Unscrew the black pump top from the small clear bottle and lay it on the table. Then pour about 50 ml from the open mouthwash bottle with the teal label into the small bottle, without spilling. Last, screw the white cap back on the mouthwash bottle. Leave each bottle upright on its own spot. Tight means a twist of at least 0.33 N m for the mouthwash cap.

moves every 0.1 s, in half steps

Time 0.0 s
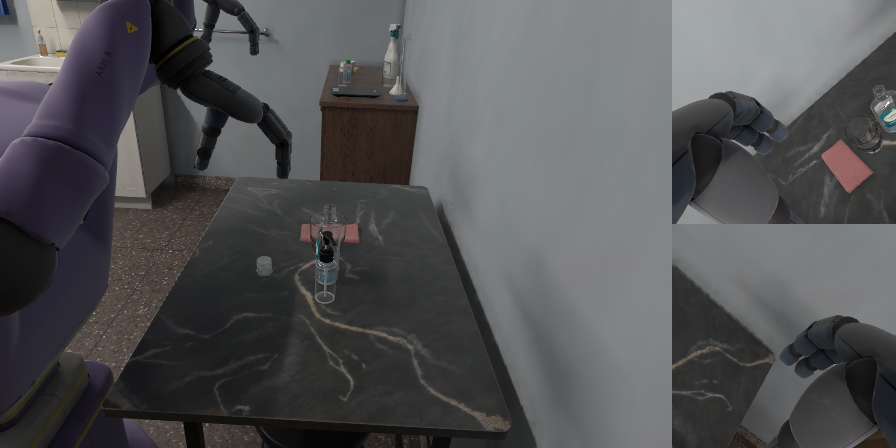C527 R471550385500600500600500496083t517489604i526592607m507592607e430551328 L445530499500600500400500504083t517511604i526408607m507408607e399541547

R499498499t500501500i500499500m500499500 L497498497
R500502503500498500500t500511501i500488500m500488500
R504506510500496500500e501498504
R513518526500492500500i500489500m500489500e500494503 L497496500
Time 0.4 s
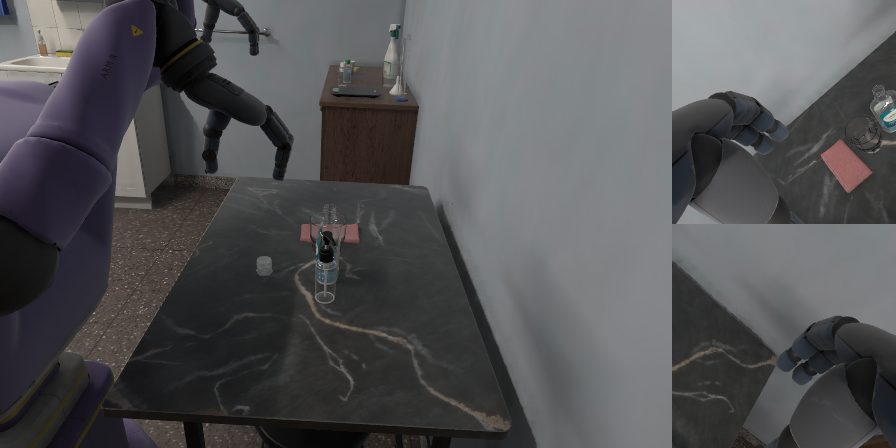C527 R473552387499600500600501498067t517499605i526582607m507582607e430551329 L445530499500600500400500504083t517511604i526408607m507408607e399541547

R523530542501488499500t500505500i500496500m500496500e500486506
R532544561501482499500t500507501i500497500e502486514
R541556577500478500500t500515501i500491500m500496500e510500534
R546562585500474500500t500501500i500499500m500499500
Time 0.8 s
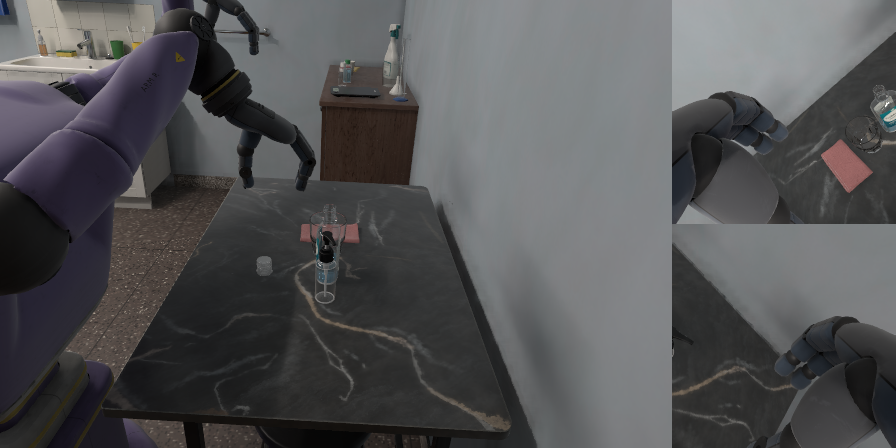C527 R479561399500600500600501510056t517506606i526578607m507578607e431548333 L445529499500600500400500504083t517511604i526408607m507408607e399541547

R551568590501472499500t500496500
R552570591501472499500
R550570592501472499500
R548572587501472499500
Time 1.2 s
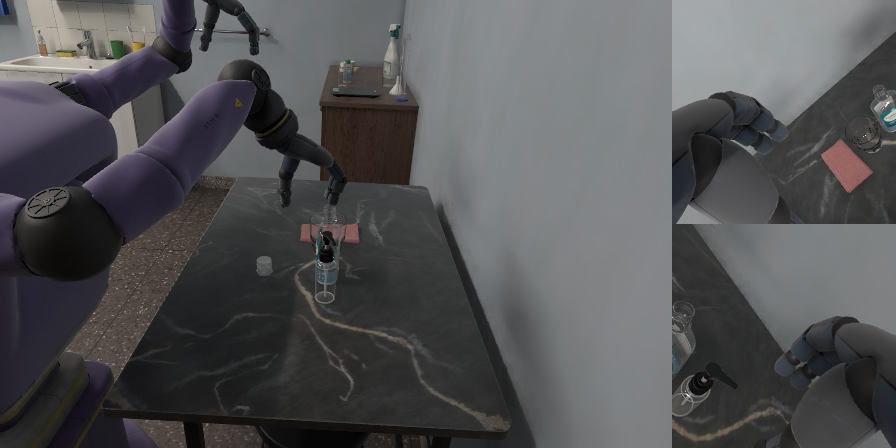C527 R492578421499600500595501532060t517502606i526578607m507578607e435556348 L445530500500600500400500504083t517511604i526408607m507408607e399541547

R542572578501476499500
R534570564501480499500e499520566
R524560546500486497500e497504547
R515542525500492497500e496500528
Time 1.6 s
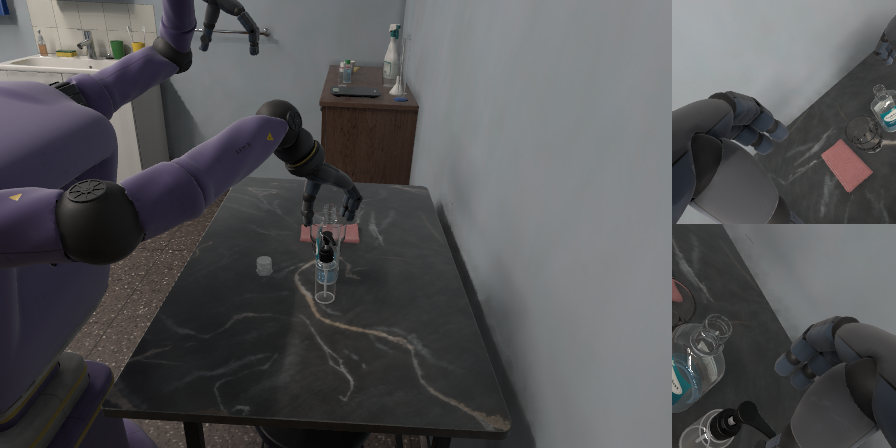C527 R499592434500600499590501544060t517502606i526578607m507578607e435559362 L445530500500600500400500504083t517511604i526408607m507408607e399541547

R505528512501496499500e498504515
R500516503e498504507
hold
hold
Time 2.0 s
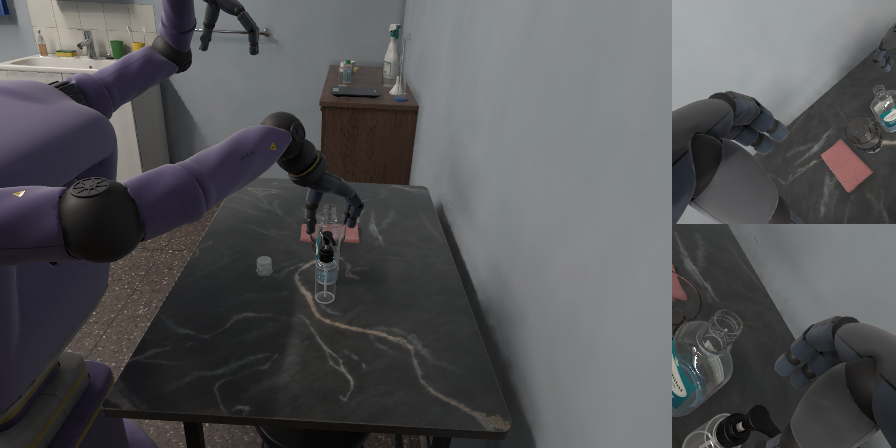C527 R500596435500600500589500545060t517502606i526578607m507578607e435560363 L445530500500600500400500504083t517511604i526408607m507408607e399541547

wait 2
R497496497
R496494496
hold
R496494496
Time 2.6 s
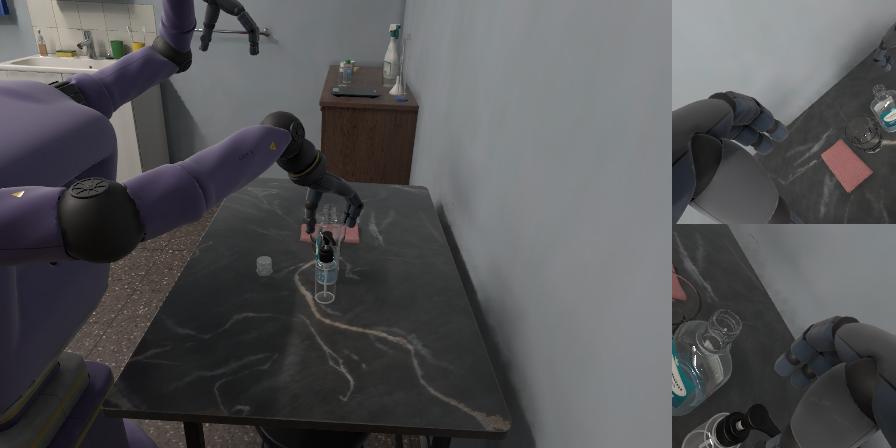C527 R500595434500600500589500545060t517502606i526578607m507578607e435560363 L445530500500600500400500504083t517511604i526408607m507408607e399541547

hold
hold
R496506498t500501500i500497500m500497500
R497516500t500502500i500495500m500495500e500504503
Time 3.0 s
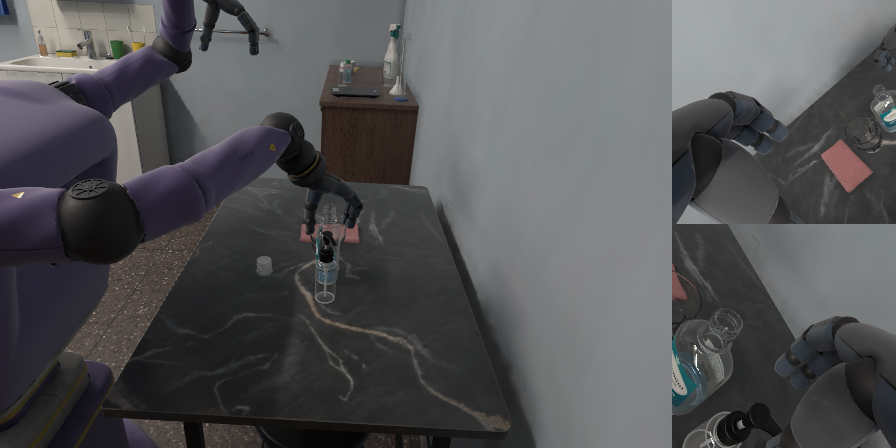C527 R500596434500600500589500545059t517502606i526577607m507577607e435560363 L445530500500600500400500504083t517511604i526408607m507408607e399541547

R496534501e500506503
R496544501t500502500i500495500m500495500e500516503
R494552503500498500500t500503500i500495500m500495500e498526504
R496550501i500495500m500495500
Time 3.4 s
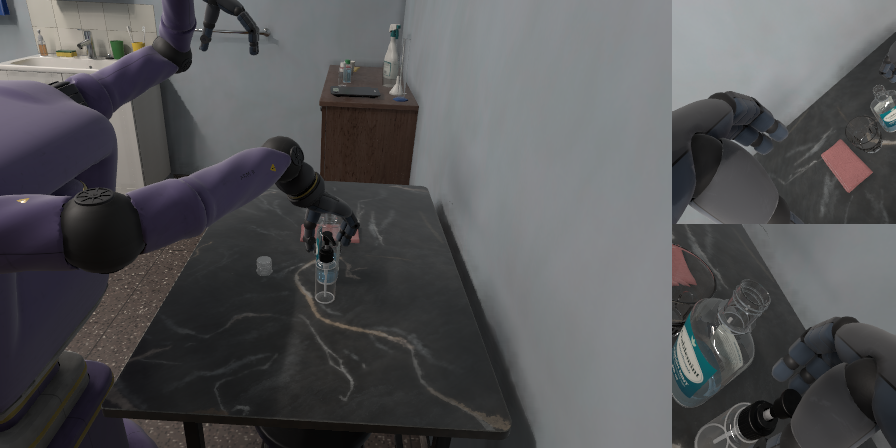C527 R499607435500600500589500546050t517505606i526570607m507570607e435563362 L445529500500600500400500504083t517511604i526408607m507408607e399541547

R496538501i500495500m500495500
R496522498t500503500i500495500m500495500
R496508498i500495500m500495500
Rt500503500i500494500m500494500
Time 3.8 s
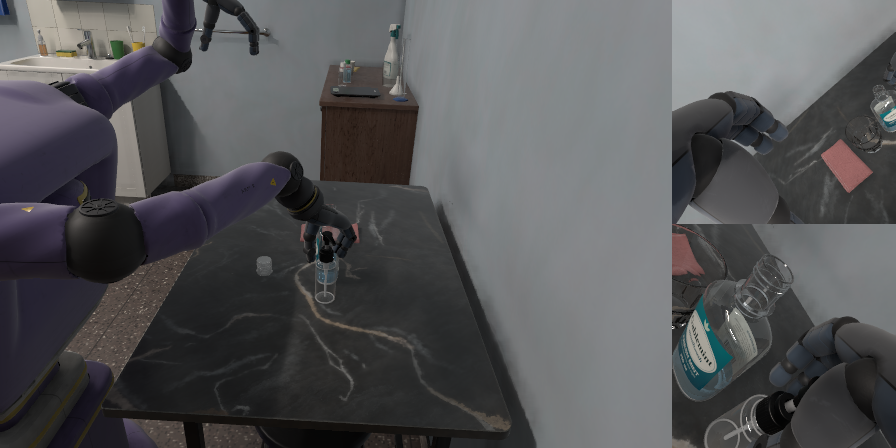C527 R499611435500600500589500546042t517507606i526565607m507565607e435566363 L445530500500600500400500504083t517511604i526408607m507408607e399541547

Rt500503500i500494500m500494500
Rt500504500i500494500m500494500
Rt500504500i500494500m500494500
Rt500505500i500494500m500494500
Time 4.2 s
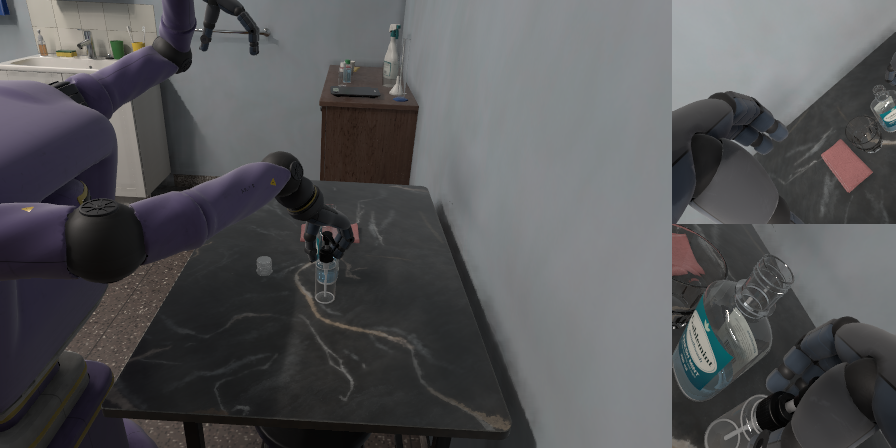C527 R499611435500600500589500546030t517512606i526557607m507557607e435566363 L445530500500600500400500504083t517511604i526408607m507408607e399541547

Rt500505500i500494500m500494500
Rt500506500i500494500m500494500
Rt500507500i500494500m500494500
Rt500502500i500494500m500500499
Rt500502499
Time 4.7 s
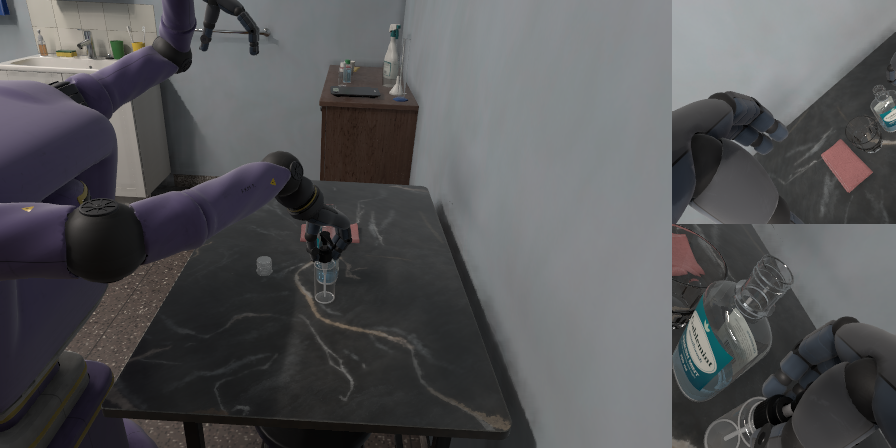C527 R499611435500600500589500546021t517515606i526551608m507551608e435566363 L445530500500600500400500504083t517511604i526408607m507408607e399541547

Rt500510498i500495497m500497498
Rt501517497i500492496m500495498
Rt501521496i500489495m500493497
Rt501519496
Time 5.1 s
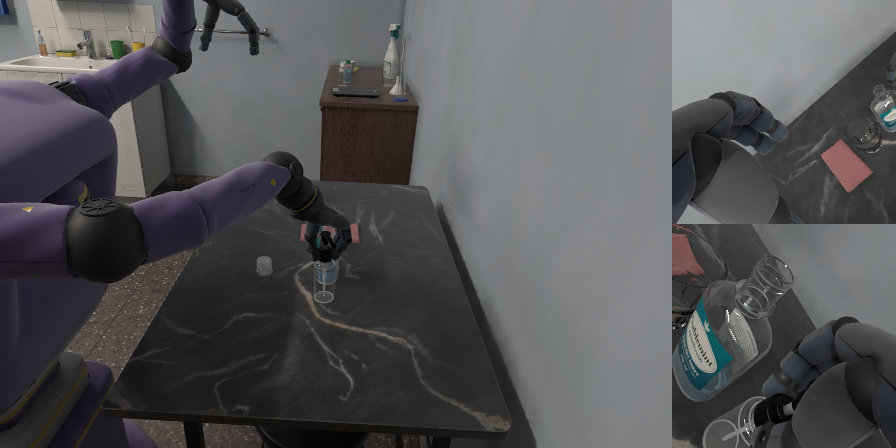C527 R499611435500600500589500546019t518517606i526551607m507551607e435566363 L445530500500600500400500504083t517511604i526408607m507408607e399541547

Rt500518496 L499498496t500496501i500505500m500505500
R497492497 L499506490499500499500
R497484497 L499520484497500500500i500505500m500505500e493508507
R497470497 L501540472492500500500t500494501m500501500e484512512
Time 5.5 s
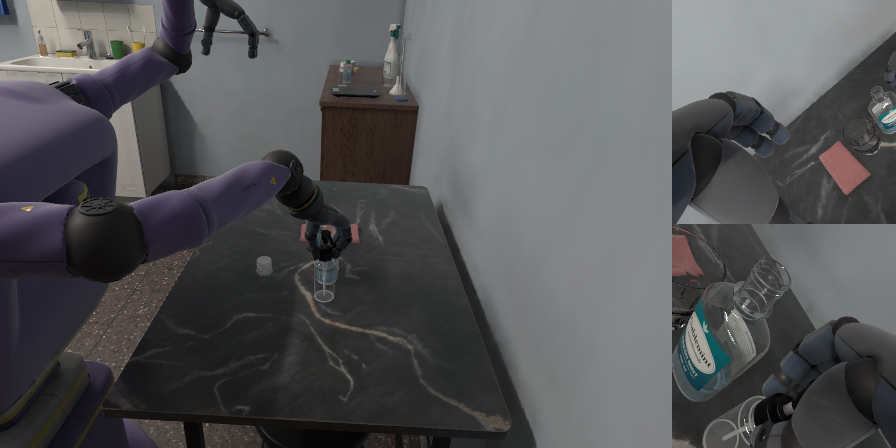C527 R499610435500600500589500546018t518517606i526551607m507551607e435565363 L445532498500600499400500504079t517507605i526413607m507413607e398542547

R496458496500502500500 L503558456486502499500t500485502i500509501m500504501
R488456484500510500500 L506580445482502501500t500494501i500504500m500502500
R480458472500520500500 L509594434480502502500t500503500i500501500
R469468455500532500500 L510602425477502502500t500507499
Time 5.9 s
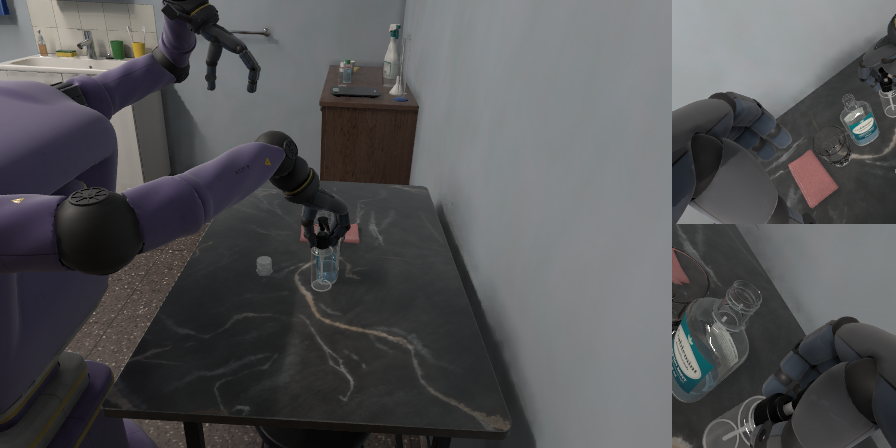C527 R497602433500600500592500539018t518517606i526551607m507551607e435561359 L447549487500599487400500505068t517500607i526417607m507417607e396549550

R458480438500544500500 L509606421476502501500
R448496420500558500500e497484435 L510608417473500500500i500499500
R438506410500568500500e495488439 L512606416473502500500
R436512404501572501500e493496446 L513602411472502502500
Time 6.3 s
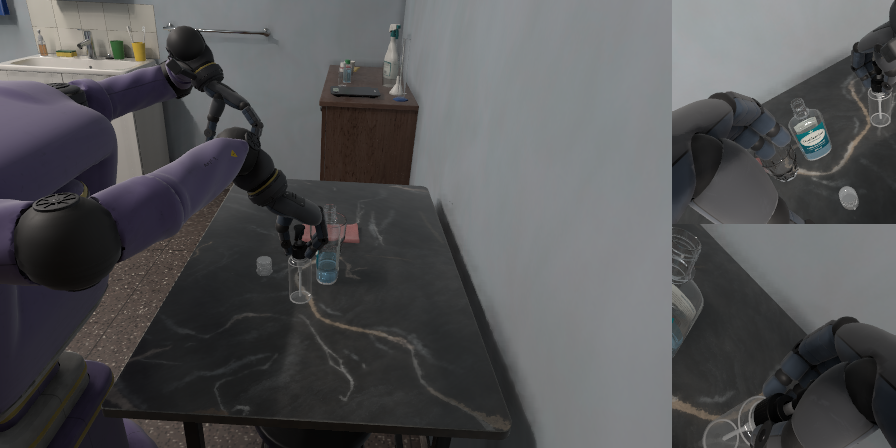C527 R487601417501600500600499499018t518517606i526551607m507551607e435557345 L450572469498595468400500506073t517504606i526415607m507415607e398558550

R434514403500572503500 L513598408472502502500
R434514400499572501500 L513596403470502500500
R433514401499572501500e490490460 L514594400469502502500
R436514404500572503500e487462463 L515588396467502503500
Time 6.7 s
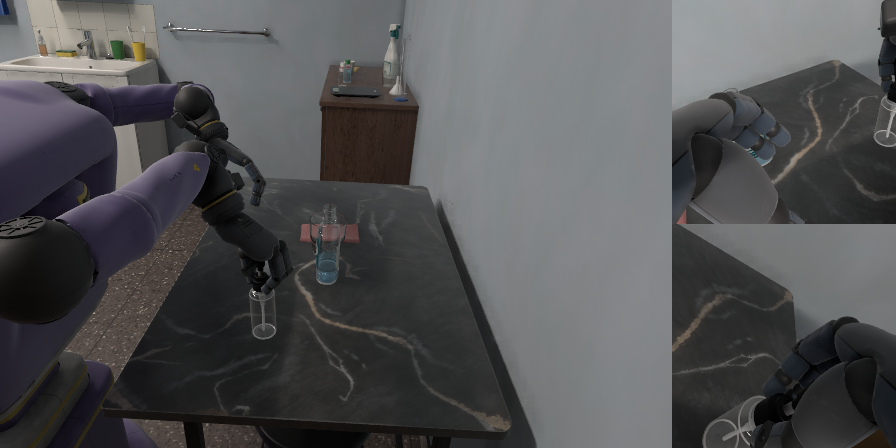C527 R473604396501600501586500449018t518517606i526551607m507551607e433557335 L453593448496585448400500508074t517505606i526415607m507415607e407570544

R438512407500570503500e486452467 L517582392466502502500
R448510420499560501500e485456473 L518574387465502500500
R457508436499548501500e486460483 L520568383463502501500
R469504458500532503500e490470493 L520556380465502503500
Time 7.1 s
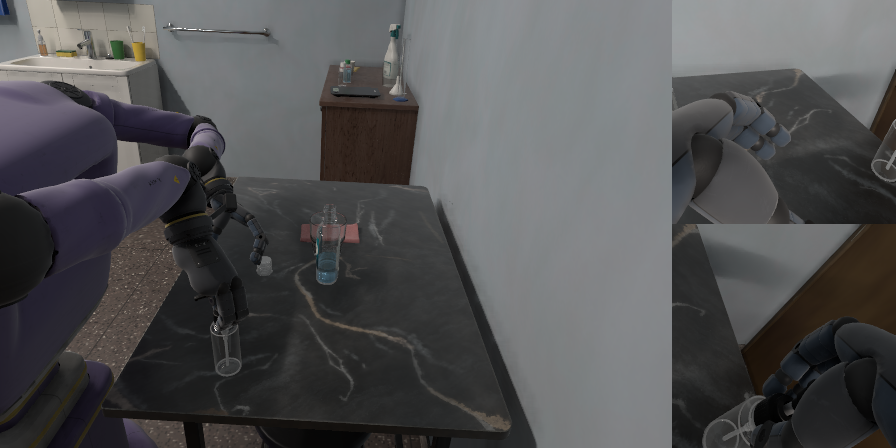C527 R462606379501600500556500417018t518517606i526551607m507551607e429547328 L457609423492568428401500511074t517505606i526415607m507415607e416589531

R480502472500520503500e493482493 L520548380465502503500
R489502485499510501500t499518496e499496499 L519534395467500503500
Re500498500 L517522413472500502500
L512514440480500499500
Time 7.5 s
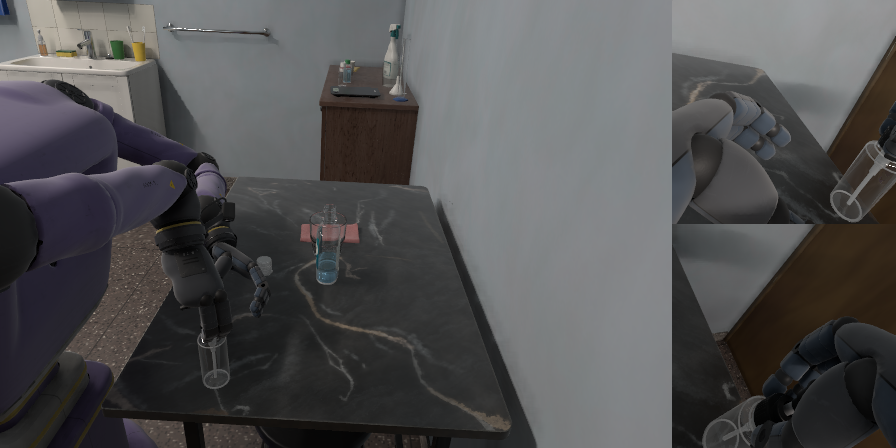C527 R459607375500600500548500412018t517517606i526551607m507551607e428544327 L460617400489549413401499512074t517505606i526415607m507415607e419605513

L507508463489500500500
L502502482
hold
L500498500500498500500
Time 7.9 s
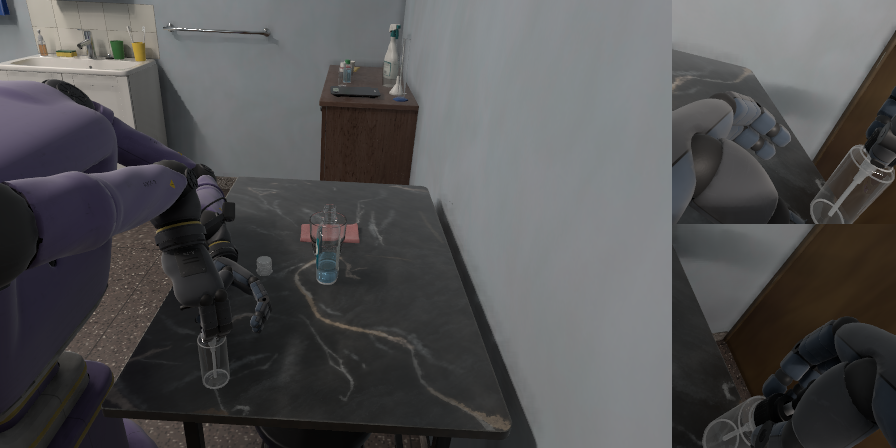C527 R459607376500600500548500412018t517517606i526551607m507551607e428544327 L461618395489544411401500513074t517505606i526415607m507415607e418609508

hold
hold
hold
L497496500
R498498504 L497494500
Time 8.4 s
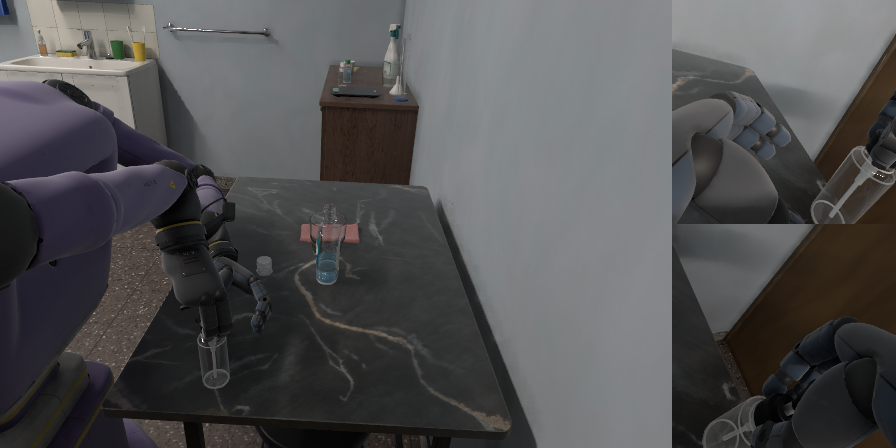C527 R460607376500600500548500412018t517517606i526551607m507551607e428544327 L461618395489544411401500512074t517505606i526415607m507415607e418609508

hold
L499496501
hold
hold
L496498493t500496500i500505500m500505500
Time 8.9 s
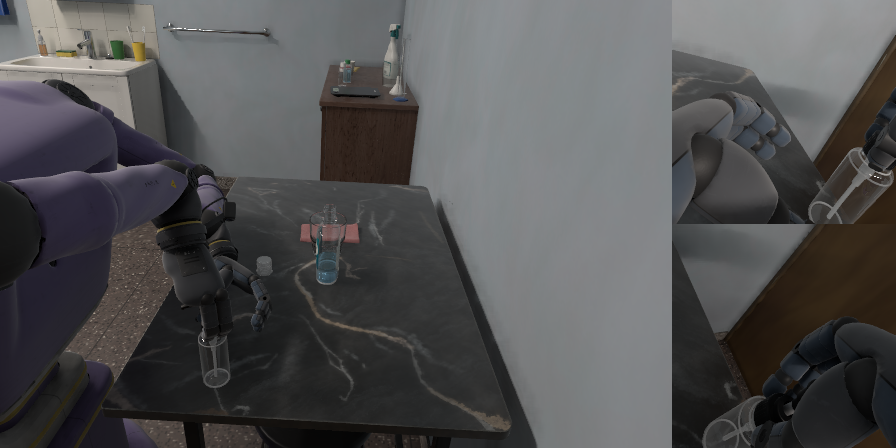C527 R460607376500600500548500412018t517517606i526551607m507551607e428544328 L461618395489544411401500512073t517504606i526415607m507415607e418609508

L495500480
L493502463t500496500
L492502447t500496500i500505500m500505500
Rt498518495 L492502442t500496500i500505500m500505500
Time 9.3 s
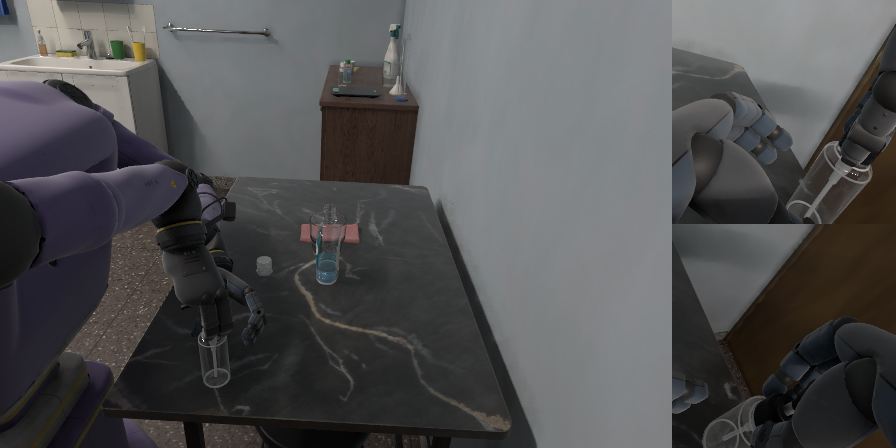C527 R460607376500600500548500412018t517517606i526551607m507551607e428544328 L460619386489544411401500512062t517499606i526422607m507422607e419612501

L492500445t500496500i500505500m500505500
L492500459t500497500i500505500m500505500
L495500474t500497500i500505500m500505500e505500476
L498498489499500499500t500497500i500505500m500505500
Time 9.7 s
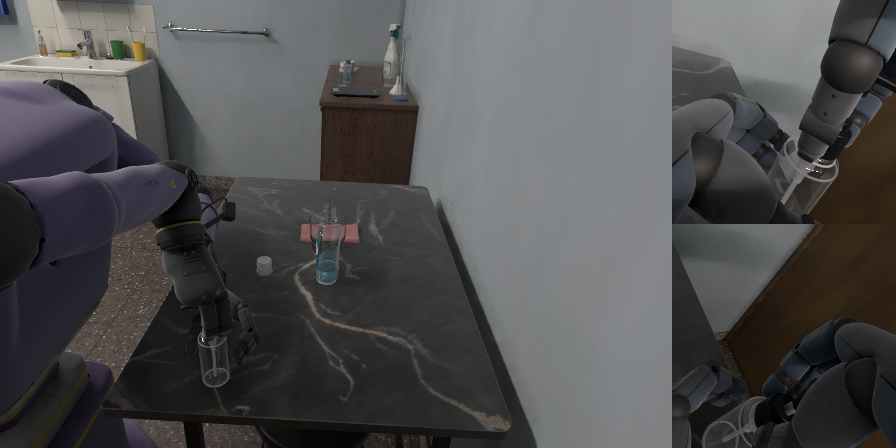C527 R460607376500600500548500412018t516517606i526551607m507551607e428544328 L459619378489544411401500512052t517495606i526428607m507428607e419614492

L497498497t500497500i500505500m500505500
Lt500497500i500505500m500505500
Lt500496500i500505500m500505500
Lt500496500i500505500m500505500
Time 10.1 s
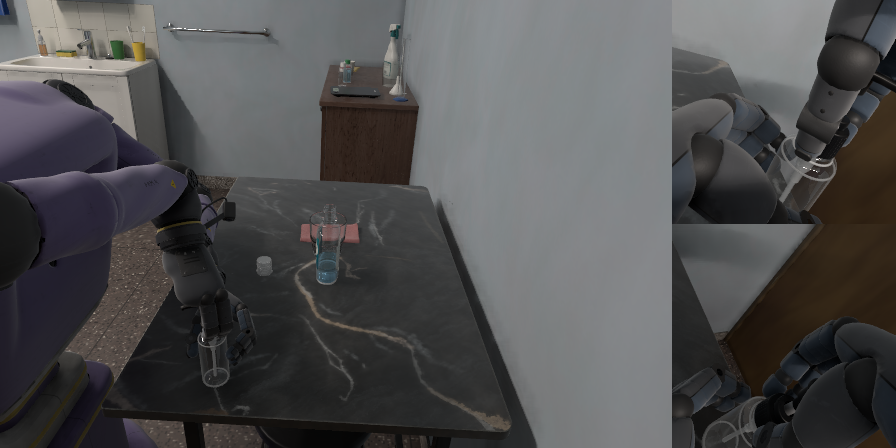C527 R460607376500600500548500412018t516517606i526551607m507551607e428544328 L459619378489544411401501512042t517492606i526434607m507434607e419614492

Lt500496500i500505500m500505500
Lt500496500i500505500m500505500
Lt500496500i500506500m500506500
Lt500501500i500506500m500500499
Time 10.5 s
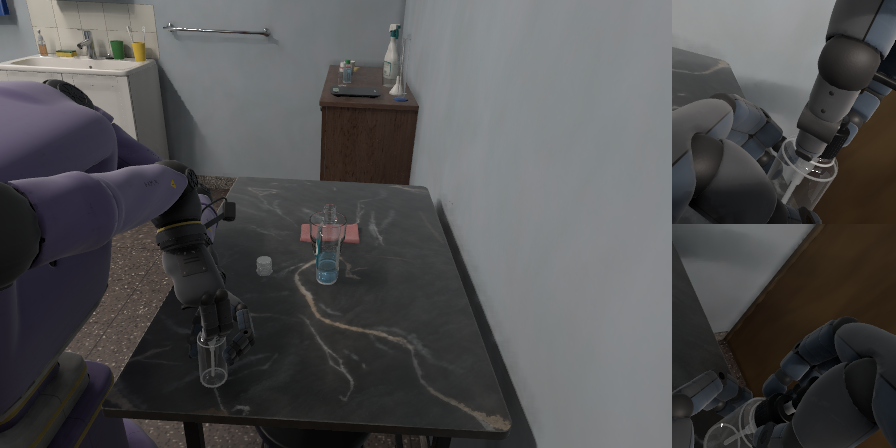C527 R460607376500600500548500412018t516517606i526551607m507551607e428544328 L459619378489544411401500512036t517490606i526438607m507438607e419614492

Lt500487498i500509497m500505498
Rt500518496 Lt501472494i500517493m500509497
L497496500t503461487i500523489m500513495
Lt503463488
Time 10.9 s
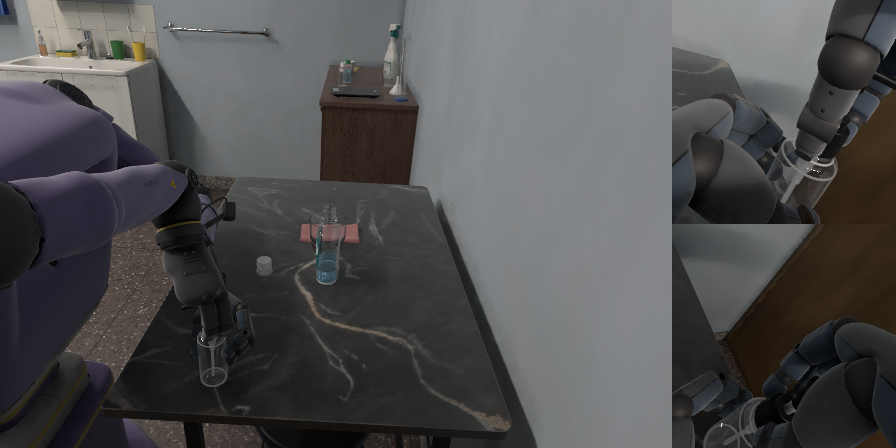C527 R460607376500600500548500412018t516517606i526551607m507551607e428544328 L459619378489544411401500512033t517487606i526439606m507439606e419614492

Lt503462487i500525488m500515495
hold
hold
Rt501521495i500486494m500492497
Rt503532489i500479488m500487494e500492506
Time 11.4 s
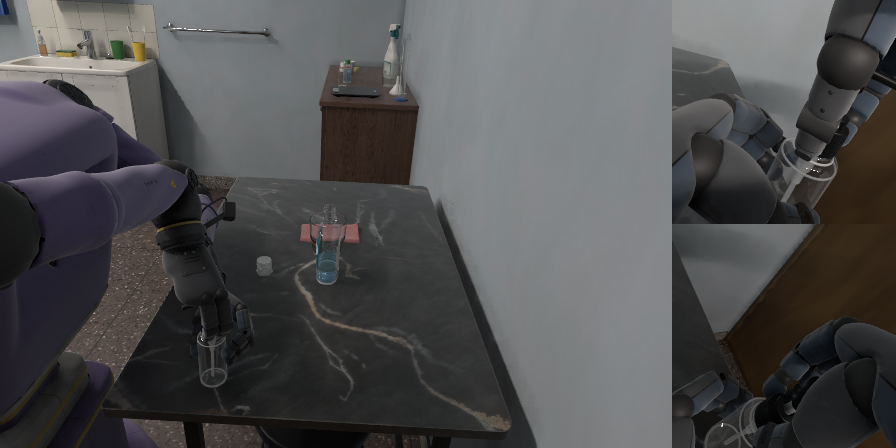C527 R460607376500600500548500412018t516517606i526551607m507551607e428544328 L459619378489544411401500512032t517487606i526439606m507439606e419614492

Rt504538485i500476485m500485493e498484507
Rt504539484i500475485m500484493
R497498500500492500500e497490500
R500498500500482500500m500485493
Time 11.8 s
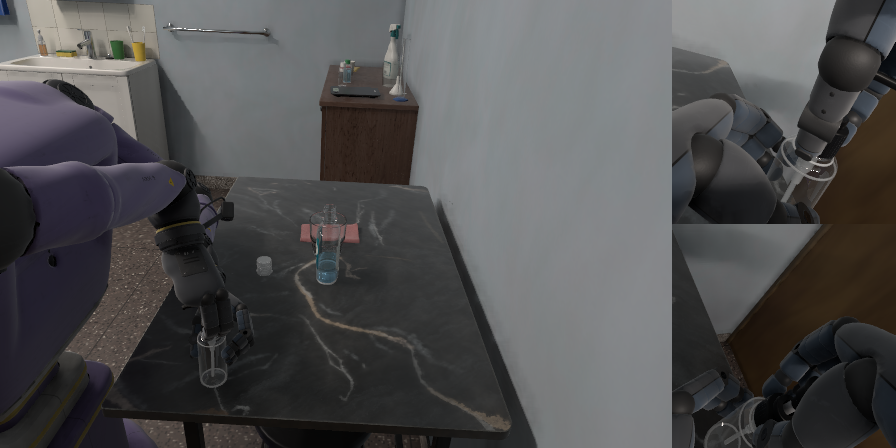C527 R460607376500600500552500414017t517518606i526550607m507550607e428541328 L459619378489544411401500512032t517487606i526439606m507439606e419614492

R500496500500472500500
R499496501500464500500
R499498501500460500500t501536486i500477487m500486494
R499498501500458500500t500537485i500476486m500486493
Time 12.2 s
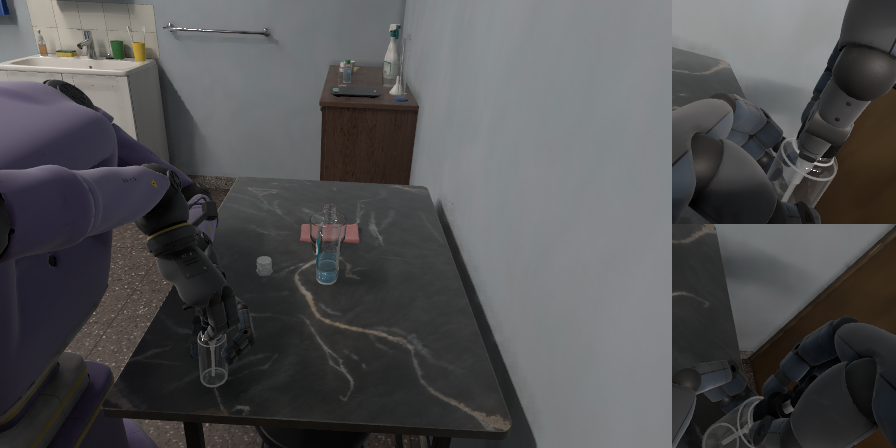C527 R460607376500600500572500431016t521518606i526550607m507550607e426540324 L459619378490544411401500512032t518487606i526440606m507440606e419614492

R500498503501458499500t499538484i500476485m500485493
R500498503501458499500
R499498501499458499500t496538484i500476485
R499498501499456499500
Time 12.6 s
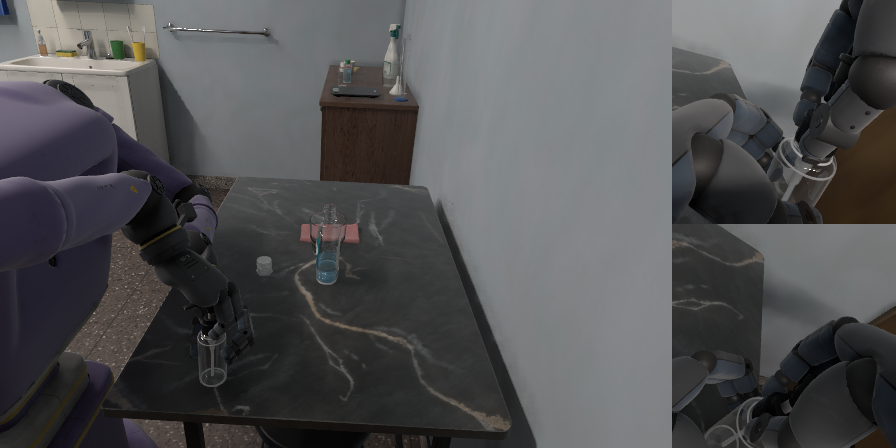C527 R460607377500600500590500456016t524518606i526550607m507549607e423541317 L459619378490544411401500511031t519488606i526441606m507441606e419614491

R499498501500456500500
R499498501500456500500
R499498501500458500500t492537484
R499498501500456500500 Lt500461486i500523490m500513496
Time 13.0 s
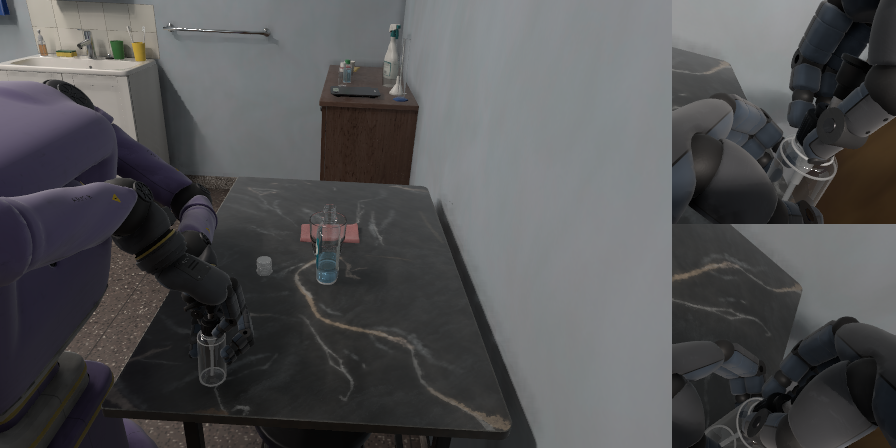C527 R460607377500600500599500485014t527520605i526549607m507549607e419542310 L459619378490544411401500511031t520488606i526441606m507441606e419614491

R499498501500456500500t488537484
R497498500501458499500e477504469
R497498500501464499500
R499498501499474499500t487537484
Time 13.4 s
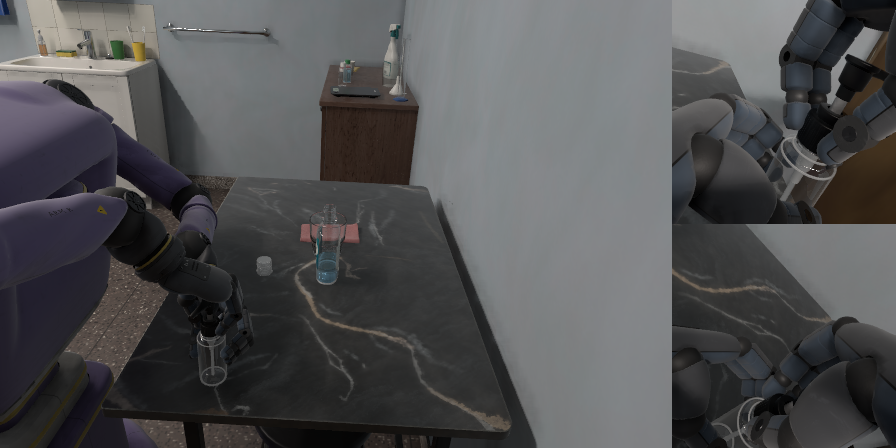C527 R460607377500600500599500510015t524519606i526549607m507550607e414543304 L459619378490544411401501511031t518487606i526440606m507440606e419614491

R500500500500486500500
R500500500500496500500 Lt500462487i500525489
hold
hold
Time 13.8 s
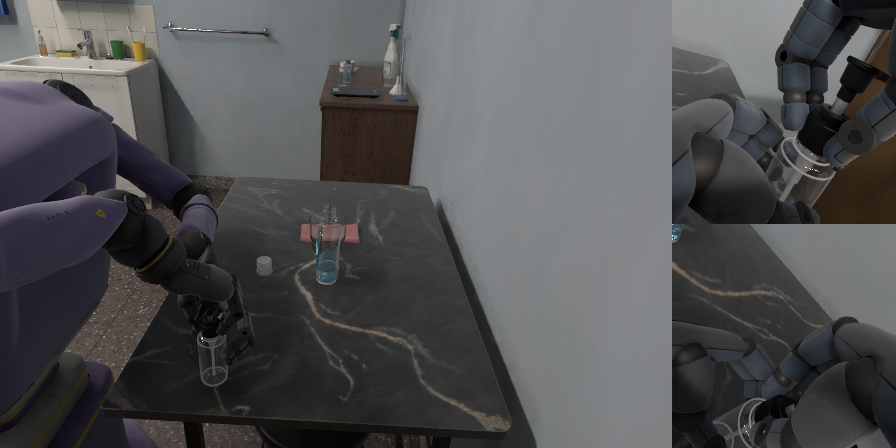C527 R460607378500600500599500517016t520518606i526550607m507550607e414543303 L459619378490544411401500512032t517487606i526440606m507440606e419614491

R499498499500496500500
R499498499500488500500
R500498500500482500500
R500500500500478500500
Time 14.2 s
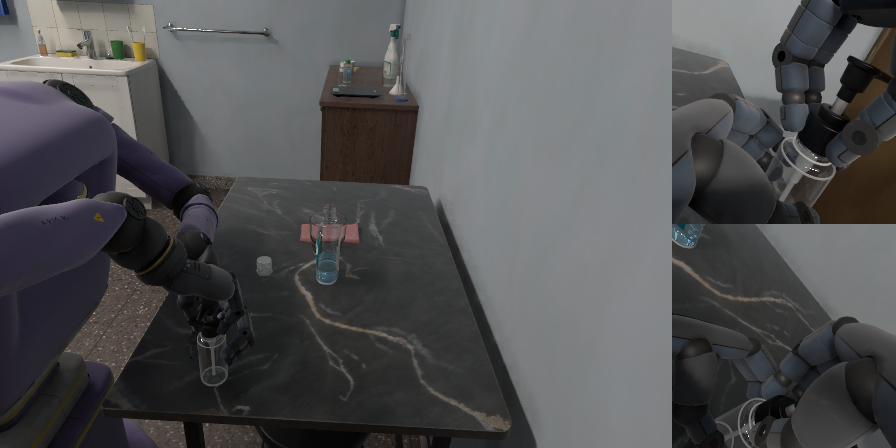C527 R460607378500600500596500527016t519518606i526550607m507550607e412544302 L459619378489544411401500512032t517487606i526440606m507440606e420614491

R500500500500480500500t492538483
R499498499500484500500
hold
hold
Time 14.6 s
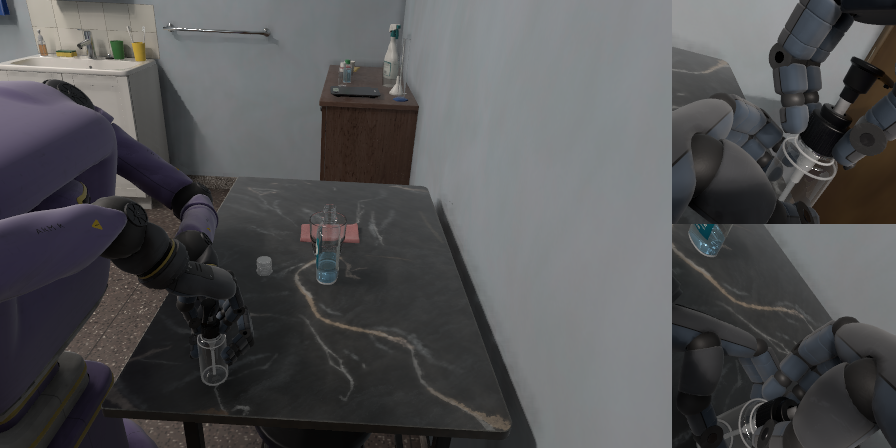C527 R460607378500600501593500537017t516517606i526550607m507550607e411545300 L459619378489544411401500512032t517487606i526440607m507439607e420614491

hold
R500498500500480500500t494534487i500479488m500487494
R499498501499460501500t494530490i500482490m500489495e492494494
R499498499497452500500t495528491i500483491m500490495e492486497
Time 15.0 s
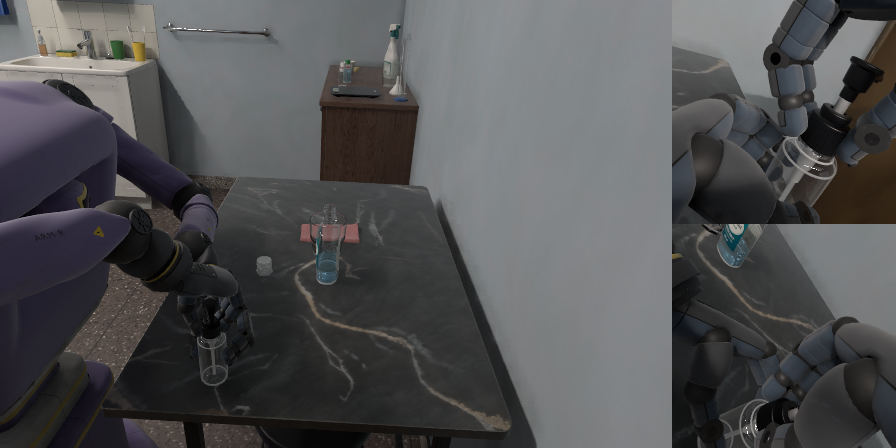C527 R460607378500600500584500554018t514516606i526550607m507550607e410544299 L459619378489544411401500512032t517487606i526439607m507439607e420614491

R499498501499448499500t496526493i500485492m500491496
R500498500500446500500t496524494i500486493
R499498499500446500500t497523494m500492496
R500498500500444500500i500487494e507534496
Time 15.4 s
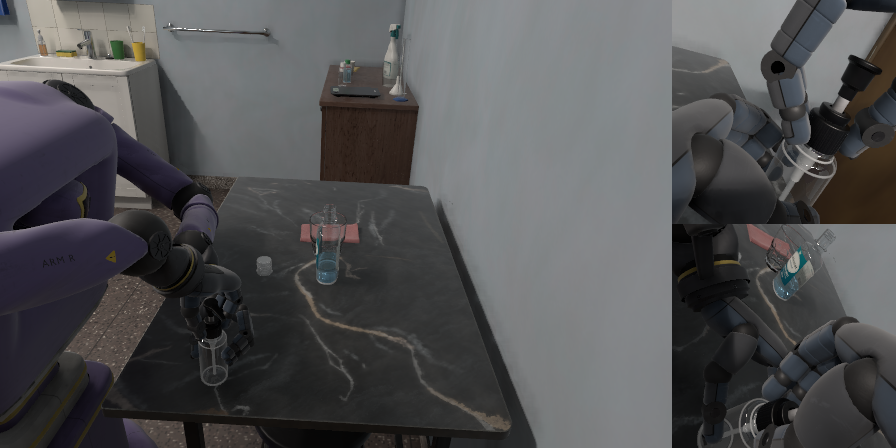C527 R459607378501600500556500583019t515516606i526550607m507550607e408544298 L459619378489544411401500512032t517486606i526439607m507439607e420614491

R499498501500444500500t497522495m500492497e514552501
R497498500499442501500t496521495i500488494
R497498500499436501500
R497498500500430500500m500492497
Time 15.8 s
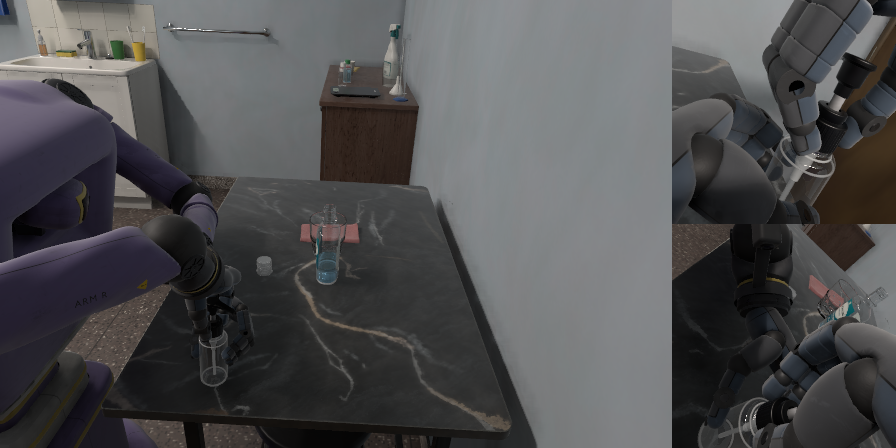C527 R459607378500600500514500599019t515516606i526551607m507551607e411553299 L459619378489544411401500512032t518486606i526439607m507439607e419613491

R497498500500422500500
R497498500499412501500
R497498500499404501500
R496498498500402500500e551512570
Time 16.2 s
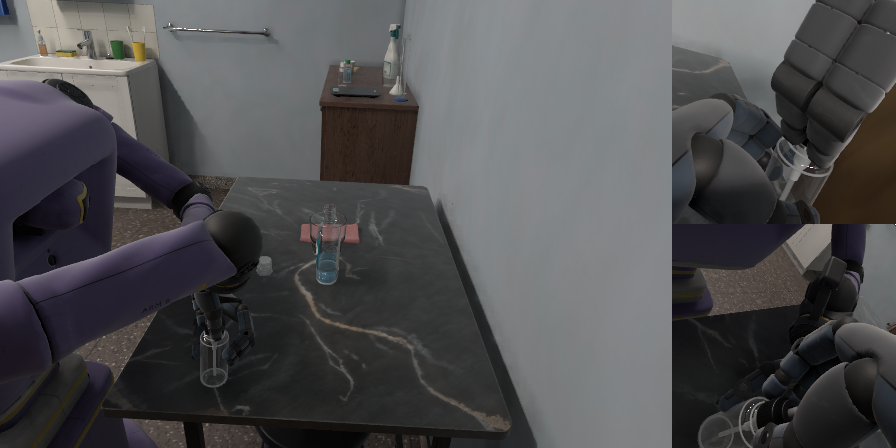C527 R458607378500600500451500587019t515517606i526551607m507551607e420559307 L460619378489544411401500512031t518486606i526439607m507439607e419613491

R496496498500402500500t496519495
R496496498497400500500
R496498498497400500500e540500578
R497498497497402500500
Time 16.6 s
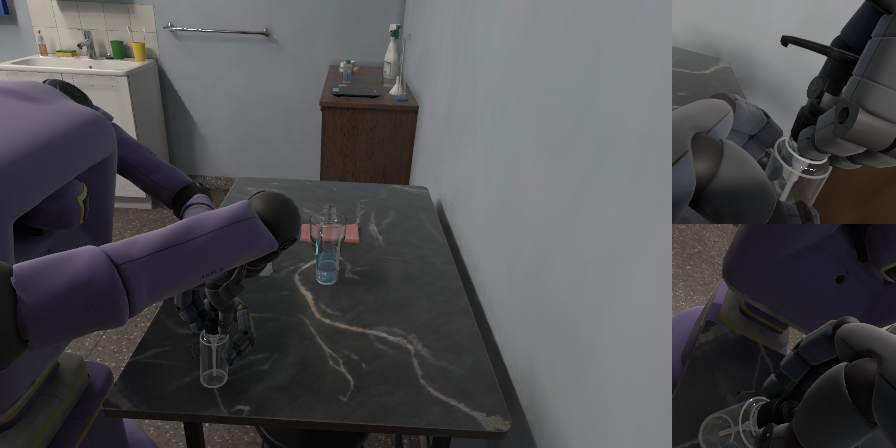C527 R458607378500600501408500540019t515517606i526551607m507551607e428560322 L459619378489544411401500512031t518486606i526439607m507439607e419613491

R497496497497402500500e524474567
R497496497499402499500e517446566
R497496497499412499500e511438558
R497496497497430500500t498520496
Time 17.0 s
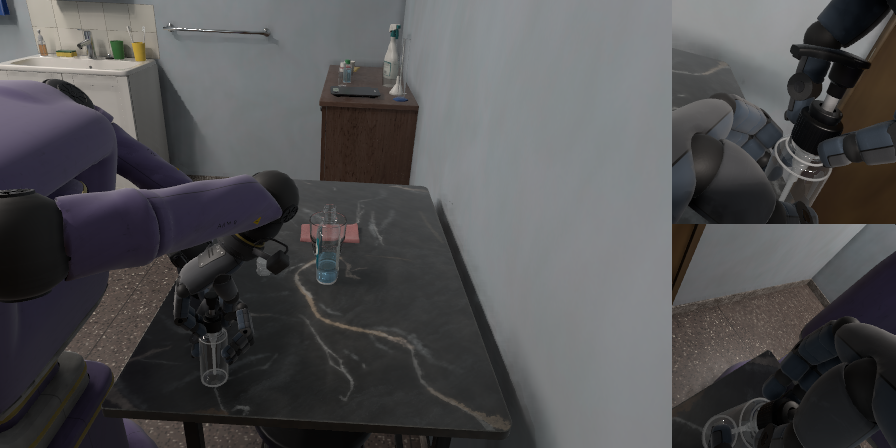C527 R458607377500600501404500472019t515516606i526551607m507551607e432550334 L459619378490544411401501512031t517486606i526439607m507439607e419614492

R499498499499454499500t498515497i500491496m500494497e505484526
R500498500500478500500t499511498i500493497m500495498
Rt499512498i500494498
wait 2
Rt499507499i500496499m500498499
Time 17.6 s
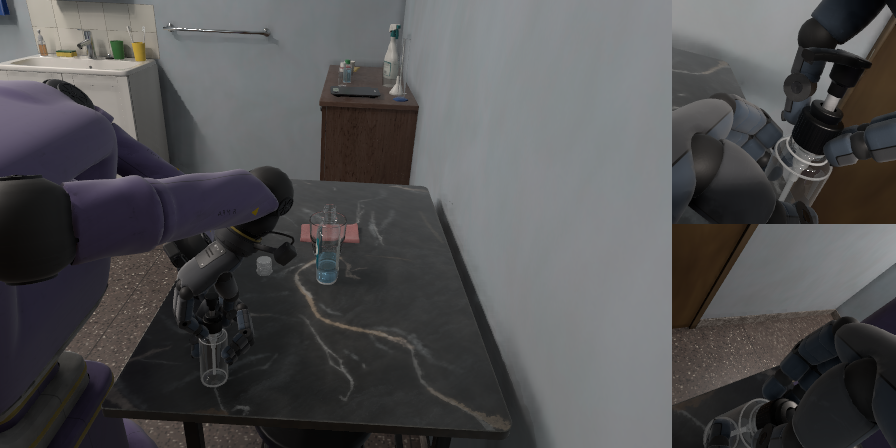C527 R458607377499600500412499452020t516515606i526551607m507551607e432548337 L459619378490544411401501512031t517486606i526439607m507439607e419614492

Rt500501500i500499500m500499500
Rt500498500i500502500m500502500
Rt500496500i500504500m500504500
Rt500493499i500513499m500511499
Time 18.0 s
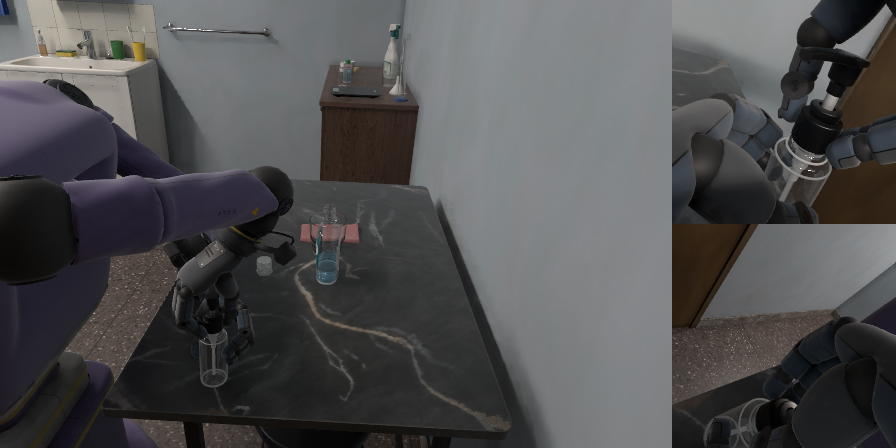C527 R458607377499600500412499452026t516512606i526554607m507554607e432548337 L459619378489544411401500512031t517486606i526439607m507439607e419614492

Rt500483498i500523499m500525498
Rt500488499i500522500m500520500
Rt500495500i500515500m500515500
hold
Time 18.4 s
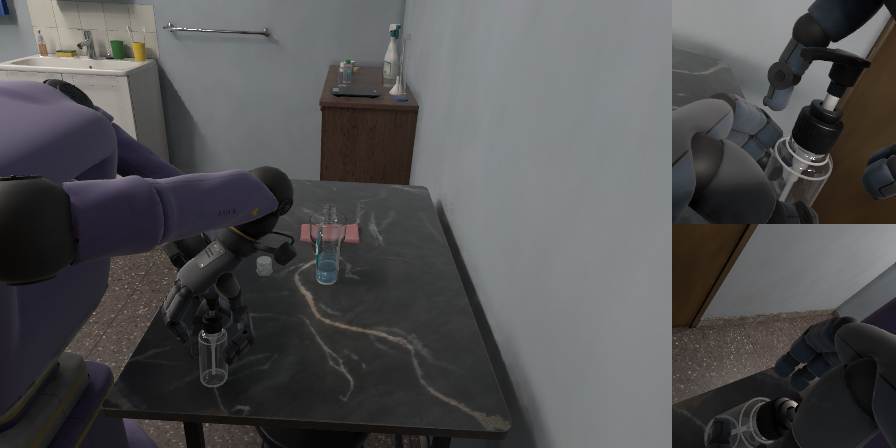C527 R458607377499600500412500452060t516500605i526575607m507575607e432548337 L459619378489544411401500512031t517486606i526439607m507439607e419614492

hold
hold
Rt500501500
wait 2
R497490500
R497476500
R497456500e496476504
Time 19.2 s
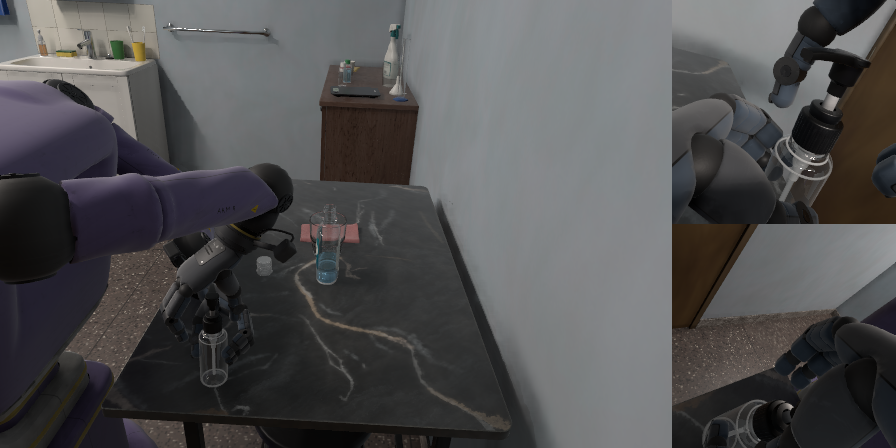C527 R458606377499600500412499452060t516502606i526578607m507578607e432547337 L459619378489544411401500512031t517486606i526439607m507439607e419614492

R497436500e491456508
R497432503e491454514
R497446503
R497466500500510500500
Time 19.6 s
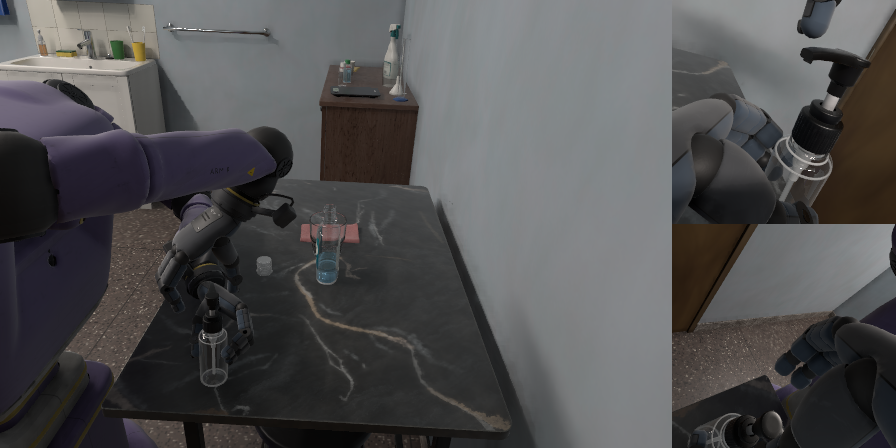C527 R458594377500600500412500452060t516502606i526578607m507578607e430538338 L459619378489544411401501512031t517486606i526439607m507439607e419614492

R497486500500532500500
R499494501500558500500
R497498503500584500500e494504473
R498498504500600500500
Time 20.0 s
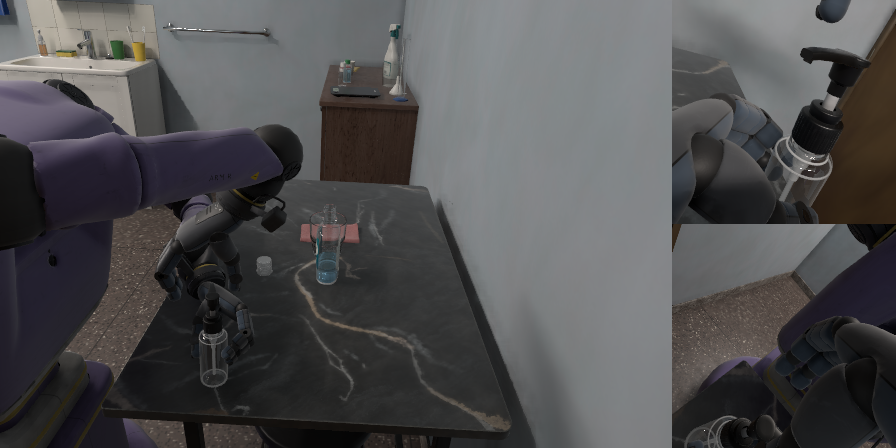C527 R458591377500600500400500491060t516502606i526578607m507578607e429539334 L459619378489544411401500512031t517486606i526439607m507439607e419614492

R498496504500606500500
R498496504500608500500
R500496503500608500500e468522418
R500496503500606500500
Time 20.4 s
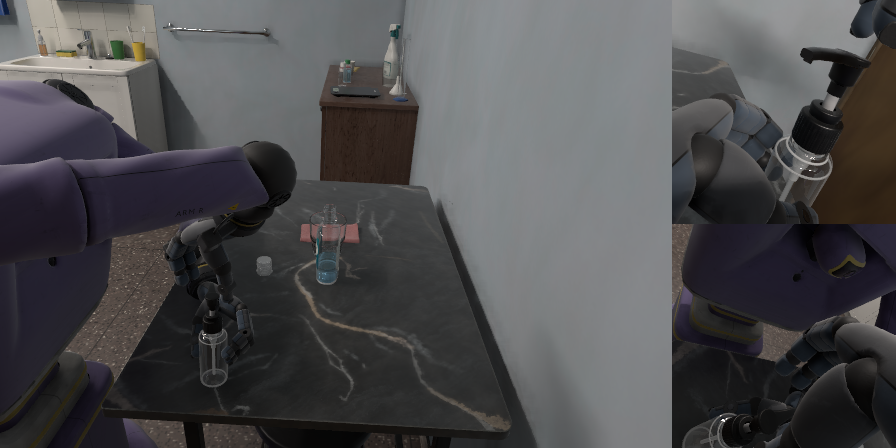C527 R458591378500600500424500565060t516502606i526578607m507578607e423541319 L459619378489544411401500512031t517486606i526439607m507439607e419614492

R501498501500608500500
R501496501501606499500e449480436
R501496501501602499500
R501496501501596501500e450460464
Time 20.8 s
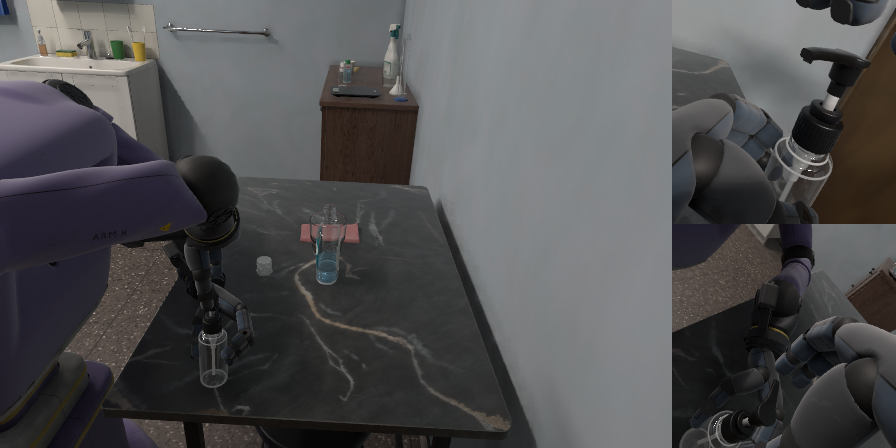C527 R459591378500600499492501600060t516502606i526578607m507578607e412537305 L459619378489544411401500512031t517486606i526439607m507439607e419614492

R501496501503586500500
R501496501501578499500e465438503
R500498500500570500500 Lt502464487i500526488m500516494
R499496501500556500500
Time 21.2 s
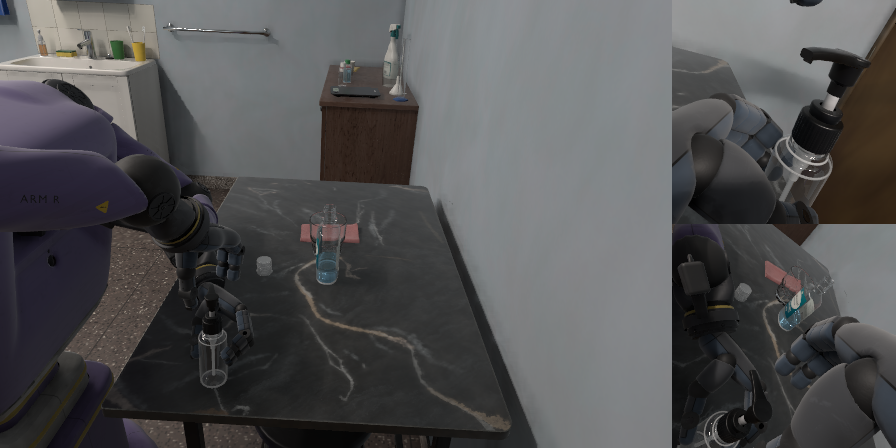C527 R460591378500600500549500587060t516502606i526578607m507578607e404524304 L459619378489544411401500512031t517486606i526439607m507439607e419614492

R499496501500546500500
R499498501500542500500e485432555
R499498501500542500500e490446551
R499498501501542501500e495470532
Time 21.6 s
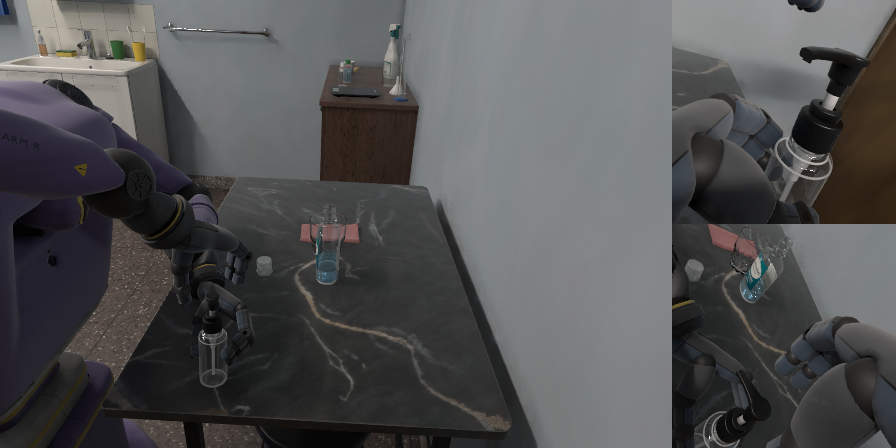C527 R460591378500600500574500567060t516502606i526578607m507578607e399511313 L459619378489544411401500512031t517486606i526439607m507439607e419614492

R499498499501544501500e501484521
R499498499500546500500e505490517
R499496501500548500500e510500510
R499498501500548500500e518514502
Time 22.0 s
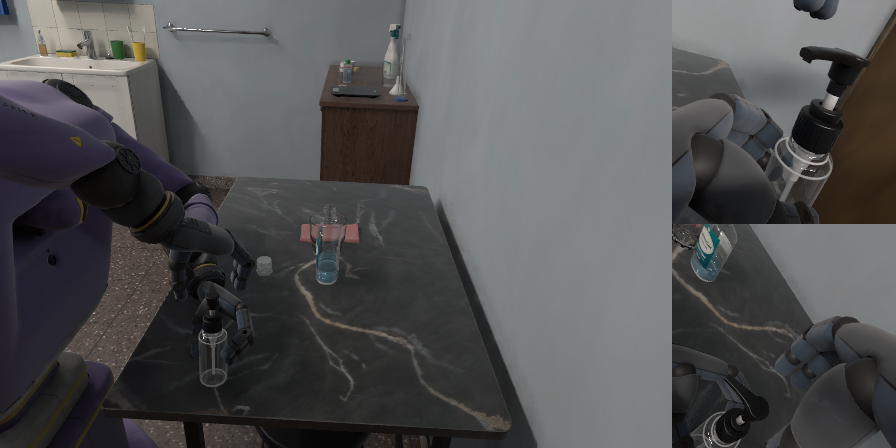C527 R460591377500600500590500543060t516502606i526578607m507578607e399508317 L459619378489544411401501512031t517486606i526439607m507439607e419614492

R500498500500560500500e528524501
R497498497500582500500e544532509
R497498497501588499500e550536516
R499496499501574499500e547534522
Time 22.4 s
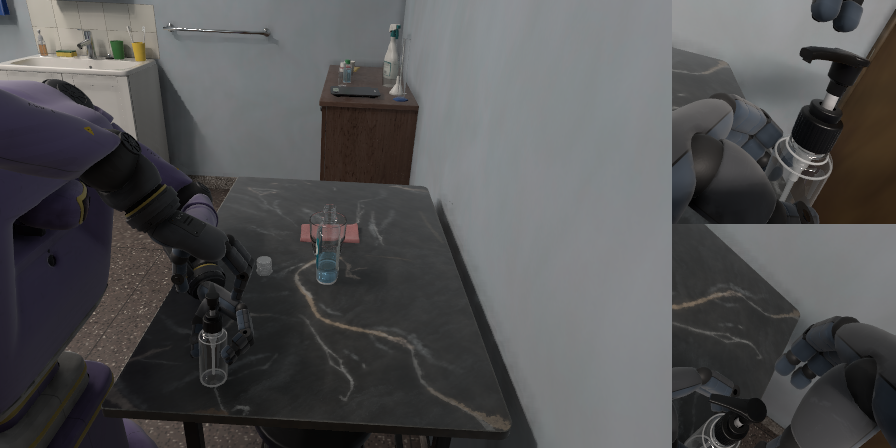C527 R460591377500600500599500486060t516502606i526578607m507578607e407514318 L459619378489544411401500512031t517486606i526439607m507439607e419614492

R497498500500550500500e536526518
R497498500499524501500
hold
R497498500
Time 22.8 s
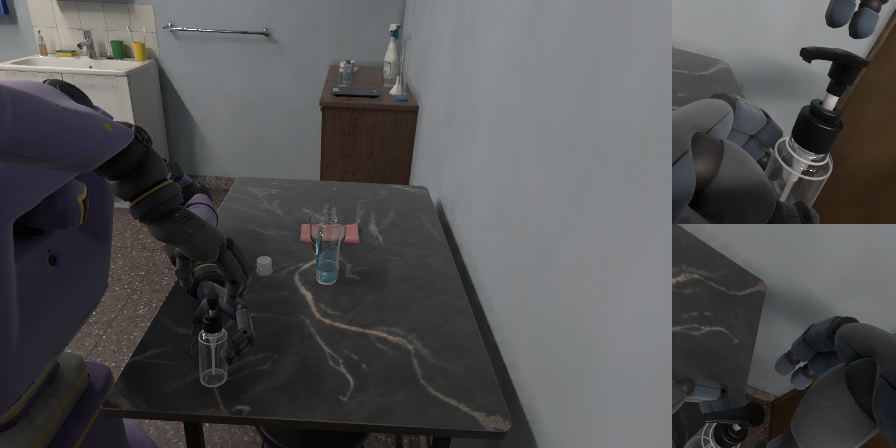C527 R460591377500600500593500463060t516502606i526578607m507578607e411517321 L459619378489544411401500512031t517486606i526439607m507439607e419614492

hold
R497502500t500504500i500495500m500495500
R499508501
R499522501t500504500i500495500m500495500
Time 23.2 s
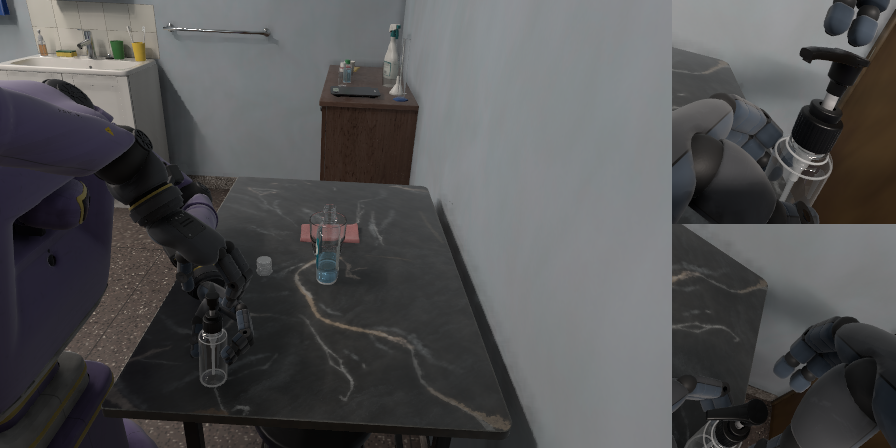C527 R460593377500600500593500463053t516505606i526574607m507574607e412517321 L459619378489544411401500512031t517486606i526439607m507439607e419614492

R498538504t500504500i500495500m500495500
R497550503t500504500i500495500m500495500
R497554503t500504500i500495500m500495500
R497546503t500504500i500495500m500495500
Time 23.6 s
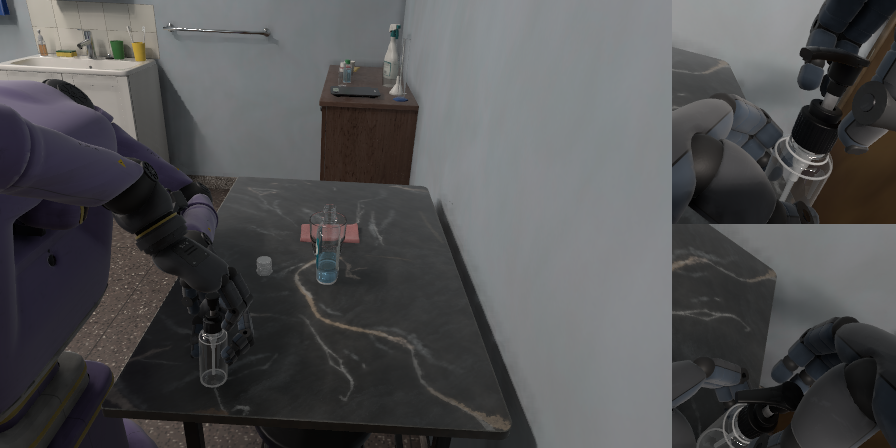C527 R460604377499600500593500463044t517509606i526568607m507568607e416522322 L459619378489544411401500512031t517486606i526439607m507439607e419614492

R497532503t500504500i500495500m500495500
R497516503t500504500i500494500m500494500
R499506501t500504500i500494500m500494500e504500507
Rt500504500i500494500m500494500e501498504
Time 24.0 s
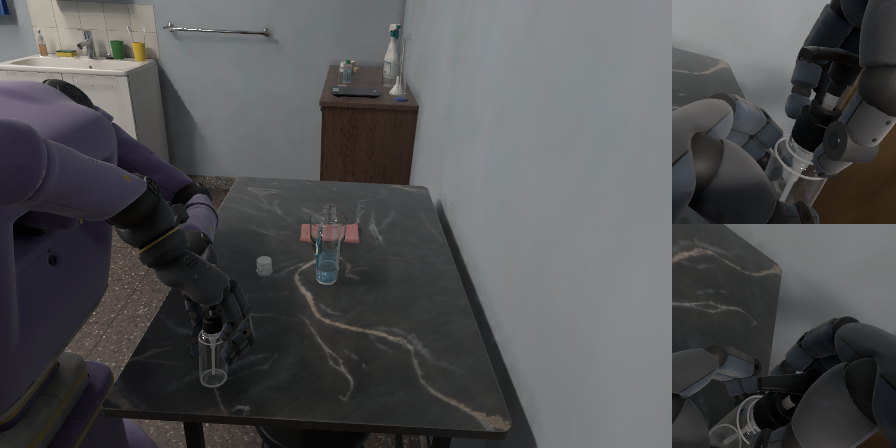C527 R460607377500600500593500463032t517514606i526561607m507561607e418525324 L459619378489544411401500512031t517486606i526439607m507439607e419614492

Rt500504500i500494500m500494500
Rt500505500i500494500m500494500
Rt500502500i500494500m500494500
Rt500499500i500494500m500494500
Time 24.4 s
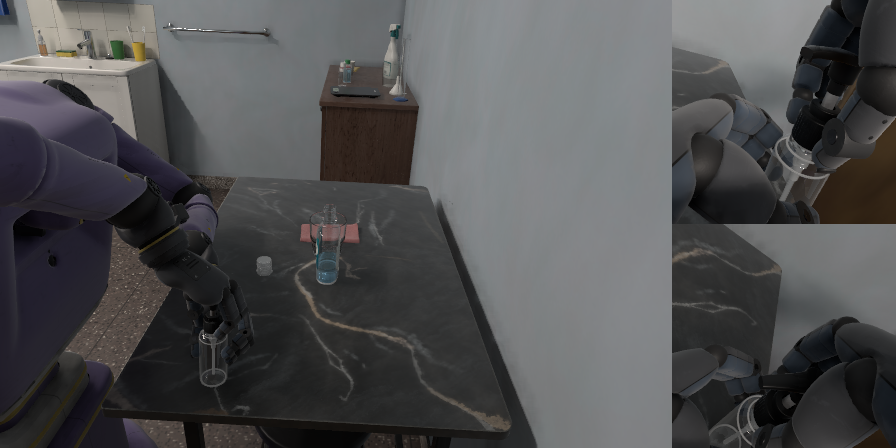C527 R460607377500600500593500463023t517516606i526555607m507555607e418524324 L459619378489544411401500512031t517486606i526439607m507439607e419614492

Rt500499500i500497500m500494500
Ri500500499m500494500
Rm500493499
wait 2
R497496503500480500500e498520472
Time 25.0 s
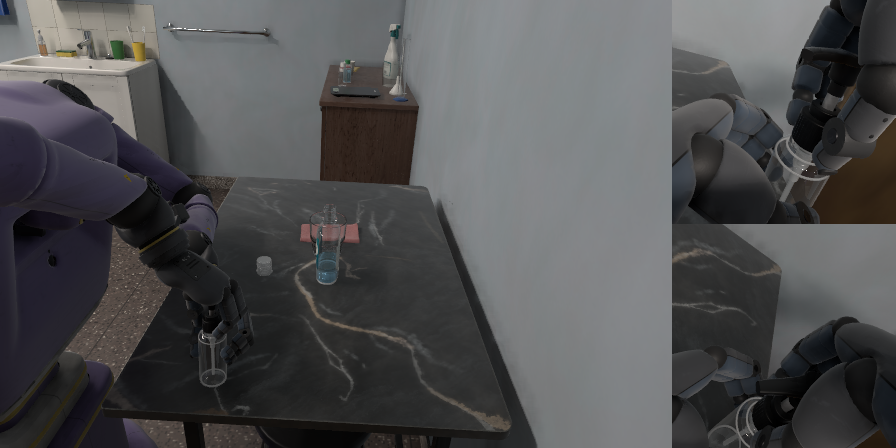C527 R460607377500600500593500463022t516514606i526552607m507552607e418524324 L459619378489544411401501512031t517487606i526440607m507440607e419614492

R497496503500456500500
R499498501501432499500
R498498504500414500500t500508499i500497499m500498499
R497496506499412499500t500513498i500493497m500496498
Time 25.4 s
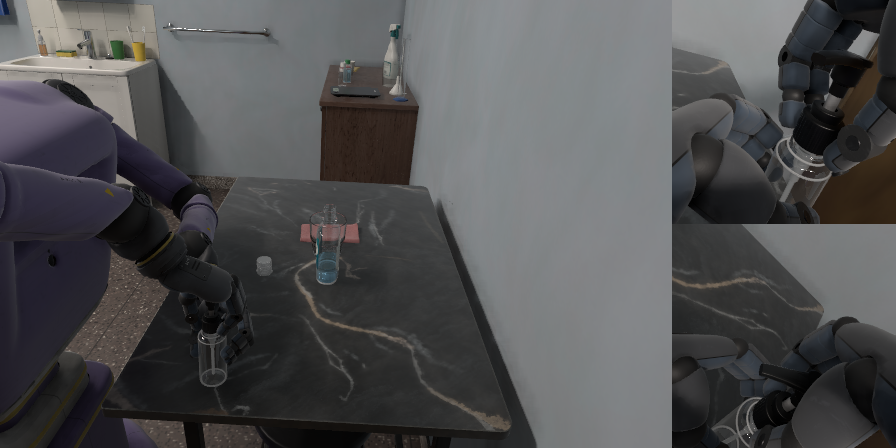C527 R460607378499600500600501509021t517515606i526552607m507552607e414529312 L459619378490544411401501512031t517487606i526440606m507440606e419614492

R497496506500416497500t501518496i500489495m500494497e473506462
R497496503500428500500t501518496i500488495m500493497
R497496503500442500500t501512498i500491497m500495498
R497496503500452500500 L499498501
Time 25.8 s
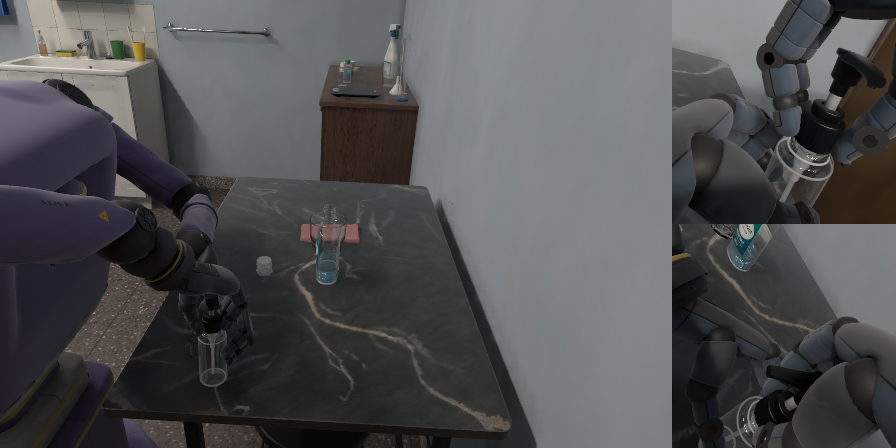C527 R460607379500600500584501555018t516517606i526551607m507551607e409529306 L459619378490544411401501512031t517487606i526440606m507440606e419614492

R497496503500454500500e500508494
R497496503501454499500i500491496e503534483
R497496503501454499500e505560470
R496496501499452499500e511574474
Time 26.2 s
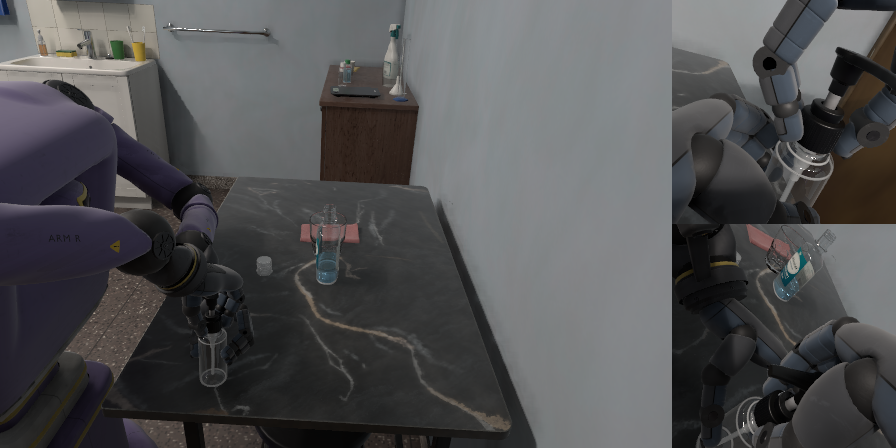C527 R460607379500600501557500582019t516517606i526551607m507551607e409536302 L459619378490544411401500512031t517487606i526440606m507440606e420614492

R494494503499450499500e512574481 Le503496500
R494498503500448500500
R494494503501440499500
R494498503499432499500
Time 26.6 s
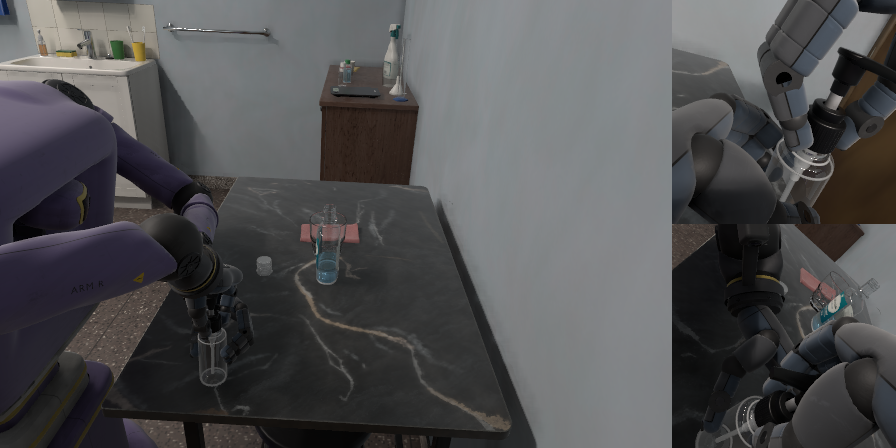C527 R459607379500600500521500598019t516517606i526551607m507551607e412548300 L459619378490544411401501512031t517487606i526440606m507440606e420613492

R494498503499422499500
R493496501499412499500t501513497e542526545
R493496501499404499500t501513498
R493496501499400499500i500492497
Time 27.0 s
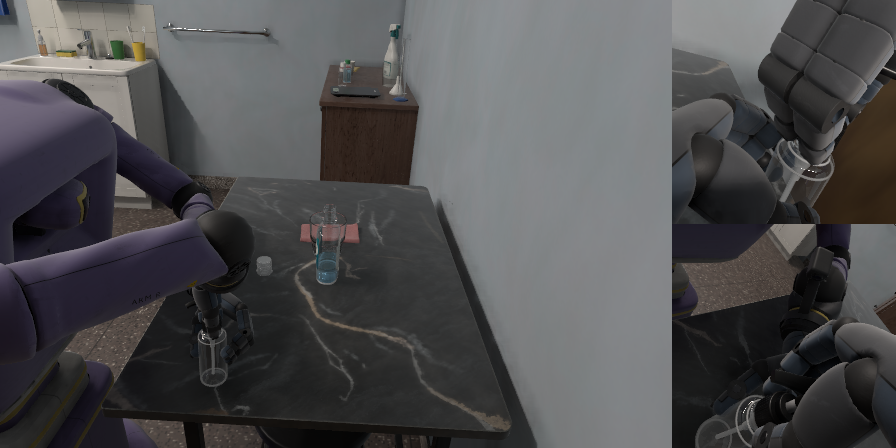C527 R458607379500600500460500592019t516517606i526551607m507551607e420555308 L459619378490544411401501512031t517487606i526440606m507440606e419613492

R493498498500400500500e547512571
R494496497500400500500t502515497i500491496m500495498
R494496497499400499500t502516497i500490496m500494498e536500573
R494496497499402499500t502518496i500489495
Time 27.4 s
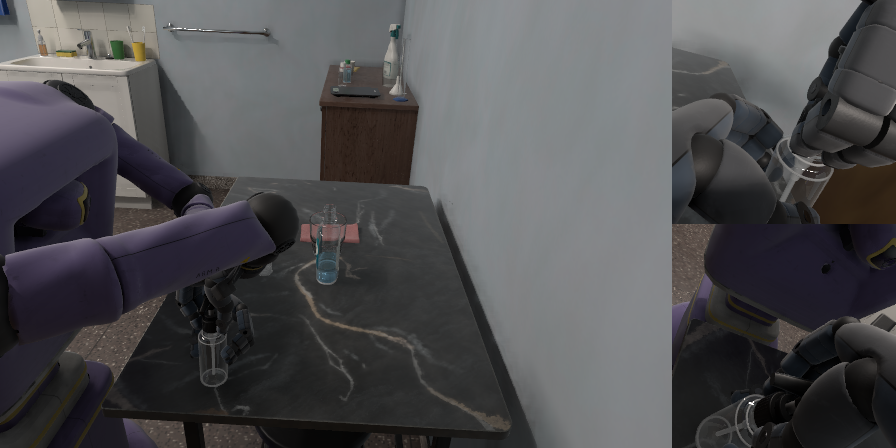C527 R457607379500600501409499541019t517517606i526551606m507551606e429556323 L459619378490544411401501512031t517487606i526440606m507440606e420614492

R496496496499402499500e522492564
R497498494499402499500e515468560
R499496496499410499500e508458550
R497496497499430499500e506470536
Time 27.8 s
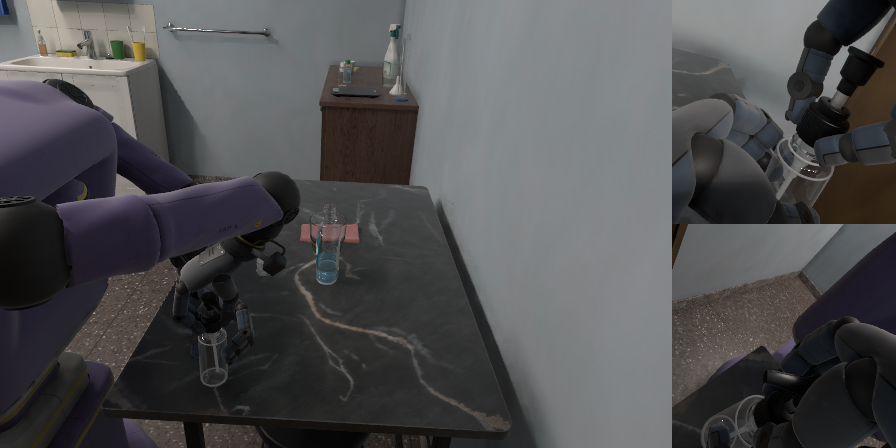C527 R457607378500600500402500479018t516517606i526551606m507551606e432551335 L459619378490544411401501512031t517487606i526440606m507440606e419613492

R497496497500456500500t502513497i500493497m500496498
R499494499500480500500
R497490500
R497488500e500492506
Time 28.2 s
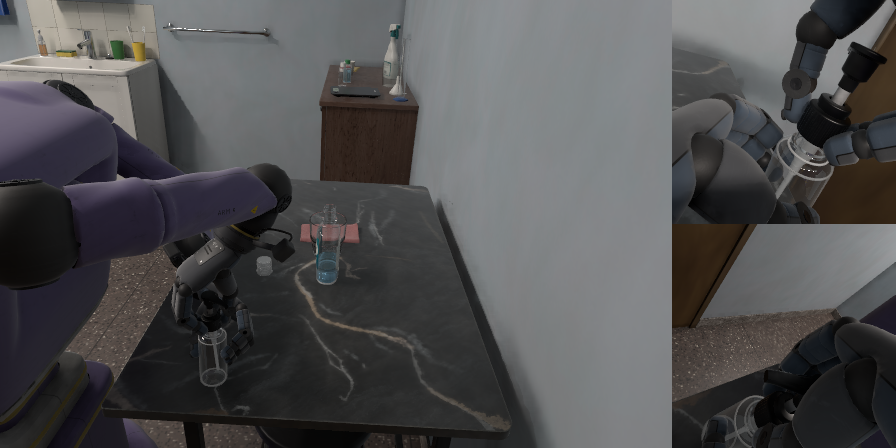C527 R458606377500600500412500453019t516516606i526551606m507551606e432549337 L459619378489544411401501512031t517487606i526440606m507440606e420614492

R497490500500500500500e498488507
hold
hold
hold
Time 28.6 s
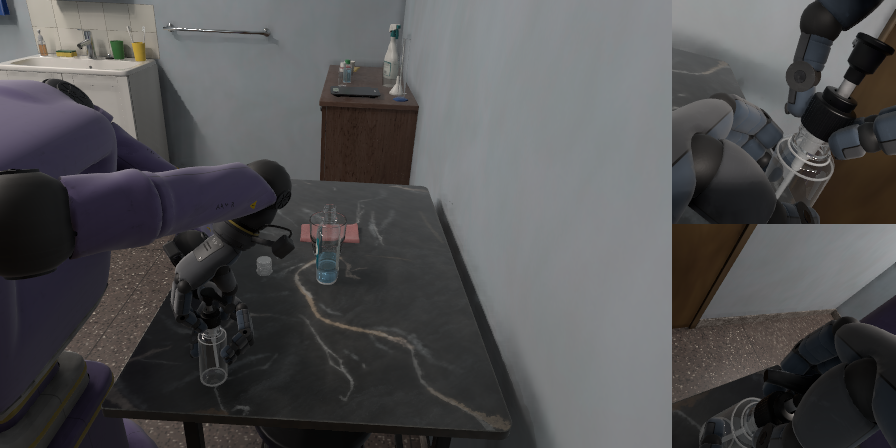C527 R457605377500600500412500452019t516516606i526551606m507551606e432547337 L459619378490544411401501512031t517487606i526440606m507440606e419613492

hold
R497488500 Lt500465489i500523490m500513496
R497476500t502512498i500494498m500497499 Lt499472493i500518493m500510497
R497456500t502511498 Lt499477495i500515495m500508498
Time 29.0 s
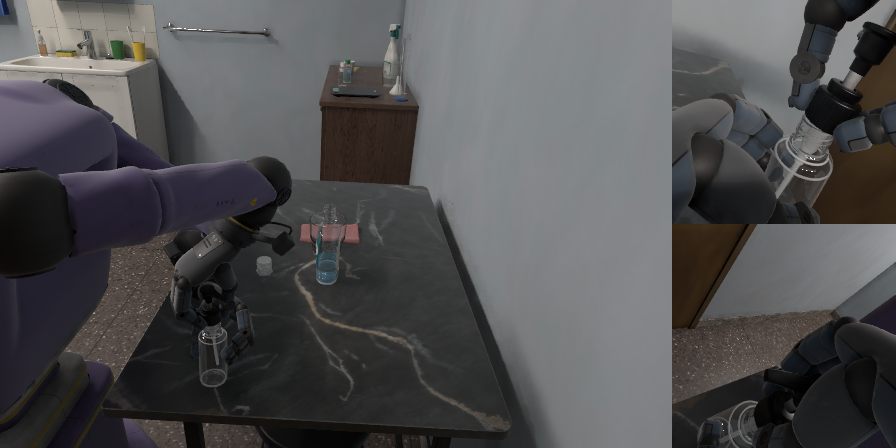C527 R457603377500600500412500453019t516516606i526551606m507551606e432546337 L459619378489544411401501512032t517487606i526440606m507440607e419613492

R497440500t502510499i500495498e491458508 Lt498481496i500513496m500507498
R497424500e487444512 Lt498483497i500511497
R499414501t501509499e485444516 Lt498485498i500510497m500506499
R500418497500508500500e482442519 Lt498486498i500509498m500505499e500498500
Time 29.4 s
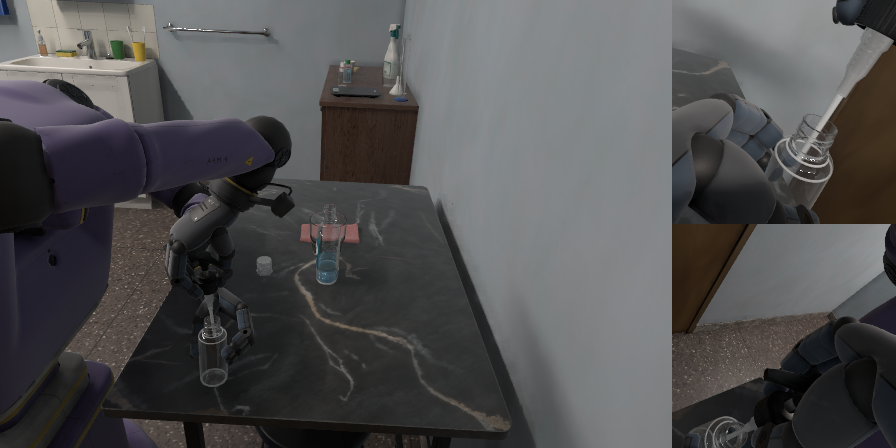C527 R458588377500600500412500453019t517516606i526551607m507551607e429535339 L459619378489544411401501512033t516488606i526440607m507440607e420613492

R504430493499518499500m500497499e479442522 Lt499487498i500508498
R512450489497536500500e488468517
R520470484497554500500e498496504 Lt499488499
R529492478497570500500i500495498 Li500508498m500505499
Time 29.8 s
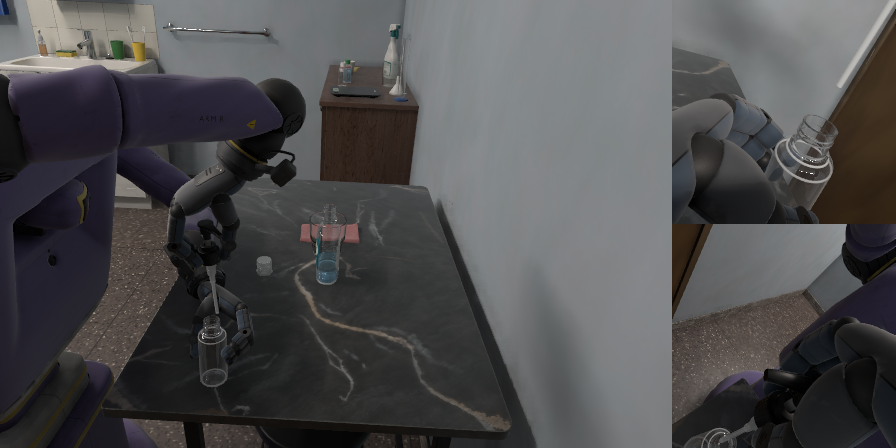C527 R461577375500600499403499477019t516516606i526551607m507551607e426527341 L459619378489544411401500512033t516488606i526439607m507439607e419613492

R532504476496580498500
R532512479496586501500 L498498504t500488499i500507498m500504499
R530514483496588501500t501511498i500494497e510544466 L498496510500498500500
R529516487496588501500t502512498i500493497m500496498e504548455 L498494518500496500500
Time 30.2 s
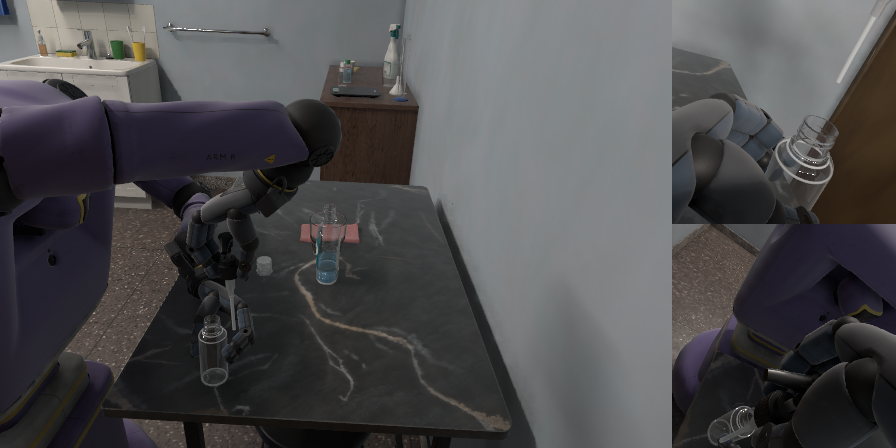C527 R468579370498600496408499538019t516516606i526551607m507551607e427534335 L459619379490544411401500511034t516489606i526439607m507439607e419614492

R527516488497588503500t501509499i500495498m500497499e502544452 L499494528500494500500t500489499
R526516495497586503500e495542450 L500490541500492500500
R524520499497586503500e489540447 L498492551500488500500
R525522504498588504500e484542444 L499494555500488500500
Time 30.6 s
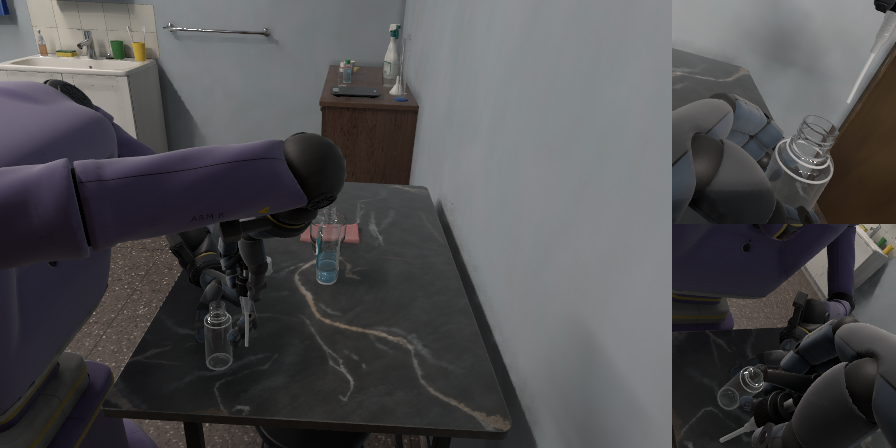C527 R474584369493600496449500586019t516516606i526551607m507551607e426542323 L460618387496544410400500505034t516489606i526439607m507439607e417615499

R522520506498588504500t502510498e481532447 L499492558500488500500
R522524512498588504500t502511498i500494498e475514452 L501490559500486500500
R521526516501588504500t502512498m500496499e477500461 L499490558500486500500
R519526521503588503500i500493497m500496498e474488467 L499490558500488500500
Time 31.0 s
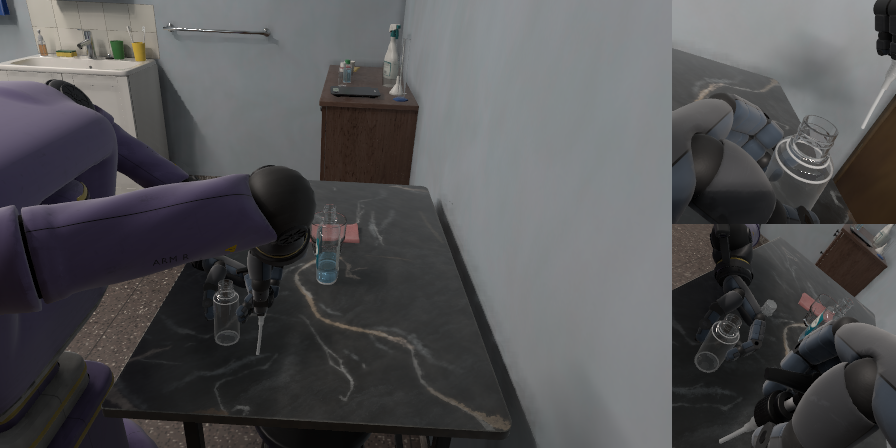C527 R479589371489599500504500600019t517517606i526551607m507551607e421545312 L460617398503544410400500496034t516489606i526439607m507439607e412616508

R516528523503588503500 L499492558500488500500
R513526526503580503500t501511498 L501492554499488499500
R512528527503574503500e495462510 L500492550500490500500
R509524527503566503500e498446527 L500492544500490500500
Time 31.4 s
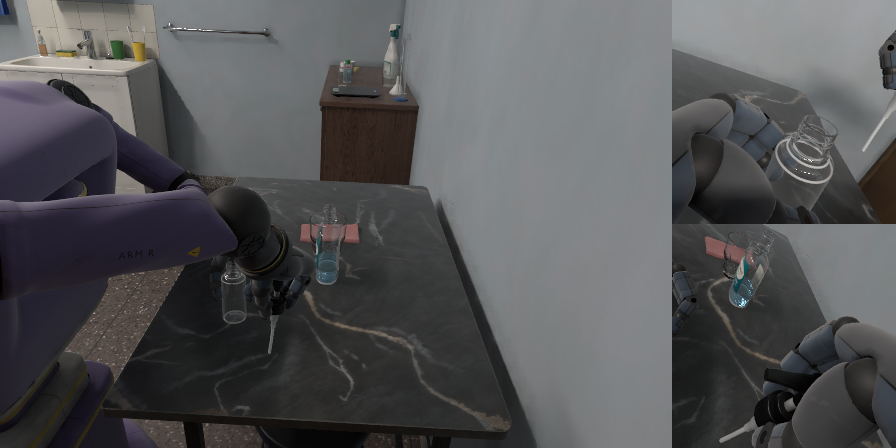C527 R483597377490599509567500574019t516517606i526551607m507551607e417539309 L461615411512544411401500487034t516489606i526439607m507439607e407616516

R506520524501556501500 L499494537500492500500
R506518524503552500500 L499494534500492500500t501489499
R505520523504548502500t502508499i500495498m500497499 L500496533500492500500
R505516520507542502500 L500494530500494500500
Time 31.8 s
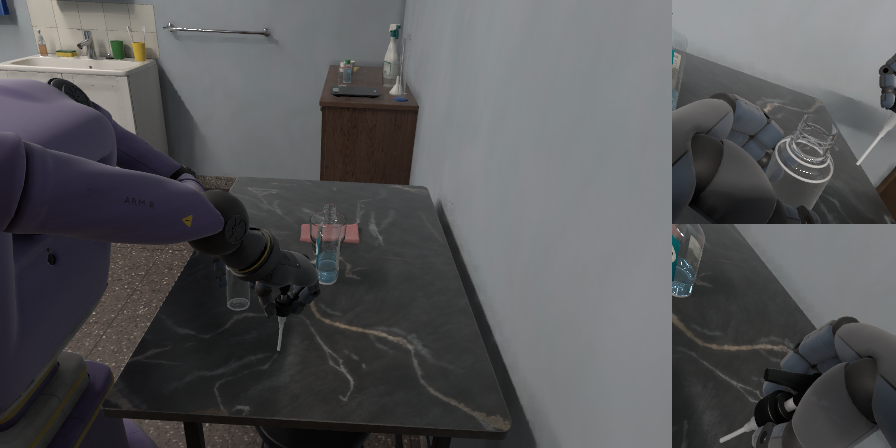C527 R485601382493599515590500543019t516517606i526551607m507551607e417525320 L462615419518544412402500480034t517489606i526439607m507439607e403615521

R504514513508536500500e506464560 L498494527500494500500e496494520
R502512511508532500500e509490536 L498494524500494500500
R502514511508530500500e512508516 L499494523500494500500
R505514512514532501500e516530491 L499494528501494499500
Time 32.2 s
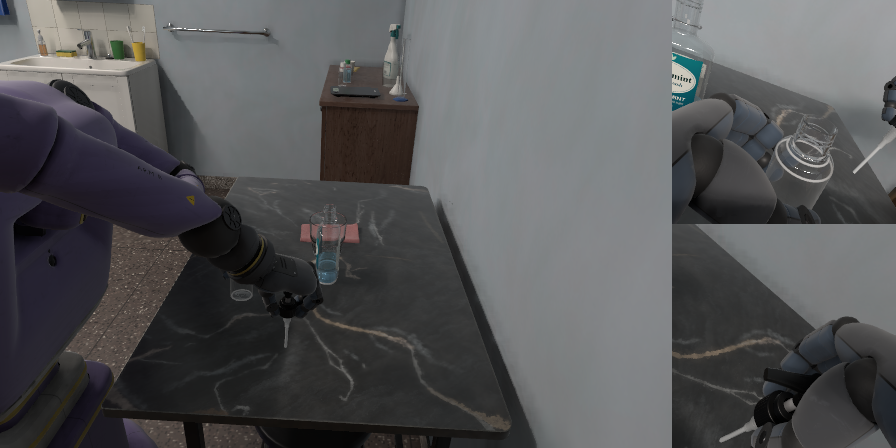C527 R486604384497598521597498523019t517516606i526551607m507551607e418520329 L462614424521544412403500477034t517489606i526439607m507439607e401613525

R510520510526536498500e519570450 L499492540501492499500
R512524508536538494500e521610423 L501492548500490500500
R517524501541540492500e511628421 L500492550499488499500
R518524499546540490500e504628436 L501492551499488499500
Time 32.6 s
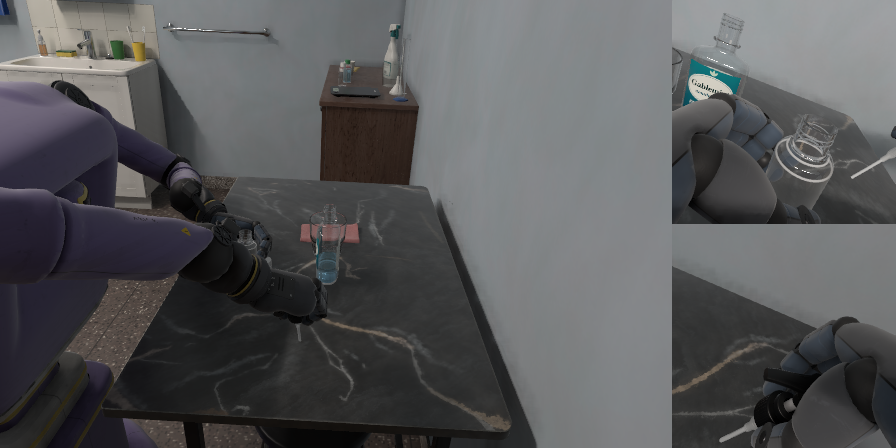C527 R490610387509590543600494492019t517516606i526551607m507551607e421540315 L462613434528544415405500469034t517489606i526439607m507439607e397611532

R518524499550538489500t501510498i500494498e499618457 L500490544500490500500
R518528502550538489500t501511498m500496499 L499494537500492500500
R518528502547536489500 L499494525500494500500
R515528502543534490500i500493497 L498496515500496500500
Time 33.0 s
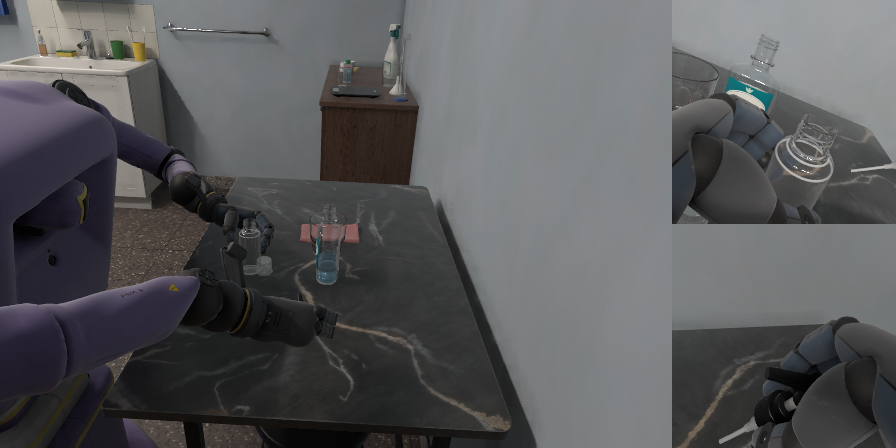C527 R494615388528572564594494466019t517517606i526552607m507552607e420565308 L463612442533543416407500464034t517489606i526439607m507439607e393608537

R510530499536528491500
R504530499527520494500e487580504
R501530499516510496500t501508499i500495498e486570505
R499532496e484556504
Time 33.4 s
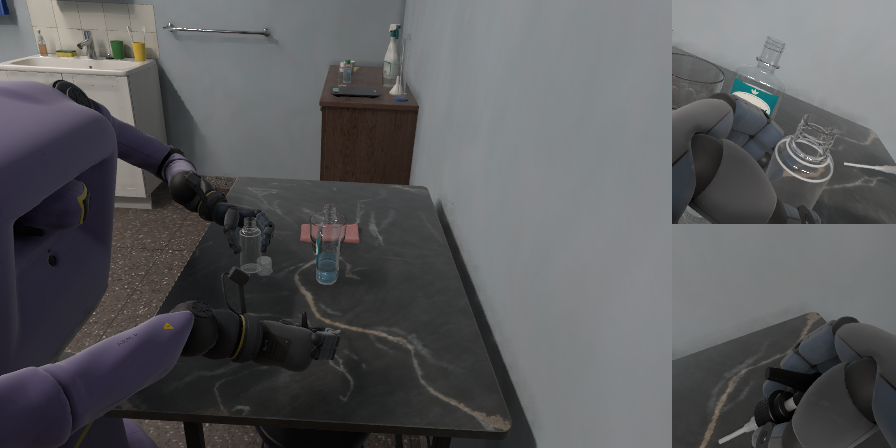C527 R497622388544554572585500448019t517517606i526552607m507552607e417582308 L463612443534544417407500462034t517489606i526439607m507439607e392608537

R496532496501502499500e484548504
R495532494m500496499e486544505
R496528496e487536504
R496524496e490528504
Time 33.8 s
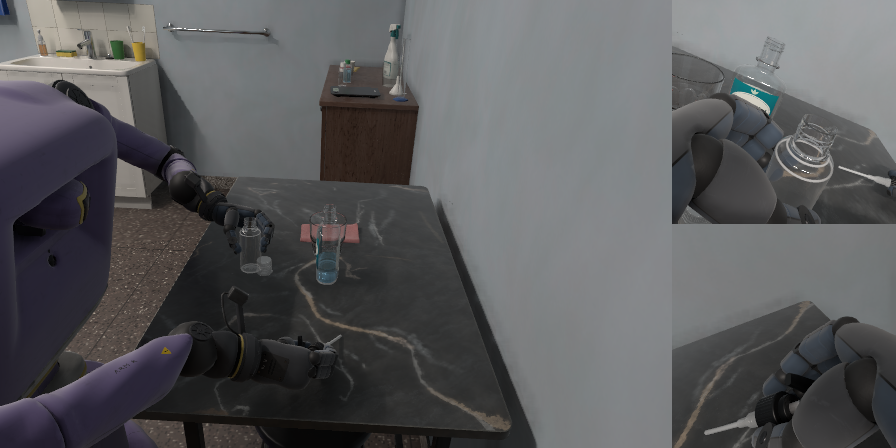C527 R496629387545553572585500447019t516517606i526552607m507552607e414591309 L463612443534544417407500462034t517489606i526439607m507439607e392608537

R496516498e491522505
R496508498e493516504
R497502500e497510503
hold
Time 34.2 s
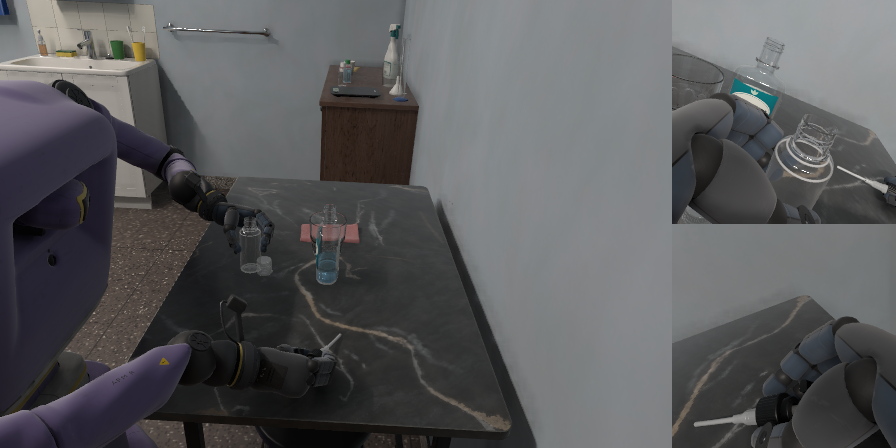C527 R496632386545553572585500447020t517516606i526552607m507552607e412594309 L463612443534544417407500463034t517489606i526439607m507439607e392608537

hold
hold
Rt501506499i500496498m500497499
Rt500502500i500499500m500499500
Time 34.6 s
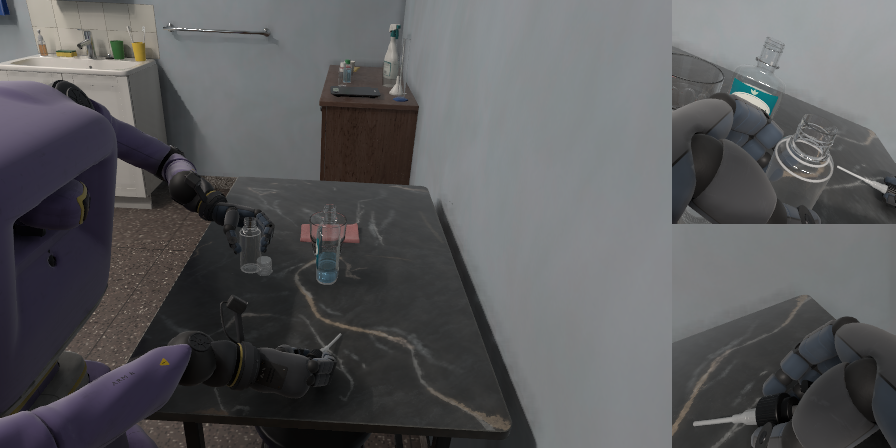C527 R496632386545553572585500447020t517516606i526552607m507552607e412595309 L463612443534544417407500463034t517489606i526439607m507439607e392608537

Rt500499500i500501500m500501500
Rt500497500i500504500m500504500
Rt500495500i500505500m500505500
Rt500486499i500521499m500520499
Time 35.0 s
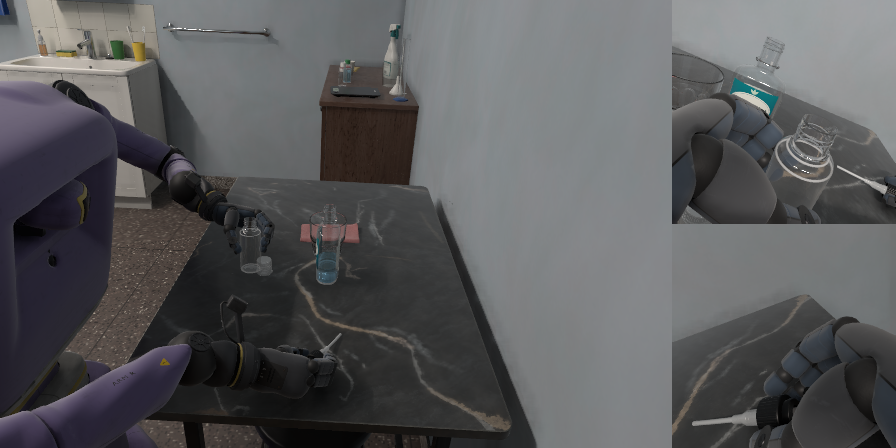C527 R496632386545553572585500447026t517513606i526555607m507555607e412595309 L463612443534544417407500462034t517489606i526439607m507439607e392608537

Rt500478499i500530499m500526500
Rt500484499i500525499
Rt500494499i500514499m500514499
hold
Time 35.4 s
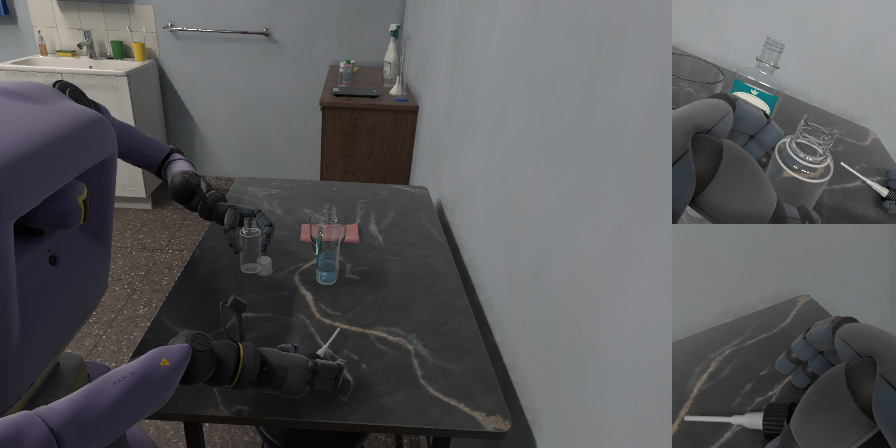C527 R496632386545553572585500447071t517495605i526582607m507582607e412595309 L463612443534544417407500462034t517489606i526439607m507439607e392608537

Rt500501500
hold
hold
hold
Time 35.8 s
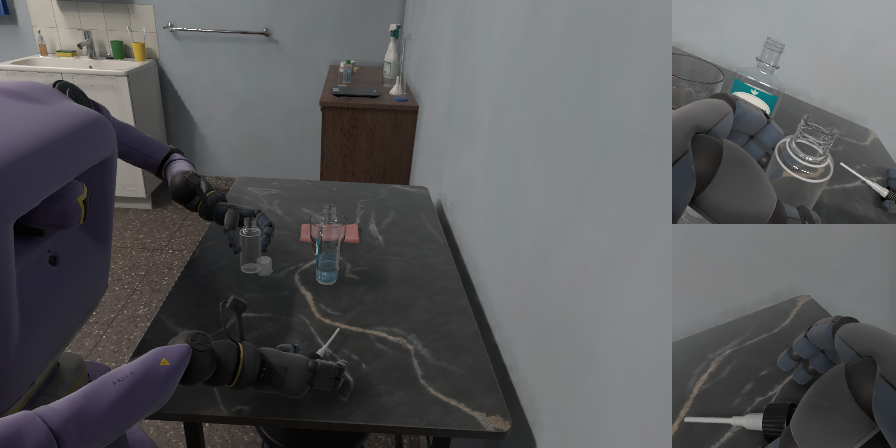C527 R496632386545553572585500447073t517496605i526584606m507584606e412595309 L463612443534544417407500462034t517489606i526439607m507439607e392608537

R499496499
R497486497
R496474498
R496454504501496499500
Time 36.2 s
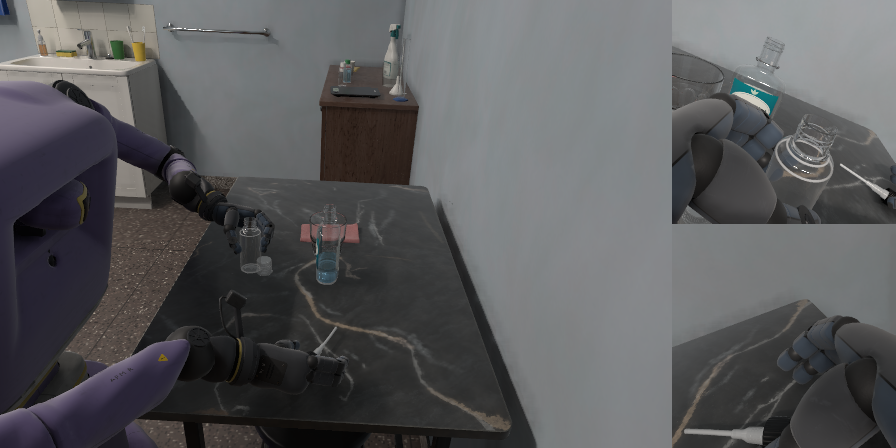C527 R496629386545553572585500448073t517496605i526584606m507584606e412593308 L463612443534544417407500462034t517489606i526439607m507439607e392608537

R495438515504494499500
R497426532507488496500e518466502
R498424554510482496500
R501434581514476495500
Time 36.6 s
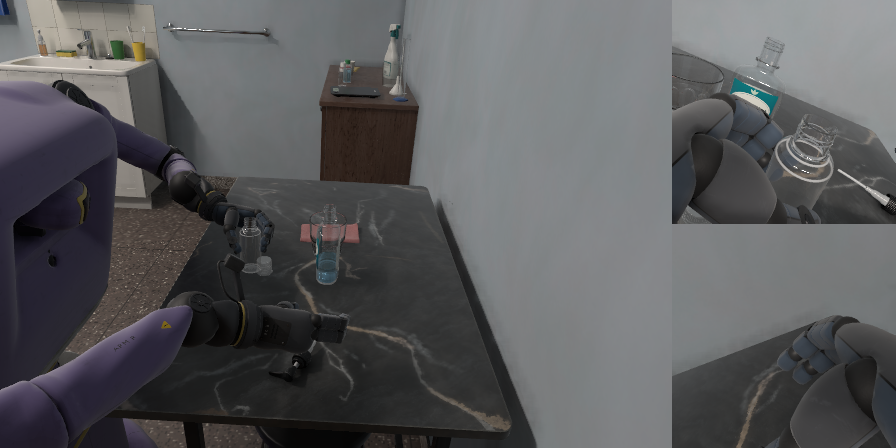C527 R496614395538547580590501457073t517496605i526584606m507584606e416587308 L463612443534544417407500462034t517489606i526439607m507439607e392608537

R505452602517472492500e535500552
R507478613520470492500e536514568
R507496616521468494500
R506514612519470494500
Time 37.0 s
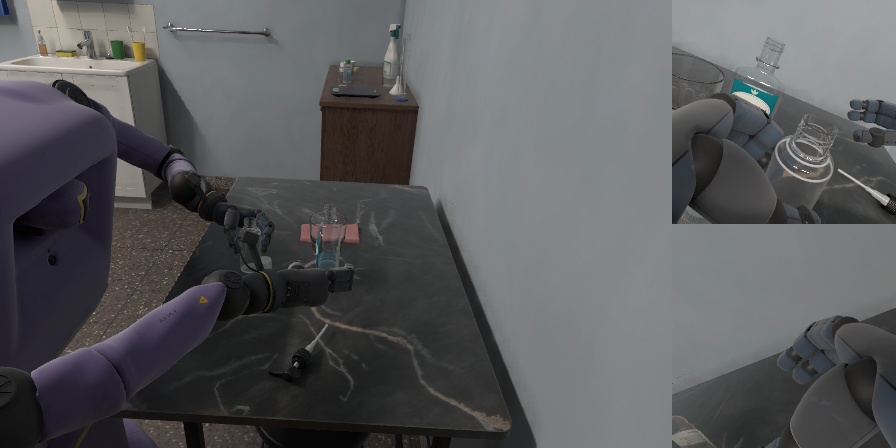C527 R497610420520533592598501479073t517496605i526584606m507584606e423589322 L463612443534544417407500462034t517489606i526439607m507439607e392608537

R505522599514478495500
R503524579511484498500
R502520558507490499500
R501512537
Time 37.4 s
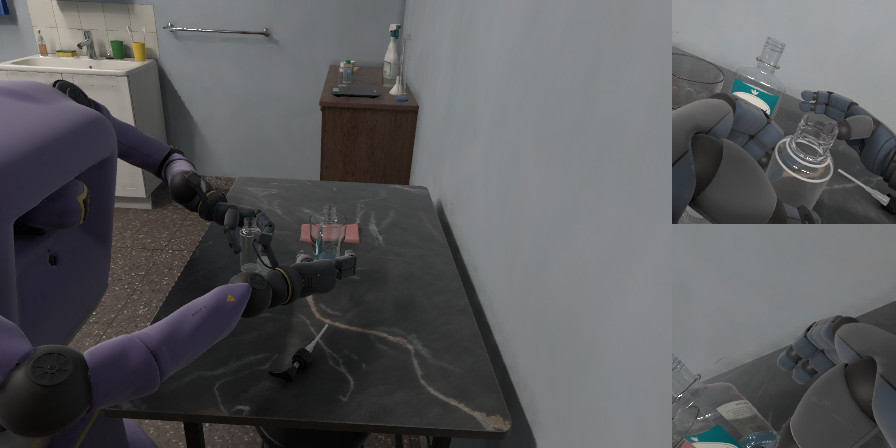C527 R498615435511527596599500489073t517496605i526584606m507584606e425597337 L463612443534544417407500462034t517489606i526439607m507439607e392608537

R499504520
R500500506
hold
hold
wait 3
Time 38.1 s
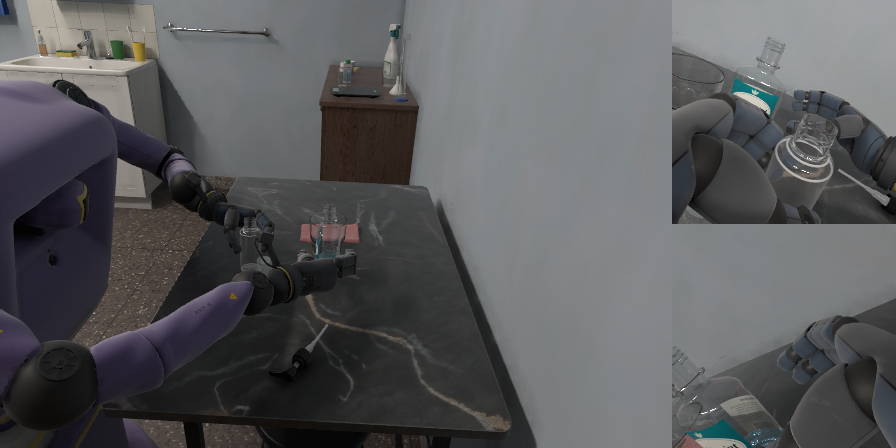C527 R498616438511526596599500489073t517496605i526584606m507584606e425598340 L463612443534544417407500462034t517489606i526439607m507439607e392608537

R499496496
hold
hold
hold
R497496506t500506500i500494500m500494500
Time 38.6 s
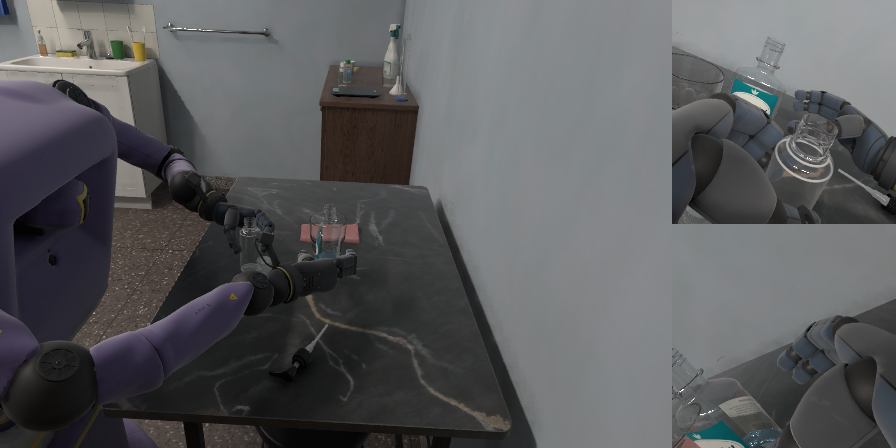C527 R498616437511526596599500489073t517496605i526584606m507584606e425598340 L463612443534544417407500462034t517489606i526439607m507439607e392608537

R497496514
R498498527t500506500
R499500537t500505500i500495500m500495500
R497498544t500506500i500495500m500495500
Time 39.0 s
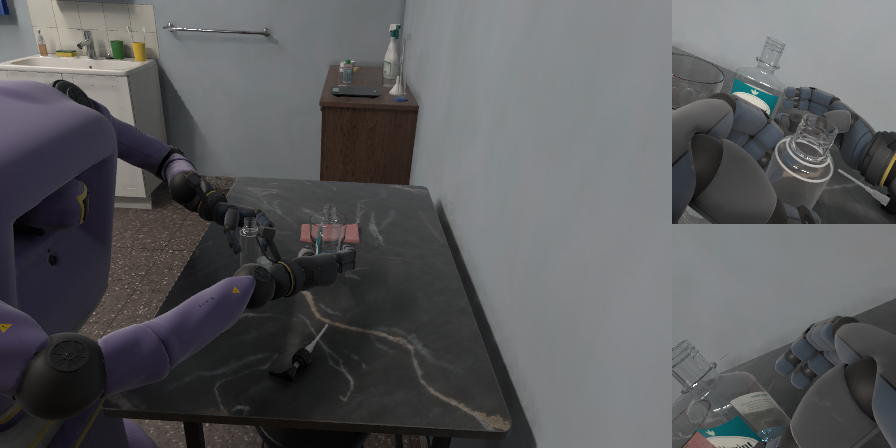C527 R498616442511526596599500489061t517502605i526578606m507578606e426598345 L463612443534544417407500462034t517489606i526439607m507439607e392608537

R497498541i500495500m500495500e506496541
R498498530t500505500i500495500m500495500
R498498515t500505500i500495500m500495500
R498498507i500495500m500495500
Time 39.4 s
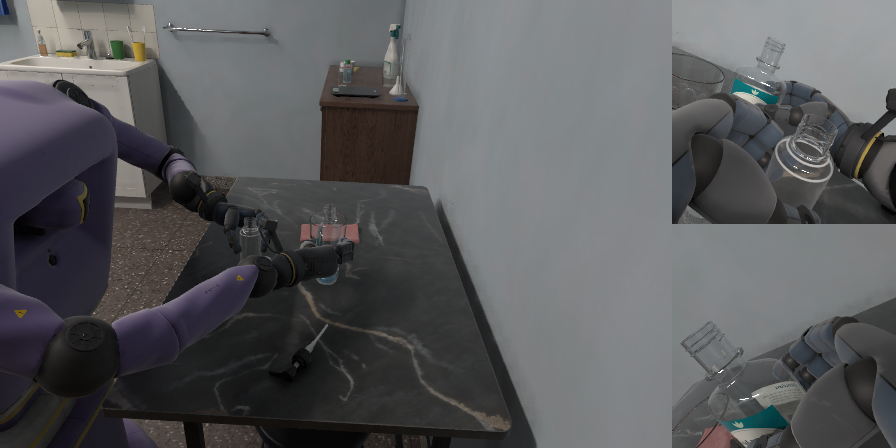C527 R499616450511526596599500489047t517509605i526572606m507572606e426598351 L463612443534544417407500463034t517489606i526439607m507439607e392608537

Rt500504500i500495500m500495500
R497496500t500504500i500500501m500495500
Rt500501500i500499500m500500501
Rt501514498i500491498m500496499
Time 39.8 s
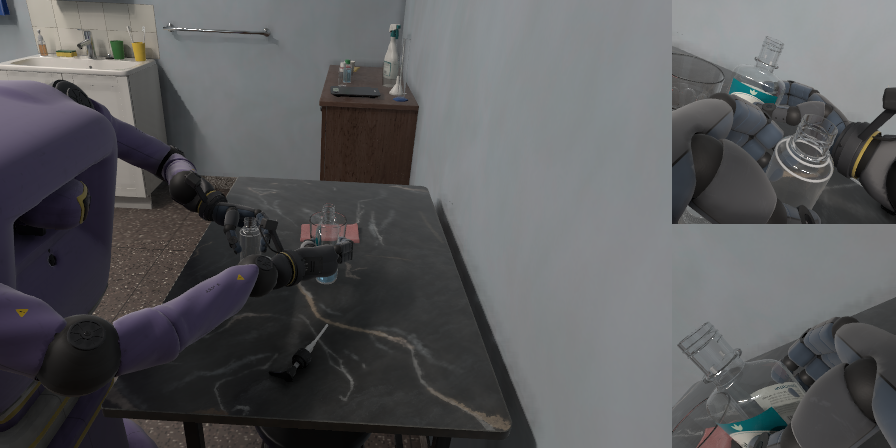C527 R499616450511526596599500489044t517510606i526569607m507569607e426598352 L463612443534544417407500462034t517489606i526439607m507439607e392608537

Rt502527494i500481494m500490497
Rt503537489i500474491m500486496
hold
Rt503537488i500474491m500485497
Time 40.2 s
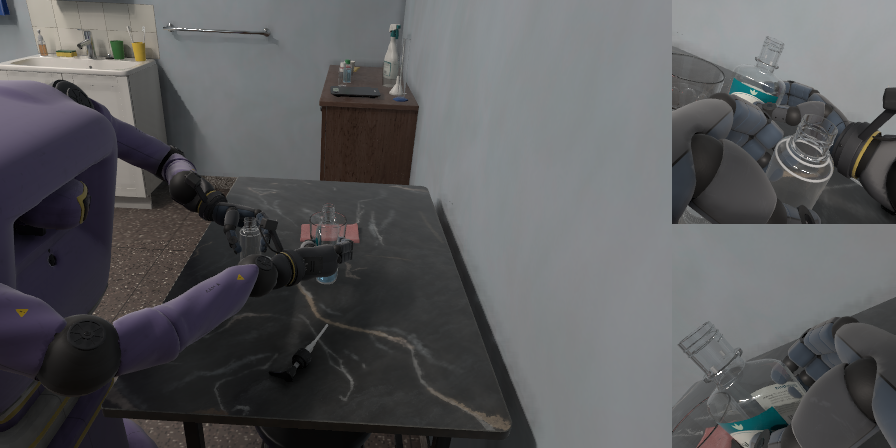C527 R499616450511526596599500489040t517513605i526568606m507568606e426598352 L463612443534544417407500462034t517489606i526439607m507439607e392608537

Rt504537488
hold
hold
R497492494
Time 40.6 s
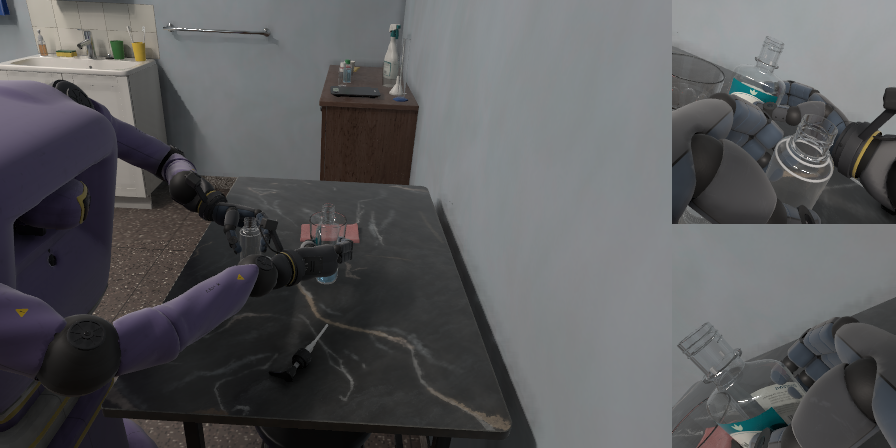C527 R499616450511526596599500489039t517512606i526567606m507567606e427598352 L463612443534544417407500462034t517489606i526439607m507439607e392608537

R497488491
R494480484
R488472478499498501500
R483464467493498501500
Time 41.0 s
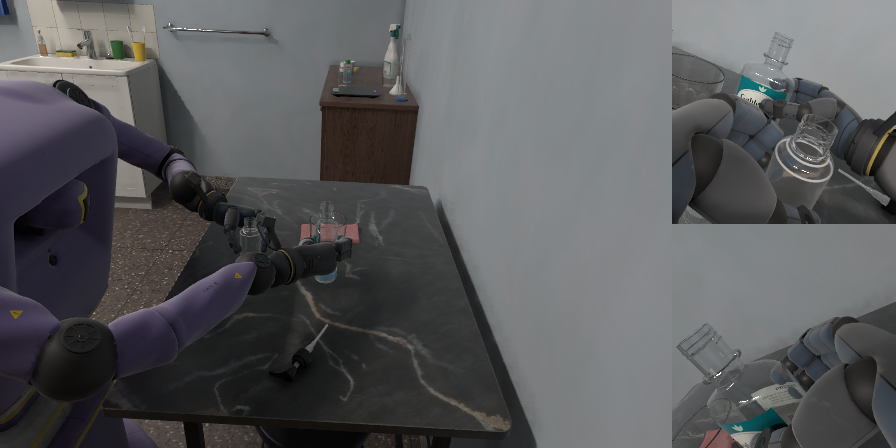C527 R498613447510527596599500489039t516512606i526567606m507567606e427596348 L463612443534544417407500463034t517489606i526439607m507439607e392608537

R477458458489496500500
R469458447483496499500
R464458441477494502500e512404431
R464462435472492502500e509382437 L500498500
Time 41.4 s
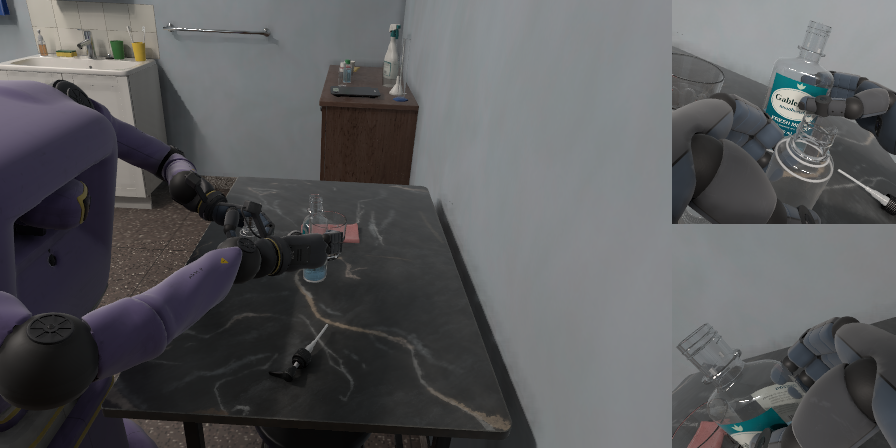C527 R492605437507539592600500492039t516512606i526567606m507567606e430581333 L463612443534544417407500463034t517489606i526439607m507439607e392608537

R470466432466492502500 L501498499
R481474430463492501500 L510500496500498500500
R495480430463490501500 L523500492
R514486430463490501500 L537504490500496500500
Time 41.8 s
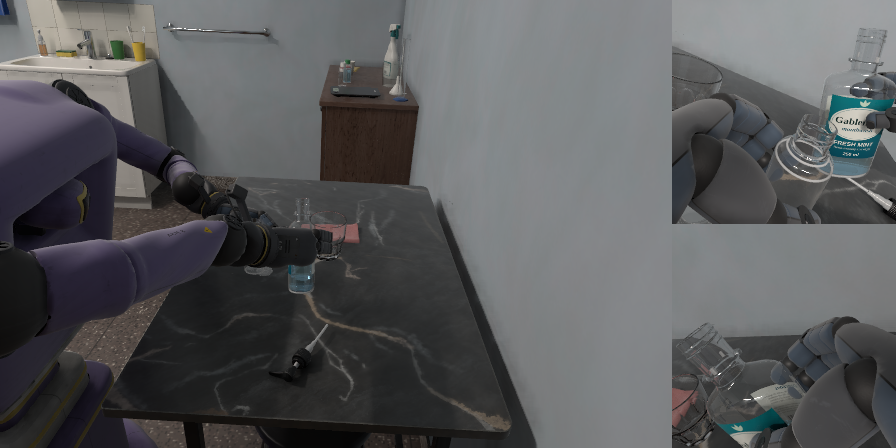C527 R488601422501561579600500498039t516512606i526567606m507567606e429555324 L466612443534543417408500462034t517489606i526439607m507439607e394609535

R525488436467492500500 L544506486500494500500
R524490456475496499500 L539504489500494500500
R517494474483498499500 L527502491
R512498483487498498500 L521502494501498499500
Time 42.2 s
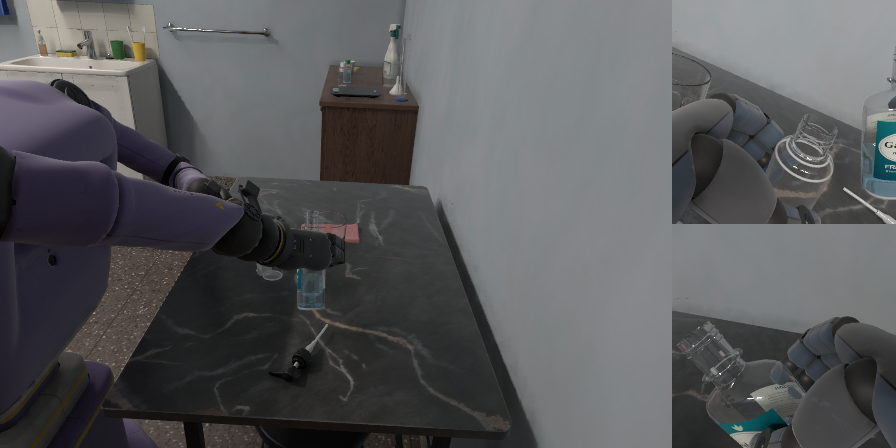C527 R493600412499574567600500502039t516512606i526567606m507567606e426535330 L473614441537543418409500459034t517489606i526439607m507439607e398611530

R512498483489498500500 L521502494501496499500
R508500485487498501500e495460551 L520500492e519500485
R510498485489498500500e495466551 L521500494500498500500e514496495
R518498484486500497500e504500516 L530504491500496500500e522502480
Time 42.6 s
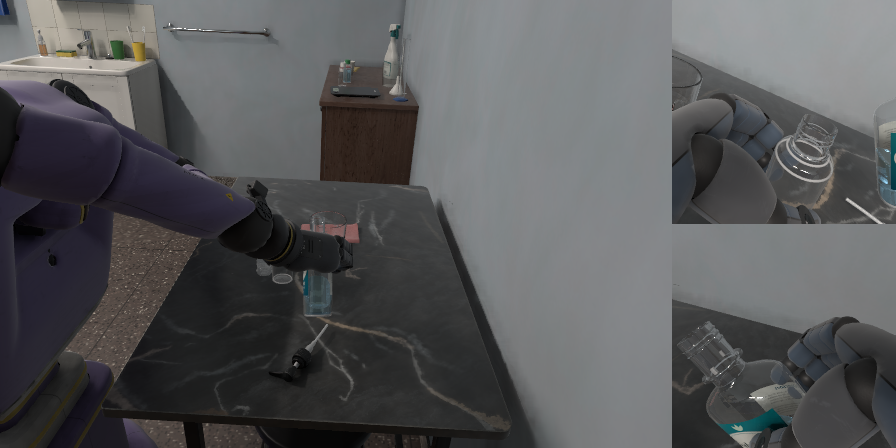C527 R496600408497580560600501504039t516512606i526567606m507567606e425527339 L479615439539544419410500457034t517489606i526439607m507439607e401612527

R522494482480498496500 L543506487500494500500
R515502481476496501500 L553508484500494500500
R510496485473498500500e512528492 L557506482500494500500
R506494495473498498500e511520503 L554510485500492500500
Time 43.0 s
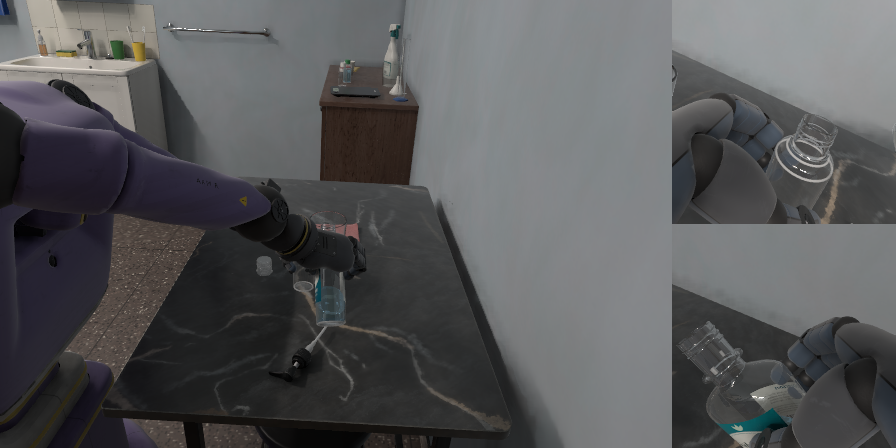C527 R501600404497589546600500506039t516512606i526567606m507567606e427532336 L490617436542544420412500453034t517489606i526439607m507439607e407613520

R501494499479500498500e508510512 L544512489
R499494501483500499500 L533514491501496499500
R497494503489500500500e505506509 L519514494
R496496501493500498500 L507516496500498500500
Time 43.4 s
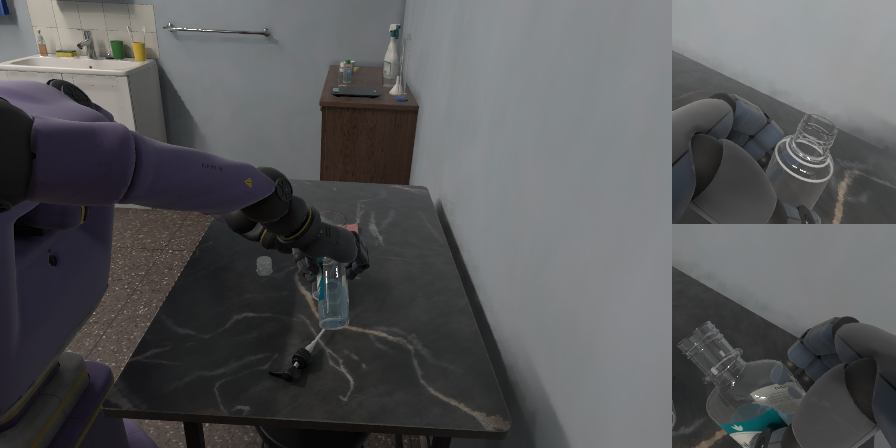C527 R501600404498594534600500506039t516512606i526567606m507567606e427532338 L498620434545544422413500450034t517489606i526439607m507439607e410614514

L500514500
Rt505537487 L497510500
L497504500
L499502499
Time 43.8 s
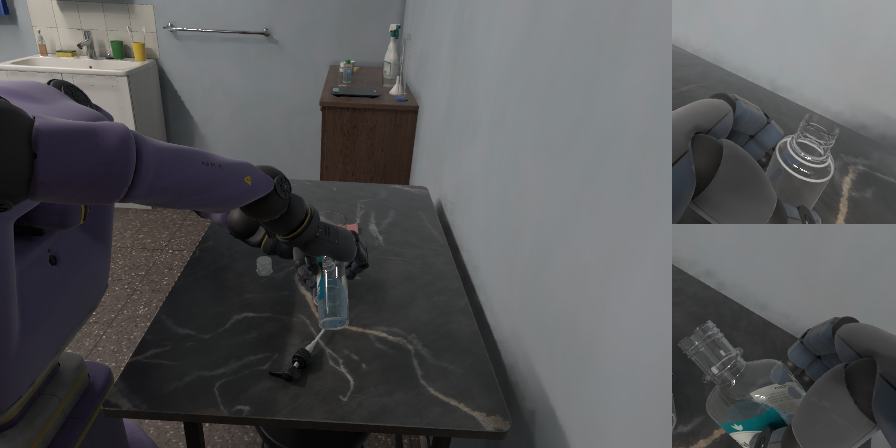C527 R501600404498595532600500506039t517513606i526567606m507567606e427532338 L499623434545544422413500450034t517489606i526439607m507439607e409615513

hold
hold
hold
hold
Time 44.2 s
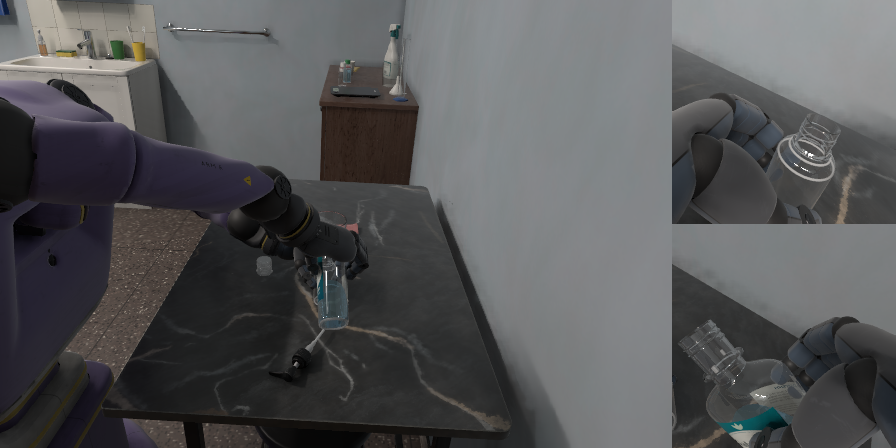C527 R501600404498595533600500506039t517513605i526568606m507568606e427532338 L499623434545544422413500450034t518489606i526440607m507440607e409615513

hold
R497498503
hold
hold
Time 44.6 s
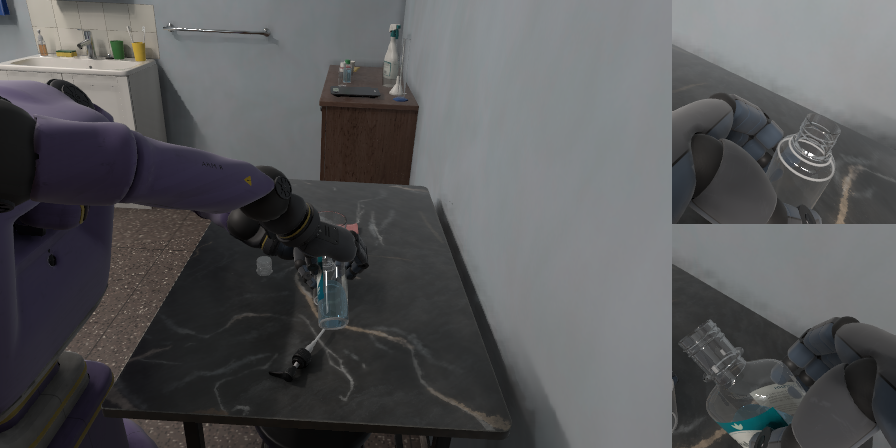C527 R501600404498595533600500506039t517513605i526568606m507568606e428532339 L499623434545544422413500450034t518489606i526440607m507440607e409615513

hold
R496496501497500500500e507512499 Lt499492499i500505498m500503499
Re507518499 Lt500498500i500501500m500501500
R497498503493500501500 Lt500501500i500499500m500499500
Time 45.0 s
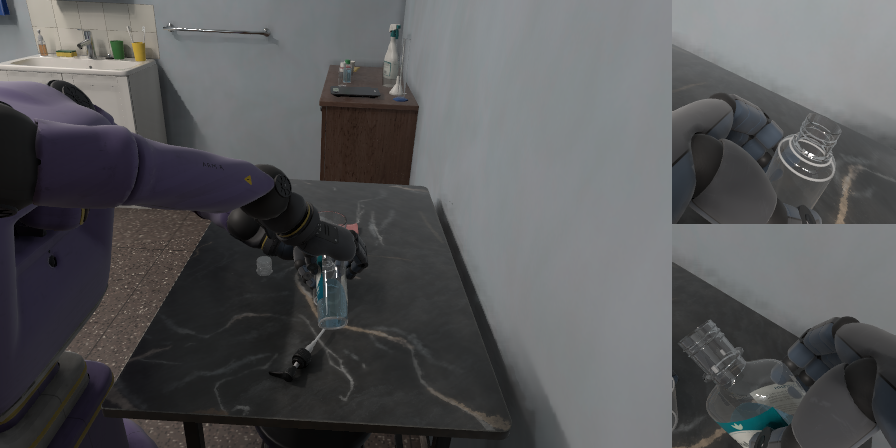C527 R501600404498595531600500506039t517513605i526568606m507568606e428533338 L499623433545544422413500450034t518489606i526439607m507439607e409616513

R497494506489500500500e507510513 Lt500503500i500496500m500496500
R495498513485500498500 Lt500505500i500493500m500493500
R497498511482500498500e508508526 Lt499517499i500480499m500478499
R495496513482500498500e508512523 L497494503i500479499m500478499
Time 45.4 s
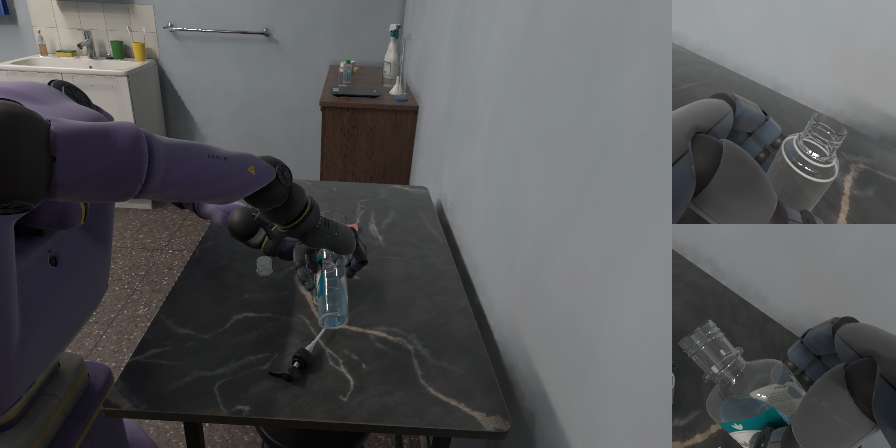C527 R501600406498597523600500506039t517513605i526568606m507568606e429534342 L499624434545544422413500450044t518493606i526434607m507434607e409616513

R495496513482500498500e510518523 L496494504t499509499m500484499
R497496511482500498500e512518527 L491496511i500494500
R497500511480500499500e509518527 L485498519t500499500
R497498511480500499500e507516529 L475496534
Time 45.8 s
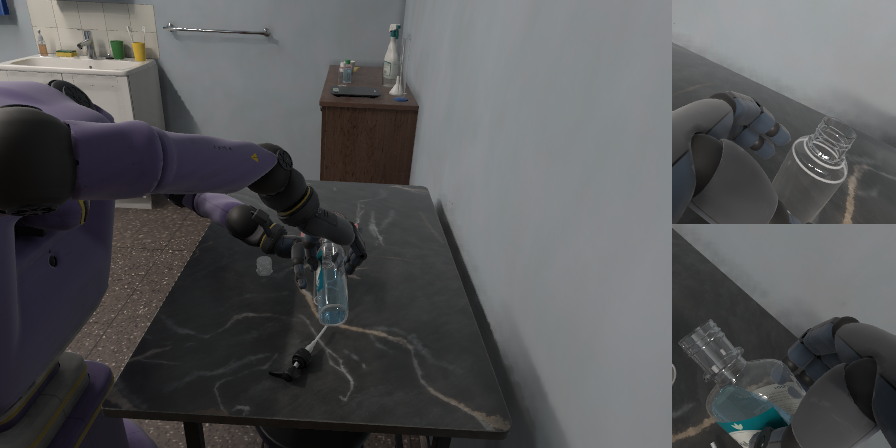C527 R501601408499600507600500506039t517513605i526568606m507568606e430536346 L497624436545544422413500450075t517505605i526415606m507415606e408615515

R495496513482500498500e507514531 L465494541499498499500
R497498511485500498500 L455492542496496498500
R497496508487500498500 L445488538494494497500e455502539
R497496503490500498500 L437486532493492496500e449506534
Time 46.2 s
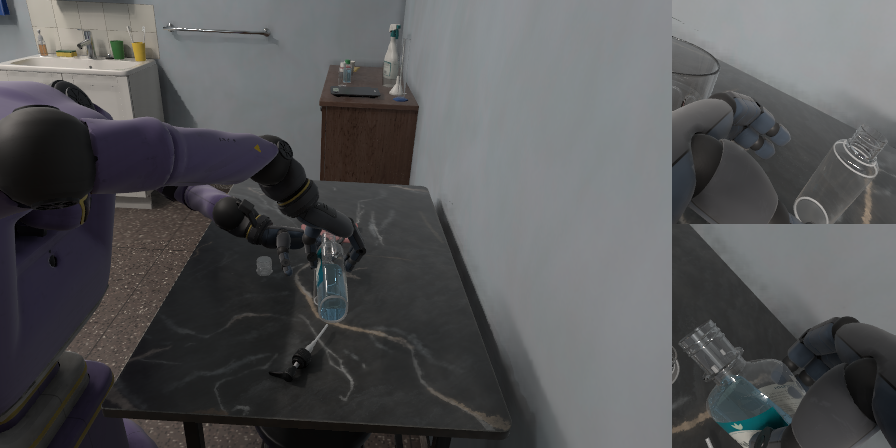C527 R501601410500600496600500506039t517513605i526568606m507568606e431537352 L488622445548541423415500447075t517505605i526415606m507415606e399616524

R497496500494500500500 L435484525492492494500e450510525
R497498500 L441484519492492494500e453512519
L450486517495492494500
L464490511
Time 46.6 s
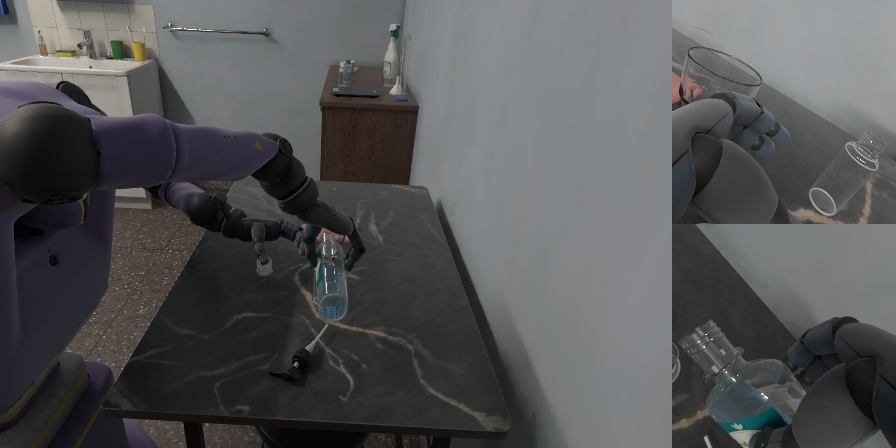C527 R501601411500600493600500506039t517513605i526568606m507568606e431537354 L476620450554535424418500442075t517505605i526415606m507415606e389618529

L479492506499498499500
L490496501
hold
hold
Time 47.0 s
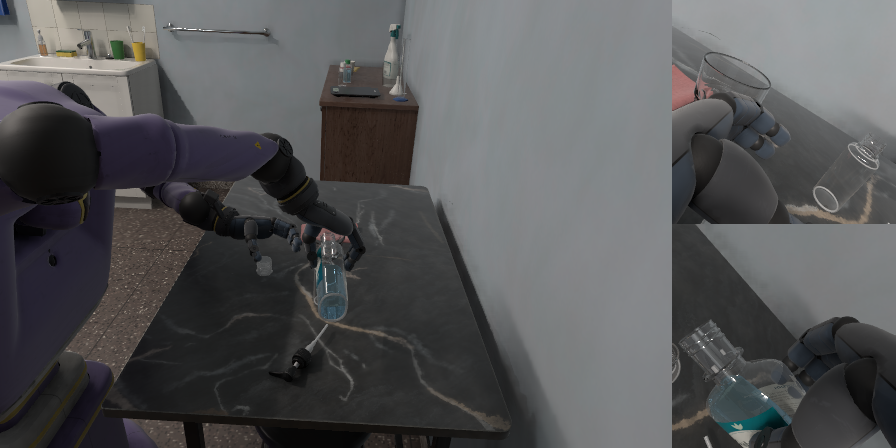C527 R501601411500600493600500506039t517513605i526568606m507568606e431537354 L474619451555534424419500441075t517505605i526415606m507415606e386618530

hold
hold
hold
R497496497 L497496497
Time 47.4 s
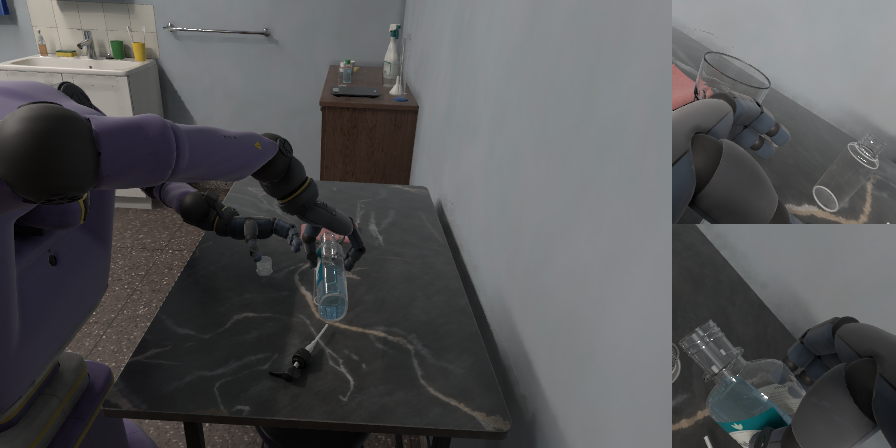C527 R501601411500600493600500506039t517513605i526568606m507568606e431537354 L474619451555534424419500441075t517505605i526415606m507415606e386618530

hold
hold
hold
R497496497499500499500
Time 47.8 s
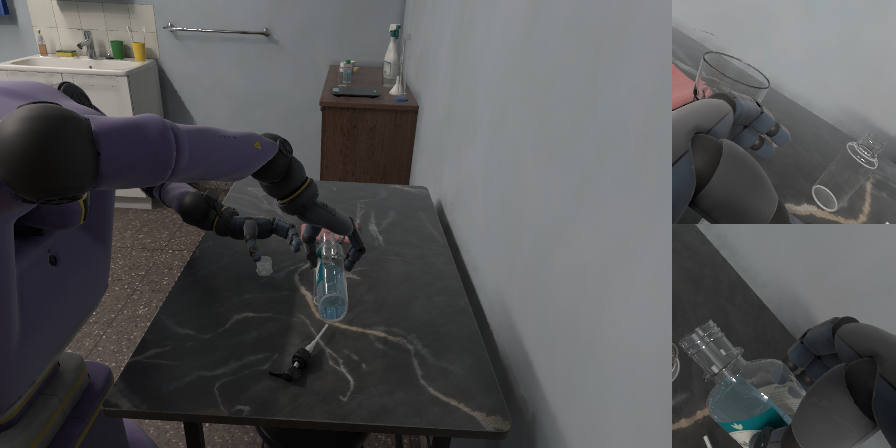C527 R501601410500600493600500506039t517513605i526568606m507568606e431537354 L473619451555534424419500441075t517505605i526415606m507415606e387618530

R497498497497500500500
R497500500494500500500
R496502501493500498500e505516509
R497502500492500500500e507520510
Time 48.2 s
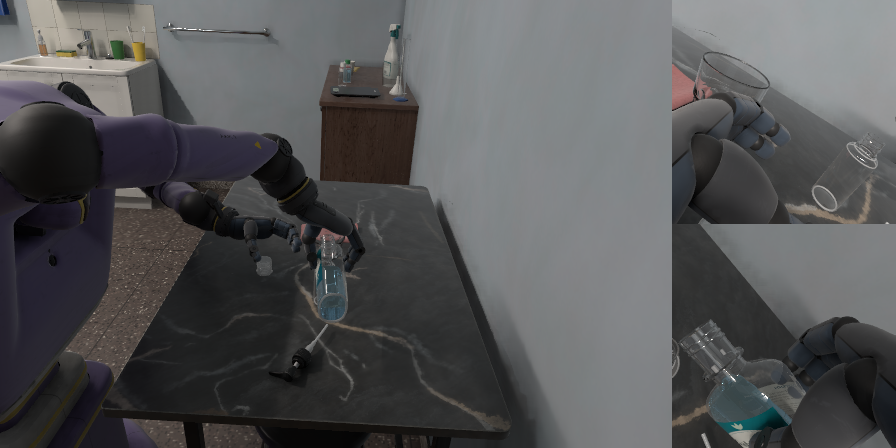C527 R500601411501599489600500506039t517513605i526568606m507568606e431538355 L473619451555534424419500441075t517505605i526415606m507415606e387618530

R496504498492500500500
R496504501490500498500
R494504500489500500500
R496504501489500500500
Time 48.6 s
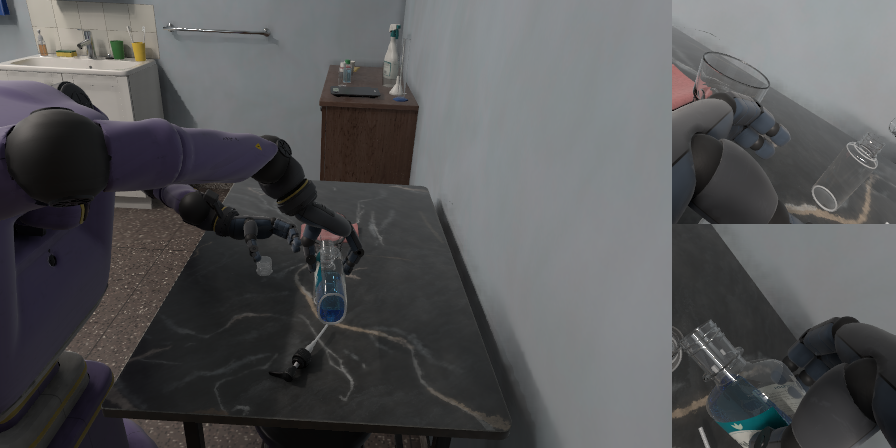C527 R500603411501598482600500506039t517513605i526568606m507568606e432539357 L473619451555534424419500441075t517505605i526415606m507415606e387618530

R496502498492500500500
R497500500494500500500
hold
R496498498499500499500
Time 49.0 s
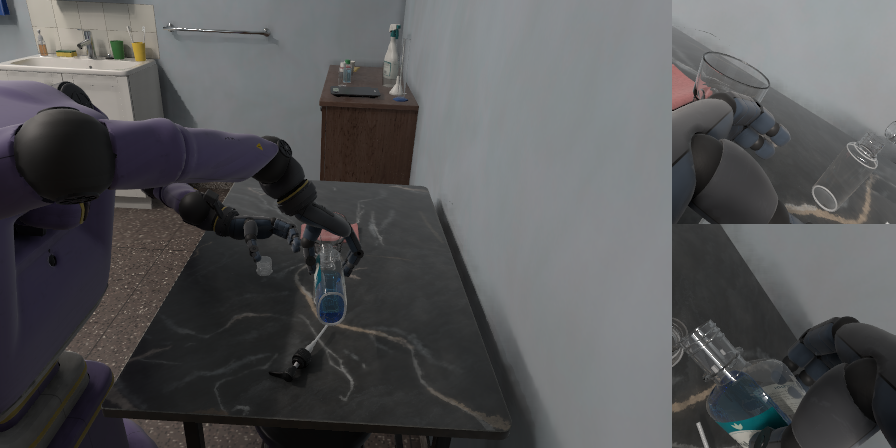C527 R500603411501597478600500506039t517513605i526568606m507568606e432540360 L473619451555534424419500441075t517505605i526415606m507415606e387618530

hold
hold
hold
hold
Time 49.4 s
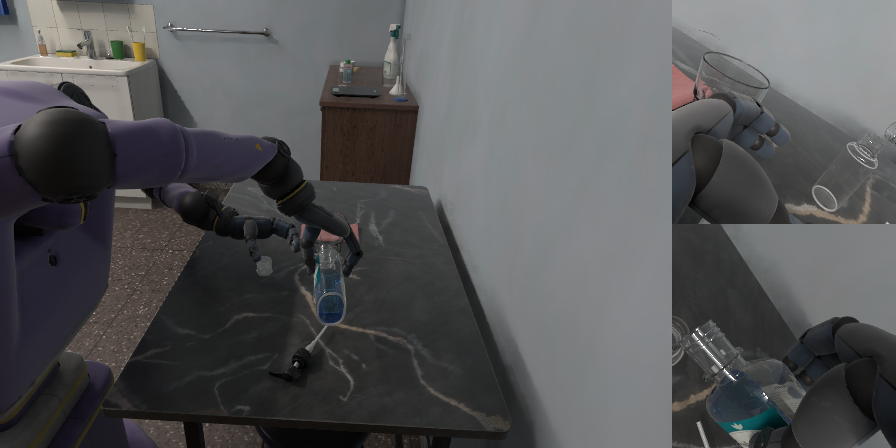C527 R500604411501597477600500506039t517513605i526568606m507568606e432540360 L473619451555534424419500441075t517505605i526415606m507415606e386618530

hold
hold
hold
hold
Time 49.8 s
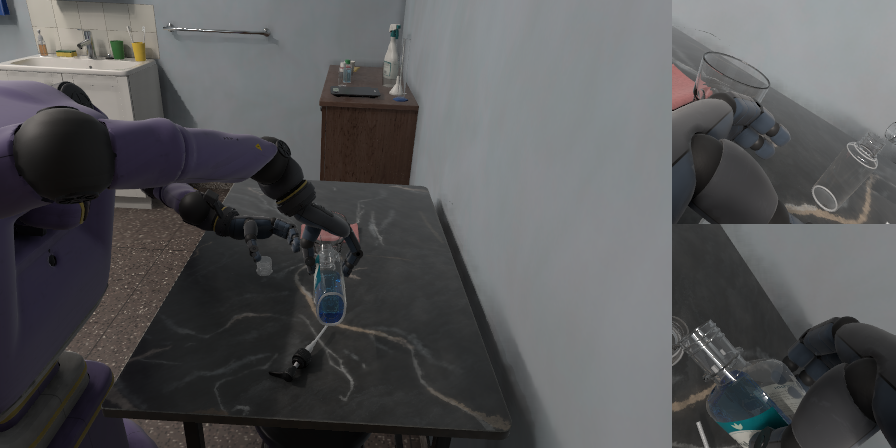C527 R500604411501597477600500506039t517513605i526568606m507568606e432540360 L473619451555534424419500441075t517505605i526415606m507415606e386618530

hold
R496494501497500500500e503510506
R496490504493500498500e503514509
R496492504492500500500e502516511
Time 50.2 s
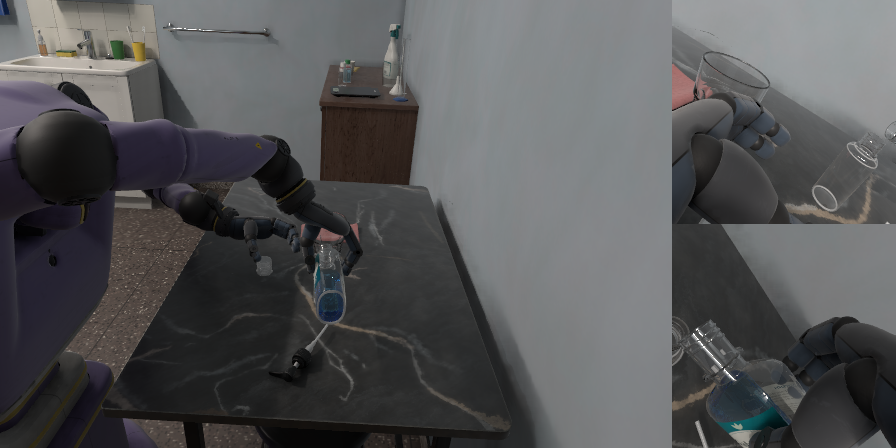C527 R500603411502597475600500506039t517513605i526568606m507568606e432541360 L473619451555535424419500441075t517505605i526415606m507415606e386618530

R496494501494500500500e504514510
R497496500497500500500e503514503
R497498500496500498500e503516503
R497496500494500500500e503514509
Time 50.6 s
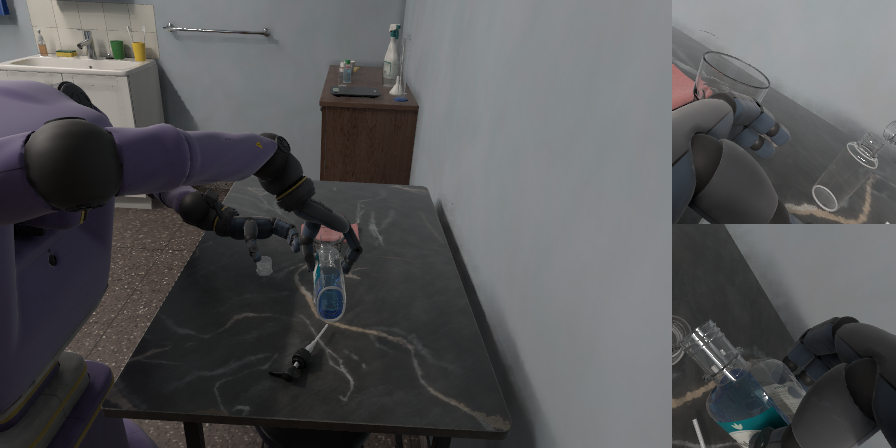C527 R500603411502596472600500506039t517513605i526568606m507568606e433543361 L473619451555534424419500441075t517505605i526415606m507415606e386618530

Re503514506
R497496500497500500500
Re503514503
R497496500
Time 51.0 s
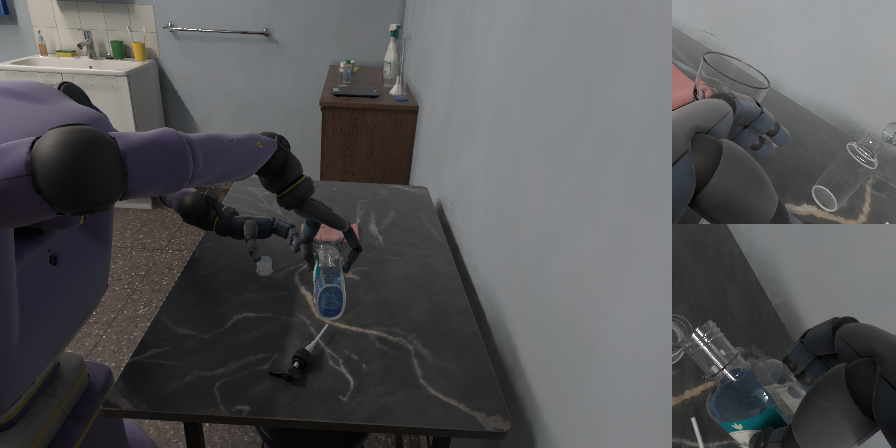C527 R499603412502595469600500506039t517513605i526568606m507568606e433545362 L473619451555534424419500441075t517505605i526415606m507415606e386618530

R499494499499500499500e503516500
Re504518502
hold
Re503514500
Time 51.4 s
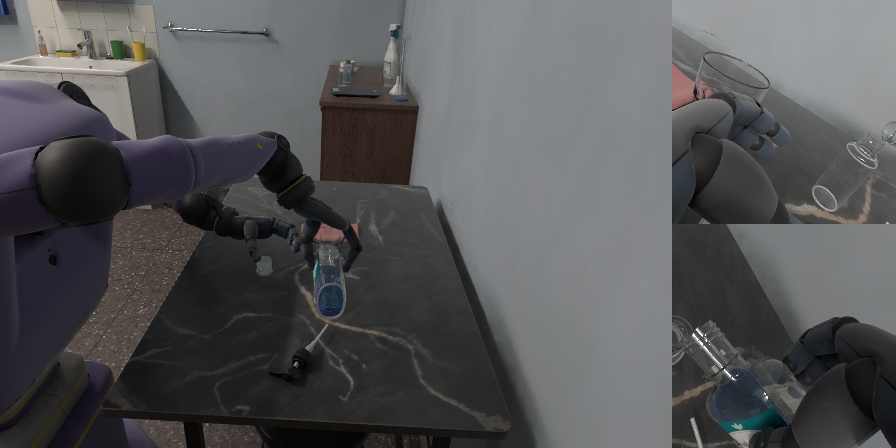C527 R500602412502595469600500506039t517513605i526568606m507568606e433547361 L474619451555534424419500441075t517505605i526415606m507415606e386618530

R497496497499500501500
R496498498499500501500e503516503
R497496500e503520500
R499496499499500499500e501518499
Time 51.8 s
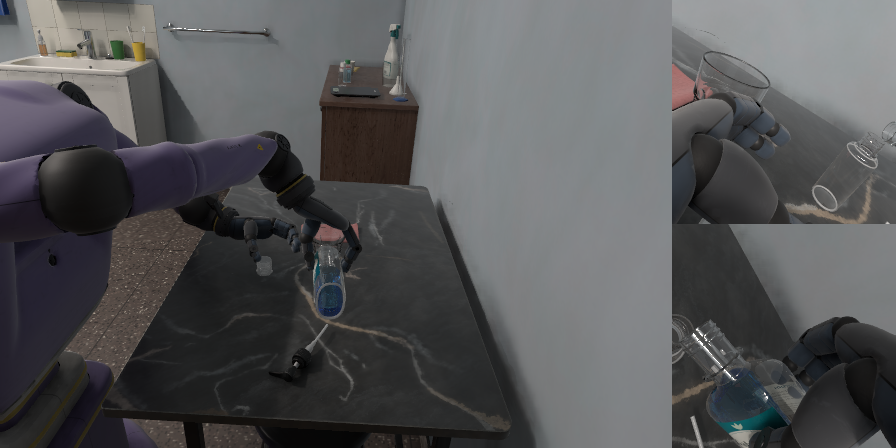C527 R500602412502595468600500506039t517513605i526568606m507568606e434550361 L473619451555534424419500441075t517505605i526415606m507415606e386618530

Re501512501
R496496498 L497496497499500499500
hold
hold
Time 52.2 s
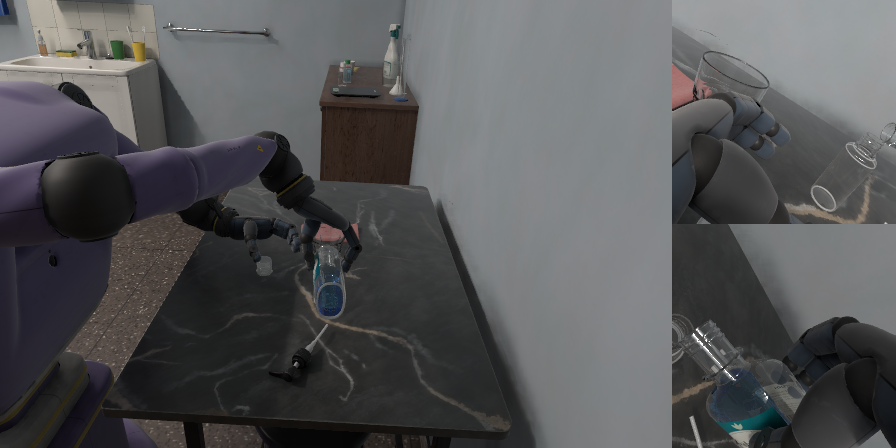C527 R500602412502595467600500506039t517513605i526568606m507568606e434551360 L473619451555534424419500441075t517505605i526415606m507415606e386619530

hold
hold
R499494499
R499494499497500500500
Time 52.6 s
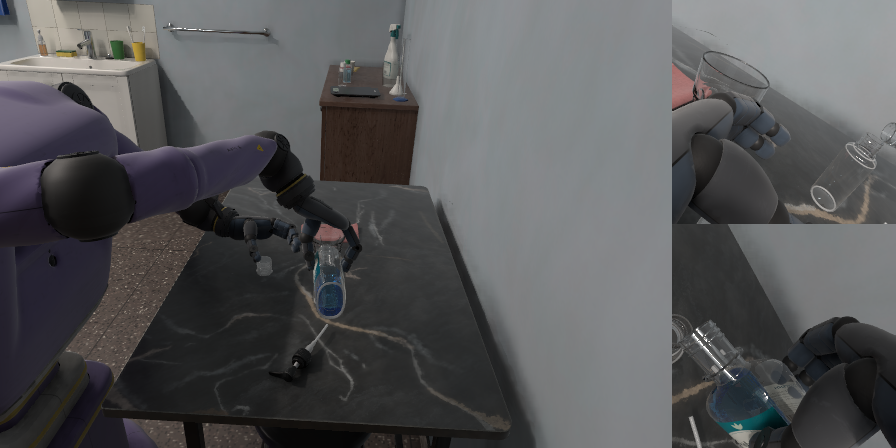C527 R500602412502595467600500506039t517513605i526568606m507568606e434551360 L473619451555534424419500441075t517505605i526415606m507415606e386619530

Re500512506
hold
Re503516503
hold
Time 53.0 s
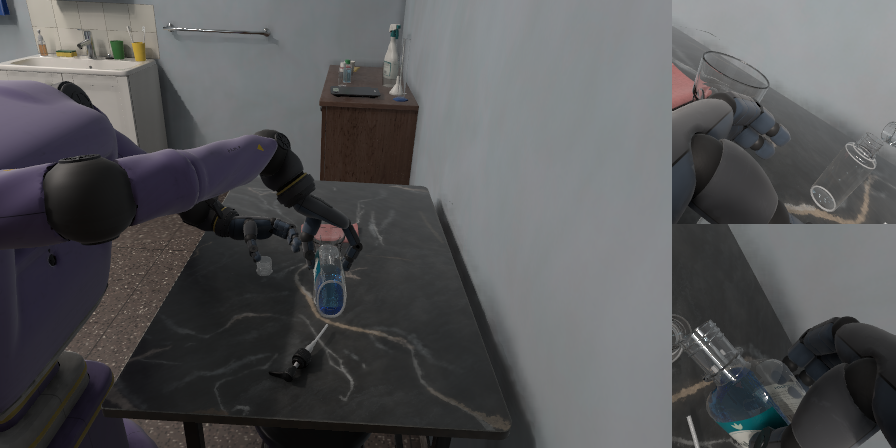C527 R500602412502594466600500506039t517513605i526568606m507568606e434553361 L473619451555534424419500441075t517505605i526415606m507415606e386618530

hold
hold
hold
hold
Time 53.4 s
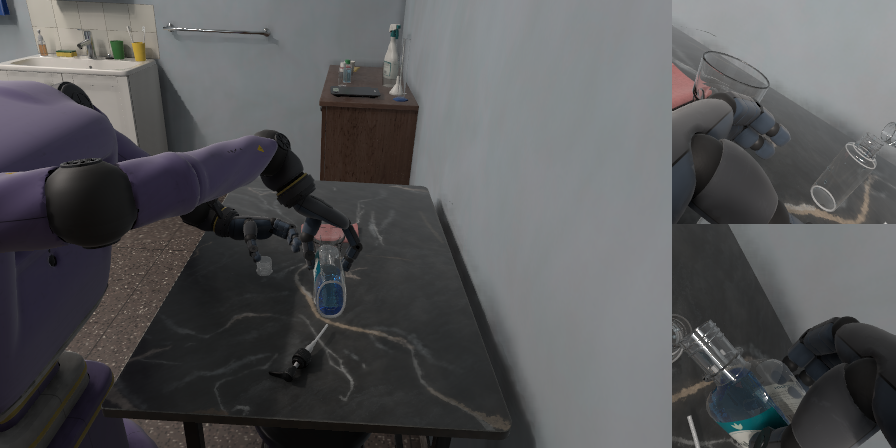C527 R500602412502594466600500506039t517513605i526568606m507568606e435553361 L473619451555534424419500441075t517505605i526415606m507415606e386618530

hold
R496496498
hold
hold
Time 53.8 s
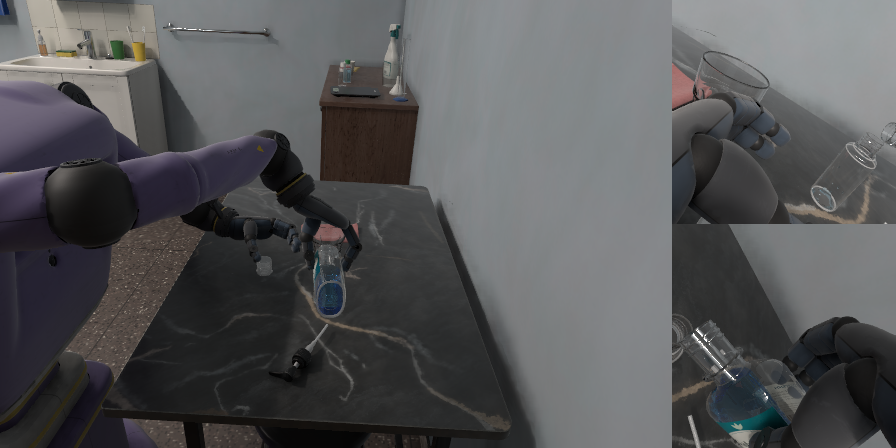C527 R500602412502594466600500506039t517513605i526568606m507568606e435553361 L473619451555534424419500441075t517505605i526415606m507415606e386618530

hold
R497494500499500499500e501512504
Re501518504
hold
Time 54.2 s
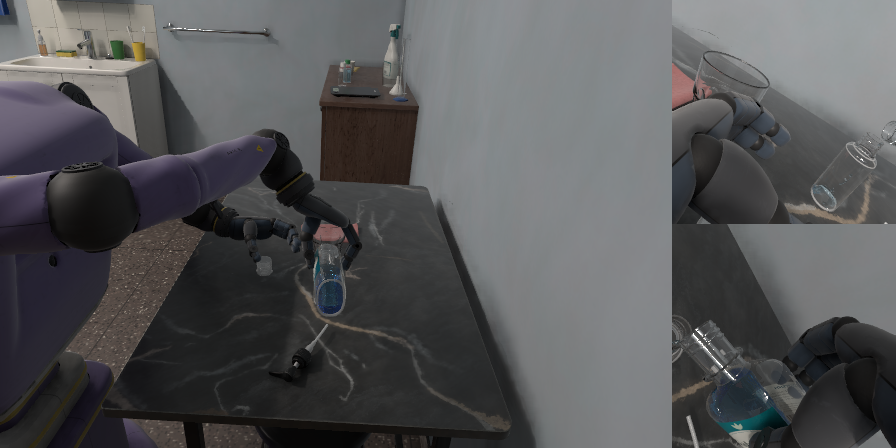C527 R500602412502594466600500506039t517513605i526568606m507568606e435555361 L473619451555534424419500441075t517505605i526415606m507415606e386619530

hold
R497496497499500501500
Re501510507
hold
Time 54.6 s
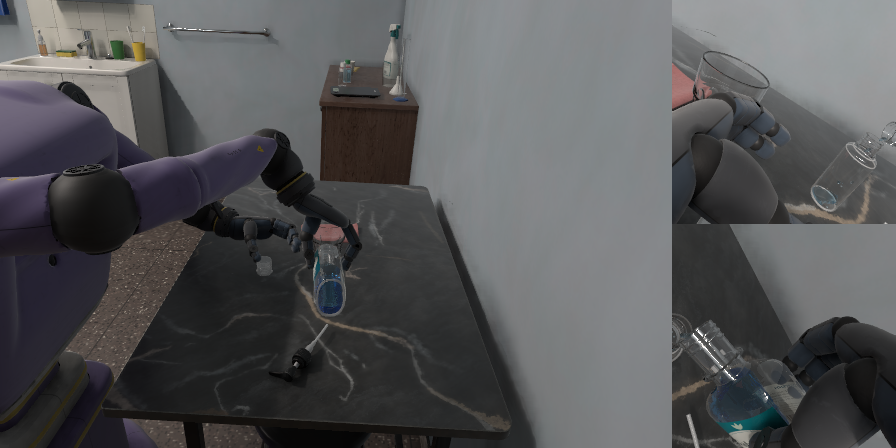C527 R499601412502594465600500506039t517513605i526568606m507568606e435555361 L473619451555534424419500441075t517505605i526415606m507415606e386618530

R496498498499500499500e501514504
Re500516503
hold
R499494499
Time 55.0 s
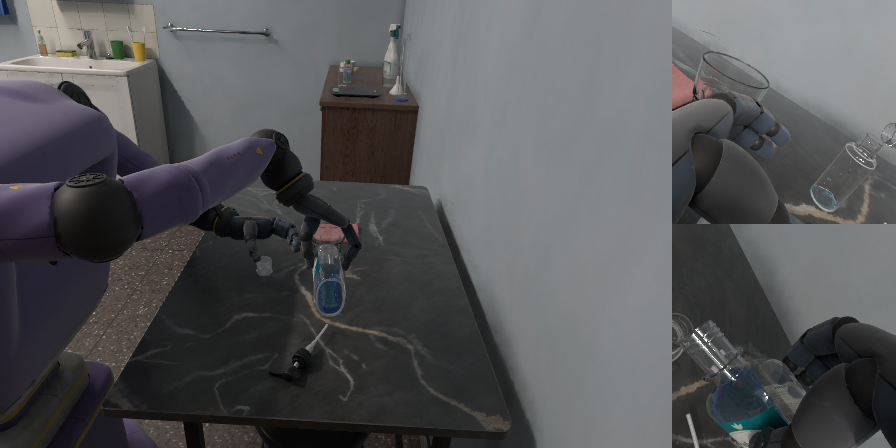C527 R499602412502593465600500506039t517513605i526568606m507568606e435558361 L473619451555534424419500441075t517505605i526415606m507415606e386618530

hold
hold
hold
hold
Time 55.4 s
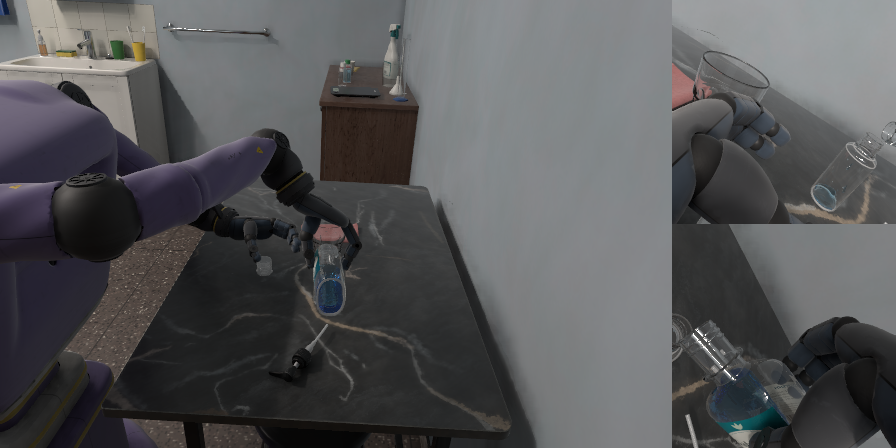C527 R499601412502593465600500506039t517513605i526568606m507568606e435557361 L473619451555534424419500441075t517505605i526415606m507415606e386618530

R497496500497500500500
hold
hold
R497496497
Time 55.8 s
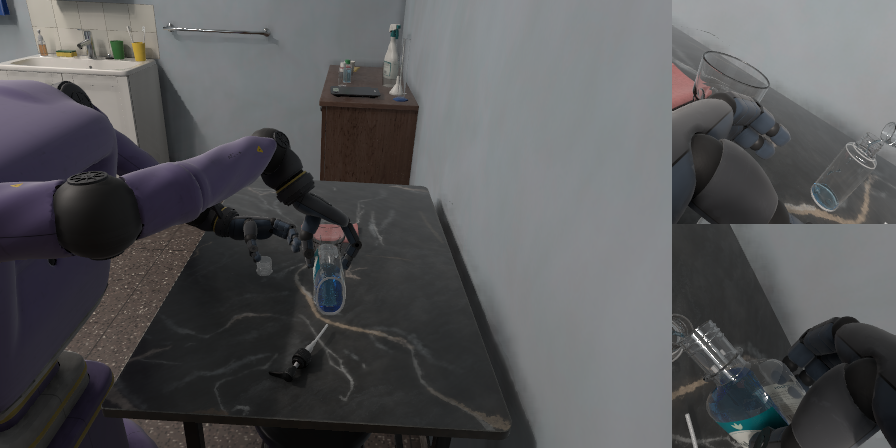C527 R499601412502593463600500506039t517513605i526568606m507568606e435557362 L473619451555534424419500441075t517505605i526415606m507415606e386618530

hold
hold
hold
hold
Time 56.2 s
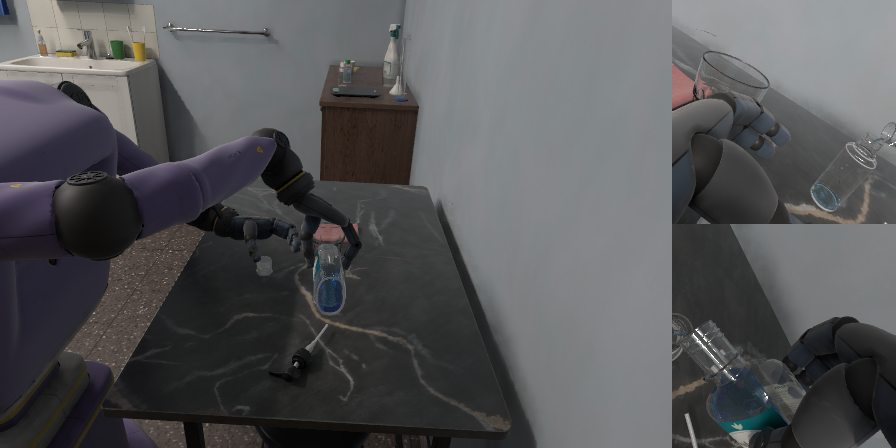C527 R499601412502593463600500506039t517513605i526568606m507568606e435557362 L473619451555534424419500441075t517505605i526415606m507415606e386618530

hold
R497494500499500499500
hold
hold
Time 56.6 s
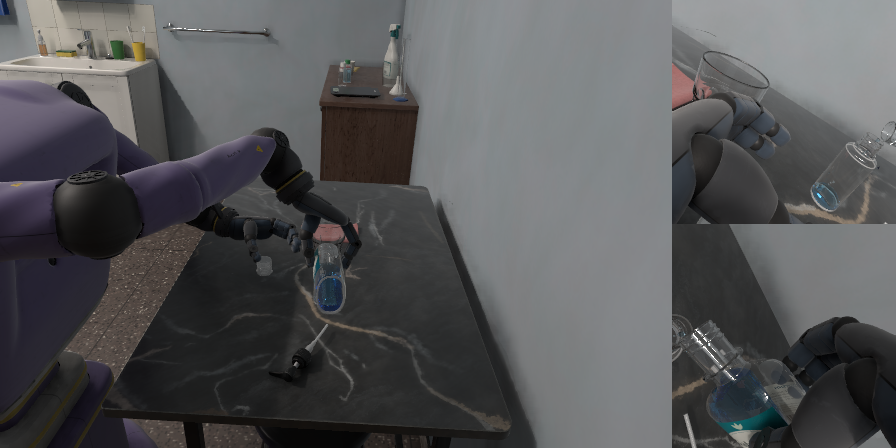C527 R499601412503593463600500506039t517513605i526568606m507568606e435557362 L473619451555534424419500441075t517505605i526415606m507415606e386618530

R497496497499500501500
hold
hold
hold
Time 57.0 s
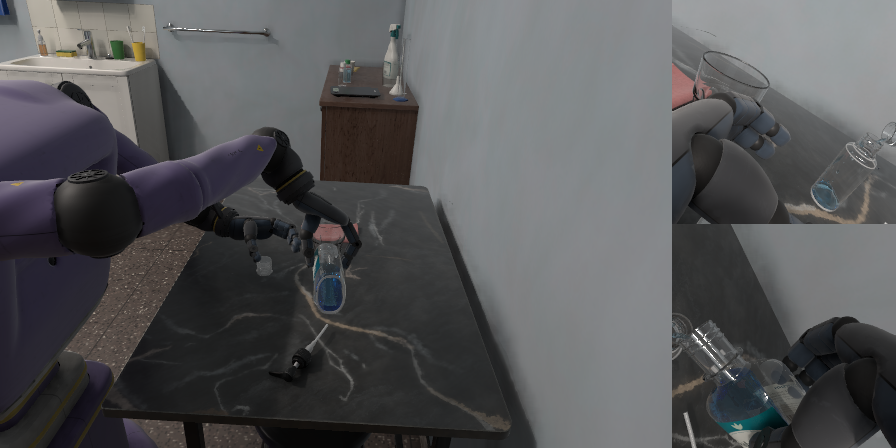C527 R499601412502593462600500506039t517513605i526568606m507568606e435557362 L473619451555534424419500441075t517505605i526415606m507415606e386618530

hold
R499496499499500499500
hold
hold
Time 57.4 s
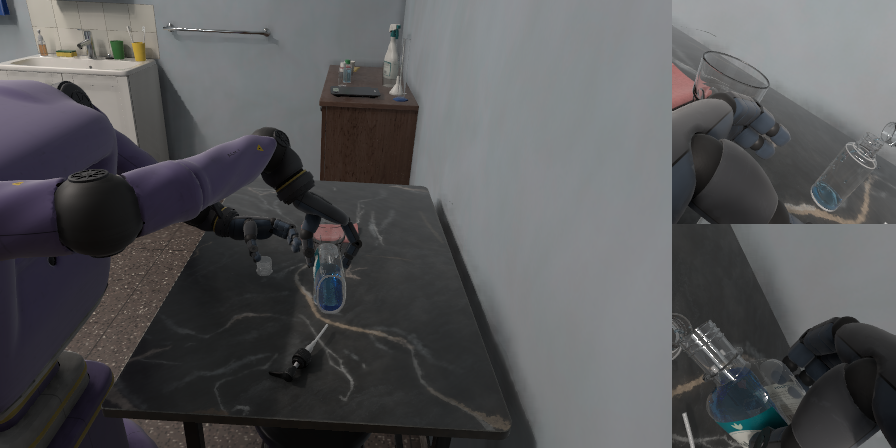C527 R500601412502592462600500506039t517513605i526568606m507568606e435557363 L473619451555534424419500441075t517505605i526415606m507415606e386618530

R496496498
hold
hold
hold
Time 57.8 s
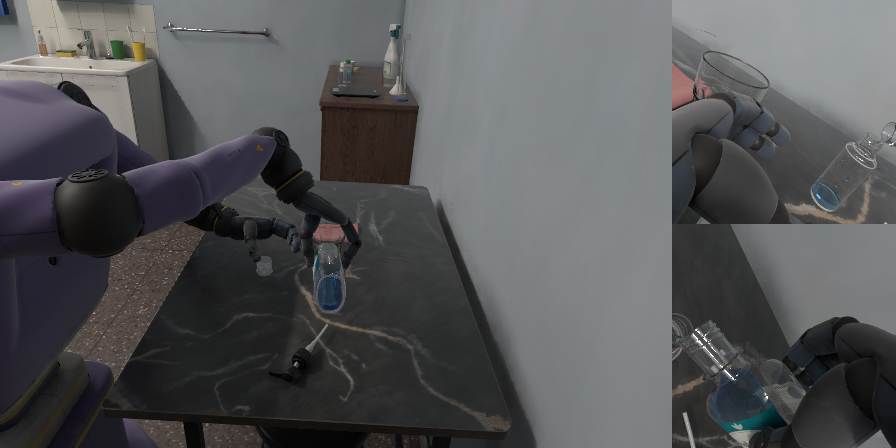C527 R499601412502592462600500506039t517513605i526568606m507568606e435557363 L473619451555534424419500441075t517505605i526415606m507415606e386618530

hold
R499496499497500500500
hold
hold
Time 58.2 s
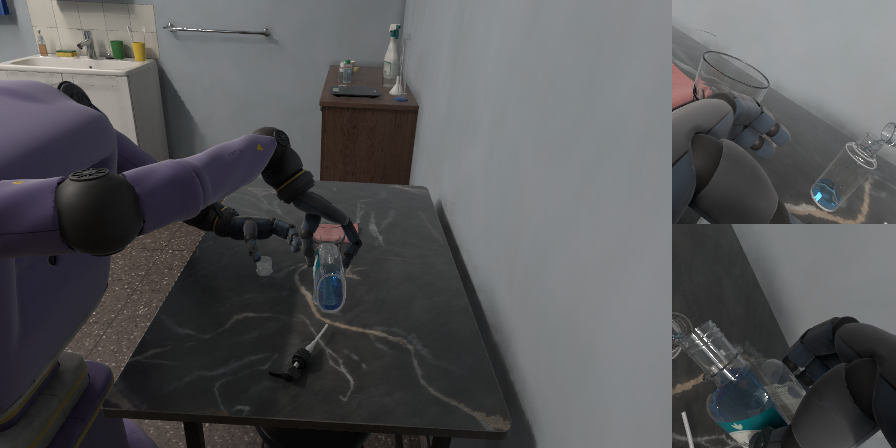C527 R500601412502592460600500506039t517513605i526568606m507568606e434557363 L473619451555534424419500441075t517505605i526415606m507415606e386618530

hold
hold
hold
hold
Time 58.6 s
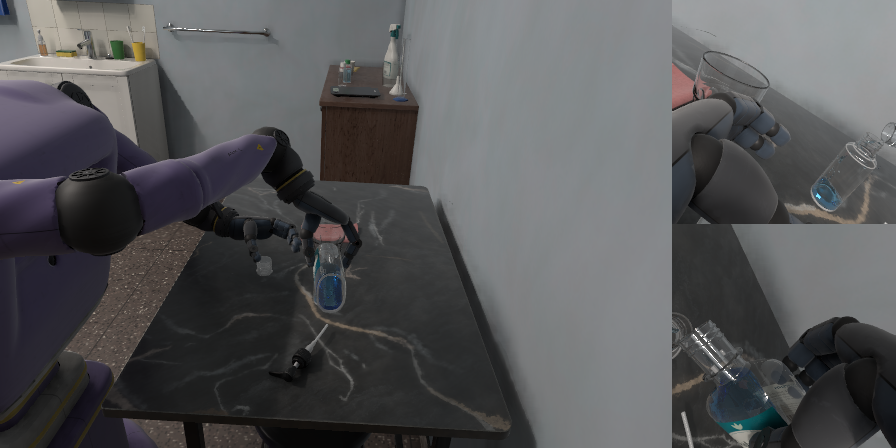C527 R500601412502592460600500506039t517513605i526568606m507568606e434557363 L473619451555534424419500441075t517505605i526415606m507415606e386618530

R499494499
hold
hold
R496496498497500500500
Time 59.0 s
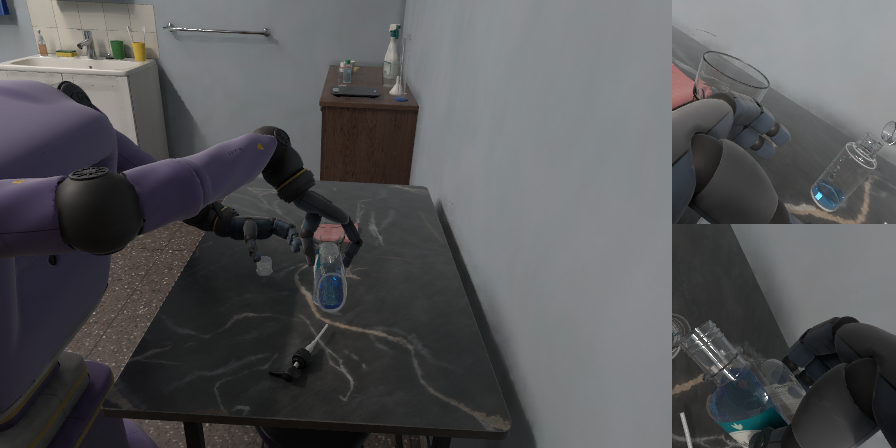C527 R500601412502592460600500506039t517513605i526568606m507568606e434557364 L473619451555534424419500441075t517505605i526415606m507415606e386618530

hold
hold
hold
hold
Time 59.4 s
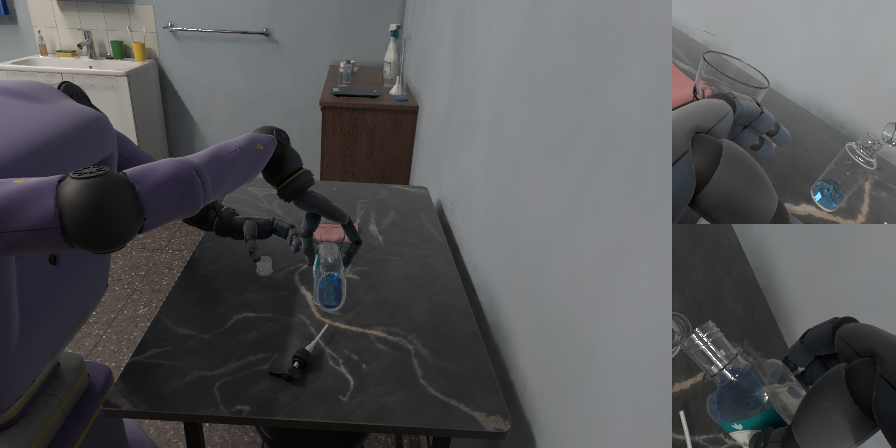C527 R500600412502591459600500506039t517513605i526568606m507568606e434557364 L473619451555534424419500441075t517505605i526415606m507415606e386618530

hold
hold
hold
hold
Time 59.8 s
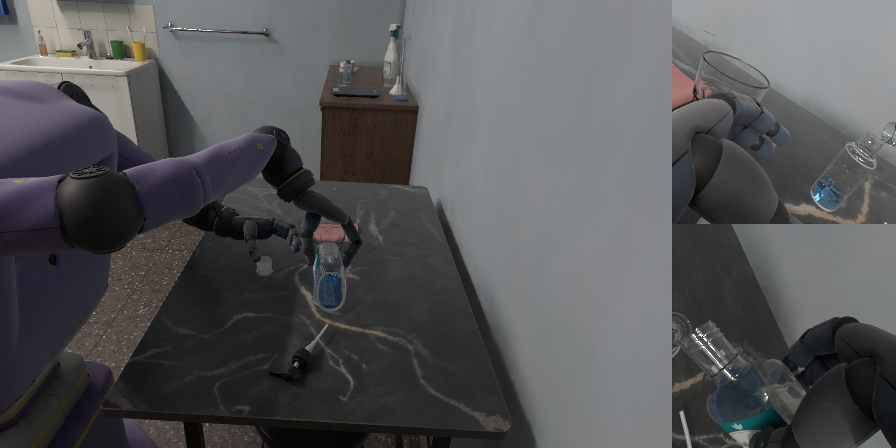C527 R500600412502591459600500506039t517513605i526568606m507568606e434557364 L473619451555534424419500441075t517505605i526415606m507415606e386618530

R497496500499500499500
hold
hold
Rt503537488
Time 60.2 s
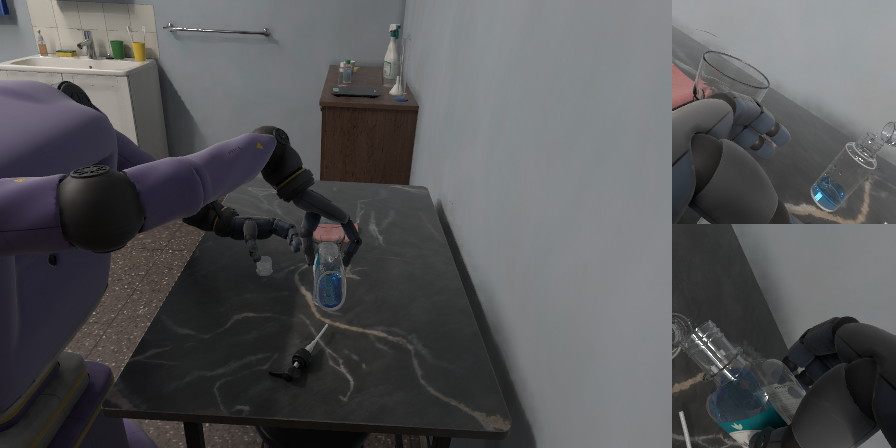C527 R500600413503591459600500506039t517513605i526568606m507568606e434557364 L473619451555534424419500441075t517505605i526415606m507415606e386618530

R497496497499500501500
hold
hold
R499496499
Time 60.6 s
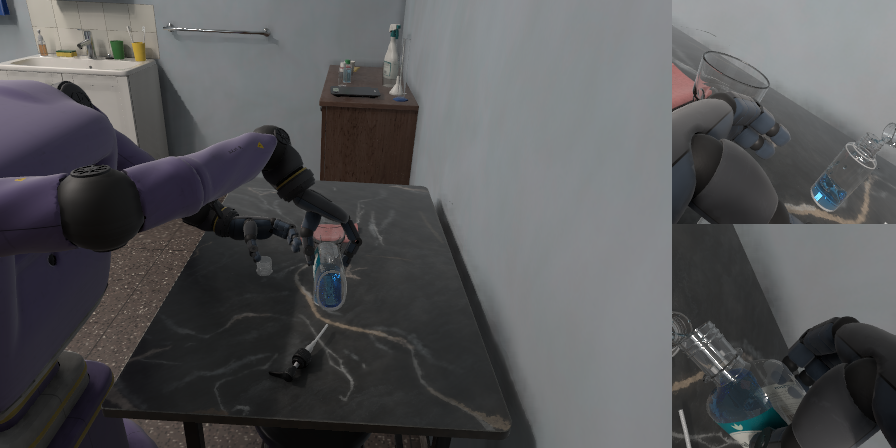C527 R499600413502591458600500506039t517513606i526567606m507568606e434557365 L473619451555534424419500441075t517505605i526415606m507415606e386618530

hold
R497496500499500499500
hold
hold
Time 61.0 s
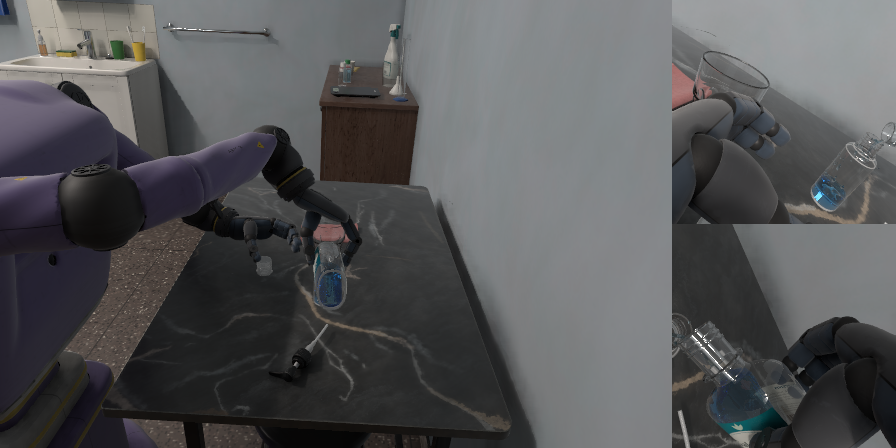C527 R500600413503590457600500506039t517513606i526567606m507568606e434557365 L473619451555534424419500441075t517505605i526415606m507415606e386618530

R497496497
hold
hold
hold
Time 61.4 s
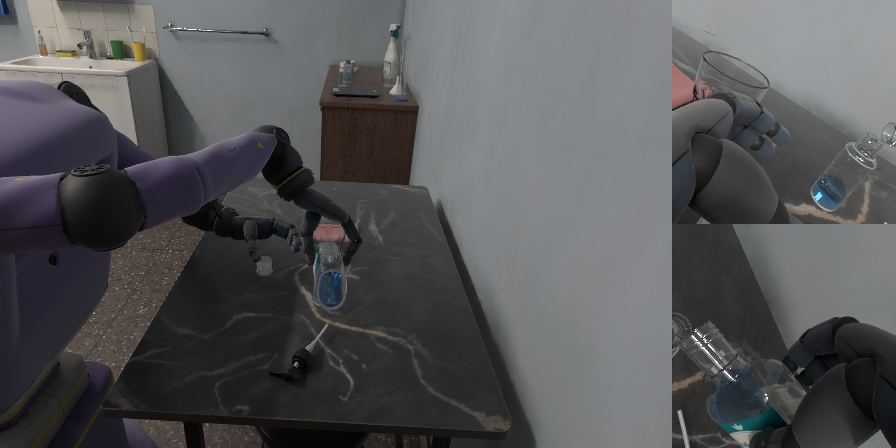C527 R500600413503590457600500506039t517513606i526567606m507568606e434556365 L473619451555534424419500441075t517505605i526415606m507415606e386618530

hold
R499496499497500500500
hold
hold
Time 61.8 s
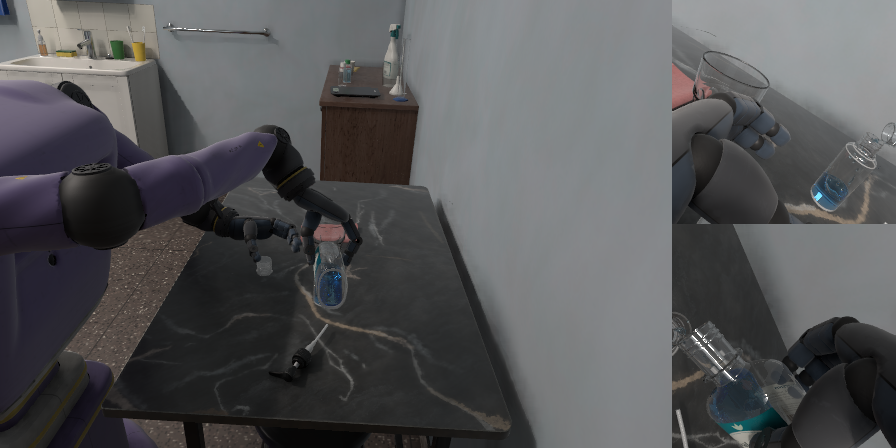C527 R500600413502590456600500506039t517513606i526567606m507568606e434556366 L473619451555534424419500441075t517505605i526415606m507415606e386618530

R496496498
hold
hold
hold
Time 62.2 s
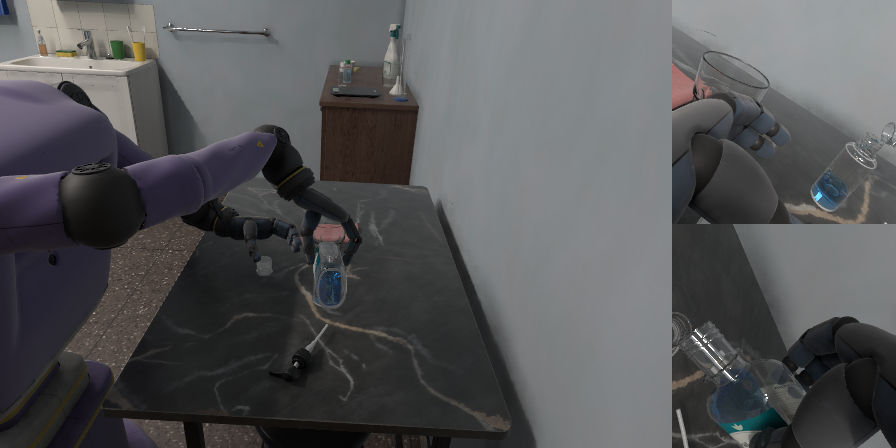C527 R500600413503590456600500506039t517513606i526567606m507568606e434556366 L473619451555534424419500441075t517505605i526415606m507415606e386618530

hold
hold
hold
R497496500499500499500
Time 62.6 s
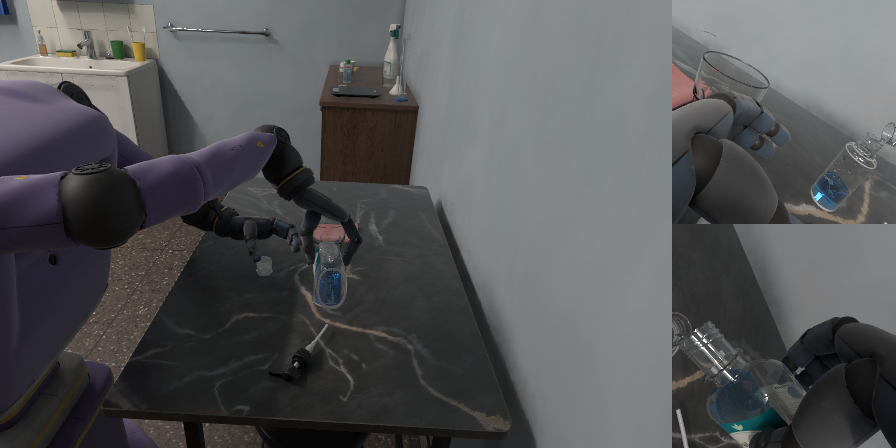C527 R500600413503590456600500506039t517513606i526567606m507568606e434556366 L473619451555534424419500441075t517505605i526415606m507415606e386618530

hold
hold
R497496497499500501500
hold
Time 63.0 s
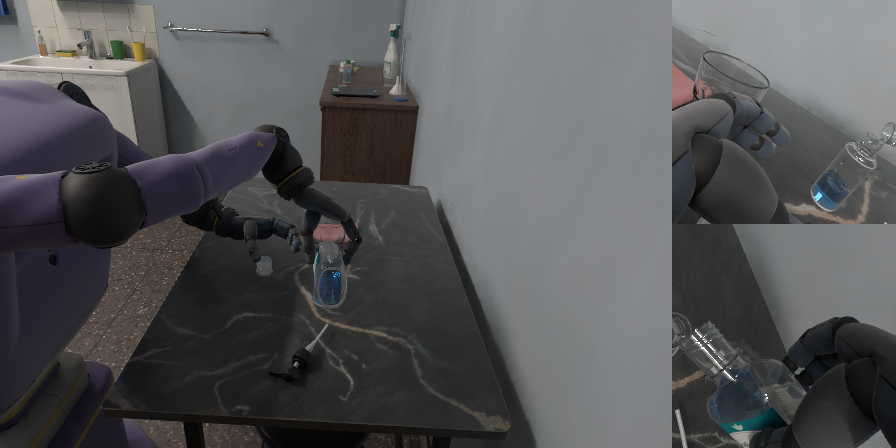C527 R500600413503589455600500506039t517513606i526567606m507568606e434556366 L473619451555534424419500441075t517505605i526415606m507415606e386618530

R496494498
hold
R497496500
R497498500499500499500
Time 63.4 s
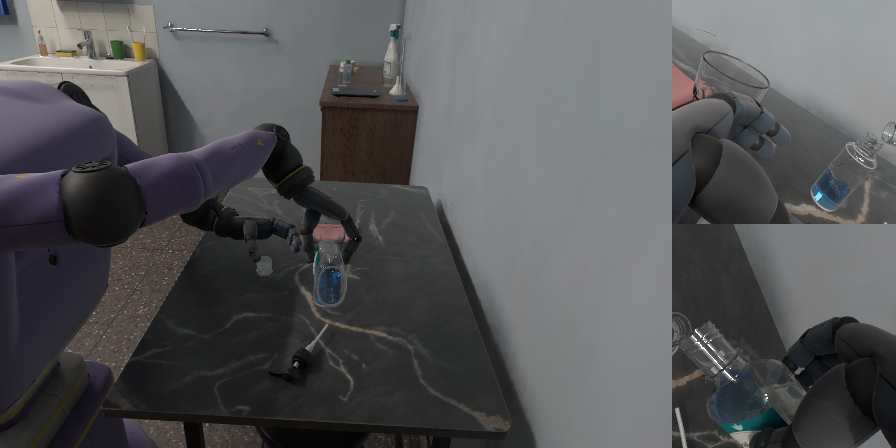C527 R499599413502589455600500506039t517513606i526567606m507568606e434556367 L473619451555534424419500441075t517505605i526415606m507415606e386618530

hold
R497496497
hold
hold
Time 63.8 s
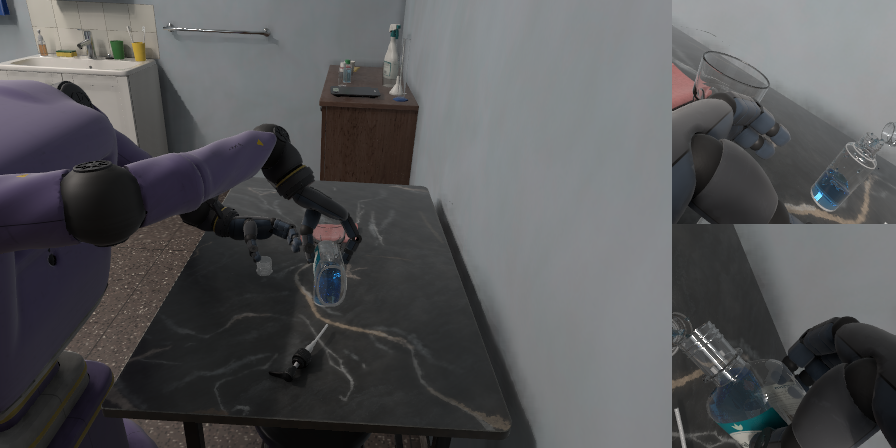C527 R499600413503589454600500506039t517513606i526567606m507568606e434556367 L473619451555534424419500441075t517505605i526415606m507415606e386618530

hold
hold
R497496500499500501500
hold
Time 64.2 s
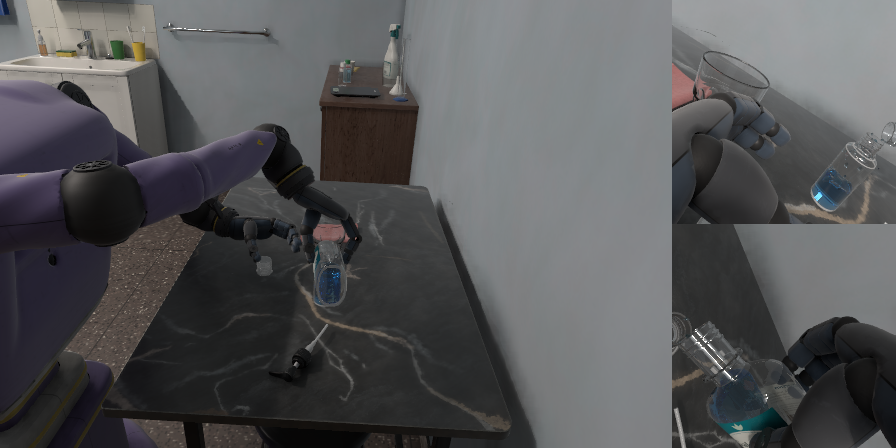C527 R499599413502589454600500506039t517513606i526567606m507568606e434556367 L473619451555534424419500441075t517505605i526415606m507415606e386618530

R496496498499500499500
Rt505537488
hold
R499496499
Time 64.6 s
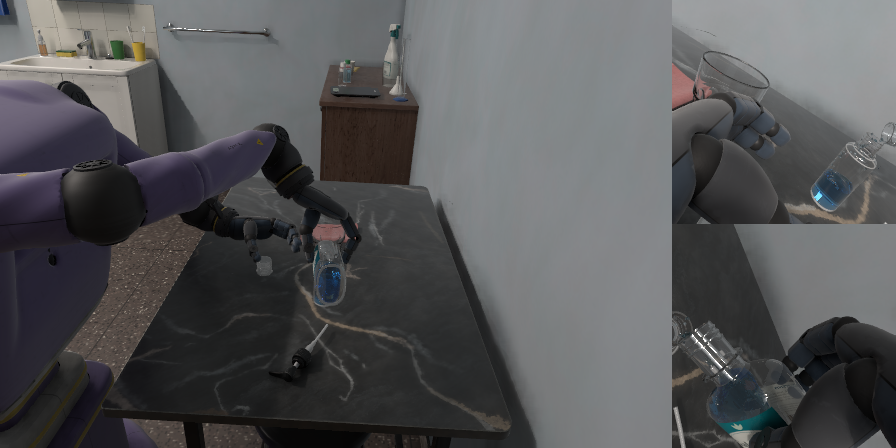C527 R499599413503588453600500506039t517513606i526567606m507568606e434556367 L473619451555534424419500441075t517505605i526415606m507415606e386618530

hold
hold
R496496498499500501500
hold
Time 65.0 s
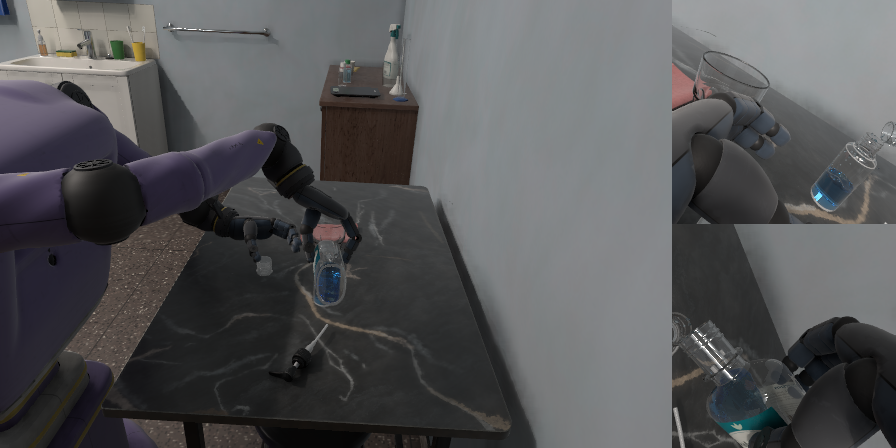C527 R499599413503588453600500506039t517513606i526567606m507567606e434556368 L473619451555534424419500441075t517505605i526415606m507415606e386618530

hold
R499496499499500499500
hold
hold
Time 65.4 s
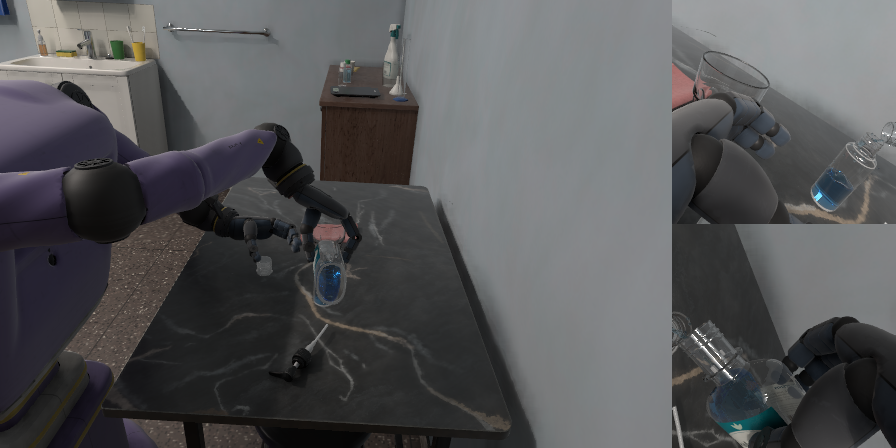C527 R499599413503588452600500506039t517513606i526567606m507567606e434556368 L473619451555534424419500441075t517505605i526415606m507415606e386618530

hold
hold
hold
hold
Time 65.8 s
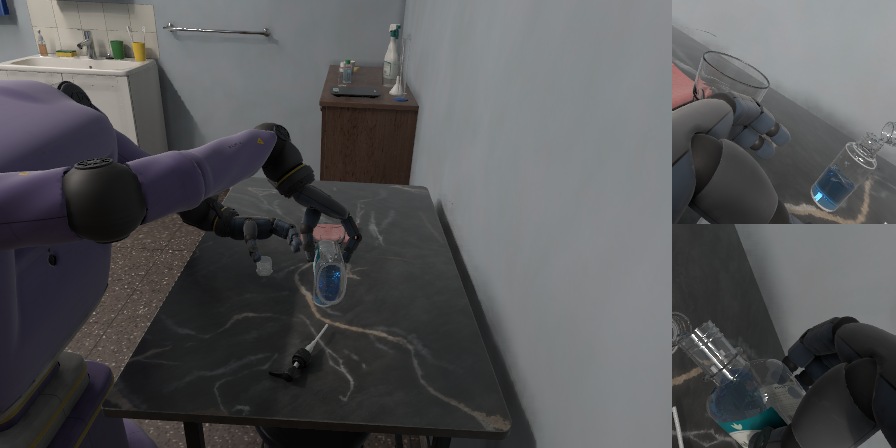C527 R499599413503588452600500506039t517513606i526567606m507567606e434556368 L473619451555534424419500441075t517505605i526415606m507415606e386618530

hold
hold
R496496498497500500500
hold
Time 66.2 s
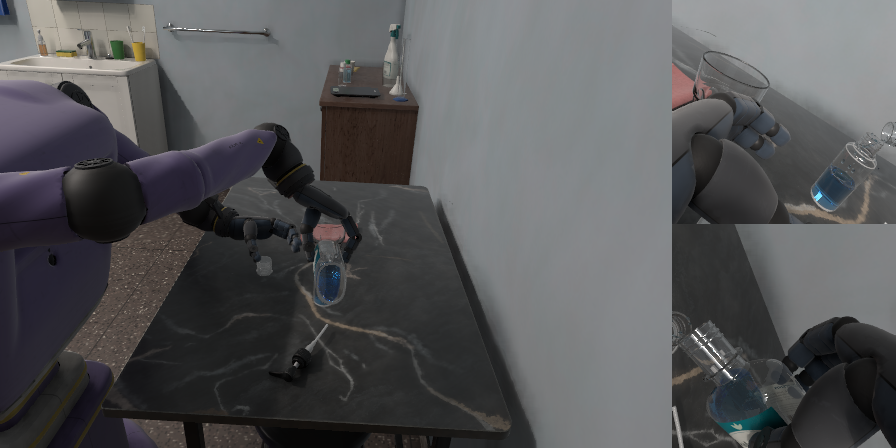C527 R499599413503587452600500506039t517513606i526567606m507567606e434556369 L473619451555534424419500441075t517505605i526415606m507415606e386618530

R499496499500500500500
hold
hold
hold
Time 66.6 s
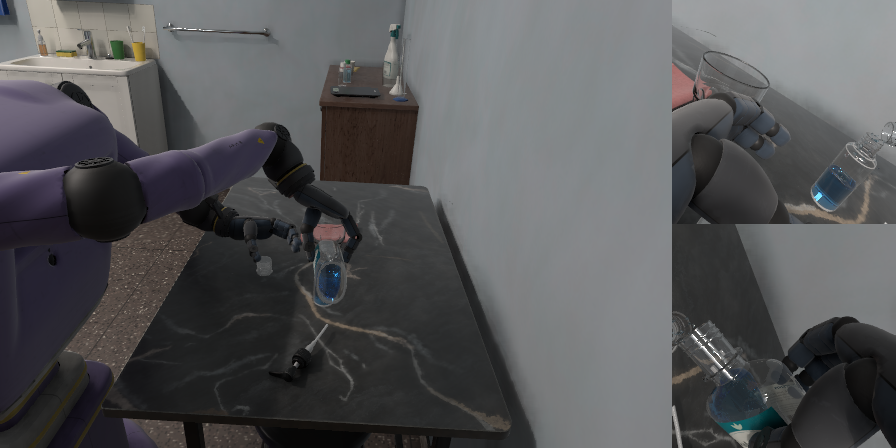C527 R500599413503587451600500506039t517513606i526567606m507567606e434556369 L473619451555534424419500441075t517505605i526415606m507415606e386618530

hold
hold
hold
hold
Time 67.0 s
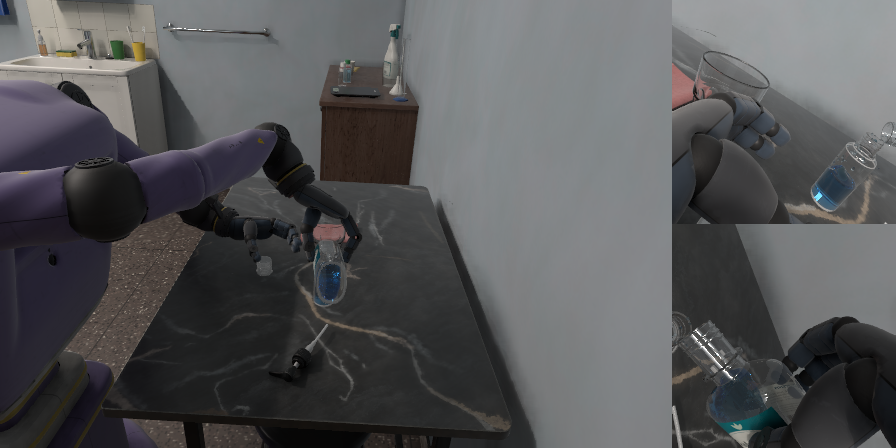C527 R500599413503587452600500506039t517513606i526567606m507567606e434556369 L473619451555534424419500441075t517505605i526415606m507415606e386618530

R496498498501500499500 Lt500494500i500505500m500505500
R497498497504500499500
R497500494506500500500 Lt500498500i500501500m500501500
R497502494508500500500 Lt500490501i500507500m500504500
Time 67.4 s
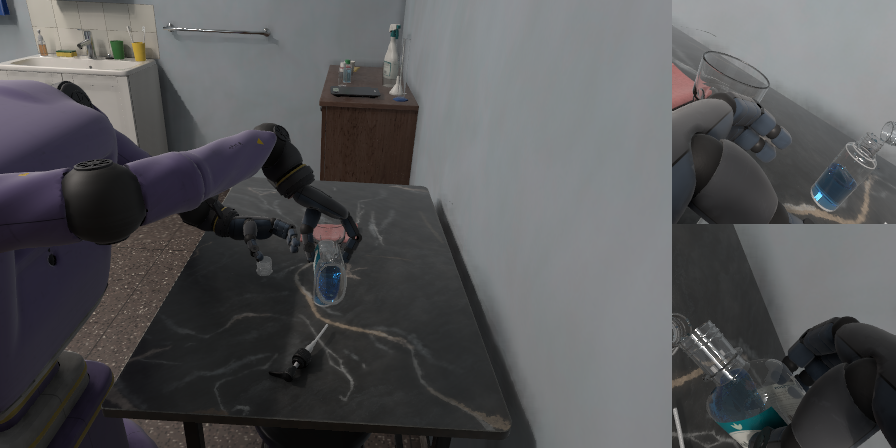C527 R499599413503589454600500506039t517513606i526567606m507567606e434556368 L473619451555534424419500441066t517500605i526419606m507419606e386618530

R497504494513500502500 Lt500499500i500502500m500502500
R499504493514500501500
R499504493514500501500
R497504494514500501500
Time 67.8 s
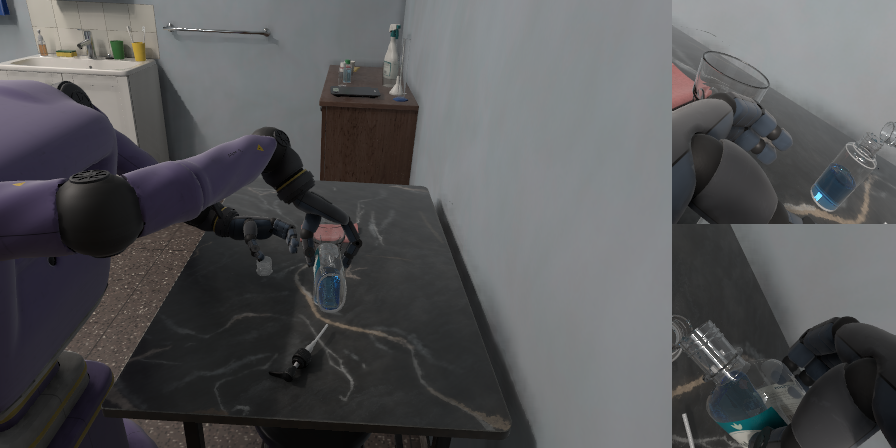C527 R500601413502593462600500506039t517513606i526567606m507567606e435558363 L473619451555534424419500441062t517498606i526421606m507421606e386618530

R497504494514500501500
R497504494514500501500
R497504491513500502500 L497498500501500501500
R497504491513500502500 L497496500504502502500
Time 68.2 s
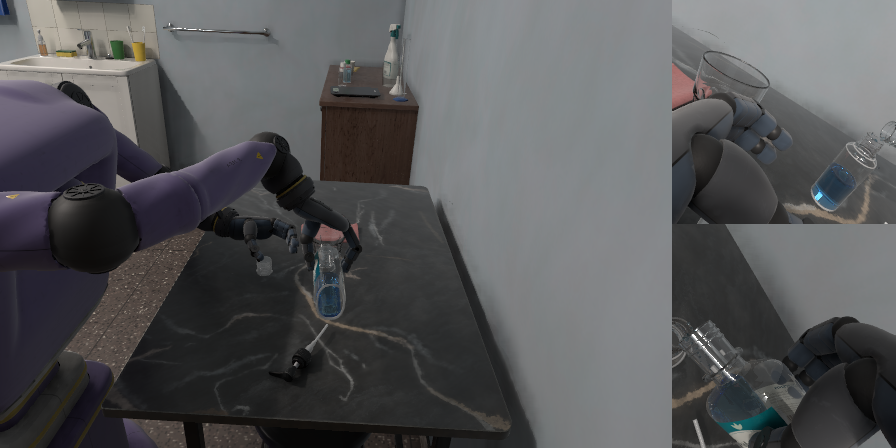C527 R500603412502596472600500506039t517513606i526567606m507567606e435560358 L473619451555534424419500441062t517499605i526421606m507421606e386618530

R499504493514500501500 L499494501510508505500
R499504493517500501500 L497494503514514509500
R499502487523500501500 L496492504519518512500
R498498483527500502500e499512455 L494492503525524512500
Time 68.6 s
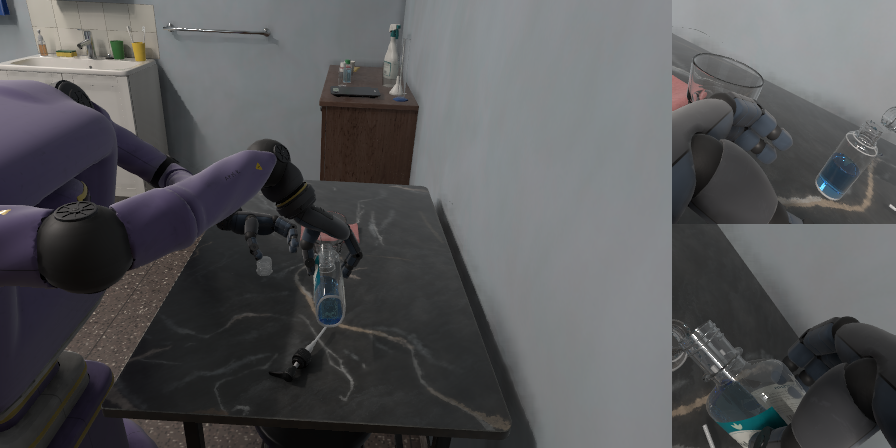C527 R500604411501598482600500506039t517513606i526567606m507567606e435562351 L473619451548542423415500447062t517499605i526421606m507421606e390612535

R498494477532500503500e495514442 L496492504529528514500
R497488476538502500500e492520436 L496492504532528514500
R489478483542506502500e488522437 L496490504534528513500
R480466494542512502500e488518449 L493490504534528513500
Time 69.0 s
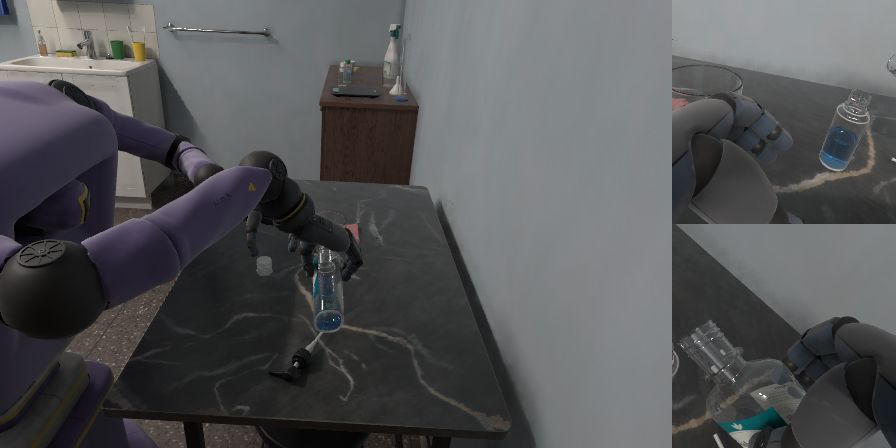C527 R499603407500599512600500504039t517513606i526567606m507567606e433566337 L472618452525566429405502468062t517499605i526421606m507421606e398599540

R469454507543520499500 L493492504535528511500
R458448517543526496500t503537488 L494492503535530508500
R452450522543530496500 L493492501535530506500
R451458527541532494500 L493492501535530503500
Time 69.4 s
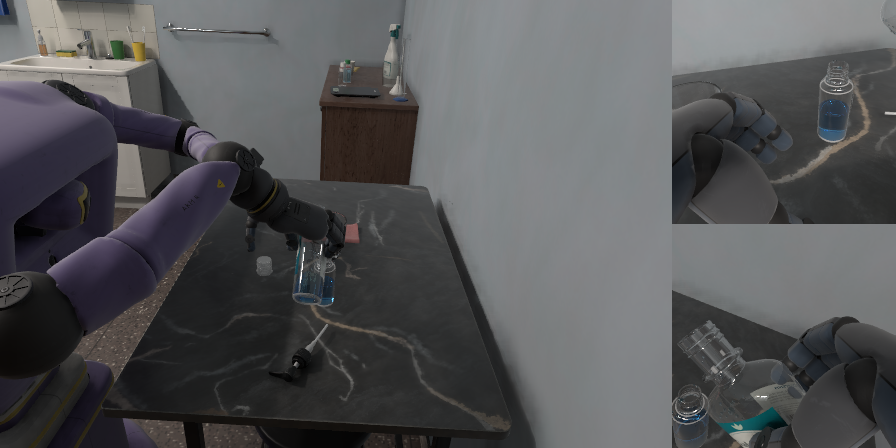C527 R491592411507591542599499485039t517513606i526567606m507568606e431569330 L470618454507583445401501490062t517499605i526421606m507421606e404591541

R449472531540532493500 L492492500535530500500e532470487
R449484531540532490500 L493492501535528500500
R448498529540532487500 L493492501537528499500
R448514532539534483500 L492494500535530497500
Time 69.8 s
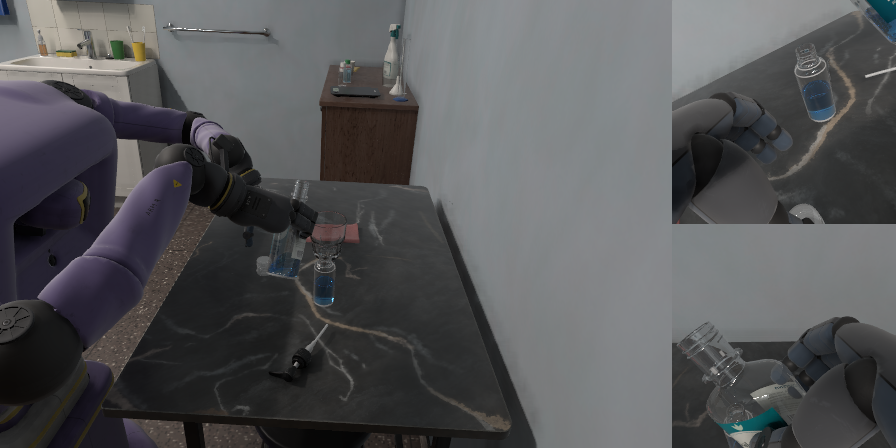C527 R482589418526574562593499462039t516513606i526567606m507568606e430577329 L468617455497595469401501512062t517499605i526421606m507421606e410585538

R448528532537534482500e492566529 L492494500533528494500
R449536534536532480500e489570538 L492494500531526493500
R451548532535530479500e481580547 L492494500527522494500
R451560532533530477500e474590554 L492496500521518494500
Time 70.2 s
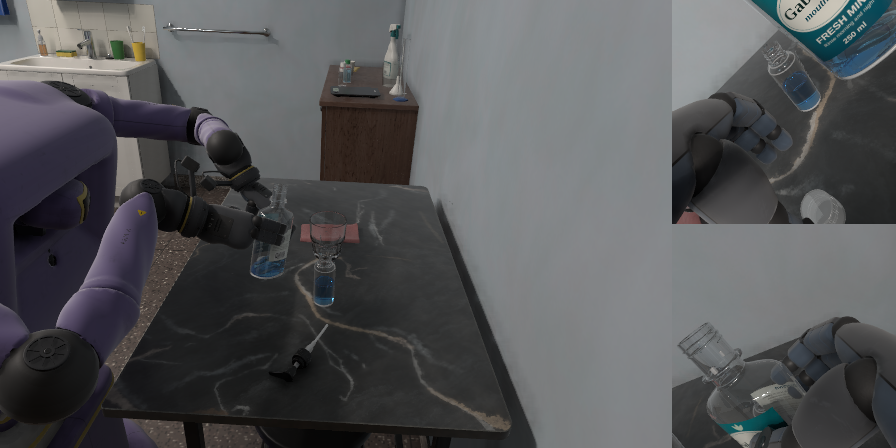C527 R472596426552550570581499441039t516513606i526567606m507568606e427593337 L467617455498600492405501531062t517499605i526421606m507421606e414582536

R456560530529528476500e460596557 L494496500514514495500
R464554526523524478500e447596552 L496496498509508497500
R474538516516518485500e453572538 L497496497504502499500
R483524508510510490500e468544524
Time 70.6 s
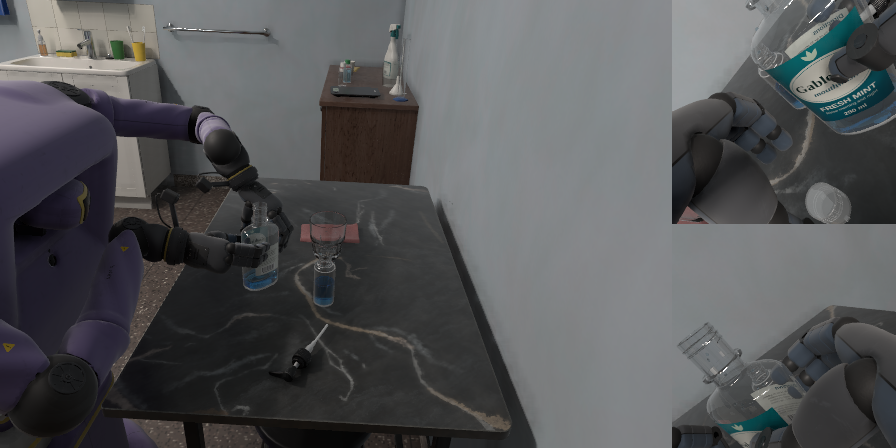C527 R465607431568530567570500429039t516513606i526567606m507568606e418611348 L466616456500600499407500537062t517499605i526421606m507421606e415581535

R491508503e484518509 L499498499
R496502501501502499500
R499496499
hold
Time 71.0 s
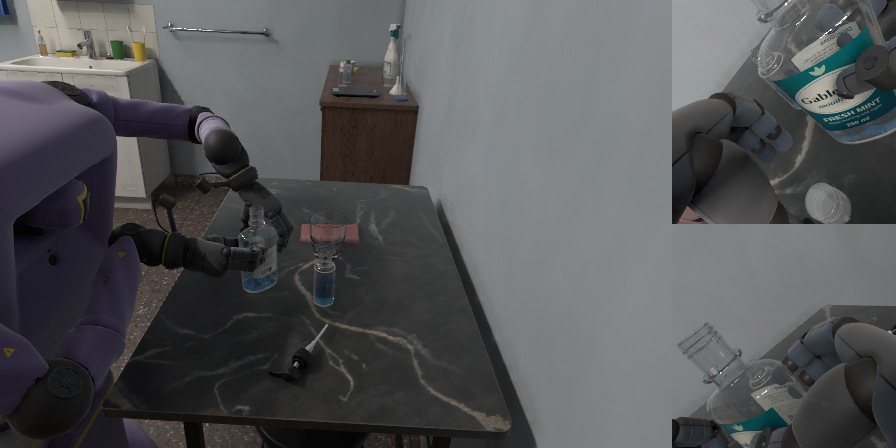C527 R463609432571526565567500426039t516513606i526567606m507568606e416614350 L466617456500600500407500537062t517499605i526421606m507421606e415581535

hold
hold
hold
hold
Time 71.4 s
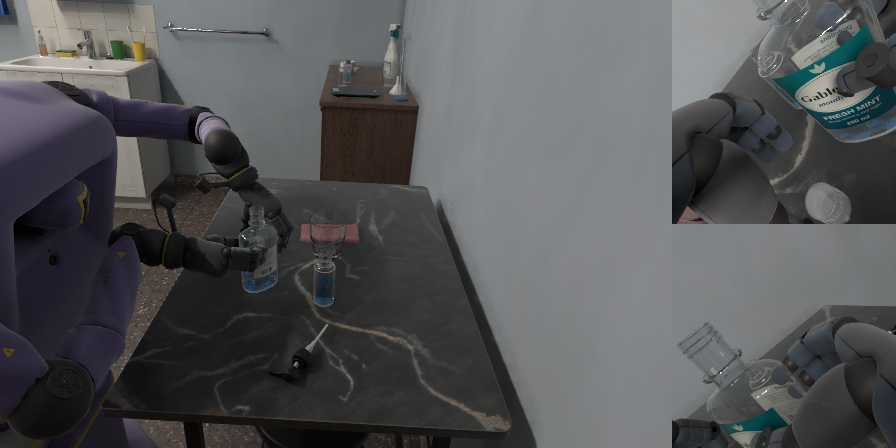C527 R464609432571526565567500426039t516513606i526567606m507568606e416614350 L466617456500600500407500537062t517499605i526421606m507421606e415581535

hold
hold
hold
Rt505537488
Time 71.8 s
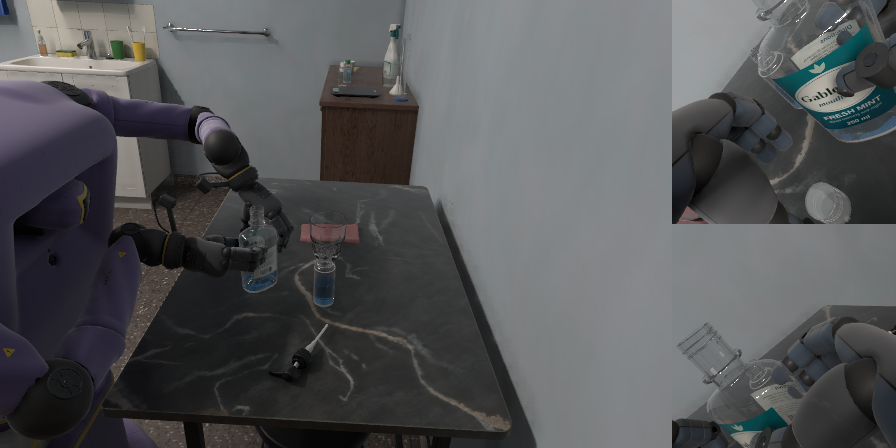C527 R464609432571526565567500426039t516513606i526567606m507568606e416614350 L466617456500600500407500537062t517499605i526421606m507421606e415581535

hold
hold
hold
hold
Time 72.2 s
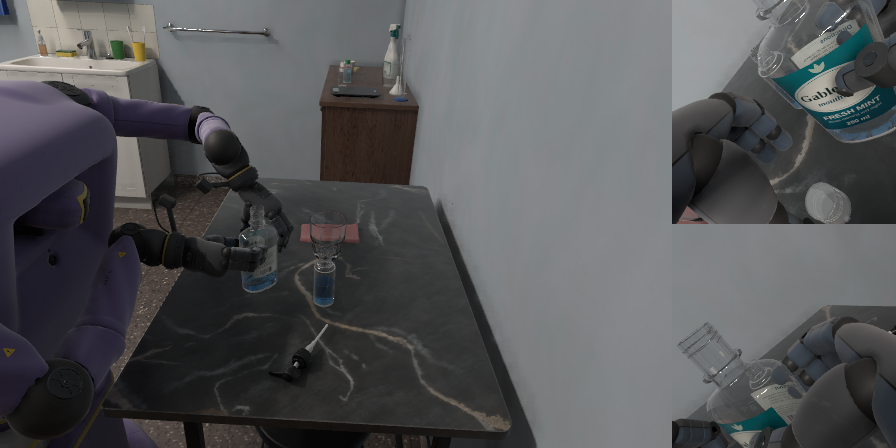C527 R464609432571526565567500426039t517513606i526567606m507568606e416614350 L466617456500600500407500537062t517499605i526421606m507421606e415581535

hold
hold
hold
hold
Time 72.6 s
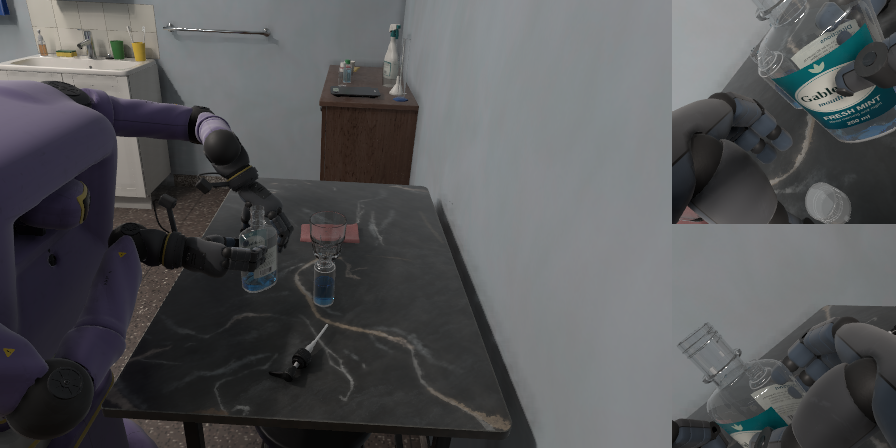C527 R464609432571526565567500426039t517513606i526567606m507568606e416614350 L466617456500600500407500537062t517499605i526421606m507421606e415581535

hold
hold
hold
hold
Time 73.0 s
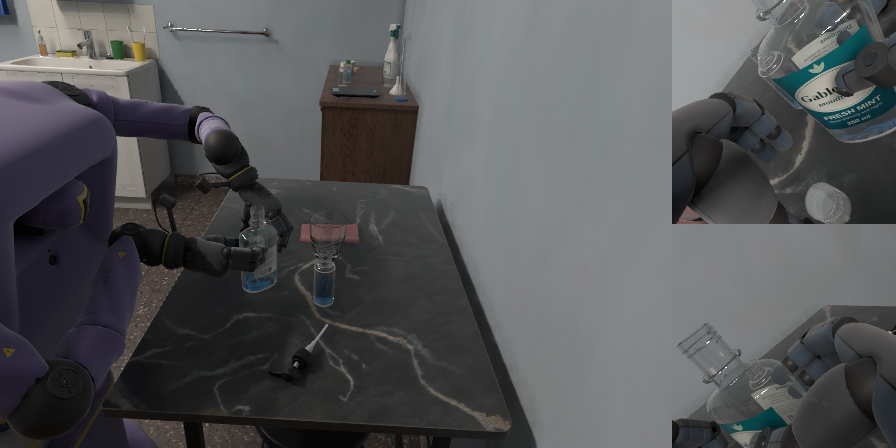C527 R464609432571526565567500426039t517513606i526567606m507568606e416614350 L466617456500600500407500537062t517499605i526421606m507421606e415581535

hold
hold
hold
hold
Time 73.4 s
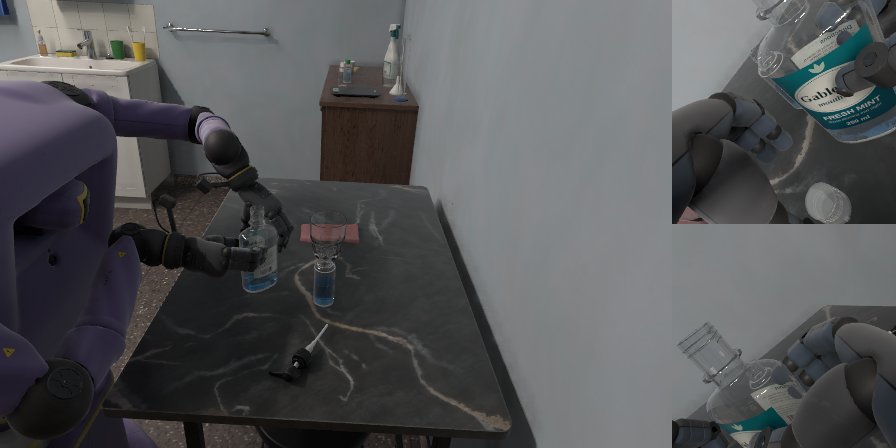C527 R464609432571526565567500426039t517513606i526567606m507568606e416614350 L466617456500600500407500537062t517499605i526421606m507421606e415581535

hold
hold
hold
hold
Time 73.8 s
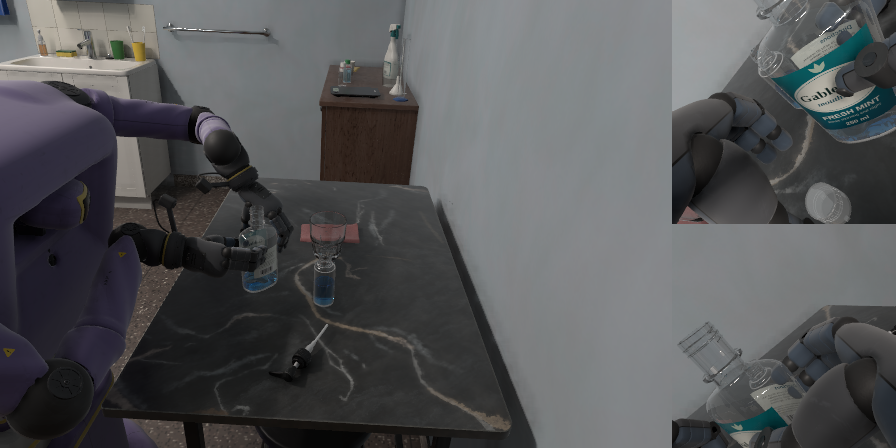C527 R464609432571526565567500426039t517513606i526567606m507568606e416614350 L466617456500600500407500537062t517499605i526421606m507421606e415581535

hold
hold
hold
hold
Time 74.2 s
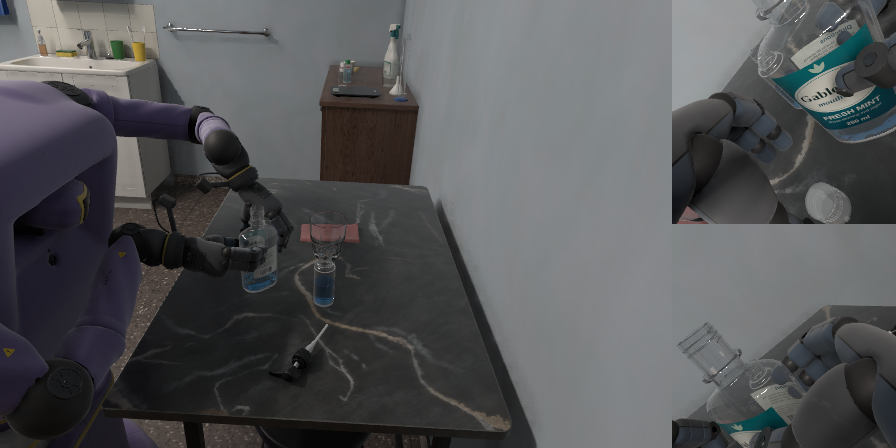C527 R464609432571526565567500426039t517513606i526567606m507568606e416614350 L466617456500600500407500537062t517499605i526421606m507421606e415581535

hold
hold
hold
hold
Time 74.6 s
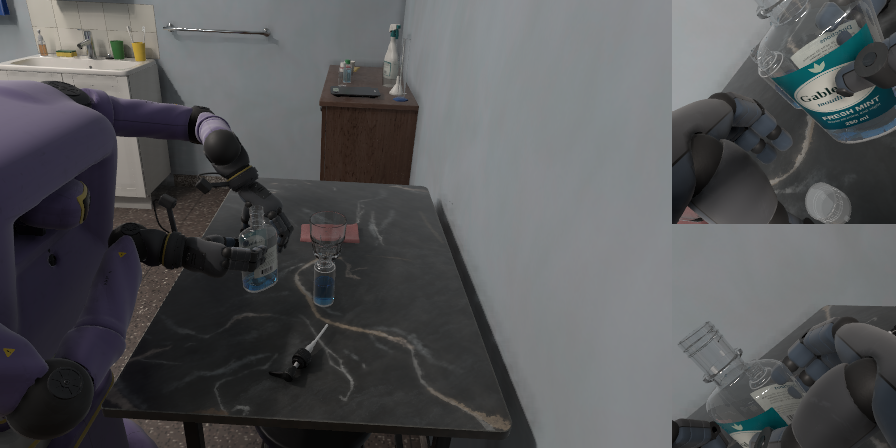C527 R464609432571526565567500426039t517513606i526567606m507568606e416614350 L466617456500600500407500537062t517499605i526421606m507421606e415581535

hold
hold
hold
hold
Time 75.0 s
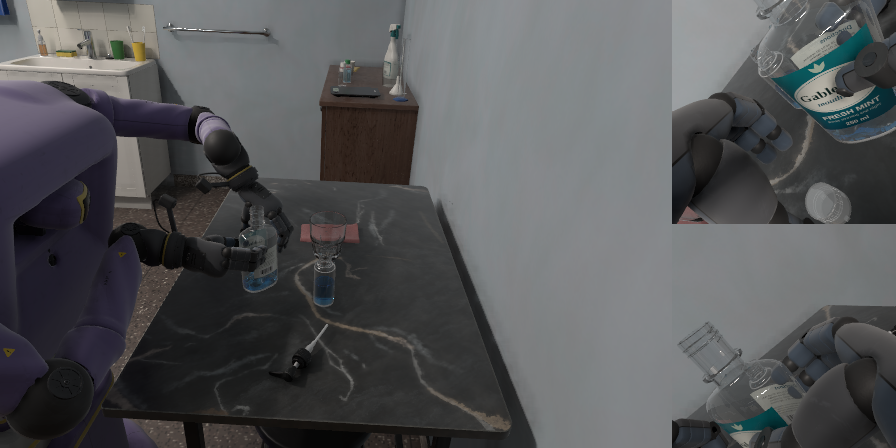C527 R464609432571526565567500426039t517513606i526567606m507568606e416614350 L466617456500600500407500537062t517499605i526421606m507421606e415581535

hold
hold
hold
hold
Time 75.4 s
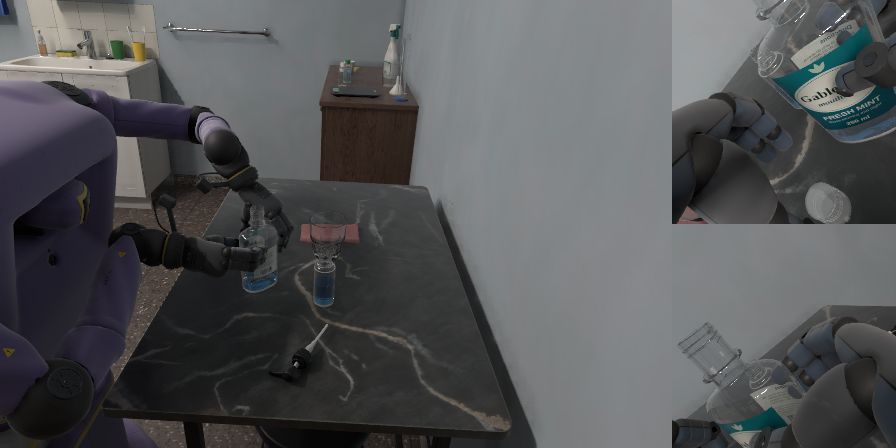C527 R464609432571526565567500426039t517513606i526567606m507568606e416614350 L466617456500600500407500537062t517499605i526421606m507421606e415581535

hold
hold
hold
hold
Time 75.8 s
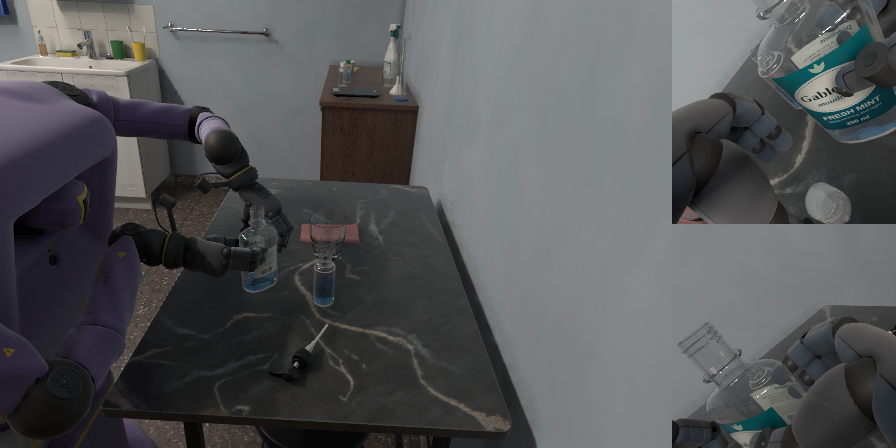C527 R464609432571526565567500426039t517513606i526567606m507568606e416614350 L466617456500600500407500537062t517499605i526421606m507421606e415581535

hold
hold
hold
hold
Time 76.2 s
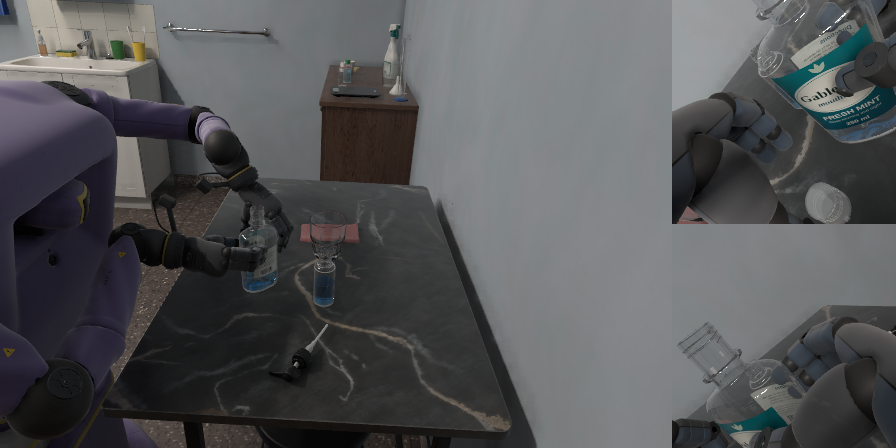C527 R464609432571526565567500426039t517513606i526567606m507568606e416614350 L466617456500600500407500537062t517499605i526421606m507421606e415581535

hold
hold
hold
hold
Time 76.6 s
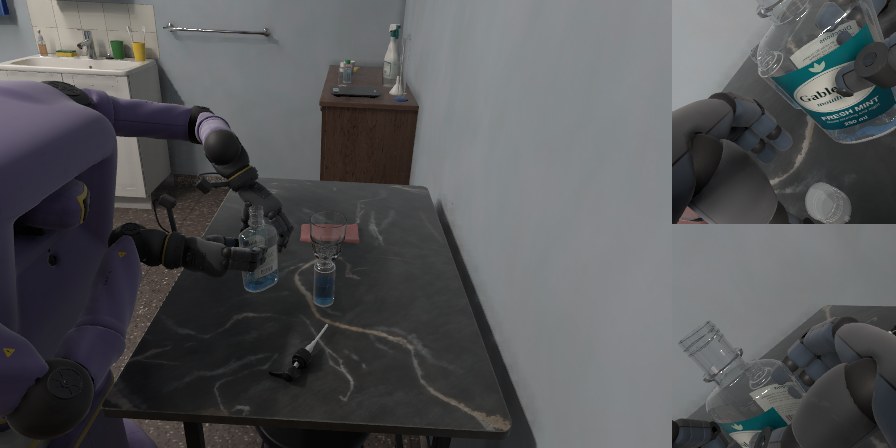C527 R464609432571526565567500426039t517513606i526567606m507568606e416614350 L466617456500600500407500537062t517499605i526421606m507421606e415581535

hold
hold
hold
hold
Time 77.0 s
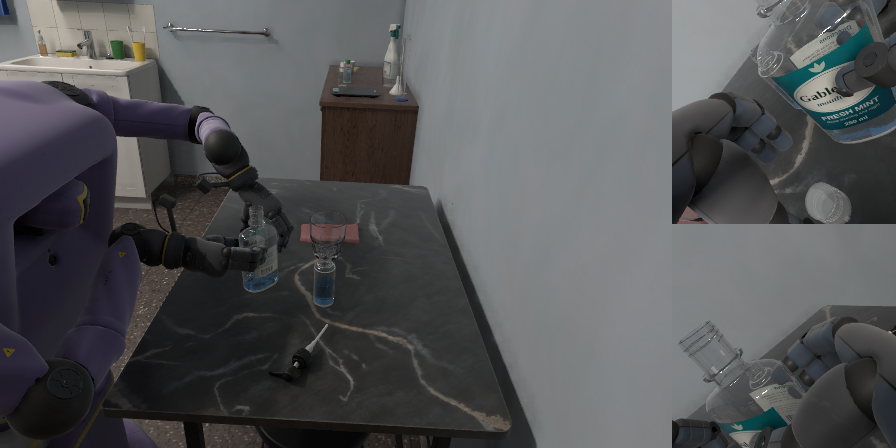C527 R464609432571526565567500426039t517513606i526567606m507567606e416614350 L466617456500600500407500537062t517499605i526421606m507421606e415581535

hold
hold
hold
hold
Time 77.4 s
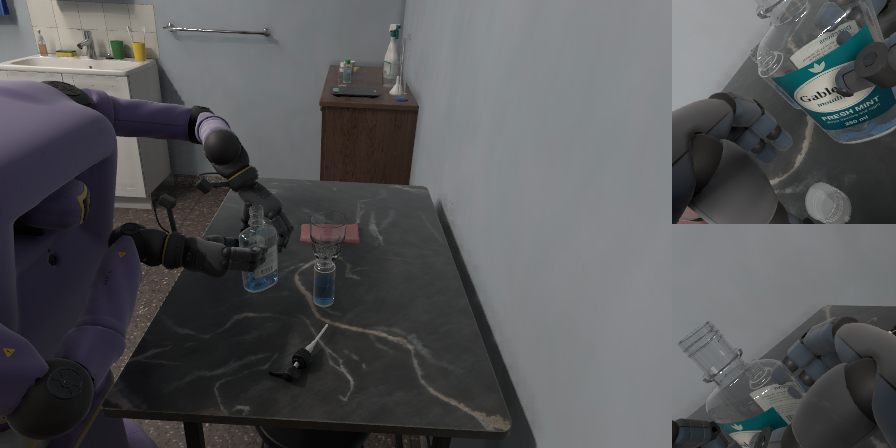C527 R464609432571526565567500426039t517513606i526567606m507567606e416614350 L466617456500600500407500537062t517499605i526421606m507421606e415581535

hold
hold
hold
hold
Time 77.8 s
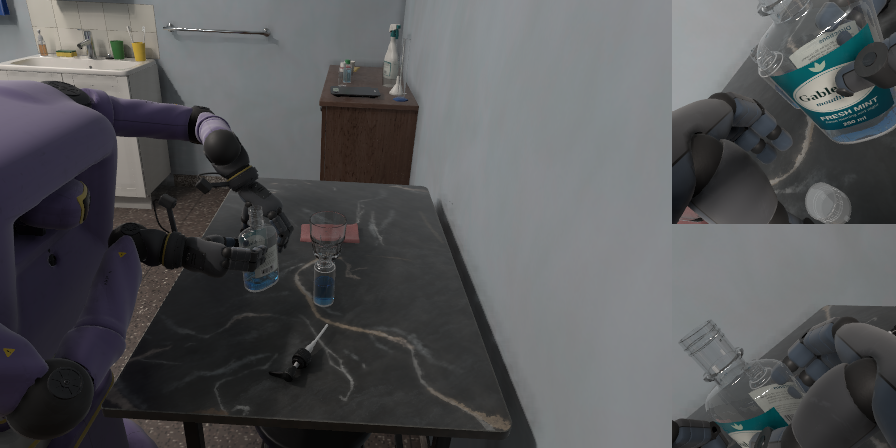C527 R464609432571526565567500426039t517513606i526567606m507567606e416614350 L466617456500600500407500537062t517499605i526421606m507421606e415581535

hold
hold
hold
hold
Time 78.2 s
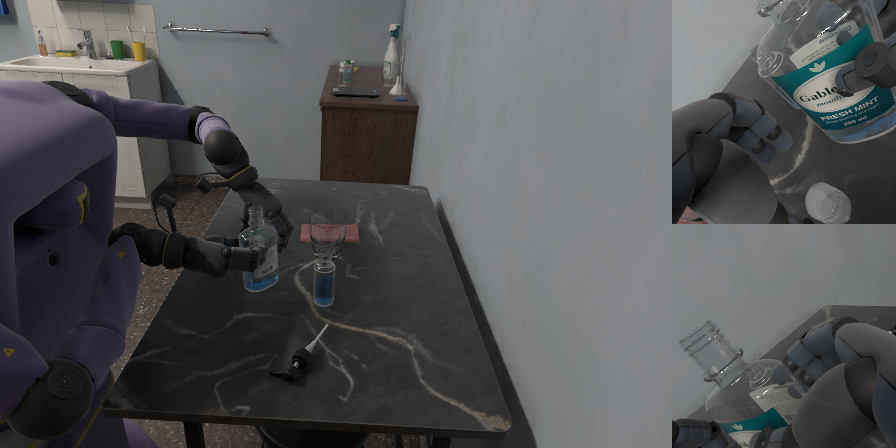C527 R464609432571526565567500426039t517513606i526567606m507567606e416614350 L466617456500600500407500537062t517499605i526421606m507421606e415581535

hold
hold
hold
hold
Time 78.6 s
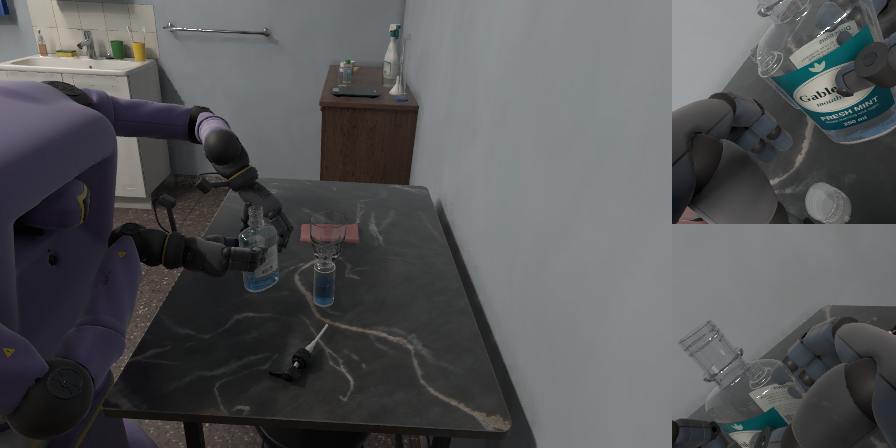C527 R464609432571526565567500426039t517513606i526567606m507567606e416614350 L466617456500600500407500537062t517499605i526421606m507421606e415581535

hold
hold
hold
Rt506537488
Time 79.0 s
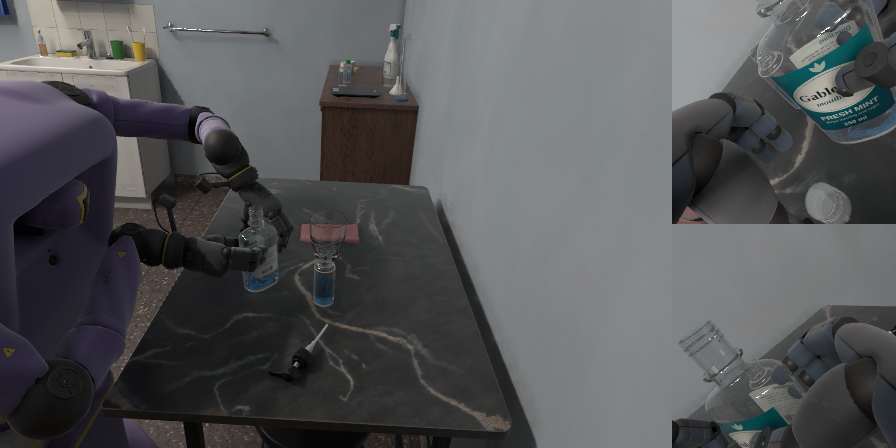C527 R464609432571526565567500426039t517513606i526567606m507567606e416614350 L466617456500600500407500537062t517499605i526421606m507421606e415581535

hold
hold
hold
hold
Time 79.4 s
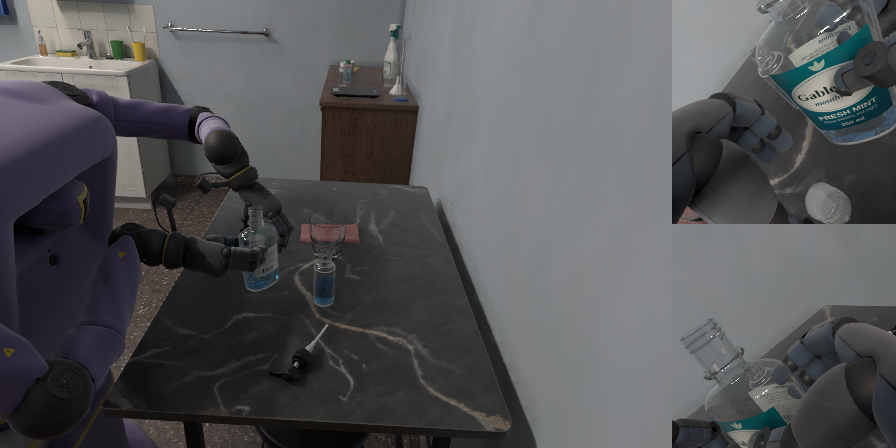C527 R464609432571526565567500426039t518513606i526567606m507567606e416614350 L466617456500600500407500537062t517499605i526421606m507421606e415581535

hold
hold
hold
hold
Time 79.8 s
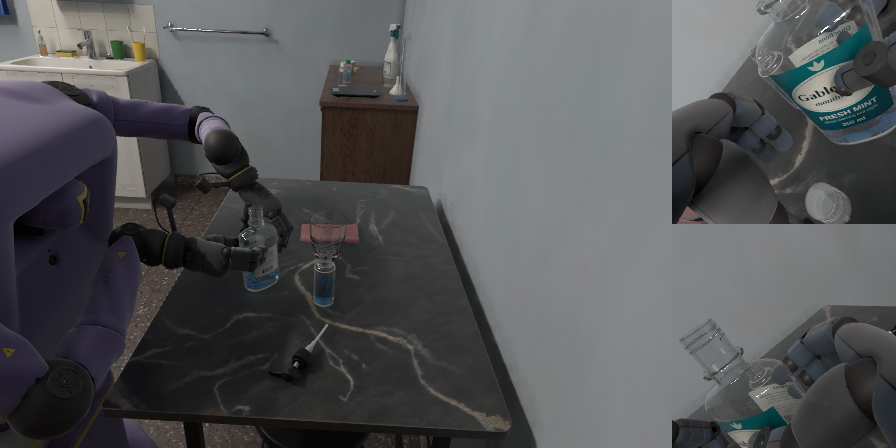C527 R464609432571526565567500426039t518513606i526567606m507567606e416614350 L466617456500600500407500537062t517499605i526421606m507421606e415581535

hold
hold
hold
hold
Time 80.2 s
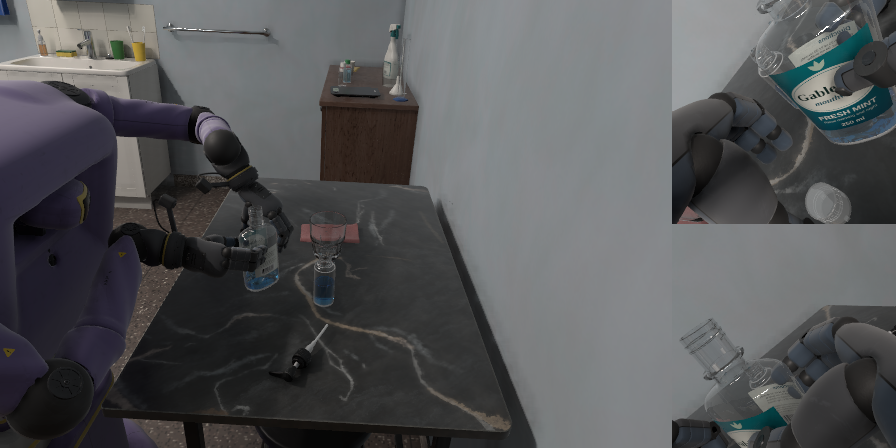C527 R464609432571526565567500426039t518513606i526567606m507567606e416614350 L466617456500600500407500537062t517499605i526421606m507421606e415581535

hold
hold
L499504499t500496500i500504500m500504500
L499512499t500494500i500505500m500505500
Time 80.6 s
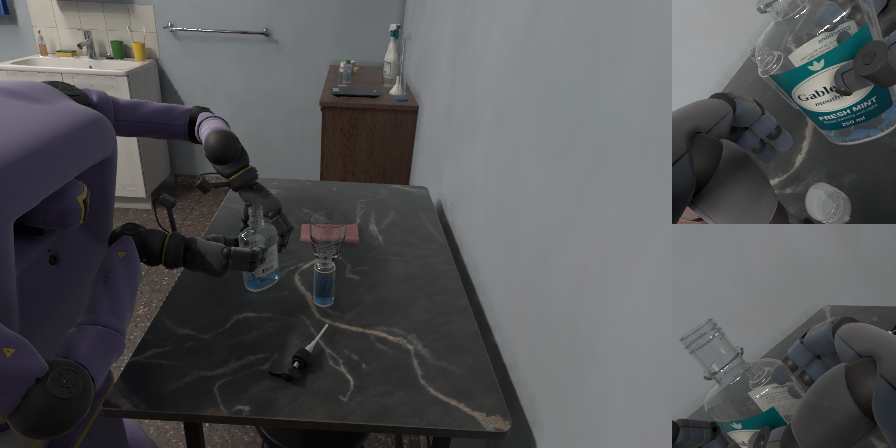C527 R464609432571526565567500426039t518513606i526567606m507567606e416614350 L467617456500600500407500537061t517498605i526421606m507421606e415581535

L496528498i500505500m500505500
L496538498t500495500i500505500m500505500
Rt504537488 L497544500t500495500i500505500m500505500
L499542499i500505500m500505500
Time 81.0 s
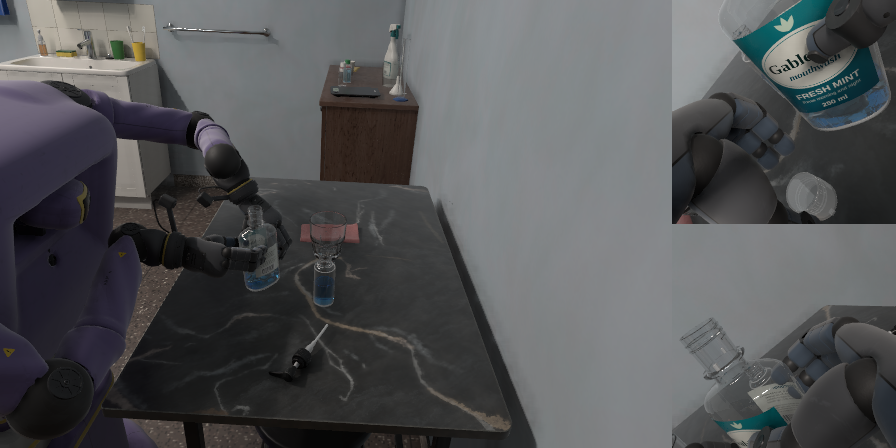C527 R464609432571526565567500426039t518513606i526567606m507567606e416614350 L466625456500600500407500537048t517492605i526428606m507428606e414585535

L499532499t500496500i500505500m500505500
L497520497t500496500i500505500m500505500
Lt500496500i500505500m500505500
Lt500496500i500505500m500505500
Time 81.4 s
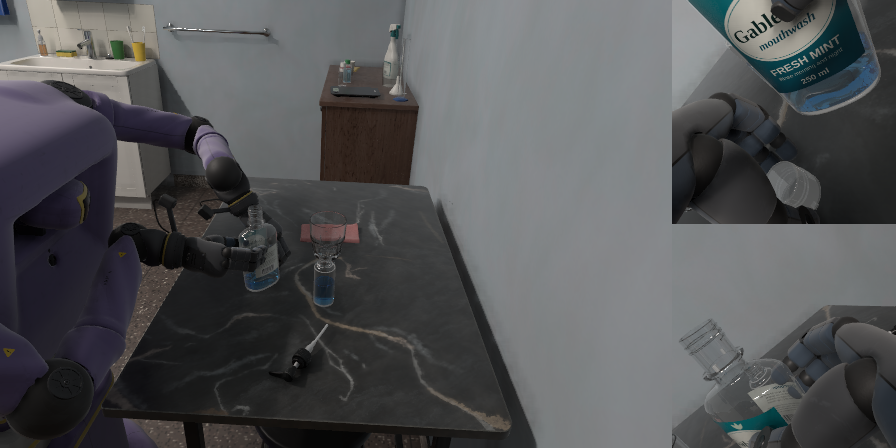C527 R464609432571526565567500426039t517513606i526567606m507567606e416614350 L466630455500600500407500537037t517487605i526434607m507434607e413587534

Lt500496500i500505500m500505500
Lt500496500i500505500m500505500
Lt500496500i500505500m500505500
Lt500496500i500505500m500505500
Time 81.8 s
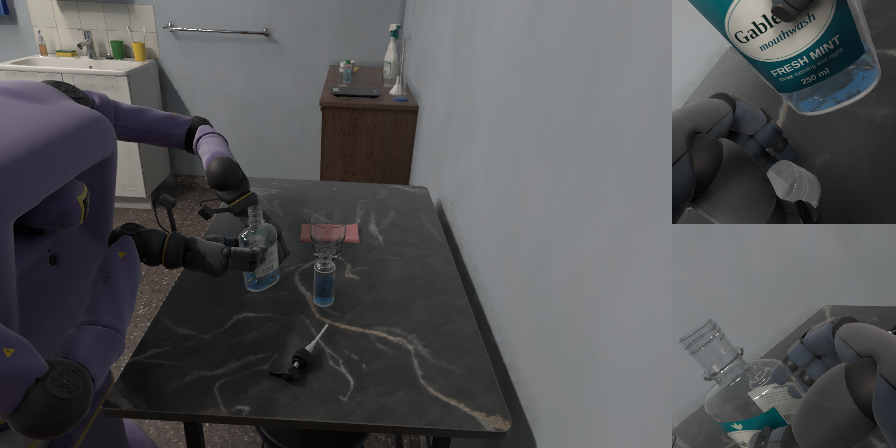C527 R464609432571526565567500426039t517513606i526567606m507567606e416614350 L466630455500600500407500537028t517483606i526439607m507439607e413587534

Lt500501500i500505500m500501500
Li500505500m500499500
Li500506500
hold
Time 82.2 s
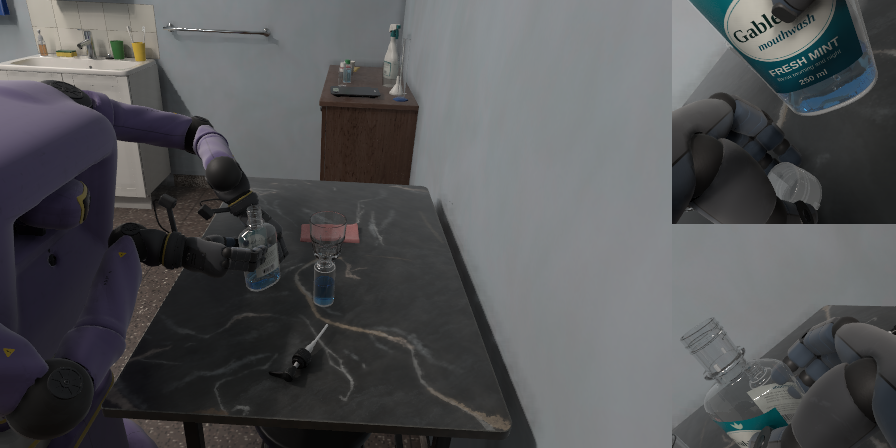C527 R464609432571526565567500426039t517513606i526567606m507567606e416614350 L466630455500600500407500537027t517485606i526442607m507442607e413587534

hold
Li500506500
hold
Lt500498500i500502500m500500499
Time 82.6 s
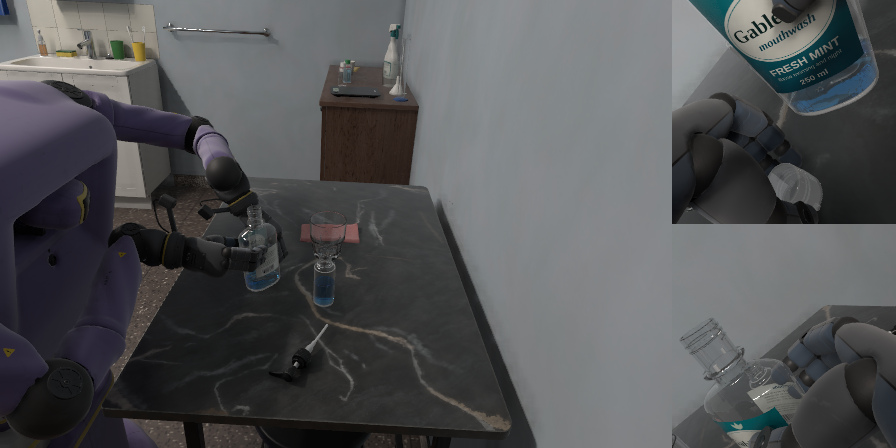C527 R464609432571526565567500426039t517513606i526567606m507567606e416614350 L466630455500600500407500537027t517485606i526443607m507443607e413587534

Lt500492499i500505498m500503499
Lt500486498i500509497m500505498
Lt501483497i500511496m500506498
Lm500506498
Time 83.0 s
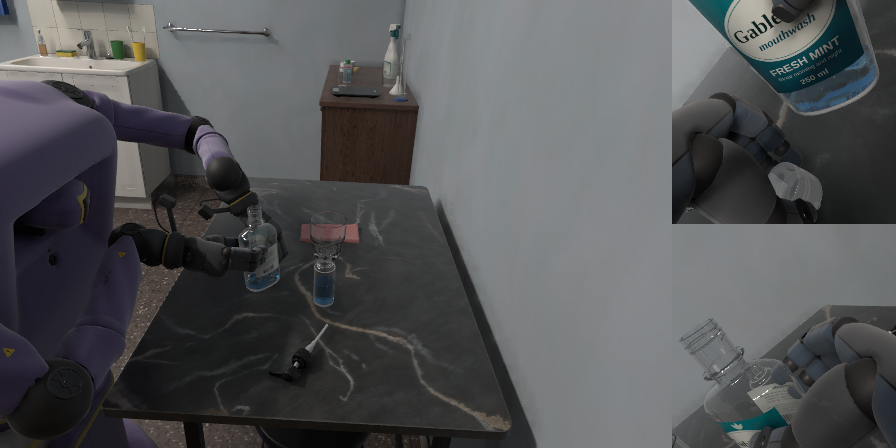C527 R464609432571526565567500426039t517513606i526567606m507567606e416614350 L466630455500600500407500537023t518483606i526444607m507444607e413587534

Lt500484497i500512496m500507498
Lt500489498i500509497m500505499
Li500508497
hold
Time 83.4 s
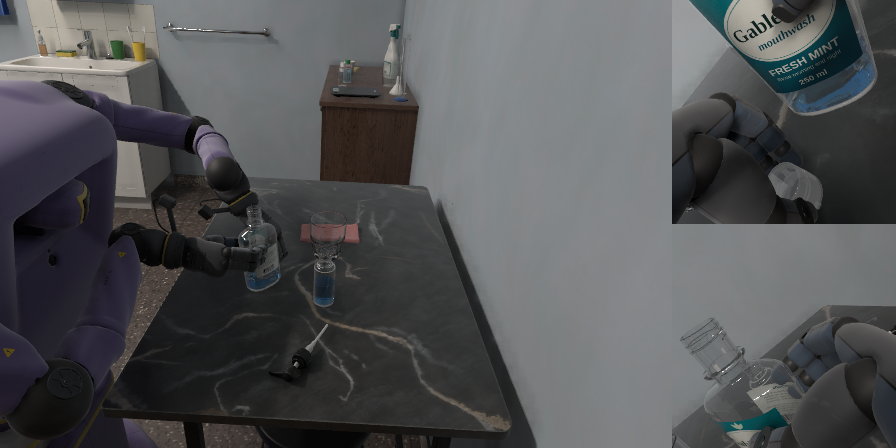C527 R464609432571526565567500426039t517513606i526567606m507567606e416614350 L466630455500600500407500537023t518483606i526444607m507444607e413587534

hold
hold
hold
hold
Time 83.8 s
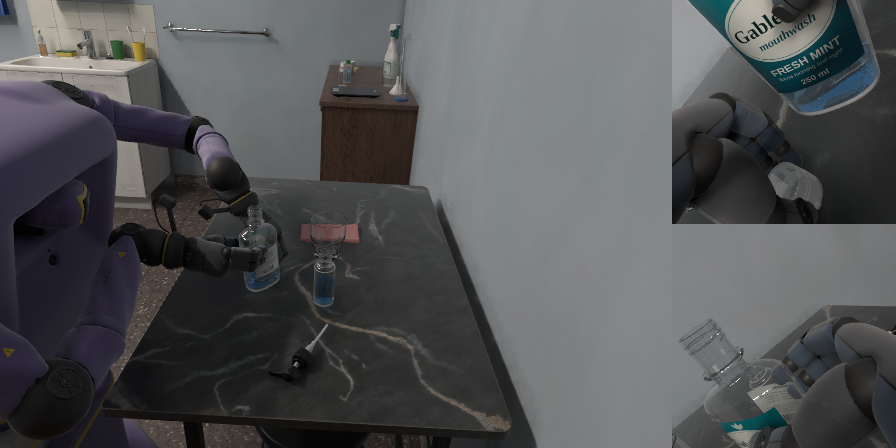C527 R464609432571526565567500426039t517513606i526567606m507567606e416614350 L466630455500600500407500537023t518483606i526444607m507444607e413587534

hold
hold
hold
hold
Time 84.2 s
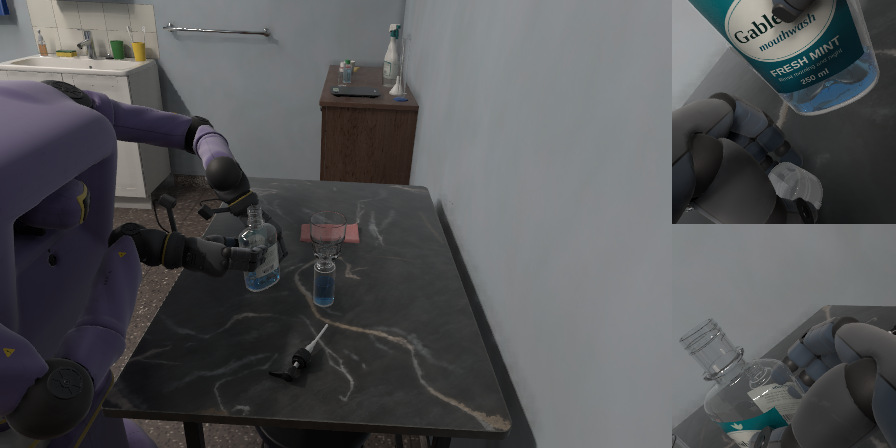C527 R464609432571526565567500426039t517513606i526567606m507567606e416614350 L466630455500600500407500537023t518483606i526444607m507444607e413587534

hold
hold
hold
hold
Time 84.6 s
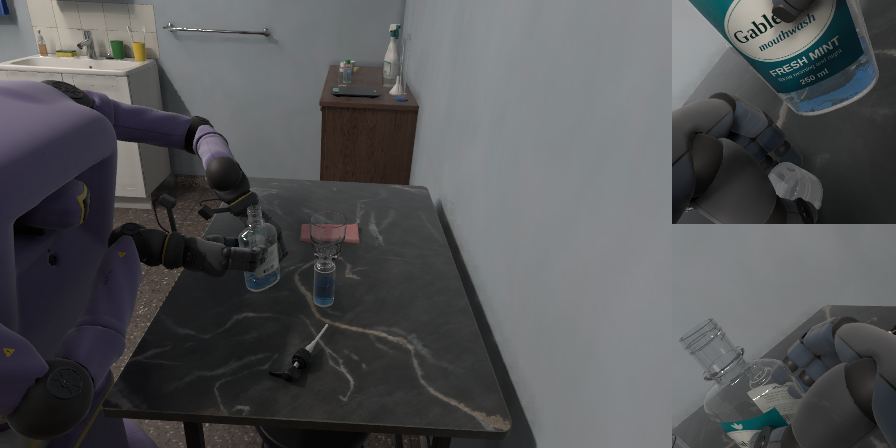C527 R464609432571526565567500426039t517513606i526567606m507567606e416614350 L466630455500600500407500537023t518483606i526444607m507444607e413587534

Lt499488497
hold
hold
hold
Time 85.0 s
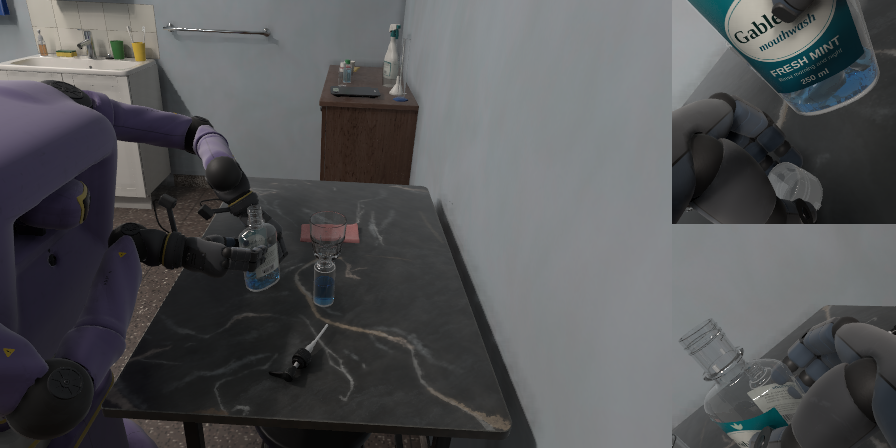C527 R464609432571526565567500426039t517513606i526567606m507567606e416614350 L466630455500600500407500537023t517483605i526444607m507444607e413587534

hold
hold
hold
hold
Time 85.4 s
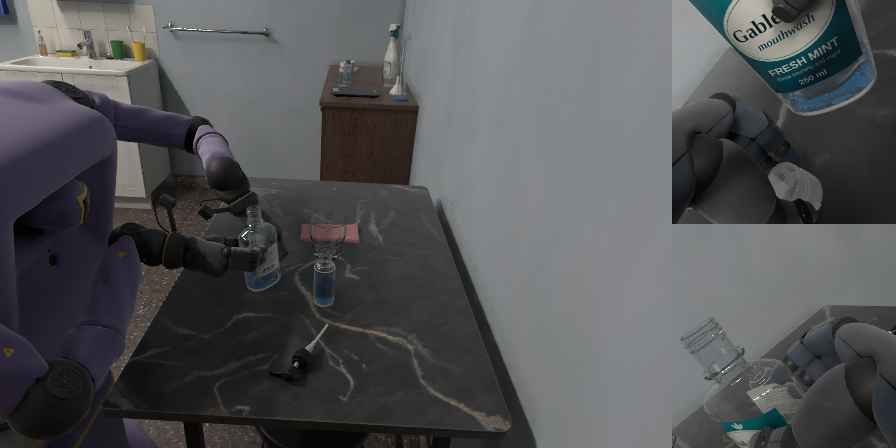C527 R464609432571526565567500426039t517513606i526567606m507567606e416614350 L466630455500600500407500537023t517483605i526444607m507444607e413587534

hold
hold
L499488499
L499476499
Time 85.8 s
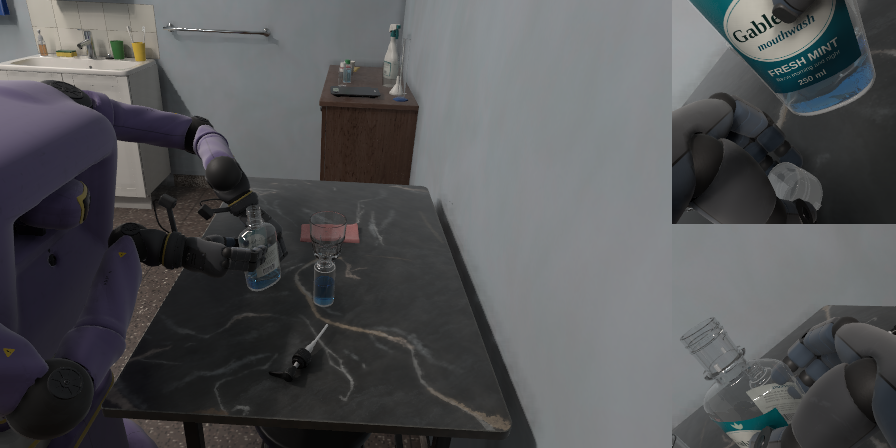C527 R464609432571526565567500426039t517513606i526567606m507567606e416614350 L466630455500600500407500537023t517483605i526444607m507444607e413587534

L503456497500498500500e511478498
L507438496500492500500e520472492
L517420492500480500500e532470479
L529408487500466500500e544468465
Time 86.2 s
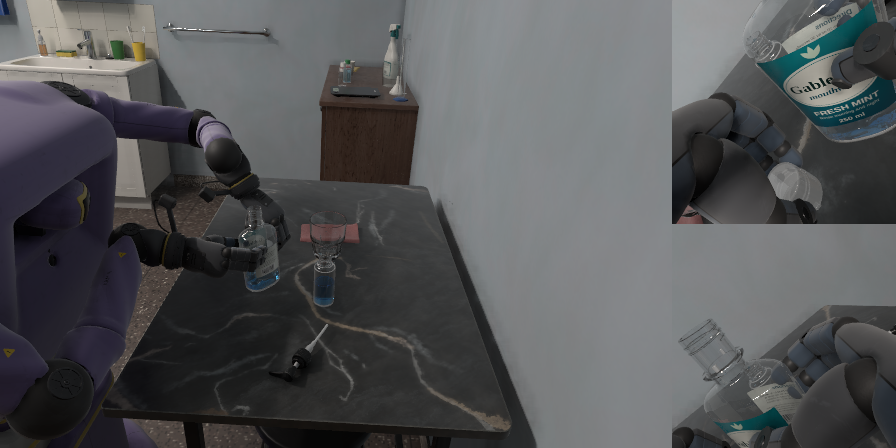C527 R464609432571526565567500426039t517513606i526567606m507567606e416614350 L468618455500600500405500530023t517483605i526444607m507444607e417582533

L539400480500452500500e556462443
L542402477501438499500e564460424
L538404473501428499500t499487498i500509497e566454409
L527410467500422500500t499486497i500510496m500505498e559430404
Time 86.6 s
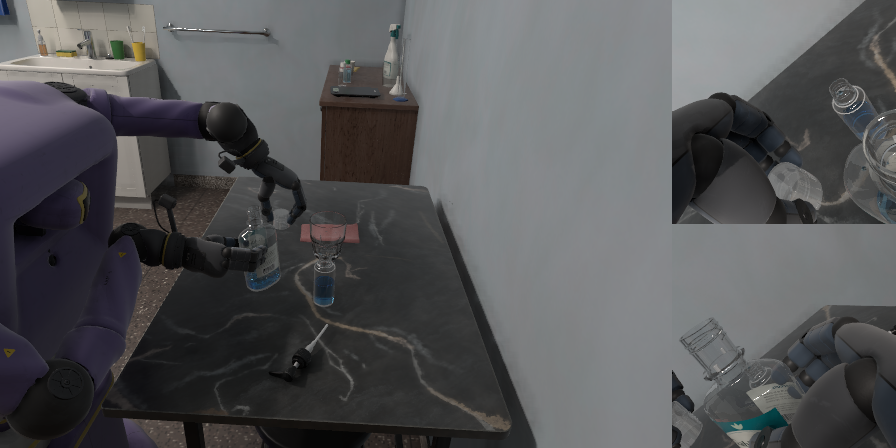C527 R464609432571526565567500426039t517513606i526567606m507567606e416614350 L477598451500600500401500487023t517483605i526444607m507444607e430573518

L510414464500418500500t500484497i500511496m500506498e547400404
L491420461501418499500e530378409
L476432462501420499500e509362415
L464442465500424500500e490364419
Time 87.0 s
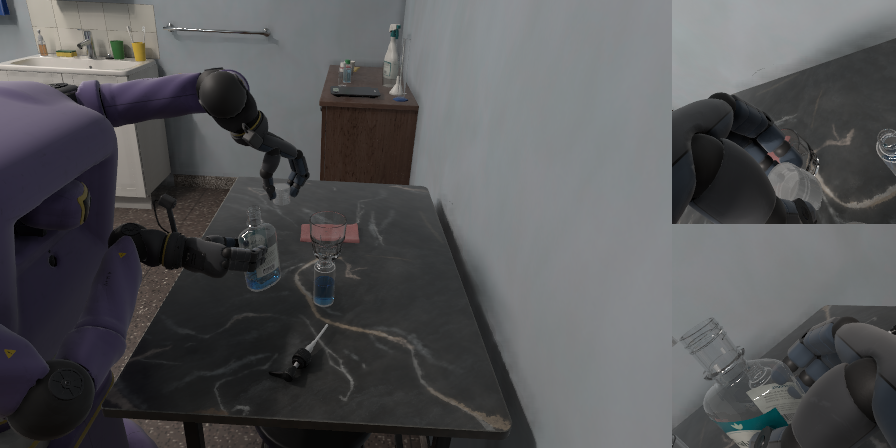C527 R464609432571526565567500426039t517513606i526567606m507567606e416614350 L476582442500600500425500433023t517483606i526444607m507444607e436548499

L461458470499434499500e483394429
Re499500499 L464478476499450499500e482432443
L472494485500468500500e490466463
L482504489500482500500t500488498i500508497m500504499e498490474
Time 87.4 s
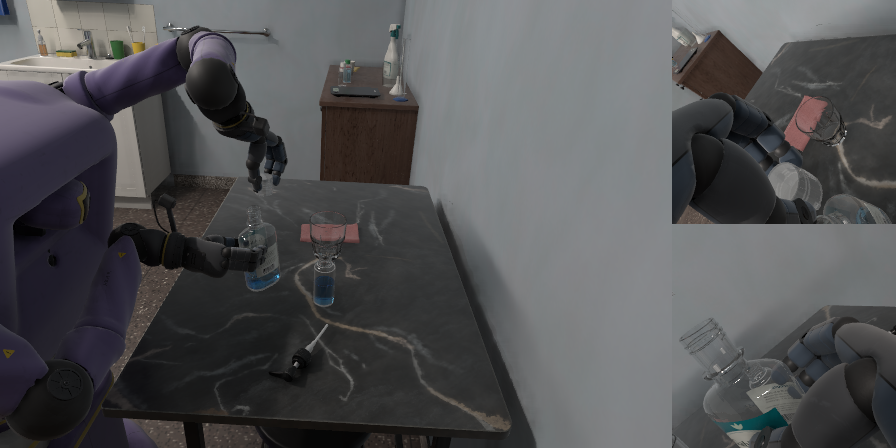C527 R464609432571526565567500426039t517513606i526567606m507567606e416614350 L469576437501600500456500410023t517483606i526444607m507444607e433531487

L490508495500492500500e501498486
L496506498e499496493
L497502500e499496496
L497500500
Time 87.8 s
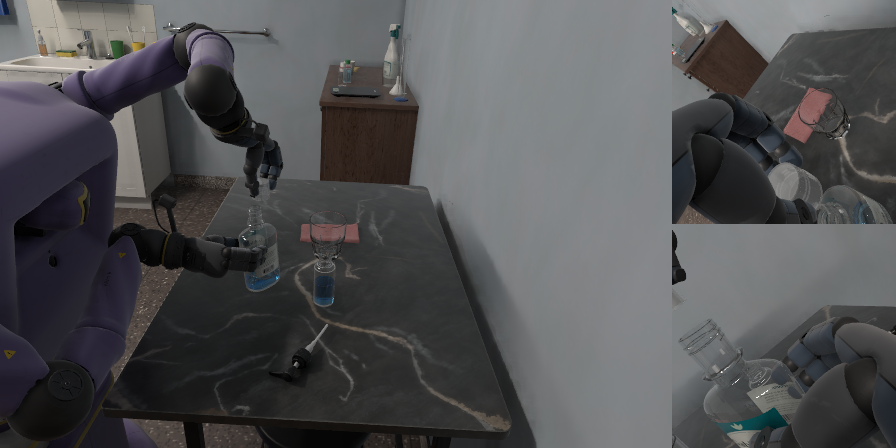C527 R464609432571526565567500426039t517513606i526567606m507567606e416614350 L468578437500600500459500409023t517483606i526444607m507444607e432530486

hold
hold
hold
hold
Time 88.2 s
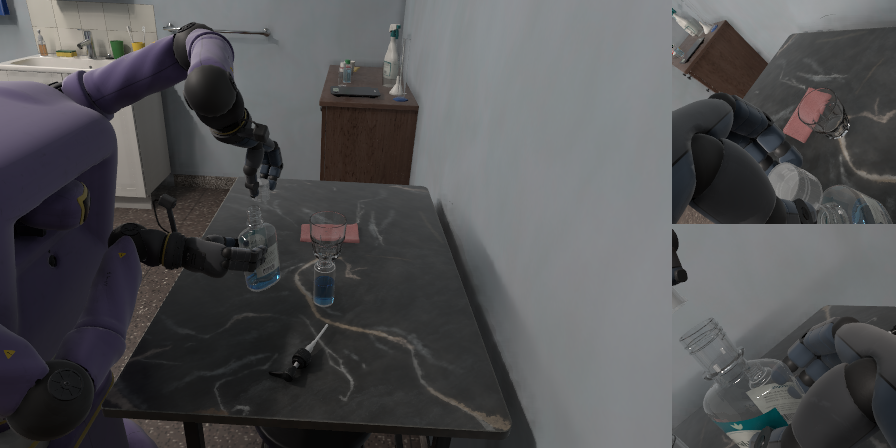C527 R464609432571526565567500426039t517513606i526567606m507567606e416614350 L468578437500600500459500409023t517483606i526444607m507444607e432529486

hold
L497498503
hold
hold
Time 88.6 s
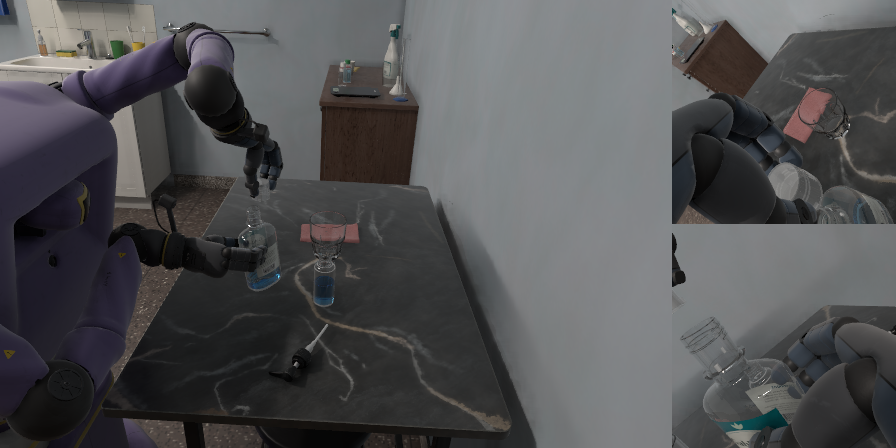C527 R464609432571526565567500426039t517513606i526567606m507567606e416614350 L468578437500600500459500409023t517483606i526444607m507444607e432530486

hold
hold
hold
hold
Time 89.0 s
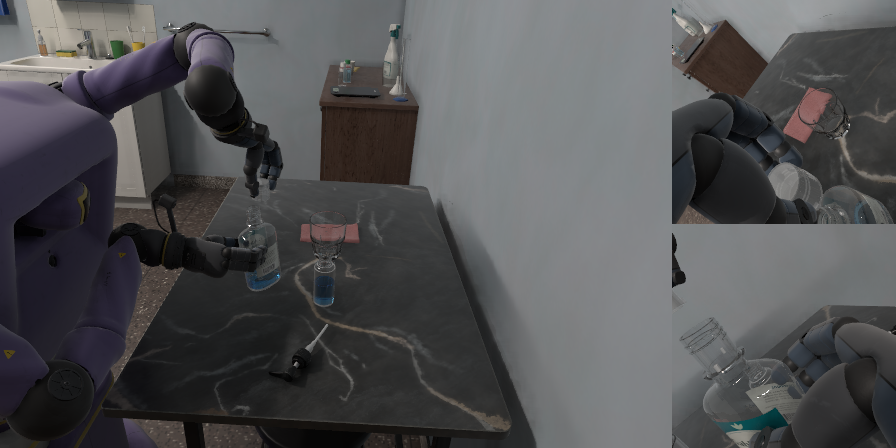C527 R464609432571526565567500426039t517513606i526567606m507567606e416614350 L468578437500600500459500409023t517483606i526444607m507444607e432530486

hold
hold
hold
hold
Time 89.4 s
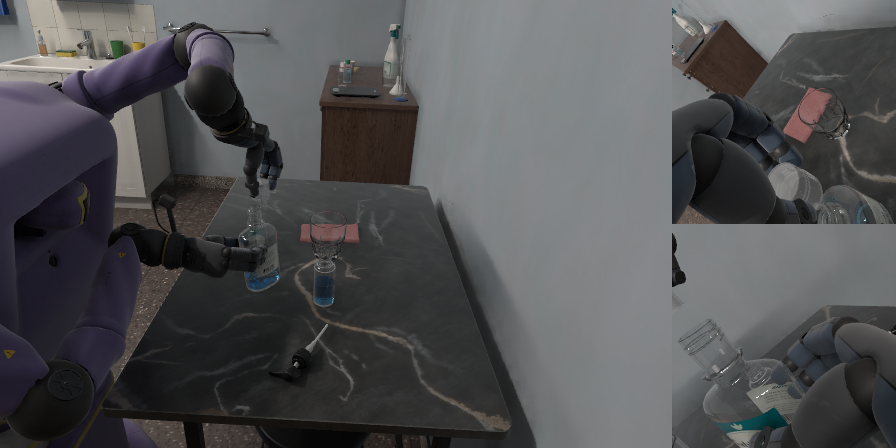C527 R464609432571526565567500426039t517513606i526567606m507567606e416614350 L468578437500600500459500409023t517483606i526444607m507444607e432530486

hold
hold
hold
hold
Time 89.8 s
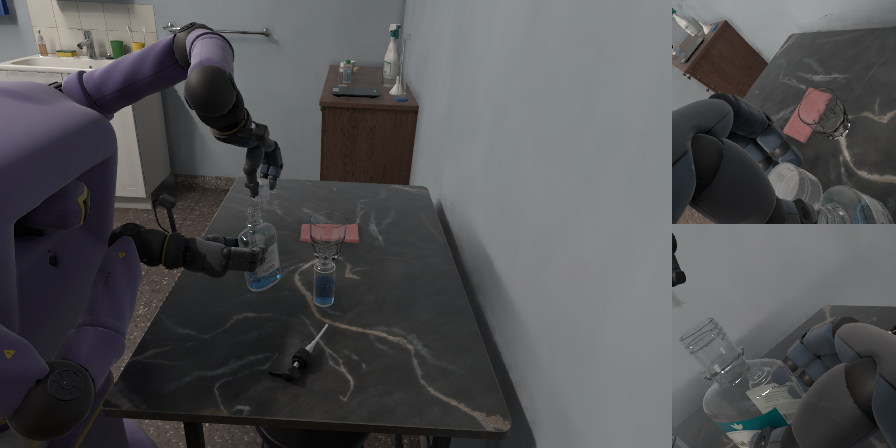C527 R464609432571526565567500426039t517513606i526567606m507567606e416614350 L468578437500600500459500409023t517483606i526444607m507444607e432530486

hold
hold
hold
hold
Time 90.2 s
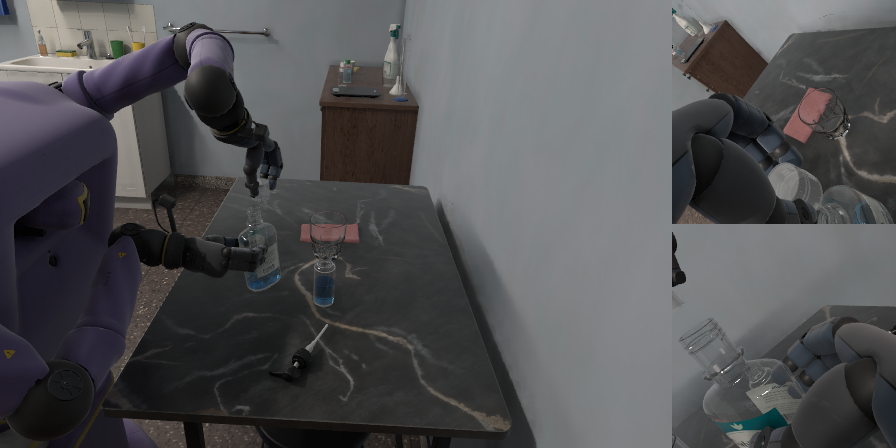C527 R464609432571526565567500426039t517513606i526567606m507567606e416614350 L468578437500600500459500409023t517483606i526444607m507444607e432530486

hold
hold
hold
hold
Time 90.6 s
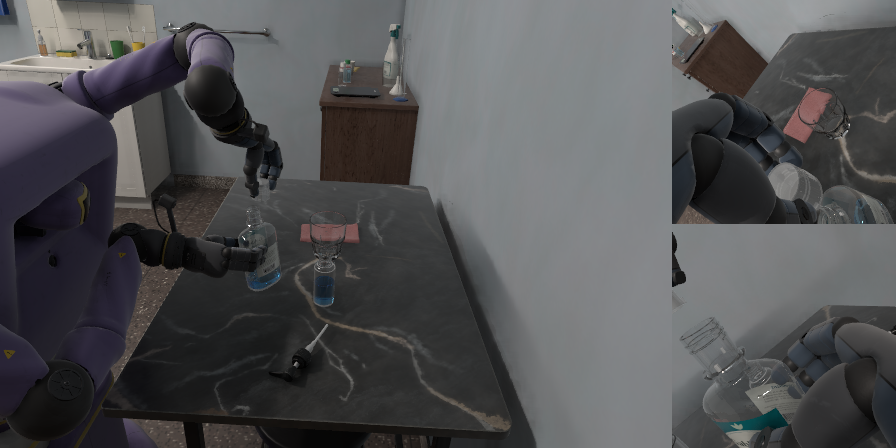C527 R464609432571526565567500426039t517513606i526567606m507567606e416614350 L468578437500600500459500409023t517483606i526444607m507444607e432530486

hold
hold
hold
hold
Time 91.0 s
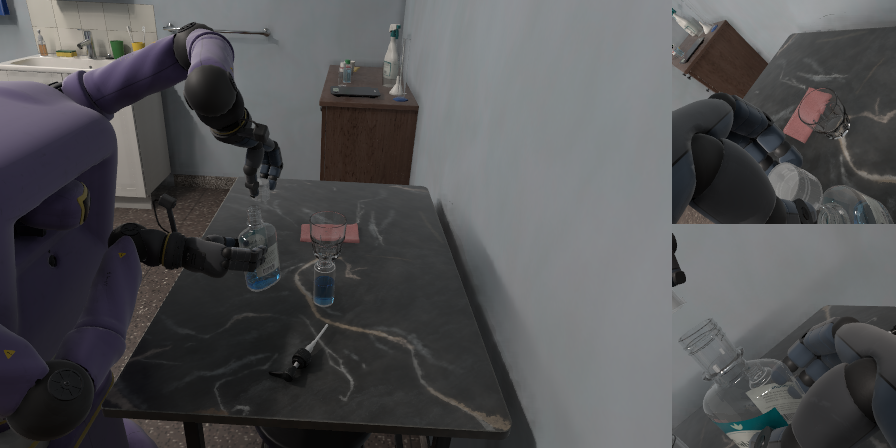C527 R464609432571526565567500426039t517513606i526567606m507567606e416614350 L468578437500600500459500409023t517483606i526444607m507444607e432530486

hold
hold
hold
hold
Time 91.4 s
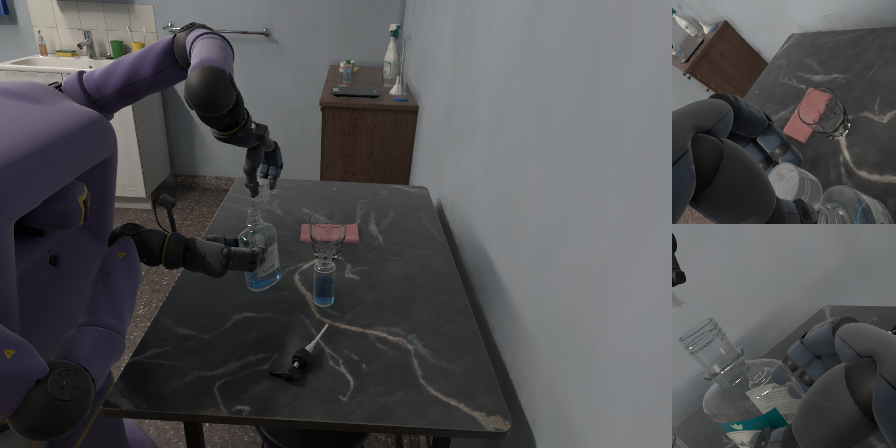C527 R464609432571526565567500426039t517513606i526567606m507567606e416614350 L468578437500600500459500409023t517483606i526444607m507444607e432530486

hold
hold
hold
hold
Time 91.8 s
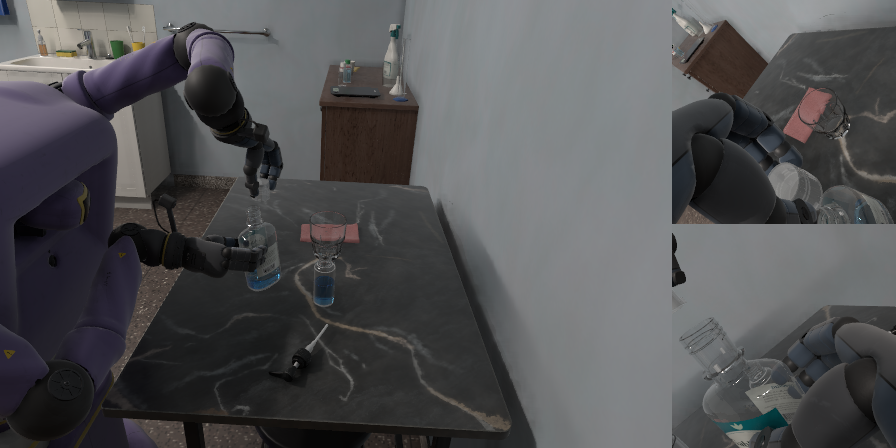C527 R464609432571526565567500426039t517513606i526567606m507567606e416614350 L468578437500600500459500409023t517483606i526444607m507444607e432530486

hold
hold
hold
hold
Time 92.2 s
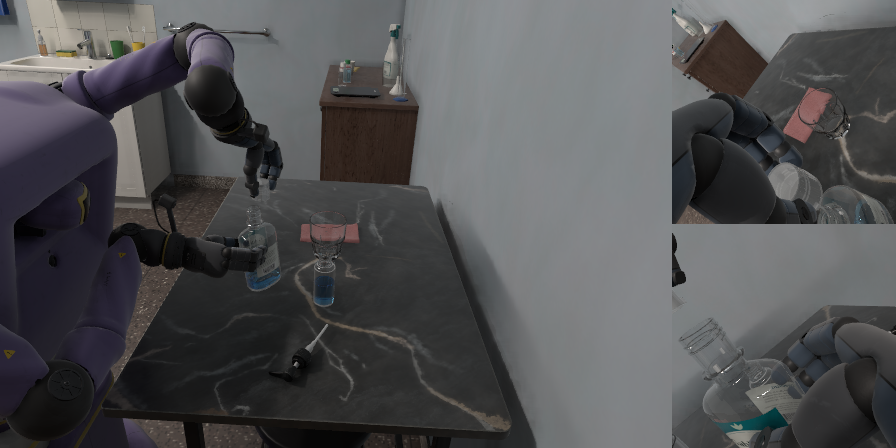C527 R464609432571526565567500426039t517513606i526567606m507567606e416614350 L468578437500600500459500409023t517483606i526444607m507444607e432530486

hold
hold
hold
hold
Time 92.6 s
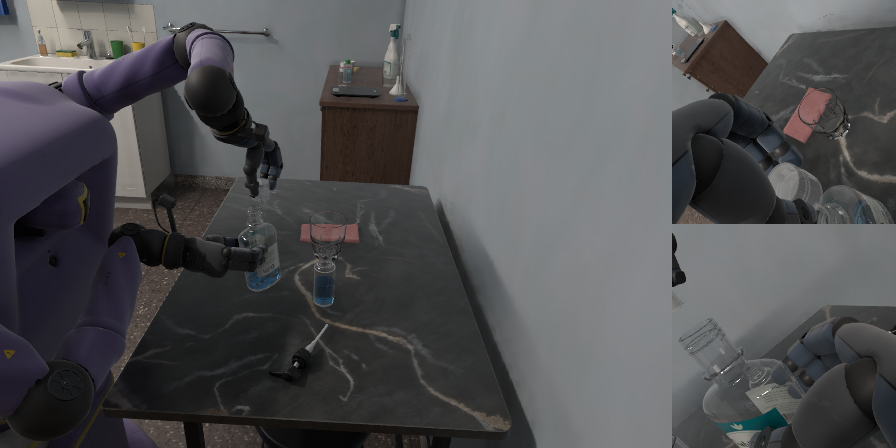C527 R464609432571526565567500426039t517513606i526567606m507567606e416614350 L468578437500600500459500409023t517483606i526444607m507444607e432530486

hold
hold
hold
hold
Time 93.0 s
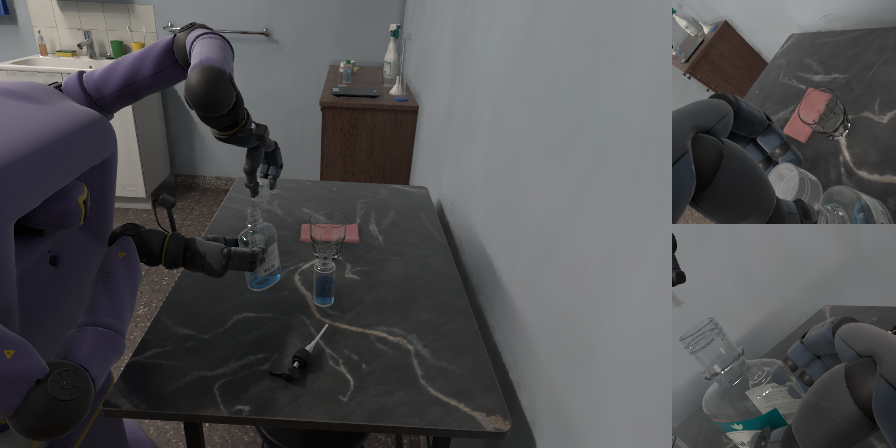C527 R464609432571526565567500426039t517513606i526567606m507567606e416614350 L468578437500600500459500409023t517483606i526444607m507444607e432530486

hold
hold
hold
hold
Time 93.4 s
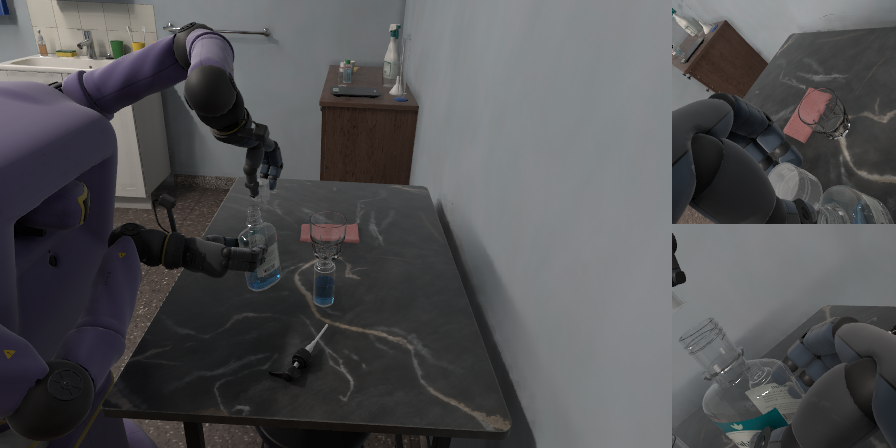C527 R464609432571526565567500426039t517513606i526567606m507567606e416614350 L468578437500600500459500409023t517483606i526444607m507444607e432530486

hold
hold
hold
hold
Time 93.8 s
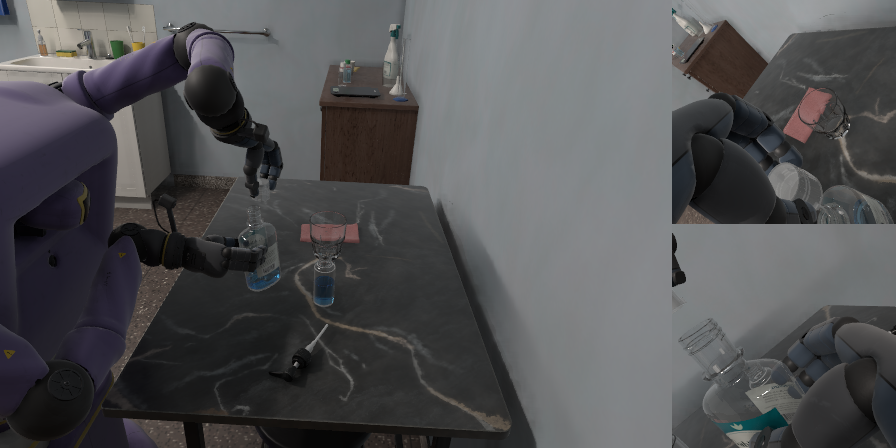C527 R464609432571526565567500426039t517513606i526567606m507567606e416614350 L468578437500600500459500409023t517483606i526444607m507444607e432530486

hold
hold
hold
hold
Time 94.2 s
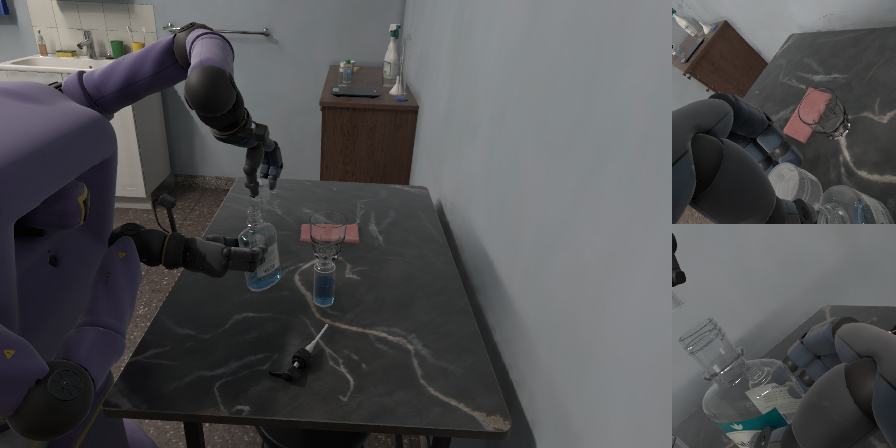C527 R464609432571526565567500426039t517513606i526567606m507567606e416614350 L468578437500600500459500409023t517483606i526444607m507444607e432530486

hold
hold
hold
hold
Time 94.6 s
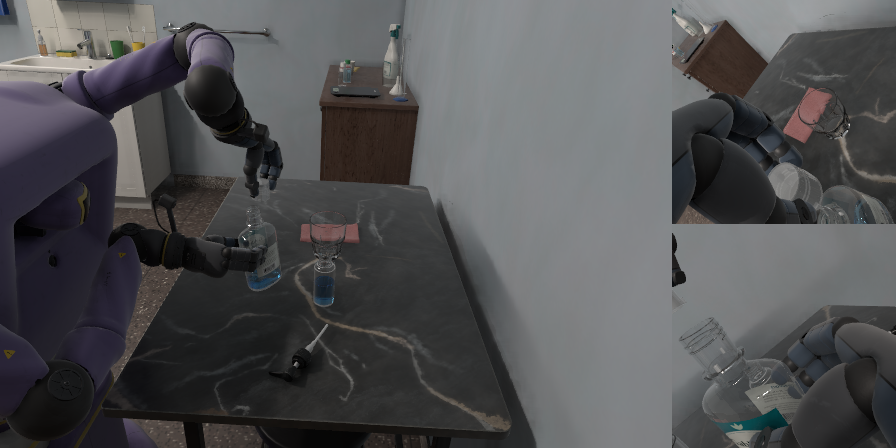C527 R464609432571526565567500426039t517513606i526567606m507567606e416614350 L468578437500600500459500409023t517483606i526444607m507444607e432530486

hold
hold
hold
hold
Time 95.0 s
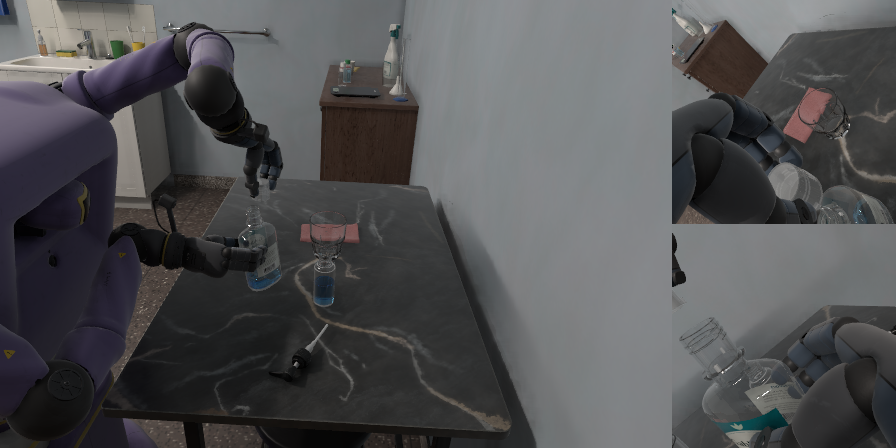C527 R464609432571526565567500426039t517513606i526567606m507567606e416614350 L468578437500600500459500409023t517483606i526444607m507444607e432530486

hold
hold
hold
hold
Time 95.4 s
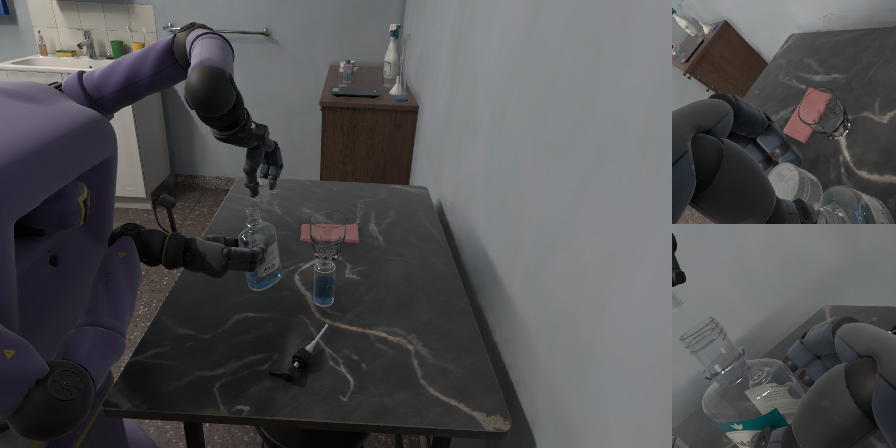C527 R464609432571526565567500426039t517513606i526567606m507567606e416614350 L468578437500600500459500409023t517483606i526444607m507444607e432530486

hold
hold
hold
hold
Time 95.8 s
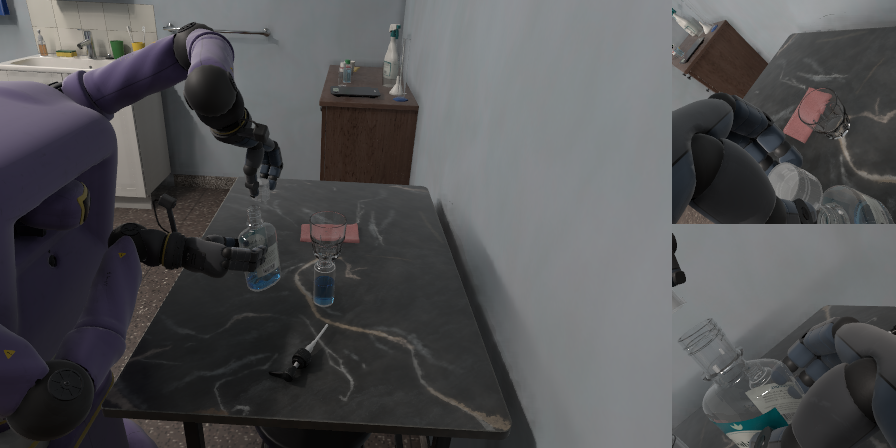C527 R464609432571526565567500426039t517513606i526567606m507567606e416614350 L468578437500600500459500409023t517483606i526444607m507444607e432530486

hold
hold
hold
hold
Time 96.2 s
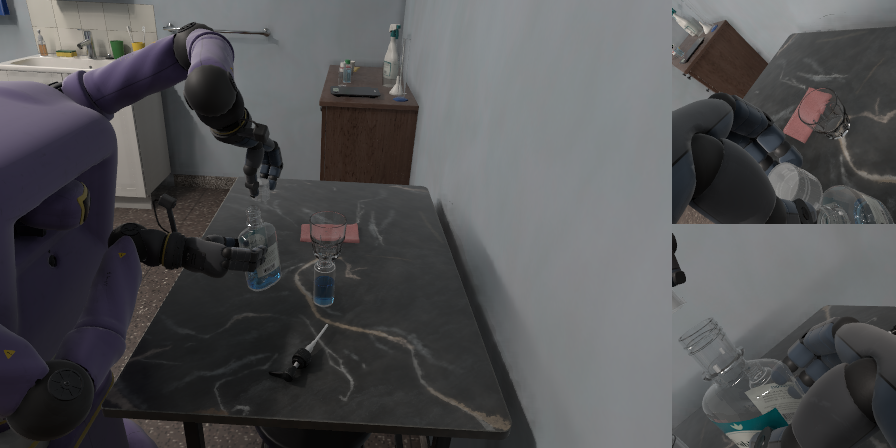C527 R464609432571526565567500426039t517513606i526567606m507567606e416614350 L468578437500600500459500409023t517483606i526444607m507444607e432530486

hold
hold
hold
hold
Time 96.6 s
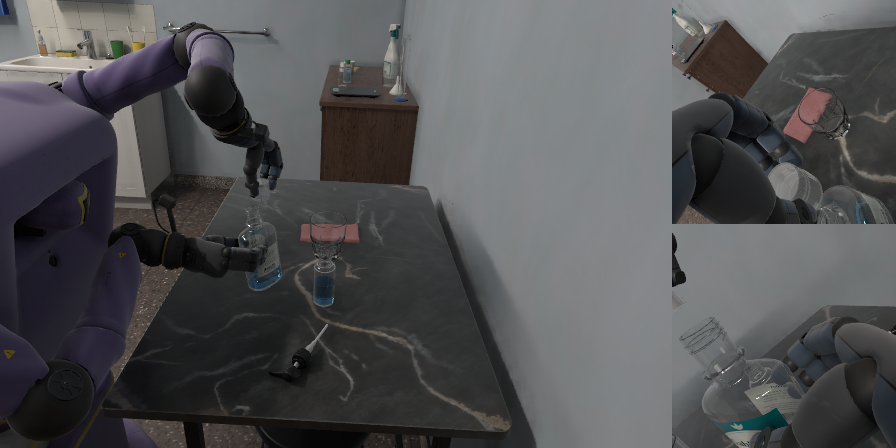C527 R464609432571526565567500426039t517513606i526567606m507567606e416614350 L468578437500600500459500409023t517483606i526444607m507444607e432530486

hold
Lt501488498
hold
hold
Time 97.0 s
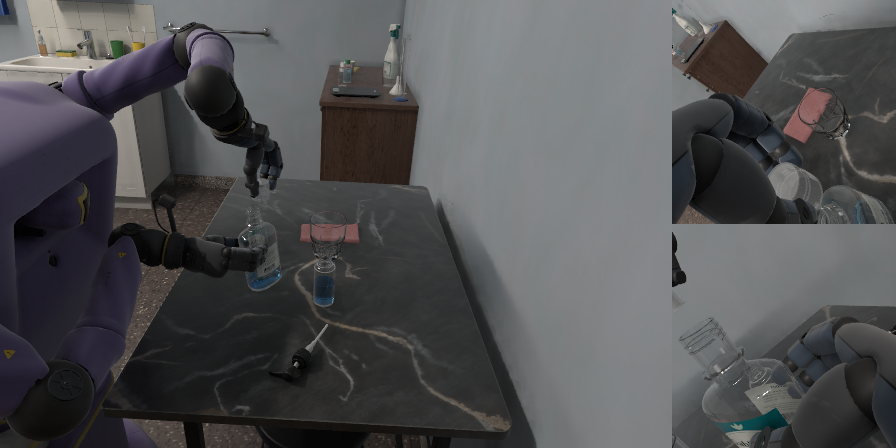C527 R464609432571526565567500426039t517513606i526567606m507567606e416614350 L468578437500600500459500409023t518483606i526444607m507444607e432530486

hold
hold
hold
hold
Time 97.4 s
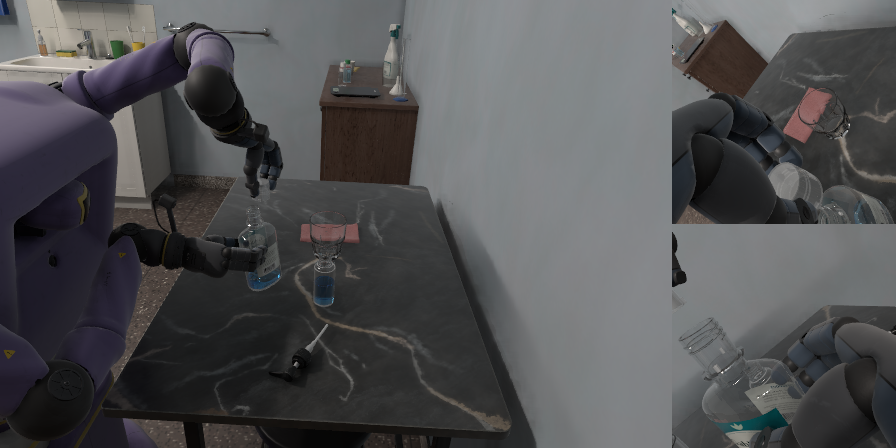C527 R464609432571526565567500426039t517513606i526567606m507567606e416614350 L468578437500600500459500409023t518483606i526444607m507444607e432530486

hold
hold
hold
hold
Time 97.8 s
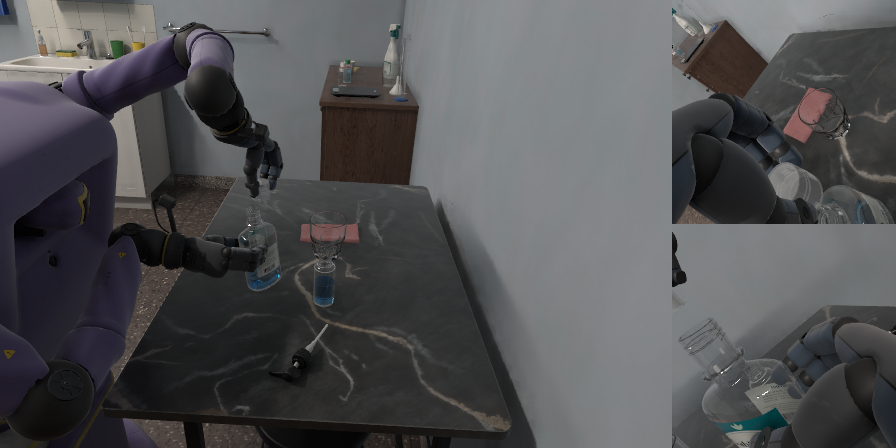C527 R464609432571526565567500426039t517513606i526567606m507567606e416614350 L468578437500600500459500409023t518483606i526444607m507444607e432530486

hold
hold
hold
hold
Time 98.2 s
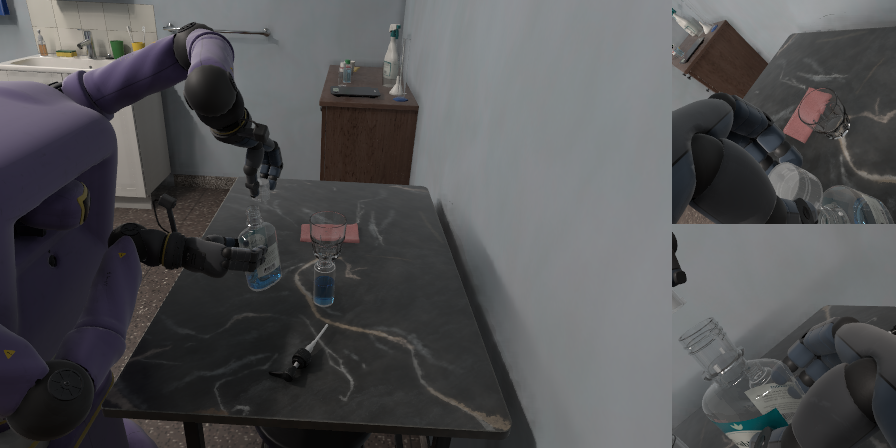C527 R464609432571526565567500426039t517513606i526567606m507567606e416614350 L468578437500600500459500409023t518483606i526444607m507444607e432530486

L496498498
R499496501499500501500e493506501 Le497492494
R499496501496500504500e491510505 L494500497
R499496501494500505500e493508507 L493500496e496490493
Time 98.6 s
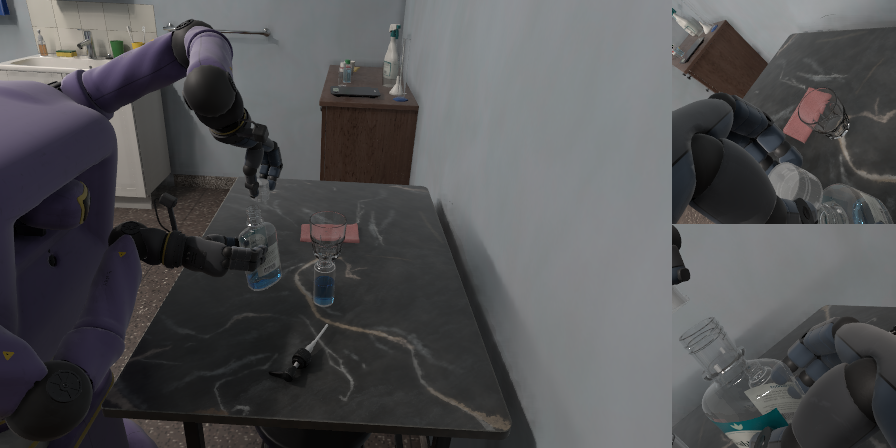C527 R464609432571527565567500426039t517513606i526567606m507567606e415615350 L468579437501600500459500409023t518483606i526444607m507444607e432528485

R500496500493500507500e497502506 L493504496e495488491
R500494500493500507500 L493502496e493486490
R500494500496500504500 Le496492493
R500496500497500503500
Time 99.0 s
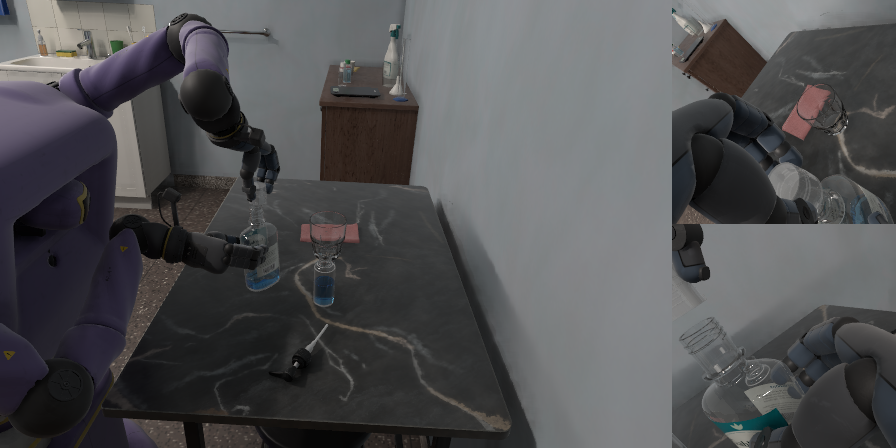C527 R464609432569534563567500426039t517513606i526567606m507567606e415615352 L467580436500600500459500409023t518483606i526444607m507444607e430525484

Le499496493
L497498500
hold
hold
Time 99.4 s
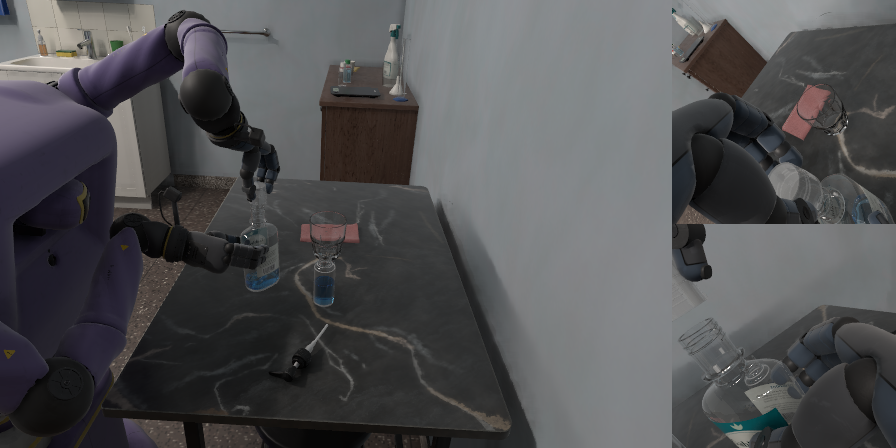C527 R464609432569535563567500426039t517513606i526567606m507567606e415615352 L467580436500600500459500409023t518483606i526444607m507444607e430524484

Lt499488497
hold
hold
R499496501
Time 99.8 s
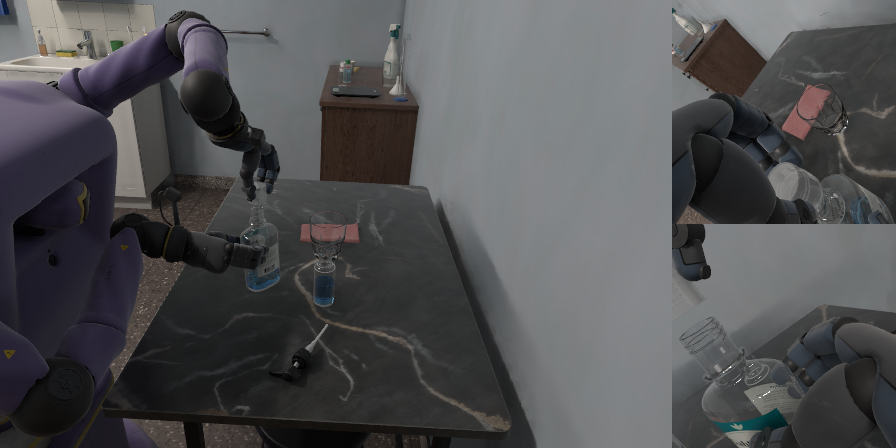C527 R464609432569535563567500426039t517513606i526567606m507567606e415615352 L467580436500600500459500409023t517483605i526444607m507444607e430524484

hold
hold
hold
hold
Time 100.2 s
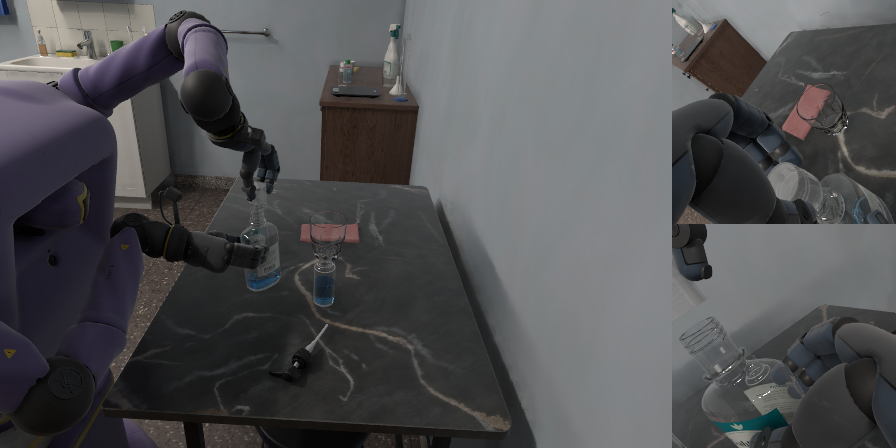C527 R464609432569535563567500426039t517513606i526567606m507567606e415615352 L467580436500600500459500409023t517483605i526444607m507444607e430524484

hold
hold
hold
hold
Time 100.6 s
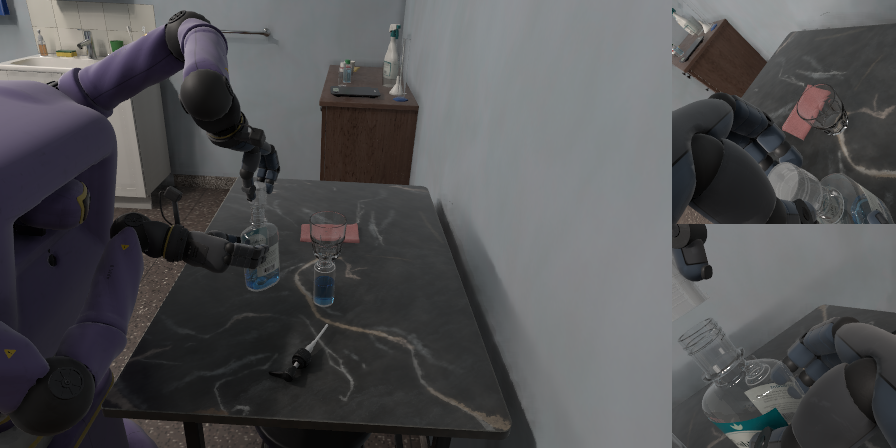C527 R464609432569535563567500426039t517513606i526567606m507567606e415615352 L467580436500600500459500409023t517483605i526444607m507444607e430524484

hold
hold
hold
hold
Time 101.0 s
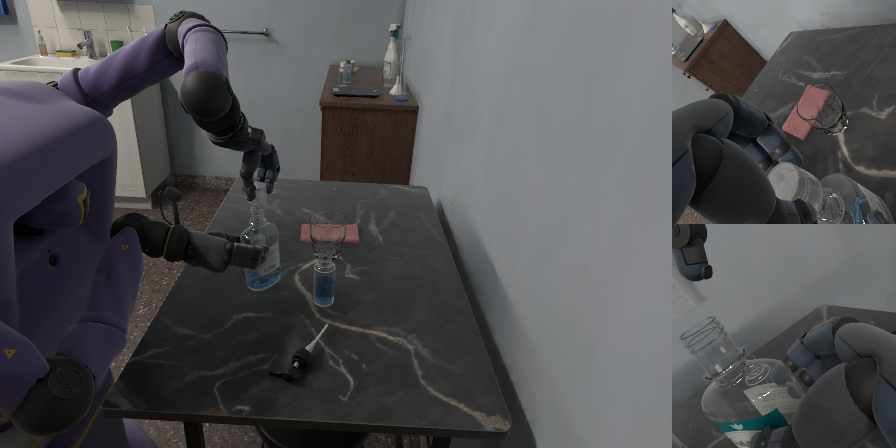C527 R464609432569535563567500426039t517513606i526567606m507567606e415615352 L467580436500600500459500409023t517483605i526444607m507444607e430524484

hold
hold
hold
hold
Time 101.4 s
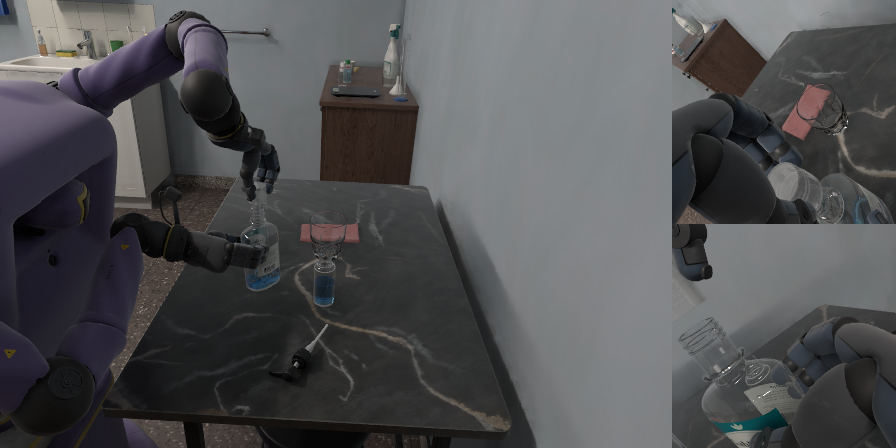C527 R464609432569535563567500426039t517513606i526567606m507567606e415615352 L467580436500600500459500409023t517483605i526444607m507444607e430524484

hold
hold
hold
hold
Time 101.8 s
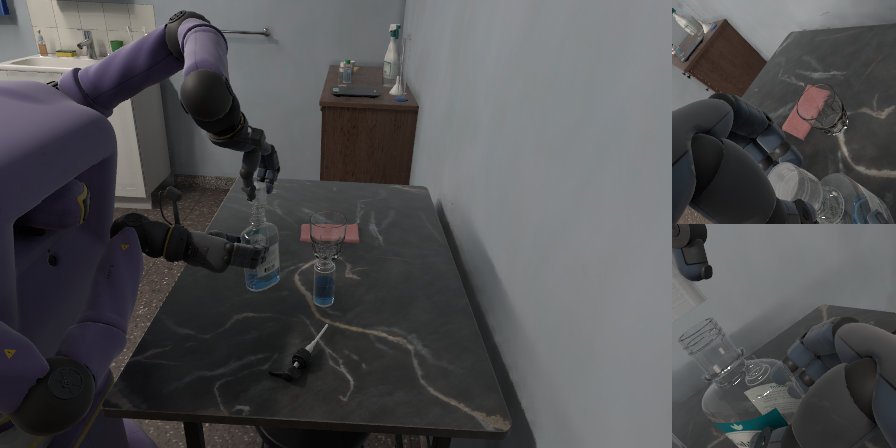C527 R464609432569535563567500426039t517513606i526567606m507567606e415615352 L467580436500600500459500409023t517483605i526444607m507444607e430524484

hold
hold
hold
hold
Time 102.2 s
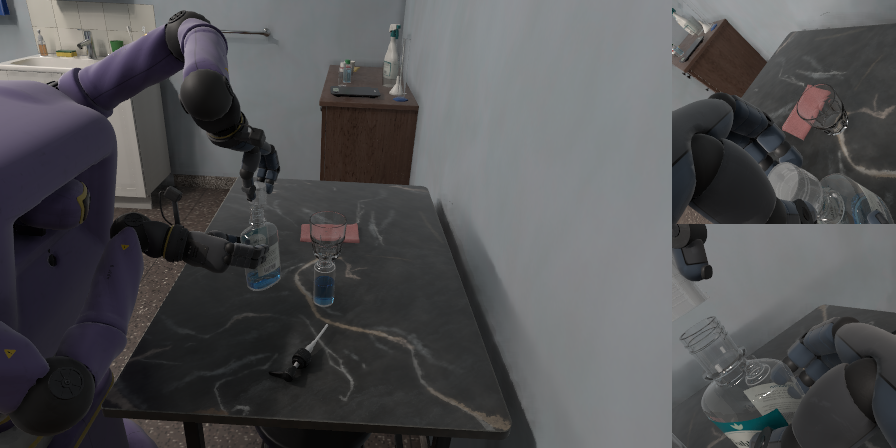C527 R464609432569535563567500426039t517513606i526567606m507567606e415615352 L467580436500600500459500409023t517483605i526444607m507444607e430524484

hold
hold
hold
hold
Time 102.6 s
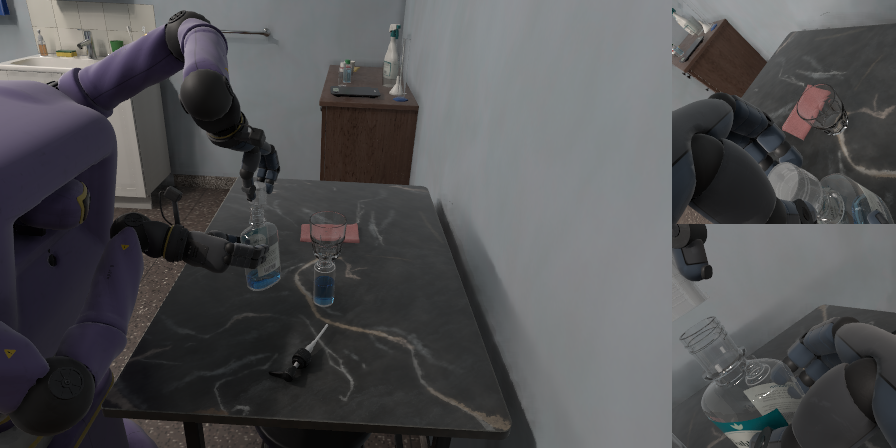C527 R464609432569535563567500426039t517513606i526567606m507567606e415615352 L467580436500600500459500409023t517483605i526444607m507444607e430524484

hold
hold
hold
hold
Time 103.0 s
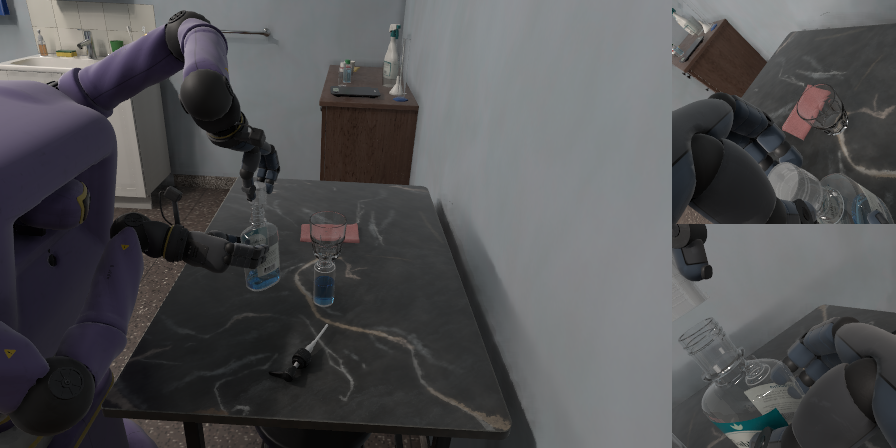C527 R464609432569535563567500426039t517513606i526567606m507567606e415615352 L467580436500600500459500409023t517483605i526444607m507444607e430524484

hold
hold
hold
hold
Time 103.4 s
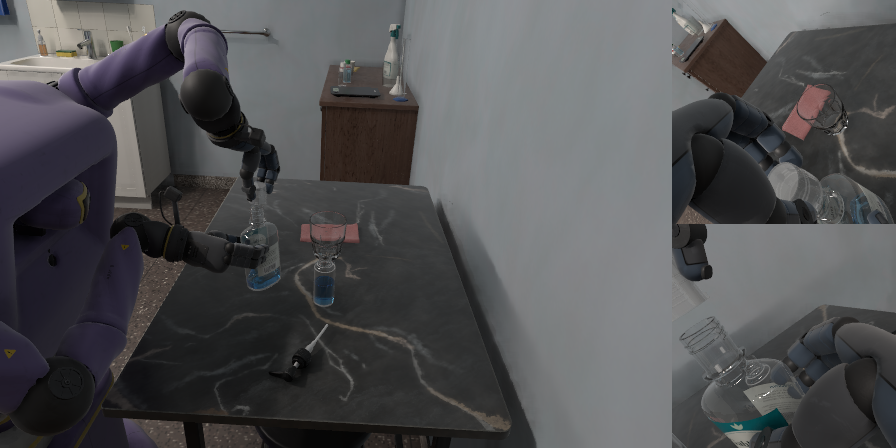C527 R464609432569535563567500426039t517513606i526567606m507567606e415615352 L467580436500600500459500409023t517483605i526444607m507444607e430524484

hold
hold
hold
hold
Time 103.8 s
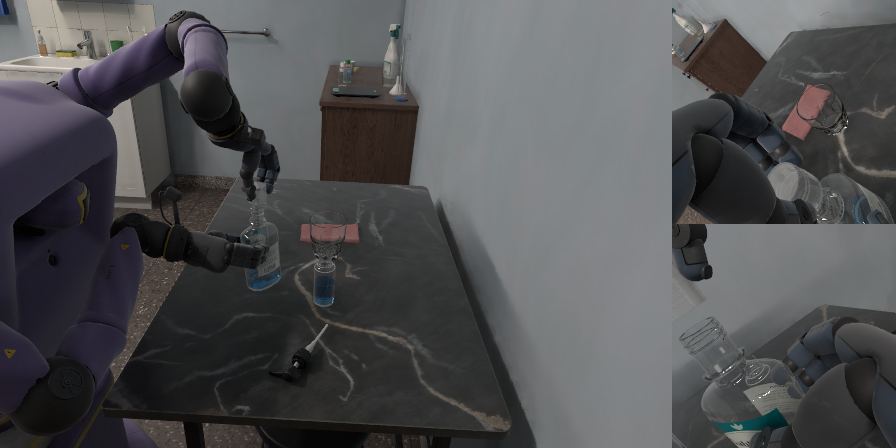C527 R464609432569535563567500426039t517513606i526567606m507567606e415615352 L467580436500600500459500409023t517483605i526444607m507444607e430524484

hold
hold
L497502500
L496506498e497496494
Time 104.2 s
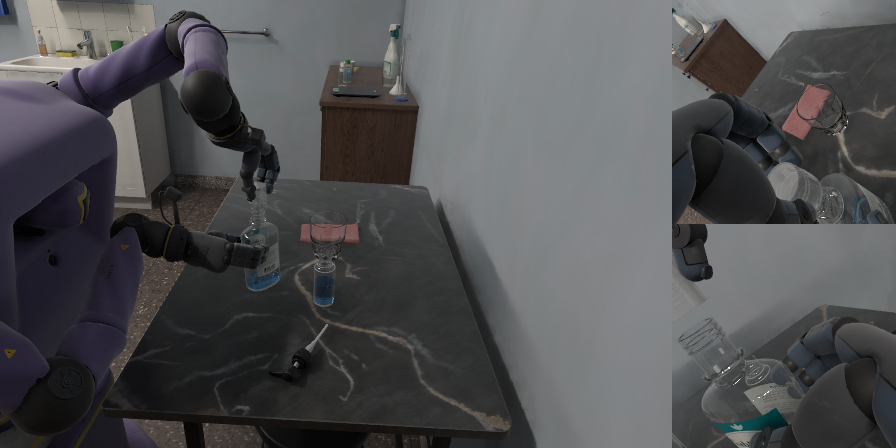C527 R464609432569535563567500426039t517513606i526567606m507567606e415615352 L467580436500600500459500409023t517483605i526444607m507444607e430525484

L497510500e496492490
L497512500e498494489
R497498500 L497516500
L497518500
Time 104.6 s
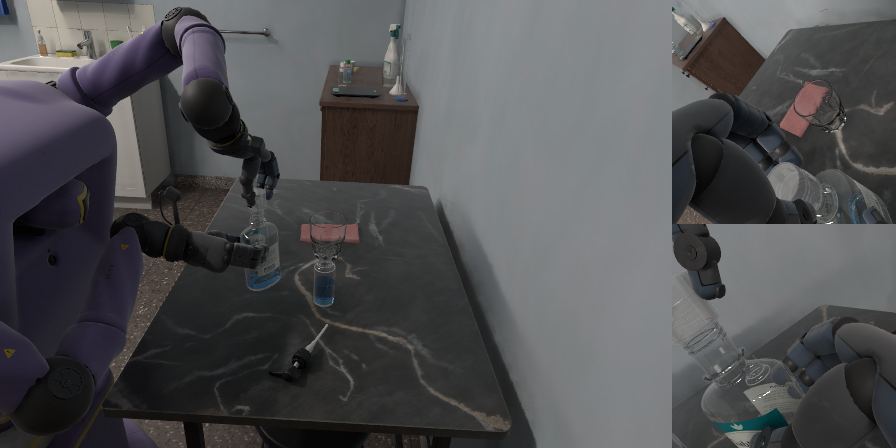C527 R464609432569535563567500426039t517513606i526567606m507567606e415615352 L467583436500600500459500409023t517483605i526444607m507444607e429523482

L497516500
L497514500
L497512500
L497508500500504500500
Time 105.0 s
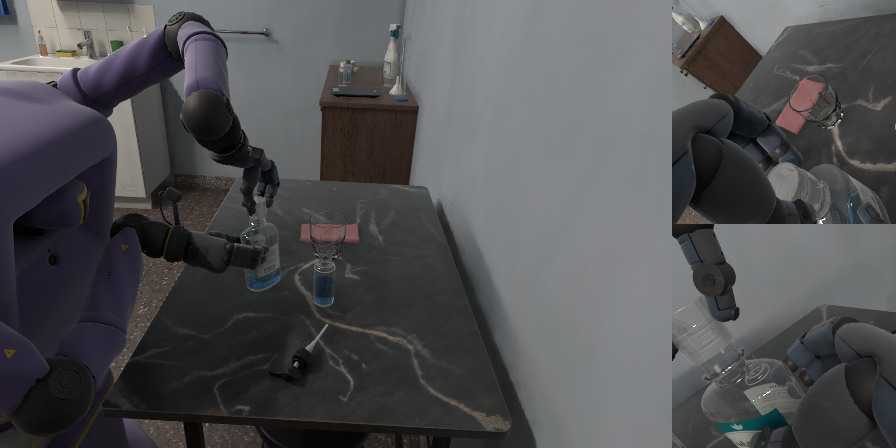C527 R464609432569535563567500426039t517513606i526567606m507567606e415615352 L467587436500600500459500409023t517483605i526444607m507444607e430525482

L499502499500520500500
L499498499500542500500
L499498499499568501500
L500498497499590501500
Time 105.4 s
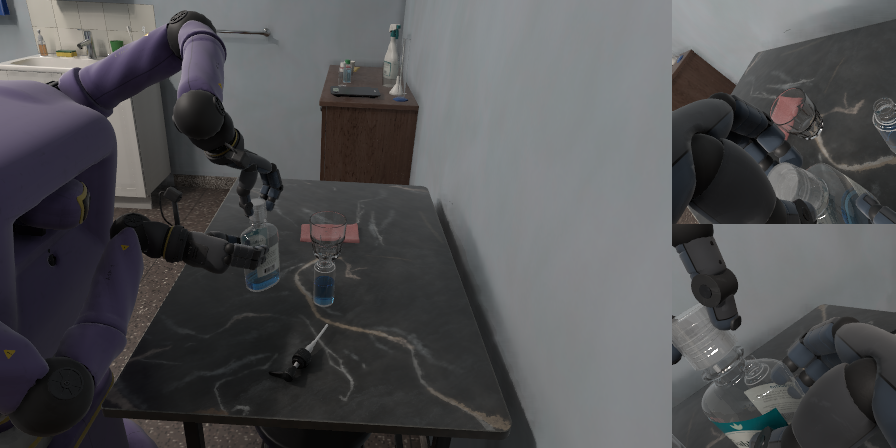C527 R464609432569535563567500426039t517513606i526567606m507567606e415615352 L467588436500600500434500425023t517483605i526444607m507444607e429524488

L500500497499598499500
R499496501 L499500499499600499500
L497498497500600500500
L497500497500598500500e484530580
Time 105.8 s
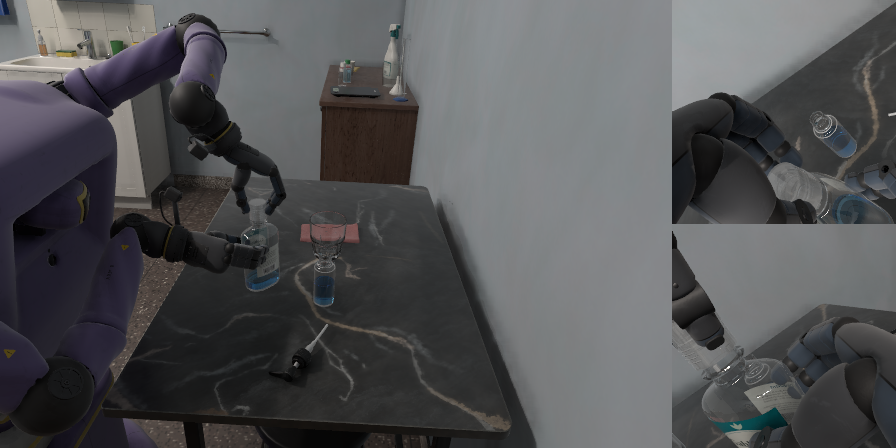C527 R464609432569535563567500426039t517513606i526567606m507567606e415615352 L467588435501600500402501480023t517483605i526444607m507444607e427528506

L497500497500594500500
L497498497500590500500t499487498
L497498497500582500500t499486498i500509497e490530542
L497500497500576500500t500484497i500510496m500505499
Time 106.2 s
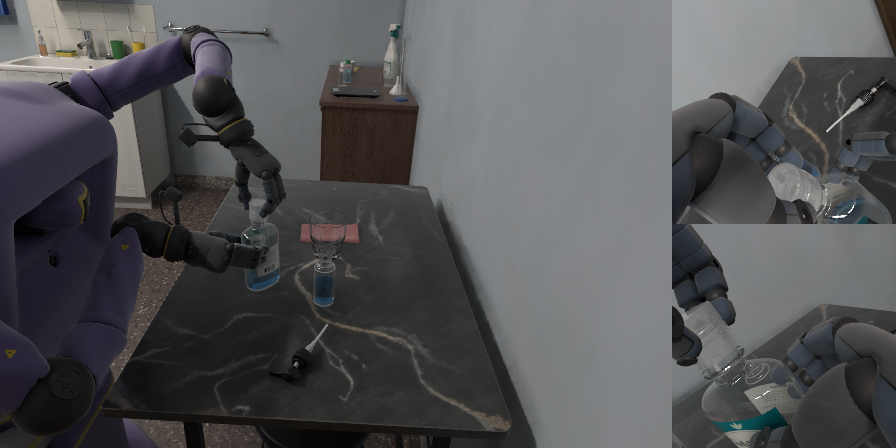C527 R464609432569535563567500426039t517513606i526567606m507567606e415615352 L467588435501600500415501552023t517483605i526444607m507444607e424534519

L497500497500572500500t500483497i500511496
L496500498500568500500
L496500498500568500500e511532500
L496500498501568501500
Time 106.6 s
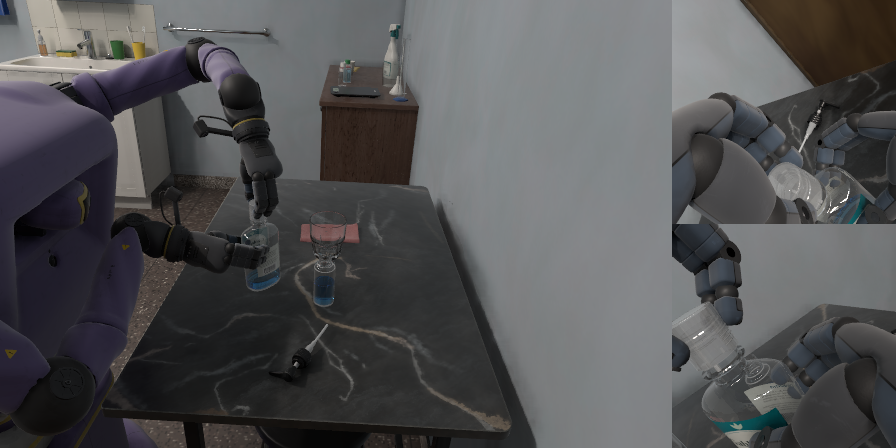C527 R464609432569535563567500426039t517513606i526567606m507567606e415615352 L467588435501600500452501587023t517483606i526445607m507445607e424541523

L496500496501570501500
L494502497500574500500
L496502498500582500500e531538460
L496500498503590500500
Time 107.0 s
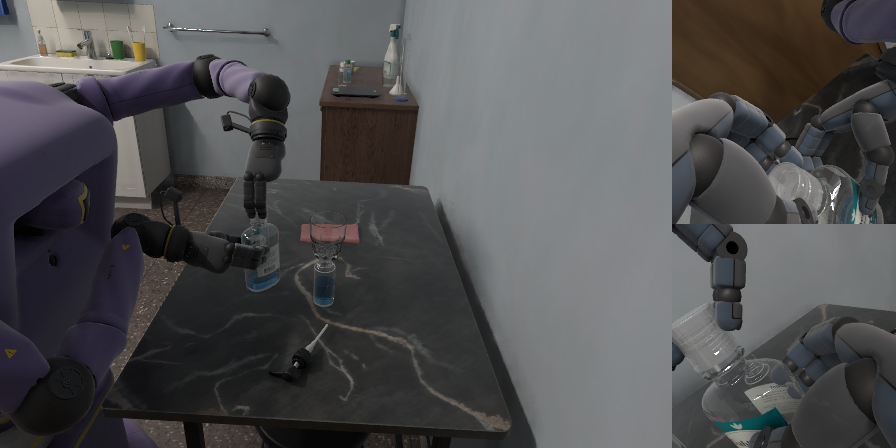C527 R464609432569535563567500426039t517513606i526567606m507567606e415615352 L467588435500600499504501600023t518483606i526445607m507445607e429549519

L493500496501598499500
L493502498500602500500
L493500498501602501500e533512406
L493500498503602500500
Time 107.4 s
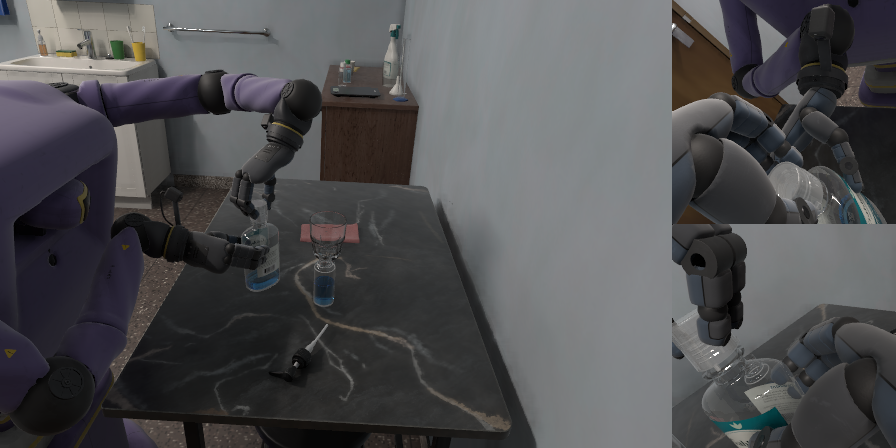C527 R464609432569536563567500426039t517513606i526567606m507567606e415615352 L466588435500600499569501572023t518483606i526444607m507444607e436553503

L494498500503602500500
L493498501503602500500e514488400
L494498500503596500500e500462412
L494498500501578499500e495448430
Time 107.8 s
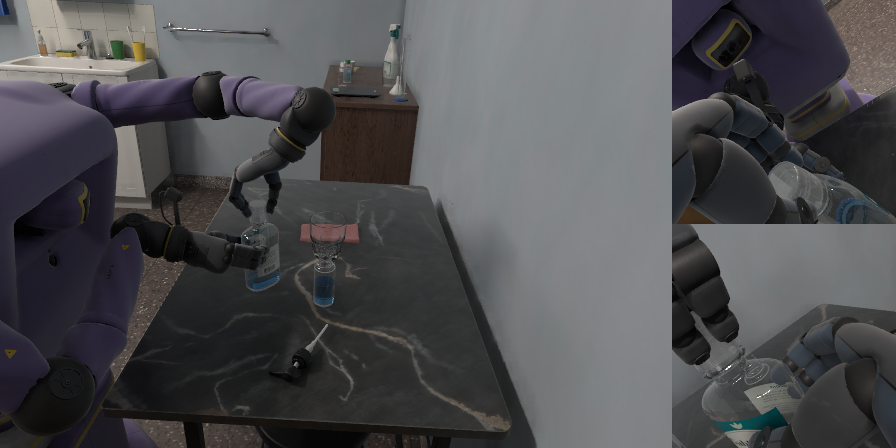C527 R464609432569535563567500426039t517513606i526567606m507567606e414615352 L466588435500600499600500508023t518483606i526444607m507444607e438550485

L496498501503554500500e492458450
L497498503503528500500
hold
Lt498484496
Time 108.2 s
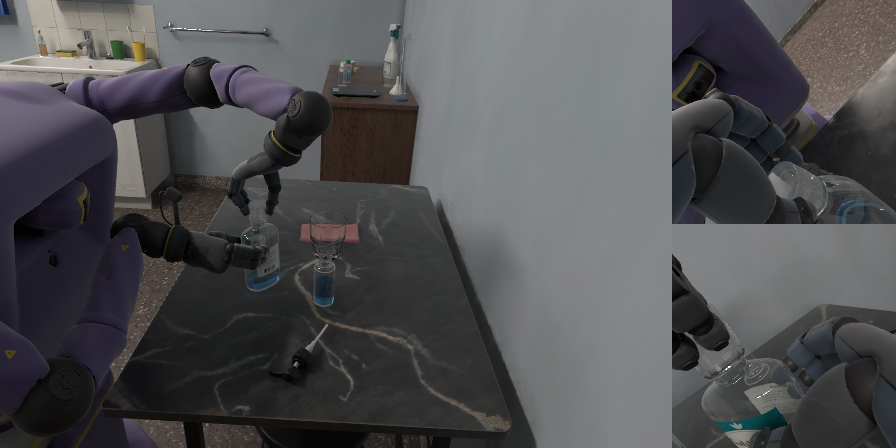C527 R464609432569535563567500426039t517513606i526567606m507567606e415615352 L466588435500600499599500483023t518483606i526444607m507444607e437544479

hold
Lt498485497i500510496
Lt499494499i500505498m500502499
Lt500501500i500499500m500499500
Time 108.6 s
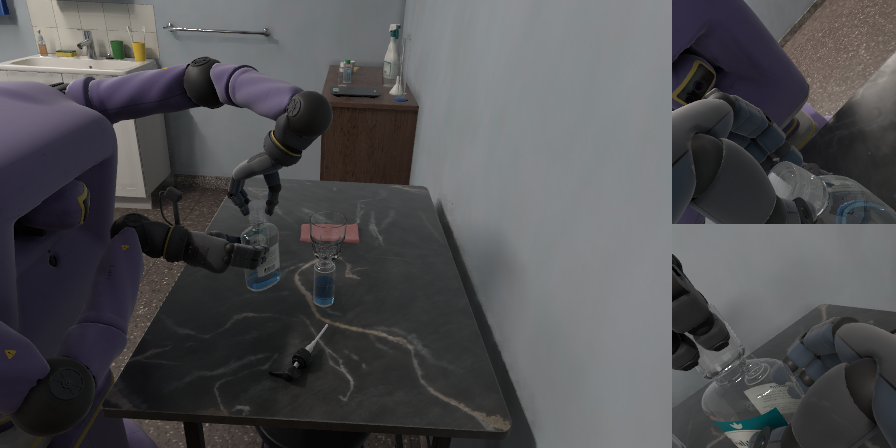C527 R464609432569535563567500426039t517513606i526567606m507567606e415615352 L466588435500600499598500483023t518483606i526444607m507444607e437544479

Lt500503500i500498500m500498500
Lt500505500i500496500m500496500
L497498500t500512499i500485499m500486499
Lt499510500i500482499m500485499
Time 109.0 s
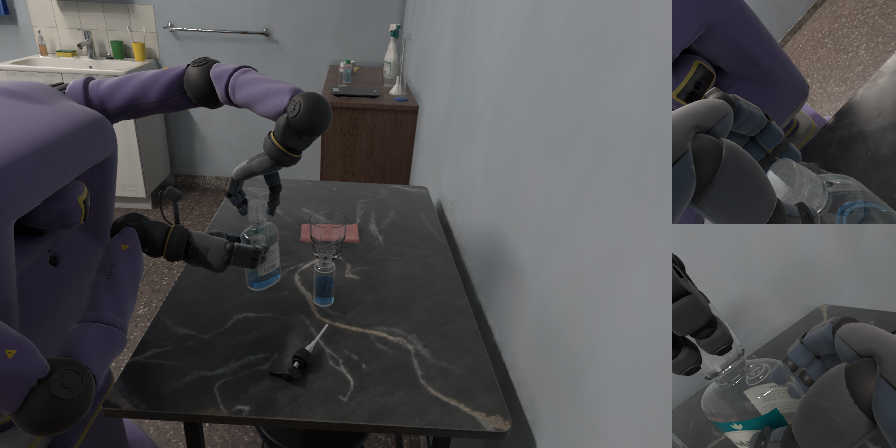C527 R464609432569535563567500426039t517513606i526567606m507567606e415615352 L466588435500600500598500483035t518488606i526438607m507438607e437544479

Lt499504500i500488499m500490499
Li500497500
Lt500498500m500501500
hold
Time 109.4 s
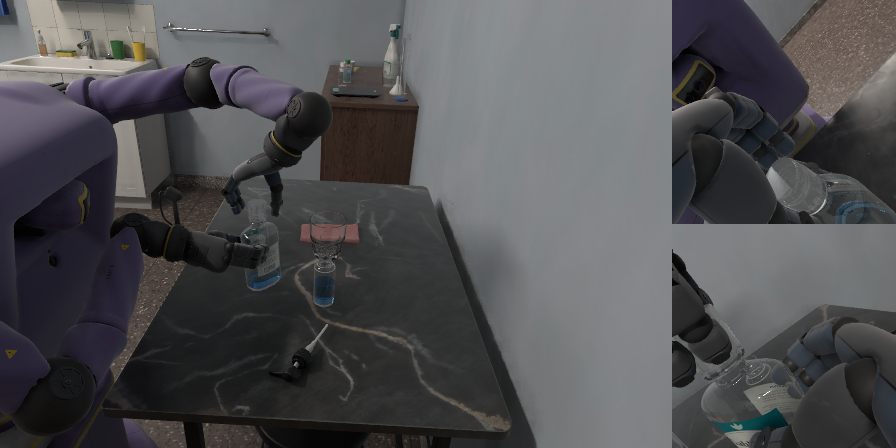C527 R464609432569535563567500426039t517513606i526567606m507567606e415615352 L466588435500600500598500483049t517493606i526427606m507427606e437544479

hold
hold
L497496500500484500500
L496496498500462500500e499500517
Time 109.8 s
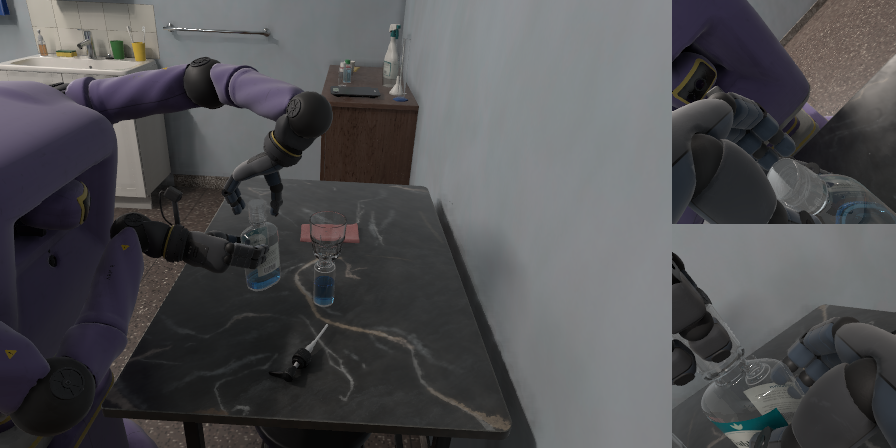C527 R464609432569535563567500426039t517513606i526567606m507567606e415615352 L466588435500600500599500487048t517492606i526428607m507428607e437544480

L496498498500434500500
L497498500499410499500e498492562
L497498500499398499500e491498585
L499496499500394500500e488516593
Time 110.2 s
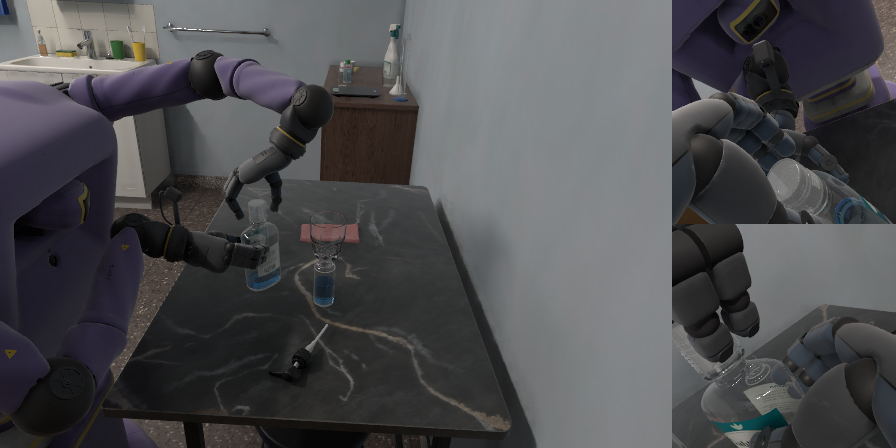C527 R464609432569535563567500426039t517513606i526567606m507567606e415615352 L466588435501600500589499546048t517492606i526428607m507428607e436543493

L500498497499394501500
L501498499499394501500
L499496499499396499500
L499496499499398499500e460458562
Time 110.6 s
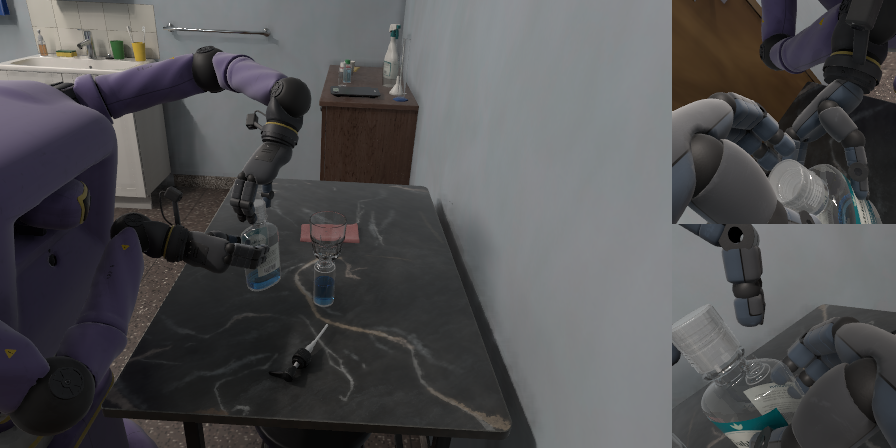C527 R464609432569535563567500426039t517513606i526567606m507567606e415615352 L466588434500600500530499595048t517492606i526428607m507428607e430542512

L499496499499408501500
L500494497499418501500
L500496497500424500500e466432502
L499496499499428499500
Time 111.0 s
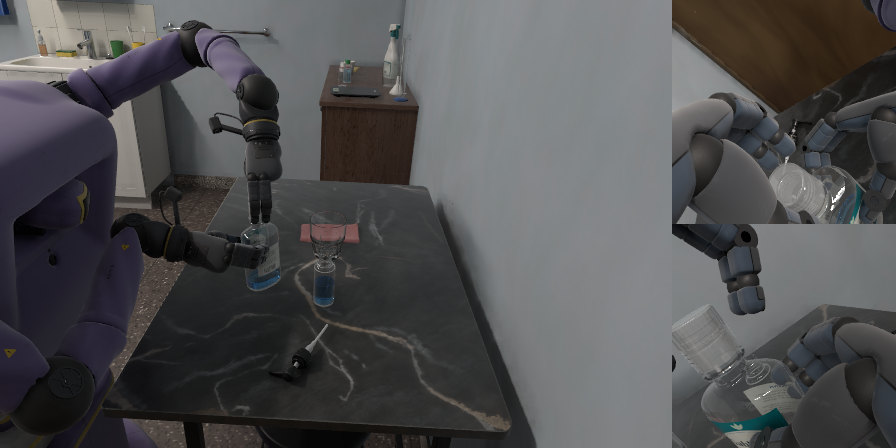C527 R464609432569535563567500426039t517513606i526567606m507567606e415615352 L467588434500600500468500595048t517492606i526428607m507428607e422529518

L499496499500436500500e466414461
L499496499500438500500
L500496497500440500500
L499496499499444501500
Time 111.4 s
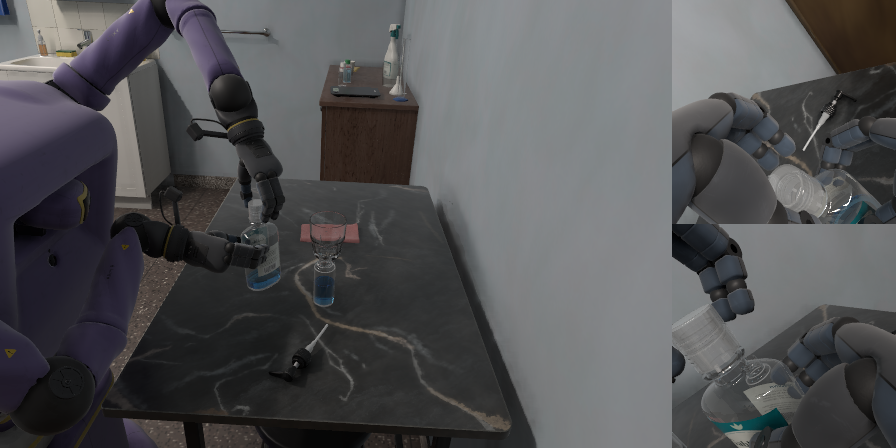C527 R464609432569535563567500426039t517513606i526567606m507567606e415615352 L467588434500600500429500570048t517492606i526428607m507428607e413509505

L497496500499448501500e468444418
L497496500500450500500e480468440
L499496501500450500500e494488464
L500498500500438500500e509504478
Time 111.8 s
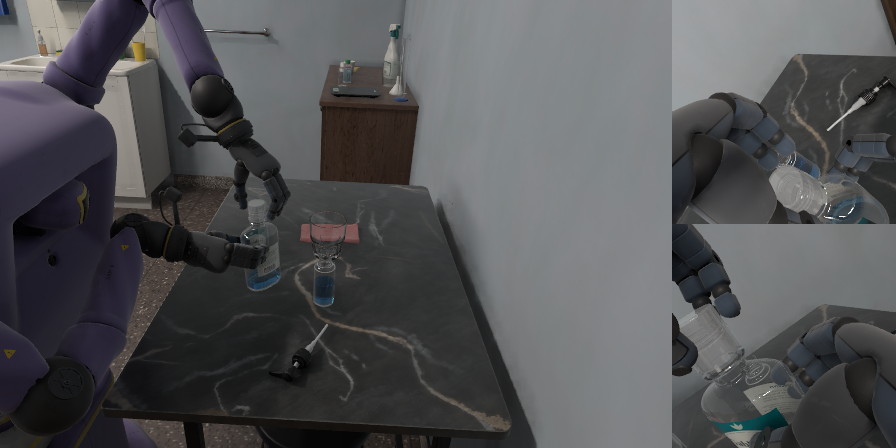C527 R464609432569535563567500426039t517513606i526567606m507567606e415615352 L467588435500600500408500539048t517492606i526428607m507428607e408500492

L497498500500422500500e523516481
L497498500500408500500e537528482
L499498501499398499500e552542476
L497498503500394500500e562556473
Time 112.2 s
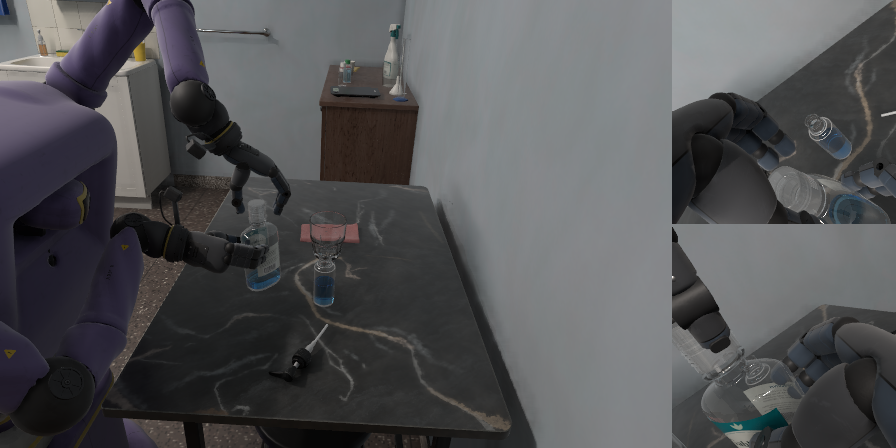C527 R464609432569535563567500426039t517513606i526567606m507567606e415615352 L467588435500600500403500475048t517492606i526428607m507428607e414505488

L497498503500394500500e568570470
L496498504500404500500e562572473
L496498504501424501500e546562476
L497498503503450500500
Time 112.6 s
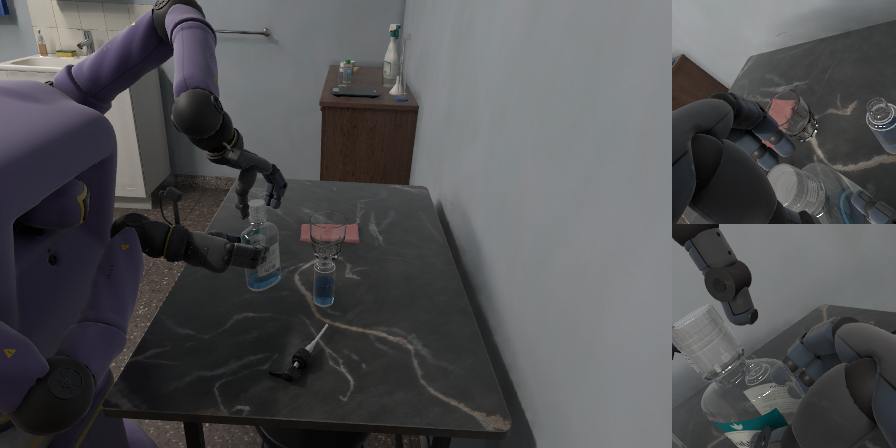C527 R464609432569535563567500426039t517513606i526567606m507567606e415615352 L467588435500600499442499419048t517492606i526428607m507428607e426518483

L497498500501478499500
L497496500
L497498503500500500500
hold
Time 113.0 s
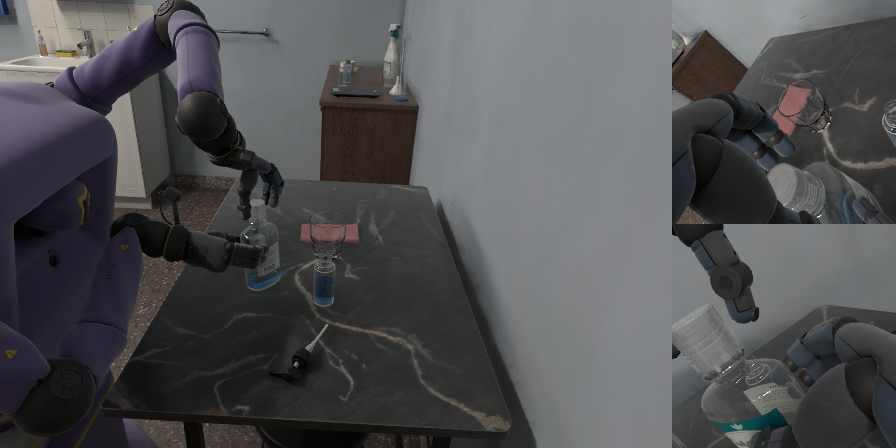C527 R464609432569535563567500426039t517513606i526567606m507567606e415615352 L467588436501600500450500413048t517492606i526428607m507428607e427520481

hold
hold
Lt500495500i500505500m500505500
hold
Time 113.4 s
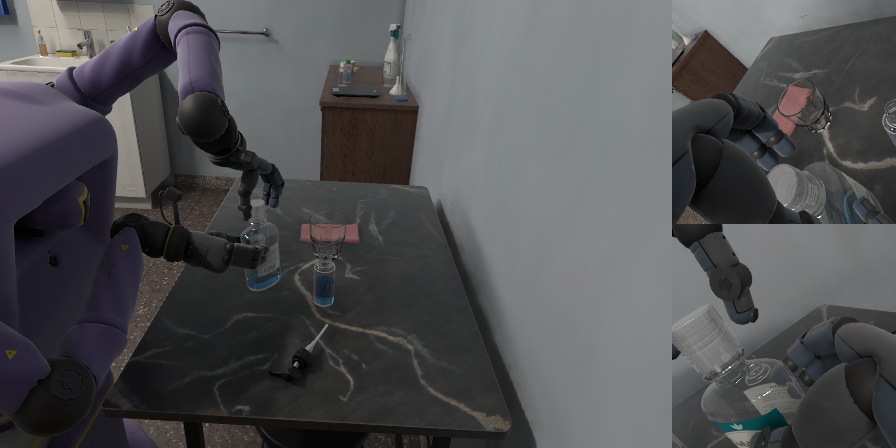C527 R464609432569535563567500426039t517513606i526567606m507567606e415616352 L467588436500600500450500413048t517492606i526428607m507428607e427520481

Lt500495500i500505500m500505500
Lt500496500i500505500m500505500
Lt500496500i500505500m500505500
Lt500496500i500505500m500505500
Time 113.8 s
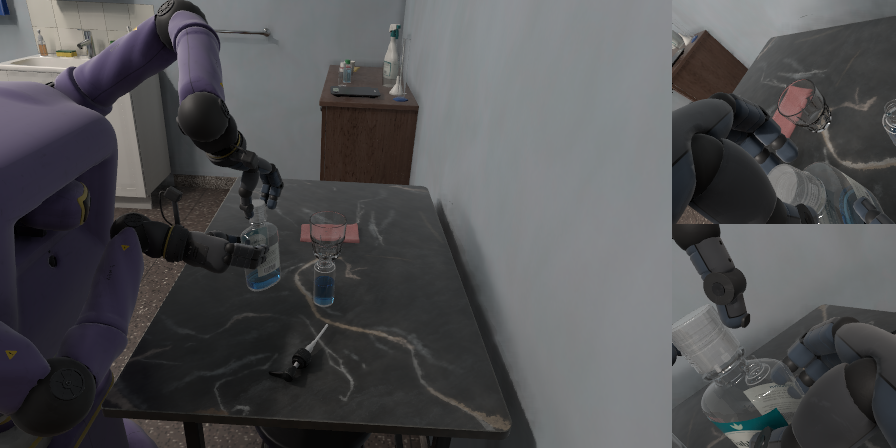C527 R464609432569535563567500426039t517513606i526567606m507567606e415616352 L467588436500600500450500413036t517486606i526435607m507435607e427520481

Lt500496500i500505500m500505500
Lt500496500i500505500m500505500
Lt500496500i500505500m500505500
Lt499501500i500505500m500501500
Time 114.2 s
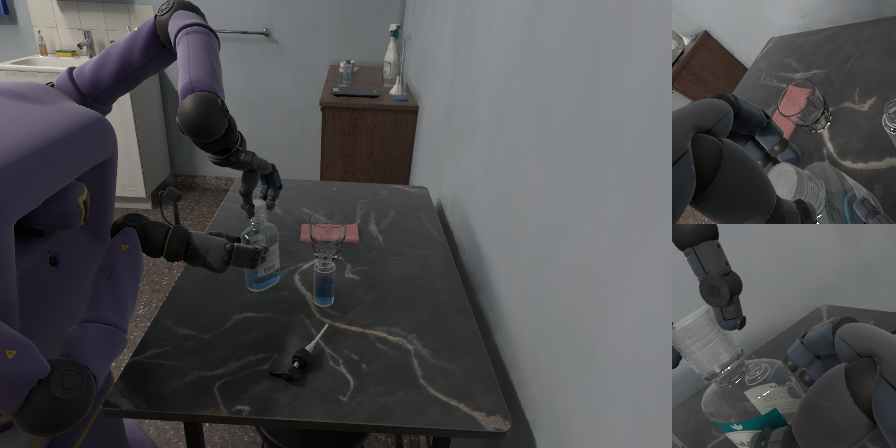C527 R464609432569535563567500426039t517513606i526567606m507567606e415616352 L467588436500600500450500413026t517483606i526441607m507441607e427520481

Li500506500
hold
Li500506500
Lt500499500
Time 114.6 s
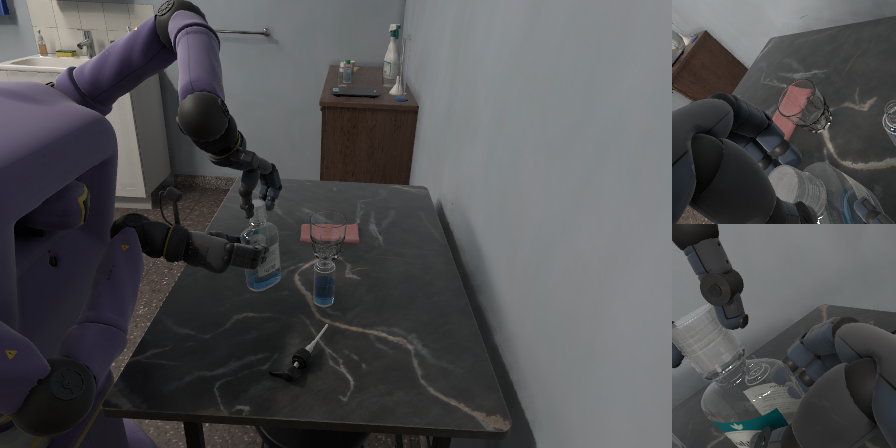C527 R464609432569535563567500426039t517513606i526567606m507567606e415616352 L467588436500600500450500413027t517485606i526443607m507443607e427520481

Li500506500
hold
Li500506499
Lt501486498i500508497m500505498
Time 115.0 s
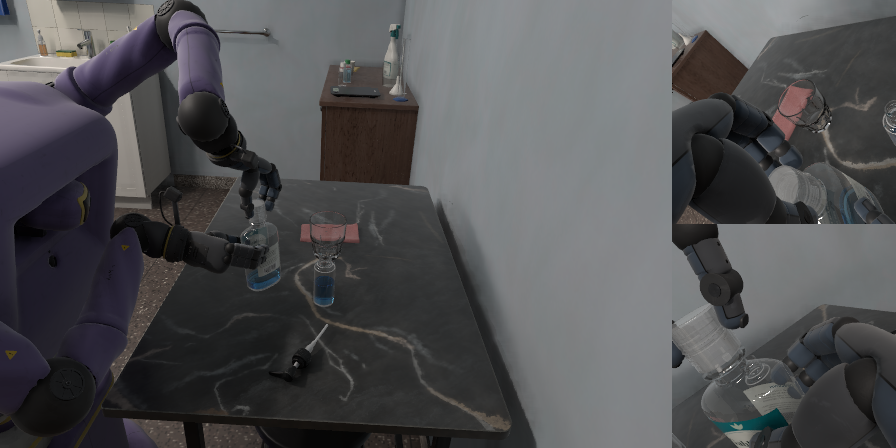C527 R464609432569535563567500426039t517513606i526567606m507567606e415616352 L467588436500600500450500413027t517486606i526443607m507443607e427520481

Lt502474493i500516493m500510496
Lt503464487i500523488m500513494
Lm500513495
Lm500514495
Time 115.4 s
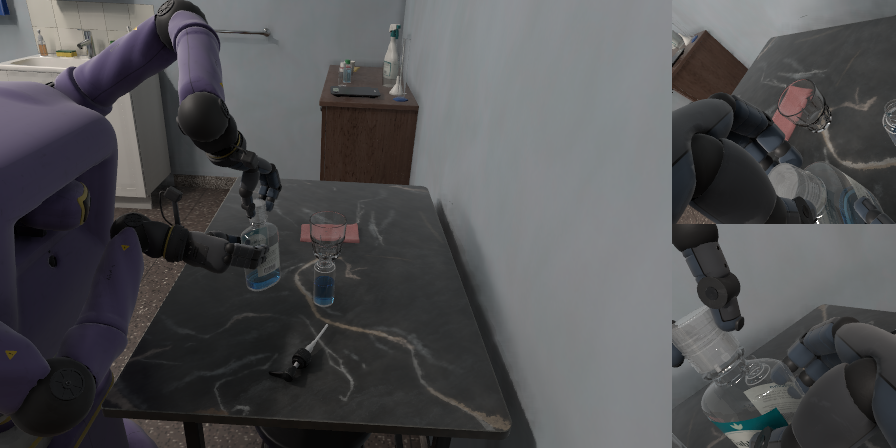C527 R464609432569535563567500426039t517513606i526567606m507567606e415616352 L467588436500600500450500413022t518482606i526444606m507444606e427520481

Lt502469489i500522489m500513495
Lt501476493i500517493m500510497
Lt500476493
hold
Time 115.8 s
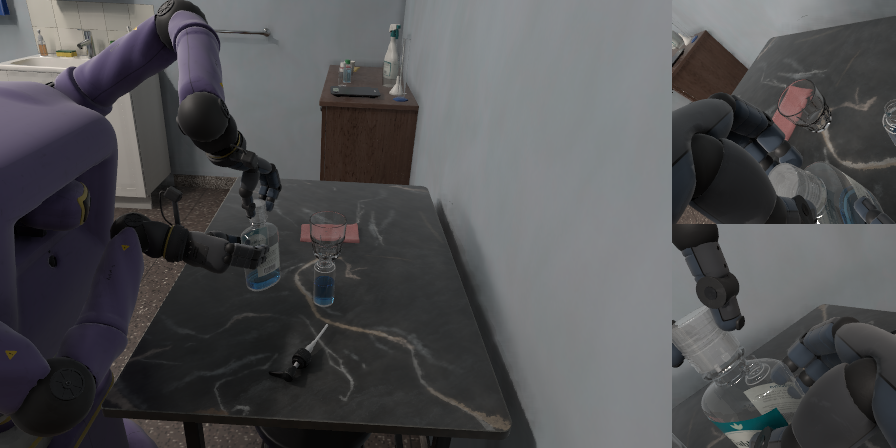C527 R464609432569535563567500426039t517513606i526567606m507567606e415616352 L467588436500600500450500413022t518482606i526444607m507444607e427520481

hold
hold
hold
hold
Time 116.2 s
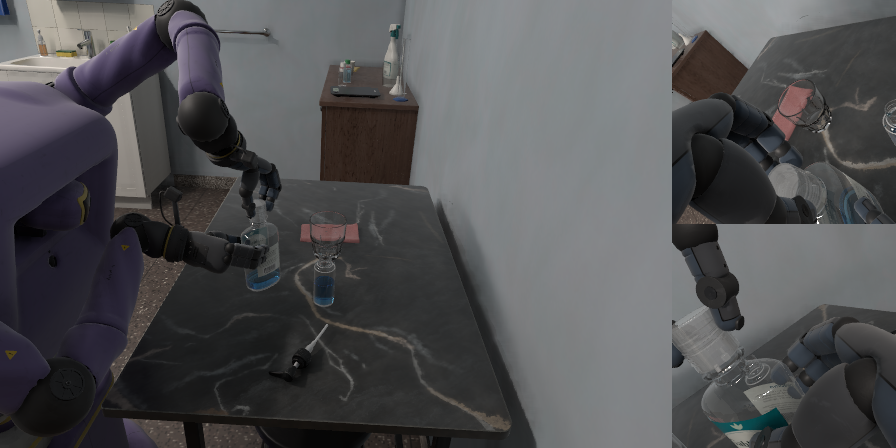C527 R464609432569535563567500426039t517513606i526567606m507567606e415616352 L467588436500600500450500413022t518482606i526444607m507444607e427520481

L497498500500508500500
L499498499500528500500
L499498499500552500500
L499498499500576500500
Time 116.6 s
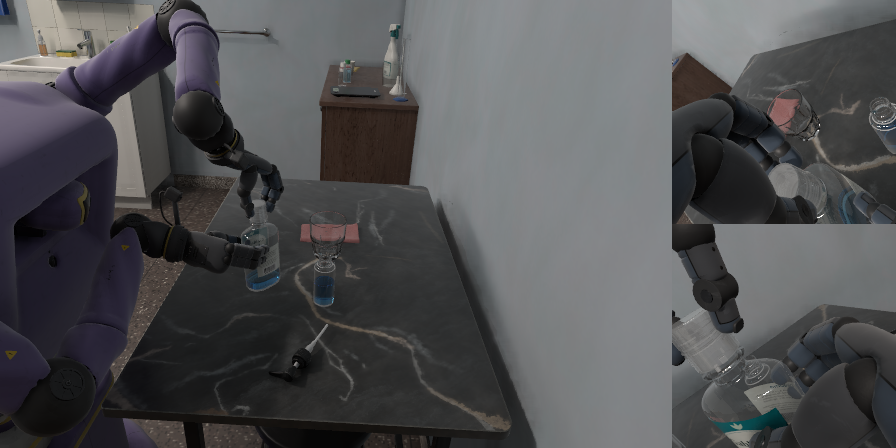C527 R464609432569535563567500426039t517513606i526567606m507567606e415616352 L467588436500600500433500425022t518482606i526444607m507444607e426519486

L499498499500590500500
L500498497500594500500e490506577
L499498496500596500500
L496498496500596500500
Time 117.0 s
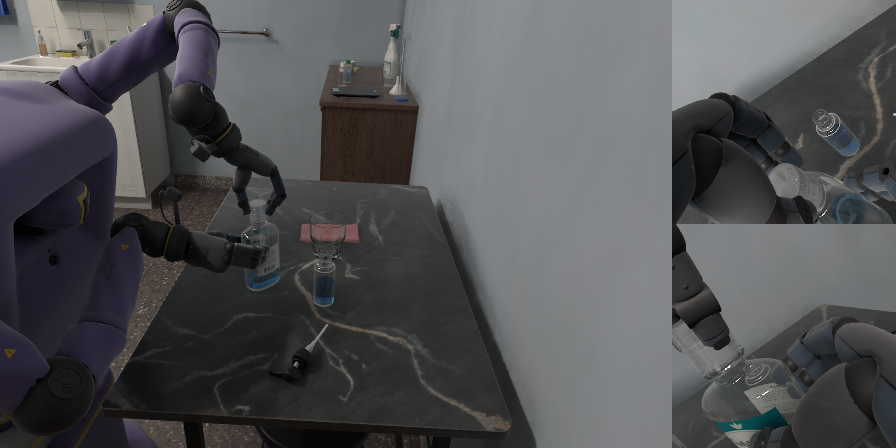C527 R464609432569535563567500426039t517513606i526567606m507567606e415615352 L467588435500600500401500484022t518482606i526444607m507444607e424520502

L497500497499594501500e490534577
L499500499499586501500
L497498497500580500500e491526546
L497498497499572499500
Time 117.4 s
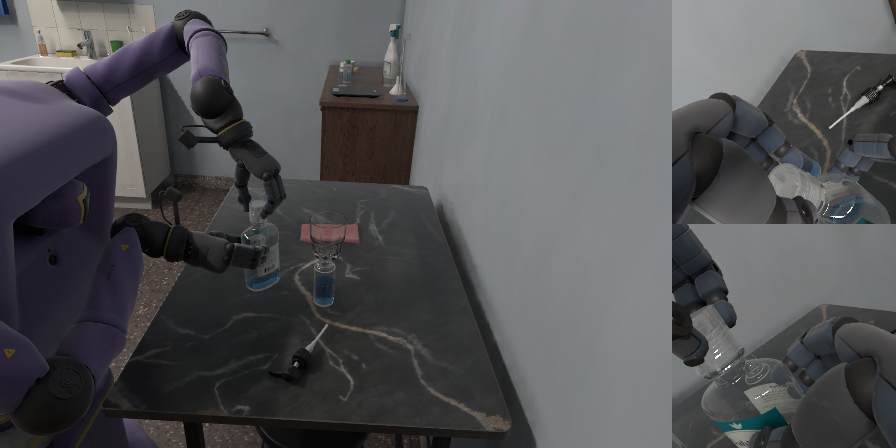C527 R464609432569535563567500426039t517513606i526567606m507567606e415615352 L467588435500600500412500547022t518482606i526444607m507444607e422526516

L497498497499568499500t499476493i500517492
L496498498500566500500
L497500497500566500500t499472491i500519491m500511496e519564518
L497500497500568500500t499469489i500521489m500512495e526584511
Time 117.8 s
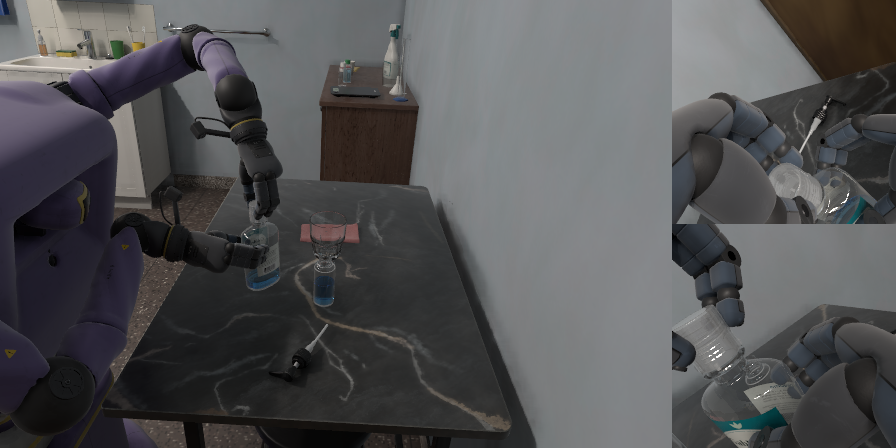C527 R464609432569535563567500426039t517513606i526567606m507567606e415616352 L467588434500600500445500584022t518482606i526445607m507445607e423536522

L497500500501570499500t500466487i500523488m500513494
L494498500501574499500
L494502497500576500500m500513495
L496500496500584500500
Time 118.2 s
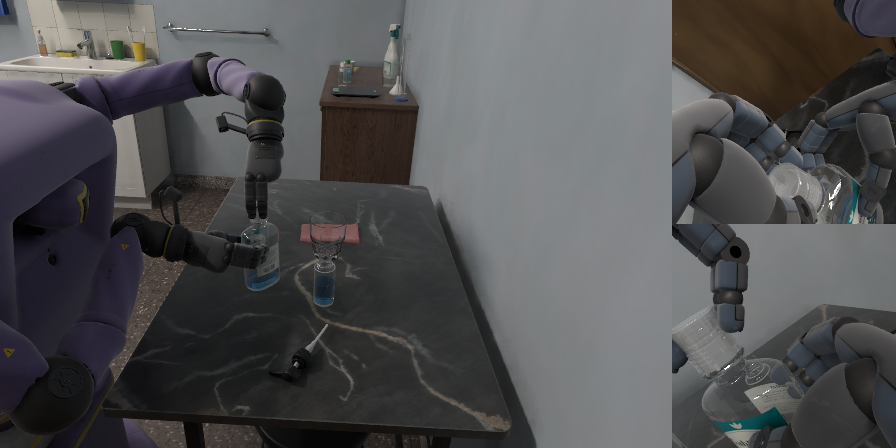C527 R464609432569535563567500426039t517513606i526567606m507567606e414615352 L467588435500600500488500599022t518482606i526445607m507445607e428549520

L494500497501590499500
L494498497500590500500e535520429
L494498497501580501500
L493498498503570500500
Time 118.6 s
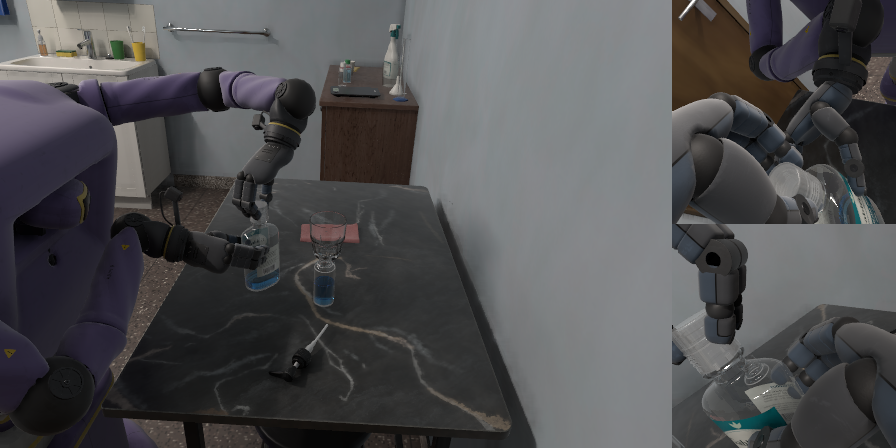C527 R464609432569535563567500426039t518513606i526567606m507567606e414615352 L467588435500600499554500584022t520482606i526445607m507445607e434553508

L493498498501564499500
L494498500500558500500t495467488
L494500500501552501500
L494500500503550500500e510496447
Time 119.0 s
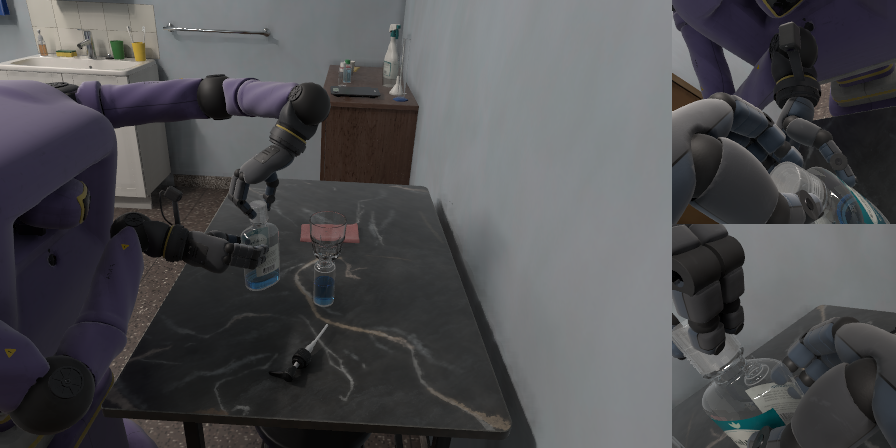C527 R464609432570535562567500426039t518513606i526567606m507567606e414615352 L466588435500600499581501559021t523481605i526445607m507445607e438555497

Rt503537487 L494498500503548500500t491468487
L494498500503544500500
L494498500503542500500
L494498500501540499500t488468487e503490462
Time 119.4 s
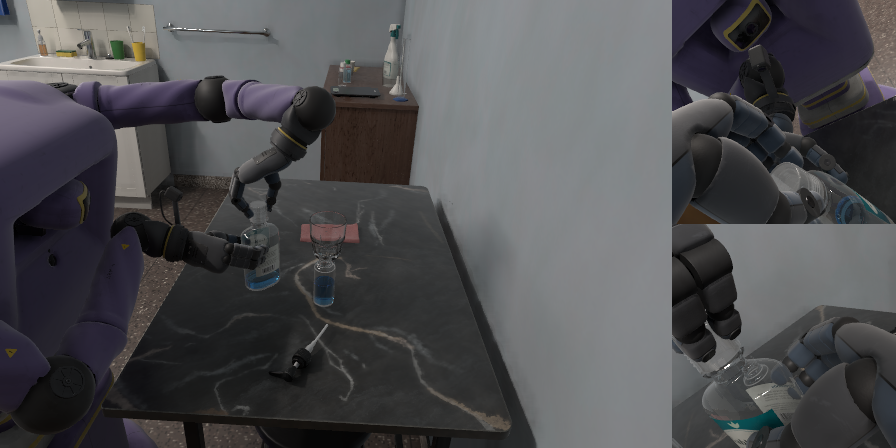C527 R464609432570535562566500425039t518512606i526567606m507566606e414615353 L466588435500600499596500528020t525481605i526445607m507445607e439554489

L494498500501536499500e501482466
L494498500503526500500t485469488
hold
Rt501538487i500476492m500487497
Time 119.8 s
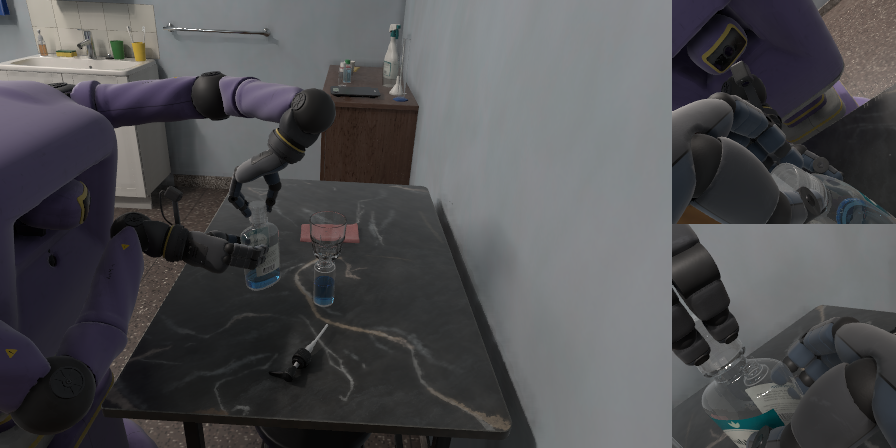C527 R464609432570535562566500425039t518512606i526567606m507566606e415615353 L466588435500600500599500512019t526480605i526445607m507445607e439551485

Lt484468487
hold
hold
hold
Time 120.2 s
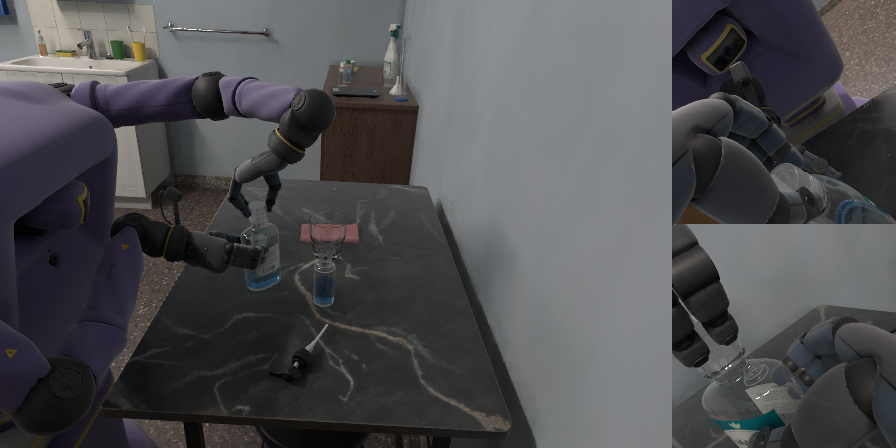C527 R464609432570535562566500425039t518512606i526567606m507567606e414615353 L466589435500600500599500512019t525480605i526445607m507445607e439551485

hold
hold
hold
hold
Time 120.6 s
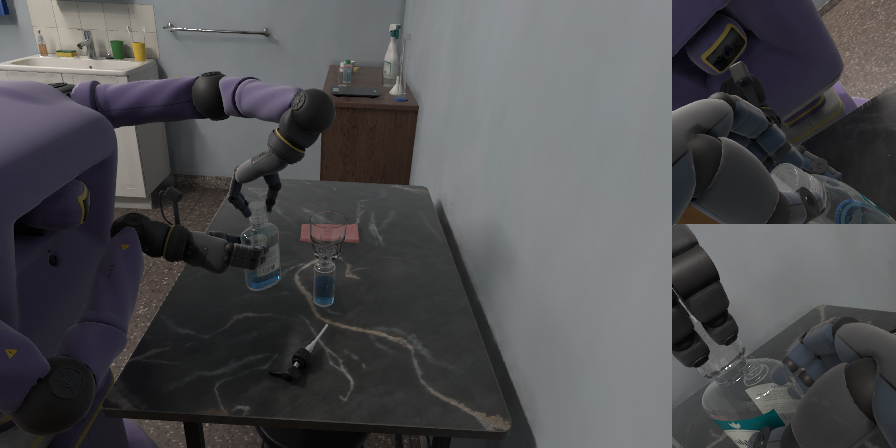C527 R464609432570535562566500425039t518512606i526567606m507567606e414615353 L466589435500600500599500512019t525480605i526445607m507445607e439551485

hold
L497498500500512500500
L497498500500520500500e499494479
L497498500500524500500e497486479
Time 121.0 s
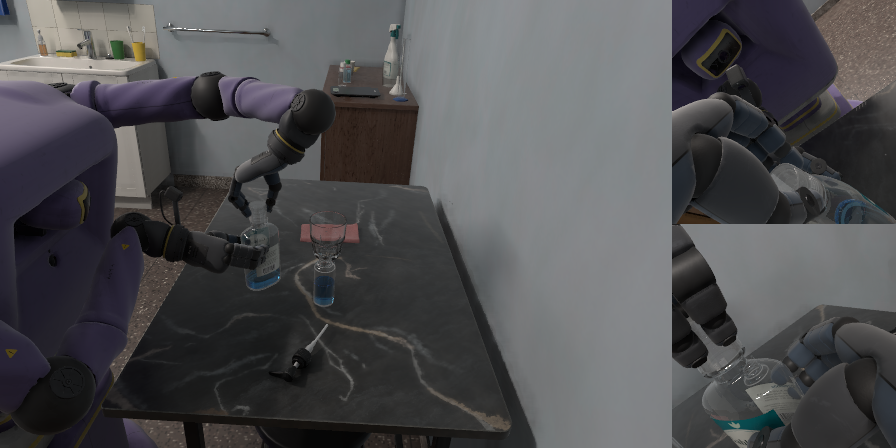C527 R464609432570535562566500425039t518512606i526567606m507567606e414615353 L466589435500600500600500506019t525480605i526445607m507445607e439551484

L497498500500524500500e497480476
hold
hold
hold
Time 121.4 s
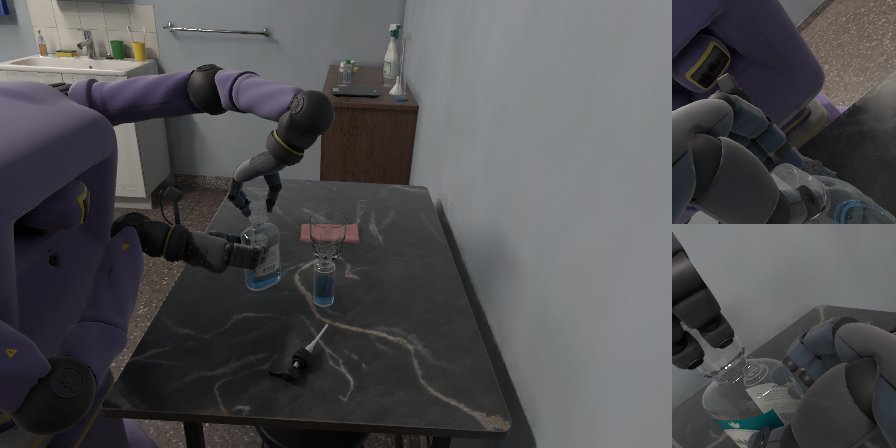C527 R464609432570535562566500425039t518512606i526567606m507567606e415616353 L466589435500600500600500497018t526479605i526445607m507445607e438548482

hold
hold
hold
hold
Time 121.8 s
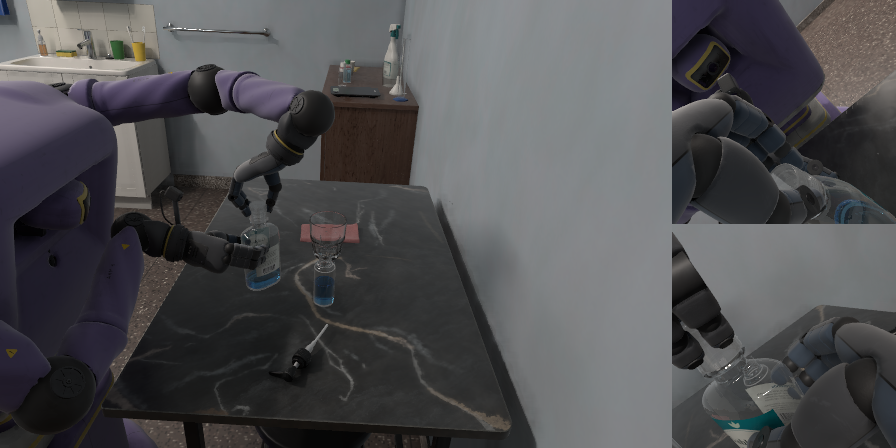C527 R464609432570535562566500425039t518512606i526567606m507567606e415616353 L466589435500600500600500497018t526479605i526445607m507445607e438548482

hold
hold
Rt499520496i500487497m500493499 L496498498500496500500t483473489i500520490m501511496
Rt500501500i500501500m500501500 L496498498500484500500t483475491i500519491m501510496
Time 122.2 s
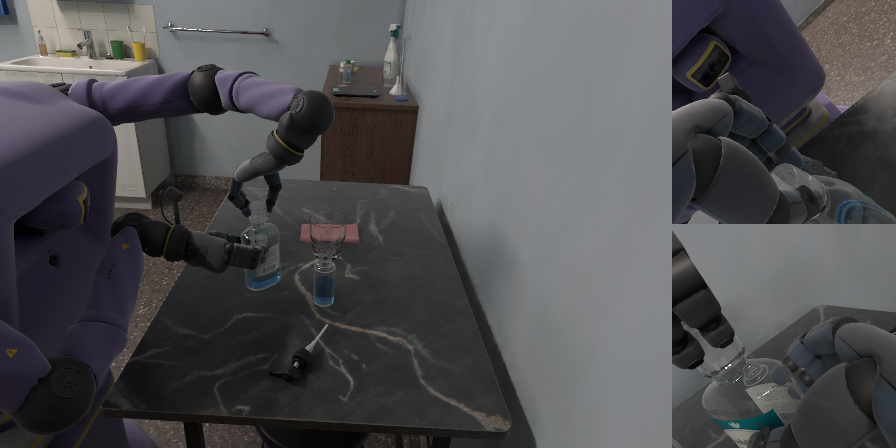C527 R464609432570535562566500425039t518512606i526567606m507567606e414616353 L466589435500600500600500498018t526479605i526445607m507445607e438548482

Rt500498500i500502500m500502500 L496498498500466500500t483477492i500517492m501509497
Rt500496500i500504500m500504500 L497500497500454500500t484478492e498504530
Rt500489499i500510500m500509500 L497498497499456501500t488477493i500516493m501509497
R499498499t499481498i500521499m500517500 L497496500499464501500t493477493i500515493m501509497
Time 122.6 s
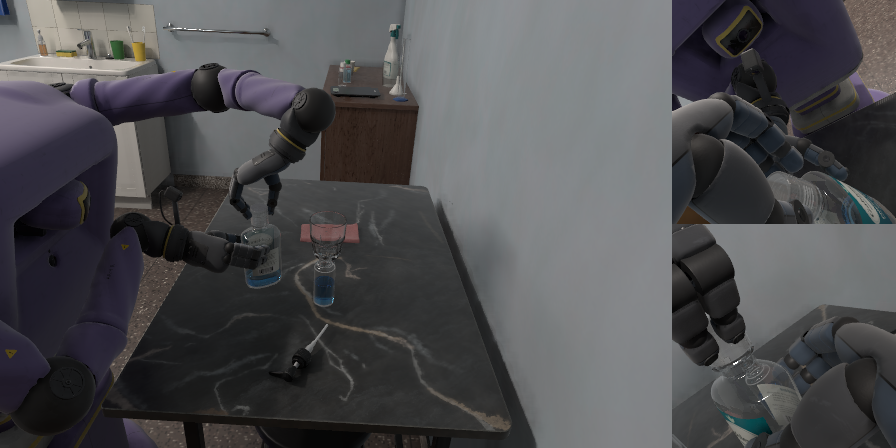C527 R464609432569535563567500426050t518507606i526572606m507572606e415615352 L466589435500600500596500528024t513484605i526445607m507445607e438548489

R496498496t499486499i500523499m500513500 L497496500500478500500t498479495i500513494m501508497
R489498491t499494500i500515499 Lt503485498i500509497m501505498
R478498479i500502500 Lt506488498i500507497m500504498
R467498468t500502501i500497501
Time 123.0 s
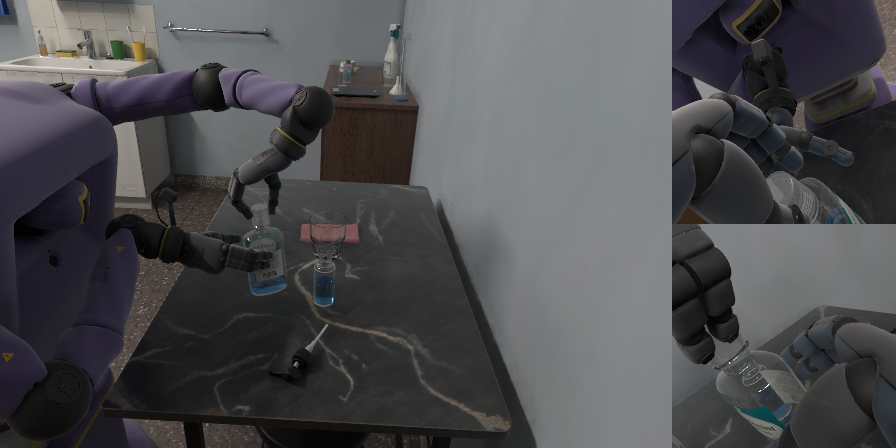C527 R462609430569535563568500426079t517494605i526588606m507588606e414616350 L466589435500600500593500538025t512485606i526444607m507444607e438548491

R462494453e489504456 L500496503t503487498
R463486439i500498500e478512447 L504494507
R473478427m500499500e458528443 L512490513499496499500
R486472420e457526439 L519488521499490499500
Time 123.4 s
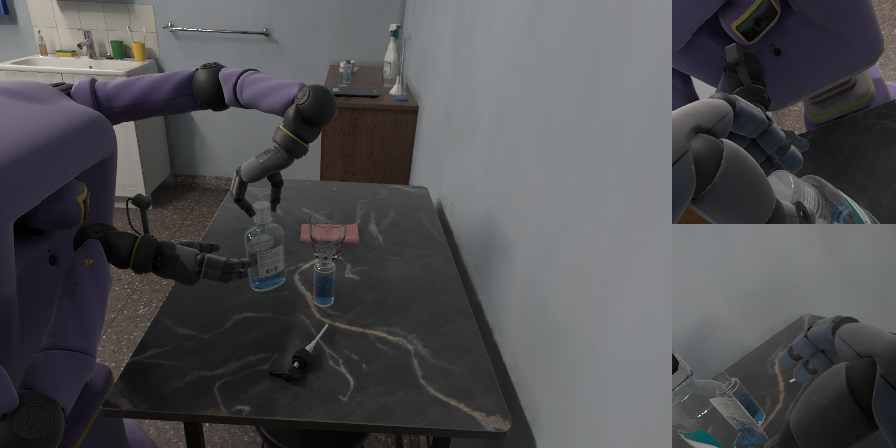C527 R455606418569535563568500426075t517495606i526585606m507585606e408620340 L468588436500600500592500539024t516484606i526444607m507444607e438548492

R497468423e474502437 L527484529500476500500
R504468434e488486440 L533484535500464500500
R503476453e495484456 L533488535500450500500t499486498i500509497m500505499
R501484472 L530492535500442500500t500484497i500510496m500506498
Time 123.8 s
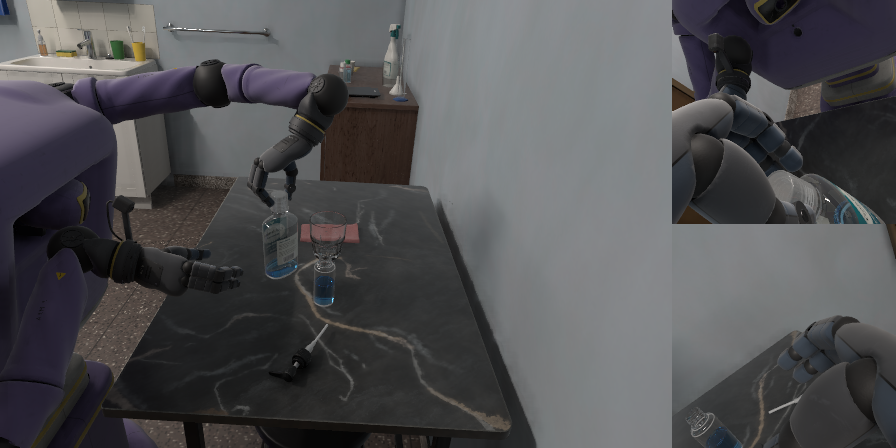C527 R455601405569535563568500426075t517495606i526585606m507585606e404619328 L474586442500600500583500556024t516484606i526444607m507444607e437547497

L530492535501438499500t500482497i500511496m500507498e487494548
L530494532501438499500t500480495i500513495e484490545
R497498500 L529500528500446500500t500478495i500514494m500508497
L527508524499458499500t500478494i500515494m500509497
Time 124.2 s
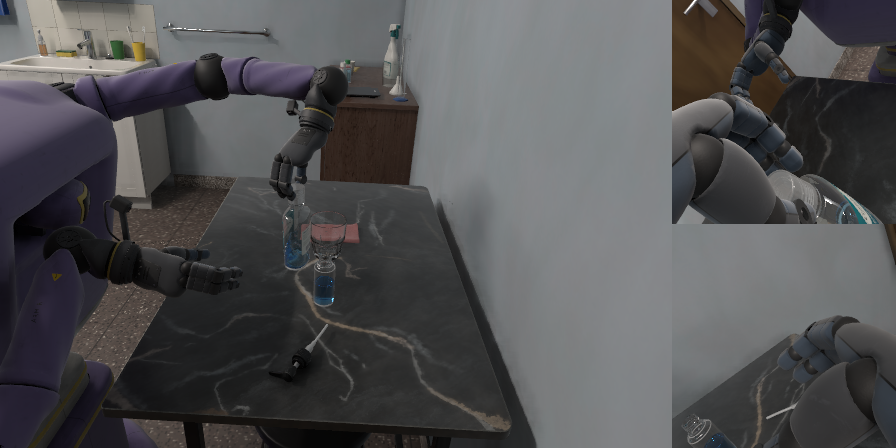C527 R455600403569535563568500426075t517495606i526585606m507585606e404618326 L482585449500600500546500589023t517483606i526444607m507444607e433546507

L524518514499474499500
L520522506500486500500
L513518502500494500500
L507510499
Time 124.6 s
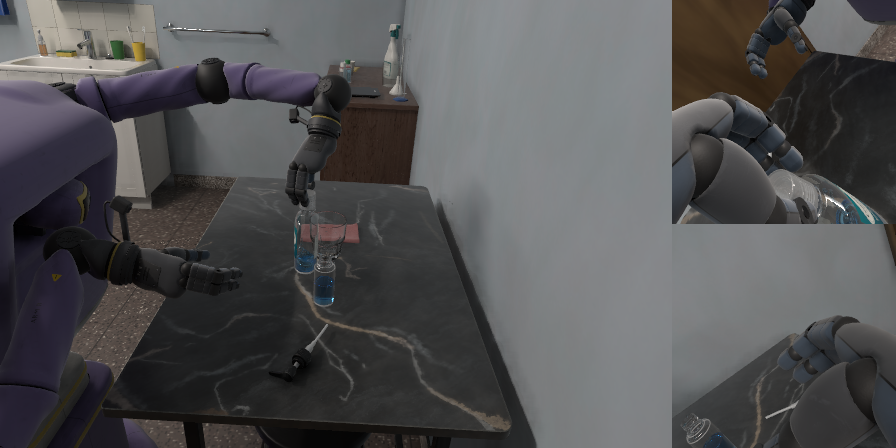C527 R455600403569535563567500426075t517495606i526585606m507585606e404618326 L487590452500600500533500594023t518483606i526444607m507444607e434549508

L501502499
hold
hold
hold
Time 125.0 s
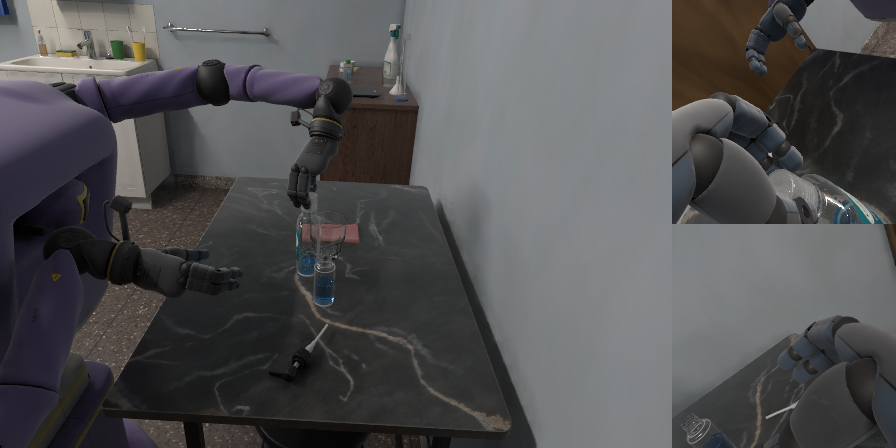C527 R455600403569535563567500426075t517495606i526585606m507585606e404618326 L487590451500600500533500594023t518483606i526444607m507444607e434549508

hold
hold
hold
hold
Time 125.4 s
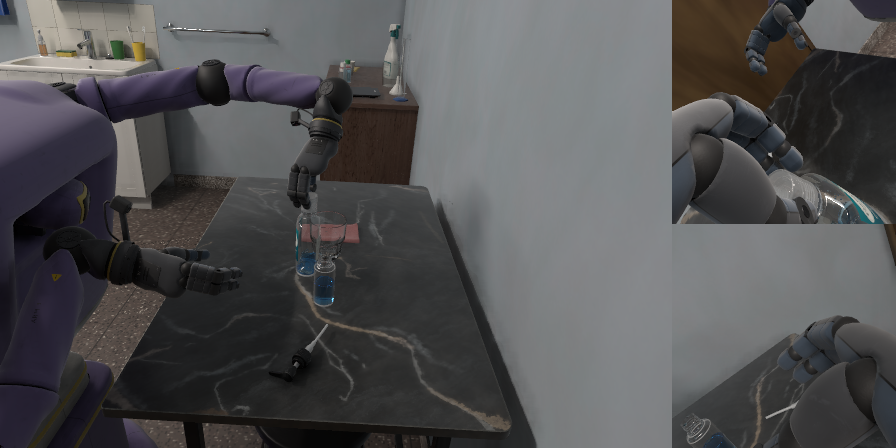C527 R455600403569535563567500426075t517495606i526585606m507585606e404618326 L487591451500600500533500594023t518483606i526444607m507444607e434549508

hold
Lt497479495
hold
hold
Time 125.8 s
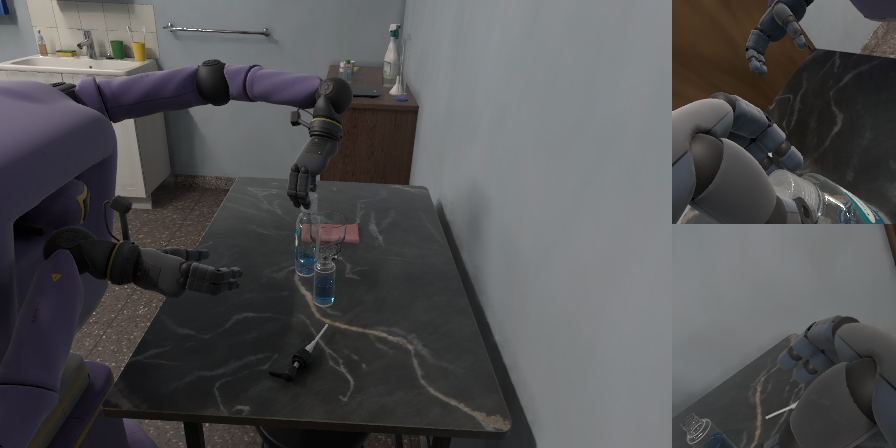C527 R455600403569535563567500426075t517495606i526585606m507585606e404618326 L487590452500600500533500594023t518483606i526445607m507445607e434549508

hold
hold
hold
hold
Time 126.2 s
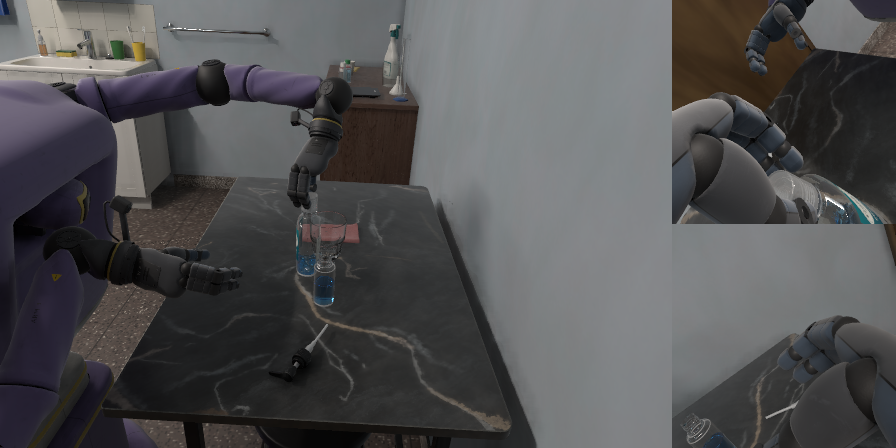C527 R455600403569535563567500426075t517495606i526585606m507585606e404618326 L487590452500600500533500594023t517483606i526445607m507445607e434549508

hold
hold
hold
hold
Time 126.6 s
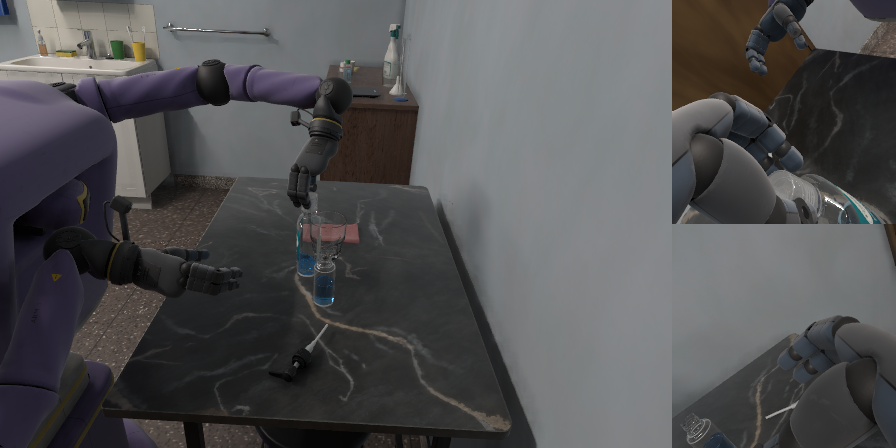C527 R455600403569535563567500426075t517495606i526585606m507585606e404618326 L487590452500600500533500594023t517483606i526445607m507445607e434549508

hold
hold
hold
hold
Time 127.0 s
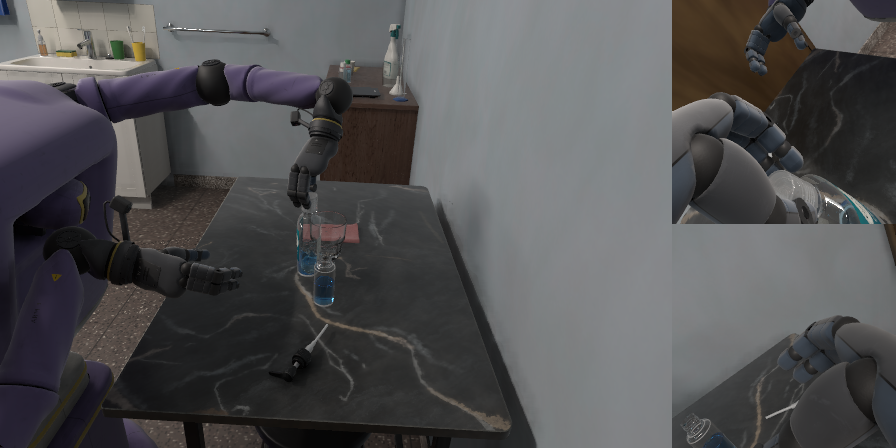C527 R455600403569535563567500426075t517495606i526585606m507585606e404618326 L487590451500600500534500594023t517483606i526445607m507445607e434549508

hold
hold
hold
hold
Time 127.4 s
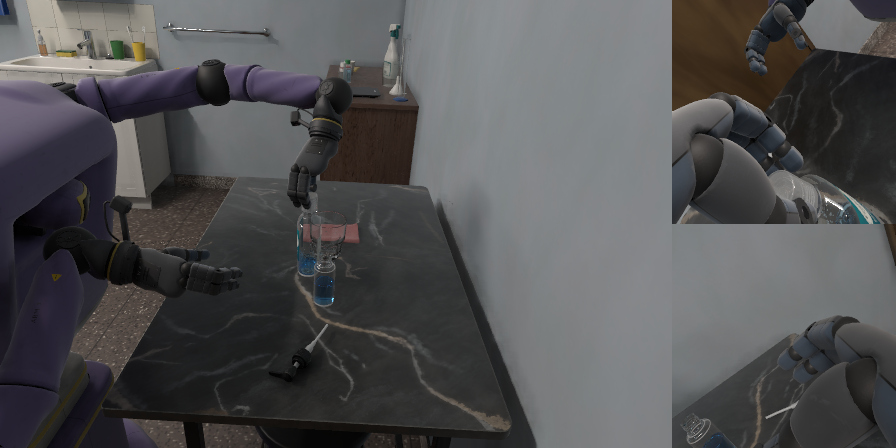C527 R455600403569535563567500426075t517495606i526585606m507585606e404618326 L487590451500600500534500594023t517483606i526445607m507445607e434549508

hold
hold
hold
hold
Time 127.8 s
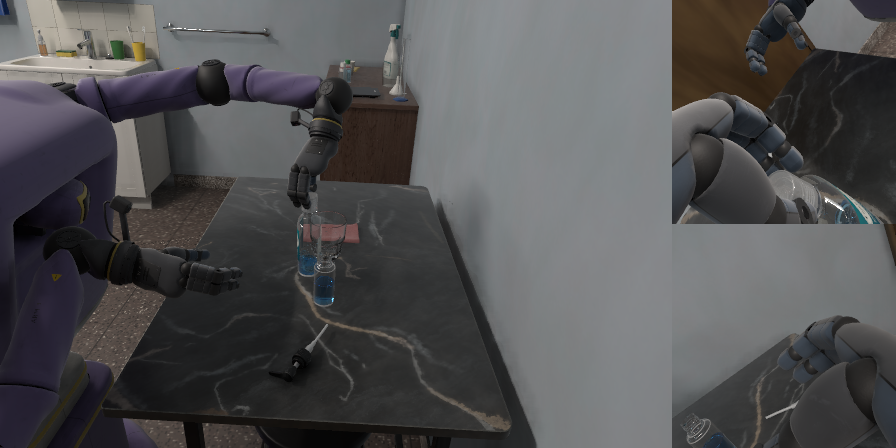C527 R455600403569535563567500426075t517495606i526585606m507585606e404618326 L487590451500600500534500594023t517483606i526445607m507445607e434549508

hold
hold
hold
hold
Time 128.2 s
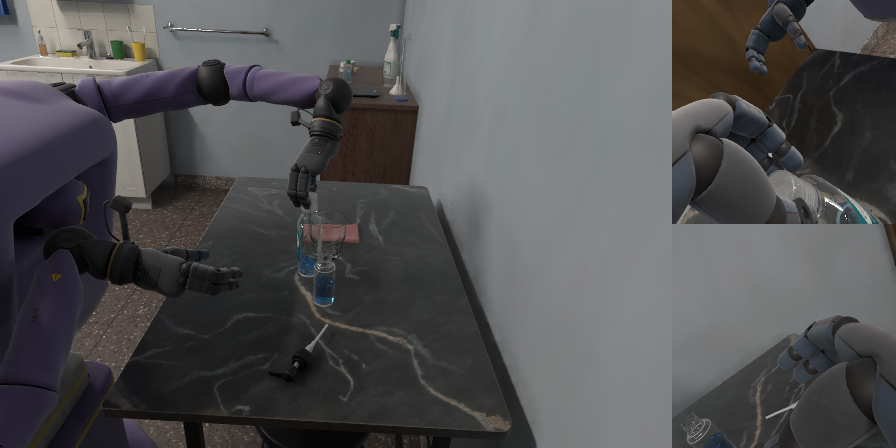C527 R455600403569535563567500426075t517495606i526585606m507585606e404618326 L487590451500600500534500594023t517483606i526445607m507445607e434549508

hold
hold
hold
Lt497478494i500514494m500508497
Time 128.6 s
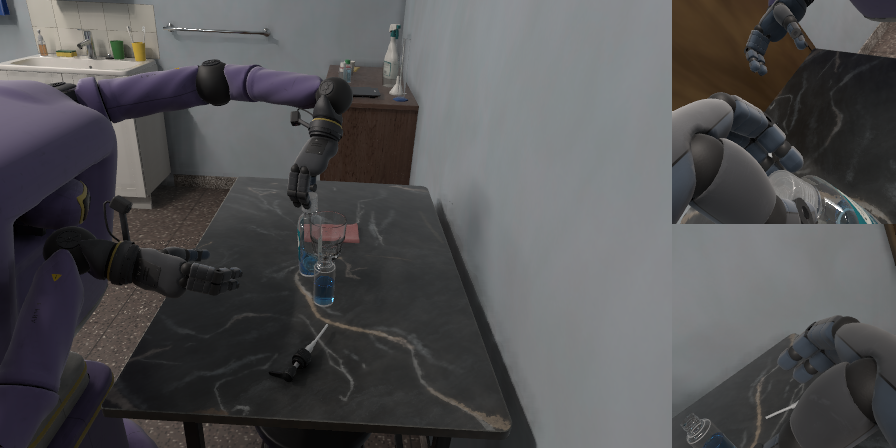C527 R455600403569535563567500426075t517495606i526585606m507585606e404618326 L487590452500600500534500594023t517483606i526445607m507445607e434549508

hold
hold
hold
hold
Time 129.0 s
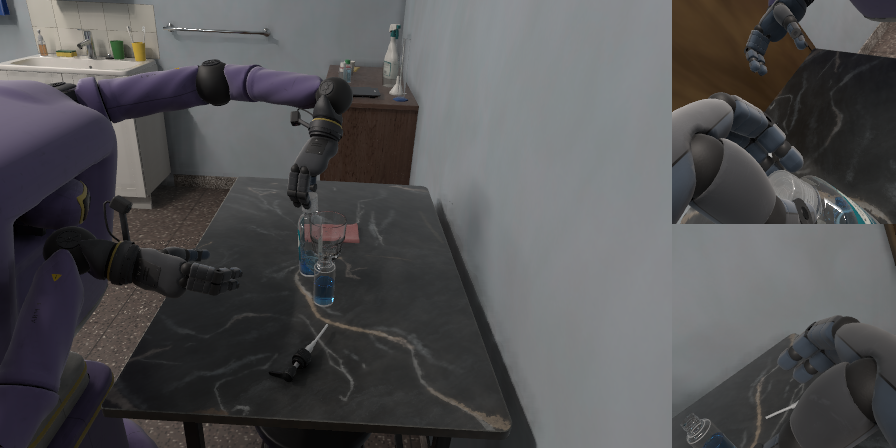C527 R455600403569535563567500426075t517495606i526585606m507585606e404618326 L487590451500600500534500594023t517483606i526445607m507445607e434549508

hold
hold
hold
hold
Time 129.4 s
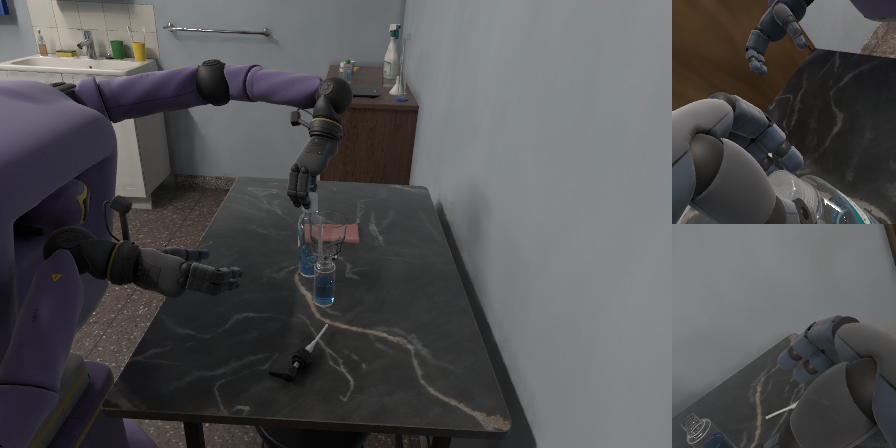C527 R455600403569535563567500426075t517495606i526585606m507585606e404618326 L487590451500600500533500594023t517483606i526445607m507445607e434549508

hold
hold
hold
hold
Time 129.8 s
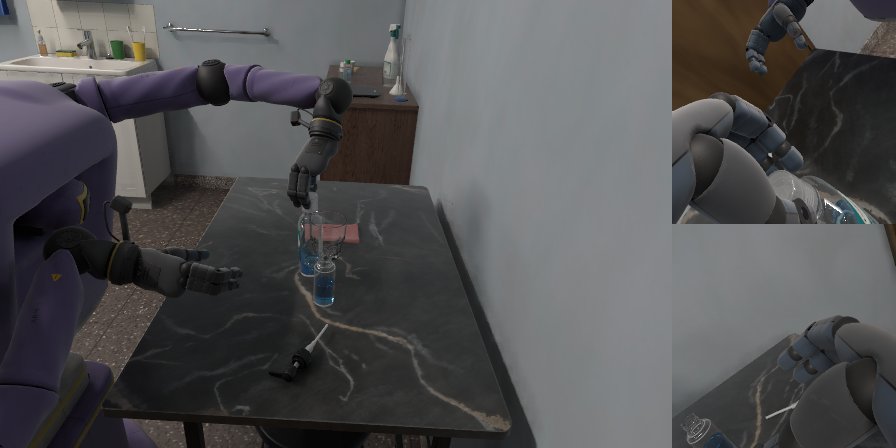C527 R455600403569535563567500426075t517495606i526585606m507585606e404618326 L487590452500600500533500594023t517483606i526445607m507445607e434549508

hold
hold
hold
hold
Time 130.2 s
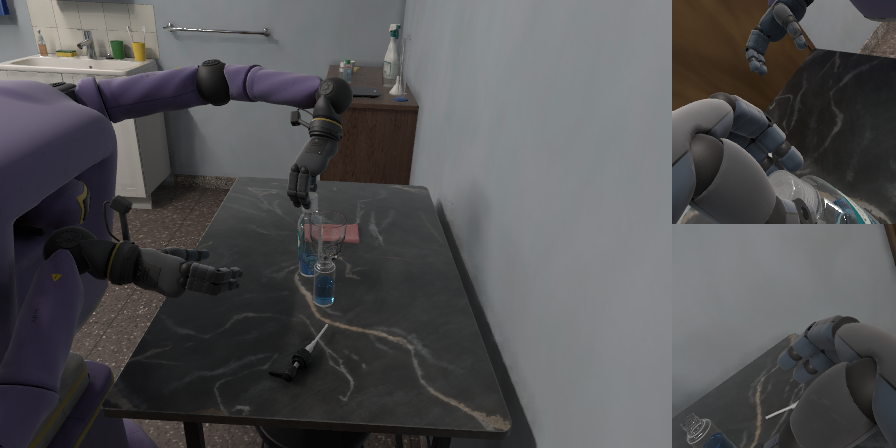C527 R455600403569535563567500426075t517495606i526585606m507585606e404618326 L487590451500600500534500594023t517483606i526445607m507445607e434549508

hold
hold
hold
hold
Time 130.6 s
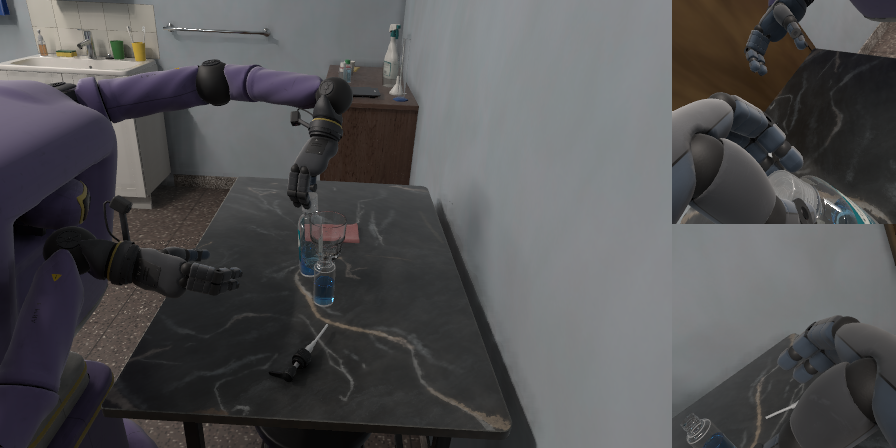C527 R455600403569535563567500426075t517495606i526585606m507585606e404618326 L487590451500600500534500594023t517483606i526445607m507445607e434549508

hold
hold
hold
hold
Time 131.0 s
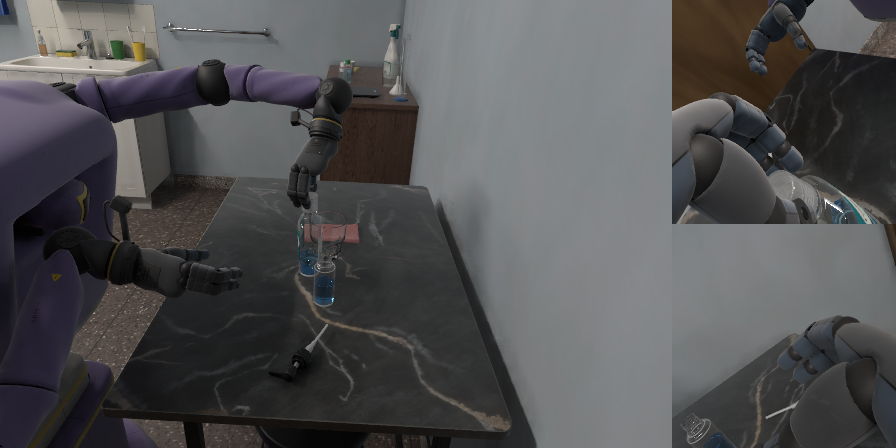C527 R455600403569535563567500426075t517495606i526585606m507585606e404618326 L487590451500600500534500594023t517483606i526445607m507445607e434549508

hold
hold
hold
hold
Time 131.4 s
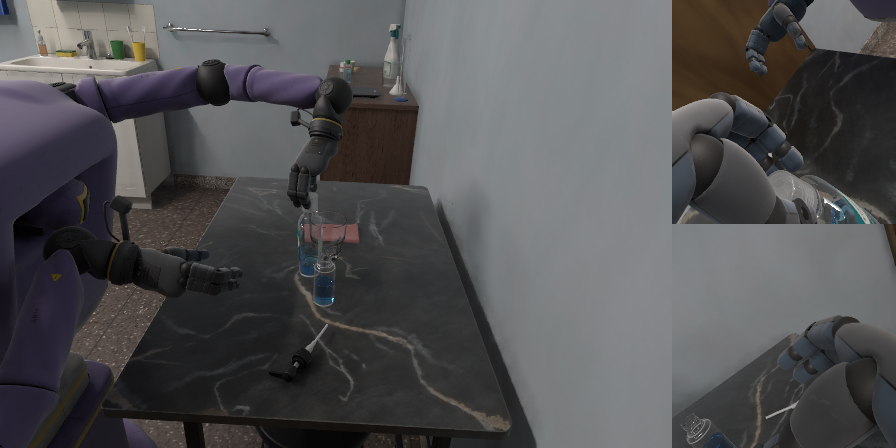C527 R455600403569535563567500426075t517495606i526585606m507585606e404618326 L487590451500600500534500594023t517483606i526445607m507445607e434549508

hold
hold
hold
hold
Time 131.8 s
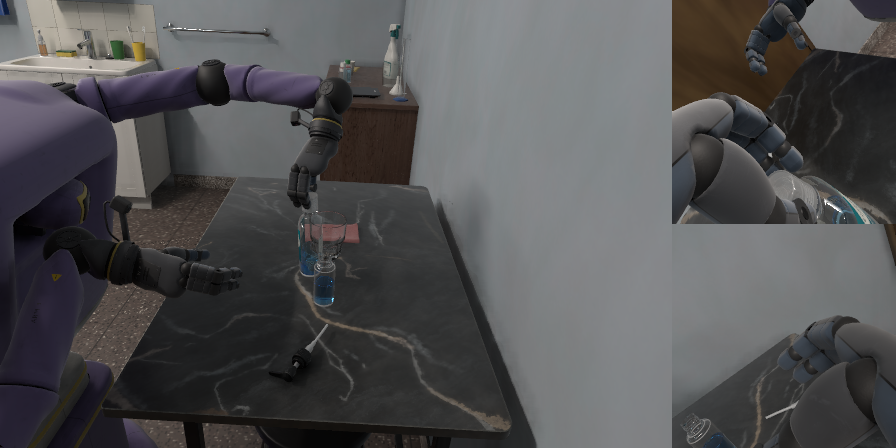C527 R455600403569535563567500426075t517495606i526585606m507585606e404618326 L487590451500600500534500594023t517483606i526445607m507445607e434549508

hold
hold
hold
hold
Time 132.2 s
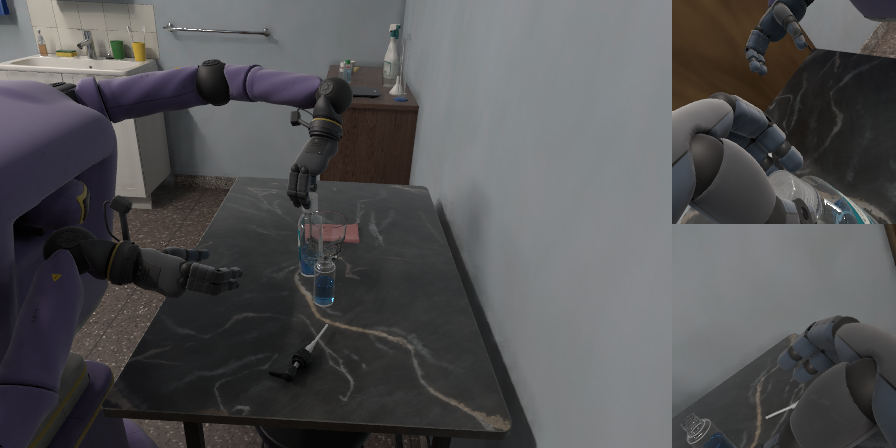C527 R455600403569535563567500426075t517495606i526585606m507585606e404618326 L487590451500600500533500594023t517483606i526445607m507445607e434549508

hold
L500498500
L506500500
L516504499
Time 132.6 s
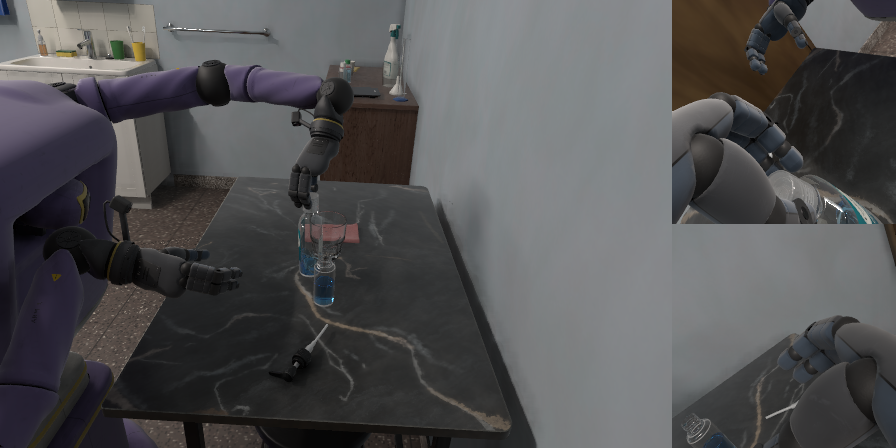C527 R455600403569535563567500426075t517495606i526585606m507585606e404618326 L488591452500600500534500594023t517483606i526445607m507445607e434550507

L523506498499500501500
L526508498
L527508500499500501500
L524510499499500501500
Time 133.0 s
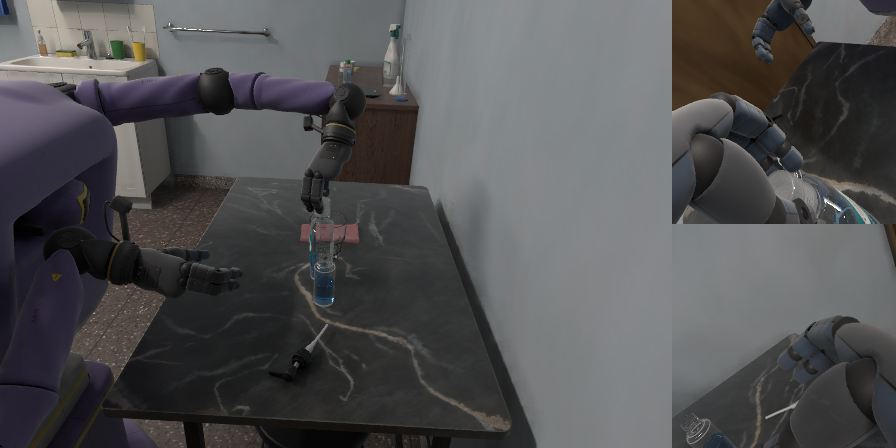C527 R455600403569535563567500426075t517495606i526585606m507585606e404618326 L494593451499600498533502594023t517483606i526445607m507445607e437553498

L520510498499500501500
L510510499
L503510500
L497506503
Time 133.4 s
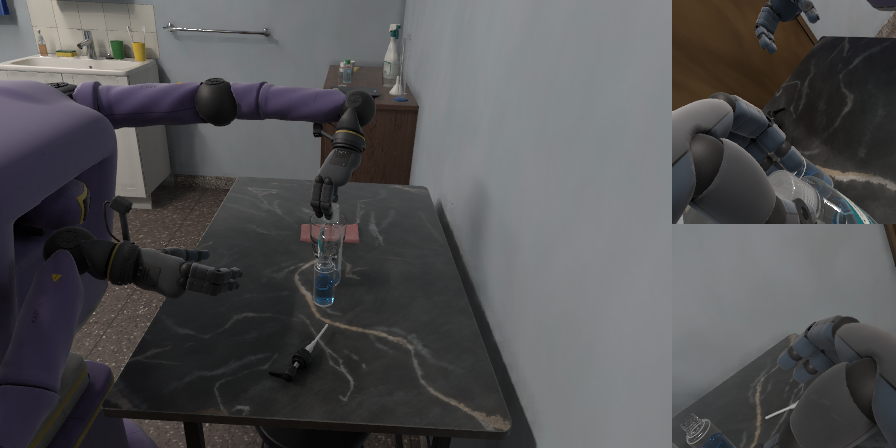C527 R455600402569535563567500426075t517495606i526585606m507585606e404618327 L498596451498600497533503594023t517483606i526445607m507445607e439555489

L494504500
hold
L494504500
hold
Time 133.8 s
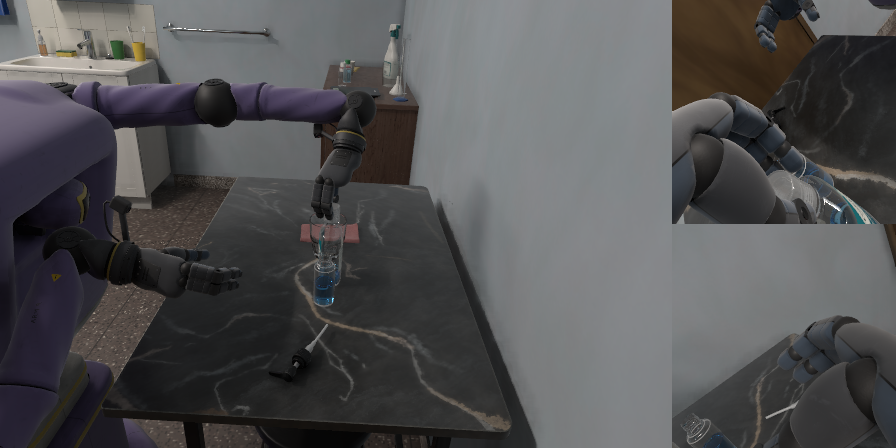C527 R455600402569535563567500426075t517495606i526585606m507585606e404618326 L498596451498600497533503594023t517483606i526445607m507445607e439556488

hold
hold
hold
hold
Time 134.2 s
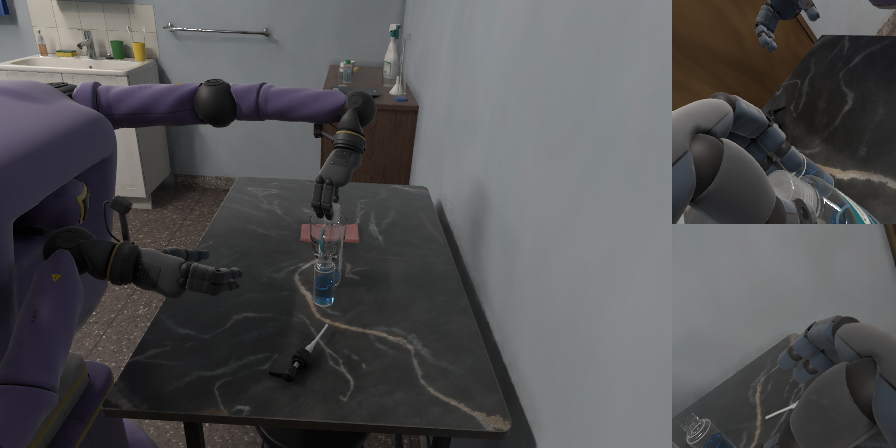C527 R455600402569535563567500426075t517495606i526585606m507585606e404618326 L498596451498600497534503594023t517483606i526445607m507445607e439556488

hold
hold
hold
hold
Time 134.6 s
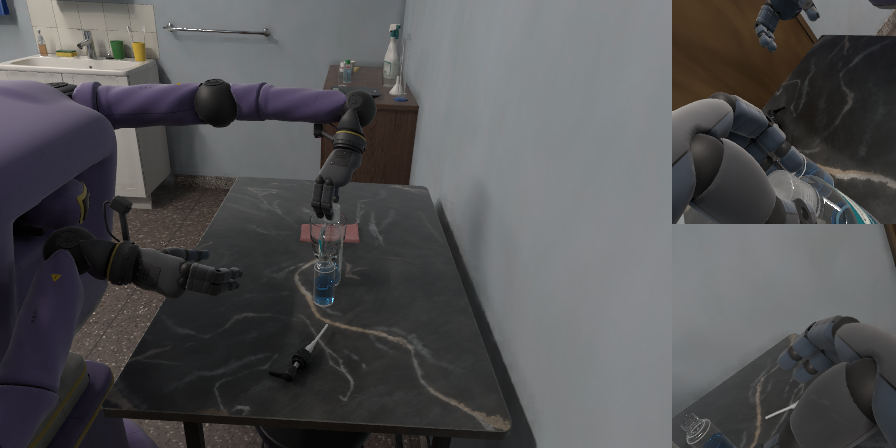C527 R455600402569535563567500426075t517495606i526585606m507585606e404618326 L498596451498600497534503594023t517483606i526445607m507445607e439556488

hold
hold
hold
hold
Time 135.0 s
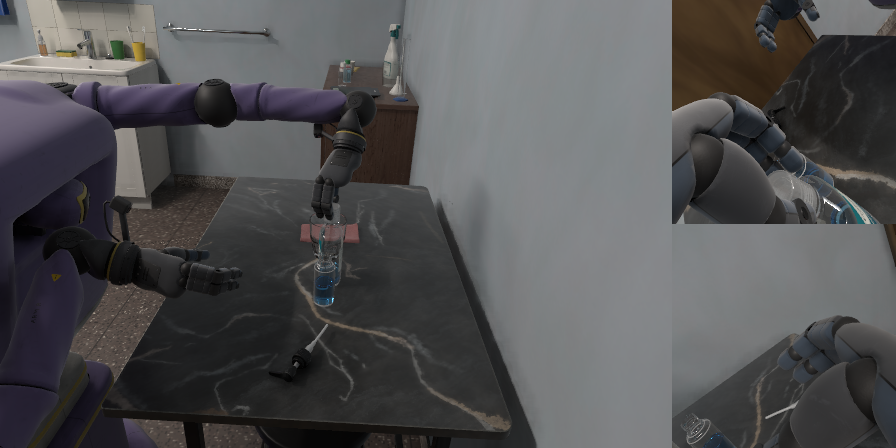C527 R455600402569535563567500426075t517495606i526585606m507585606e404618326 L498596451498600497534503594023t517483606i526445607m507445607e439556488

hold
hold
hold
hold
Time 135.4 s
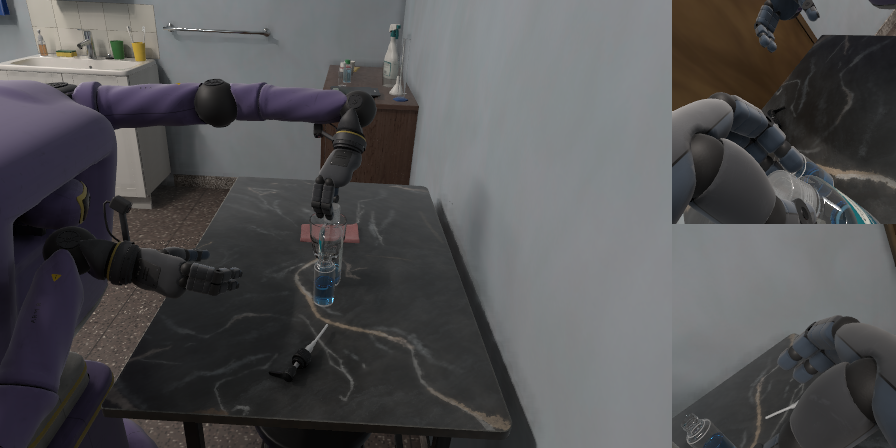C527 R455600402569535563567500426075t517495606i526585606m507585606e404618326 L498596451498600497534503594023t517483606i526445607m507445607e439556488

L493504501
Lm500507498
hold
hold
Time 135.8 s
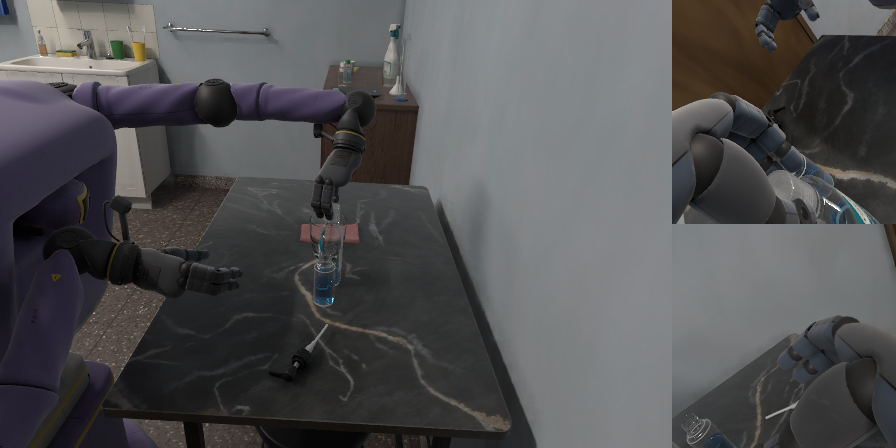C527 R455600402569535563567500426075t517495606i526585606m507585606e404618326 L498596451498600497534503594023t516483606i526445607m507445607e439556488

Lt499482495i500511495m500506498
Lt499493499i500504499m500502500
Lt500501500i500499500m500499500
Lt500503500i500497500m500497500
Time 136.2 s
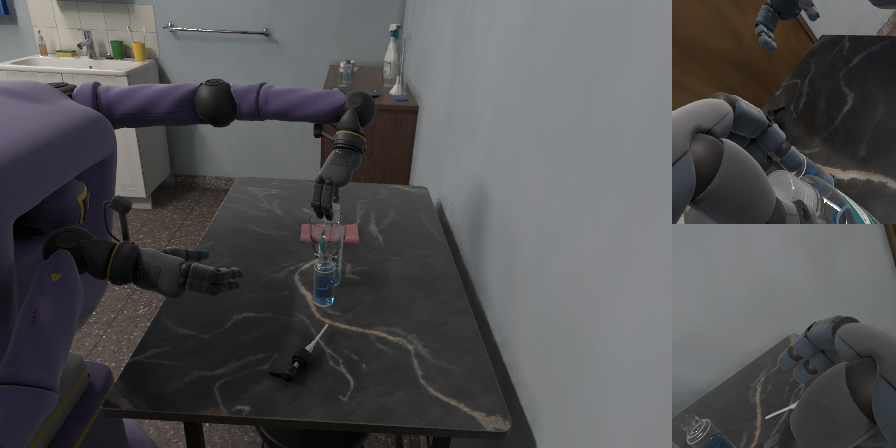C527 R455600402569535563567500426075t517495606i526585606m507585606e404618326 L498596451498600497534503594025t517485606i526444607m507444607e439556488

Lt500504500i500495500m500495500
Lt500513499i500484499m500485499
Lt500516499i500480499m500480499
Lt500509500i500484500
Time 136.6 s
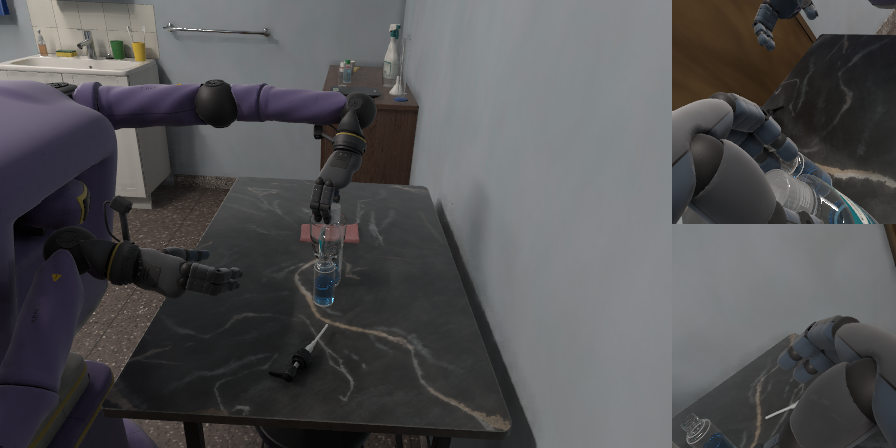C527 R455600402569535563567500426075t517495606i526585606m507585606e404618326 L498597451498600498533503594050t517496605i526430607m507430607e439556489

Li500492500m500492500
Lt500499500
hold
Lt500499500
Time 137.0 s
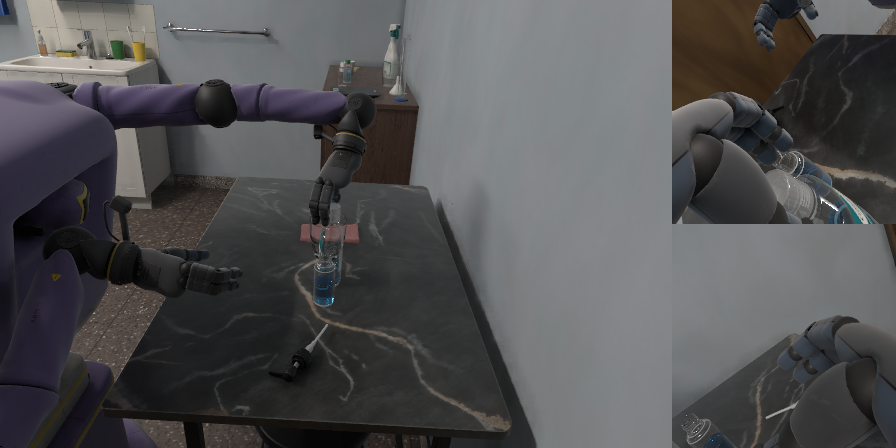C527 R455600403569535563567500426075t517495606i526585606m507585606e404618326 L498597451498600498533503594060t517498606i526422607m507422607e439556489

L494496500
hold
L493494498
L492484500
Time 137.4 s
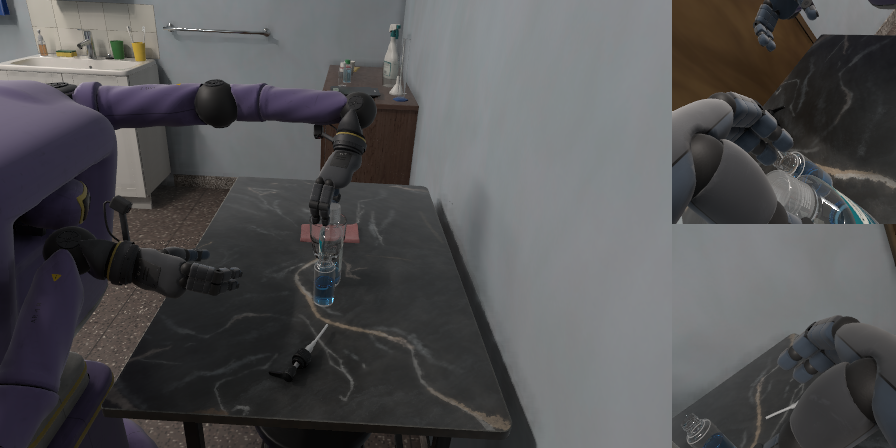C527 R455600402569535563567500426075t517495606i526585606m507585606e404618326 L498596451498600498534503594060t517498606i526422607m507422607e439556488

L489470502
L477452505
L463438510e487460559
L446436515e477456578
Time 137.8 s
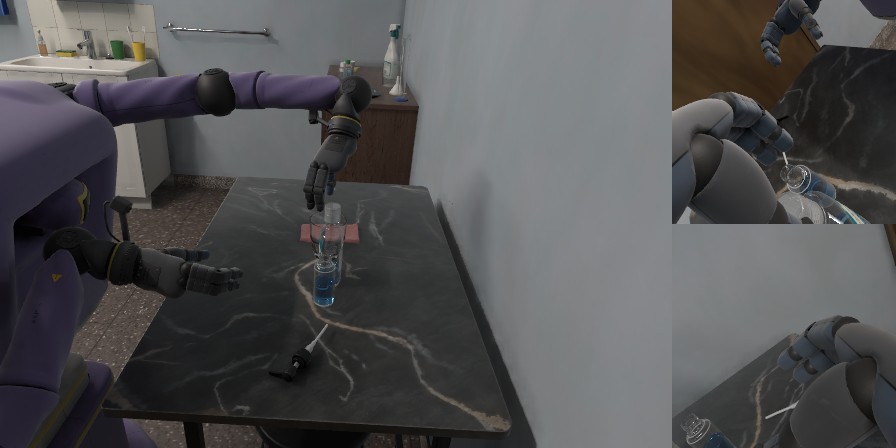C527 R455600402569535563567500426075t517495606i526585606m507585606e404618326 L495589452498600498534503594060t517498606i526422607m507422607e437550497

L434442517499498501500e470462582
L429448520
L426454520
L436464519
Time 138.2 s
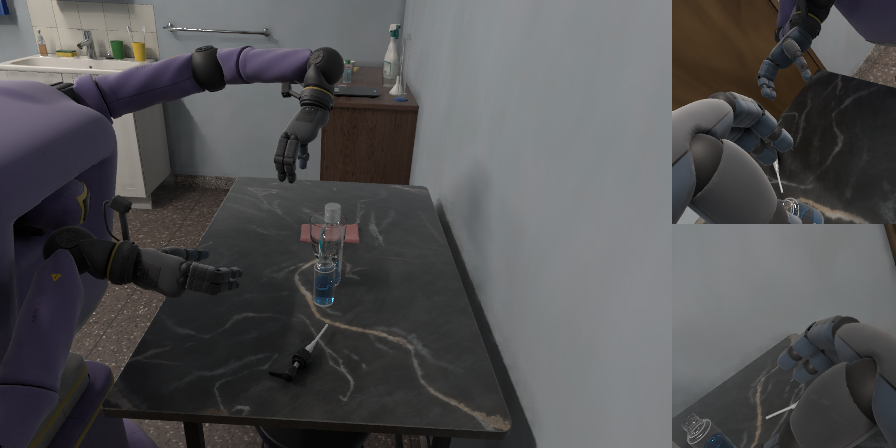C527 R455600403569535563568500426075t517495606i526585606m507585606e404618326 L482577456498600498533503594060t517498606i526422607m507422607e429543515

L457476513
L476486506
L489492500
hold
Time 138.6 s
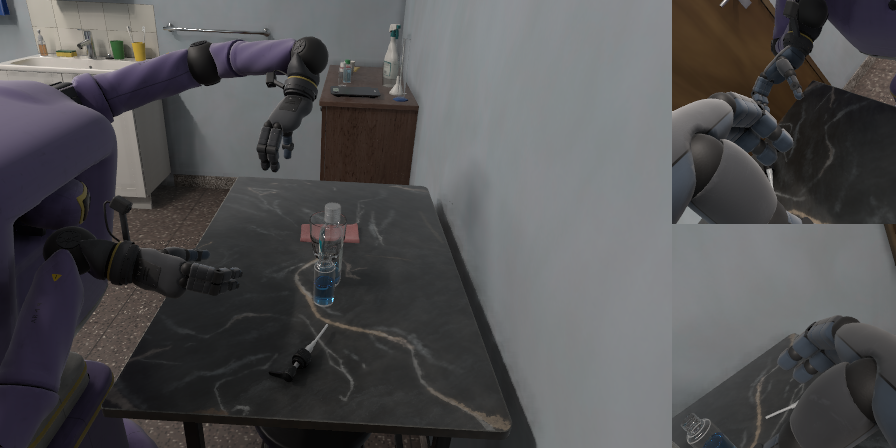C527 R455600403569535563567500426075t517495606i526585606m507585606e404618326 L474573458498600498533503594060t517498606i526422607m507422607e426541521

hold
L497498500
hold
hold
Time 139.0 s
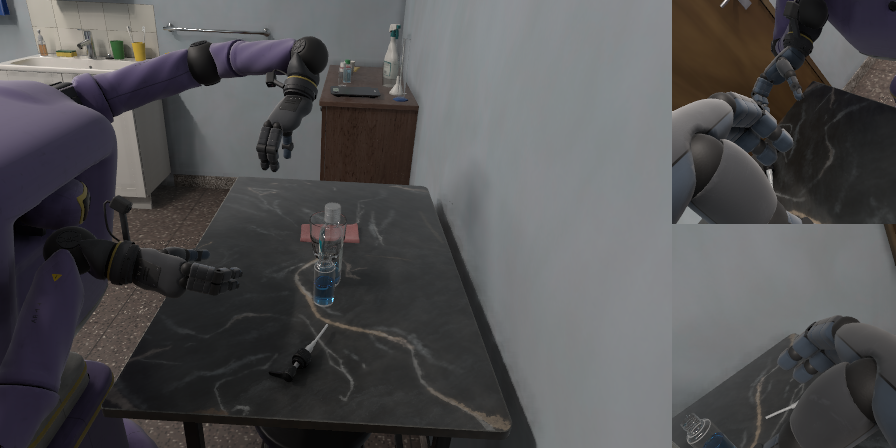C527 R455600403569535563567500426075t517495606i526585606m507585606e404618327 L474573458498600498533503594060t517498606i526422607m507422607e426542521

hold
hold
hold
hold
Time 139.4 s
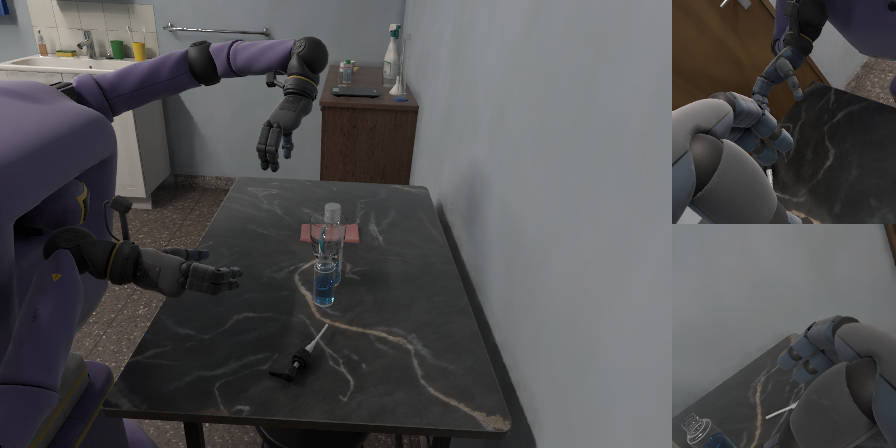C527 R455600403569535563567500426075t517495606i526585606m507585606e404618327 L474573458498600498533503594060t517498606i526422607m507422607e426542521

hold
hold
hold
hold
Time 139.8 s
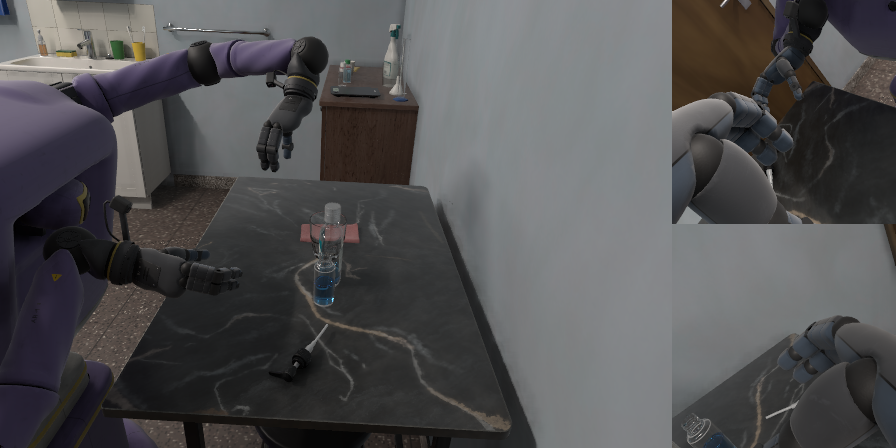C527 R455600403569535563567500426075t517495606i526585606m507585606e404618327 L474573458498600498533503594060t517498606i526422607m507422607e426542521

hold
hold
hold
hold
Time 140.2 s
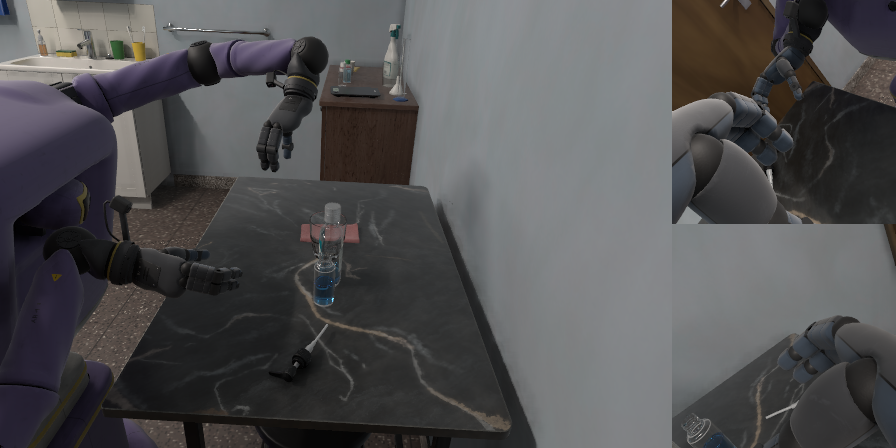C527 R455600403569535563567500426075t517495606i526585606m507585606e404618327 L474573458498600498533503594060t517498606i526422607m507422607e426542521

done
